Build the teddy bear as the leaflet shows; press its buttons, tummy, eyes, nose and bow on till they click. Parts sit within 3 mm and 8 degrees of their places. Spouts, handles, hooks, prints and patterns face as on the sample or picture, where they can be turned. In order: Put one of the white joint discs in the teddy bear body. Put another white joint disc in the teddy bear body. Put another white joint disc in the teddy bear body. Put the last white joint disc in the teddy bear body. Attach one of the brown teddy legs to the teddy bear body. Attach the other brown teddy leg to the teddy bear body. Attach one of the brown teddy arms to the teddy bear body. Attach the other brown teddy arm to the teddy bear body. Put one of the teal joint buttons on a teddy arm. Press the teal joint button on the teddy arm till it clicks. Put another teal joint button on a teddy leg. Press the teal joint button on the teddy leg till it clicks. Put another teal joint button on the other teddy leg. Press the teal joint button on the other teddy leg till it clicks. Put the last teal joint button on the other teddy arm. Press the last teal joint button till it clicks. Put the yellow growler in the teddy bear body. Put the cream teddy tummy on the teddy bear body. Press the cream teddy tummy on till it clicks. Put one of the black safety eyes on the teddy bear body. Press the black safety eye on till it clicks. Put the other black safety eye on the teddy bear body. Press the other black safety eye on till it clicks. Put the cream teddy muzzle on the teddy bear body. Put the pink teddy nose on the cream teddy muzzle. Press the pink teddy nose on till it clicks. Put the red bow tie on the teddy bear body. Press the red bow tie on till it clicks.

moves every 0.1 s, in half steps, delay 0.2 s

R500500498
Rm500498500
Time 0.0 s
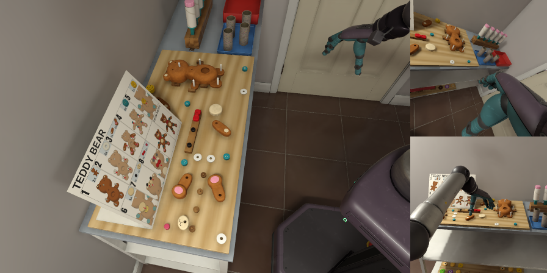C557 R595642408500600500441500581096t515488623i521606624m504606625r487607622l472604602e694609357

Ri498500500m500481499r500489501l500498501
Ri496500500m500456485r500458494l502476507
Ri495500500m502446462r502437467l506446496
Rm502461457r503451448l507440468
Ri498500500m502484471l505464455
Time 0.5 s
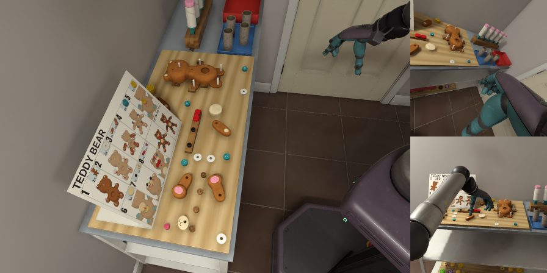C557 R595642408500600500441500581079t515488623i517606624m504559607r488560612l474574609e694609357

Rl501491466
Rm500499494l500501485
Rm500500495r500501495
Rl500500497 B504499500
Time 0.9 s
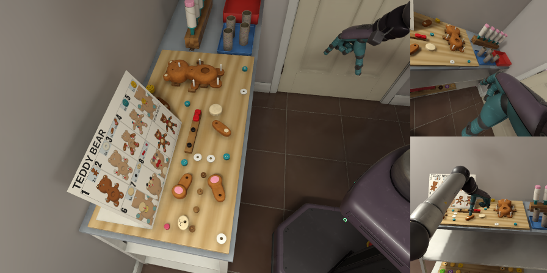C557 R595642408500600500441500581072t515488623i515605624m506543577r490539570l479539562e694609357

B513498500
B526496500
B539494500
B549493500
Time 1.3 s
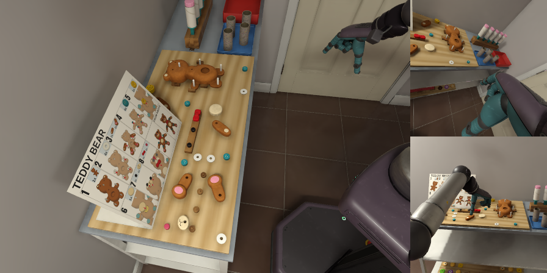C557 R593642412500600500441500581072t515488623i515606624m506544574r490540566l478539559e692609361

B557492500
B561491500
B563490501
B562491501
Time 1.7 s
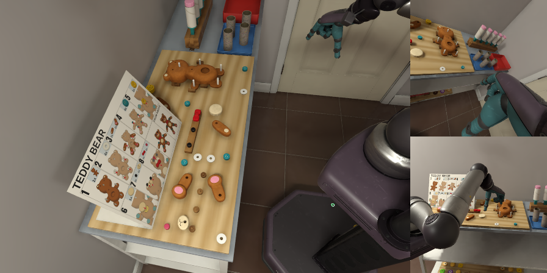C557 R582642434500600500441500581072t515488623i515606624m506544574r490540566l478539559e681609382

B558492500
B551493500
B542493500
B532495500
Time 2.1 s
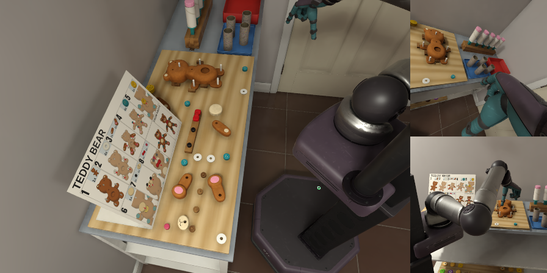C557 R569642457500600499441501581072t515488623i515606624m506544574r490540566l478539559e669609405

B519497500
hold
hold
hold
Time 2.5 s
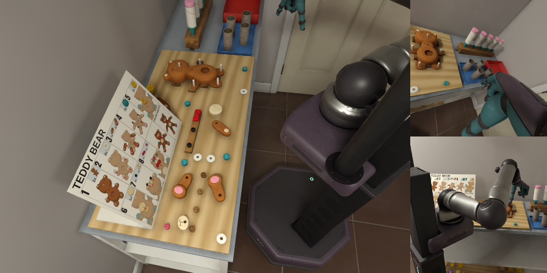C557 R565642465500600499441501581072t515488623i515606624m506544574r490540566l478539559e665609413

hold
R496500502
hold
hold
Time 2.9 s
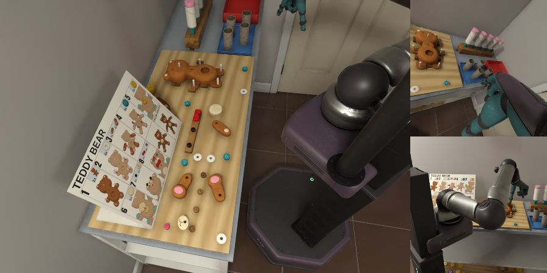C557 R566642464500600500441500581072t515488623i515606624m506544574r490540566l478539559e665609413

hold
R489500485t500508502i500493502
R476500467t500512502i500489502
R456500439500498500500t500512501i500487501e485476513
R439498414500496500500t500510498i500489495e475466522
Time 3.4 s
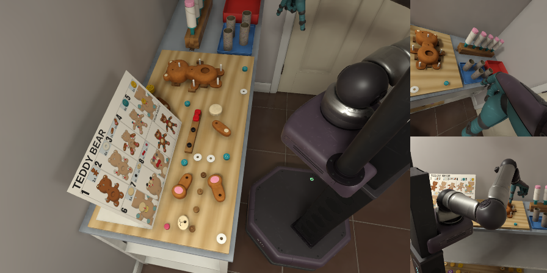C557 R565642464500600500441500581065t515492624i515601625m506544574r490540566l478539559e665608413

R426500396t500509493i500490490e464452530
R419500387500496500500t500511486i501488483e450440537
R417500383t501510484i501490487e436430542
R415500383500496500500t501509489i500497493e423422545
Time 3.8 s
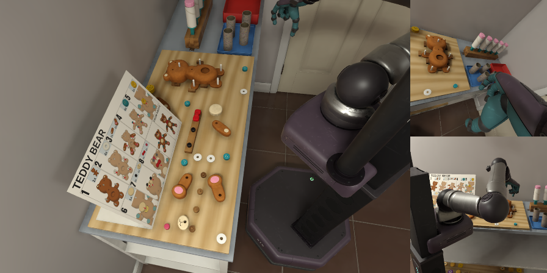C557 R554642449500600500440500580041t515508620i516584618m506544574r490540566l478539559e659601418

R415500383t500505495i500497499e407414546
R415500383500496500500i500498500e392408543
R417500383498496500500t500502499i500498499
R417502383498496500500t500505499i500496499m500500498r500501498l501501498
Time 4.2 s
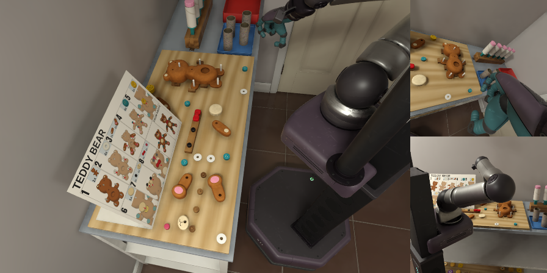C557 R540642430500600500438500579027t516518607i516576608m506544574r490540566l478539559e644586425

R417504383498496502500t500501500i500499500m501500500r500501500l501500500
R417508383500496502500t500499500i500501500m500500501r500500501e347400485
R417514383500496502500m500500501l500500501
R419522387500496500500i500501500
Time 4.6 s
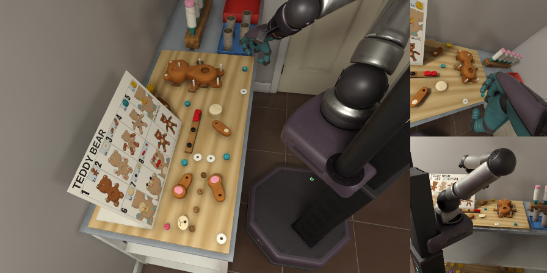C557 R525642410500600500436500577022t516521606i517573607m507543574r490541565l479539559e620568427

R425532394
R434540404498496500500e371426396
R443546415e387442395
R449548427e395466418
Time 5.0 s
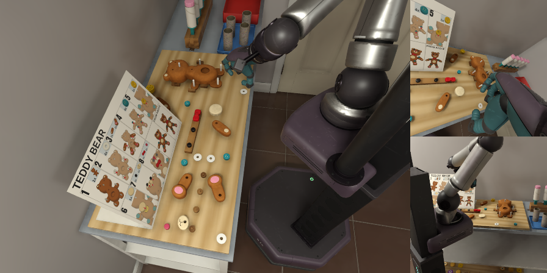C557 R512647391501600500435500576025t516519606i516574607m506544574r490540566l479539559e594553413

R456550437500498502500e386500469
R456560439500498502500e363536518
R456580437500496502500e336564534
R456604437e323580521
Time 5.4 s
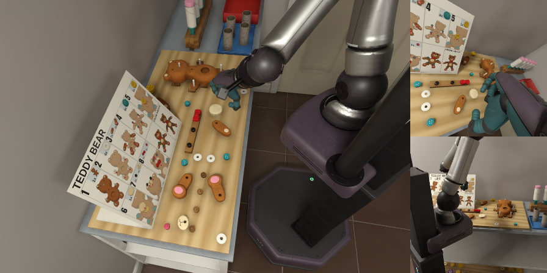C557 R503655378500600500434500575025t516519606i516574607m506544574r490540566l479539559e574551405

R460620440e326590501
R469628450e339596486
R477634459500498500500e357602481
R484634471e377606479
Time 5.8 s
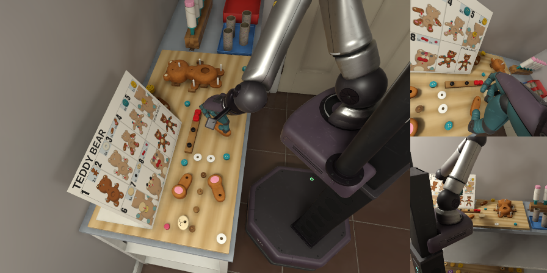C557 R495673368500600500433500574025t516519606i516574607m506544574r490540566l479539559e545565407

R491634481e395608480
R495618488e417598481
R500592492e439580486
R502560496
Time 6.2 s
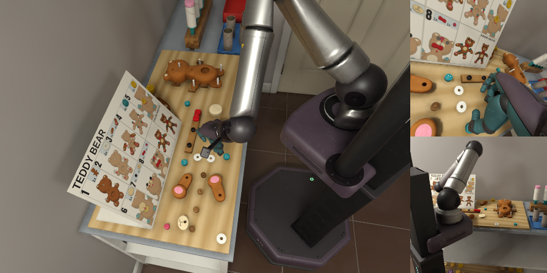C557 R492699363501600500433500574025t516519606i516574607m506544574r490540566l479539559e525583404

hold
R502510500
hold
hold
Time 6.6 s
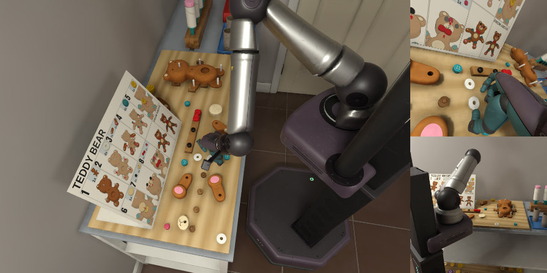C557 R492707363500600500433500574025t516519606i516574607m506544574r490540566l479539559e521590403

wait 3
R504498498
R506496498
hold
R504498500
hold
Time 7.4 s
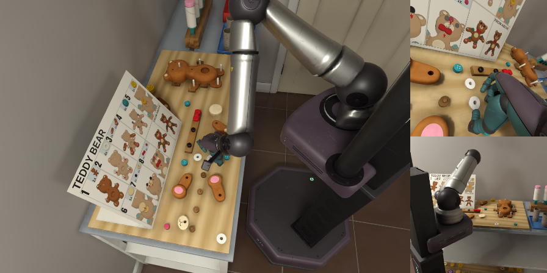C557 R492707363500600500433500574025t516519606i516574607m506544574r490540566l479539559e521590403

hold
R502512502
R502524504500500502500
R502532504
R502528502
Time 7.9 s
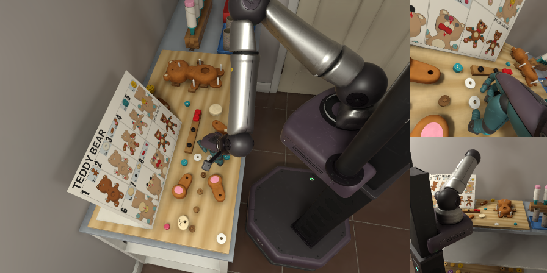C557 R492708363500600500433500574025t516519606i516574607m506544574r490540566l479539559e520591403

R502520502
hold
R502504500
hold
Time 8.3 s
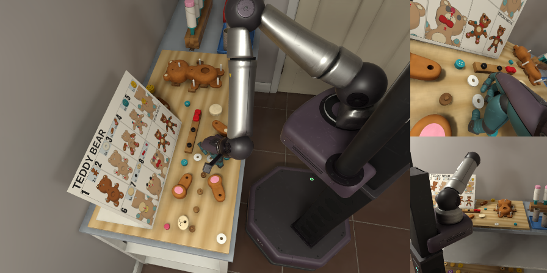C557 R492712363499600500432499574025t516519606i517574607m506544574r490540566l479539559e518594402

Ri500501501
hold
Rt501505500i501496501
hold
Ri500496501
Ri500496501
Ri500496501
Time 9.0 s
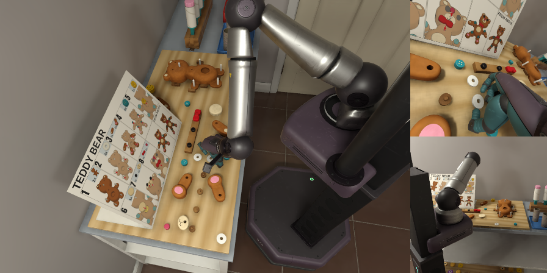C557 R492712364499600500433499574021t517522606i517573607m506544574r490540566l479539559e518594403

Rt500503501i500495501
Rt500503500
hold
Rt501503500i501495500
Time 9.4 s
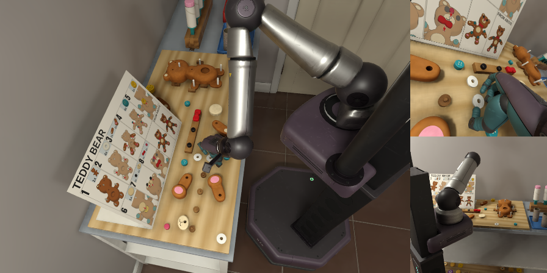C557 R491712364499600500433499574018t517524606i517570607m506544574r490540566l479539559e518594402

hold
Rt501502500
Rt500498500i500500501
Rt500500499i500498500m500500499r500500498l500500499
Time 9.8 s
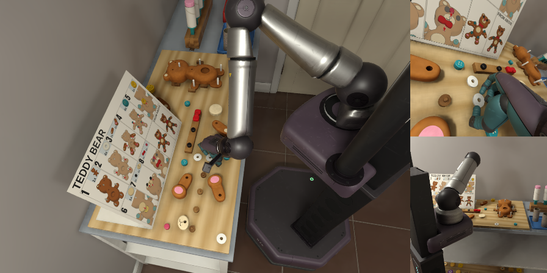C557 R491712364499600500433499574014t517526606i517568607m506544574r490540566l479539559e518594402

Rt500502499i500497499m500500497r500500497l500500497
Ri500496499r500500497
Rm500500497r500500497l501501497
R504496498m500500497r500500497
R504484498m500500497r500500497l500501498
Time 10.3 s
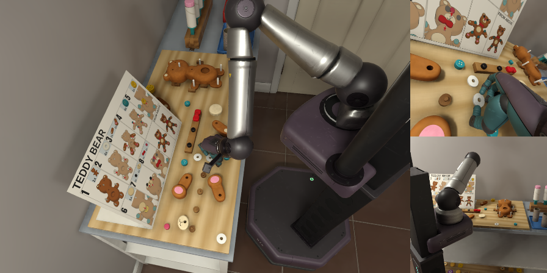C557 R491712364499600500433499574014t517527605i517567606m506544570r490540562l479540556e518594402

R502460508500498500500t500502500m500500497r500500497l500500498
R497432524500494500500
R493418553500486500500t500503499i500496499m500500497r500501498l500501498
R485418583500478500500
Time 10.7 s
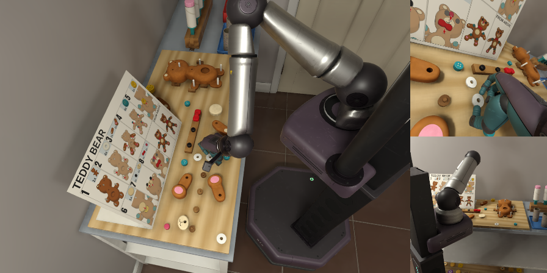C557 R491707365500600500432500573013t517527606i517567607m506544567r490540559l479540554e522589404

R481434611500472500500e613422571
R478450628500468500500i501496499m500501499r499501499e617438571
R476466634500466500500
R474478636500466500500
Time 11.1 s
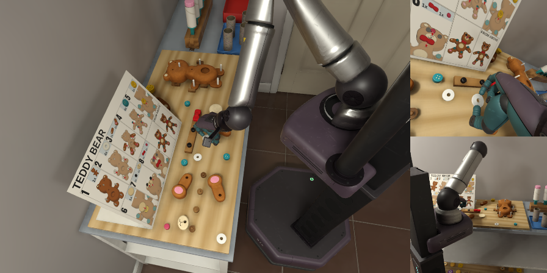C557 R488695381500600500422500562013t517527606i517567607m506544565r490541558l478541552e539575415

R474486638500464502500
R474492640500464502500
R477494642500464502500
R474496640500466502500
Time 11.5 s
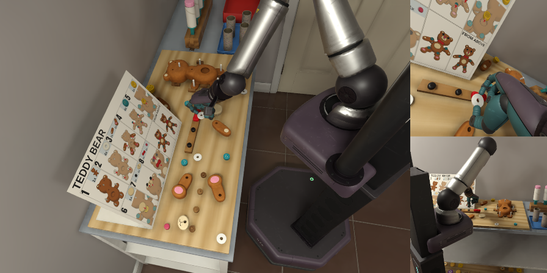C557 R483692405500600500410500545014t517527606i518567608m506545564r490542558l478541552e555570424

R474498640500466502500
R474500640500464502500
R474500636500464500500
R476500630500466500500e459514488
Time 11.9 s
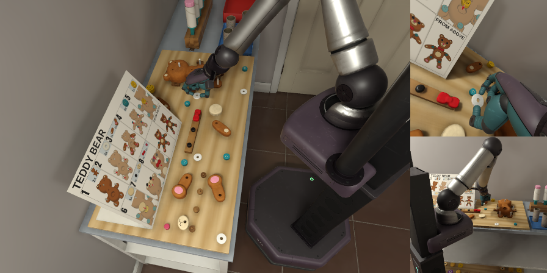C557 R478692429500600500403500525014t517527606i518567608m506545564r490542558l478541552e560571427

R479498611500472502500e464524500
R487502587500478500500e479530515
R493502555500486500500e485524513
R496500526e492514508
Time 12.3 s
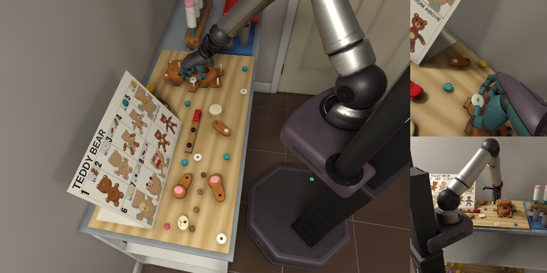C557 R474692449500600500400500508014t517527606i518567608m506545564r490542558l478541552e554573426

R498500508e496506504
Re498502502
hold
hold
R504508500502500502500
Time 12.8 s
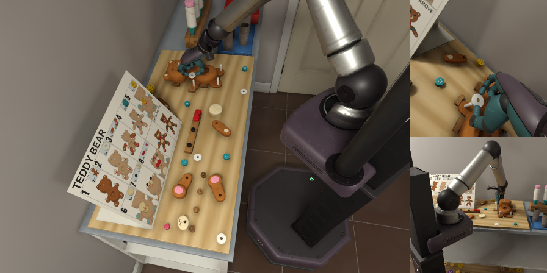C557 R473693453500600500400500504014t517527606i518567608m506545564r490542558l478541552e553575427

R506518498
R508530500
R506534498
R504536500
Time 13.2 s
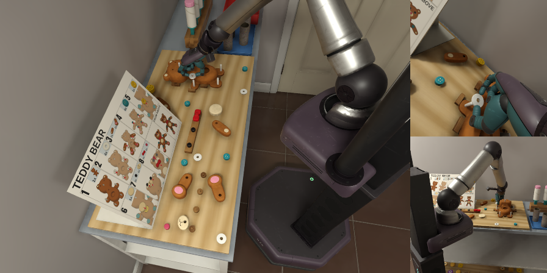C557 R474695452499600501400499504014t517527606i518567608m506545564r490542558l478541552e554577429

R502538500
R502538500
R502538500
R502532500
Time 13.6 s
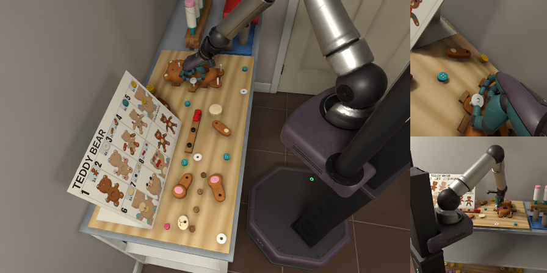C557 R474702452500600500400500504014t517527606i518567608m506545564r490542558l478541552e554582433

R502526498
R502516498
hold
hold
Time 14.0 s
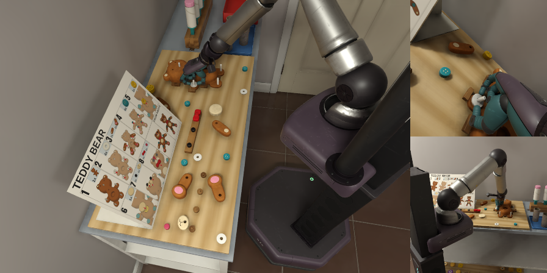C557 R474708452499600501400499504014t517527606i518567608m506545564r490542558l478541552e554586436

hold
R502500500t501503499i500497499
Rt500501500i500499500
Rt500499500i500501500
R502496500t499496500i500503500
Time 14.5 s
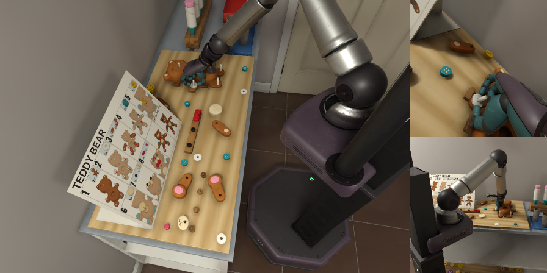C557 R474708452499600501400499504014t517527606i518567608m506545564r490542558l478541552e554587436

R504486500t499496500i499505500
R504472500m500499505r500498503l500500502
R504454498m500500506r501497504l500500503
R503440490m500500506r500499506l500498505
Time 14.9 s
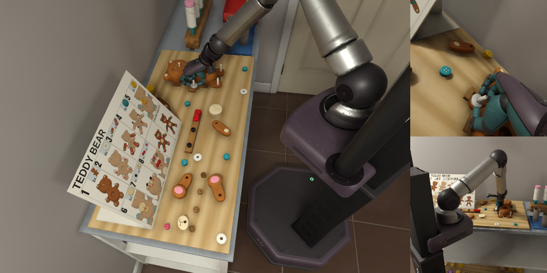C557 R474707453499600501400499504019t516523606i517570608m506545565r490542558l478541552e554585436

R506446464m500500505l500499503
R512460431r500501503
R518476399r500500502l500500502
R523484378m500500501r500500502
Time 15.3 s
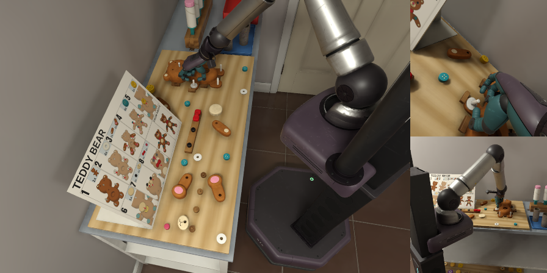C557 R474698449499600501400499505020t516523606i517572608m506544573r490540564l478540557e555577430

R526490368
R526492366l501499501e535502520
R526494366e521510517
R524494364
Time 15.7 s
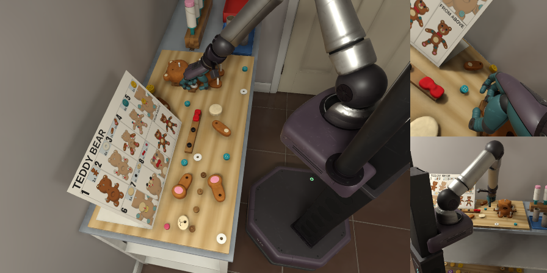C557 R478696429499600501400499505020t516523607i517572608m506544574r490540566l478540559e562575432

R524496364
R524496364e480520507
R524496364e466518498
R524496364e451518489
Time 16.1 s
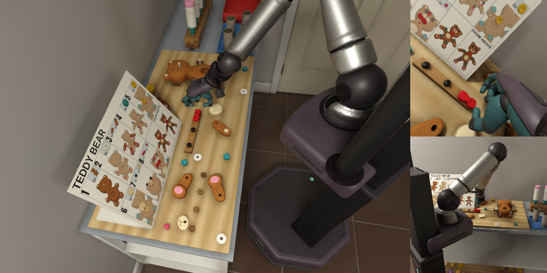C557 R482695406499600501400499505020t516523607i517572608m506544574r490540566l479539559e562578434

R524498364e441522484
R526498364e430524476
R526500364e420524465
R526500364
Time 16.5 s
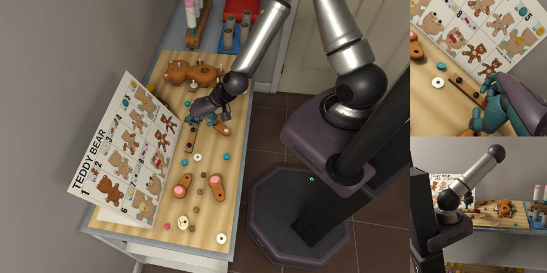C557 R485695383499600501400499505020t516523607i517572608m506544574r490540566l479539559e552581432

R524500366
R524500366
R524502366
R526502364
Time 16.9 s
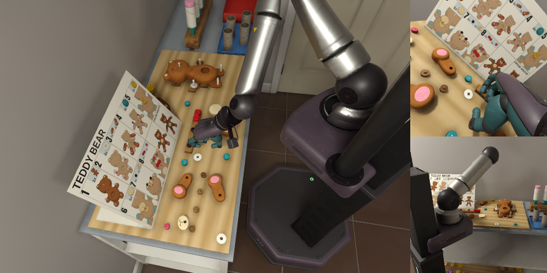C557 R490695357499600501400499505020t516523607i517572608m506544574r490540566l479539559e537586423

R526504364
R524506366
R524508366
R524510366
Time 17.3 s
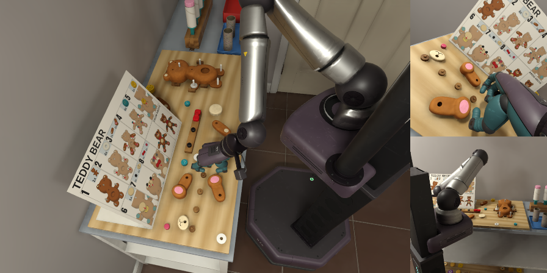C557 R493696337499600501400499505020t516523607i517572608m506544574r490540566l479539559e522592407

R526514364
R526518366
R524526374e460554376
R521534387e469556388
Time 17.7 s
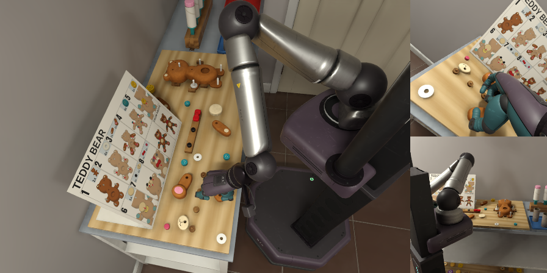C557 R497698314499600501400499505020t516523607i517572608m506544574r490540566l479539559e511598385

R515538417e479552415
R511536447
R507526476
hold
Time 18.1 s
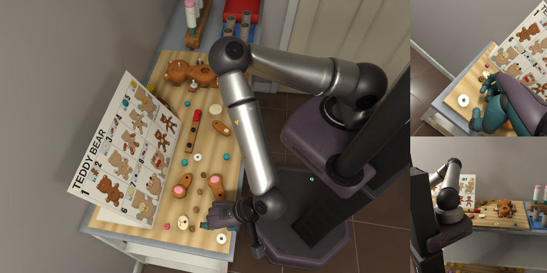C557 R500704296500600501400499505020t516523607i517572608m506544574r490540566l479539559e507607369

hold
hold
hold
R500510500t500497500i500503500
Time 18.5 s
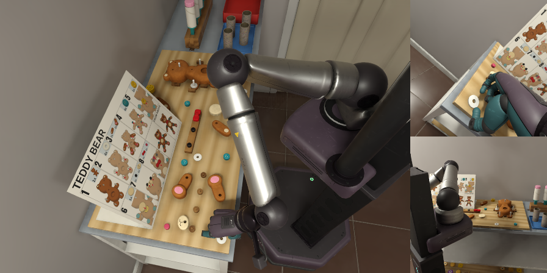C557 R500706294499600501400499505020t516523607i517572608m506544574r490540566l479539559e507608367

R498524498
R498530498498500498500
R498528498t500499500
R500518500
hold
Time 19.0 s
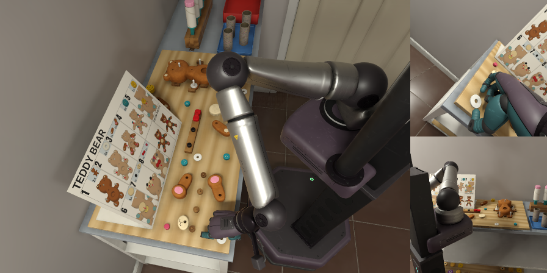C557 R500710293500600500400500504024t516520607i517574608m506544574r490540566l479539559e506611367

hold
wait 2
R502500502t500504500i500495500
hold
Ri500495500
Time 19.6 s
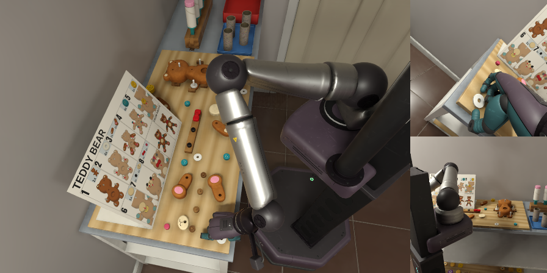C557 R500712293500600500400500505024t516520607i517574607m506544574r490540566l479539559e506612366

Rt501503500i501495500
Ri501495500
Rt501502500i501495500
Rt500501500i500498500
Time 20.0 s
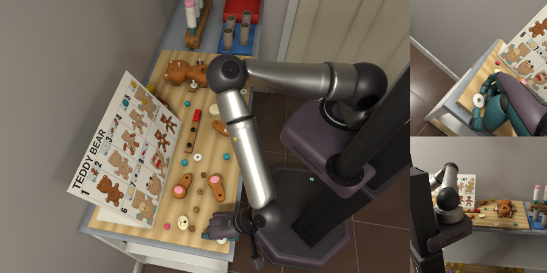C557 R500712294500600500400500505016t517524607i517568607m506544574r490540566l479539559e506612367

Rt500500499r500500499
R502500500t500502499i500497499m500500497r500500497l500500497
Rl501500497
R502498500t500504499i501496499m500500497r500500497
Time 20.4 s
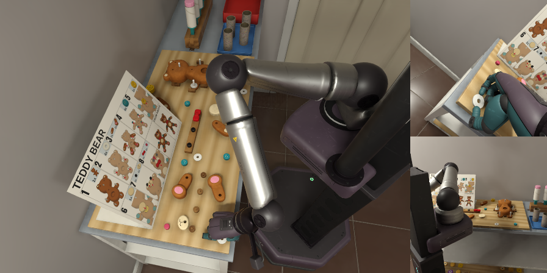C557 R500712294500600500400500505015t517525606i517566608m506544573r490540565l479539559e506612367

R502488500m500500497r500500497l501501498
R500474504500502502500i501495498m500500497r500500497l500500498
R501452522500508502500m500500497r500500497l500500498
R503434544500514500500m500500497l500500498e511456543
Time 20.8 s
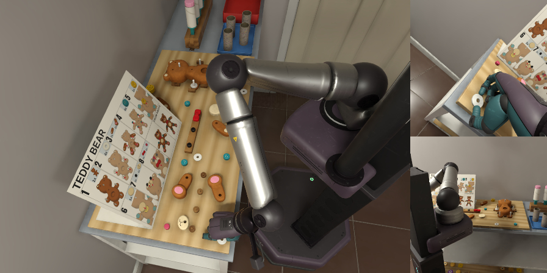C557 R500710294500600500400500505013t517526607i518566608m506544569r490540561l479540555e506611367

R503430576500524500500e516450565
R502438604502534500500t499501499i500496498m500500498r500501499l500501499e519450581
R504450624502540500500t500501499m500500499r500502499e523454589
R504462632500544500500t500502499e528460592
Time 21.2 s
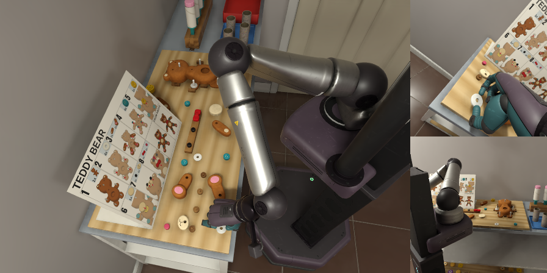C557 R500699304500600500401500517013t517526607i517566608m506544566r490540559l479540553e508603376

R502472636500544500500i501495498e534464594
R502478636500544500500r499501499l500501499e538468594
R502482638502546500500e542472594
R504486638502546500500i501496498
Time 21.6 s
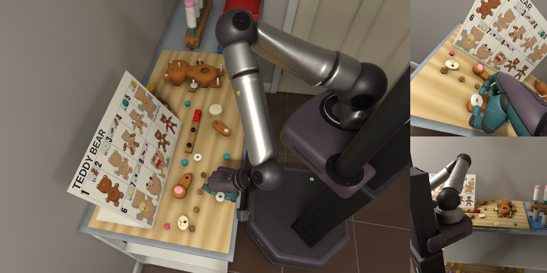C557 R500694327499600499409500542013t518526607i517565608m506544565r490542558l478541553e514596393

R504490638502546498500t499501499i500497499r500500501l501500501
R504492638502544500500m500500501l501499502
R502494638500546500500m500500502r500500502e563480586
R504496636500546500500e567484584
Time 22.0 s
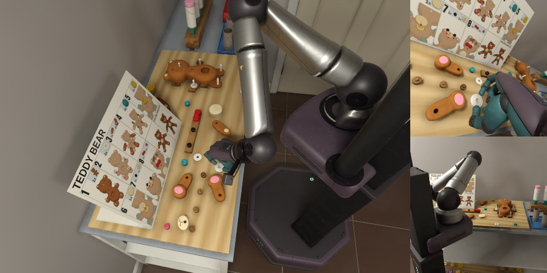C557 R500692351500600500424500564013t517526607i517566608m506544566r490542559l479541553e523591409

R504498636500546500500e571486580
R504498636502544500500e574484572
R502498638502546500500e574486564
R502498638502546500500e576486560
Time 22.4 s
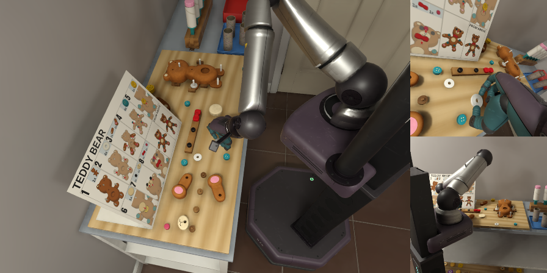C557 R500691375500600500443500582013t517526607i517566608m506544567r490542560l479540554e535588423

R504500638500546500500e575488554
R504498638500546500500e573490546
R504498638500546500500e569492540
R504498638502544500500e562496534
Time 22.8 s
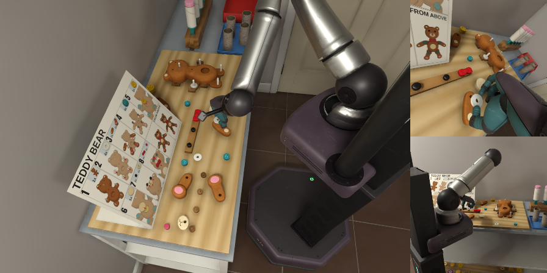C557 R500691398500600500468500595013t517526607i517566608m506544567r490542560l479540554e548586432

R504500638502544500500e556500531
R504500638502546500500e550504529
R502500638500546500500e544508525
R502500636500546502500e536512524
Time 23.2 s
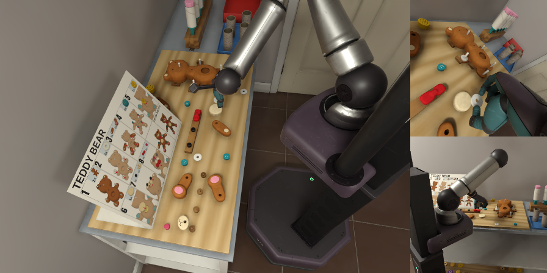C557 R500692422501600500494500600013t517526607i517566608m506544567r490542560l479540554e558586438

R502500630500542502500e529516522
R503500622502540502500e519520519
R504502596502532500500e513520515
R504502568502524500500
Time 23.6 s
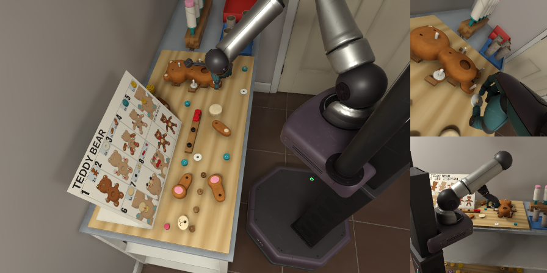C557 R500692445500600500520500598013t517526607i517566608m506544567r490542560l479540554e564588442

R504502538
R503500516
hold
hold
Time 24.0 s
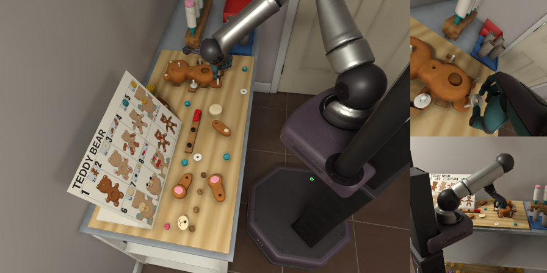C557 R500692454500600500530500595013t517526607i517566608m506544567r490542560l479540554e565590443

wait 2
R504508496
R506518494
R508530494
R506536496
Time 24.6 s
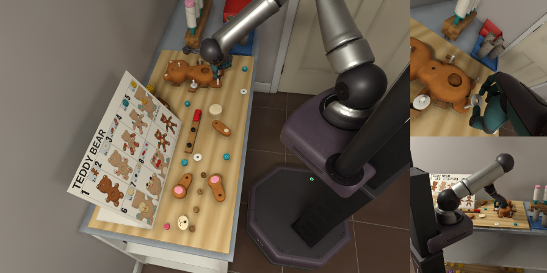C557 R500693454500600501530499595013t517526607i517566608m506544567r490542560l479540554e564591443

R504538498
R502538500
R502538500e489532511
R502538500
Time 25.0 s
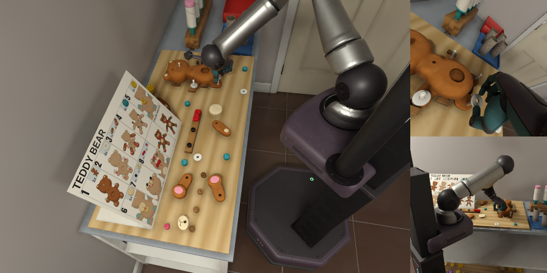C557 R501699453500600500530500595013t517526607i517566608m506544567r490542560l479540554e562594444

R502534500
R502528500
R502518500
hold
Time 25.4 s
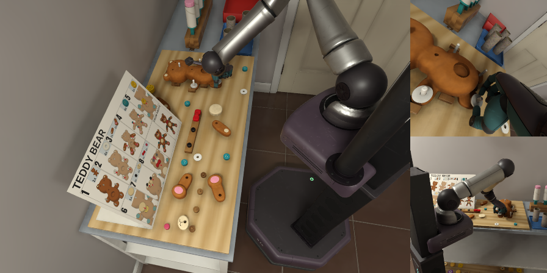C557 R501706453500600500530499595013t517526607i517566608m506544567r490542560l479540554e560599446

hold
hold
R502500498498500500500i501498499m500500501
Rt500500499i500499500m500500501
Rt500499500i500501500m500500499
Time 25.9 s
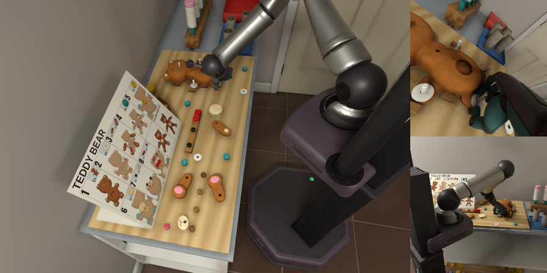C557 R501708453500600501530499595013t517526607i517566608m506544567r490542560l479540554e560600446

R502496500t499496500i499503500m500500499
R502488500t499495501i499505500
R502476500t500497500i500505500m500500503r500500502l500500502
R502458500i500503500m500500505r500498503l500499504
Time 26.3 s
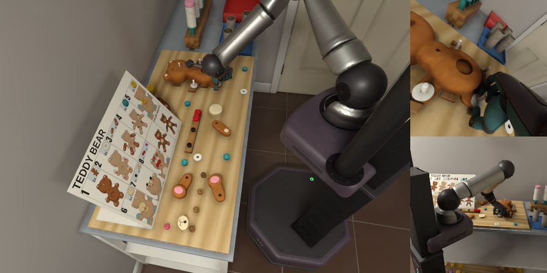C557 R501708453500600500530500595017t516524607i517568608m506544567r490542560l479540554e560599446

R506446498500498500500m500500505r500499504l500499504
R522456493500488500500m500500504r500499503e534464496
R537474488500474500500t500501500r500500502e546466501
R553490481500464500500r500500502l501500501e556468503
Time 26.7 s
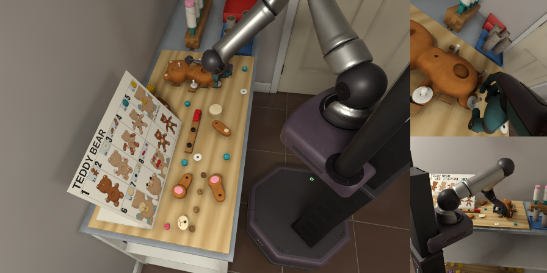C557 R501701453500600500530500596021t517522607i517572608m506544572r490540564l478539558e563594445

R561496478500458500500e560466500
R563498476500458500500e564466498
R565500476500456500500e564468496
R563502476500456500500e564472496
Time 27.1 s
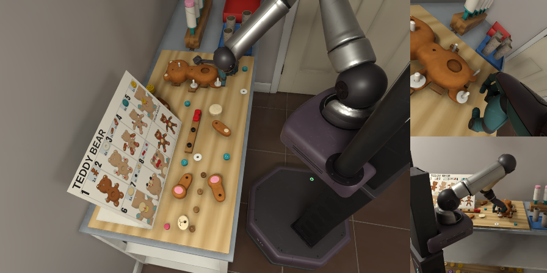C557 R509699450500600500509500600020t517522607i517572608m506544574r490540566l479539559e573588445

R563506476500456500500
R563516476500458502500
R559526476500460502500
R545534481500470500500
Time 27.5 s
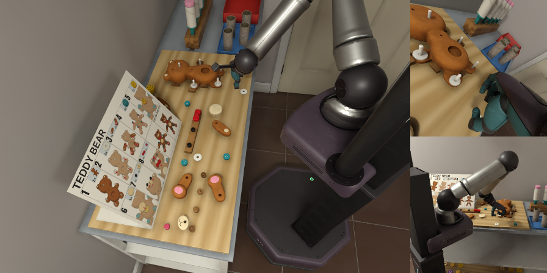C557 R520700446500600500483500599020t517522607i517572608m506544574r490540566l479539559e584584444

R529534486500480500500
R514524493
hold
hold
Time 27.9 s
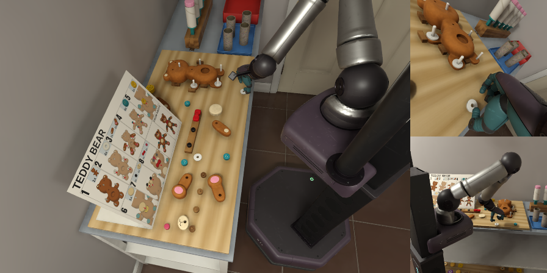C557 R527705444500600500467500594020t517522607i517572608m506544574r490540566l479539559e589587446

hold
R502512498t500497500i500503500
R502526496
R502532496
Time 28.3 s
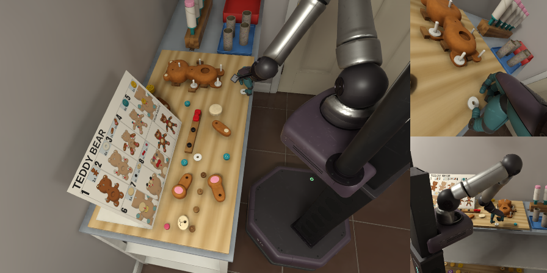C557 R527707443500600500466500594022t517521607i517573608m506544574r490540566l479539559e589587447

R500530498
R500518498
Ri499500500
R502502498i499500500
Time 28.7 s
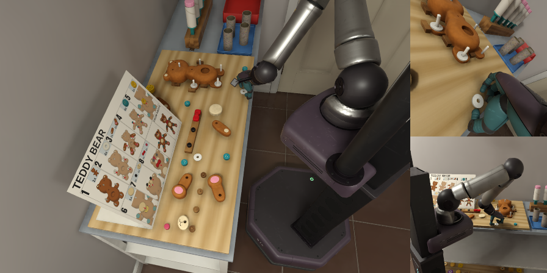C557 R527712443500600500466500594024t517520607i517574608m506544574r490540566l479539559e587593449

hold
hold
Rt500504500i500495501
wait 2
Rt501503500i501495500
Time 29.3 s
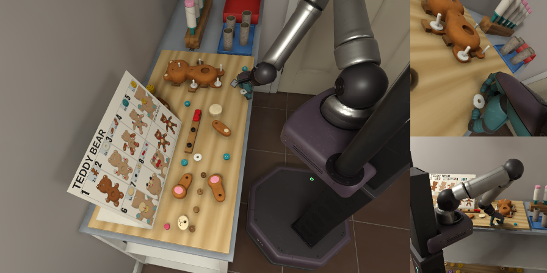C557 R527712444500600501466499594021t517522607i517572608m506544574r490540566l479539559e587593449

Ri501495500
Rt500502500i500495500
Rt500502500i501495500
Rt500503500i501495500
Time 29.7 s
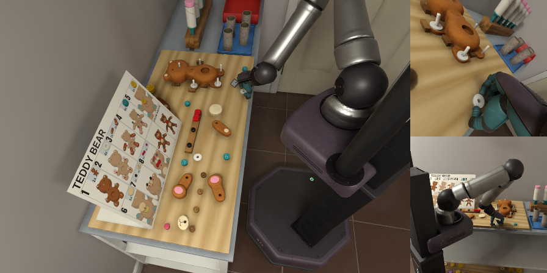C557 R527712444500600501466499594015t517525607i517568608m506544574r490540566l479539559e587593449

Rt500500499i500499499
Rt500502498i500497498m500500498r500500498l500500498
Rm500500497r500500497
Rt500503499i500496499m500500497r500500497l501500497
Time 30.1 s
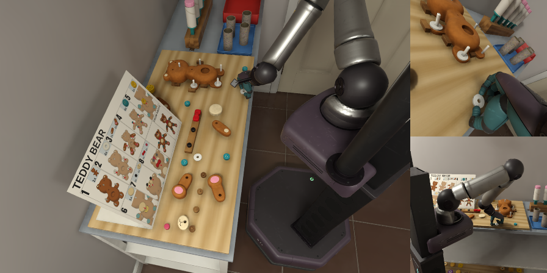C557 R527712443500600500466500594014t517526606i517566607m506544573r490540566l479539559e587593449

R502498498i501495499m500500497r500500497
R502488498m500500497r500500497l501500498
R498472500500498500500m500500497r500500497l500500498
R489444509500492500500
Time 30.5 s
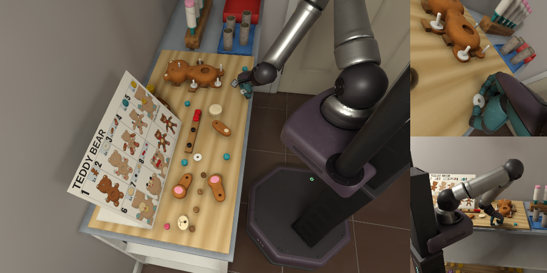C557 R527711443500600500466500594014t517526606i518566608m506544569r490540562l479539556e587593449

R477422521500484500500m500500497r500501498l500501498
R460418536500470500500
R445430549500460500500
R435448556500452500500m500501499r500501499l500501499
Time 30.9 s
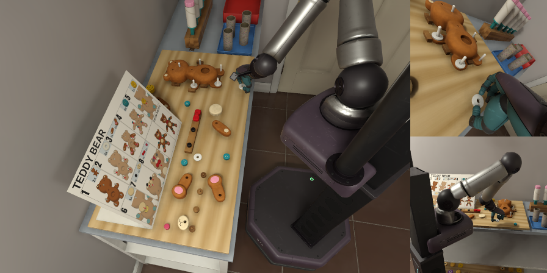C557 R523699447500600500456500590014t517526607i518566608m506544565r490541559l479540553e590581443

R432464560500450502500
R434476560500450502500
R434486560500452500500
R434492560500452500500
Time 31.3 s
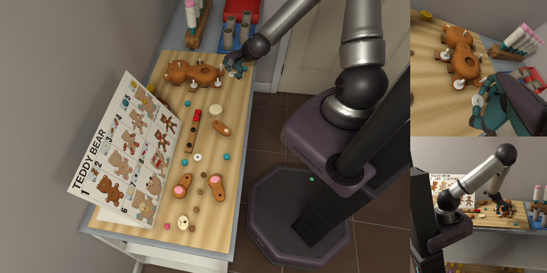C557 R511693457500600500432500573014t517526607i518566608m506545565r490542558l478541553e590575439

R433496558500450500500
R435498556500452502500
R435496556502454504500e352482441
R431490558502454504500e361502448
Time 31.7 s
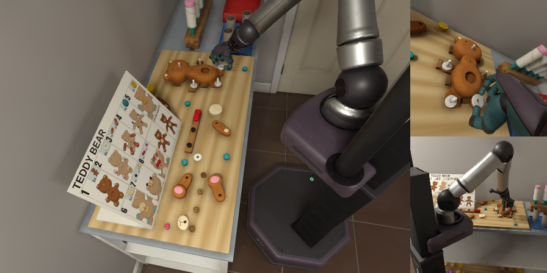C557 R501694466501600499416502554014t517526607i518566608m506545565r490542558l478541553e577572435

R433492558500454502500e388528473
R436496560500452500500
R437500558500452500500
R445500551500456500500
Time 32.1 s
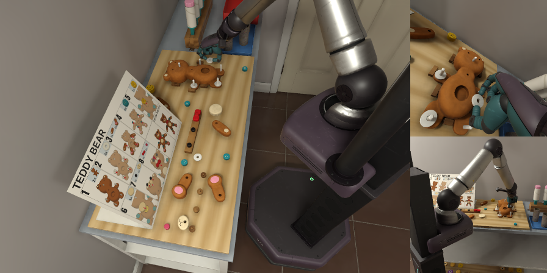C557 R489693476500600500404500529014t517526607i518566608m506545565r490542558l478541553e556575428

R456498541500464500500
R474498526500476500500
R487498513
hold
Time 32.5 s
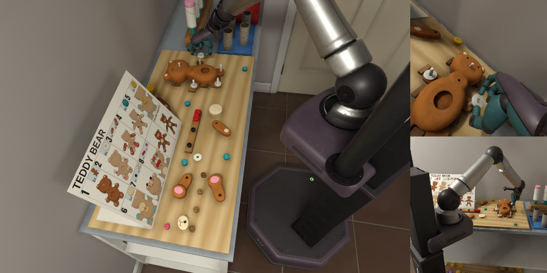C557 R480693484500600500400500506014t517526607i518566608m506545565r490542558l478541553e549584431

hold
hold
R502508502
R502520504
R502530504502500502500
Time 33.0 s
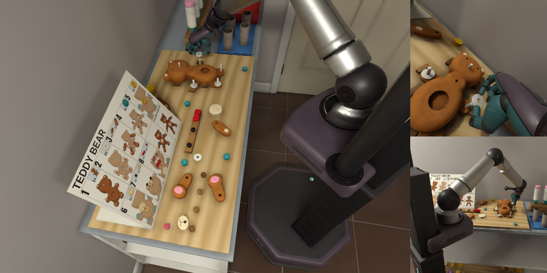C557 R480693485500600500400500504014t517526607i518566608m506545565r490542558l478541553e548585432

R502534502
R502536500
R502538498
R502538498e499528516
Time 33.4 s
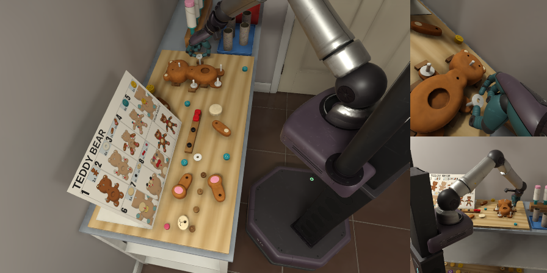C557 R480698485500600501400499504014t517526607i518566608m506545565r490542558l478541553e548589434

R502536498e499528516
R502532500e501526516
R502526500
R502518500
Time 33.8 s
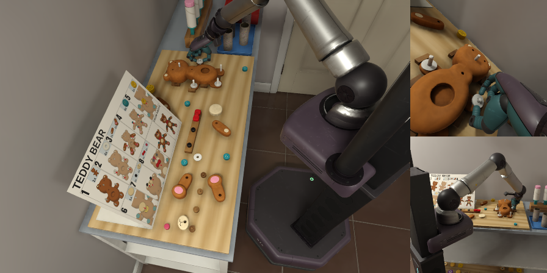C557 R480704485500600501400499504014t517526607i518566608m506545565r490542558l478541553e548593437

hold
hold
Rt500502499r499501499
Rt500501499i500497499m500499501r499500500
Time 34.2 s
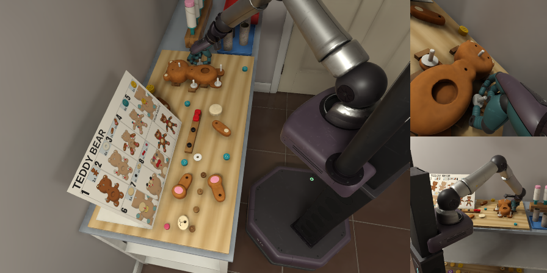C557 R480708485499600501400499504014t518526607i518566608m506545565r490542558l478541553e548595437

Rm500499502r500500501l500499501
Ri500499500m500500501l500500501
R502500498t499500500i501500500m500501499r500500499l500501500
Rt499498500i500502500r500500499l500501499
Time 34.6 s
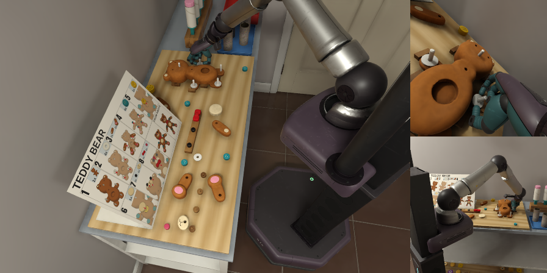C557 R480708485499600501400499504014t518526606i517566608m506544566r490542559l478541553e548595437

Rt500495500i500504499
R502490500t500496500i499504500
R504480500
R504462498
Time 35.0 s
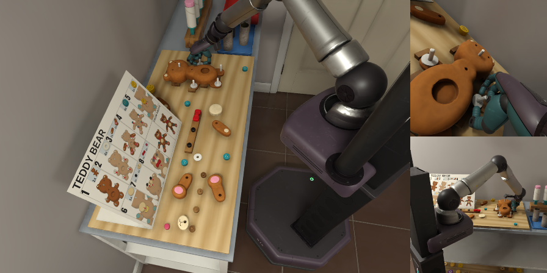C557 R480708485499600501400499504019t517523606i517569608m506545565r490542558l478542552e548595437

R504444492i500501500m500499504r500500502l501498503
R500438472500494500500m500499506l500499503
R500450438500484500500m500500506r500499506l501498505
R500468402498476500500m500500505e513450475
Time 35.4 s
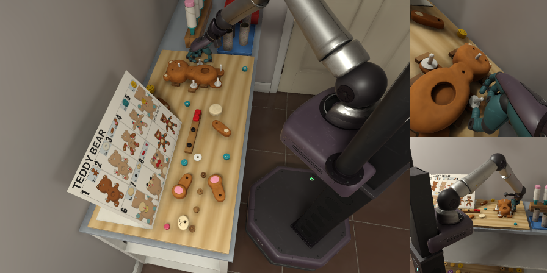C557 R480701485499600501400499504021t517522606i517571608m506544567r490542559l478540554e548589434

R500482376500468500500r500499505l501499503e517452475
R502488364500466500500m500499502r500500502l500500502e515456475
R501492356500464500500r500500502e510460473
R501494356498464500500m500500501r500500501e504464472
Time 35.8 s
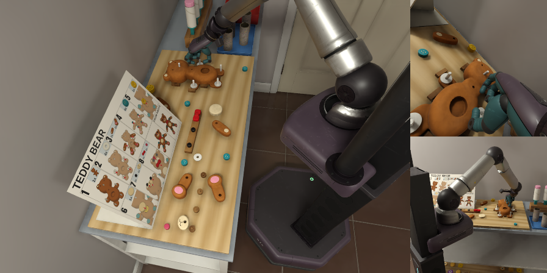C557 R480696468499600501400499490021t517522606i517571608m506544573r490540565l479539559e551580430

R503494356498464500500e502468472
R503496358500464500500e498472472
R503496356500464500500e496476474
R501498356500464500500e490480475
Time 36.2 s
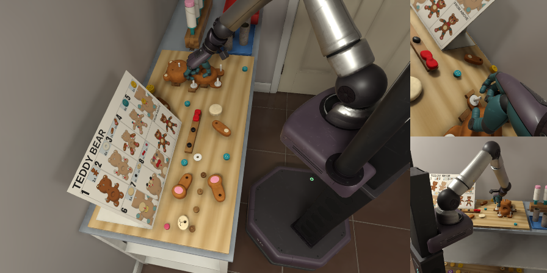C557 R480695444499600500405499470020t517522606i517571608m506544574r490540566l478539559e552574425

R501498356498464500500e488484475
R501500358498464498500e482490473
R503502356500464498500
R503504358500464500500
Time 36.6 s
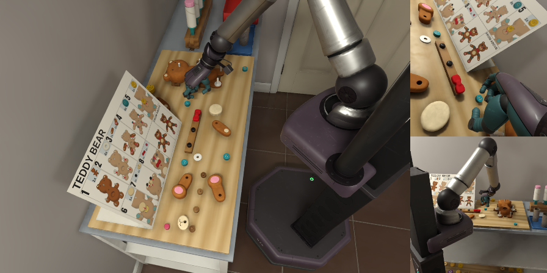C557 R479695419499600500413499450020t517522606i517571608m506544574r490540566l478539559e550571421

R503506358500464500500
R504510360498466500500
R501514358498466500500e456512473
R502524362500466500500e453522477
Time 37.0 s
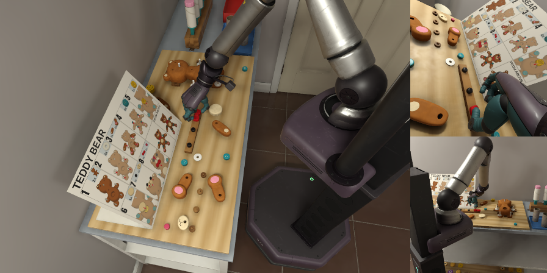C557 R480696395500600500426500433020t517522606i517571608m506544574r490540566l478539559e545570415

R502532370500468502500e447534479
R504540394500474500500e449540485
R504542428498482500500e458542497
R502534462
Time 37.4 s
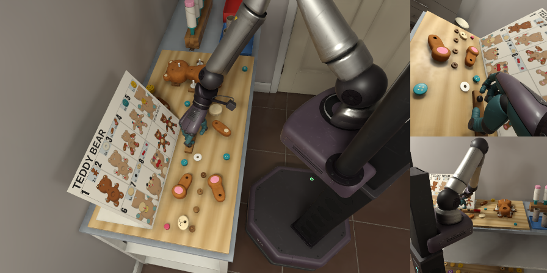C557 R480701372500600500441500420020t517522606i517571608m506544574r490540566l478539559e537575411

R501520484
R502508496500498502500
hold
hold
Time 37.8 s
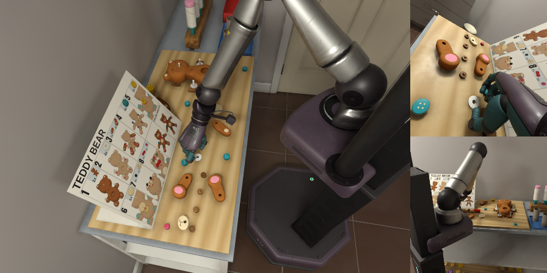C557 R480706365500600500445500416020t517522606i517571608m506544574r490540566l478539559e533579411

hold
R502510498t499497500i499503500
R500522498
R500530498502500498500
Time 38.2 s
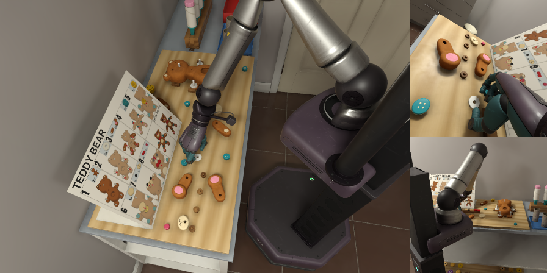C557 R480706365499600500446499416021t517522606i517572608m506544574r490540566l478539559e533580412

R500528500
R502518500
hold
hold
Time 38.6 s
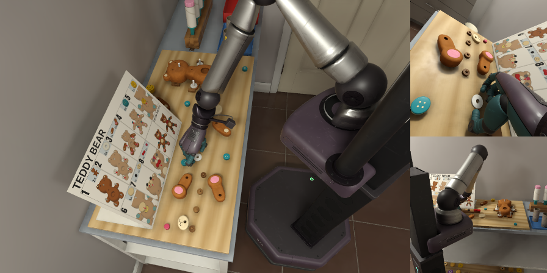C557 R479711364500600500446501416025t516519606i516574608m506544574r490540566l478539559e530584412

hold
Rt501505500i501495500
hold
hold
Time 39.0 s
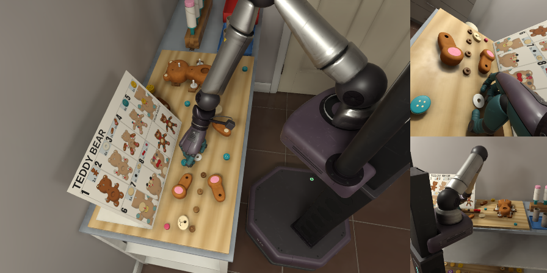C557 R479712364500600500446500416024t516520606i516574607m506544574r490540566l478539559e530584413

Rt500501500i500495500
Rt500502500
Rt500502500i500496501
Rt500503500i500496501
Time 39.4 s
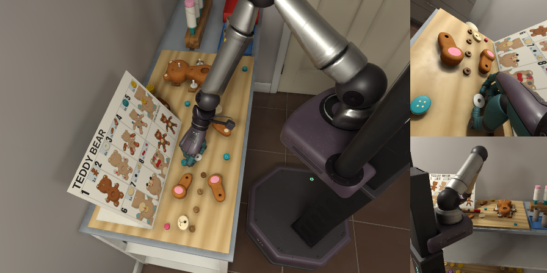C557 R479712364500600500446501416016t517524606i517568607m506544574r490540566l478539559e530584413

Rt500503500i500495500
Rt500499500i500499500
Rt500502499i500497499m500500498r500500498l500500499
Ri500496498m500500497r500500497l501500497
Rt501504499m500500497r500500497
Ri501495499m500500497r500500497l501501497
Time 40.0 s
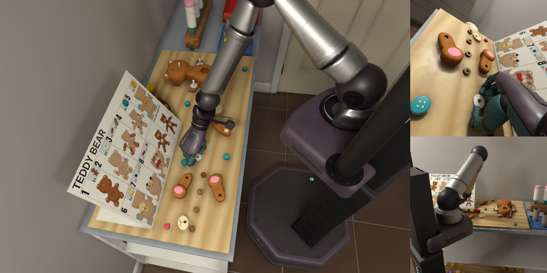C557 R479712364500600500446501416014t517526606i517566608m506544573r490540565l478539559e530584412

Rm500500497r500500497
R502494500m500500497r500500497l500500498
R502482500i501495498m500500497r500500497l500500498
R505460510500506502500
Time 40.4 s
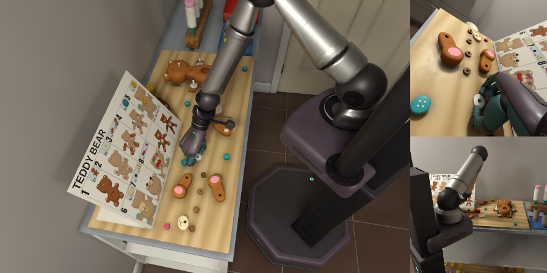C557 R479711364500600501446501416014t517526607i518566608m506544569r490540561l479540555e530584412

R508434526500516502500t500504498m500500497r500501498l500501498
R515422555500534500500
R523424587500554500500e590438533
R529438612500570500500m500501499r499501499
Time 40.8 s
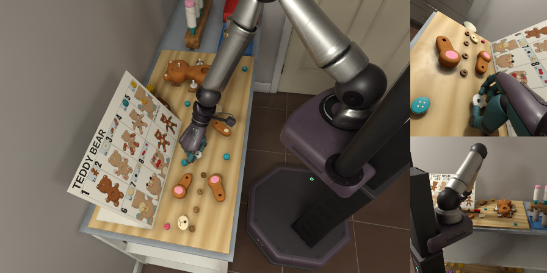C557 R480704367500600501442500419014t518526607i518566608m506544565r490541558l479541553e536575411

R532454626500578500500
R532468632500580500500
R534478632500582500500e633538614
R534484634500582500500e635556612
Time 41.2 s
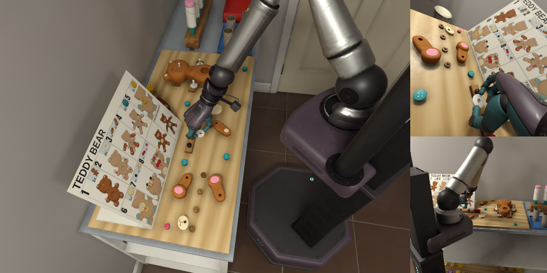C557 R484694386500600500414500449014t518526607i518566608m506545564r490542557l478541552e555570424

R532486636500584500500e624558591
R532490634500584500500e606552566
R532494634500584500500e585542545
R532498634502582502500e566532530
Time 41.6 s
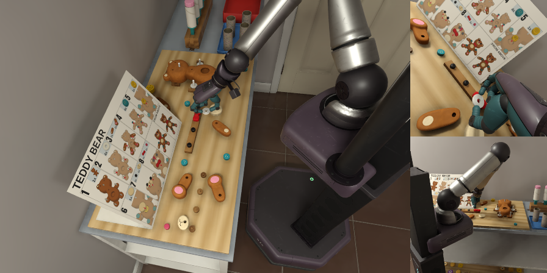C557 R489692409501600500400501495014t518526607i518566608m506545564r490542557l478541552e577579440

R532498634502582500500e547522519
R532500634502582500500e533518514
R532500634502584500500e519516511
R532500634502584500500e508512508
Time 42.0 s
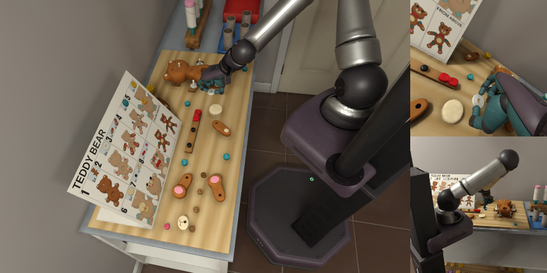C557 R494691432500600500410500543014t518526607i518566608m506545564r490542557l478541552e587584444

R532500634502584500500
R530500630500580500500
R529502622500576500500
R524502605502566500500
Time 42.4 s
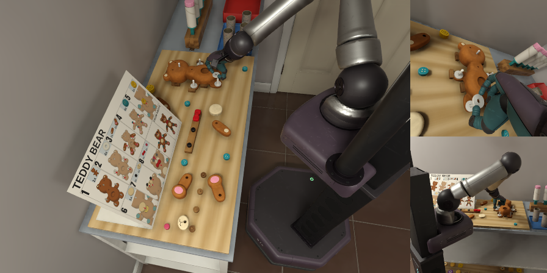C557 R500692455500600500441500581014t518526607i518566608m506545564r490542557l478541552e588586446

R521504579502550498500
R513502549502532500500
hold
hold
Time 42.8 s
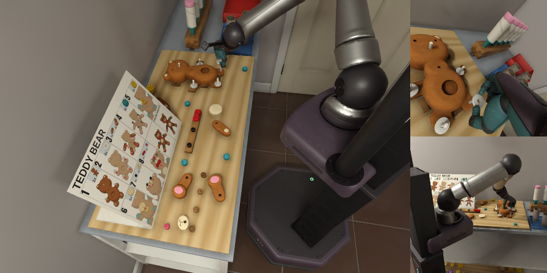C557 R504692473500600500476500597014t518526607i518566608m506545564r490542557l478541552e585588447

hold
hold
hold
hold
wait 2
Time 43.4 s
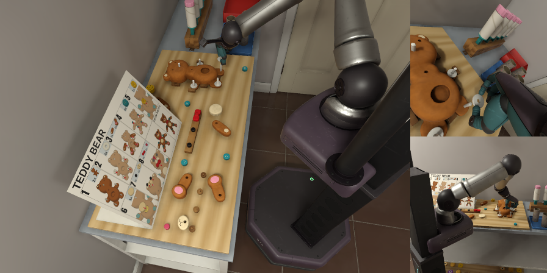C557 R504692474500600500478500598014t518526607i518566608m506545564r490542557l478541552e584588447

R500510496
R498520496e493520510
R498532496e491526513
R500536498e491532515
R502538498
R502538498
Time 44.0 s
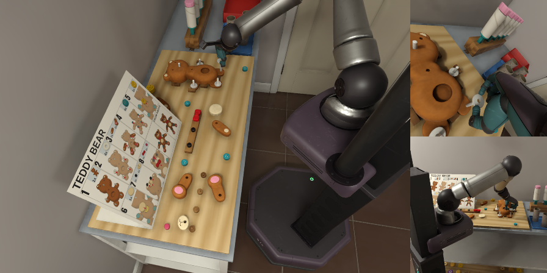C557 R503696474500600500478500598014t518526607i518566608m506545564r490542557l478541552e583592449

R502540498
R502538498
R500536498
R500528498
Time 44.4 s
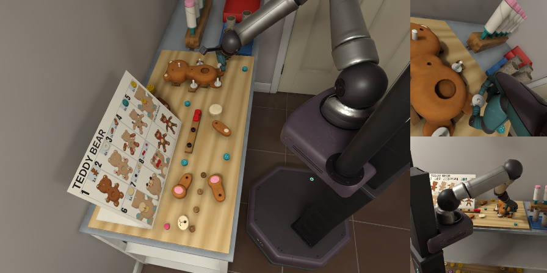C557 R504703474500600500478500598014t518526607i518566608m506545564r490542557l478541552e581596450

R500518498
hold
hold
hold
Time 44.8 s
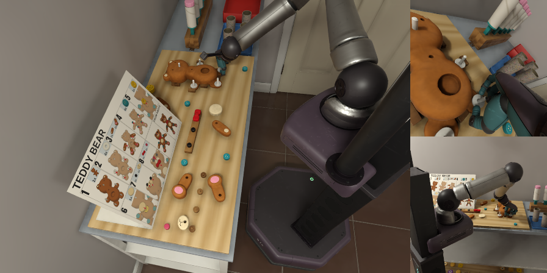C557 R504707474500600500478500598014t518526607i518566608m506545563r490542557l478541552e580599451

hold
hold
hold
hold
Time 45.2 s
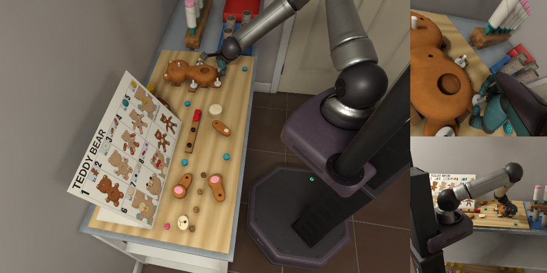C557 R503707474500600500478500598014t518526607i518566608m506545562r490542557l478541552e580599451

hold
hold
hold
hold
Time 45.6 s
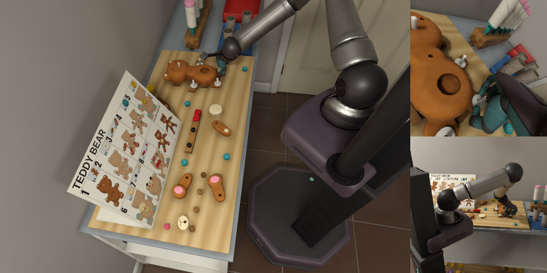C557 R503707474500600500478500598014t518526607i518566608m506545563r490542557l478541552e580599451

hold
hold
hold
hold
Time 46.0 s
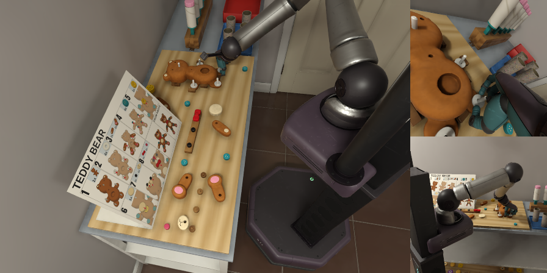C557 R503707474500600500478500598014t518526607i518566608m506545563r490542557l478541552e580599451

hold
hold
hold
hold
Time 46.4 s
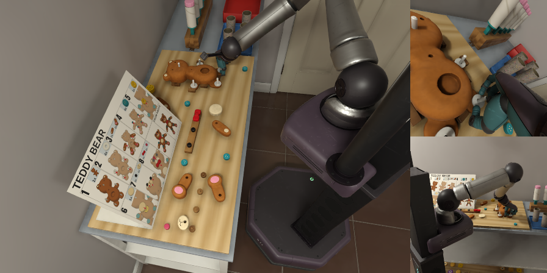C557 R503707474500600500478500598014t518526607i518566608m506545563r490542557l478541552e580599451

hold
hold
hold
Rt499503499r500501500
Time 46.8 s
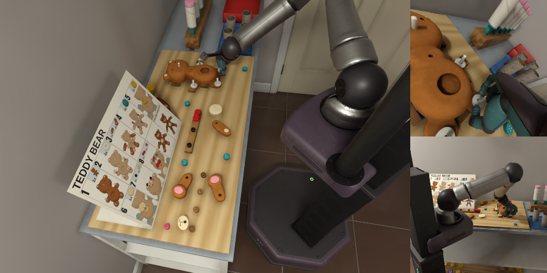C557 R503707474500600500478500598014t518526607i518566608m506545563r490542557l478541552e580599451

hold
hold
hold
hold
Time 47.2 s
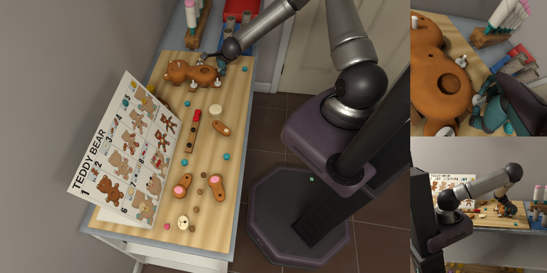C557 R504708474500600500478500598014t518526607i518566608m506545563r490542557l478541552e580599451

hold
R500502498t499502499i500497499
Rt500501500i500499500m500500501
Rt500499500i500501500m500500501
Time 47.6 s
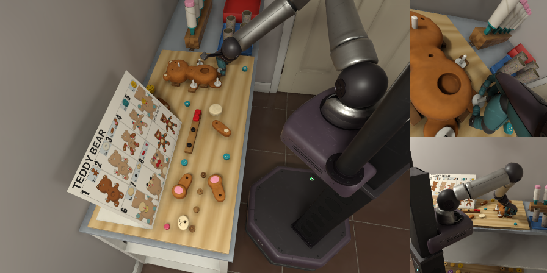C557 R504708474500600500478500598014t517526607i518566608m506545563r490542558l478541552e580599451

R500500498t500496500i500504500m500500501
R500492498t500495500i500505500
R500480498
R500456498
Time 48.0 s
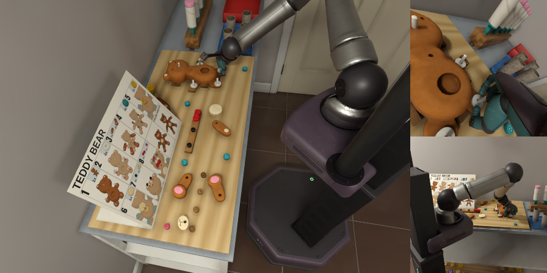C557 R504708474500600500478500598018t517524607i518569608m506545563r490542558l478541552e580599451

R502434496r500500501l500500501
R501412490i499500500m500499505r500498503l500499504e521444477
R499400476500496500500t499501500m500498507r500498504l500499503e522438473
R489410453500492500500m500499507r500500502l500500503e516442471
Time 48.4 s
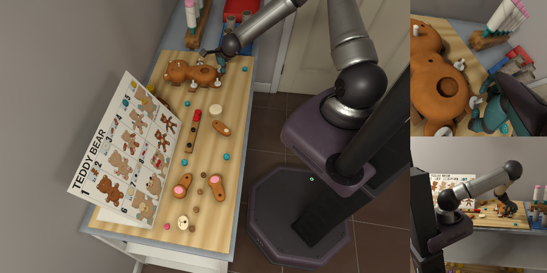C557 R503700474500600500478500598022t517521607i518571608m506545564r490542558l478541553e582592449

R484432429500486500500m500500505r500500502l500500503e502452474
R479462411500482498500m500500504r500500502l500500502e489468479
R478482407500482498500r500500502l501500502e479480485
R483494423500486500500r500500502l501500501
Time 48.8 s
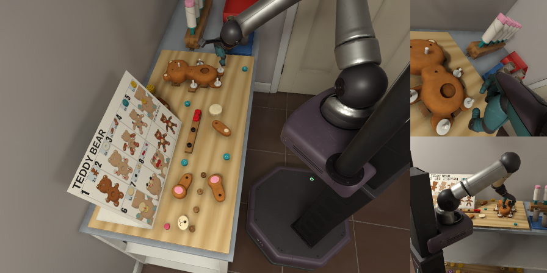C557 R501686466500600500473500596020t516522607i517571608m506544572r490541562l478540557e584583444

R489498443500490500500r500500502
R494498468r500500502l500499501
R497498484
Rr500499501
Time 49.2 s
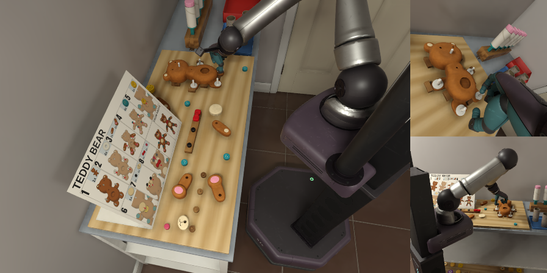C557 R498685453500600501465499594020t516522607i517571608m506543574r490541565l478540559e581581443

hold
hold
Rl501500500
Rt501498503i500504505m500500504
Rt501489512i501515514m499504522
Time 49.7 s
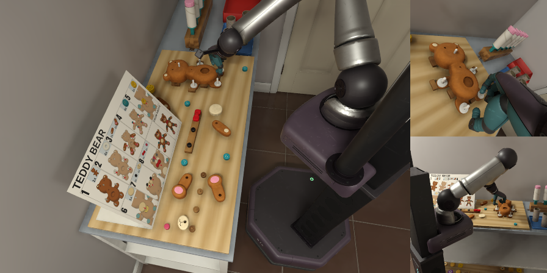C557 R498685452500600500465500594020t516522607i517571608m506543574r490540566l478539559e581581442

Rt501477517i503526516m498527543
Rt499471511i504525509m500552543
Rt500479504i506516502m501555525
Rt498490499i505507499m502536506
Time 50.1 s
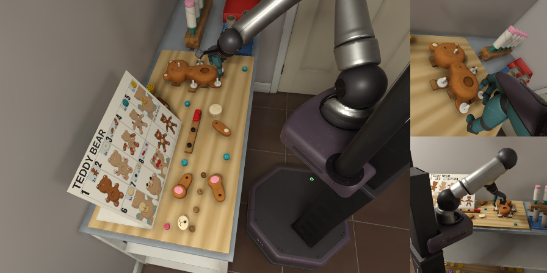C557 R498685452500600500465500594081t517495624i520601625m505581624r490540566l479539559e581581442

Rt498496499m501515500
hold
Ri500501500m500502500
Rt500499500
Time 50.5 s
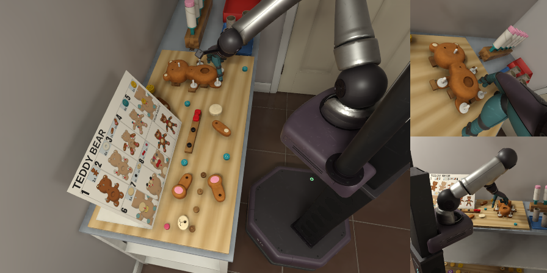C557 R498685452500600500465500594096t515488623i524606624m506606626r490540566l479539559e581581442

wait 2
R499494486500496500500t500506502i500495502m500494500
R494488468500494500500t500513501i500488501m500488499
R486486437500488500500t500513501i500489501m500489500
R478486409500482500500t500510500i500490499m500488500
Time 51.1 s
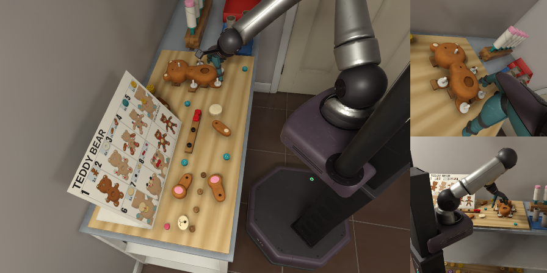C557 R498684450500600500464500593092t515493624i524599626m506600625r490540566l479539559e580581442

R473490387500478500500t500506500i500490499m500488500e461494488
R470490376500476500500i500489500m500488500e451498489
R470494370500476500500t500503498i500494500m500495500e443502487
R470496368500474500500t500510499i500494500m500495500
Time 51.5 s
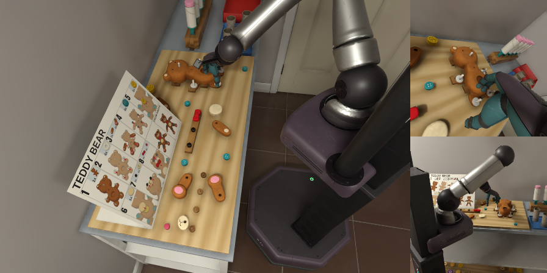C557 R493682433500600501453500588065t515504625i524585625m506584625r490540566l479539559e574579440

R470498368498474500500t500502500i500498500m500498500
R470498368498474500500t500506500i500495500m500494499r500500498l500500499
R470496370498476500500t500501500i500499500m500499500r500501500l500500501e424510473
R470498370500476500500t500507500i500498500m500498500r500501500l500500499e418516469
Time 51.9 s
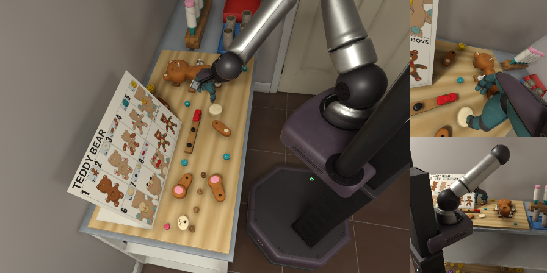C557 R488682411500600500440500580055t515510624i524580625m506579625r490540565l479539559e562579436

R470500370500476500500t500503500i500501500m500501500r500500501l500500501e416518463
R470500368500474500500t500504500i500498500m500498500l501500500e415520457
R470502368500474500500t500500501i500501500m500501500e415520451
R470504368500474502500t500499500e415524447
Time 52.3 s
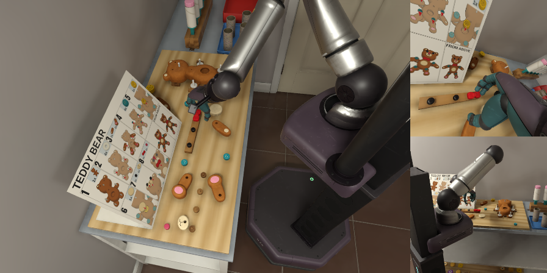C557 R482682388501600500429500571048t515515624i524578625m506578625r490540566l479539560e548582430

R470508370500476502500t500499500i500501500
R470512370498476500500
R470518372498476500500
R470524374500474500500e424540430
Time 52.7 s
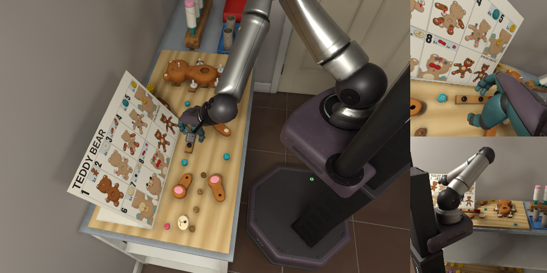C557 R476683366500600501420500560049t515515624i524579625m506579625r490540566l479539559e534586419

R473536381500476500500e426550430
R478546395500480500500
R486550427500486502500
R493546456498492502500
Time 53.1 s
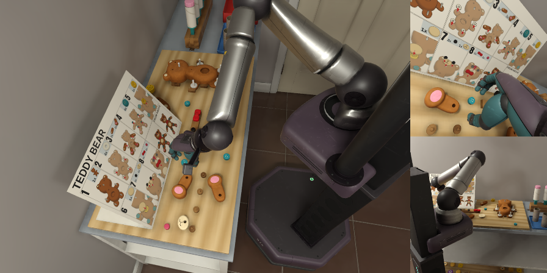C557 R471689345501600501412500548049t515515624i524579625m506579625r490540566l479539559e521594407

R499530482
hold
hold
hold
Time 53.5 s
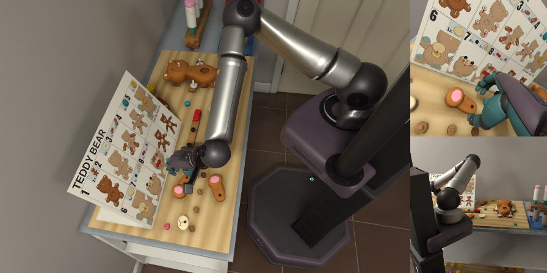C557 R470695340500600500411500545049t515514624i524579625m506579625r490540566l479539559e517598403

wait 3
R502498502
hold
R504498502
hold
hold
R502498500
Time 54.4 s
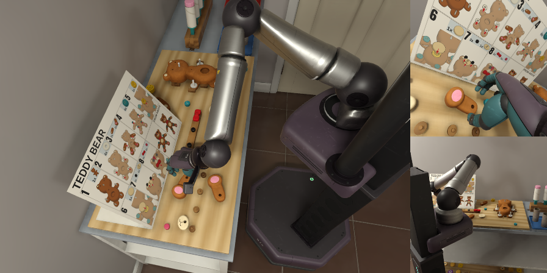C557 R470695340500600500411500545049t515514624i524579625m506579625r490540566l479539559e517598403

hold
R502504498
R500516498502500500500
R500532498
R500546498e483536491
R502550498
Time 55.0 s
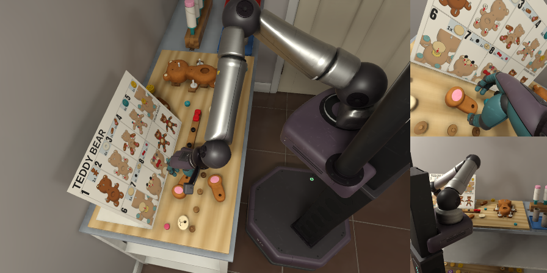C557 R470697340500600500411500545049t515514624i524579625m506579625r490540566l479539559e516600402

R502542500
R502526500
R504512500
hold
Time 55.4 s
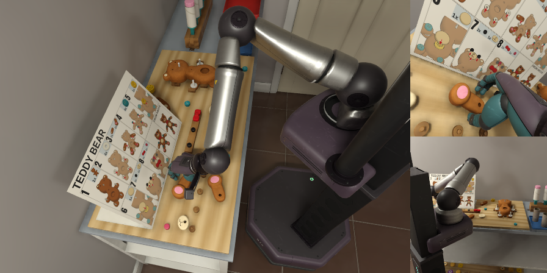C557 R470705340500600501411500545049t515514624i524579625m506579625r490540566l479539559e514605401

hold
hold
Rt500505500i500495500m500496500
hold
Rt500505500i500495500m500496500
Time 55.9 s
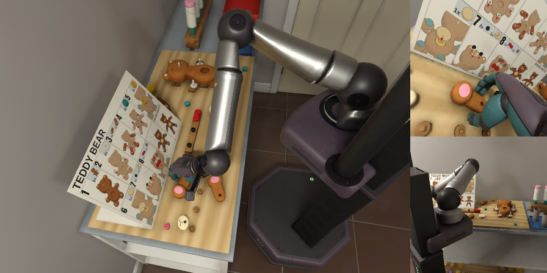C557 R470706340500600501411500545049t515515624i524579625m506579625r490540566l479539559e513605401

Rt500505500i500495500m500496500
Rt500504500i500495500m500496500
Rt500504500i500495500m500496500
Rt500499500i500501500m500496500
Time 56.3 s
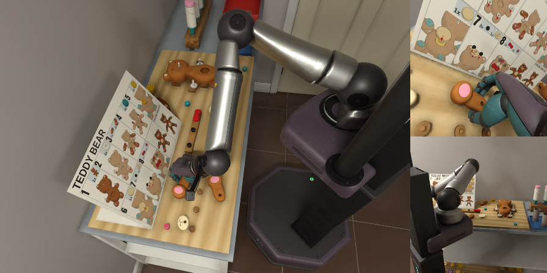C557 R470706340500600501411500545037t515521625i524572625m506573625r490540566l479539559e513605401

Rm500496501
Rt500507499i500496500m500499500
Rt501518496i499491498m500496498r500500497l500500498
Rt502525493i499488497m500492496l500500497
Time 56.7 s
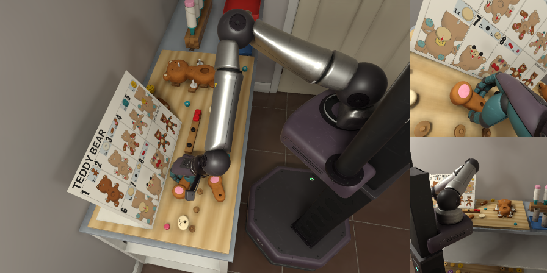C557 R470706340500600501411500545036t515519625i524572625m506570626r490540566l479539559e513605401

Rt502524493i498488497m500490496r500500497
R502498500i498487497r500500497l501500497
R502488500m499489497r500500497
R502474502500498500500r500500497l501501498
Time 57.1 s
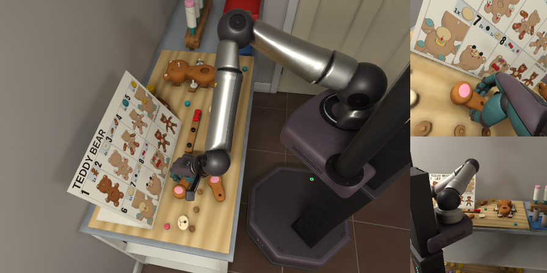C557 R470706340500600501411500545032t515523624i524570625m506570625r490540563l479539557e513605401

R507450516500492500500i499487497r500500497l500500498
R512432535500486500500
R522428569500476500500r500501498l500501498e569434580
R530436594500466500500e594434602
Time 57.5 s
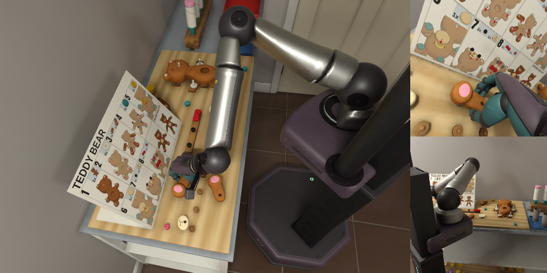C557 R470701341500600501409500542032t515523624i524570625m506570625r490540559l479539554e517600404

R537450614500458500500e615438615
R539462620500454500500m500489496r499501499l500501499
R539472622500454500500
R539480622500454500500
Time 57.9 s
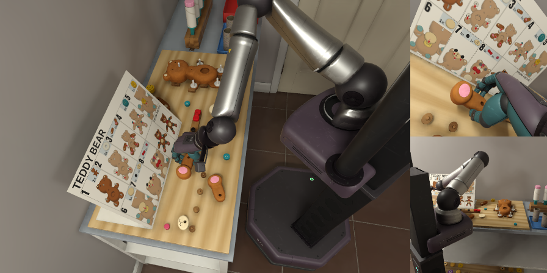C557 R475691357500600501403500524032t515523624i524570625m506570625r490541558l479541552e535588423

R539486622500454500500t503523494r500501499l500501499
R539490622500452500500
R539496620498454500500e600432496
R539500616498454500500e557406444
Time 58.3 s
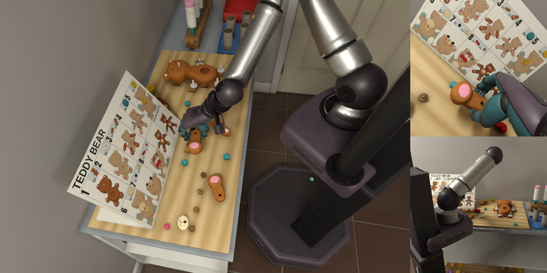C557 R481688378500600501400500496032t515523624i524570625m506570625r490542556l478542551e557580434

R532498604498460502500e506396397
R524492591500466504500e477412389
R519490577500472504500e471444416
R525492581500470500500e479474453
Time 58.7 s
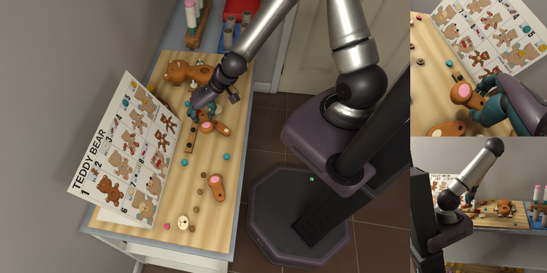C557 R487688397500600500404501471032t515523624i524570625m506570625r490542556l478542551e563564422

R532498596500464498500e487498487
R539500614500458498500e491514513
R541500622500454498500
R541500622500454500500
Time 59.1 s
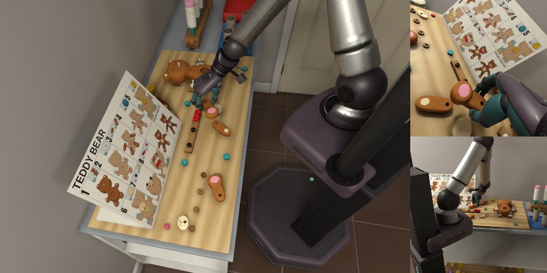C557 R490687412499600501412499453032t515523624i524570625m506570625r490542556l478542551e560562417

R541502622500454500500
R539504620500454500500
R539504616500456498500e476552541
R532504600500462498500e470548530
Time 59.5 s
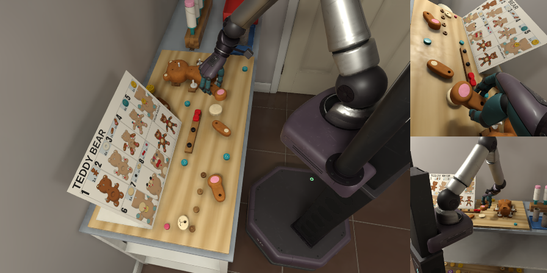C557 R497687434499600501428499431032t515523624i524570625m506570625r490542556l478542551e559568424

R525506575500472498500e467540518
R515504545500482500500e475528512
R509502521e484516505
R504500506500496500500
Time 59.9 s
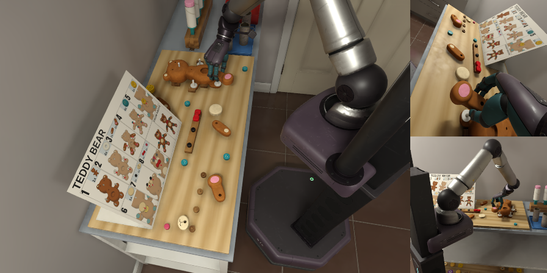C557 R502688450500600500444500417032t515523624i524570625m506570625r490542556l478542551e555575428

hold
hold
hold
hold
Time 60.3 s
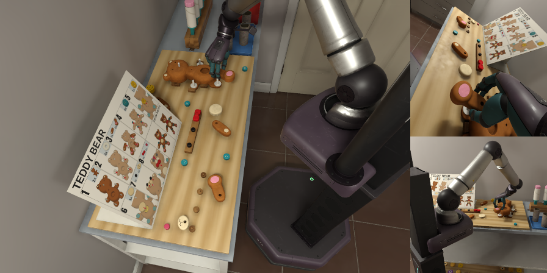C557 R502689452500600500446500416032t515523624i524570625m506570625r490542556l478542551e554576428

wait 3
R498510500498500500500
R496522500496502500500
R496534500
R500538500
R502540500
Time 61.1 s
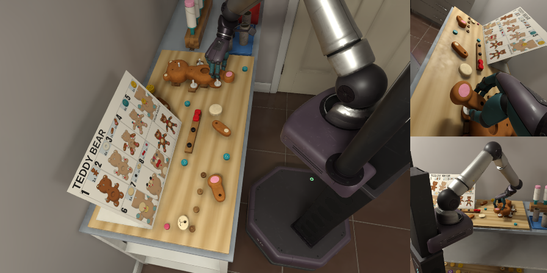C557 R502692452500600498446499416032t515523624i524570625m506570625r490542556l478542551e553578430

R502542500
R502538498
R502532498
R502520498
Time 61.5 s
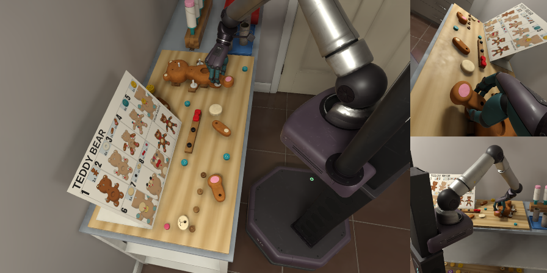C557 R502698452500600498446498416032t515523624i524570625m506570625r490542556l478542551e551583432

hold
R502500500
hold
hold
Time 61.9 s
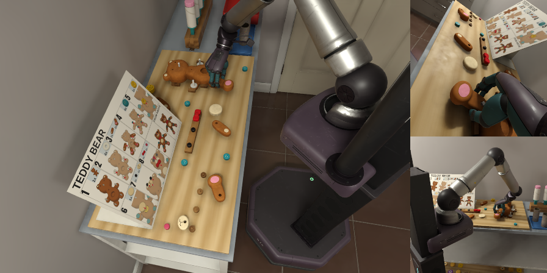C557 R502702452500600498445498416032t515523624i524570625m506570625r490542556l478542551e550584433

hold
R502500500t501517496i499490498m500492497r500501500
Rt500506499i500497499m500497499
Rt500499500i500501500m500501500r500499500
R502496500t500497500i500503500m500503500r500499500
R502486500t500496500i500505500m500505500
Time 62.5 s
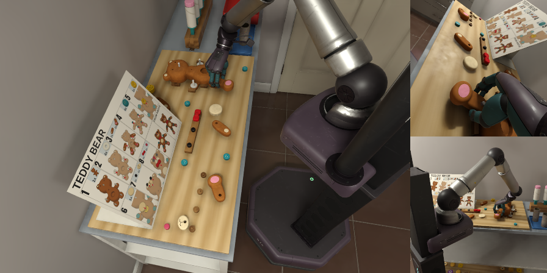C557 R501702452500600498445498416035t515521624i524572625m506571625r490542556l478542551e550584433

R502474498t500492500i500508500m500508500r500499504l500498504
R501456490t500495500i500506500m500506500l500499503e513470487
R503446476500504500500i500503500r500499507l501498505
R501448444500510500500l500499503
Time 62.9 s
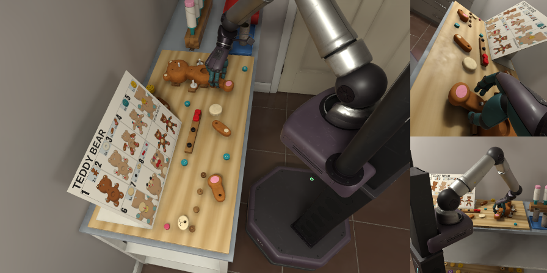C557 R501698451500600498446498416049t515515625i524579626m506578625r490541559l478541553e551582432

R498460408500516500500r500500504l500500503
R499472378500518500500r500500502l500500502
R498482364500520500500r500500502
R500486362500522500500l500500501e519444447
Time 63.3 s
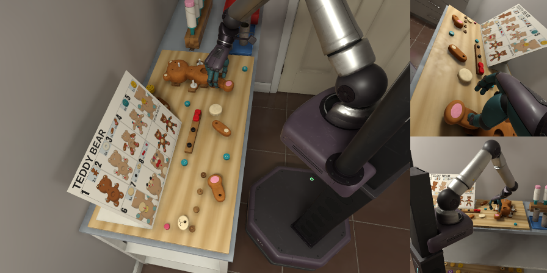C557 R501691436500600499438499421050t515514624i524579625m506579625r490540565l478540558e554571424

R500490360500522500500l500500501
R500492360500522500500
R499494358500522500500
R497496358502522500500l501500501
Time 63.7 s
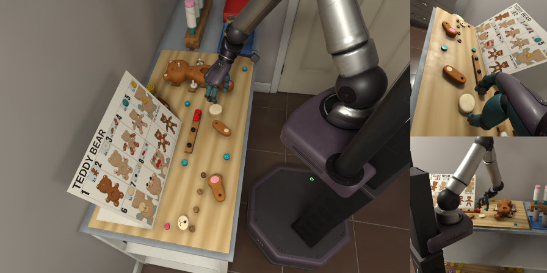C557 R500689415499600499429499429050t515514624i524579625m506579625r490540566l478540559e557562415

R500498362502522500500
R500498372500520500500l501499501e512492493
R501500386500518502500e513502513
R502498396500516502500e503506512
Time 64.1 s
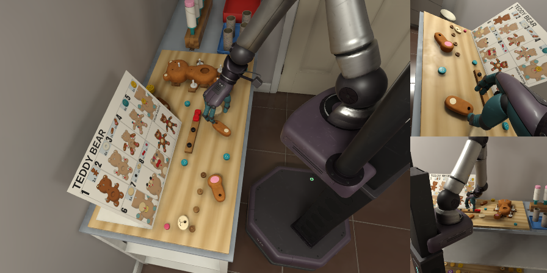C557 R500689391500600500421500439050t515514624i524579625m506579625r490540566l479539560e558558409

R504500406500514500500e481496477
R505500412500514498500e460484434
R501502416500514500500e452480403
R498500408500516500500e451480389
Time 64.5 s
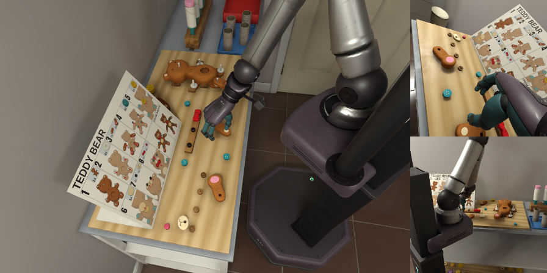C557 R500689374500600500416500446050t515514624i524579625m506579625r490540566l479539560e556558406

R498502398500518502500e455486383
R497502386500520502500e459490378
R499506378500522500500e462498374
R500510372502522500500e468502364
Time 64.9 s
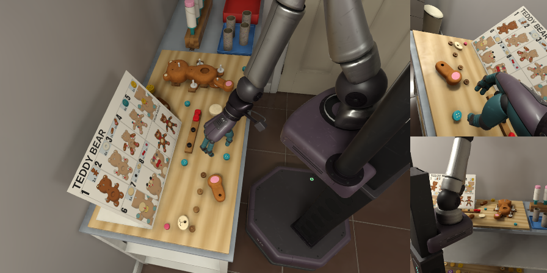C557 R499690357499600500411499454050t515514624i524579625m506579625r490540566l479539560e548555387

R500516372502522500500e475510357
R501522388500518500500e480516367
R501526416500514500500e482522397
R501522450
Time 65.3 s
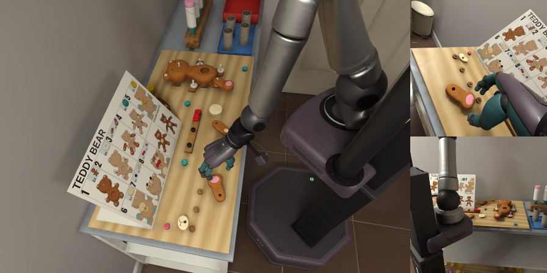C557 R499692336500600501406500465050t515514624i524579625m506579625r490540566l479539560e543556364

R501514476
R502506492500502500500
hold
hold
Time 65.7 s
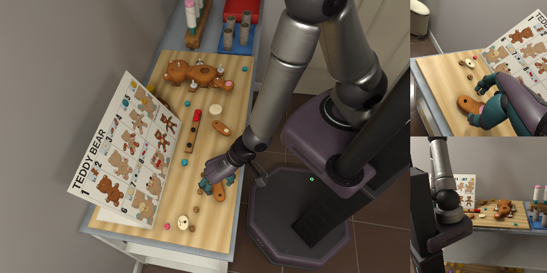C557 R498695329500600501405500469050t515514624i524579625m506579625r490540566l479539560e541559356

hold
R500510500
R498522500498502502500
R498540500
R500550500
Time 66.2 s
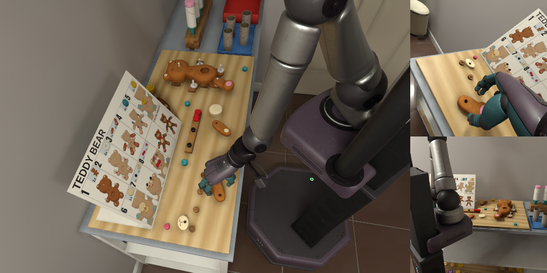C557 R499696329500600501405500469050t515514624i524579625m506579625r490540566l479539560e539560356

R502548500
R502536500
R502520500
hold
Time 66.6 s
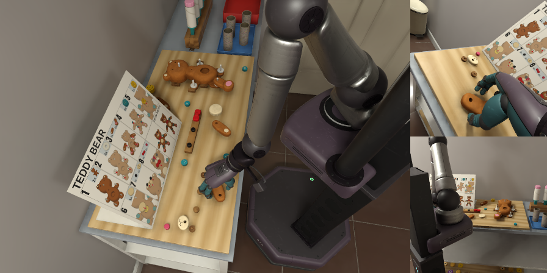C557 R498704329499600500405499470050t515514624i524579625m506579625r490540566l479539560e532567355

hold
hold
R502498500t500505500i499495500m500495500
hold
Rt500505500i500495500m500495500
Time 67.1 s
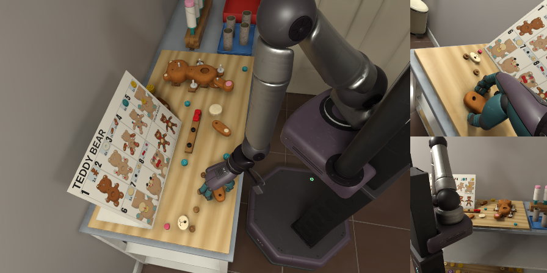C557 R498706329499600500405499470049t515515624i524579626m506579625r490540566l479539560e531568354

Rt500504500i500495500m500495500
Rt500504500i500495500m500495500
Rt500504500i500494500m500495500
Rt500499500i500494500m500501500
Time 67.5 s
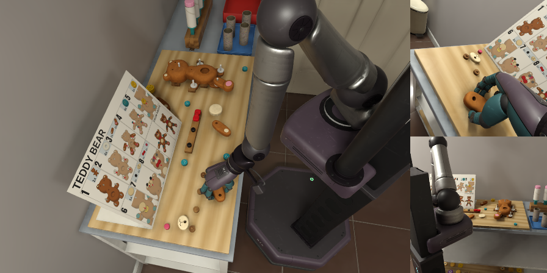C557 R498706329499600500405499470036t515520625i524572626m506572625r490540566l479539560e531568354

Rt500506499i500498499m500498499
Rt501516497i499495498m500494498r500500498l500500498
Rt502524494i499492497m500490497r500500497l500500497
R502498500t502524493i499489497m500489496r500500497l501500497
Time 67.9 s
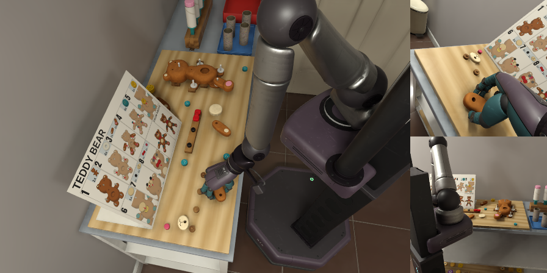C557 R498706329499600500405499470034t515520625i524569625m506571625r490540566l479539560e531568354

R502488500i499488497m500488496r500500497l501500497
R502474504r500500497
R503452522500506500500i498488497r500500497l500500498
R505436544500514500500m499488496r500500497l500500498
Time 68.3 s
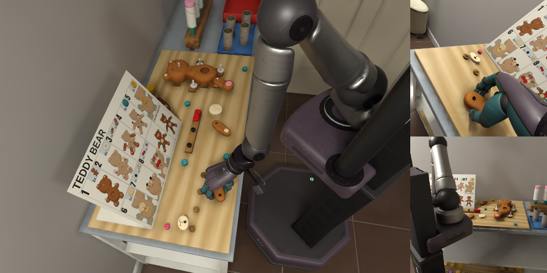C557 R498705329499600500405499470032t515523624i524569625m507570625r490540562l479539556e532567355

R507432576500526500500
R508440604500534500500t503523494r500501497l500501498
R507454622500540500500
R508464630500542500500
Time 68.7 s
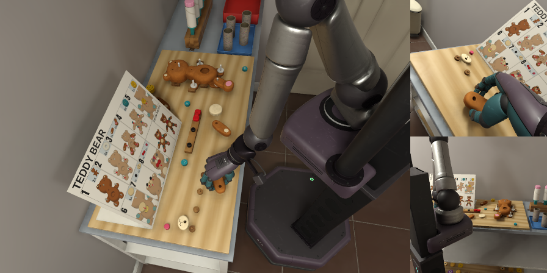C557 R499695337499600500402499479032t515523624i524569625m507570625r491540559l479539553e542557360

R510474634500544500500r499501499l500501499
R510480636500544498500
R510486636500546500500
R510488636502546500500r500502499l500501499
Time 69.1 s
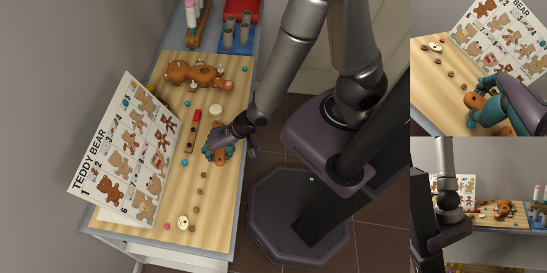C557 R500689359499600500400499504032t516523624i524569625m506570625r490541557l479541552e549552369

R510490636502546500500
R510492636502546500500
R510496636500546500500
R510498636500546500500
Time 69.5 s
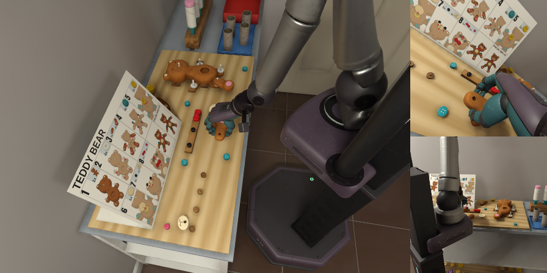C557 R501687382500600500405500530032t516523624i524569625m506570625r490543556l478542551e552551375

R512498636500544500500
R510498636502544500500
R512498636502546500500
R510500636502546500500
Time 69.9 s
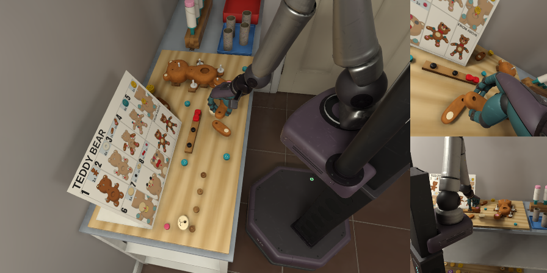C557 R502687406500600500416500555032t516523624i524569625m506570625r490543556l478542551e552552382

R510500636502546500500
R510500636502546500500
R510498636500546500500
R512500636500544500500
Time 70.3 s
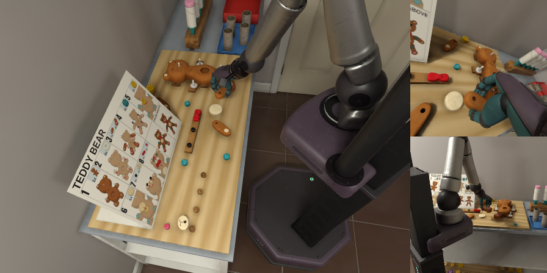C557 R503687429500600500434500575032t516523624i524569625m506570625r490543556l478542551e548555386

R512500636500544500500
R512502634502544500500
R510502628502544500500
R509502618502540500500
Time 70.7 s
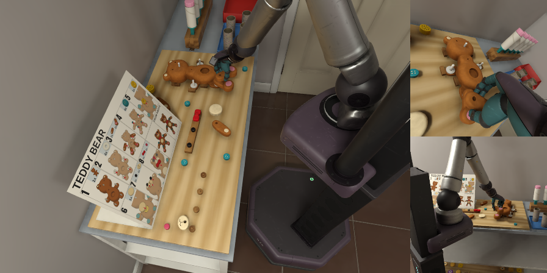C557 R505688453500600499456501590032t516523624i524569625m506570625r490543556l478542551e540561389

R508502594502532500500
R506504568502522500500
R504502536t501523494
R503500516502506500500
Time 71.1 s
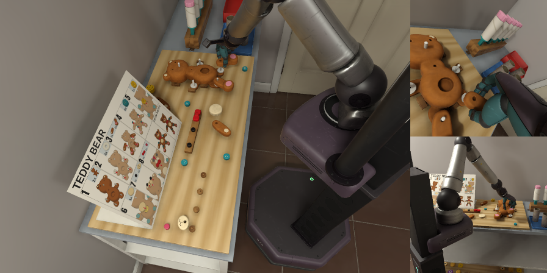C557 R506688472500600500477500597032t516523624i524569625m506570625r490543556l478542551e529571389

hold
R504500500
hold
hold
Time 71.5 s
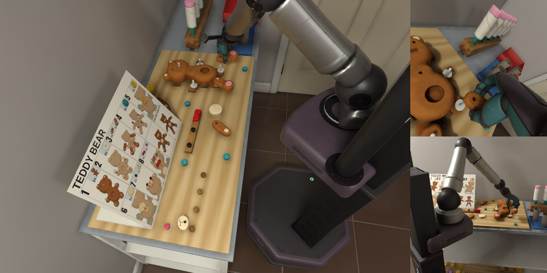C557 R506689475500600501481500598032t515522624i524569625m506570625r490543556l478542551e527573389

hold
R502510500
R502522498
R502534500
R502540500
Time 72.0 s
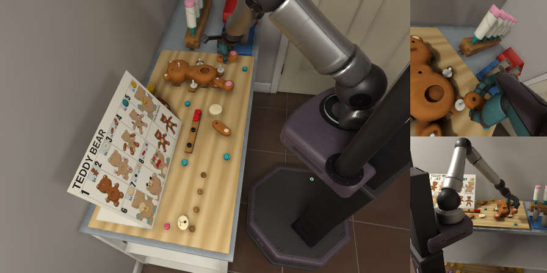C557 R506690475501600501481499598032t515522624i524569625m506570625r490543556l478542551e527573390

R504542500
R502542498
R504536500
R502532500
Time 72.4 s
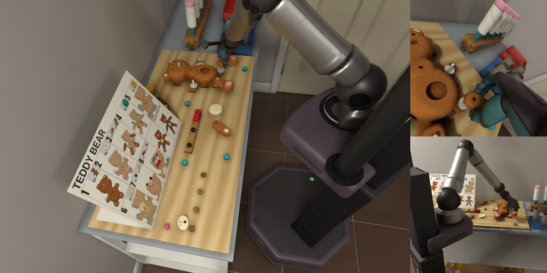C557 R506696475501600501481499598032t515522624i524569625m506570625r490543556l478542551e526577394

R502520500
hold
hold
hold
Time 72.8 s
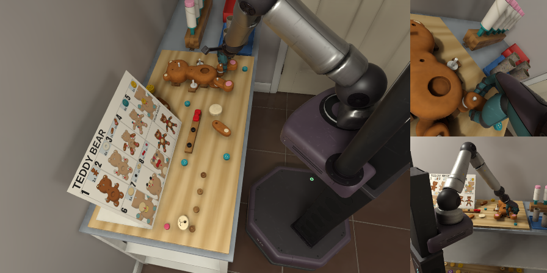C557 R506702475501600501481499598032t515522624i524569625m506570625r490543556l478542551e525579397

Rt501512498i499494499m500494498
R502500500t500499500i500499500m500499500
Rt500498500i500502500m500502500
R502498500t500497500i500504500m500504500
R502488500t500495500i500508500m500507500r500499502l500499501
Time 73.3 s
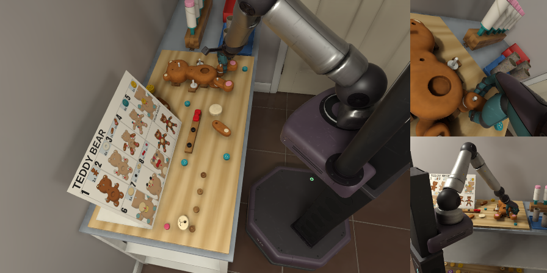C557 R506702475501600501481499598035t515520624i524570625m507571625r490543556l478542551e525579397

R504476498r500497503l501498505
R504456494500502500500r500499505l500499504
R503446482498506500500t500499500r500499503l501498504
R499450452498518500500r500500502l501499504
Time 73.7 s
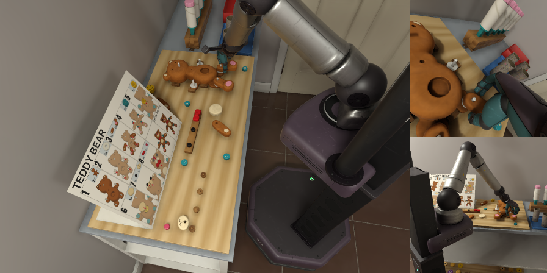C557 R506699475501600501481499598047t515515624i524577625m507578625r490541559l478540554e525578394

R495464420498528500500r500500502l501499504
R493478392500538500500t500501500r500500502
R491484378502544500500r500500502
R492486374502546500500r500500502
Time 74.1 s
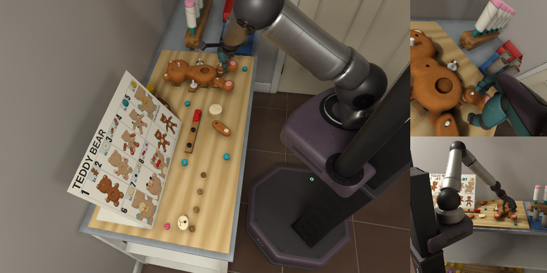C557 R505692461500600499498501600047t515515624i524578625m507578625r490541563l479539559e519580372

R492490372502546500500r500500502
R492494372500548500500r500500502
R492498370500548500500
R494500370500548500500r500499501
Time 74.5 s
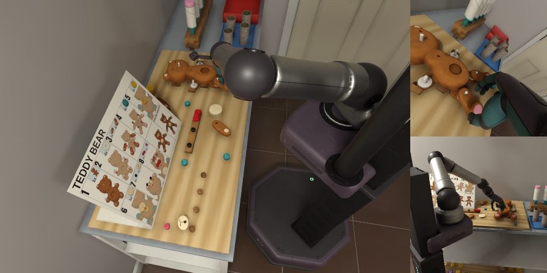C557 R504690442500600500522500598047t515516624i524578625m507578625r490541565l479539559e517596338

R494502368500548500500
R494506370500548500500
R492512370500546498500
R492520376500544498500e540542439
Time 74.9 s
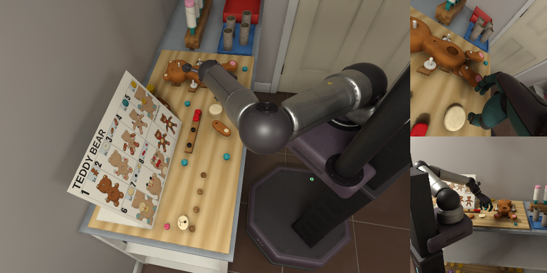C557 R502690419499600501548500588047t515516624i524578625m507578625r490540566l479539559e525607318

R495526388498540498500e535538450
R497532416498530500500e522532469
R499532446498520500500
R500524474
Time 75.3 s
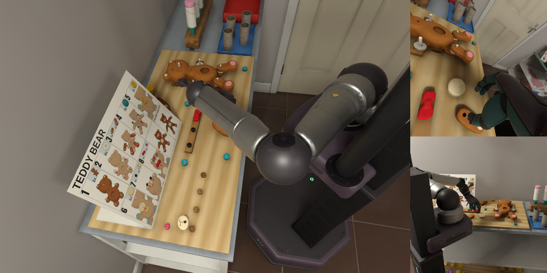C557 R501694400499600501567500574047t515516624i524578625m507578625r490540566l479539559e532614308

hold
R502504498
hold
hold
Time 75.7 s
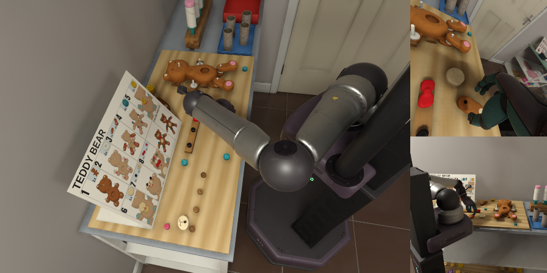C557 R500697396499600501570500571047t515516624i524578625m507578625r490540566l479539559e532615307

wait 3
R502500502
hold
hold
R500520500500502498500
R500538500
R500550500
R500546500
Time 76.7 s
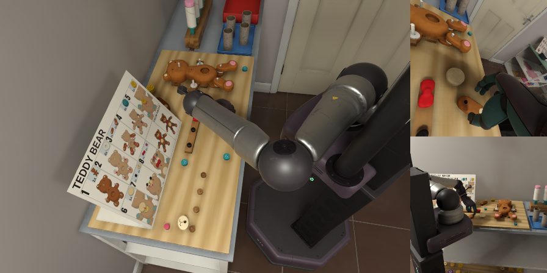C557 R500699396500600500571500571047t515516624i524578625m507578625r490540566l479539559e531617308

R500530500
hold
R502504500
hold
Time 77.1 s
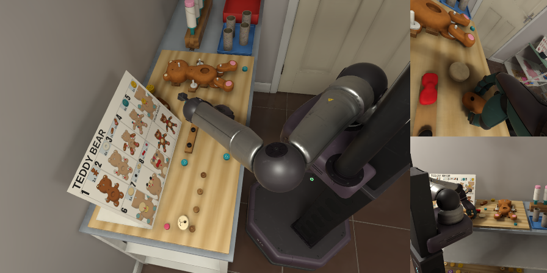C557 R500706397501600500571499571047t515516624i524578625m507578625r490540566l479539559e530620309

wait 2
Rt500505500i500495500m500495500
hold
Rt500505500i500495500m500495500
Rt500504500i500495500m500495500
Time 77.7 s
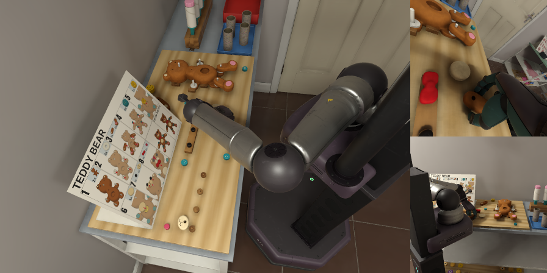C557 R500706396500600500571499571042t515518625i524575625m507575625r490540566l479539559e530620309

Rt500504500i500495500m500495500
Rt500504500i500495500m500495500
Rt500501500i500499500m500499500
Rt501510498i499497499m500497499r500500499l500501499
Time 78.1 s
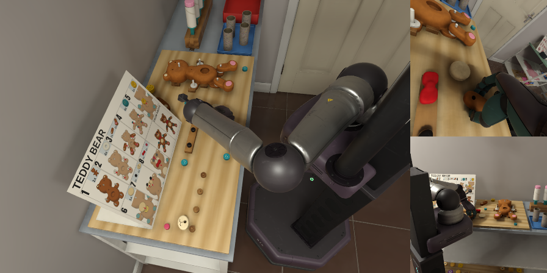C557 R500706396500600500571499571033t515522625i524569626m507570626r490540566l479539559e530620309

Rt502519495i499493498m499493497r500500497l500500498
Rt502524493i499489497m499489496l501500497
R502494502r500500497l501500497
R502482502i498488497m500488496r500500497
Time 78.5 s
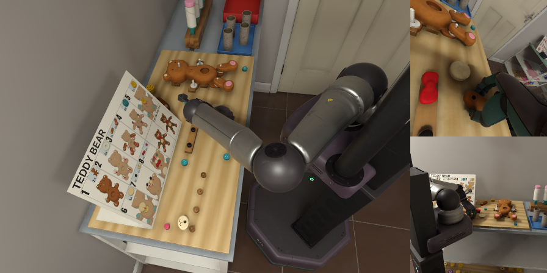C557 R500706396500600500571499571030t515524624i524569625m506570625r490540564l479539557e530620309

R500464508500496500500r500500497l500500498
R499442520500490500500r500500497l500500498e504470502
R495430544500478500500e500464506
R487428575500462500500i499488497r500501497l500501498e489458521
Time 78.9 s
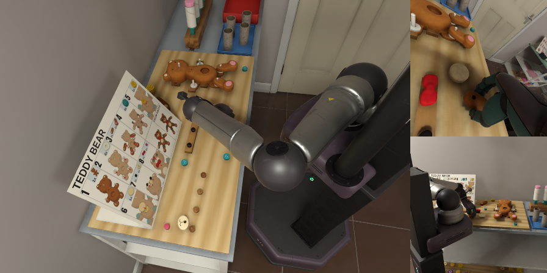C557 R500702398501600500569499572030t515524624i523569625m506569625r491540560l479539554e530617309

R482440601500448500500e476456538
R479454617500440500500e465450556
R477466624500436500500t501523493r499501499l500501499e460444571
R478476628500434502500e457436589
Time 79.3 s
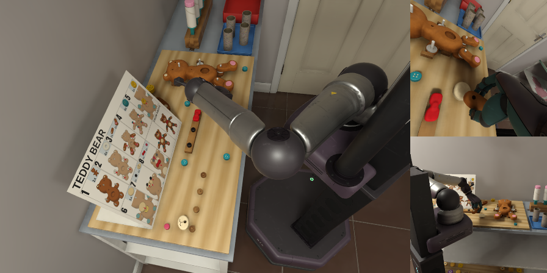C557 R497691412501600500548500588030t515524624i524569625m507569625r491541557l479540552e527609314

R478486630502434502500e459424611
R478492630502434502500r500501499l500501499e464408638
R478496630502432502500e476394668
R476498630500432502500
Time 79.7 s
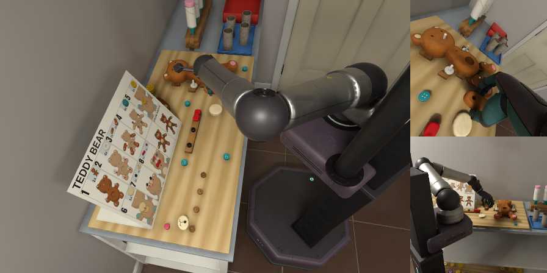C557 R493688434501600500511500599030t514524624i524568625m507569625r490541557l478541551e519596333

R476498626500434502500
R475496622502438504500e542404724
R477494616502440504500e563426719
R479494609502442504500e579448714
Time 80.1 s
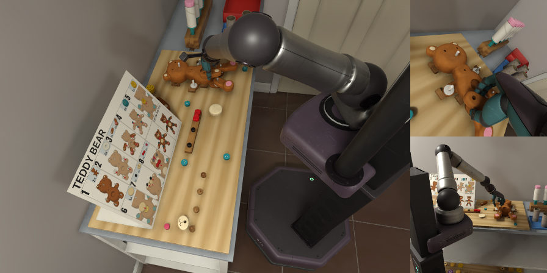C557 R488689456501600499473501596030t514524624i524568625m507569625r490542556l478542551e520578368

R478494607502444502500e593468705
R478494606500446504500e598490692
R478496606500446504500
R481498591500454504500
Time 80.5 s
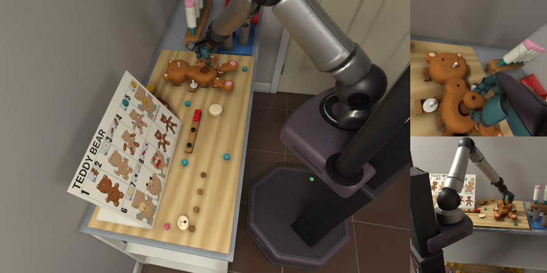C557 R485689474502600500443501582030t514524624i524568625m507569625r490542556l478542551e533572402

R486500569500464504500
R492502541500478504500
hold
R500500506
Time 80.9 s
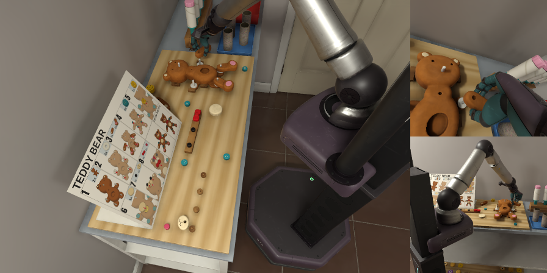C557 R482689487501600500426500567030t514524624i524568625m507569625r490542556l478542551e544576421

hold
hold
hold
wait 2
R502498498
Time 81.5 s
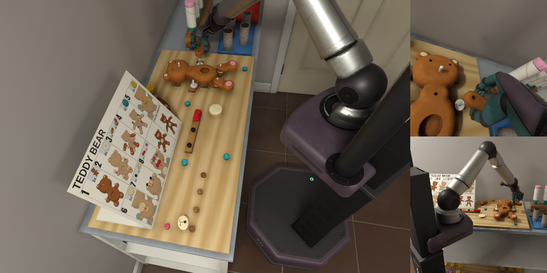C557 R482689488500600500425500566030t514524624i524568625m507569625r490542556l478542551e545576422

hold
hold
R502498498
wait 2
R504510498500498500500
R504522498500496500500t503522494r500501500
R504534498
R502538498
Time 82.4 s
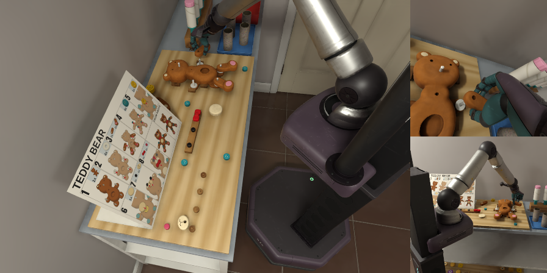C557 R482691488500600500424500565030t515524624i524568625m507569625r490542556l478542551e546577423

R504540500
R502540498
R502536500
R502532500
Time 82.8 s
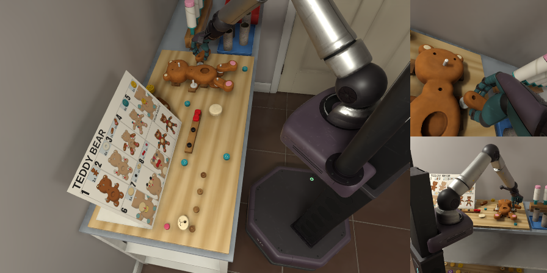C557 R482698487500600500424500565030t515524624i524568625m507569625r490543556l478542551e546581428

R502520500
hold
hold
hold
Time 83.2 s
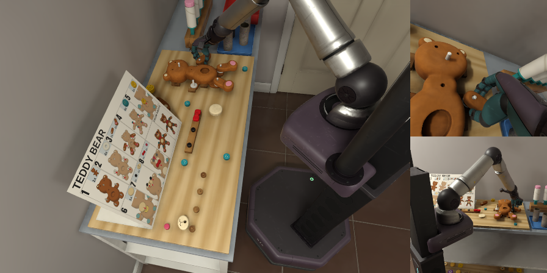C557 R482702488500600500424500564030t515524624i524568625m507569625r490543556l478542551e546584430

R504500498t501517496i499491498m499491497
Rt500506499i500497499m500497499
Rt500499500i500501500m500501500
R502496500t500497500i500503500m500503500
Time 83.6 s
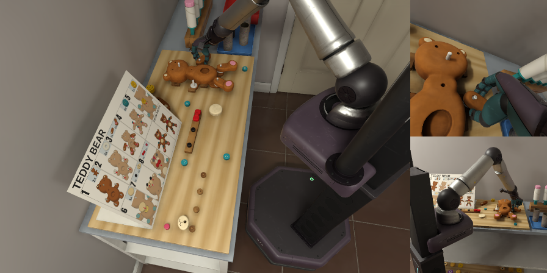C557 R482702487500600500424500565031t515523625i524569625m506569625r490543556l478542551e547584430

R502488500t500496500i500505500m500505500
R502476500500498500500t500493500i500508500m500508500r500500503l500498504
R502458496t500495500i500506500m500506500r500499504l500499503
R499444488500494500500m500503500r500498507l501498506
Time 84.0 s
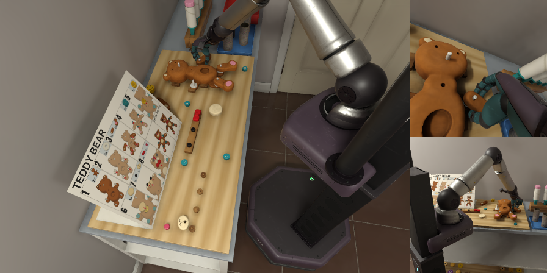C557 R482701487500600500423500564042t515518625i524575625m506575625r490543557l478541552e547583429

R494448462500480500500l501500503
R486460435500464500500r500501503l500500503
R476476405500446500500r500500502l500500502
R465482390500436500500l500499503
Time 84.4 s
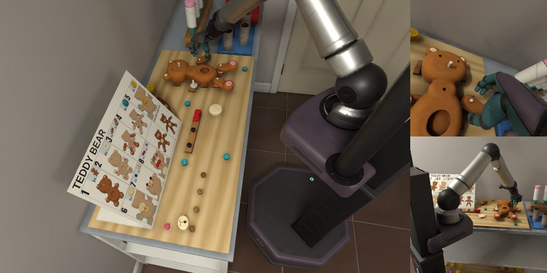C557 R481693482500600500418500557047t515515625i524578625m506578625r490541564l479540557e550577427

R455488383500428500500l500500501
R447492383500426500500r500499501l501500501
R439496385498424500500e493522512
R431496392498424500500e475530510
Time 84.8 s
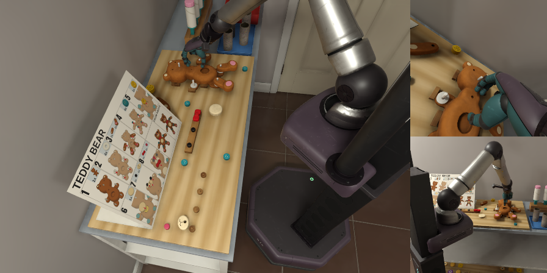C557 R474691463500600501402500520047t515515625i524578625m506578625r490541565l478539559e556576430

R422498397498424502500e458540505
R416502403500424502500e446550503
R410506409500426502500
R407508415500428500500
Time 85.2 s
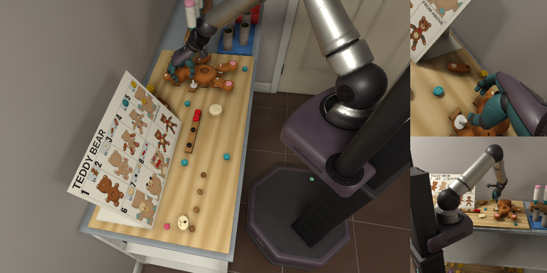C557 R459691443500600501405500469047t515515625i524578625m506578625r490540566l479539560e550582431

R407516427498434500500
R414522439498442500500
R437528458500458500500
R462528474500474502500
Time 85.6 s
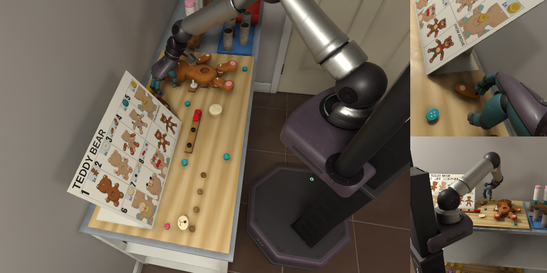C557 R444693432500600500421500439047t515515625i524578625m506578625r490540566l479539560e536596429

R483518487500486502500
R496508496
hold
hold
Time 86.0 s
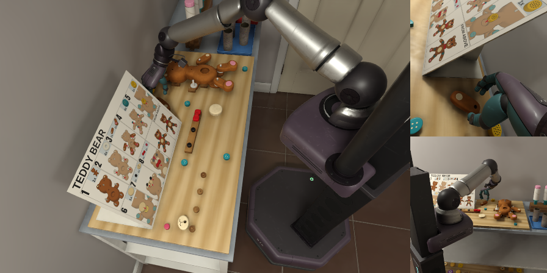C557 R439697429500600500429500429047t515515625i524578625m506578625r490540566l479539560e531604427

hold
R502518500500502500500
R502536500
R502548500
R502544500
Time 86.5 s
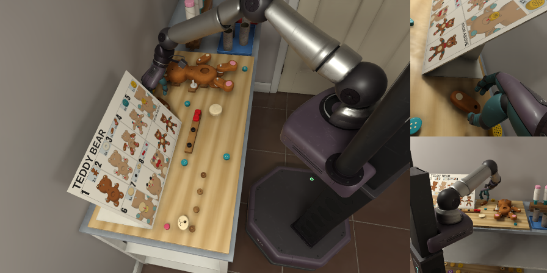C557 R439700429500600500429500430047t515515625i524578625m506578625r490540566l479539560e530606428

R502528500
hold
hold
hold
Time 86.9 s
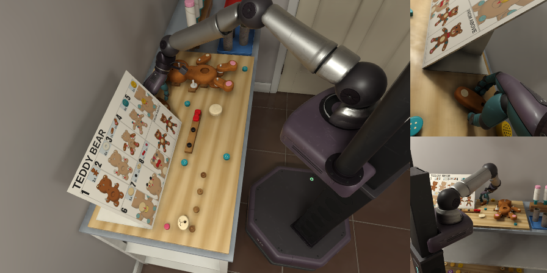C557 R439706429500600500429500430047t515515625i524578625m506578625r490540566l479539560e529610428

hold
hold
hold
R504498500
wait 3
Rt500505500i500495500m500495500
hold
Rt500505500i500495500m500495500
Rt500505500i500495500m500495500
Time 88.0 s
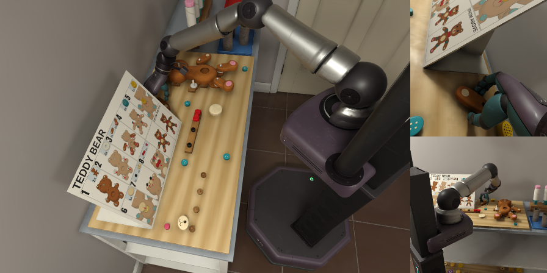C557 R439706429500600500429500430042t515518625i524575625m506575625r490540566l479539560e529610428

Rt500504500i500495500m500495500
Rt500504500i500495500m500495500
Rt500501500i500499500m500499500
Rt501510498i499496499m500497499r500500499l500500499
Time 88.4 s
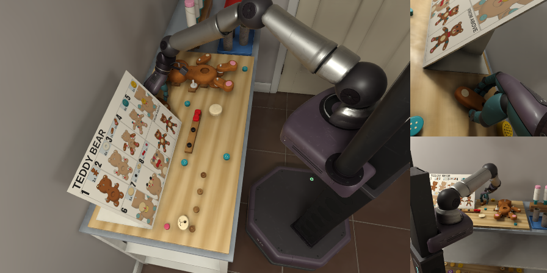C557 R439706429500600500429500430033t515522625i524570626m506569626r490540566l479539560e529610428

Rt502519495i499492498m500493497r500500497l500500497
Rt502524493i498489497m499489496
R502496500r500500497l501500497
R502484500t502523494i498487497m500488496r500500497
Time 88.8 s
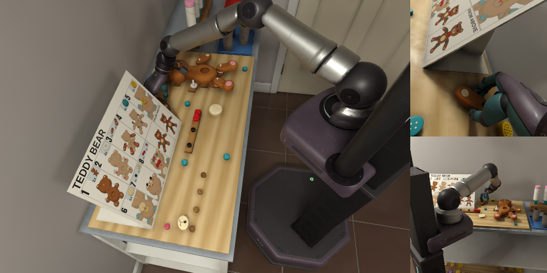C557 R439706429500600500429500430030t515524624i524569625m506569625r490540563l479539557e529610428

R504468500m500488496r500500497l500500498
R514442505500504500500r500500497l500500498
R529422514500510500500
R558416529500520500500t502524493r500501498l500501498
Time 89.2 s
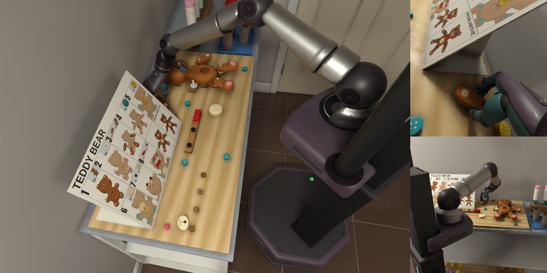C557 R440700429500600500428500431030t515524624i523569626m506568625r491540559l479539554e530606428

R587428545500530500500
R610452555500538500500
R620474563500542500500m500489496r499501498l500501499
R620488561500542500500e589436517
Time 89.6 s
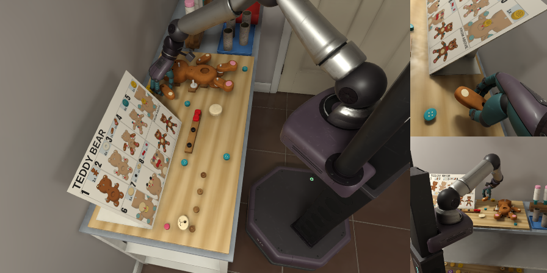C557 R451690436500600500419500442030t515524624i523569626m506568625r491541558l479540553e543590431

R614496557500538498500
R591498547500530498500i499488497r500502499l500501499
R566498534500522500500
R537498518500514500500
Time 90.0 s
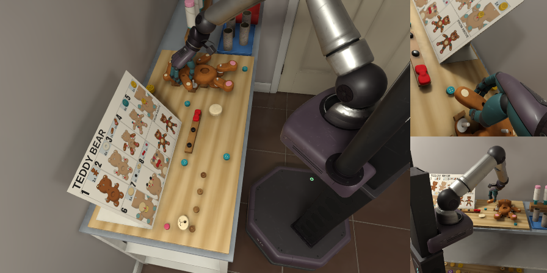C557 R470689446500600500407500462030t515524624i523569626m506568625r490542556l478542551e558580434

R518498507
hold
hold
hold
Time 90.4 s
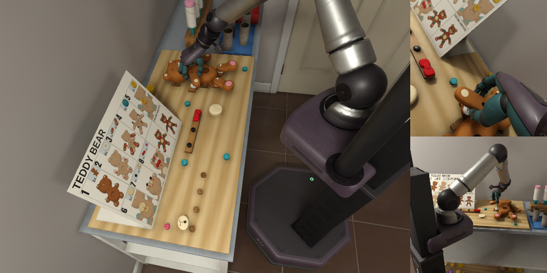C557 R475689448500600500405500468030t515524624i524569626m507568625r490543556l478542551e561578434

R500510500498500500500
R500522500496500500500
R500536500
R500540500498500502500
R502542500
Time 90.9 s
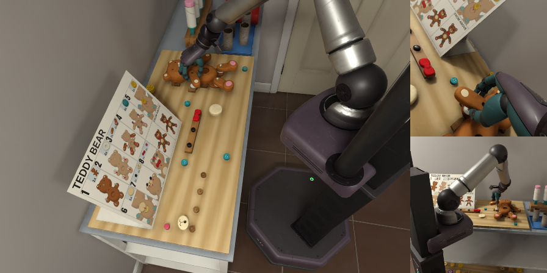C557 R475691448500600499405500468030t515524624i524569626m507568625r490543556l478542551e561581436

R502540500
R502538500
R502532498
R502520500
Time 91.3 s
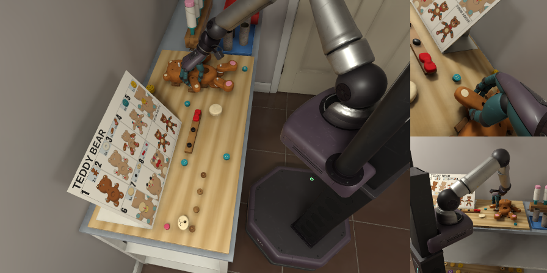C557 R474699448500600498405499468030t515524624i524569626m507568625r490543556l478542551e560586439

hold
hold
hold
R502500498t501518495i499491497m499492497
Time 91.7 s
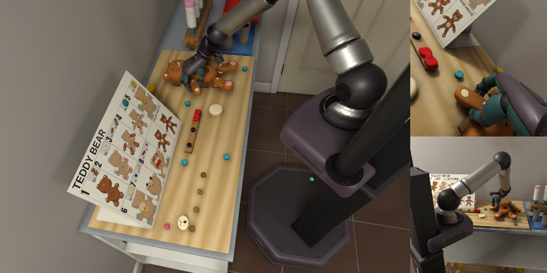C557 R474702448499600499405499468030t515524624i524569626m507568625r490543556l478542551e560588440

Rt500506499i500497499m500497499
Rt500499500i500501500m500501500
R502496500t500497500i500503500m500503500
R502486500t500496500i500505500m500505500
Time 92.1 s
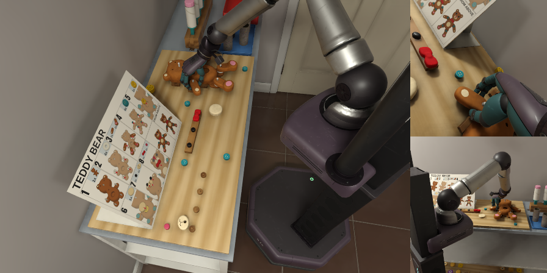C557 R474702448499600499405499468031t515523625i524569625m506569625r490543556l478542551e559589440

R502472500t500495500i500506500m500506500r500498504l501498503
R502444498500502500500t500497500i500504500r500499504l500499503
R502422494500504500500m500502500r500498507l500498505
R495416480500514500500l500499503
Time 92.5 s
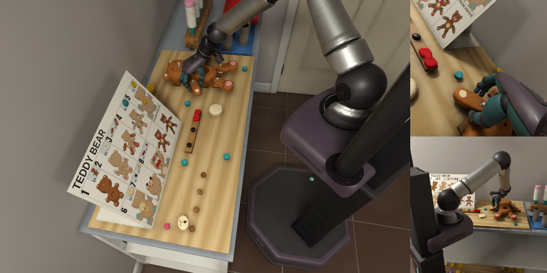C557 R474699448499600498405499468042t514518625i524575625m506575625r490542558l479541553e560586439

R490428465500524500500r500500503
R487454457500530500500r500500502l500500502
R488478461500528500500r500500502
R492492472500520500500r500500502
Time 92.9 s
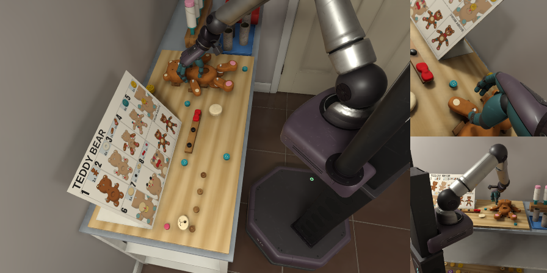C557 R473687445499600499403499477044t514517624i524576625m506576625r490541563l478540556e561575431

Rl501500501
Rr500500501l501500501
hold
Rl500499501
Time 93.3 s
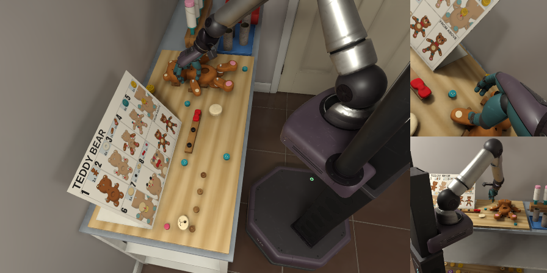C557 R471685440499600499401499488044t514517624i524576625m506576625r490541566l478540558e560572428

hold
Ri499501500m500499500
Rt500493501i498509502m499490495
Rt500483501i495519501m499475479
Rt500475499i494524498m500470460
Rt501478497i494519496m500481462
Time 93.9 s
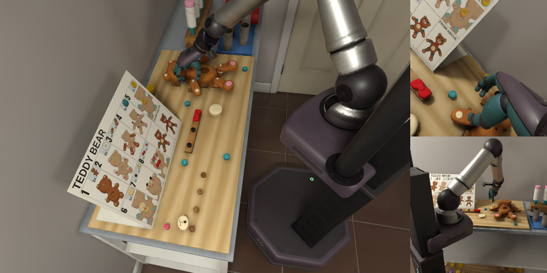C557 R472685440499600499401499488050t514510626i522587627m506562617r490540566l478539559e560572428

Ri498510497m500495476
Ri498504499m501499491
Rm501500494
hold
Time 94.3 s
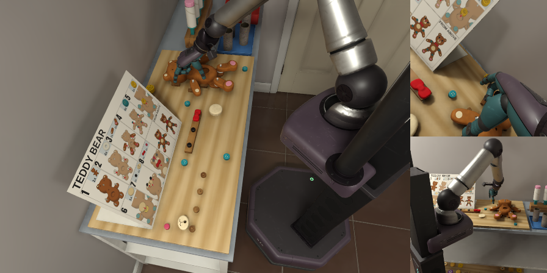C557 R472685440499600499401499488072t515488623i516606623m506544578r490540566l478539559e560572428

hold
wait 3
R497498486500510500500t500516502i500491502
R492500472502520500500t500518502i500488502
R485504453502532500500t500515501i500487501
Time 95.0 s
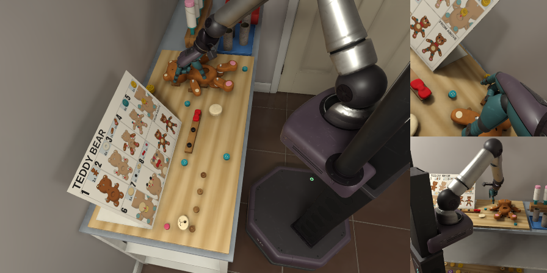C557 R471685440499600499401499488071t515488623i515605624m507544574r490540566l478539559e559572428

R483516443502540498500t500512500i500489500
R483544447502538498500t500513500i500489500
R487572459502530500500t500513500i500489500
R493576476502518500500t500511500i500489500
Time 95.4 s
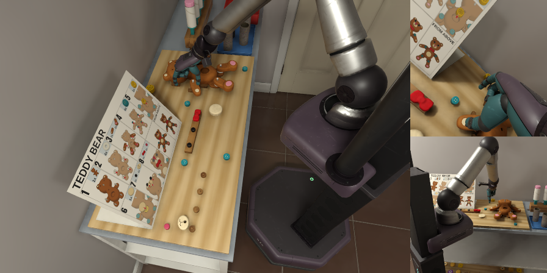C557 R469687433500600499400500507041t515509625i515588626m507544574r490540566l478539559e552569420

R499564486t500507500i500489500
R502536494t500502500i500495500
Rt500499500i500498500
Rt500505499i500493499m500500499r500500499
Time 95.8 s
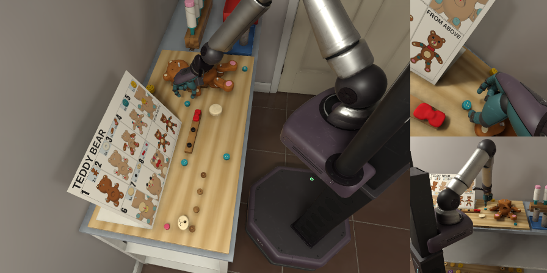C557 R467699428500600500402500517022t515522625i515574626m507544574r490540566l478539559e547576423

R502500500t500500499i500498500m499500500r499500500
Rt500509498i500491498m500500499r500500499l501501499
Rt500499500i500501500m500500501r500500501l501500500
hold
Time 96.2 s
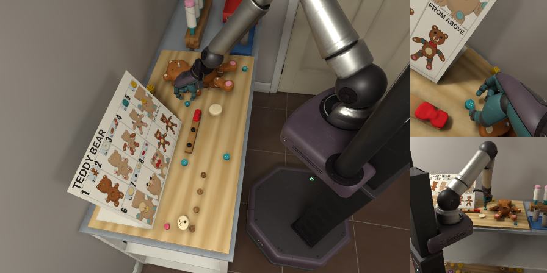C557 R467700428500600500402500517018t515524624i515570625m506544574r490540566l478539559e547577423

R502500500l500500501
R504514500500502500500
R504528500
R504536498
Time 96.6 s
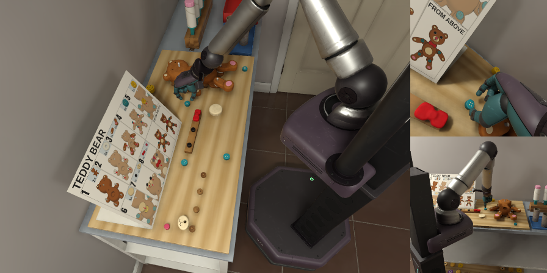C557 R467700428500600500402500517018t515524624i516570625m506544574r490540567l479539560e546577424

R502532498r500500499
R502520498
hold
R502502500
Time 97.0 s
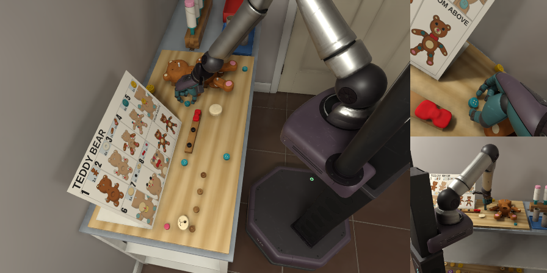C557 R467706428500600500402500518019t515523624i516570625m506544575r490540566l479539560e545582427

hold
hold
hold
Rt500504500i500496500
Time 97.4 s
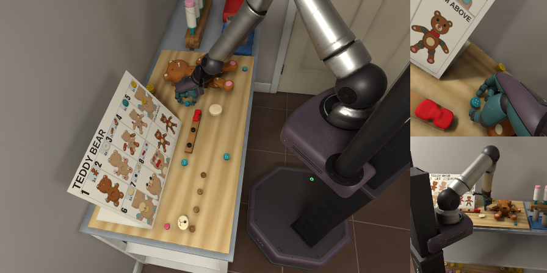C557 R467707428500600500402500518019t515523624i516570625m506544575r490540566l479539560e545582427

hold
Ri500496500
Rt500503500i500495500
Rt500503500i500495500
Ri500494500
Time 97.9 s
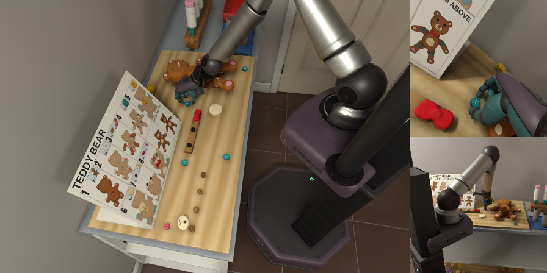C557 R467707428500600500402500518013t515527624i515567626m506544575r490540566l479539560e545582427

Rt499503500i500493499
Rt500502499i501494498m500500499l500500499
Rt500507498i501491497m500500497r500500498l500500498
Rt501512497i501489497r500500497l501500497
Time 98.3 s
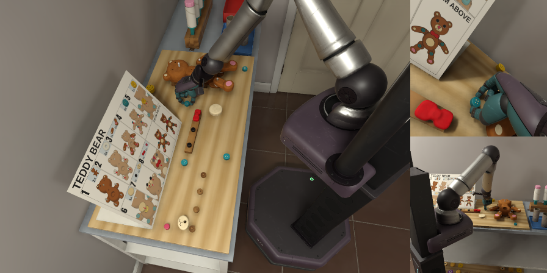C557 R467707428500600500402500518011t515528624i515564626m506544574r490540566l479539560e545582427

R502492500t501508498i501494498m500500497r500500497
R502480500t501505499i501497499m500500497r500500497l501500497
R502458504t501504499m500500497r500500497
R505430510i500495499m500500497
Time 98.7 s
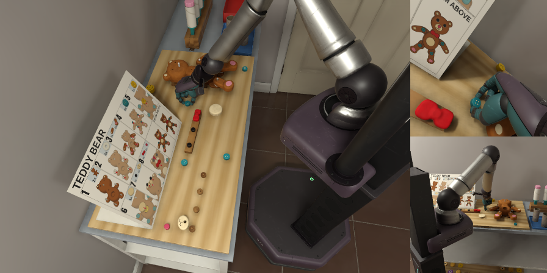C557 R467706428500600500402500518010t515529624i515563625m506544571r490540563l479539557e545581427

R510414527m500500497r500501498l500501499
R517412553
R525432581500502500500
R532460602
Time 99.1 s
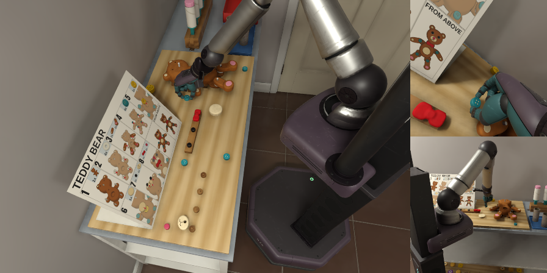C557 R468695431500600501402500518010t516529624i515564625m507544567r490541560l479540554e549572421

R530482600
R525494583e522512531
R517496551e511510519
R510498525e504504508
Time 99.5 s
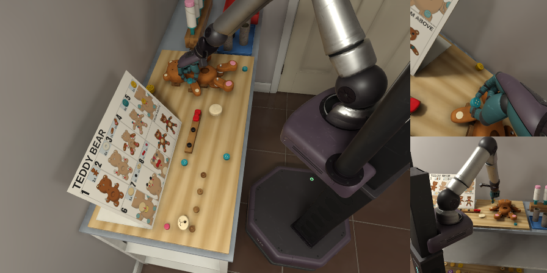C557 R472689447500600500402500519010t516529624i515564625m507544567r490541560l479540554e555571424

Re502504504
hold
hold
hold
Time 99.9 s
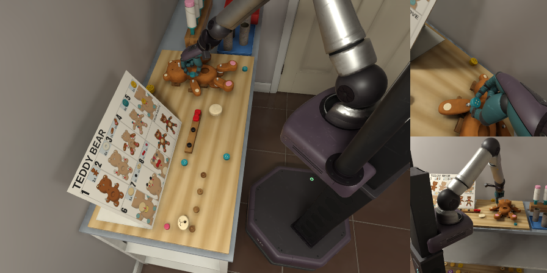C557 R474689452500600500402500519010t516529624i515564625m507544567r490541560l479540554e556572426

R502508498500500502500
R500518496500498502500
R500528496
R500530498
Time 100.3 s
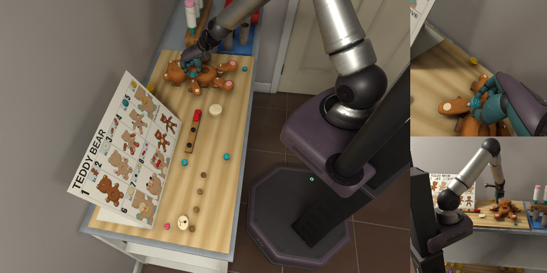C557 R473690452500600500402500519010t516529624i515564625m507544567r490541560l479540554e556573427

R502530500
R502526500
R502516500
hold
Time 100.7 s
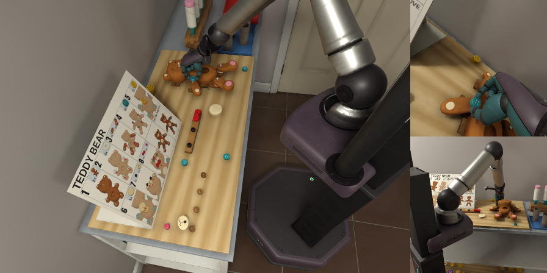C557 R473695452500600500402500518010t516529624i515564625m507544567r490541560l479540554e556577430

R502500500
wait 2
R502500500t500502500i501498500
Rt499500500i500499500
Rt500498500i500502500
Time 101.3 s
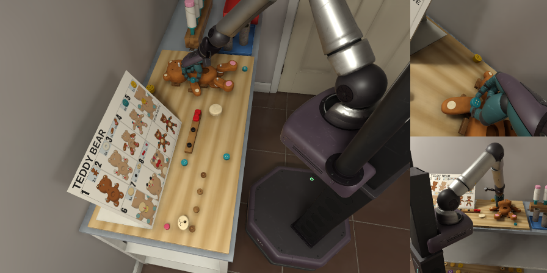C557 R473696452499600500402499518011t515528624i515564626m507544567r490541560l479540554e556578431

R502496498t500497500i499503500
R502486498i500503500
R500476500t500499500i500503500m500500502r500500501l500500501
R490470503m500499503r500499503l500500502
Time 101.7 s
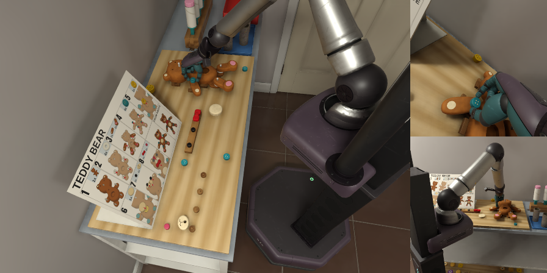C557 R473696452499600500402499518015t515526624i515567626m507544567r490541560l479540554e556577431

R478474505m500498504r500498503
R470488506m500499504r500499503l500500502
R472506506
R480522503m500500502r500500502l500500502
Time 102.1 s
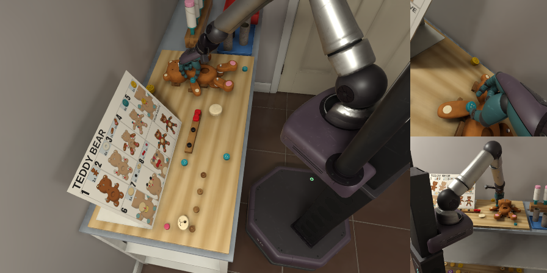C557 R470692452499600500402499518015t515525624i515569626m507542571r491539563l479540556e554575428

R492530500m500501502
R500532500r500500502
R504538500r500501501l500499501
R504540500
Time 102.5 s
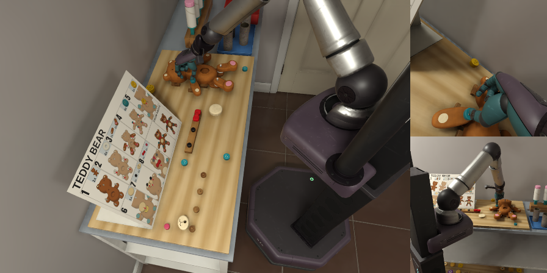C557 R467694453499600500402499518016t516524624i515569626m507543573r491539565l478540558e550578428

Rt498501501
hold
hold
R504548498t498500502i500501500
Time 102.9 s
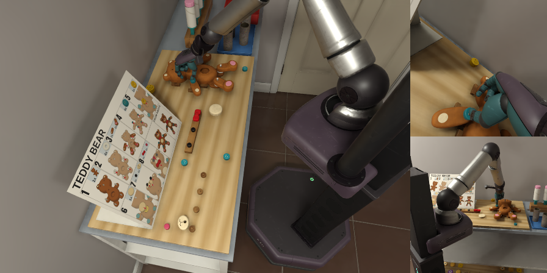C557 R467694453500600500402500518017t516524624i515569626m507543574r491540566l478539559e549578427

R504552498t497499502
R506526498
R506498498
R506480494t497499501
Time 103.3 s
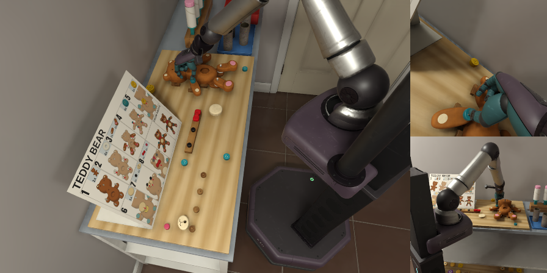C557 R467694453501600500402501519017t516524624i515570626m507543574r491540566l478539559e548578426

R505466484e517472489
R505460452500498504500e513462475
R505466414t502500499e506458464
R503478384500496502500e499462458
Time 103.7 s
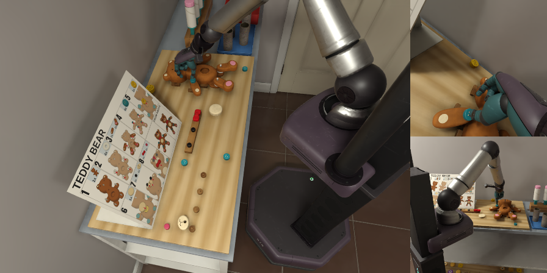C557 R467690450500600500402500518018t513523625i515570626m507543574r491540566l478539559e551574424

R502486368
R502492362500496500500
R504494360500496500500
R504496360500496500500
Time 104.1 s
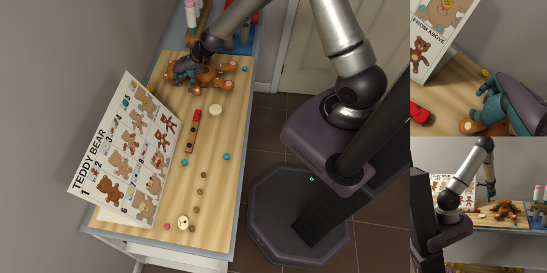C557 R467687429499600500401499516018t515524624i515570626m507543574r491540566l478539559e550567416

R504496360500496500500
R503500358500496500500
R504502360500496500500
R506504359
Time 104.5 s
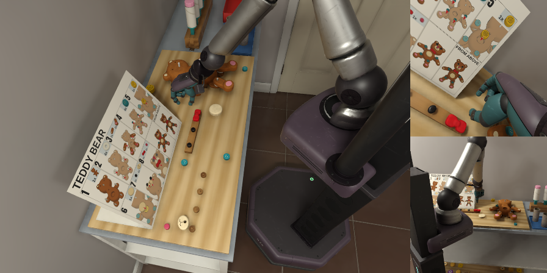C557 R467687405499600500401499514018t515524624i515570626m507543574r491540566l478539559e547563406

R506508359500496500500
R506514359
R504522364500496500500e456514443
R504536372e449528455
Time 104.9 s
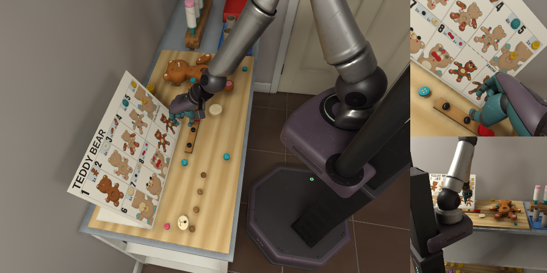C557 R468688381499600500401499512018t515524624i515570626m507543574r491540566l478539559e541562393

R503548388e442540467
R503550420498498500500e445544479
R503546452e456542495
R503530478
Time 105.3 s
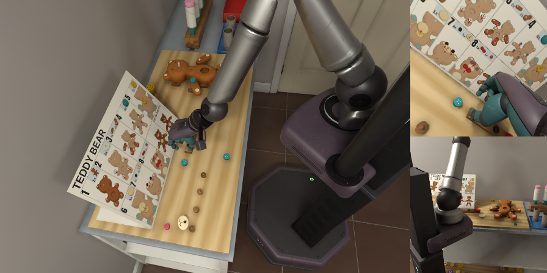C557 R468696361500600500401500510018t515524624i515570626m507543574r491540566l478539559e532567387

hold
hold
hold
hold
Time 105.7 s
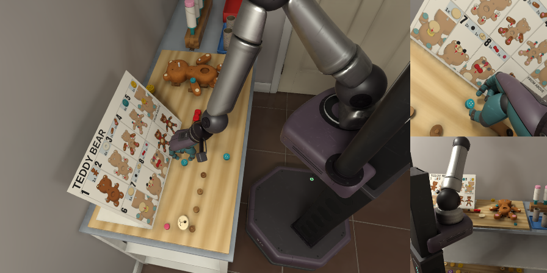C557 R468700359500600500400500510018t515524624i515570626m507543574r491540566l478539559e529571387

R500516500502498500500
R498530500
R498540500
R500536500
R504524500
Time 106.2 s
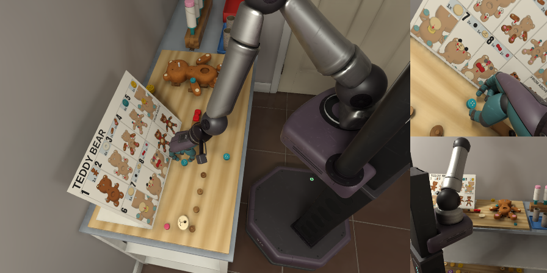C557 R468704359500600501400500509018t515524624i515570626m507543574r491540566l478539559e526574388

hold
hold
hold
hold
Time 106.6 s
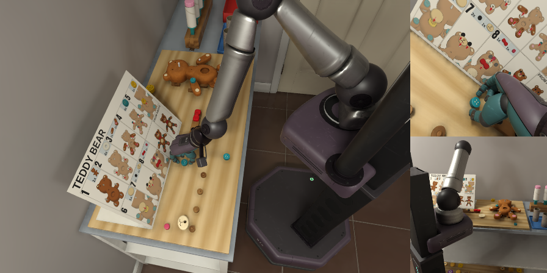C557 R468707359500600501400500509018t515524624i515570626m507543574r491540566l478539559e524577389

Rt500505500i500494500
hold
Rt500505500i500493500
Rt500505500i501492499
Ri501491499
Rt500501500i501494499
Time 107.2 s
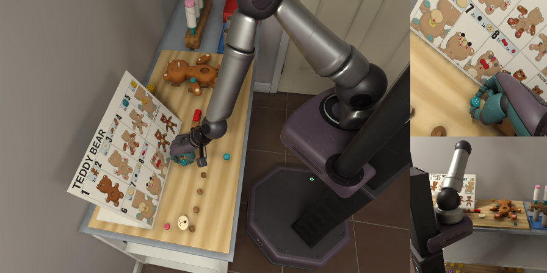C557 R467707359499600501400499509011t515529624i515567626m507543574r491540566l478539559e524577389

Rt500505498i501490497m500500499r500500499
Rt501510497i502487496m500500497r500500497l501500497
R504498500t501513496i502487496
R502488500m500500497r500500497
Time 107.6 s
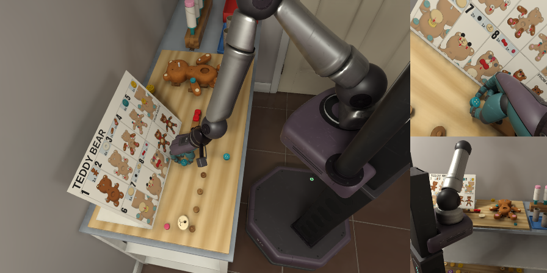C557 R468707359500600501400500509010t515528625i515563626m507543573r491540565l478539559e524577389

R504472504m500500497r499500497l501501498
R507446518500506500500m500500497l501501498
R516426539500516500500m500500497r500500497l500500498
R526420571500528500500m500500497l500500498
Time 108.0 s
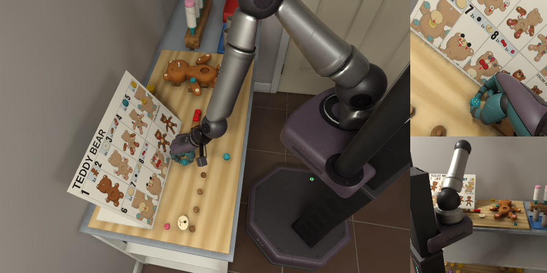C557 R468704359500600501400500509009t515529624i515563626m507544569r490540561l479540555e527573388

R536430600500538500500m500500497r500501497l500500498
R541448618500544500500
R546462625500548500500m500501498l500501498e553462517
R546476627500550500500e543474519
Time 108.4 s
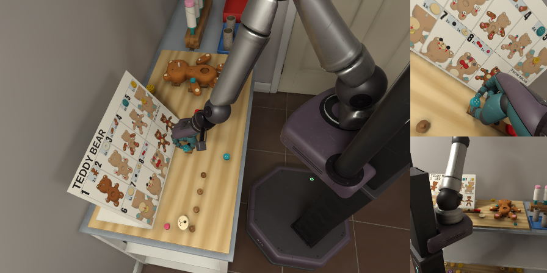C557 R472692372500600500403500526009t515529624i515563626m507544565r490541558l479540553e538562387

R546484627502550500500t502512497m500501498r500501499e535482520
R546490627502550500500e527488518
R546492627502550500500
R548496627500550500500r499501499l500501500
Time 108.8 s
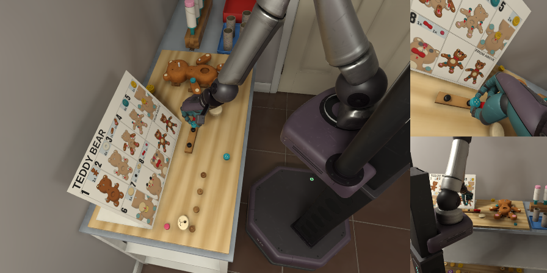C557 R479688393500600500415500552009t515529624i515563626m507545563r490541557l478541551e545558391

R548498625500550500500
R546500627500550500500
R546500627502550500500
R546500627502548500500
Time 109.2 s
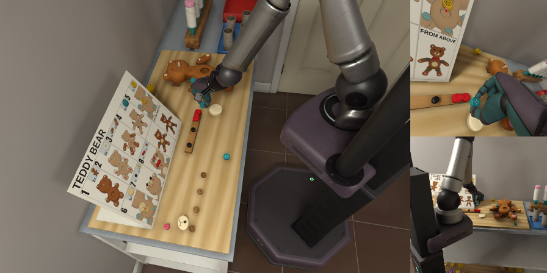C557 R487687415500600500434500575010t515529624i515563626m507545563r490542556l478542551e548557394

R546500625500548500500
R544500624500548500500
R543502616500546500500
R536504594502536498500
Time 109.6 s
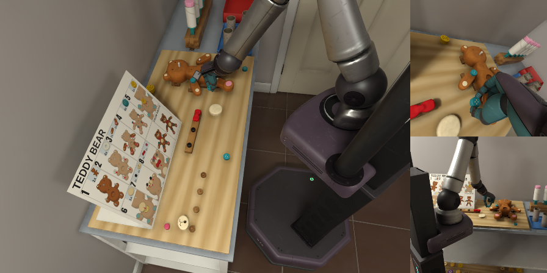C557 R494687437500600500458500591010t515529624i515563626m507545563r490542556l478542551e548559399

R526504567502526500500
R516502537
R509502515500508500500
R504500504500502500500
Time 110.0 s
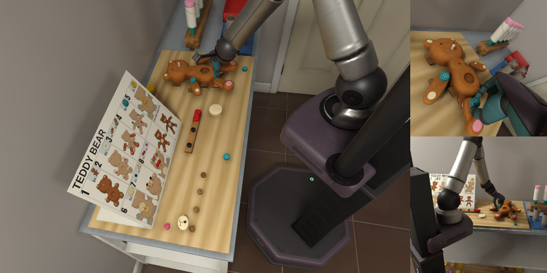C557 R499688453500600501478500597010t515529624i515563626m507545563r490542556l478542551e548561404

hold
hold
hold
R502504498500506500500
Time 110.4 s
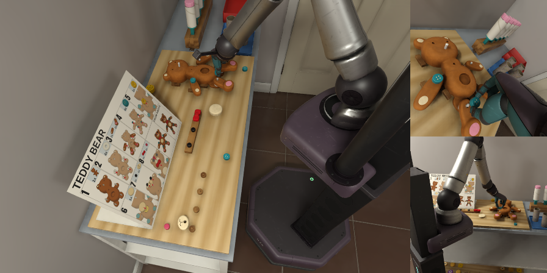C557 R500689454501600501479500598010t515529624i515563626m507545563r490542556l478542551e548561404

R502512498500512502500
R502518498500514502500
R502522500500512500500
R502524500
R502524500
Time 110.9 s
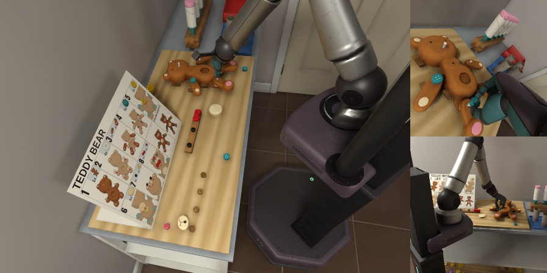C557 R499691453500600501485500599010t515529624i515563626m507545563r490542556l478542551e545563405

R502522500
R502518500
R502512498
hold
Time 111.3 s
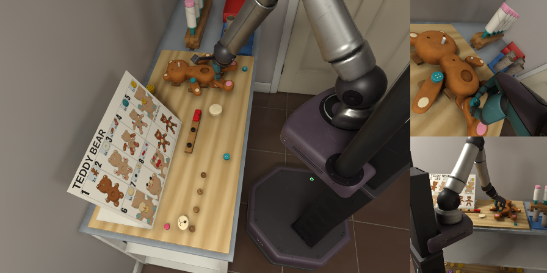C557 R499695454500600500487500599010t515529624i515563626m507545563r490542556l478542551e543566406

hold
hold
R504500500t502509498i501491498
Rt500503499i500497499
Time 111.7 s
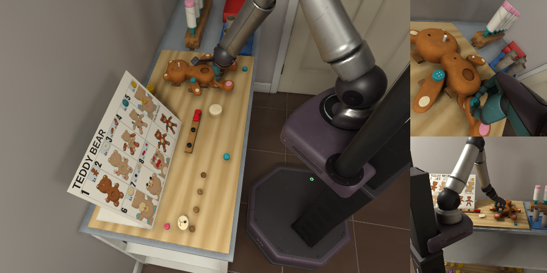C557 R499696453500600500487500599010t515529624i515563626m507545563r490542556l478542551e542567406

Rt500499500i500501500
R502496500t500497500i500503500
R502486500t500495500i500505500
R502476502t500496500
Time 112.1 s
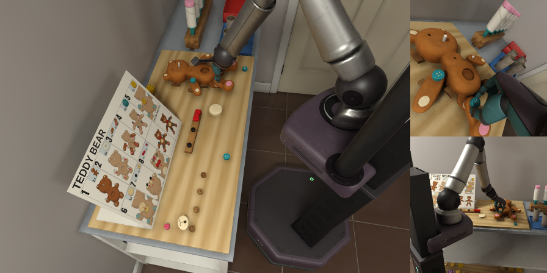C557 R499696453500600500487500599013t516527624i515565626m507545563r490542556l478542551e542567406

R501470512t500499500m500499504r500498502l500499501
R499474524m500498507r500498506l501498505
R498488532m499498507l500499503
R498504532m499500506l501499505
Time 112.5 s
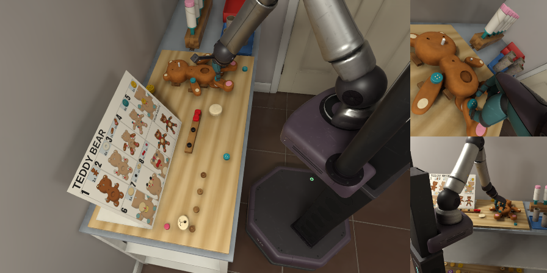C557 R499692455500600500487500599017t516524624i515569626m507544567r490541559l478541553e545565406

R497520520m500500502r500500502l501499504
R501528510m500500502r500500502
R502532502m500500502r500500502l500500502
R504538500t500501500r500500502
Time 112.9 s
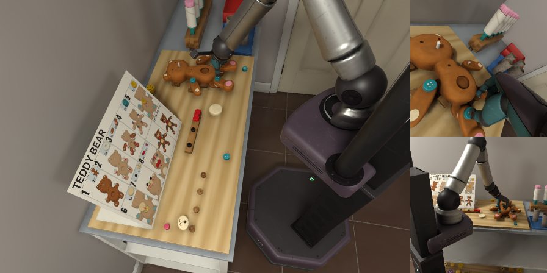C557 R498694459500600500487500599017t515524624i515570626m506543572r490540563l479539558e544567409

R506538500500500500500r500500502
R506536500t501502501m500501501
hold
hold
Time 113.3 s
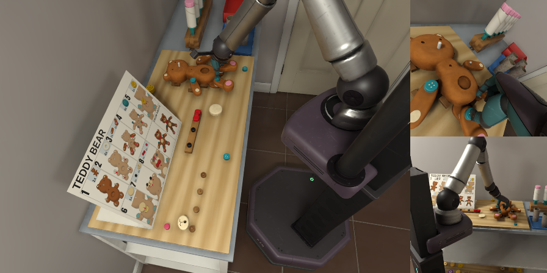C557 R498694459499600499487501599017t514524623i515570626m506543573r490540565l478539559e544567410

R506542500t502500502i500501500
hold
R506522500
R506496500
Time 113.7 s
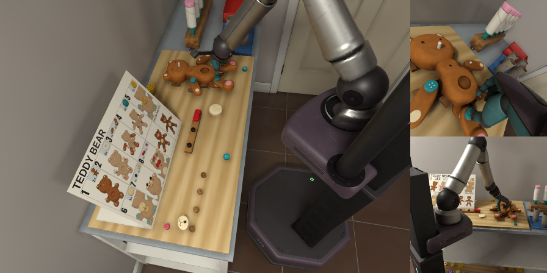C557 R498694459499600498487502599018t514524624i515570626m506544574r490540566l478539559e544567410

R506480496t502499502
R505466484506498500500t501498501i500500499
R505460450506492500500t500499500
R509466413504486502500t499500499
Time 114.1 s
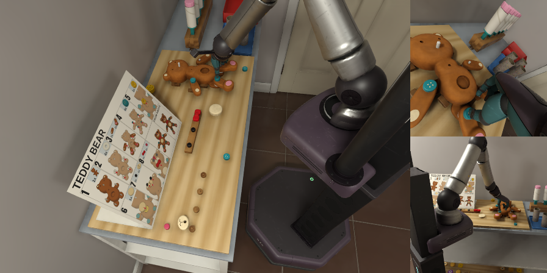C557 R499692459500600499487501599018t516524626i515570626m506544574r490540566l478539559e546565408

R511480381502482500500t499500499
R512488367500478500500
R514492361500478500500
R515494359500478500500
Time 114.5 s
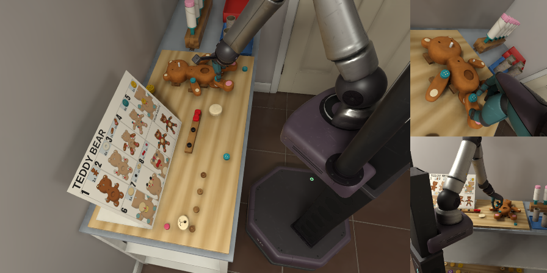C557 R500688441500600501478499597018t515524625i515570625m506544574r490540566l478539559e548559399

R515498359500478500500
R513500359498478500500
R513500359498476500500
R513502359498476500500
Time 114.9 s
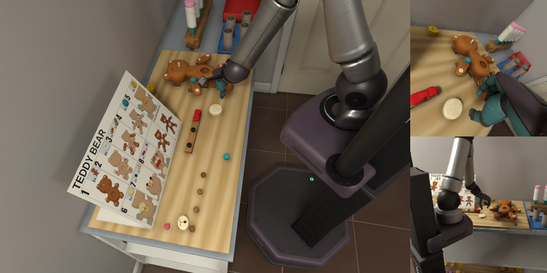C557 R502687417500600501465499594018t515523625i515570625m506544574r490540566l478539559e550555390

R515504359500478500500
R513508359500478500500
R513514359500478500500
R514522361500478500500
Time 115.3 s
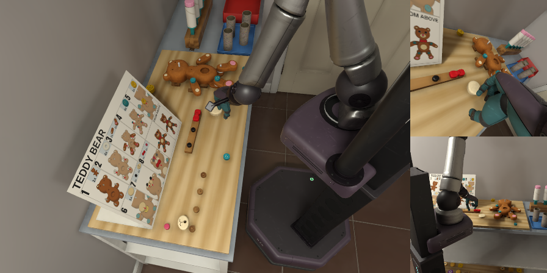C557 R504688393499600501453499588018t515523625i515570625m506544574r490540566l478539559e548554383

R512536369498480500500
R511546385498482500500
R509552417498486500500
R507548451e446544465
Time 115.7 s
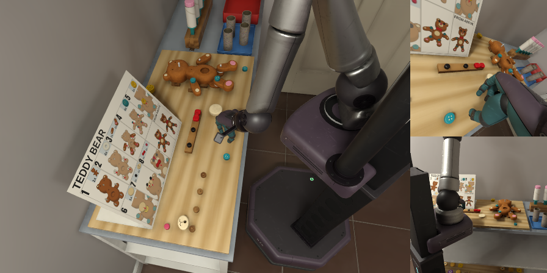C557 R506693370499600500442499582018t515523625i515570625m506544574r490540566l478539559e539559375

R505532480500496500500
R504516494
hold
R502500500
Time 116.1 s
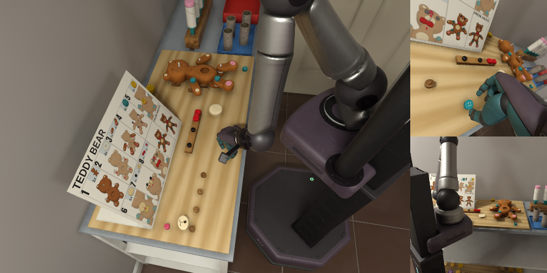C557 R506700364500600500439499579019t515523625i515570625m506544574r490540566l478539559e532565370

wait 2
R500514498
R498530498
R498540498500500498500
R500536500
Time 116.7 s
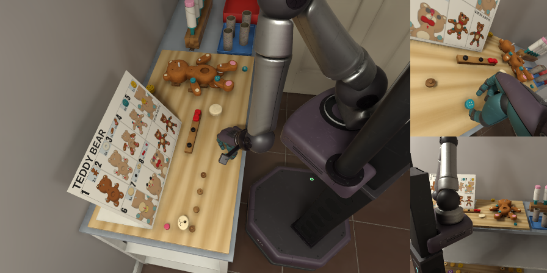C557 R506702364500600500439499579019t515523625i515570625m506544574r490540566l478539559e530567369

R502524500
hold
hold
hold
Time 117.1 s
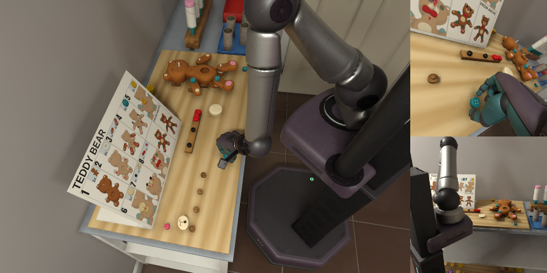C557 R506707364501600500439500579018t515523625i515570625m506544574r490540566l478539559e526571369

hold
hold
R502500502
R500500502
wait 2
Rt500506500i500497501
hold
Rt500506500i500495500
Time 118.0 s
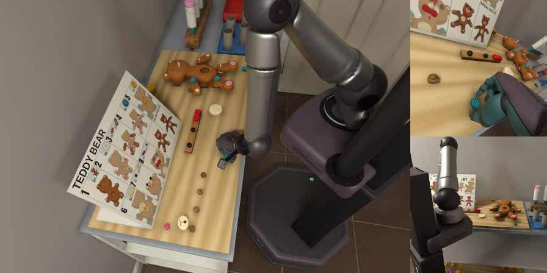C557 R506707364501600500439500579019t515523625i515570625m506544574r490540566l478539559e526571369

Rt500505500i500493500
Rt500505500
Rt500505500i501492500
Rt500502499i501493498
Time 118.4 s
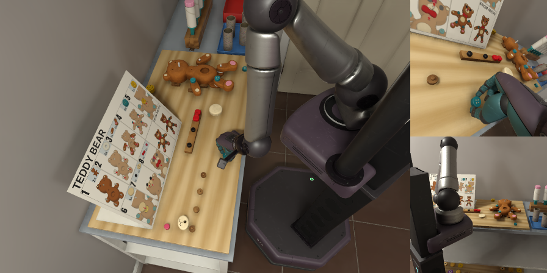C557 R505707364500600501439500579010t515531625i515567627m506544574r490540566l478539559e526571369

Rt500506498i501489497m500500499r500500499l501500499
Rt501510497i502486496m500500497r500500497l501500497
Rt501513496i502486496
R504496498i502485496m500500497r500500497l501500497
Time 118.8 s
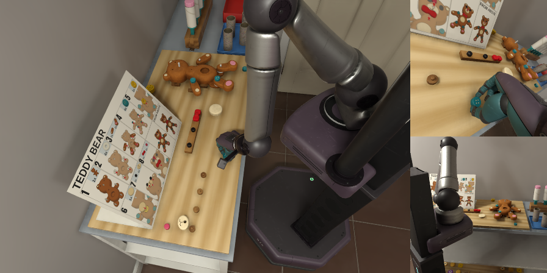C557 R505707364500600501439500579008t515531625i515565626m506544573r490540564l479539558e526571369

R504484498m500500497r500500497
R502464508m500500497l500500498
R502440526m500500497r500501497l500500498
R501428554
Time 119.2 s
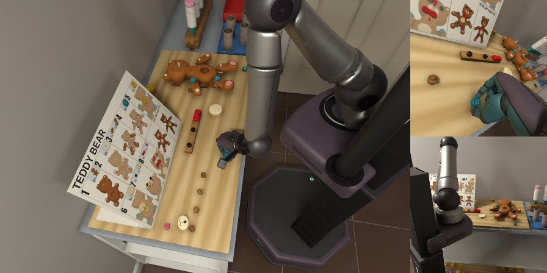C557 R505704364500600500439500579008t515531624i515564626m507544569r490540561l479540555e528569369

R501428584500498500500i502487496m500500497r500501497l500501498
R501440608
R499454622500496500500m500500497r500501498l500501498
R500468630
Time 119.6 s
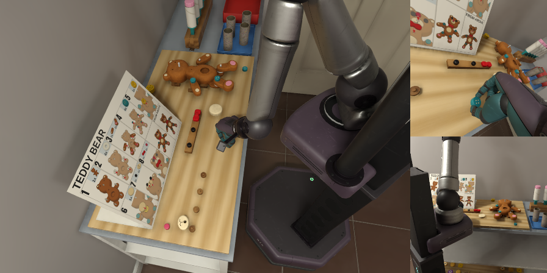C557 R505693376500600500439500579008t515531624i515564626m507544565r490541557l478540552e542557377

R500476634
R500484636500498502500m500501499r500501499l500501499
R500488636500498502500
R500492636500496500500
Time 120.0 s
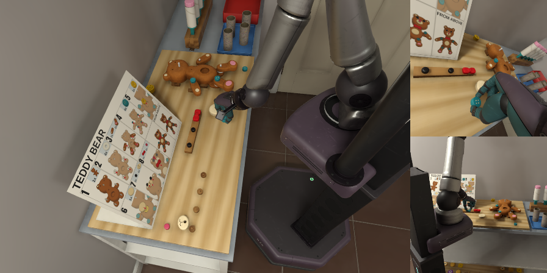C557 R504688399500600500437500578008t515531624i515564626m507544563r490542556l478541551e551553385

R500494634
R500498634
R500498634500498502500
R500498636502498502500
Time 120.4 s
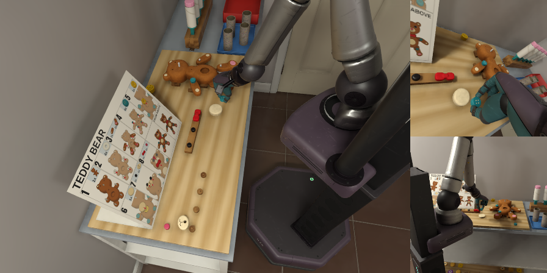C557 R504687422501600500436501577009t515531624i515564626m507545563r490542556l478542551e555553394

R502498636502496502500
R500500636
R500500636
R500500632500498500500
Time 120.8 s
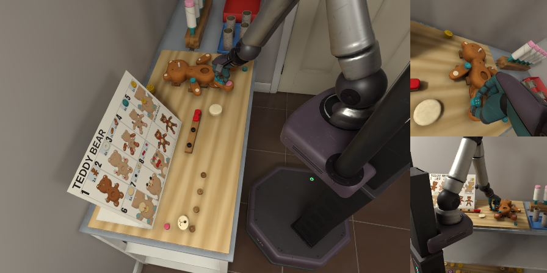C557 R503688445500600500435500576009t515531624i515564626m507545563r490542556l478542551e557557406

R502500626
R501502608500498500500
R501504582500498502500
R501504552
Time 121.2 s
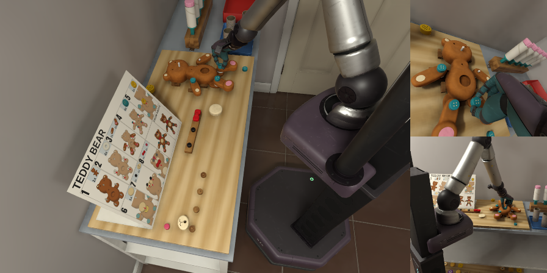C557 R503688467501600500434501575009t515531624i515564626m507545563r490542556l478542551e559562416

R502502526
hold
hold
hold
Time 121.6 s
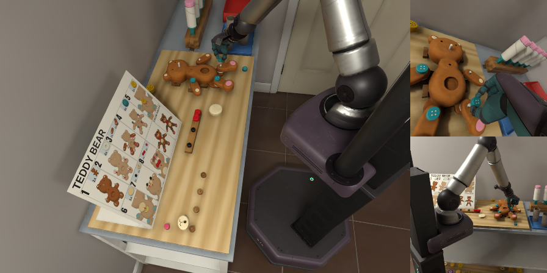C557 R503689474500600500433500574009t515531624i515564626m507545563r490542556l478542551e560565420

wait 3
R502498498
hold
hold
R504508498500494500500
R506518498502488500500
R506526498
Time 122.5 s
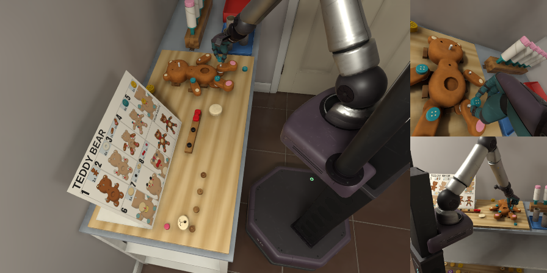C557 R503689474500600500433500574009t515531624i515564626m507545563r490542556l478542551e561565421

R504528498
R502528498
R502526500
R502518500
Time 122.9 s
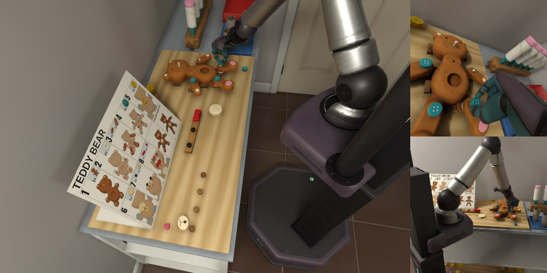C557 R503694474500600501429500571009t515531624i515564626m507545563r490542556l478542551e563568426

hold
hold
hold
R502500498t501510498i501490498
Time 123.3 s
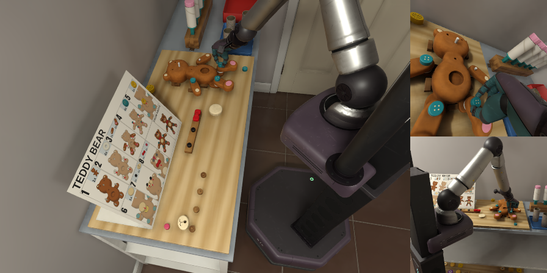C557 R503696474500600501429499571009t515531624i515564626m507545563r490542556l478542551e563570428

Rt500503499i500497499
Rt500499500i500501500
R502496498500498500500t500497500i500503500
R502486500t500495500i500505500
R502476502t500495500i500504499m500498503r500500503l501498504
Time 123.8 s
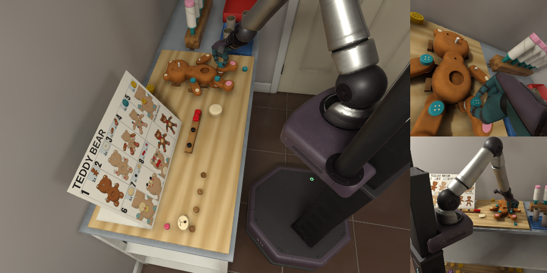C557 R503696474500600501429500571011t515529625i515566626m507545563r490542556l478542551e563570428

R495472510t500497500i500502499m500498507r500499503l500499503
R485474519m500498508r500498507l501498505
R477490523i500499500m500500506r500499504l500499503
R479506523m499501504
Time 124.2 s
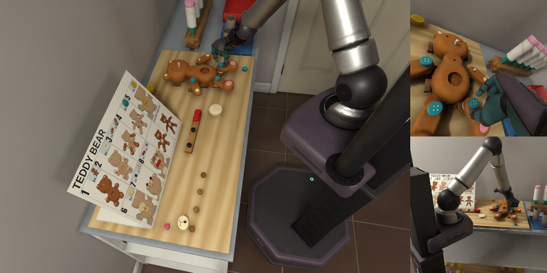C557 R503693474500600501429500570017t515525625i515570625m507543568r490542559l478540554e562568425

R487522515m499500502r500500502l500500502
R494528508m500501502
R500532502r500500502l501500502
R502538500t500502500r500500502l501500502
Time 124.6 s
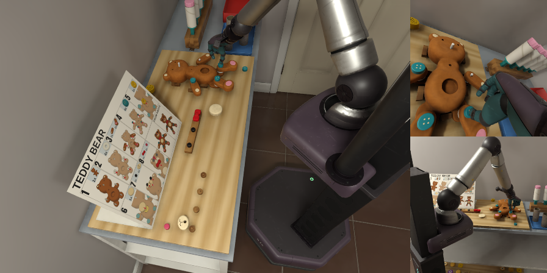C557 R499694478500600501429500570017t515523625i515569625m506543573r490541563l478539557e559571427

R504540498t500503500
R504540496500500500500t500504500
Rt499505500
Rt499505500
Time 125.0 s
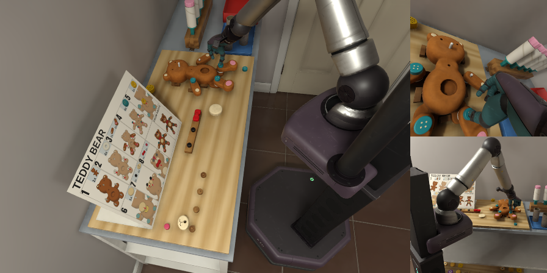C557 R499694478500600500429500570020t515522624i515569625m507544574r490541565l479539559e558571427

Rt500506500
hold
R504544498t500504501i500501500
R504552498
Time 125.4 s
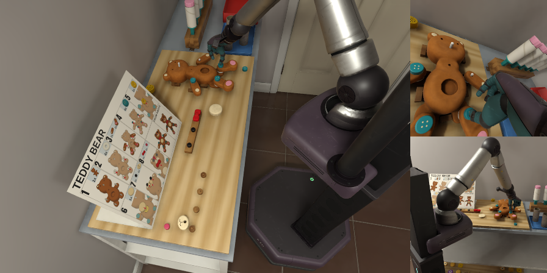C557 R499694478501600499429501571019t515522624i515569625m507544574r490541566l479539559e558571426

R504540498t500505501
R504512496
R508490496
R512478497t500505500
R532474498504502504500
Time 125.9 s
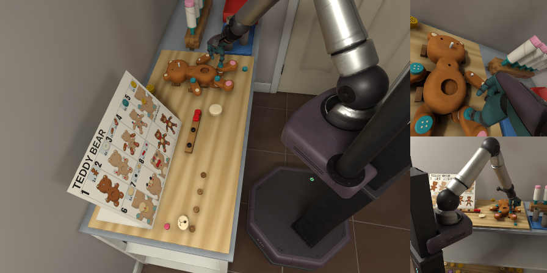C557 R499694478502600498429502570018t515524625i515570625m507544574r490541566l479539559e558571425

R564478496504504504500t500499500
R596488494502506502500t500497500
R620498495502508500500
R624512496500508500500t500498500
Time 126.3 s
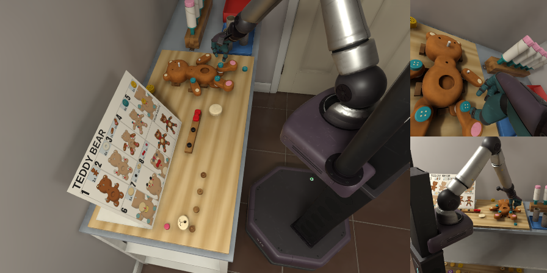C557 R507691478500600500430500572016t515526625i515570625m507544574r490541566l479539559e567567426

R618530495500506500500
R592542496500504500500e595528544
R558548496e565536544
R528538498500502500500e534532532
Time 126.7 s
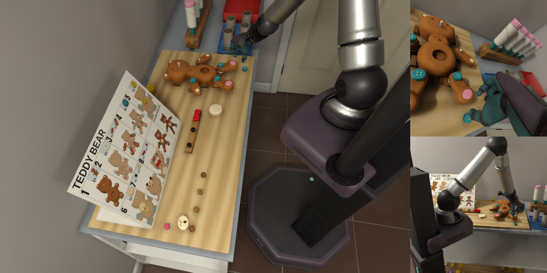C557 R527695477500600501433500575018t515524625i515570625m507544574r490541566l479539559e584567432

Re511520517
R504508498
hold
hold
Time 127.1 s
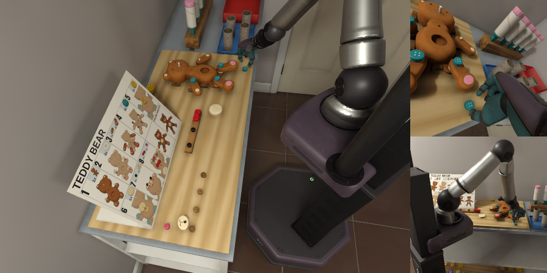C557 R531700477500600501434500575018t515524625i515570625m507544574r490541566l479539559e589571436

hold
R500516498
R500532498498500502500
R502542496
R502538498
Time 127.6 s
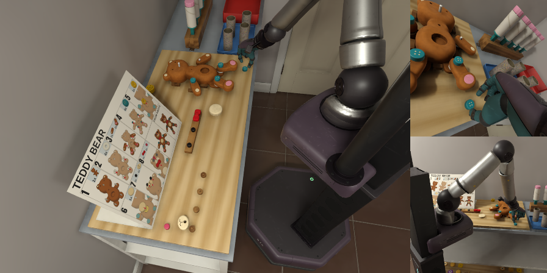C557 R531703477500600500434500575018t515524625i515570625m507544574r490541566l479539559e589573437

R502524498
hold
hold
hold
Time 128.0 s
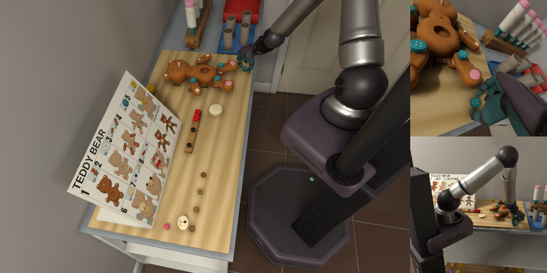C557 R531707477500600500434500575018t515524625i515570625m507544574r490541566l479539559e590578441

hold
Rt500507500i500495500
hold
Rt500507499i500495500
R500502500t500508499i500495500
Rt500508499i500495500
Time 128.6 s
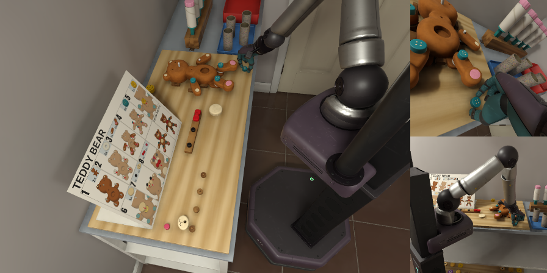C557 R531707477500600500434500575014t515526625i515566625m507544574r490541566l479539559e590578441

Rt500504499i500497499
Rt501508498i501494498m500500498r500500499l500500499
Rt502512496i502490496m500500497r500500497l500500497
R502500500t502513496i502489497m500500497
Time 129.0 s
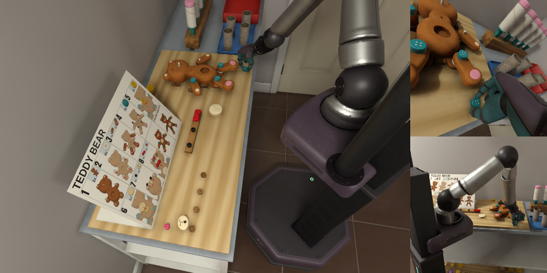C557 R531707477500600500434500575011t515528625i515564626m507544574r490541566l479539559e590578441

R500488500t501514496m500500497r500500497l501500497
R498472500t501513497m500500497r500500497
R490440499t501508498i501492498m500500497l501501498
R476416501t500505499i500494499m500500497r500500497l500500498
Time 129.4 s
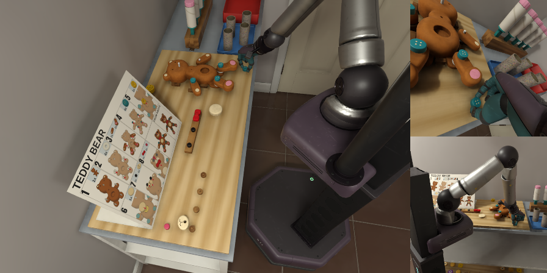C557 R531706477500600500434500575009t515530624i516564625m507544570r490541562l479539556e590576440

R446406507500504500500m500500497r499501498l500501498
R415414511500506500500t501505499
R387436515500508500500i501494498l500501500
R369458518500510500500
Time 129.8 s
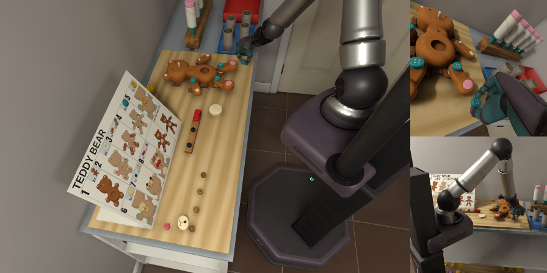C557 R525693478500600500435500576010t515529624i515564626m507544566r490541559l479540553e580565429

R363478520500510500500
R359490521502510500500
R363498518502510500500
R371504516502508500500t500507498i501493498m500500501
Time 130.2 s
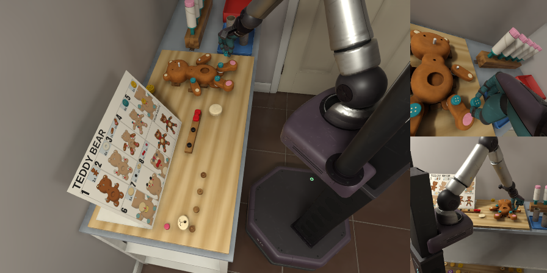C557 R504687481500600499439501579010t515529625i515564625m507544566r490541559l478541553e553566417

R396510510502506500500t500509498i501492498m499500500
R428514506502504500500t500507498i501494498m500500499r500501499l500500499
R464512504t501506499i501495499m500500499
Rm500500501r500501500l501500500
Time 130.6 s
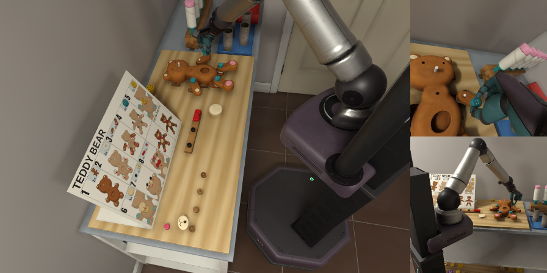C557 R482688484500600500443500582009t515529624i515564625m506544566r490541559l478541553e533576407

Rr500500501
R502498500t500505499
hold
hold
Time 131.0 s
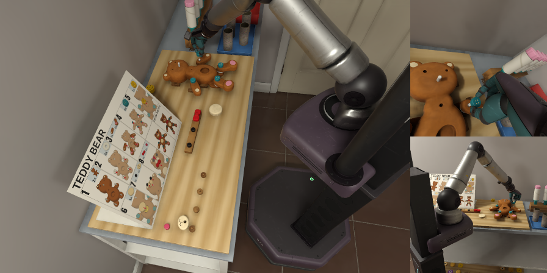C557 R479689484500600500444500583010t515529625i516564626m506544567r490542559l479541553e531578407

R504508500
R504518502
R504528502
R502530500
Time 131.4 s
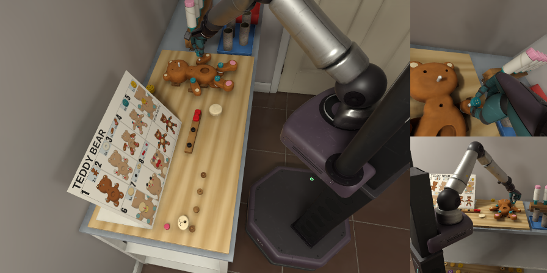C557 R479690484500600500444500583010t515529625i516564626m506544567r490542559l479541553e531579407

R502528500
R502524500
R502516498
R504508500
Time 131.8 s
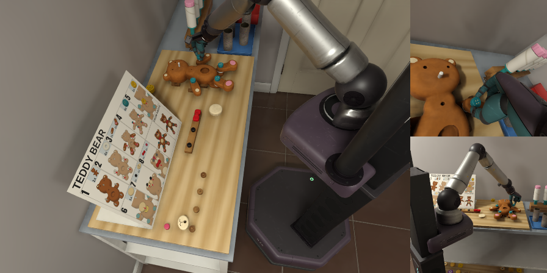C557 R479695485500600500444500583010t515529625i516564626m506544567r490542559l479541553e530581410

hold
hold
hold
hold
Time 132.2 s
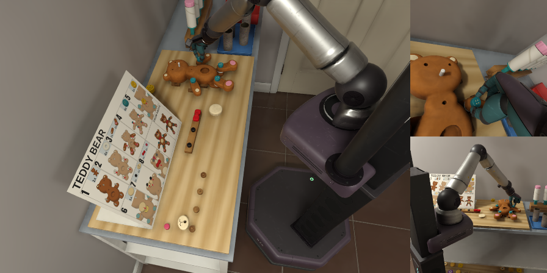C557 R479696485500600500444500583010t515529625i516564626m506544567r490542559l479541553e530582411

hold
hold
hold
hold
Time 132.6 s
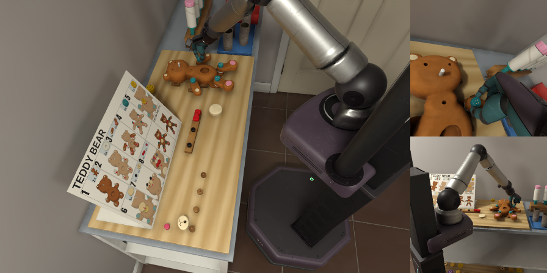C557 R479696485500600500444500583010t515529625i516564626m506544567r490542559l479541553e530582411

Rt500503499i500497499
R502500500t499500500i500499500
Rt500498500i500502500
R504496500t500496500i500504500
R504486500i500504500
R502474502t500497500m500500501r500499501l500499501
R495470512m500499503r500498503
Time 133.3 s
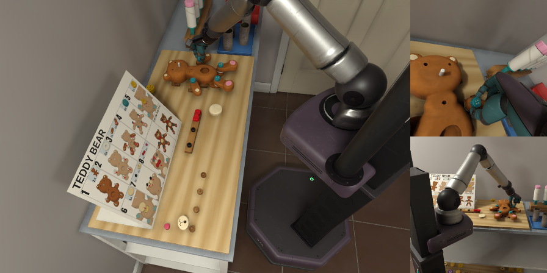C557 R479696485500600500444500583014t514526625i516567626m506544567r490542559l479541553e530582410

R487474525t501500500m500500502r500499505l500499502
R484492529m500500502
R485510525m500500502r500500503l500500502
R491524515m500500502r500500502
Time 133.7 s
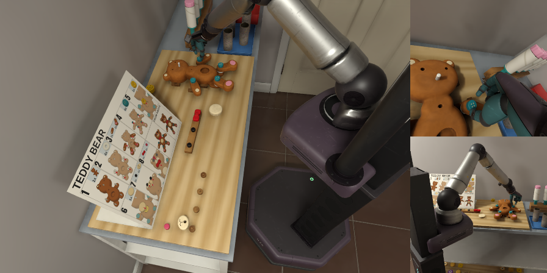C557 R478692487500600500444500583017t515525625i516569626m506544569r490540563l478540555e529582409

R498532506m500500502r500500502l500500502
R502538502t500501500m500500502
R504546500t500503500m500500502l500500502
R504548498m500500502
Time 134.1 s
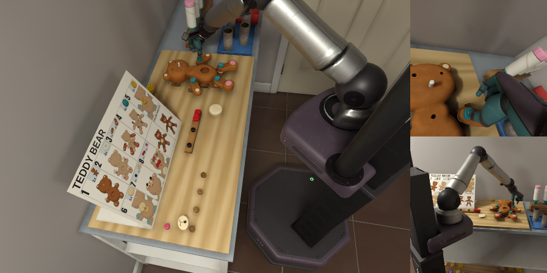C557 R476694490500600500444500583019t515522625i516569626m506543571r490540566l478540557e528585411

Rt500506500m500500502l501500501
Rt500507500
Rt500507500
Rt500508500
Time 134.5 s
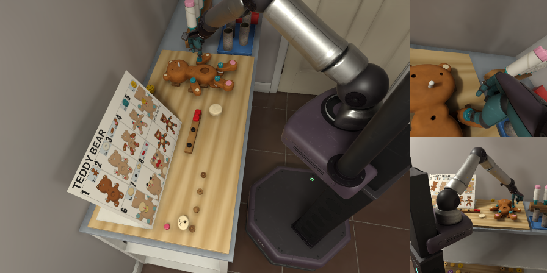C557 R476694490500600499444501583020t515521624i516569626m507543574r490540566l478540559e527586411

Rt500508500
R506550498t501500500i499507500l500499501
R506556498t500498500
R506542498
R506512496t500498501
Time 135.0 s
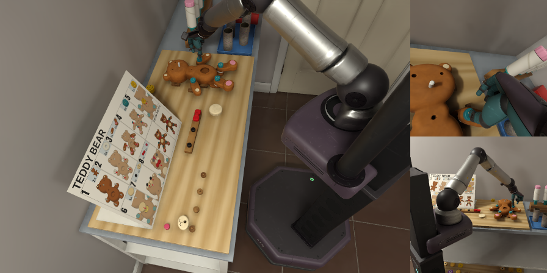C557 R476694490500600499444501583024t515520624i515575626m507543574r490540566l479539560e527587411

R504486494
R502468494504498502500t500496502
R485454483504494504500t500495501
R460450464504486504500
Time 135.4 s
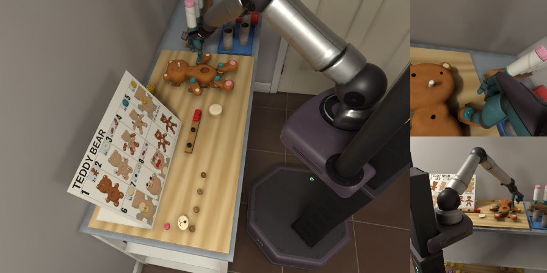C557 R476693490501600499443502582026t515518625i515576626m507543574r490540566l479539560e528585410

R432460442502480502500
R412474429502474500500
R401484420500472500500
R397492418500470500500e470516466
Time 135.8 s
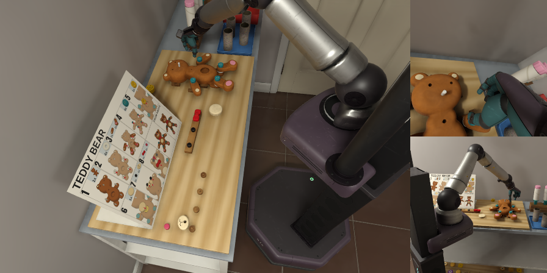C557 R464686480500600500434500575028t515516625i515576626m507543574r490540566l479539560e527581405

R397496416500470500500e468524468
R397500416500470500500e466530472
R397508416500470502500e469536478
R399514418500470502500
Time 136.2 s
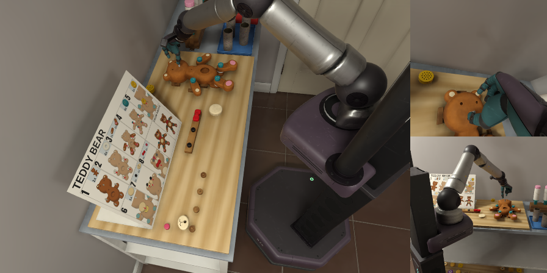C557 R448685468500600500423500564028t515516625i515576626m507543574r490540566l479539560e522585399

R405530422500472502500
R414546431500474500500
R435554448500480500500
R460554466
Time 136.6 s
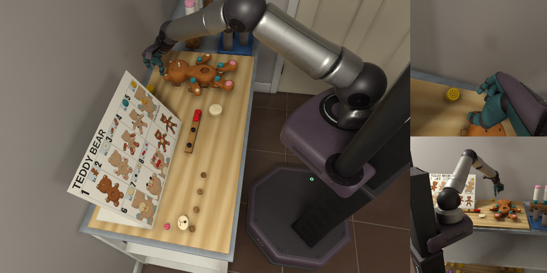C557 R429691453500600501412500548028t515516625i515576626m507543574r490540566l479539560e517593396

R483540483500494502500
hold
hold
hold
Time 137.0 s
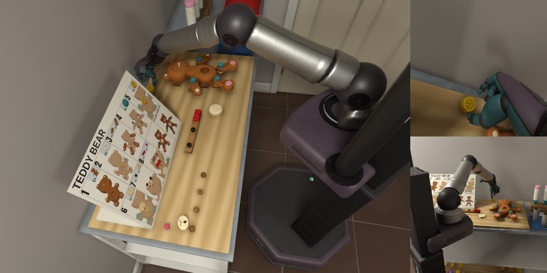C557 R425698450500600500411500545028t515516625i515576626m507543574r490540566l479539560e514600397

hold
R502514500
R502530498
R502540498
R504536498
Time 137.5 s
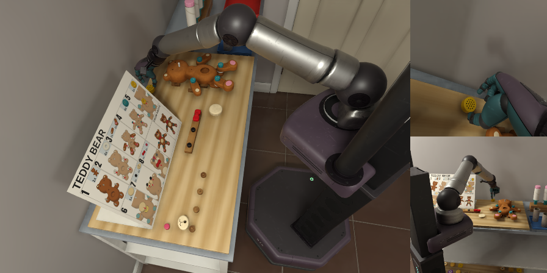C557 R425699450500600501411500545028t515516625i515576626m507543574r490540566l479539560e513601398

R504522500
hold
hold
hold
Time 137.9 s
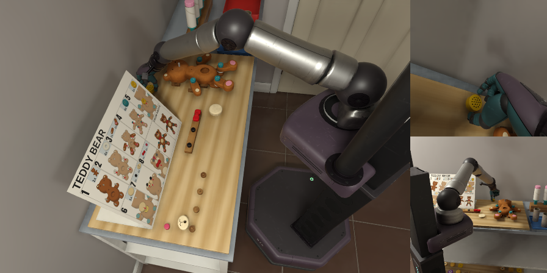C557 R425705450500600500411500545028t515516625i515576626m507543574r490540566l479539560e513604398

Rt500507500i500494500
hold
Rt500507500i501493500
Rt500506500i500493500
Rt500502499i500497499
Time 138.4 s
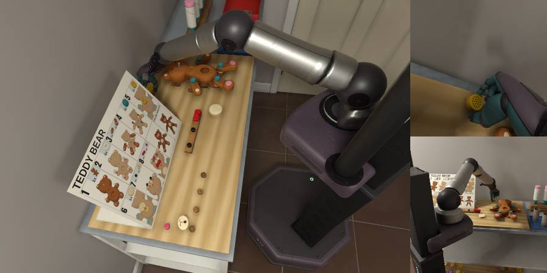C557 R425705450500600500411500545020t515522625i515571626m507543574r490540566l479539560e513604398

Rt500506498i501493498m500500499r500500499l500501499
Rt501511497i502489497m500500497r500500497l501500497
Rt501513497i502488497l501501497
R502496500m500500497r500500497
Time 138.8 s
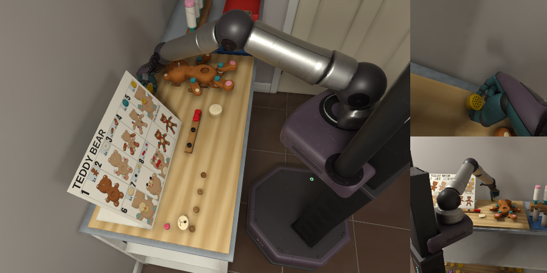C557 R425705450500600500411500545018t515523624i515569625m507543574r490540566l478539559e513604398

R502486500m500500497r500500497l501500498
R504470500m500500497r500500497l500500498
R516444503m500500497r500500497l500500498
R532422506498502500500
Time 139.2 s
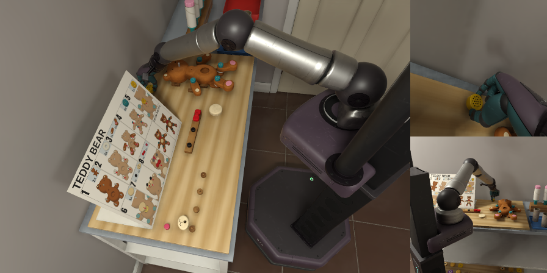C557 R425704450500600500411500545017t515524624i516569625m507543569r490540562l479539556e513603398

R563416516498504500500m500500497r500501497l500501498
R592422523500506500500
R614444531500506500500m500500497r500501498l500501498e563404520
R626460532500506500500
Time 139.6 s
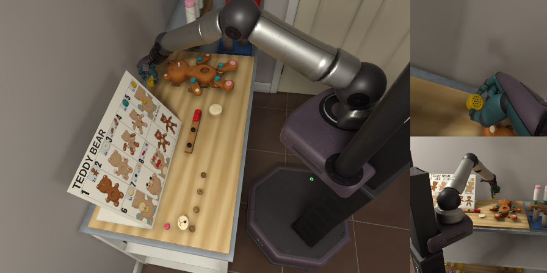C557 R432692451500600500411500546017t515524624i516569625m507544566r490541558l479540553e519589399

R632478536500506500500m500501498r500501498l500501498
R634490534500506500500
R636496536500506498500
R636500534498508498500
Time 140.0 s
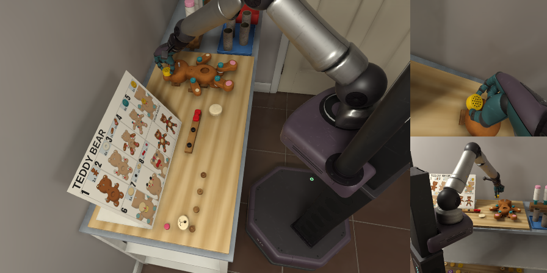C557 R452686458499600500413499549018t515524624i516569625m507544563r490542556l478541551e533575406

R630504534
R622508531500506500500
R596512524500504500500
R567514516500504500500
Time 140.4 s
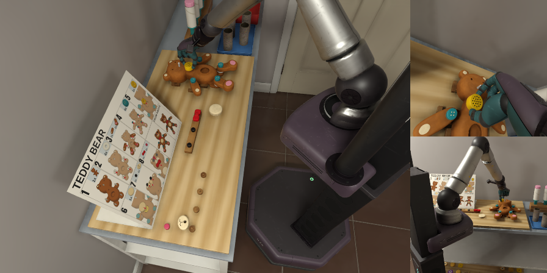C557 R475686464500600500415500553018t515524624i516569625m507544563r490542556l478542551e550568417

R537512508
hold
hold
hold
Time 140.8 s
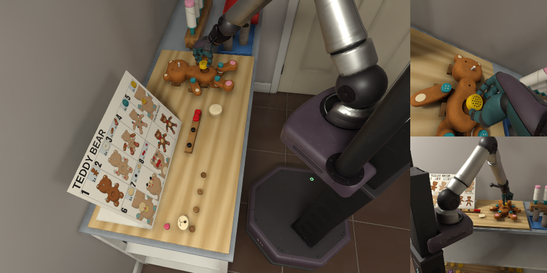C557 R486689467500600500416500555018t515524624i516569625m507544563r490542556l478542551e557568423

R502506500500496500500
R502516500500492500500t502512498i501489498m500501500r499501500
R502524500
R502528500
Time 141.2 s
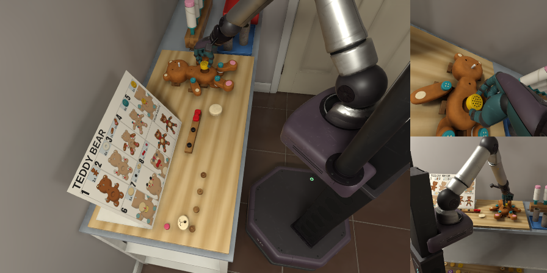C557 R486690467500600500415500553018t515524624i516569625m507545563r490542556l478542551e557569424

R502526500
R504522500
R502514498
R502506498
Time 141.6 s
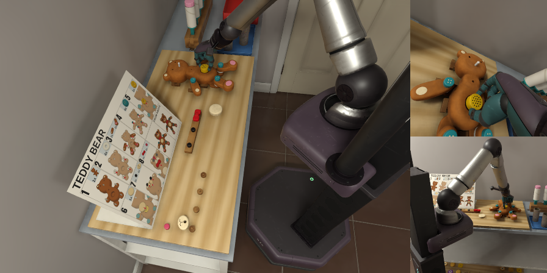C557 R486695467500600500414500552018t516524624i515570626m507545563r490543556l478542551e558573428

hold
hold
R502504500t500506499i500494499
Rt499500500i500499500
Rt500498500i500502500
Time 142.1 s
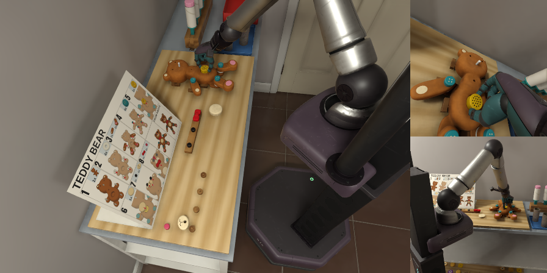C557 R486695467500600500414500552018t516524624i515569626m507545563r490543556l478542551e558573429

R504500500t500496500i500505500
R504492498t500495500i500506500m500499503r500499502l500499501
R504480494t499496500i500506500m500499506r501497503l501498505
R508468473m500500506r500498506l500499504
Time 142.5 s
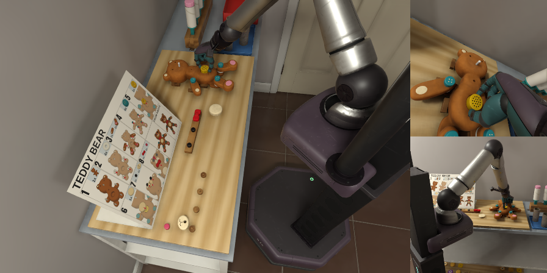C557 R486695467500600500414500552023t516521625i515572625m507545563r490543556l478542551e558573429

R513462447t499500500i500500499m500500506r500499504l501498504
R521468415i500499500m500499505l501499504
R526478392i500499500m500499504r500500502l501499504
R529488378500502500500r500500502l500500503
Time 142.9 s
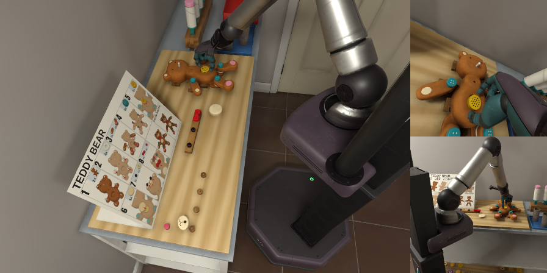C557 R487691462500600500415500552027t515518625i515576625m507544571r490540562l478539556e560567423

R530496372r500500502e510470463
R530504370500502500500r500500502e504478470
R530512374500502500500r500500502e497488480
R529528384e484506497
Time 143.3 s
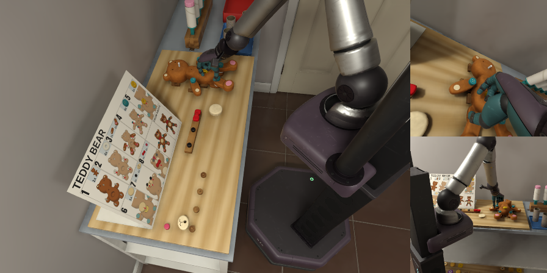C557 R492689441499600500415499553026t515518625i515575625m507544574r490540564l478539559e562561417

R526542400500502500500e473522514
R518548431e468536526
R510544459e472538530
R505528484
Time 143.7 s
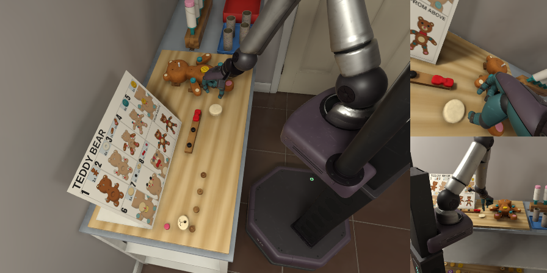C557 R496694422499600501416499554026t515518625i515575625m507544574r490540566l478539559e558564418

R504514494
hold
hold
hold
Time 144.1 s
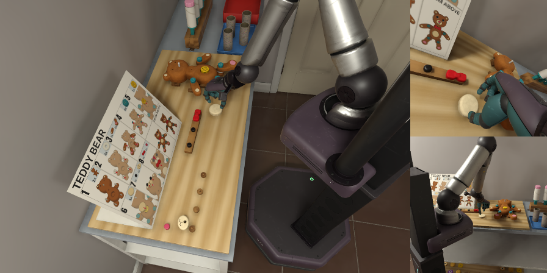C557 R497699419500600500416499554026t515518625i515575625m507544574r490540566l478539559e556567421

R502518500t500489500i500512500
R502534500500500498500
R502546500
R502542500i500502500
R504528498
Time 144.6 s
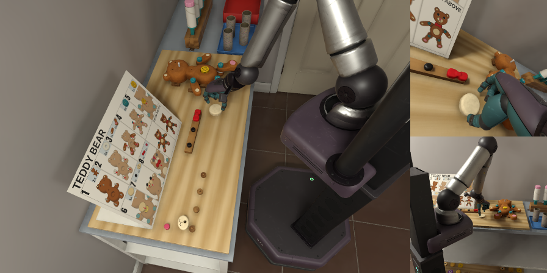C557 R497702419500600500416500554041t515509625i515586625m507544574r490540566l478539559e554571424

Rt500499500
R502502500
hold
hold
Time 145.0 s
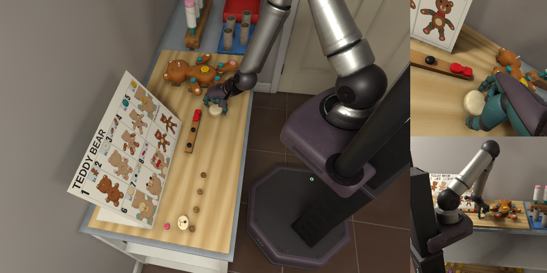C557 R497707419500600500416500554043t515507625i515587625m507544574r490540566l478539559e552575426

Rt500504500i500495500
hold
Ri500495500
Rt500503500i500495500
Rt500503500i500495500
Rt500503500i500495500
Rt500503500i500495500
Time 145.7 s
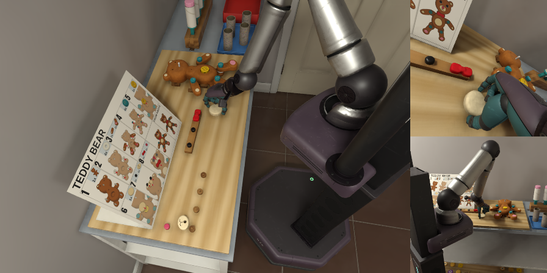C557 R497707419500600500416500554037t515511625i515582625m507544574r490540566l478539559e552575426

Rt500503500i500495500
Rt500504500
Rt500502500i501497500
Rt500506499i501492499m500500498r500500498l501501498
Rt501511499i502488499m500500497r500500497
R504494500m500500497r500500497l501500497
R504482498t501512499i501487499m500500497r500500497l501500498
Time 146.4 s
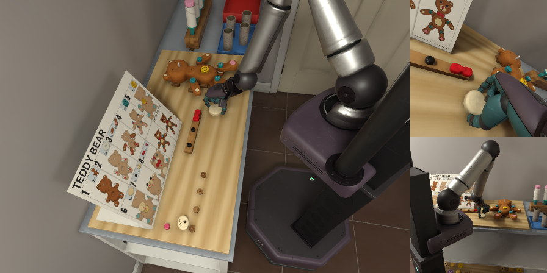C557 R497707419500600500416500554033t515513624i515580625m507544572r490540564l479540558e552575426

R500460504m500500497r500500497l500500498
R499436514m500500497r500500497l500500498
R494420538m500500497r500500497l500500498
R488418567
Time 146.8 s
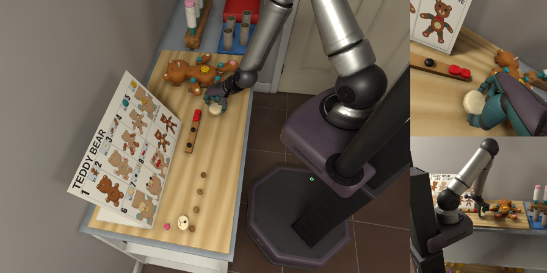C557 R497702419501600500416500554033t515513625i515579625m507544568r490540560l479540555e554569422

R482430595m500500497r500501498l500501498
R475452616
R474472626
R474486630m500501498r500501499l500501498
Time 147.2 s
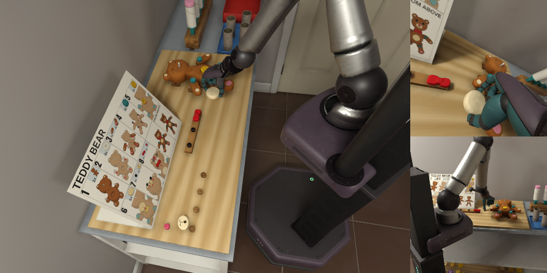C557 R494690433501600500416500554033t515513625i515579625m507544565r490541558l478540553e561561415

R476494628
R477496624
R480498605r499501499
R485498581
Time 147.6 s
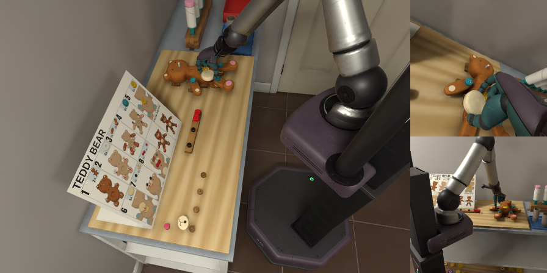C557 R489688455501600500416501554033t515513625i515579625m507545563r490542557l478541551e559564419

R489498551
hold
hold
hold
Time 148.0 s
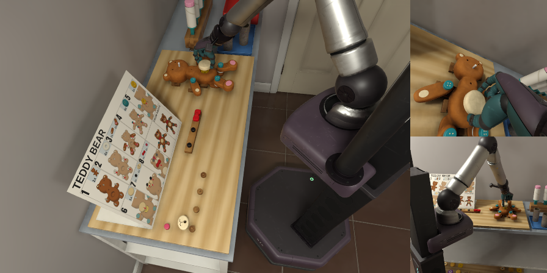C557 R486688466501600500416501554033t515513625i515579625m507545563r490542556l478541551e556568422

hold
R502508502500500502500
R502516502
R502524502
R502526500
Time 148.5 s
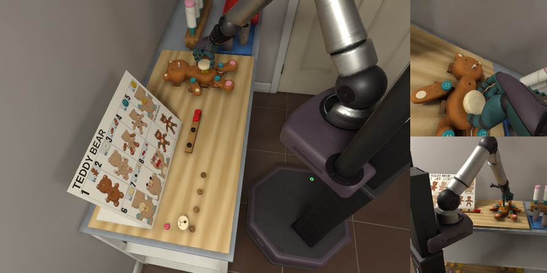C557 R486690467500600500416500554033t515513625i515579625m507545563r490542556l478541551e557569423

R502526500
R502522500
R502514500
hold
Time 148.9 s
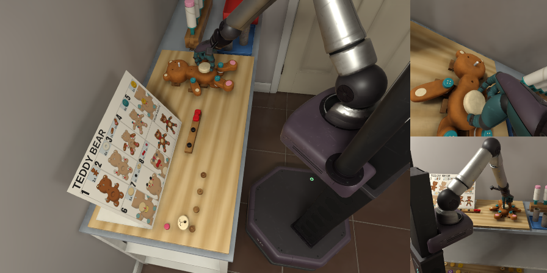C557 R486694467500600500416500554033t515513625i515579625m507545563r490542556l478541551e557572427

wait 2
Rt501509499i501491499
R502500500t500503500i500497500
Rt500499500i500501500
R502496500t500497500i500503500
R502486500t500496500i500504500
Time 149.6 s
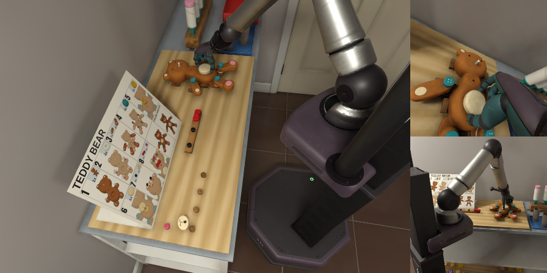C557 R486695467500600500416500554035t515512625i515580625m507545563r490542556l478541551e557573428

R500472500
R492464504i500502500m500499504r500499502l500499502
R481466511m500499506r500498506l501498505
R467476520m500500506l501498504
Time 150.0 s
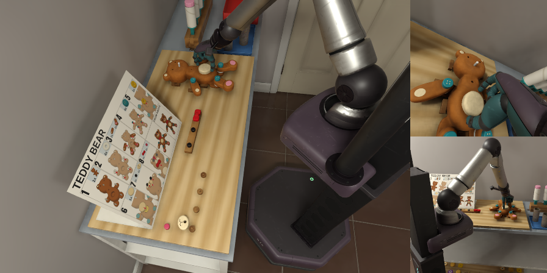C557 R486692467500600500416500554040t515509625i515584625m507544564r490542557l478541551e557571425

R461490524m500500506l501499506
R465506522m500500505r500500502
R473518516r500500502
R487530509m500500502r500500502
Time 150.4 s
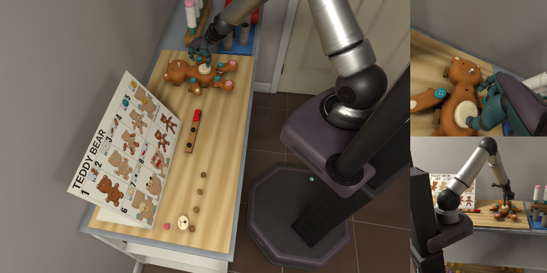C557 R479689471500600500416500554041t515508625i515584625m507544572r490540563l479539558e551572422

R494534504r500500502l500500501
R502540500r500500502
R504548498t499505500
R506548496500500502500t499507500
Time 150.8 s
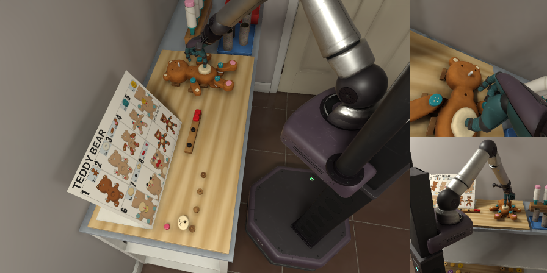C557 R477692473500600500416500554045t516504624i515584625m507544574r490540565l479539560e548575423

Rt499509501
Rt499509501
Rt499510501
R508546496t499512501
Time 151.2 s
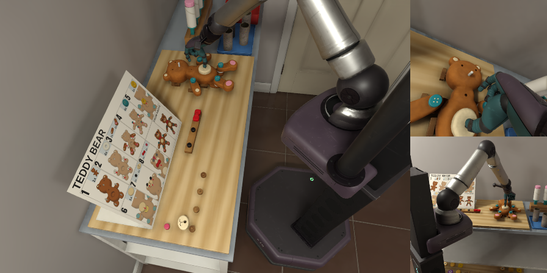C557 R477692473502600499416502554046t515503624i515584625m507544574r490540566l479539560e545575421

Rt500513501
R508550496t500514501
R508556496t500515501
R508558496t500516501
Rt500517501
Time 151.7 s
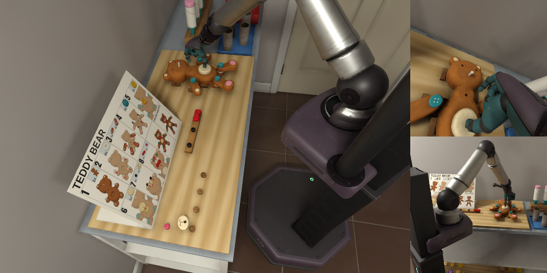C557 R477692472502600498416503555046t515503624i515584625m507544574r490540566l479539560e545576421

Rt500518501
Rt501519501
Rt503521501
Rt504522501
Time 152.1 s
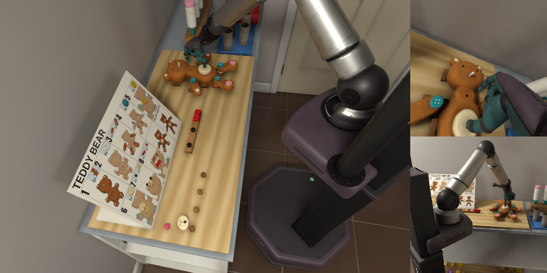C557 R476692472502600498416503554046t511503624i515584625m507544574r490540566l479539560e544576421

R514560503t505517501i500494500
R514566503t505515501i501488500
Rt505513501i501488500
R516532505t505513501i500495500
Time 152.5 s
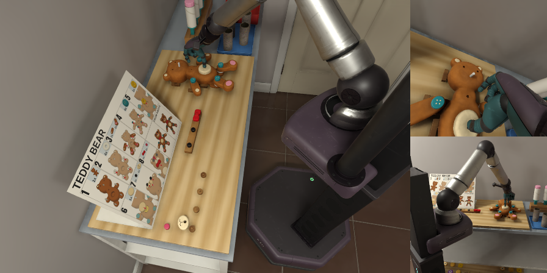C557 R475692471502600498416503554043t510502624i515578626m507544574r490540566l479539560e544576421

R522496507i499495500
R522474507i500496500e536474506
R507460486505498510500t501512500i500497500
R501456458504494508500t500511500
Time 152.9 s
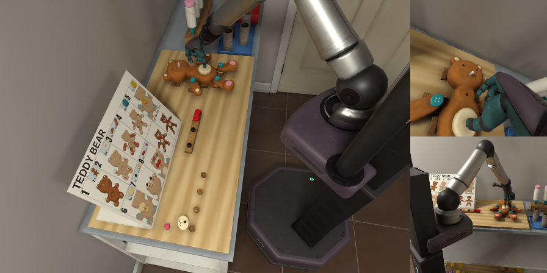C557 R477691472503600498416503554030t515511625i515570626m507544574r490540566l479539560e546574420

R501466422502490506500t500507500i500499500
R499480390502484504500t500502499i500495499l500500499
R498488372500482502500t500504500i500499500l501500500
R498492364500480500500t500504499i500498499
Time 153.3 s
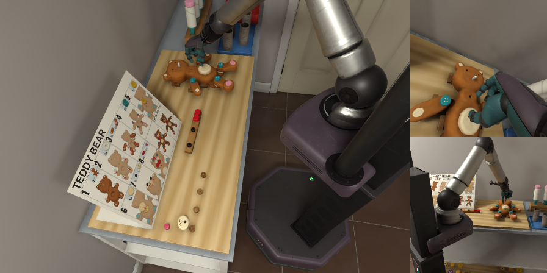C557 R477686462499600500413499550020t515521624i515568625m507544574r490540566l478539560e551567417

R498494362500480500500t501508499i501495499m500500498r500500498l500500499
R498498360500480502500t500502500i500502500m499500500r500500501l499500500
R498500360500480502500r500500501l500500501
R498502360500480502500r500500501l501500501
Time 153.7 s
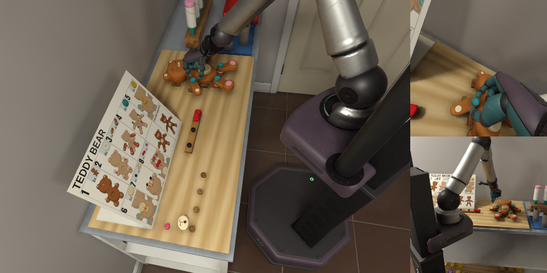C557 R476685438499600501408499539012t515527624i516564625m506544573r490540565l478539559e554562413

R498506362500480500500m500500501
R498512364500482500500
R500520366500482500500
R500536374500482502500e464524500
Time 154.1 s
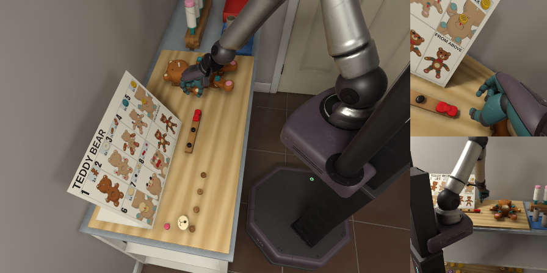C557 R475685415498600501404498528016t515525624i515568625m506544574r490540566l479539560e553560408

R499546388498484502500e457538515
R499550422498488502500e457546525
R501546454e463542524
R503530480e477530519
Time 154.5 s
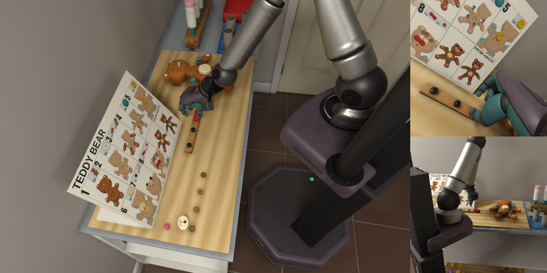C557 R475692395497600500402497519016t515525624i515569625m506544574r490540566l479539560e546565409

Re489516511
R502504498500500500500
hold
hold
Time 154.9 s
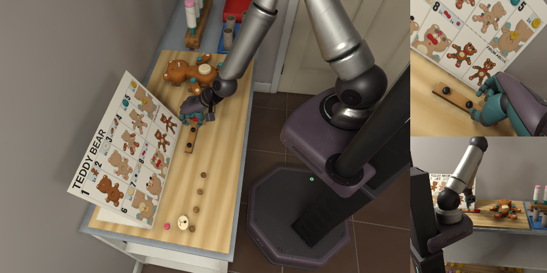C557 R475696393497600500402497518016t515525624i515569625m506544574r490540566l479539560e543569411

hold
R502516500
R500532500502498500500
R500544500
R502540500
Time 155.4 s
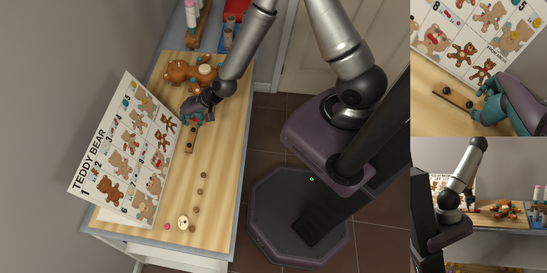C557 R475698393497600500402497518016t515525624i515569625m506544574r490540566l479539560e541571412

R502526500500500500500
R502512500
hold
hold
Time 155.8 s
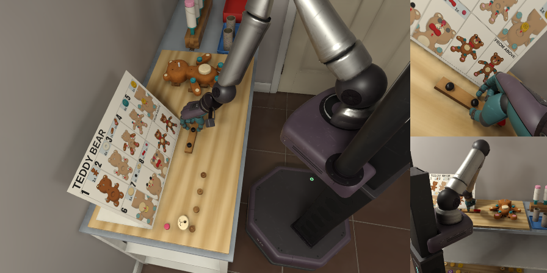C557 R475704393498600501402498517016t515525624i515569625m506544574r490540566l479539560e538576415

hold
hold
Rt500505500i500496500
hold
Rt500499500i500496500
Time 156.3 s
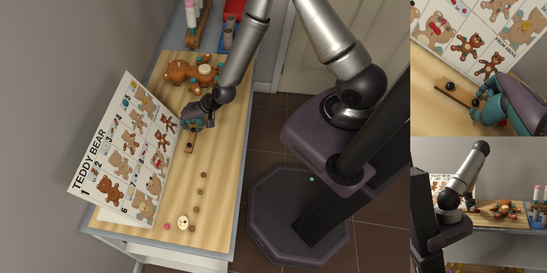C557 R475705393498600501402498517015t515526624i515568625m506544574r490540566l479539560e538576415

Rt500499500i500496500
Ri500496500
Ri500498500
Rt500506499i500497499m500500499r500500499l500500499
Rt500507499i500496499m500500497r500500497l500500497
Rt500507499i500495499
Rm500500497r500500497l500500497
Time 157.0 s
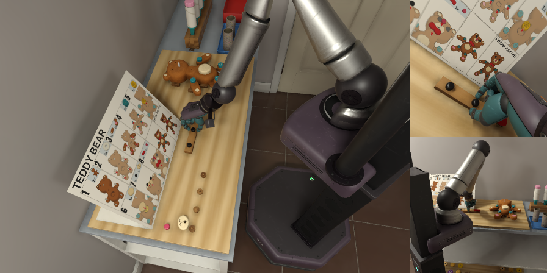C557 R475704393498600501402498517012t515527624i515563625m506544574r490540566l479539559e538576415

R504494500m500500497r500500497
R504484500t501506499i501496499m500500497l500501498
R502470500m500500497r500501498
R502452500
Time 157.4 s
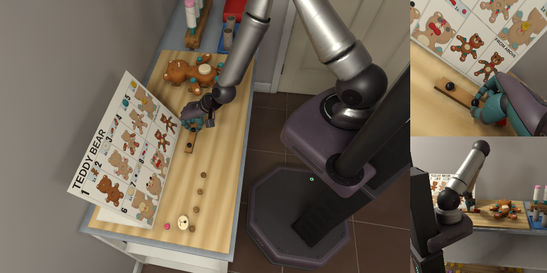C557 R475704393498600501402498517007t515530624i516560625m506544570r490540562l479539556e539575414

R497438514t500504499i500496499r500501499
R490426539
R480428569
R472438596
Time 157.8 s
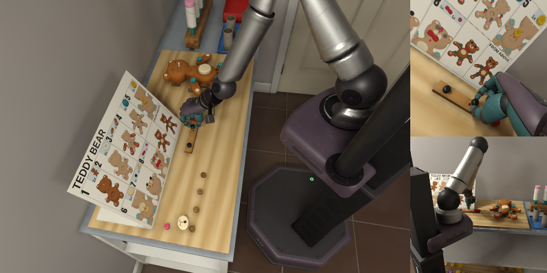C557 R474696394498600501402498517006t515531624i516560625m506544567r490541560l478540555e544567409

R465456614
R461470625
R462482629
R462488629
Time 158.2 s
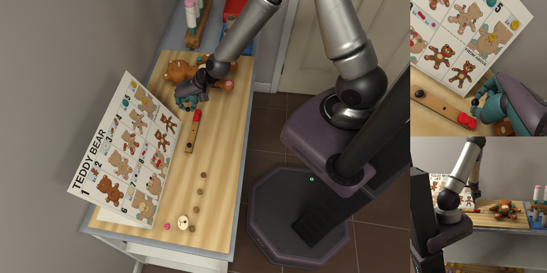C557 R469686410498600501402498517006t515531624i516560625m506544567r490541560l478540555e549563409

R462494629
R462496629e478540531
R462500631e472546532
R460500629e470552534
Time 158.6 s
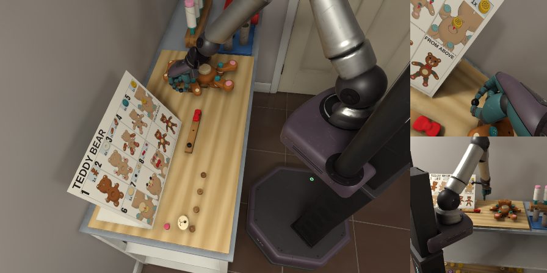C557 R461685435498600501402498517006t515531624i516560625m506544567r490541560l478540555e547568415

R462502627
R463504622
R470506604
R479508577
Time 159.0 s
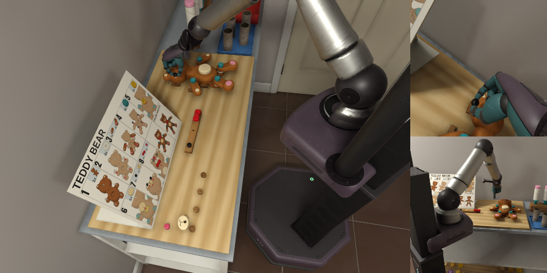C557 R454685454498600500401498517006t515531624i516560625m506544567r490541560l478540555e542578421

R487506549
hold
hold
hold
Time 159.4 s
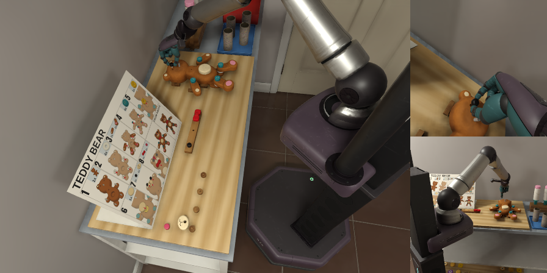C557 R450687467498600501401498517006t515531624i516560625m506544567r490541560l478540555e539585424

hold
R504508500
R504514500
R504522500
R504522500
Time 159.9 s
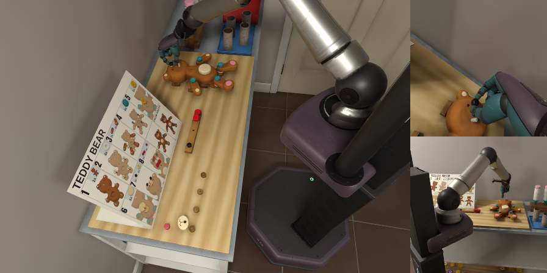C557 R450687467498600501402498517006t515531624i516560625m506544567r490541560l478540555e539586425

R502522500
R502520500
hold
Rt500503499
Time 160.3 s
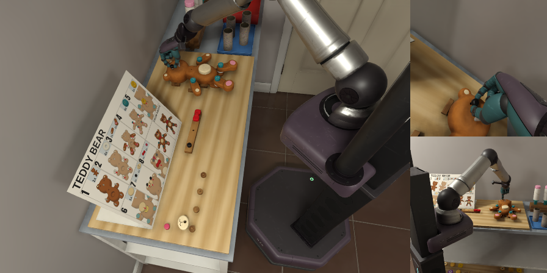C557 R450691468498600501402498517006t515531624i516560625m506544567r490541560l478540555e539588426

hold
hold
R504500498t500502500i500498500
Rt500501500i500501500
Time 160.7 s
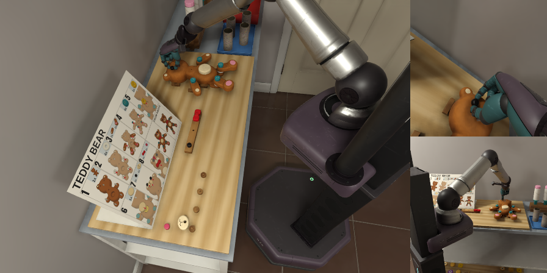C557 R450693468498600501402498517006t515530624i516560625m506544567r490541560l478540555e538589426

Rt500498500i500502500
R502498500t500496500i500502500
R502486500
R500476500
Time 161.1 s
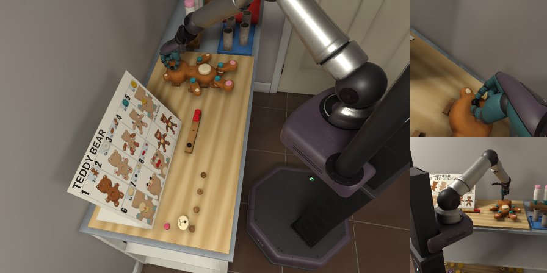C557 R450693467498600501402498517008t515530624i516562625m506544567r490541560l478540555e538588426

R490468501t501500500i499502500m500500501r500500501l500500501
R478472501t500501500i499503500m500500502r500500502l500499502
R474490504m500501503l501499503
R478510503m500501503r500500502
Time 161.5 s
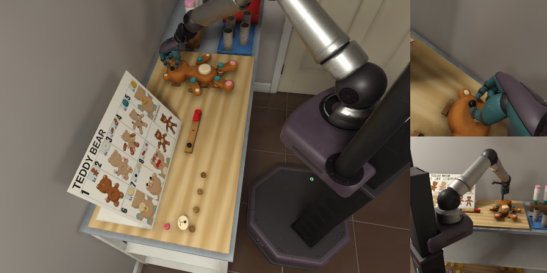C557 R449689468498600501402498517011t515527624i515563625m506544568r490541561l478540555e538587425

R488528501i500501500m500500502r500500502l500500502
R498532502m500500502r500500502l500500502
R502540500m500500502r500500502
R504546500t500499501
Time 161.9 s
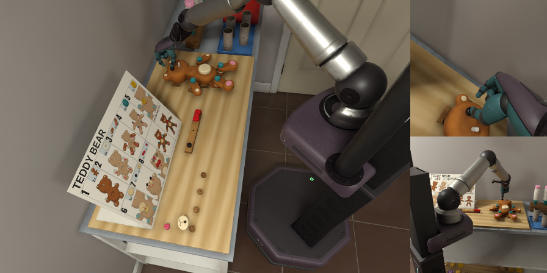C557 R445690468498600501402498517012t515528624i515566625m506544571r490541564l479539558e535590425

R504548498m500500502r500499501
Rt499500501
Rt498499501m500499501
hold
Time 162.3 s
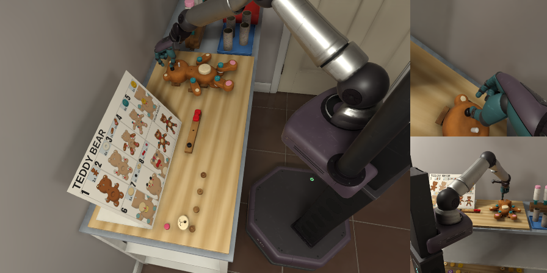C557 R445690469498600501402498518012t517528624i515566625m506544574r490540565l479539559e534592424

Rt497499502
hold
R504550496t497495502i500503500
R504558496t497494502
R504544498
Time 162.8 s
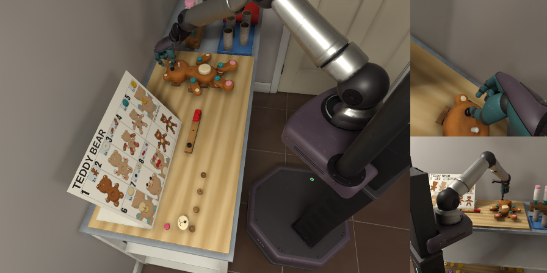C557 R445690468498600501402498518012t516528624i515567625m507543574r490540566l479539559e534592424

R506514496t497494501r500500501
R508490494t496493501
R507472490
R514462469t498492501
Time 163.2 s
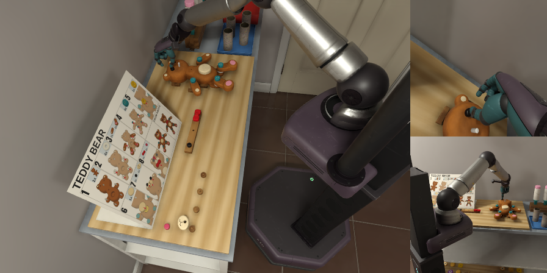C557 R445690468499600500402499517013t514528624i515569625m507543574r490540566l479539559e534591424

R522460433t501499500
R532472398t503503499
R539484375e521426451
R542490365
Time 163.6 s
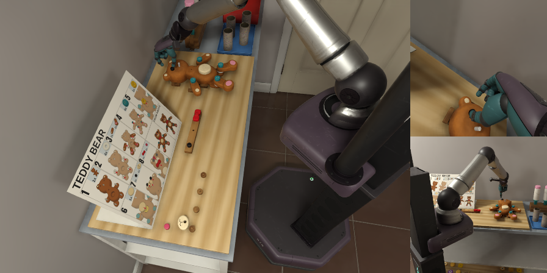C557 R448685459498600501402498517019t514522625i515569625m507543574r490540566l479539559e538581420

R542494363t500501500
R544496361
R542498361
R542498361
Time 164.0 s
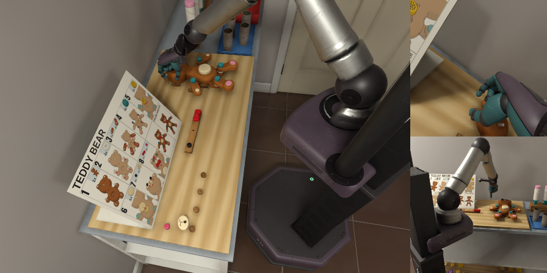C557 R455683436497600501402497517016t515525624i515569625m507543574r490540566l479539559e542570412

R542500361
R542502361
R544506363
R544512363
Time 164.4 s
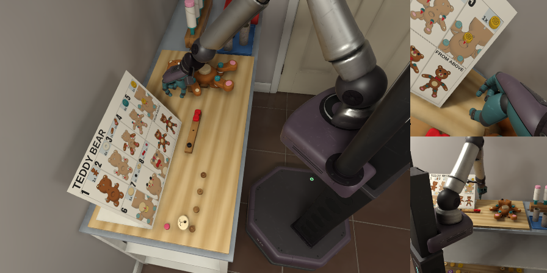C557 R461684412497600501402497518016t515525625i515569625m507543574r490540566l479539559e545563403

R542520363
R540530369
R537544380e462518468
R530554404e457530487
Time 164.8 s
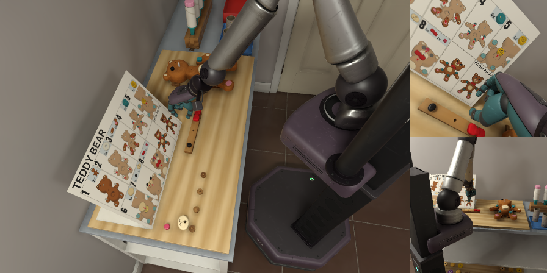C557 R468687389497600501402497518016t515525625i515569625m507543574r490540566l479539559e543560394

R522554437e456538503
R512542467e464534508
Re481520509
R504508496
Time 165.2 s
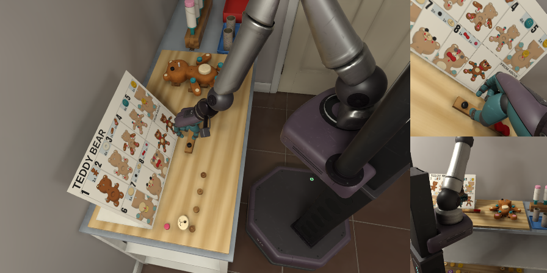C557 R472695376498600501402498517016t515525625i515569625m507543574r490540566l479539559e536565393

hold
hold
R500516500
R498534498500502500500
R498544498
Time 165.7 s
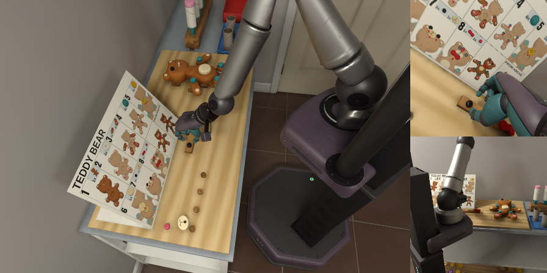C557 R472697375498600501402498517016t515525625i515569625m507543574r490540566l479539559e535567394

R500540498
R502526500
hold
hold
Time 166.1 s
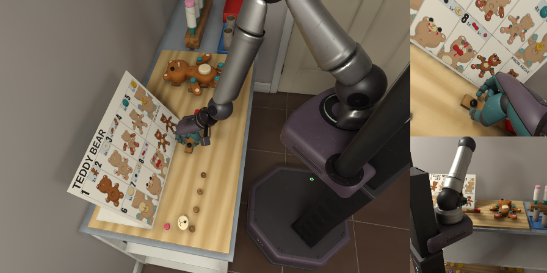C557 R471704375498600501402498518016t515525625i515569625m507543574r490540566l479539559e530573396

hold
Rt500505500i500495500
hold
Rt500502500i500494500
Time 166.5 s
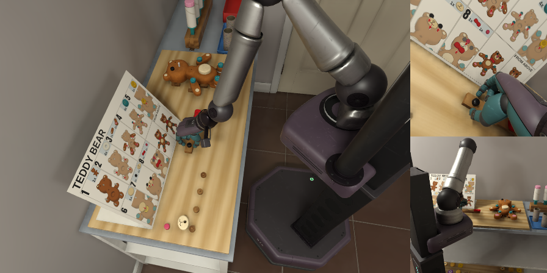C557 R472705375498600501402498518015t515526625i515568626m507543574r490540566l479539559e529573396

Rt500502499i500498499
Rt501507498i501494498m500500498r500500498l500500499
Ri501495498m500500497r500500497l500500497
Rm500500497r500500497
Ri500497500m500500497r500500497l501500497
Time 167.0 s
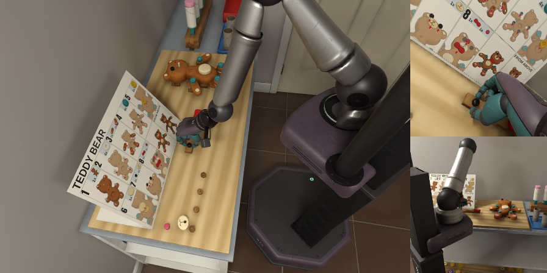C557 R472704375498600501402498518010t515528624i516563625m507543572r490540565l478539558e529573396

R502498500m500500497r500500497l501501498
R502488500t500503500i500498500m500500497r500501498
R502476500
R502458500t500503500i500497499r500501499l500500499
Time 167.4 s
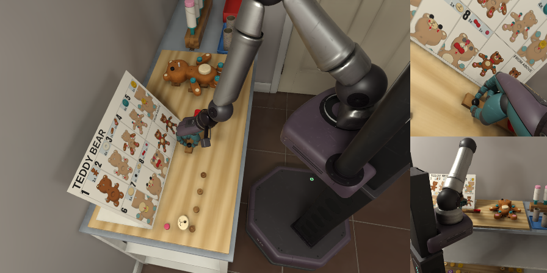C557 R472704375498600501402498518007t515531624i516562625m507544568r490540561l479540555e530573396

R502442506t500504499
R496424530i500497499
R492416559
R485422591
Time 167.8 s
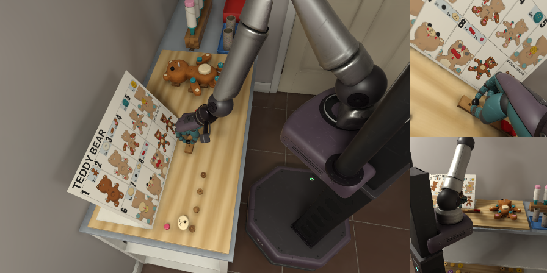C557 R471695377498600501402498518006t515532624i515561625m507543568r490541560l479540554e536565393

R483436613
R480454629
R478468636
R478480640
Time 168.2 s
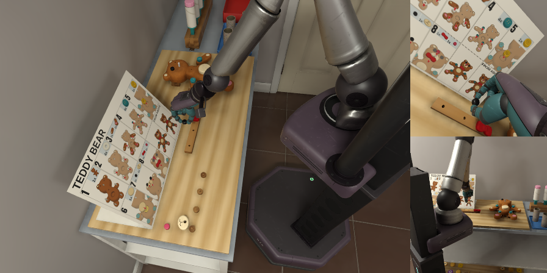C557 R468684394498600501402498518006t515532624i515561625m507543568r490541560l479540554e545559394

R478486638
R478490638
R478494638
R478496640
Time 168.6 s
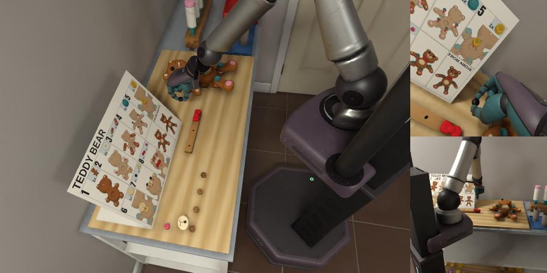C557 R464681418498600501402498518006t515532624i515561625m507543568r490541560l479540554e548562405

R478498640e491542555
R478500640e485548553
R476502640e481554551
R476504640e481562553
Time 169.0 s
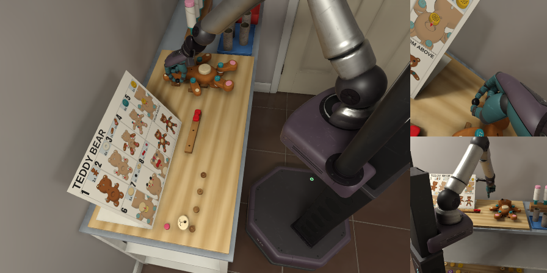C557 R459681442498600501402498518006t515532624i515561625m507543568r490541560l479540554e547568414

R478508638e479570555
R480512633e477576553
R481516623e477580549
R486522595e480574541
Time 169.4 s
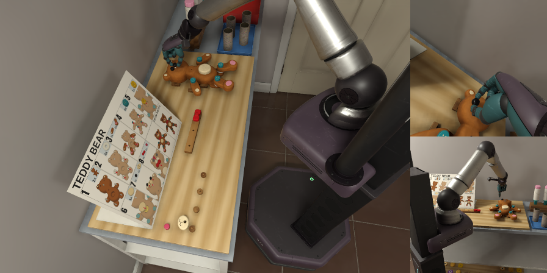C557 R455683465498600501402498518006t515532624i515561625m507543568r490541560l479540554e543579423

R492524565e486560533
R498516532e491536519
R501506514e494518508
hold
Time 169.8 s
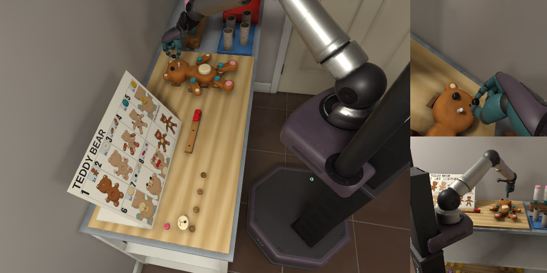C557 R452687479498600501402498518006t515532624i515561625m507543568r490541560l479540554e540590429

hold
hold
R504506496
R504514496
R504522496
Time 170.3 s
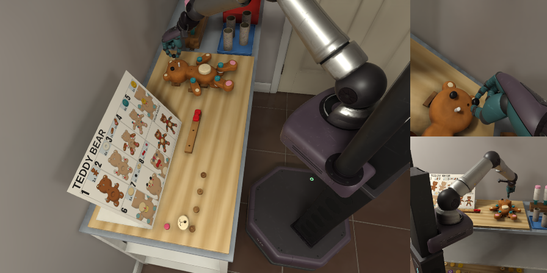C557 R452687479498600501402498518006t515532624i515561625m507543568r490541560l479540554e540590429

R504524498
R504522498
R504518500
R504512500
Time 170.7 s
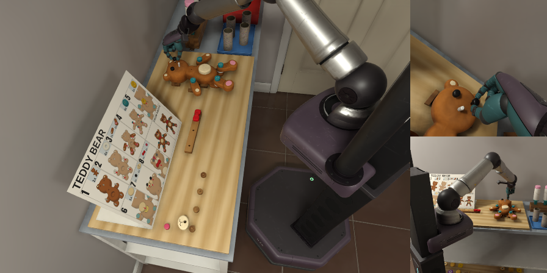C557 R453691479498600501402498518006t515532624i515561625m507543568r490541560l479540554e540592430

hold
hold
hold
hold
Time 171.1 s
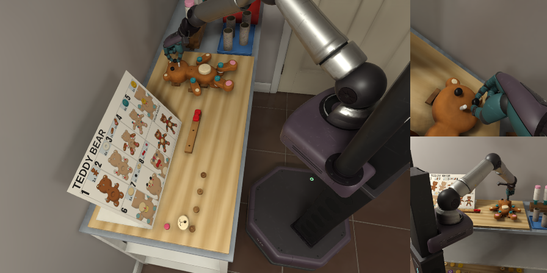C557 R453693479498600501402498518006t515532624i515562625m507543568r490541560l479540554e540593431

R502500500t500501500i500499500
Rt500499500i500501500
R502496500t500498500i500502500
R502486500
R500474500
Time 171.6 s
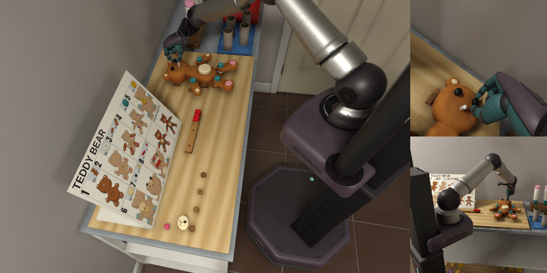C557 R453693479498600501402498518007t515531624i515563625m507543568r490541560l479540554e540593431

R490468501t500499500m500500502r500500502l500500502
R478472503t500499500i500501500r500499503l500499503
R472492504t500498500i500502500m500501504l500499504
R474512504r500500502
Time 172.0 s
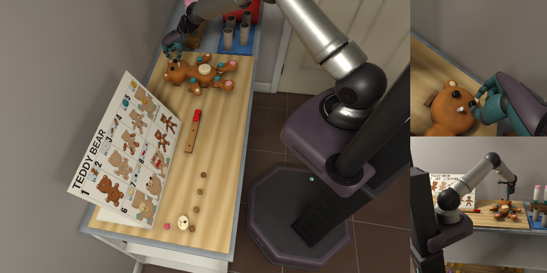C557 R450688479498600501402498518009t515529624i516564625m507543569r491540563l479539557e539592429

R486528503t500499501m499500502r500500502
R496532500m499500502l500500501
R502540498r499500502
R502548498t499502500m500500502
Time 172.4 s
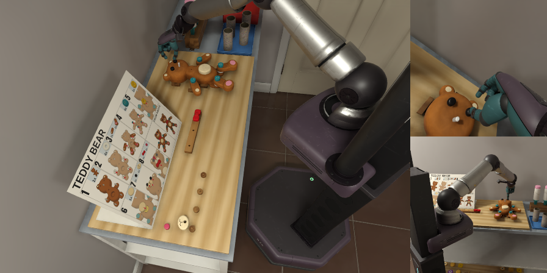C557 R447690480498600501402498518014t516526625i516566625m506544572r491540565l478539559e536596429

R504550498r500500501
Rt498503500
Rt498504500
hold
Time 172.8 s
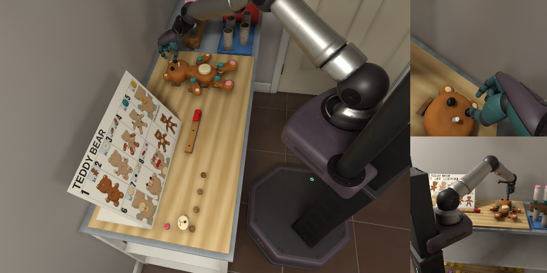C557 R448690480499600501402498519014t516526624i516566625m506544574r490540566l478539559e536597429

hold
R502556498t498504500
hold
R502530498
R504500496t497505500
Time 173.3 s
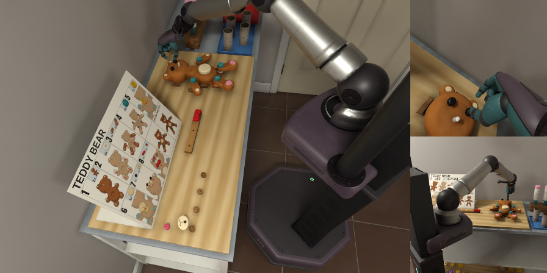C557 R447690480499600501402499519014t516526624i516566625m506544574r490540566l478539559e535598429

R504478496
R503462490500496504500t498505500
R508456463500488504500t500502500
R512462429500478504500t502498500
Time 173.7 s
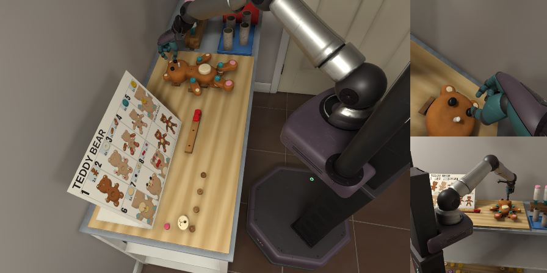C557 R447688479499600500402499518009t513531624i516566625m506544574r490540566l478539559e536595428

R516478403500470502500t502497500
R516490397500466502500
R515500413500470500500
R510504435500478500500t500499500e508484496
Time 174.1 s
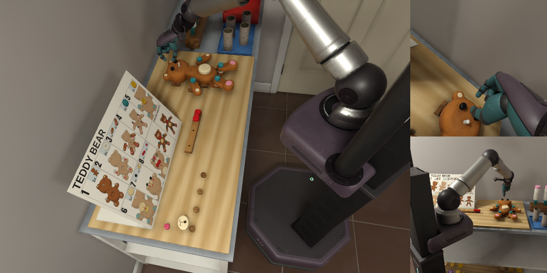C557 R450684464498600501400498500011t515529624i516566625m506544574r490540566l478539559e541586427

R506504464e500494496
Re498498496
hold
hold
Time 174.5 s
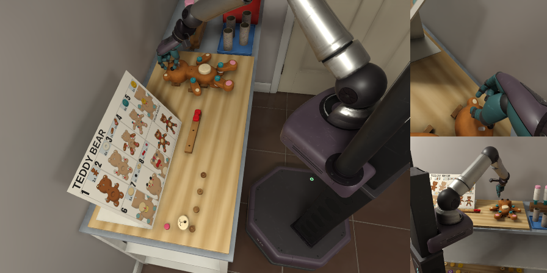C557 R450685457498600501400498493012t515528624i516566625m506544574r490540566l478539559e543584426

hold
Rt500496501i499506502
Rt500484503i499519503
Rt500470501i499531500
Rt500467498i500530497
Rt501476496i501520496
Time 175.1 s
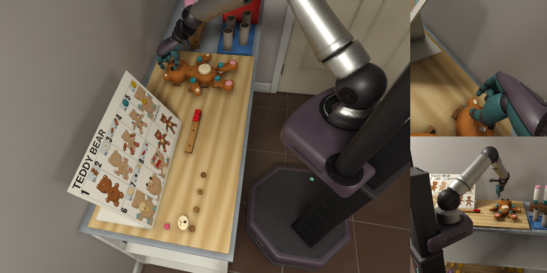C557 R450684457498600500400498493030t515517627i515580628m506544574r490540566l478539559e543584426

hold
Rt500496499
R504498498
R504498496t500510501i500495501
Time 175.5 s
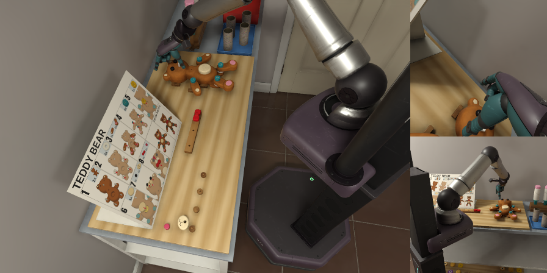C557 R450685457498600500400498493071t515488623i515606624m506544574r490540566l478539559e543584426

R511498485500494500500t500512502i500488502
R522498469500488500500t500514501i500487501
R538496438500480500500i500487494
R553496413500472500500i500488488
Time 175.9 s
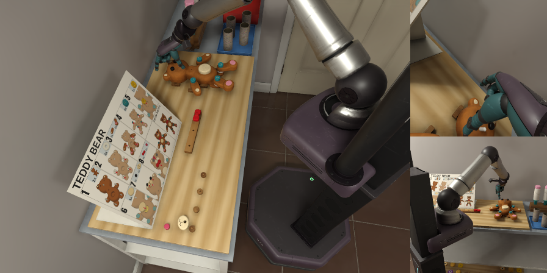C557 R451684456498600500400498492058t515497624i515596625m506544574r490540566l478539559e544583426

R561496390500464500500i500495492
R565498378498458500500t500499497i500497492
R562498370498456500500t500505493
R558498368500456500500t500504492e525470490
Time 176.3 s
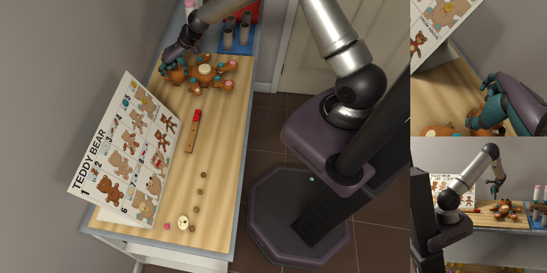C557 R459684441498600500403498475044t515504625i516583615m506544574r490540566l478539559e551576427

R554498366500456500500t500503492
R550498363500456498500t500504492
R546498363500454498500t500504498i500498500
R542498361500454498500t500504501i500495499m500500499r500500499l501500499
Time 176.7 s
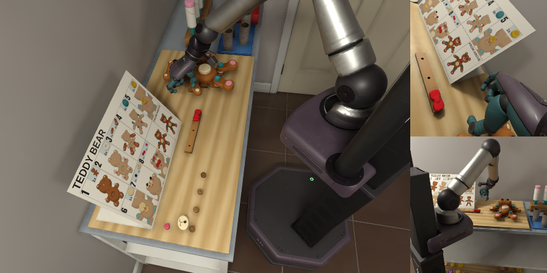C557 R469684419498600500413498451038t516509616i516581611m506544574r490540566l478539559e555571425

R536498362498454500500t500501498i499500500m500499500r499500500l501500500
R532498360498454500500t500500497i500502500m500500501
R526498360500454500500t500499497m500500501r500500501l500500501
R521500358500454498500t500499498e458496460
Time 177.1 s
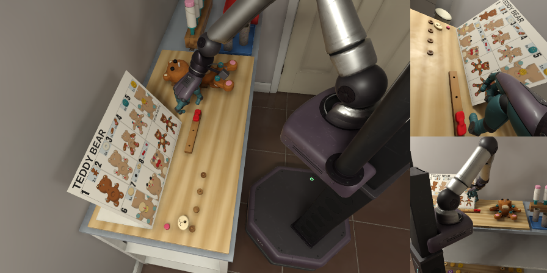C557 R475684395499600499429499429033t515514613i515579611m506543574r490540566l479539559e554569422

R515500357500456498500t500500499e449500455
R509502357500456500500e443506451
R505504357500456500500e437512450
R501506358500454500500e432518444
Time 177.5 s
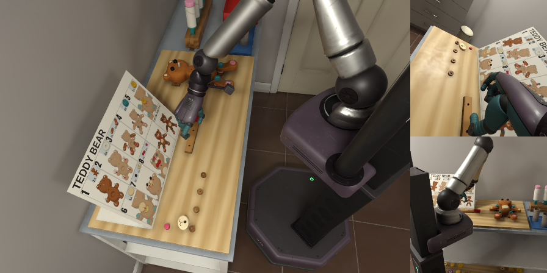C557 R479684371500600500451499413034t515513610i516581611m506544575r490540566l479539560e546569414

R495510358500456500500e428524438
R491512358500456500500e424532432
R485516359500456500500e423538426
R482522361500458500500e421548421
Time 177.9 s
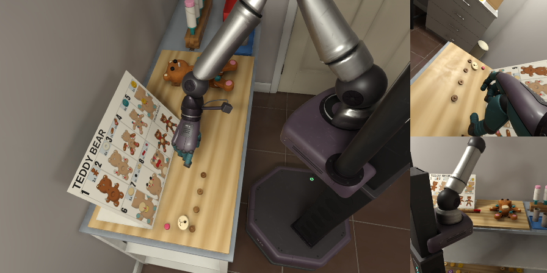C557 R478686347500600500475500403034t515513610i516581611m506544575r490540566l479539560e534572404

R478530363500458500500e423558415
R474538367498460500500e425568412
R475552379498464502500
R476564397500470502500
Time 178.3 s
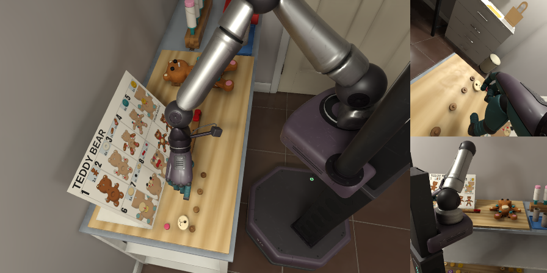C557 R474690323501600500501500400034t515513610i516581611m506544575r490540566l479539560e521581390

R484566431500478502500
R492556460
R499534484
hold
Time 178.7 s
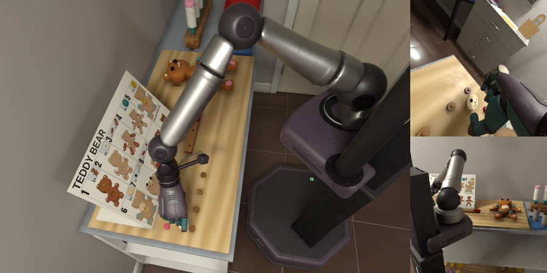C557 R470701306500600500518500402034t515513610i516581611m506544575r490540566l479539560e512594379

R502504498
hold
R502498500500500500500
R502498500
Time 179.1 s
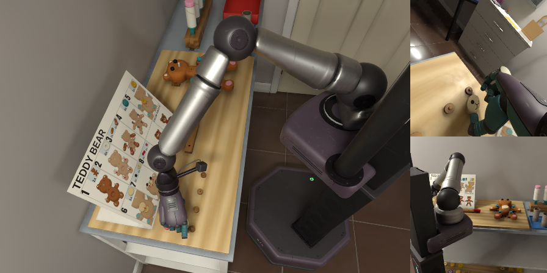C557 R470704305500600500519500402034t515513610i516581611m506544575r490540566l479539560e511596378

hold
R500506500
R498522500500502500500
R498536500
R500540500
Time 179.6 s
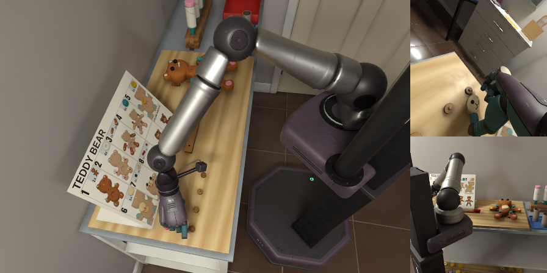C557 R470705305500600500519500402034t515513610i516581611m506544575r490540566l479539560e511597378

R502532500
hold
R502506500
hold
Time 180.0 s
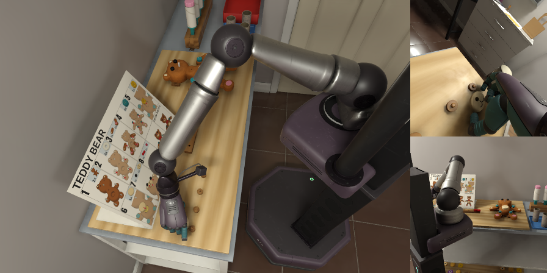C557 R469711305500600500518500402034t515513610i516581611m506544575r490540566l479539560e509601378

Ri499500501
hold
Rt501504497i501495497
Rt501505497
hold
Rt500504499i500497499
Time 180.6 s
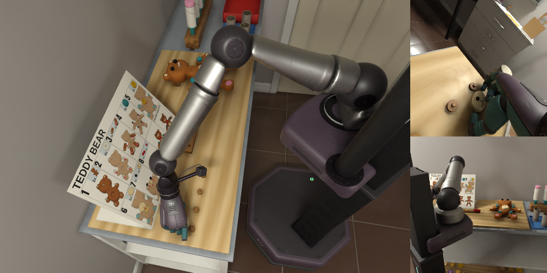C557 R469711305500600500518500402030t516515608i516578609m506544575r490540566l479539560e509601378

Rt500506500i500495500
Rt500502499i500498499m500500499r500500499
Rt501504499i501496499m500500497r500500497l500500498
Ri501495498l501500497
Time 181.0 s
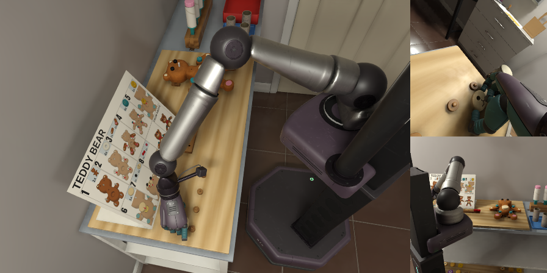C557 R469711305500600500518500402026t516519607i516575608m506544575r490540566l479539560e509601378

R502496500t500505499m500500497r500500497
R502486500m500500497r500500497l501501497
R502472502500502500500m500500497r500500497
R505448516500510500500m500500497r500500497l500500498
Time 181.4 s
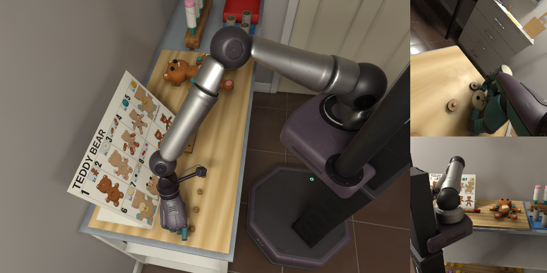C557 R469711305500600500518500402026t516519607i517575607m506544571r490540563l479539557e509601378

R508430536500522500500m500500497r500500497l500500498
R512420569500542500500
R516426597500558500500m500500497r500501497l500501498
R517440619500570500500
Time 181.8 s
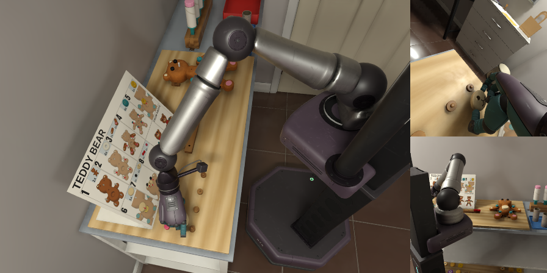C557 R470703309500600500510500401025t516519607i517575607m506544567r490540559l479540554e514591383

R518452627502576500500m500500497l500501498
R516464633502580500500m500501498r499501499
R514472633502582500500
R512480636500582500500
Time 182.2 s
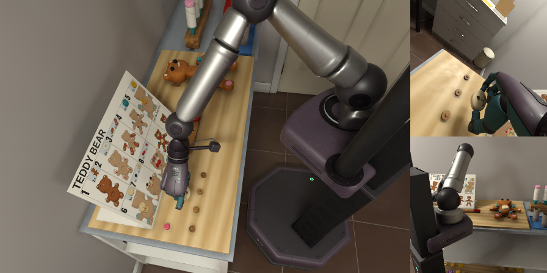C557 R472692331500600500464500407026t516519607i517575607m506544563r490541557l478541551e527576397

R510482636500580500500t501505499r500502499l500501500
R508486636500580500500
R506488636502580500500
R504492634502582500500
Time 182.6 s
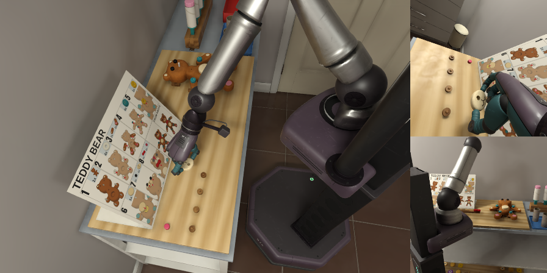C557 R474689352500600500429500430026t516519607i517575607m506545563r490543556l478542551e540569406

R502494634502582500500
R500496634500582500500e530480502
R498496634500582500500e520482495
R498498634500580500500e509486485
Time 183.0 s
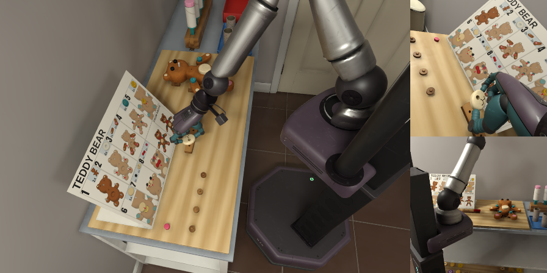C557 R474688375500600500404500471025t517519607i517575607m506545563r490543556l478542551e547564408

R494498635502580500500e496486470
R492498635502580500500e484490461
R490498635502582500500e473494454
R488498633502582500500e463502454
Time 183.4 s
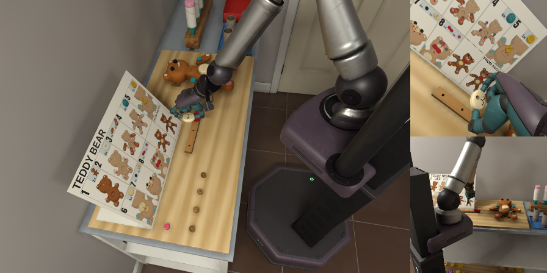C557 R472687398500600499402500519025t517519607i517575607m506545563r490543556l478542551e548562405

R486498633502582500500e460512462
R482498633502582500500e461522484
R480498633502582500500
R480498633502582500500
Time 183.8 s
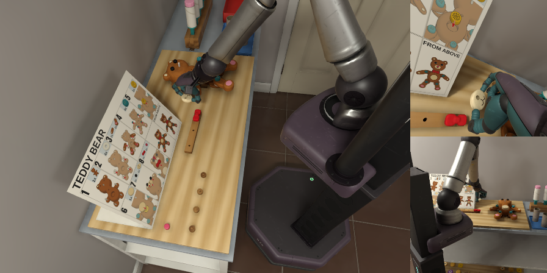C557 R470687421500600499422500563025t517519607i517575607m506545563r490543556l478542551e542563399

R480498633500582500500
R478498632500580500500
R476498630500580500500
R473500622500576500500
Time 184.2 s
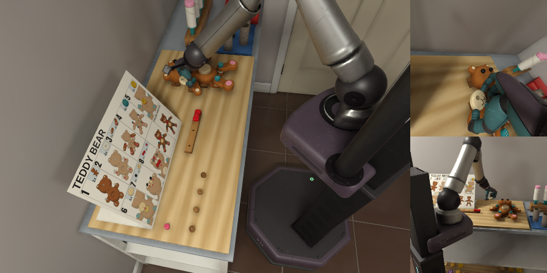C557 R466687445500600500461500592025t517519607i517575607m506545563r490543556l478542551e537571406

R475500614500572500500
R481500589500556500500
R488498563500540500500
R494496534502522500500
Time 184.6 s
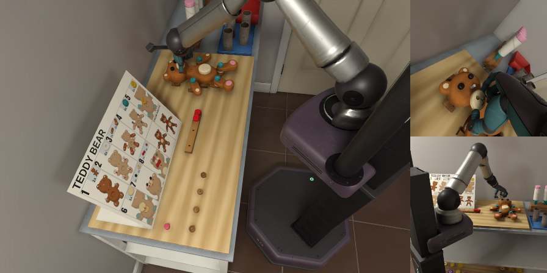C557 R461687465500600499504501600025t517519606i517575607m506545563r490543556l478542551e530585414

hold
hold
hold
hold
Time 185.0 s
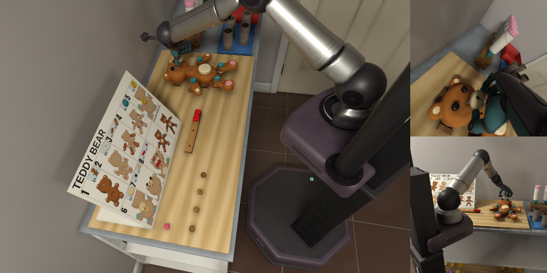C557 R459687472500600500518500598025t517519606i517575607m506545563r490543556l478542551e528590415

R506508500500504502500
R508516500500508502500e490510495
R508524500
R506526498
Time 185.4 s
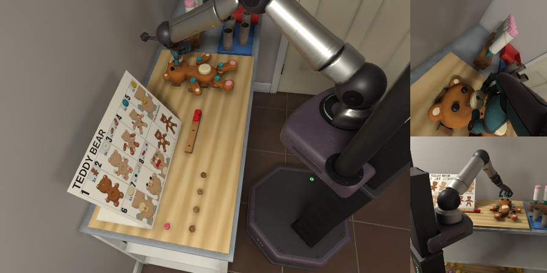C557 R460689472500600500520500598025t517519606i517575607m506545563r490543556l478542551e527590415

R504528498500502500500
R502528498
R502528500
R502526500
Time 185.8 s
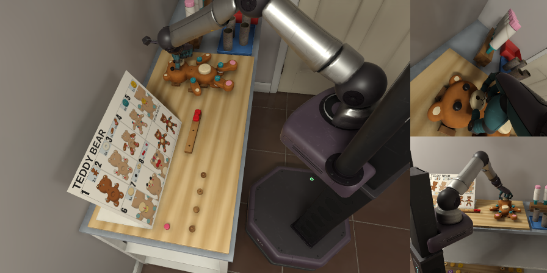C557 R460693471500600500522500598025t517519606i517575607m506545563r490543556l478542551e526593414

hold
R504506500
hold
hold
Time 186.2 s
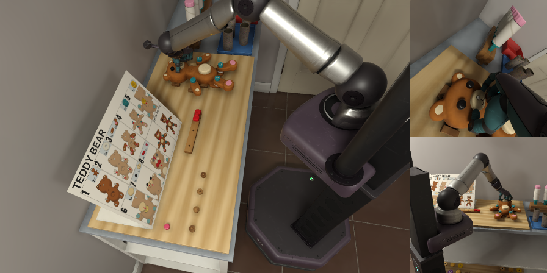C557 R460697471500600500522500598025t517519606i517575607m506545563r490543556l478542551e525595415

hold
Rt499503499
R504500502t500501500i500499500
Rt499499500i500501500
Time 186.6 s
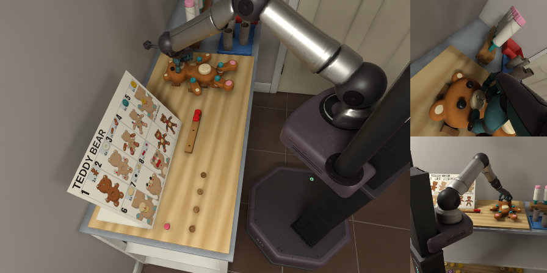C557 R460697471500600500522500598025t517519606i517575607m506545563r490543556l478542551e525595415

R502496500t499497501i499503500
R502486500
R504476496t500498501
R505466482500498500500i500501501m500499504r500498504l501498502
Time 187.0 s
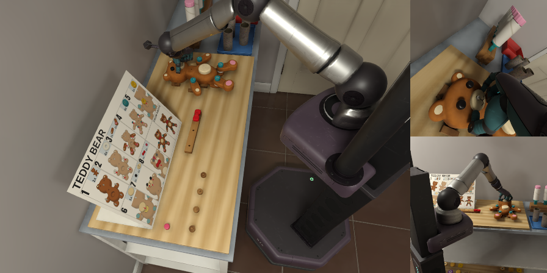C557 R460697472500600500522500598029t516517607i516577607m506545563r490543556l478542551e525595415

R510464461500494500500i500501501m500498507r500499504l500499503
R514470427500488500500t500499500m500499507r500498507l501498505
R520480397500482500500m500500506l500499504
R522490374500480500500m500501504r500500503l500500502e510434439
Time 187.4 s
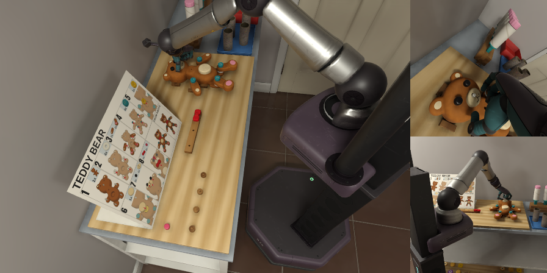C557 R461691466500600500519500598030t516515608i516578608m506543569r490541560l478540554e527588412

R522492364500478500500m500500503r500500502l500500502
R520494363500478500500m500500502r500500502
R520496363500478500500
R518496361500478500500r500500501l501500501
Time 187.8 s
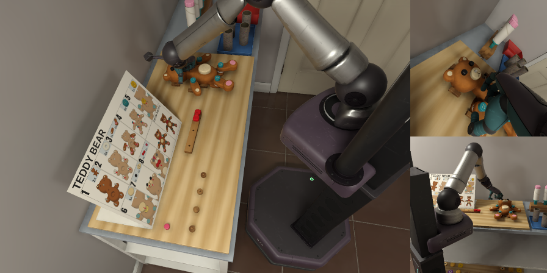C557 R464690444500600501506499600031t516515608i516578608m506543574r490541565l478540558e529577402

R516498361498478500500
R511496359498476500500l500500501e502472438
R512498361498476500500
R510498361500478500500
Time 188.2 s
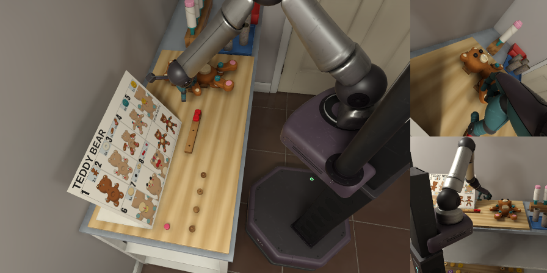C557 R467690420499600500493500600031t516515608i516578608m506543574r490541566l479540559e530571392

R508498361500478500500
R504498362500478500500
R502498360500476500500
R500498360500476500500e492500442
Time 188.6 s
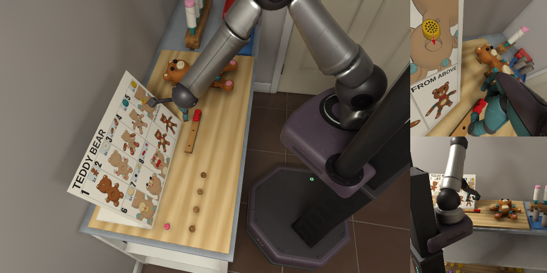C557 R468690396499600500479500598031t516515608i516578608m506543574r490541566l478540559e530568382

R500500360500478500500e490504440
R498500362500478500500e488508441
R496502362500478500500e485514443
R492504362498476500500e485518443
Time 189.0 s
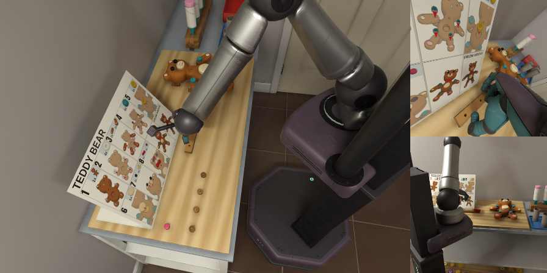C557 R467690372499600501466499594031t516515608i516578608m506543574r490541566l478540559e528568372

R490504360498476500500
R488506360498476500500
R486508361500478500500
R484512363500478500500
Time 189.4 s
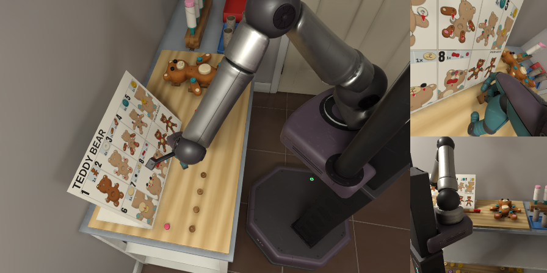C557 R465691349500600500454500589031t516515608i516578608m506543574r490541566l478540559e526572362

R482516365500478500500
R482522365500478500500
R480528367500478500500
R480538375500480500500
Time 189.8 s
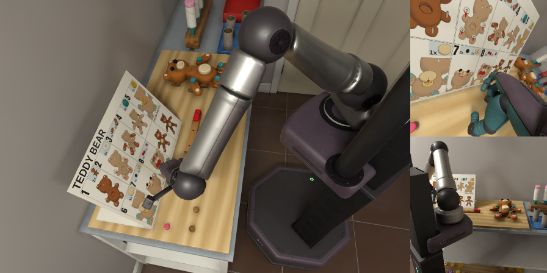C557 R462693325500600500443500582031t516515608i516578608m506543574r490541566l478540559e522579352

R479546391498482502500e484568431
R485550423498486502500
R491544452
R497528480
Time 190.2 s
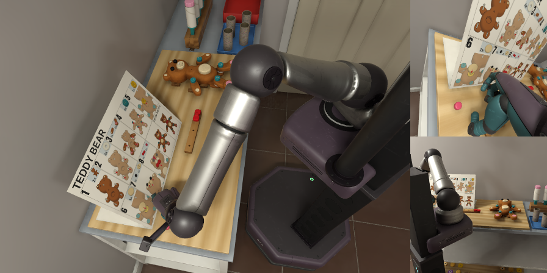C557 R459701306500600500434500575031t516515608i516578608m506543574r490541566l478540559e519590340

R500512494
hold
R502500500
hold
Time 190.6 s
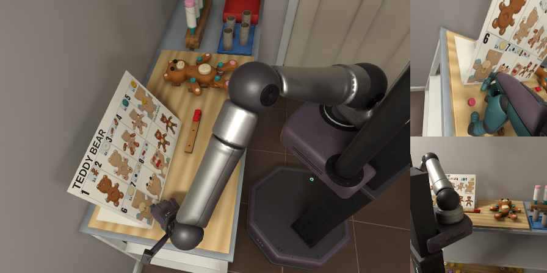C557 R458705303500600500433500574031t516515608i516578608m506543574r490541566l478540559e518594338

hold
R502502500t501511499i501490500
R500506500t500502500i500498500m500500499
R498510498t500501499i500498499m500501500
R498512498502498498500t500502499i500495499
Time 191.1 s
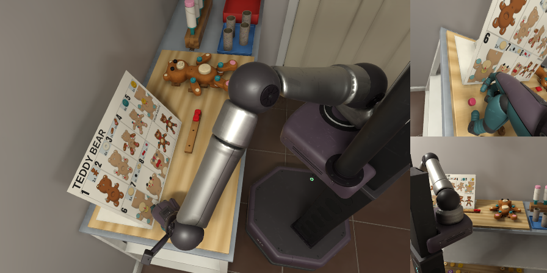C557 R458705303499600500433500574022t516521607i516573608m506543574r490541566l478540559e518594338

R500514498i501495500
R502514500i501495500
R502514500500500500500t501504500i500498500m500499500
R500512500i500499500
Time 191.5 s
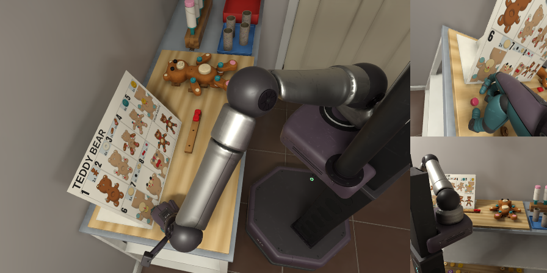C557 R458708303501600501432500574019t516522606i517569608m506544574r490541566l478540559e517596337

R500514500t500500499i500498499
R502514502t500502499i501496499m500500498r500500498l501500499
R502514502t500499500i500499500m500501500r500500501l501499500
R502512502t500503500i500498500m500500499r500500499l501500500
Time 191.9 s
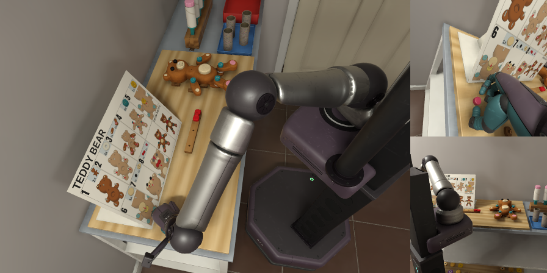C557 R457710303500600501432500574015t517525606i518566607m506543574r490541565l478540559e517598337

Rt500500501i499503501m500500501r500500501l500500501
hold
hold
Rt501504500i501496501
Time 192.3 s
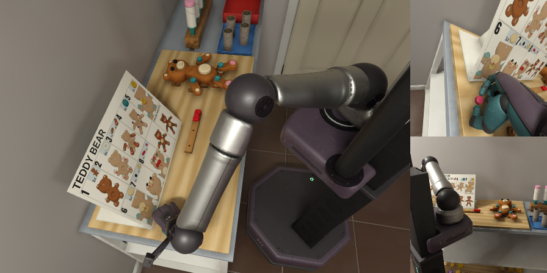C557 R457712303500600500432500574014t517526606i517566607m506543574r490541566l479539559e516599336

hold
Rt500504500
Rt500503500i500495500
Ri500495500
Rt500498500i500495500
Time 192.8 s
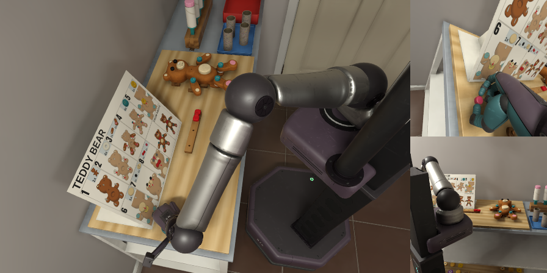C557 R457712303500600501432500574008t517530606i518564608m506543574r490541566l479539559e516599337

Rt500499499i500499499
Rt500501499i500499499m500500498r500500498l500500498
Rt500503499i500499500m500500497r500500497
Ri500498500m500500497r500500497l501500497
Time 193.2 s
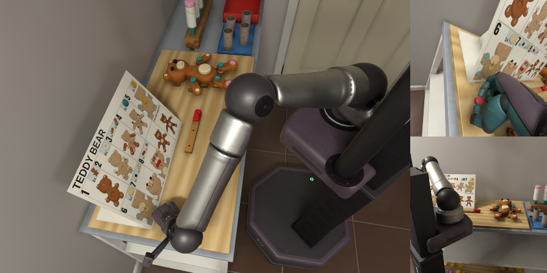C557 R457712303500600501432500574008t517530606i518561607m506543574r490541566l479539559e516599336

R504494500m500500497r500500497
R504484500i500497500m500500497r500501498l500501498
R505462510i501497499
R506436526i501496499
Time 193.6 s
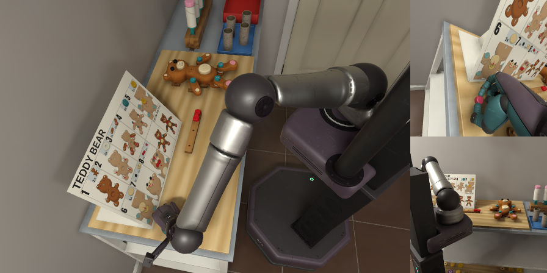C557 R457711303500600500432500574006t517532606i518561608m506544570r490540562l479539556e516599337

R511422553r500500499
R519420581500498500500
R523432607e530410568
R523444623500496500500
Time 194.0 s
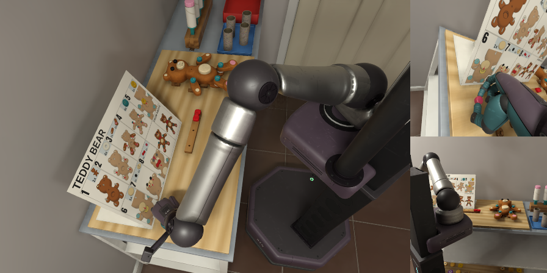C557 R458701308500600500432500574005t517532606i518560608m506544568r490541561l478540555e519588344

R524458631
R522468635
R522474635500498500500
R520480637
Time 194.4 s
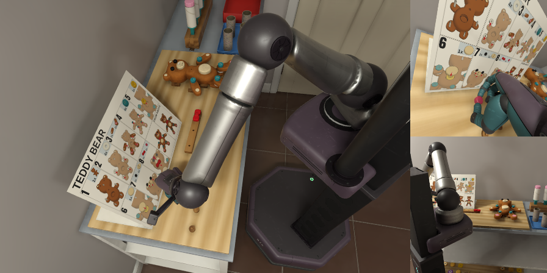C557 R462692328500600500431500572005t517532606i518560608m506544568r490541561l478540555e525574356

R518482637502496500500
R516486637
R512488638500496500500
R512492638e529476552
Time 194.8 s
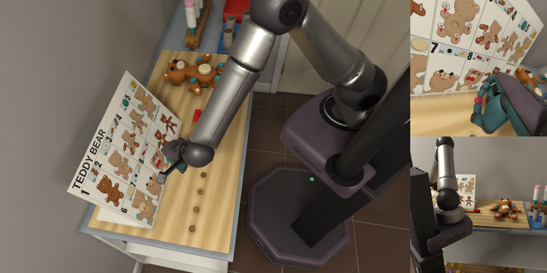C557 R465689352500600500430500571005t517532606i518560608m506544568r490541561l478540555e530566368

R510494638500496500500e525480551
R508496636e521486549
R506496638e517490551
R506498638500498500500
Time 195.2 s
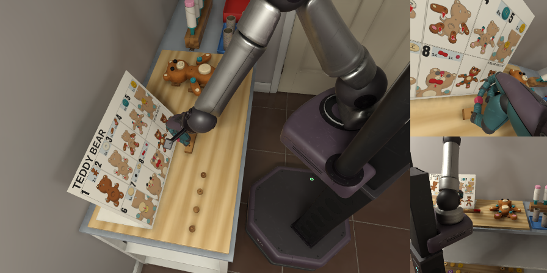C557 R466688375500600500428500570005t517532606i518560608m506544568r490541561l478540555e535562378

R504498638500498500500
R500498638500496500500
R498498638
R496498636500496500500
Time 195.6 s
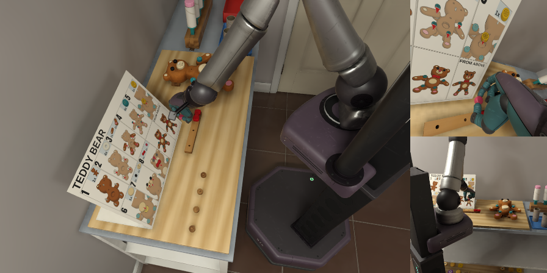C557 R466688399500600500427500569005t517532606i518560608m506544568r490541561l478540555e537562387

R494498637
R492496637500498502500
R490498639500498502500
R488496637502496502500
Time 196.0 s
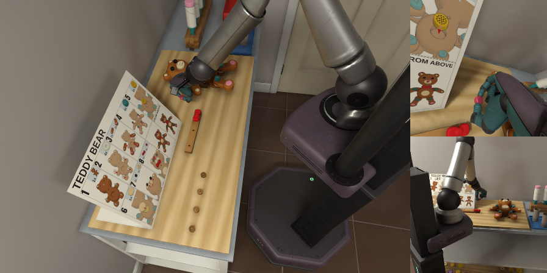C557 R465688423501600500426501567005t517532606i518560608m506544568r490541561l478540555e539565397

R486498637
R484496637
R484496635500498500500
R482496629500496502500
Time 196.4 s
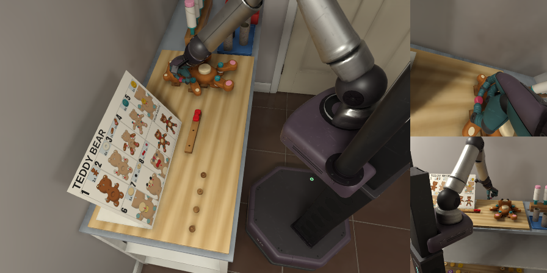C557 R463688446500600500425500566005t517532606i518560608m506544568r490541561l478540555e542571413

R485496613
R487498585
R493498555500498500500
R498498526
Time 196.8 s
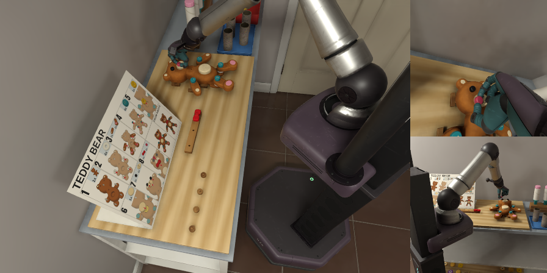C557 R459688467500600500424500565005t517532606i518560608m506544568r490541561l478540555e549582430

hold
hold
hold
R502508500508500504500e474490474
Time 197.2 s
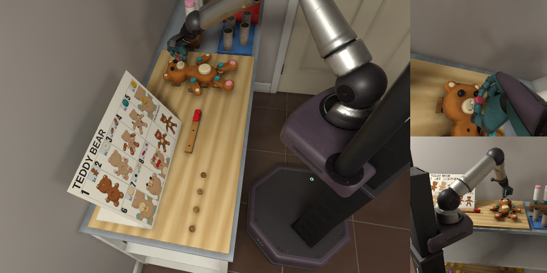C557 R458688472500600500423500564005t517532606i518560608m506544568r490541561l478540555e550585433

R500514500514500507500
R500520498
R500520498508500506500
R504524500
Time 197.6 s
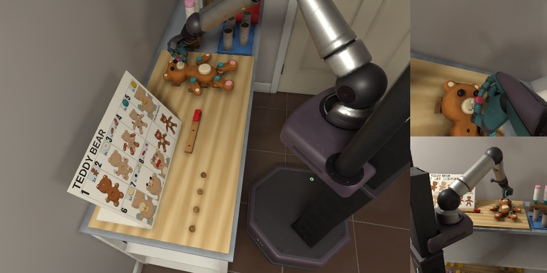C557 R458689473498600505423495564005t517532606i518560608m506544568r490541561l478540555e545582427

R504522500
R502516500500500500500
hold
R502500500
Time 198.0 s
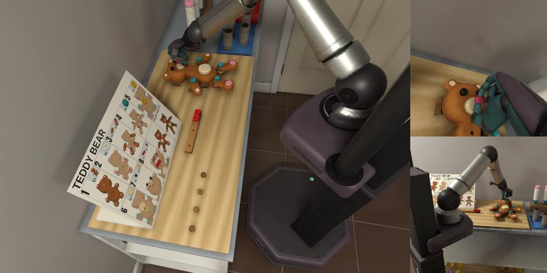C557 R458693473497600507423493564005t517532606i518560608m506544568r490541561l478540555e541583425

hold
hold
R502500500t500501500i500499499
Rt500500499i500499500
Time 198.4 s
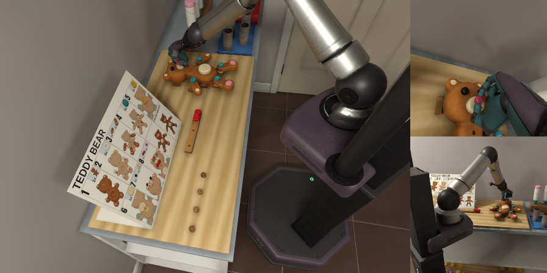C557 R458694473497600507423493564005t517532606i518560608m506544568r490541561l478540555e541584425

Rt500498500i500502500
R502496500t500495501i500504500
R504486500
R502474500t500498500i500504500
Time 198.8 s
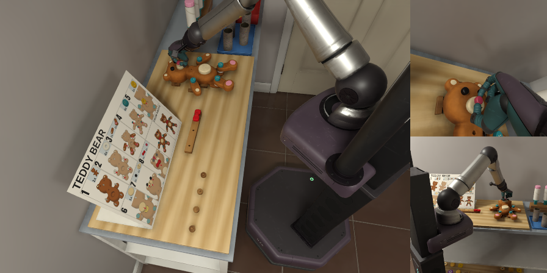C557 R458694473497600507423493564007t517530606i518562608m506544568r490541561l478540555e541584425

R491470509496500498500t500501499i499502500m500500503r500500502l500500502
R481476515490500495500m500500504
R481496517488500495500m500500504r500500502
R489516513m500500503r500500502l500500502
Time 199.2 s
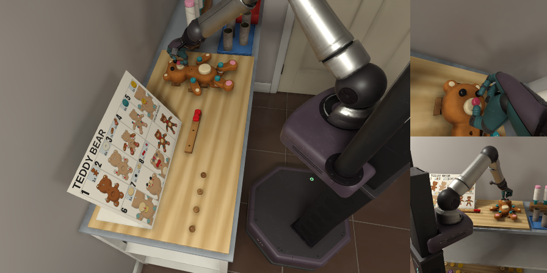C557 R457690473497600506423494564012t517528606i518566608m506543570r490541562l478540556e545585430

R494530504r500500502
R498534500498500500500r500500502
R502540500l501499501
R504548500t501498503r500499501
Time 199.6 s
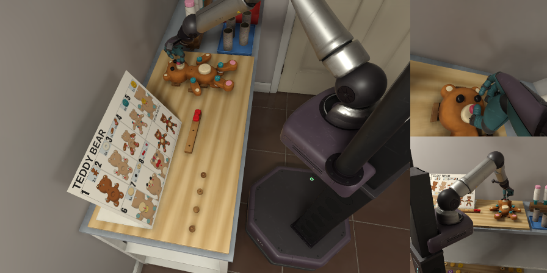C557 R454692475499600501423499564010t517529604i517566608m506543574r490541564l478540558e546591434

R504546500t502496505r500499501
Rt502496506
Rt502495508
Rt503494509
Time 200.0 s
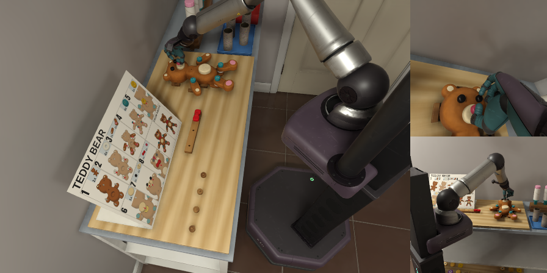C557 R454693475499600501423499564009t516531601i517566608m506543574r490540566l479539559e546592435

hold
Rt503493510
R502548502t503492510
R502556500t504491510
R504542500t504491510
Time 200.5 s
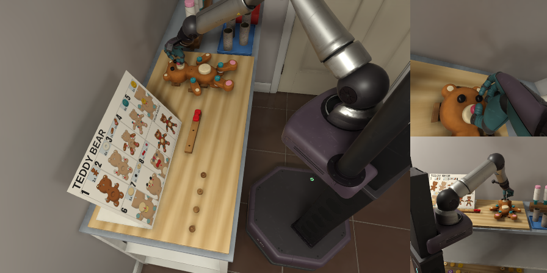C557 R454693475500600500423499564009t516530602i517566608m506543574r490540566l479539559e546593435

R504508500t504491511e496490492
R504480498t504490511
R506462494502502500500
R510456473502510502500t502490506
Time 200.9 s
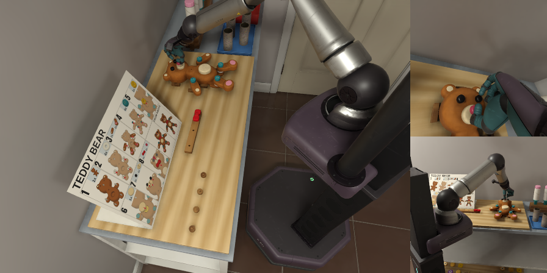C557 R454692476500600500423500564010t518530606i517566608m506543574r490540566l479539559e547591435

R521456445502522502500t500495501
R529466418502534502500t498505495
R536482404500542500500t497507494e453420387
R537494412500542500500t498506495e456440394
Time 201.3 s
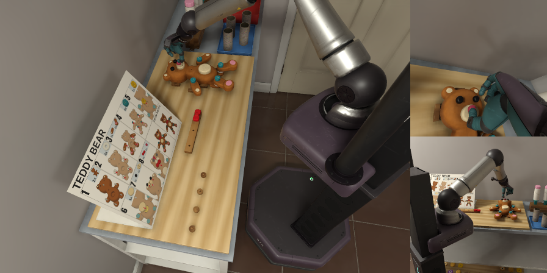C557 R456686470500600500428500570019t520521613i517566608m506543574r490540566l479539559e546580426

R530500430500536500500e467462420
R521502455502524500500
hold
hold
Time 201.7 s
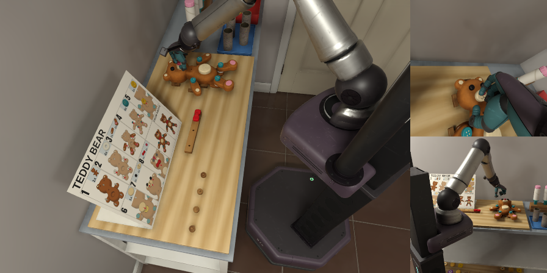C557 R461685456500600501446499584012t517527607i517566608m506543574r490540566l479539559e539572411

R506500498
hold
hold
hold
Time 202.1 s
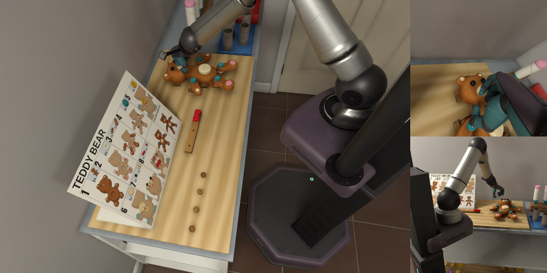C557 R462685454500600501449499586012t517528607i517566608m506543574r490540566l479539559e539571410

Rt500498504i499504506
Rt500488513i497516514
Rt500473517i498530515
Rt498466511i500532508
Rt499475503i501520501
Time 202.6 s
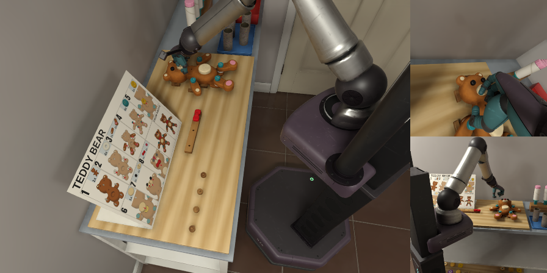C557 R462685454500600501449499586026t518520617i515578620m506543574r490540566l479539559e539571410

Rt498487498i500508498
hold
Ri500501500
hold
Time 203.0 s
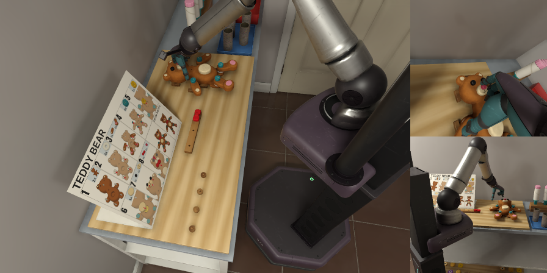C557 R462685454500600501449499586069t516489623i515604624m506543574r490540566l479539559e539571410

hold
R502498500
hold
R502498498t500506502i500494502
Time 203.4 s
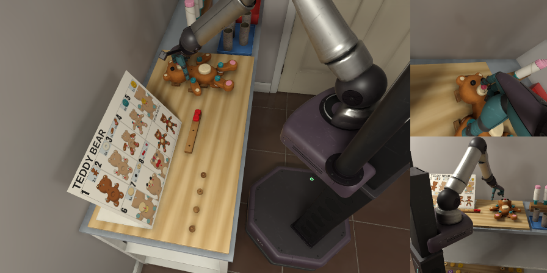C557 R462685454500600501449499586071t515488623i515606624m506543574r490540566l479539559e539571410

R505498488500506500500t500517502i500483502
R510498473500512500500t500516501i500485501
R521498451500522500500i500490500
R528498428500532500500t500499500i500500499
R535498412500540500500t500507500i500492500m500500499r500500498l500500499
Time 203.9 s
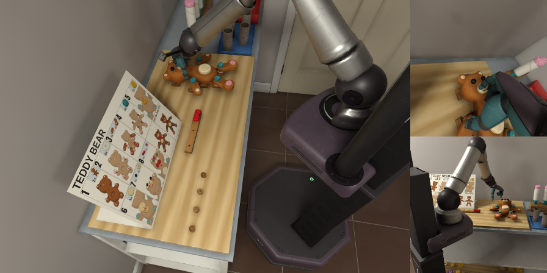C557 R463685451500600501454499589046t515505625i515589626m506543574r490540566l479539559e538570407

R536500404500544500500t500502500i499500500m500500501r499500500l500500501
R538500402500546500500t500506500i500497501m500500499l500500499
R538502400500546500500t500499500i500502500m500500501r500500501l500500501e485490443
R538506400500546500500e483496445
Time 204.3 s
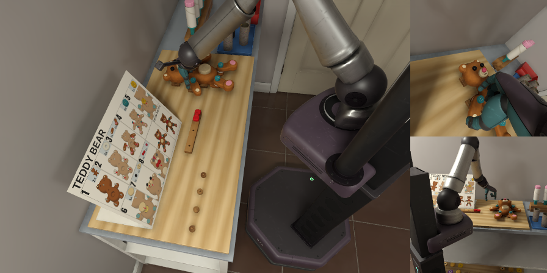C557 R469685435500600501477499597042t515508625i515586626m506543574r490540565l479539559e536567397

R540512399500546498500e479502449
R536526406500544498500e471514458
R535542414500540498500e464524464
R526550438500528500500e462530474
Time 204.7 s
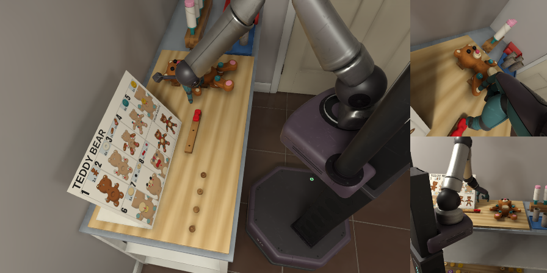C557 R475687418500600501504499600043t515507625i515587626m506543574r490540566l479539560e533567388

R516548463500516500500
R509534483
hold
hold
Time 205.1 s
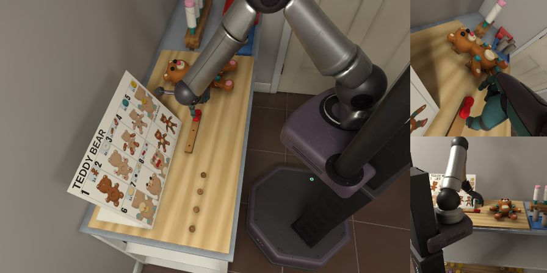C557 R478695410500600501517499599043t515507625i515587626m506543574r490540566l479539560e527571385

R502500500498500500500
hold
hold
R502516498
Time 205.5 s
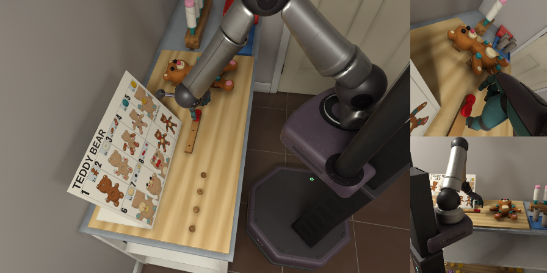C557 R478696410500600501517499598043t515507625i515587626m506543574r490540566l479539560e527572385

R500532498
R500542498
R500540500
R502526500500502502500
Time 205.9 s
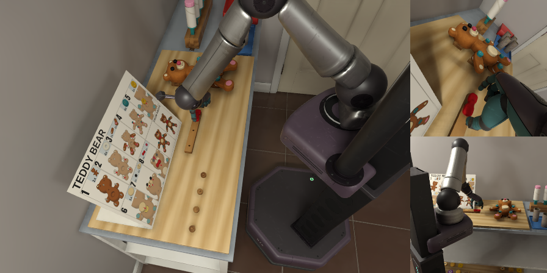C557 R478700410501600500517499598043t515507625i515587626m506543574r490540566l479539560e524575385

hold
hold
R502502500500500500500
hold
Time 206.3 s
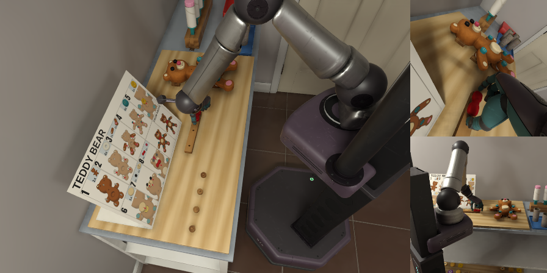C557 R478703410500600500518500598043t515507625i515587626m506543574r490540566l479539560e523577385

hold
Rt501503500i500496500
hold
Ri500496500
Rt501503500i500496500
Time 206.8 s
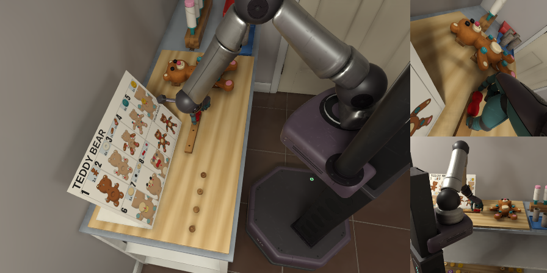C557 R478703410500600500518500598041t514508625i515584626m506543574r490540566l479539560e523577385

Rt501503500i500495500
Rt501504500i500495500
Ri500500499
Ri500501500
Rt501503500i501496500m500500499l500500499
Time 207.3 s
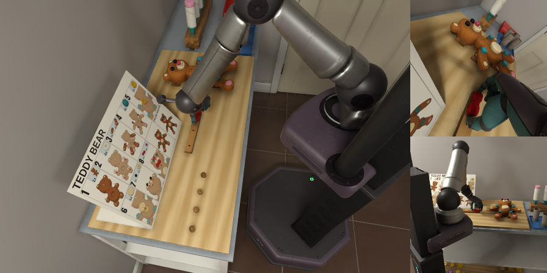C557 R478704410500600500518500598039t514508624i515580626m506543574r490540566l479539560e523577385

Rt501507500i501491500m500500497r500501498l500500498
Rt501511500i501487499r500500497l501500497
Rm500500497r500500497
Rt501512499i501487498m500500497r500500497l501501497
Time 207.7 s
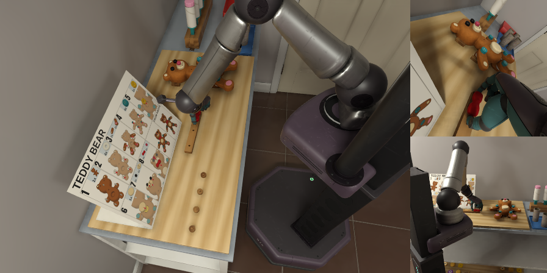C557 R478703410500600500518500598035t515510624i515578626m506543572r490540564l479539558e523577386

Rm500500497r500500497
Ri501487498m500500497r500500497l500500498
Rm500500497r500500497l500500498
R504494498
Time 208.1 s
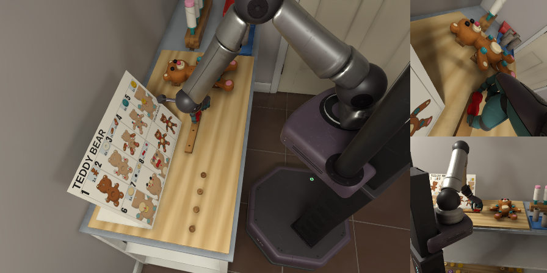C557 R478703410500600500518500598034t515511624i515577626m506543568r490540560l479540555e523577386

R504484498m500500497r500501497l500501498
R504466498
R502448500
R501436518m500501498r499501499l500501499
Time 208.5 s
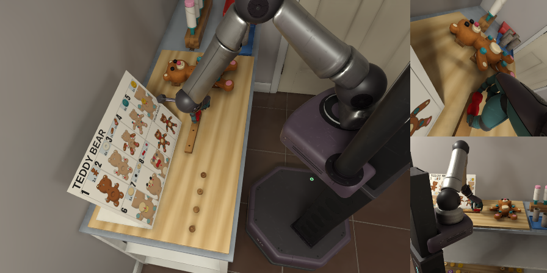C557 R478700410500600500518500598034t515511624i515577625m506544564r490541557l478541552e524576385

R497432552e535464518
R493438589e532474532
R489454617r500502499e525490545
R488470631e515506555
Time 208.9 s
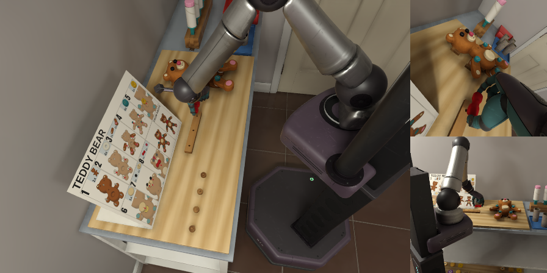C557 R477691417500600500518500598035t515511624i515577625m506544563r490542556l478542551e530570388

R488484637e508518560
R488492639e504526562
R487496641e500534562
R488498639500502502500e498538562
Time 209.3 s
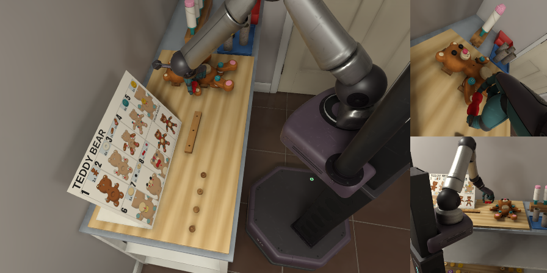C557 R474687439500600500518500598035t515511624i515577625m506545563r490543556l478542551e532571398

R488502633
R491504615
R493508589
R497506554
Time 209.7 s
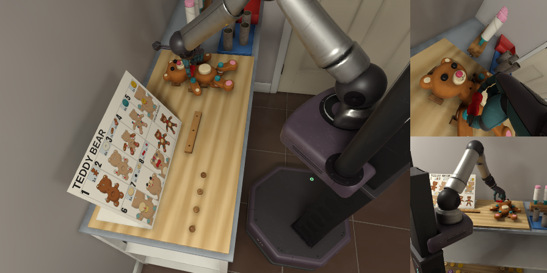C557 R472688464500600499519500598035t515511624i515577625m506545563r490543556l478542551e532578409

R500504526
hold
R502498502
Rt499511499m500501500
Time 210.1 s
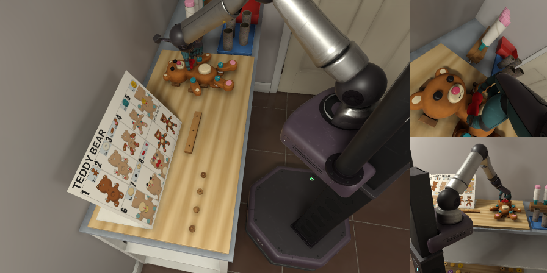C557 R471689469500600500519500598035t515511624i515577625m506545563r490543556l478542551e532581412

hold
R504500500
R504506502
R504514504502498500500
R504522504
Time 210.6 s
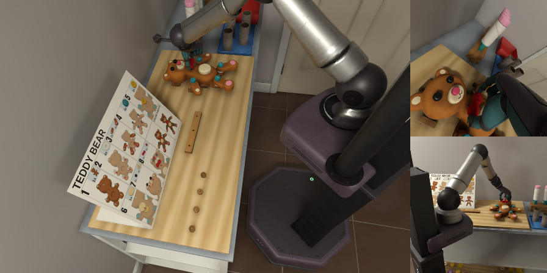C557 R471689469500600500519500598035t514511624i515577625m506545563r490543556l478542551e532581412

R502524500
R502524498500500500500
R502520500
R502514500
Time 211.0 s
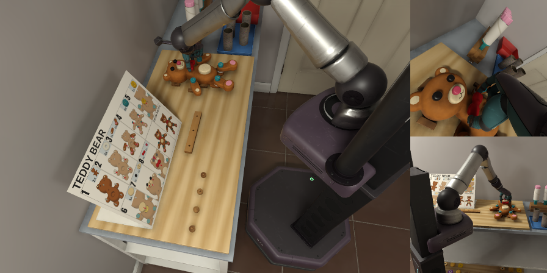C557 R471693470500600501518499598035t514511624i515577625m506545563r490543556l478542551e530584413

Rt501512499
hold
hold
hold
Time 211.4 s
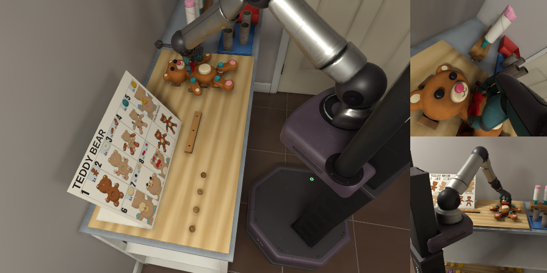C557 R471695470500600501518499598035t514511624i515577625m506545563r490543556l478542551e530585413

Rt501506500i501494499
Rt499500500i500499500
Rt500498500i500502500
R504496500t500496500i500504500
R504484500t500496500i500504500
R504474502t500498500i500505500m500500501r500499501l500500501
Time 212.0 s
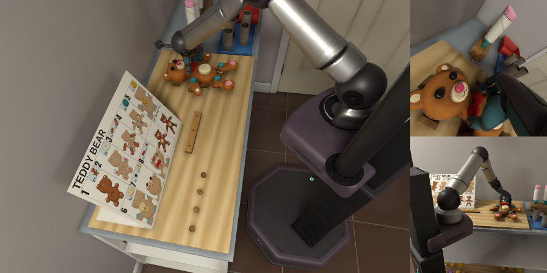C557 R471695470500600501518499598039t514508624i515579625m506545563r490543556l478542551e530585413

R505466512t501501500m500499505r500498504l501498503
R508468526t501502500m500498507r500499503l500499503
R511478541t501502500m500498508r500499506l501498505
R513492547m500500506l500500503
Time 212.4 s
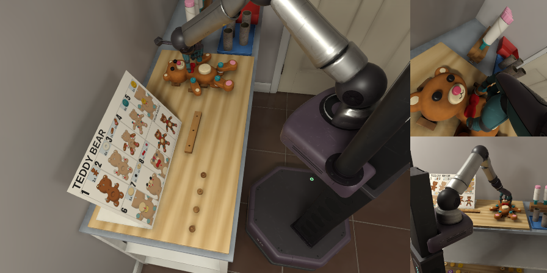C557 R472690472500600501518499598042t514507624i515584625m506544567r490542559l478540554e532583414

R511508541m500500504l500500503
R508522528r500500502l500500502e495522512
R505530514r500500502e486524505
R504536504
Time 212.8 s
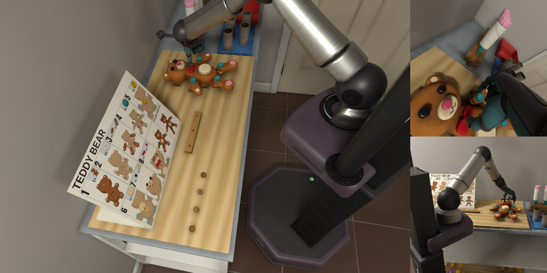C557 R473691479500600500518500598040t515508624i515584625m506543574r490541564l478540558e533585417

R504538500r500499501l501500501
R506546498t502504501r500499501
R506546498t502505501
Rt503507501
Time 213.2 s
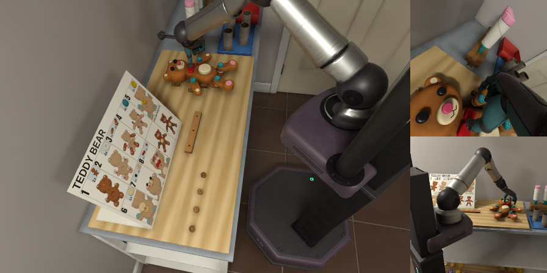C557 R473693480498600499518501598045t513504623i515584625m506543574r490540566l479540559e532587418

Rt504509501
Rt504510501
Rt505511502
Rt505512502
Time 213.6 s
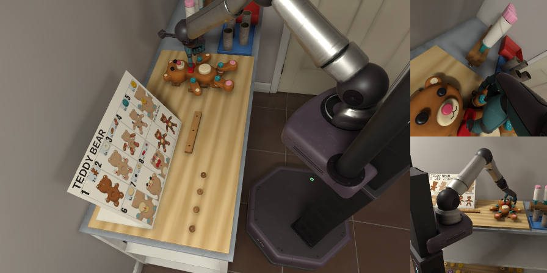C557 R473693480498600497518503598045t513504623i515584625m506543574r490540566l479540559e533587419

R506548494t505507502i500505500
R506558494
R506542494t506507502
R506506492t507509502
R506478492
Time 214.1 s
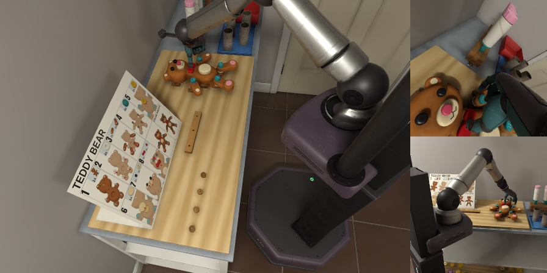C557 R473693480497600497518504598048t513503624i515589625m506543574r490540566l479540559e533588420

R504458494
R504430498t504506500
R506406496t499498499e519450475
R510388495t497494499e530440474
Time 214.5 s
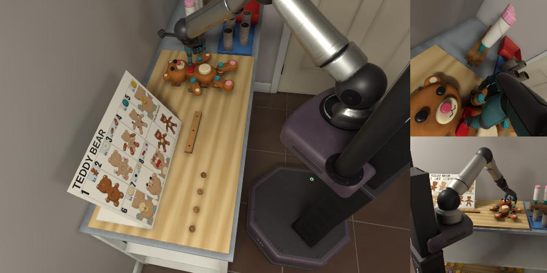C557 R473690480500600499518501598040t519511626i515589625m506543574r490540566l479540559e534584418

R518380495t496493499e539438476
R530384494e547436479
R546396493e555434477
R566422490
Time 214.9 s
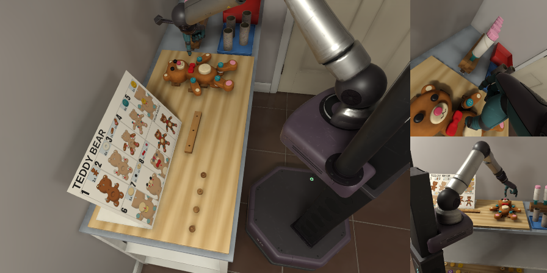C557 R475669479500600501518499598046t516505625i515589625m506543574r490540566l479540559e541573413

R581454485
R581480483
R569494488
R548498491
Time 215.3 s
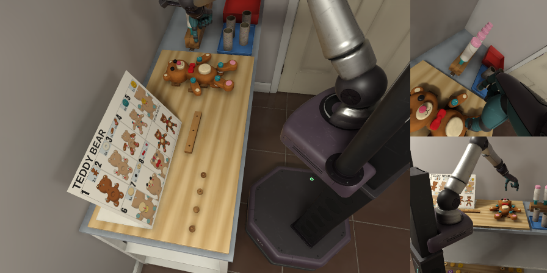C557 R485659477500600501518499598047t515504624i515589625m506543574r490540566l479540559e551562409

hold
hold
R504498500
hold
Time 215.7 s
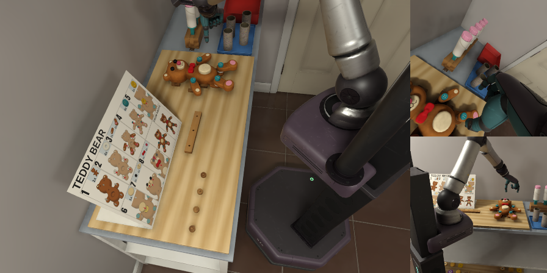C557 R493659476500600501518499598047t515504624i515589625m506543574r490540566l479540559e554559408

hold
hold
hold
hold
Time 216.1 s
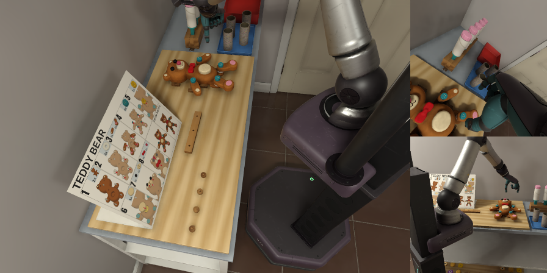C557 R493659476500600501518499598047t515504624i515589625m506543574r490540566l479540559e554559408

hold
hold
hold
hold
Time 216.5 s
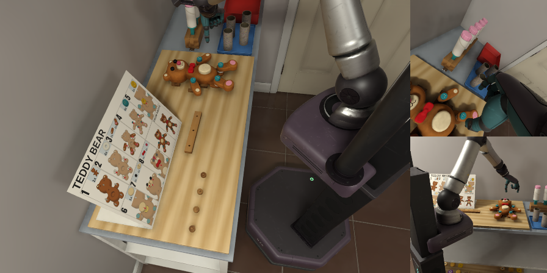C557 R493659476500600501518499598047t515504624i515589625m506543574r490540566l479540559e554559408

done
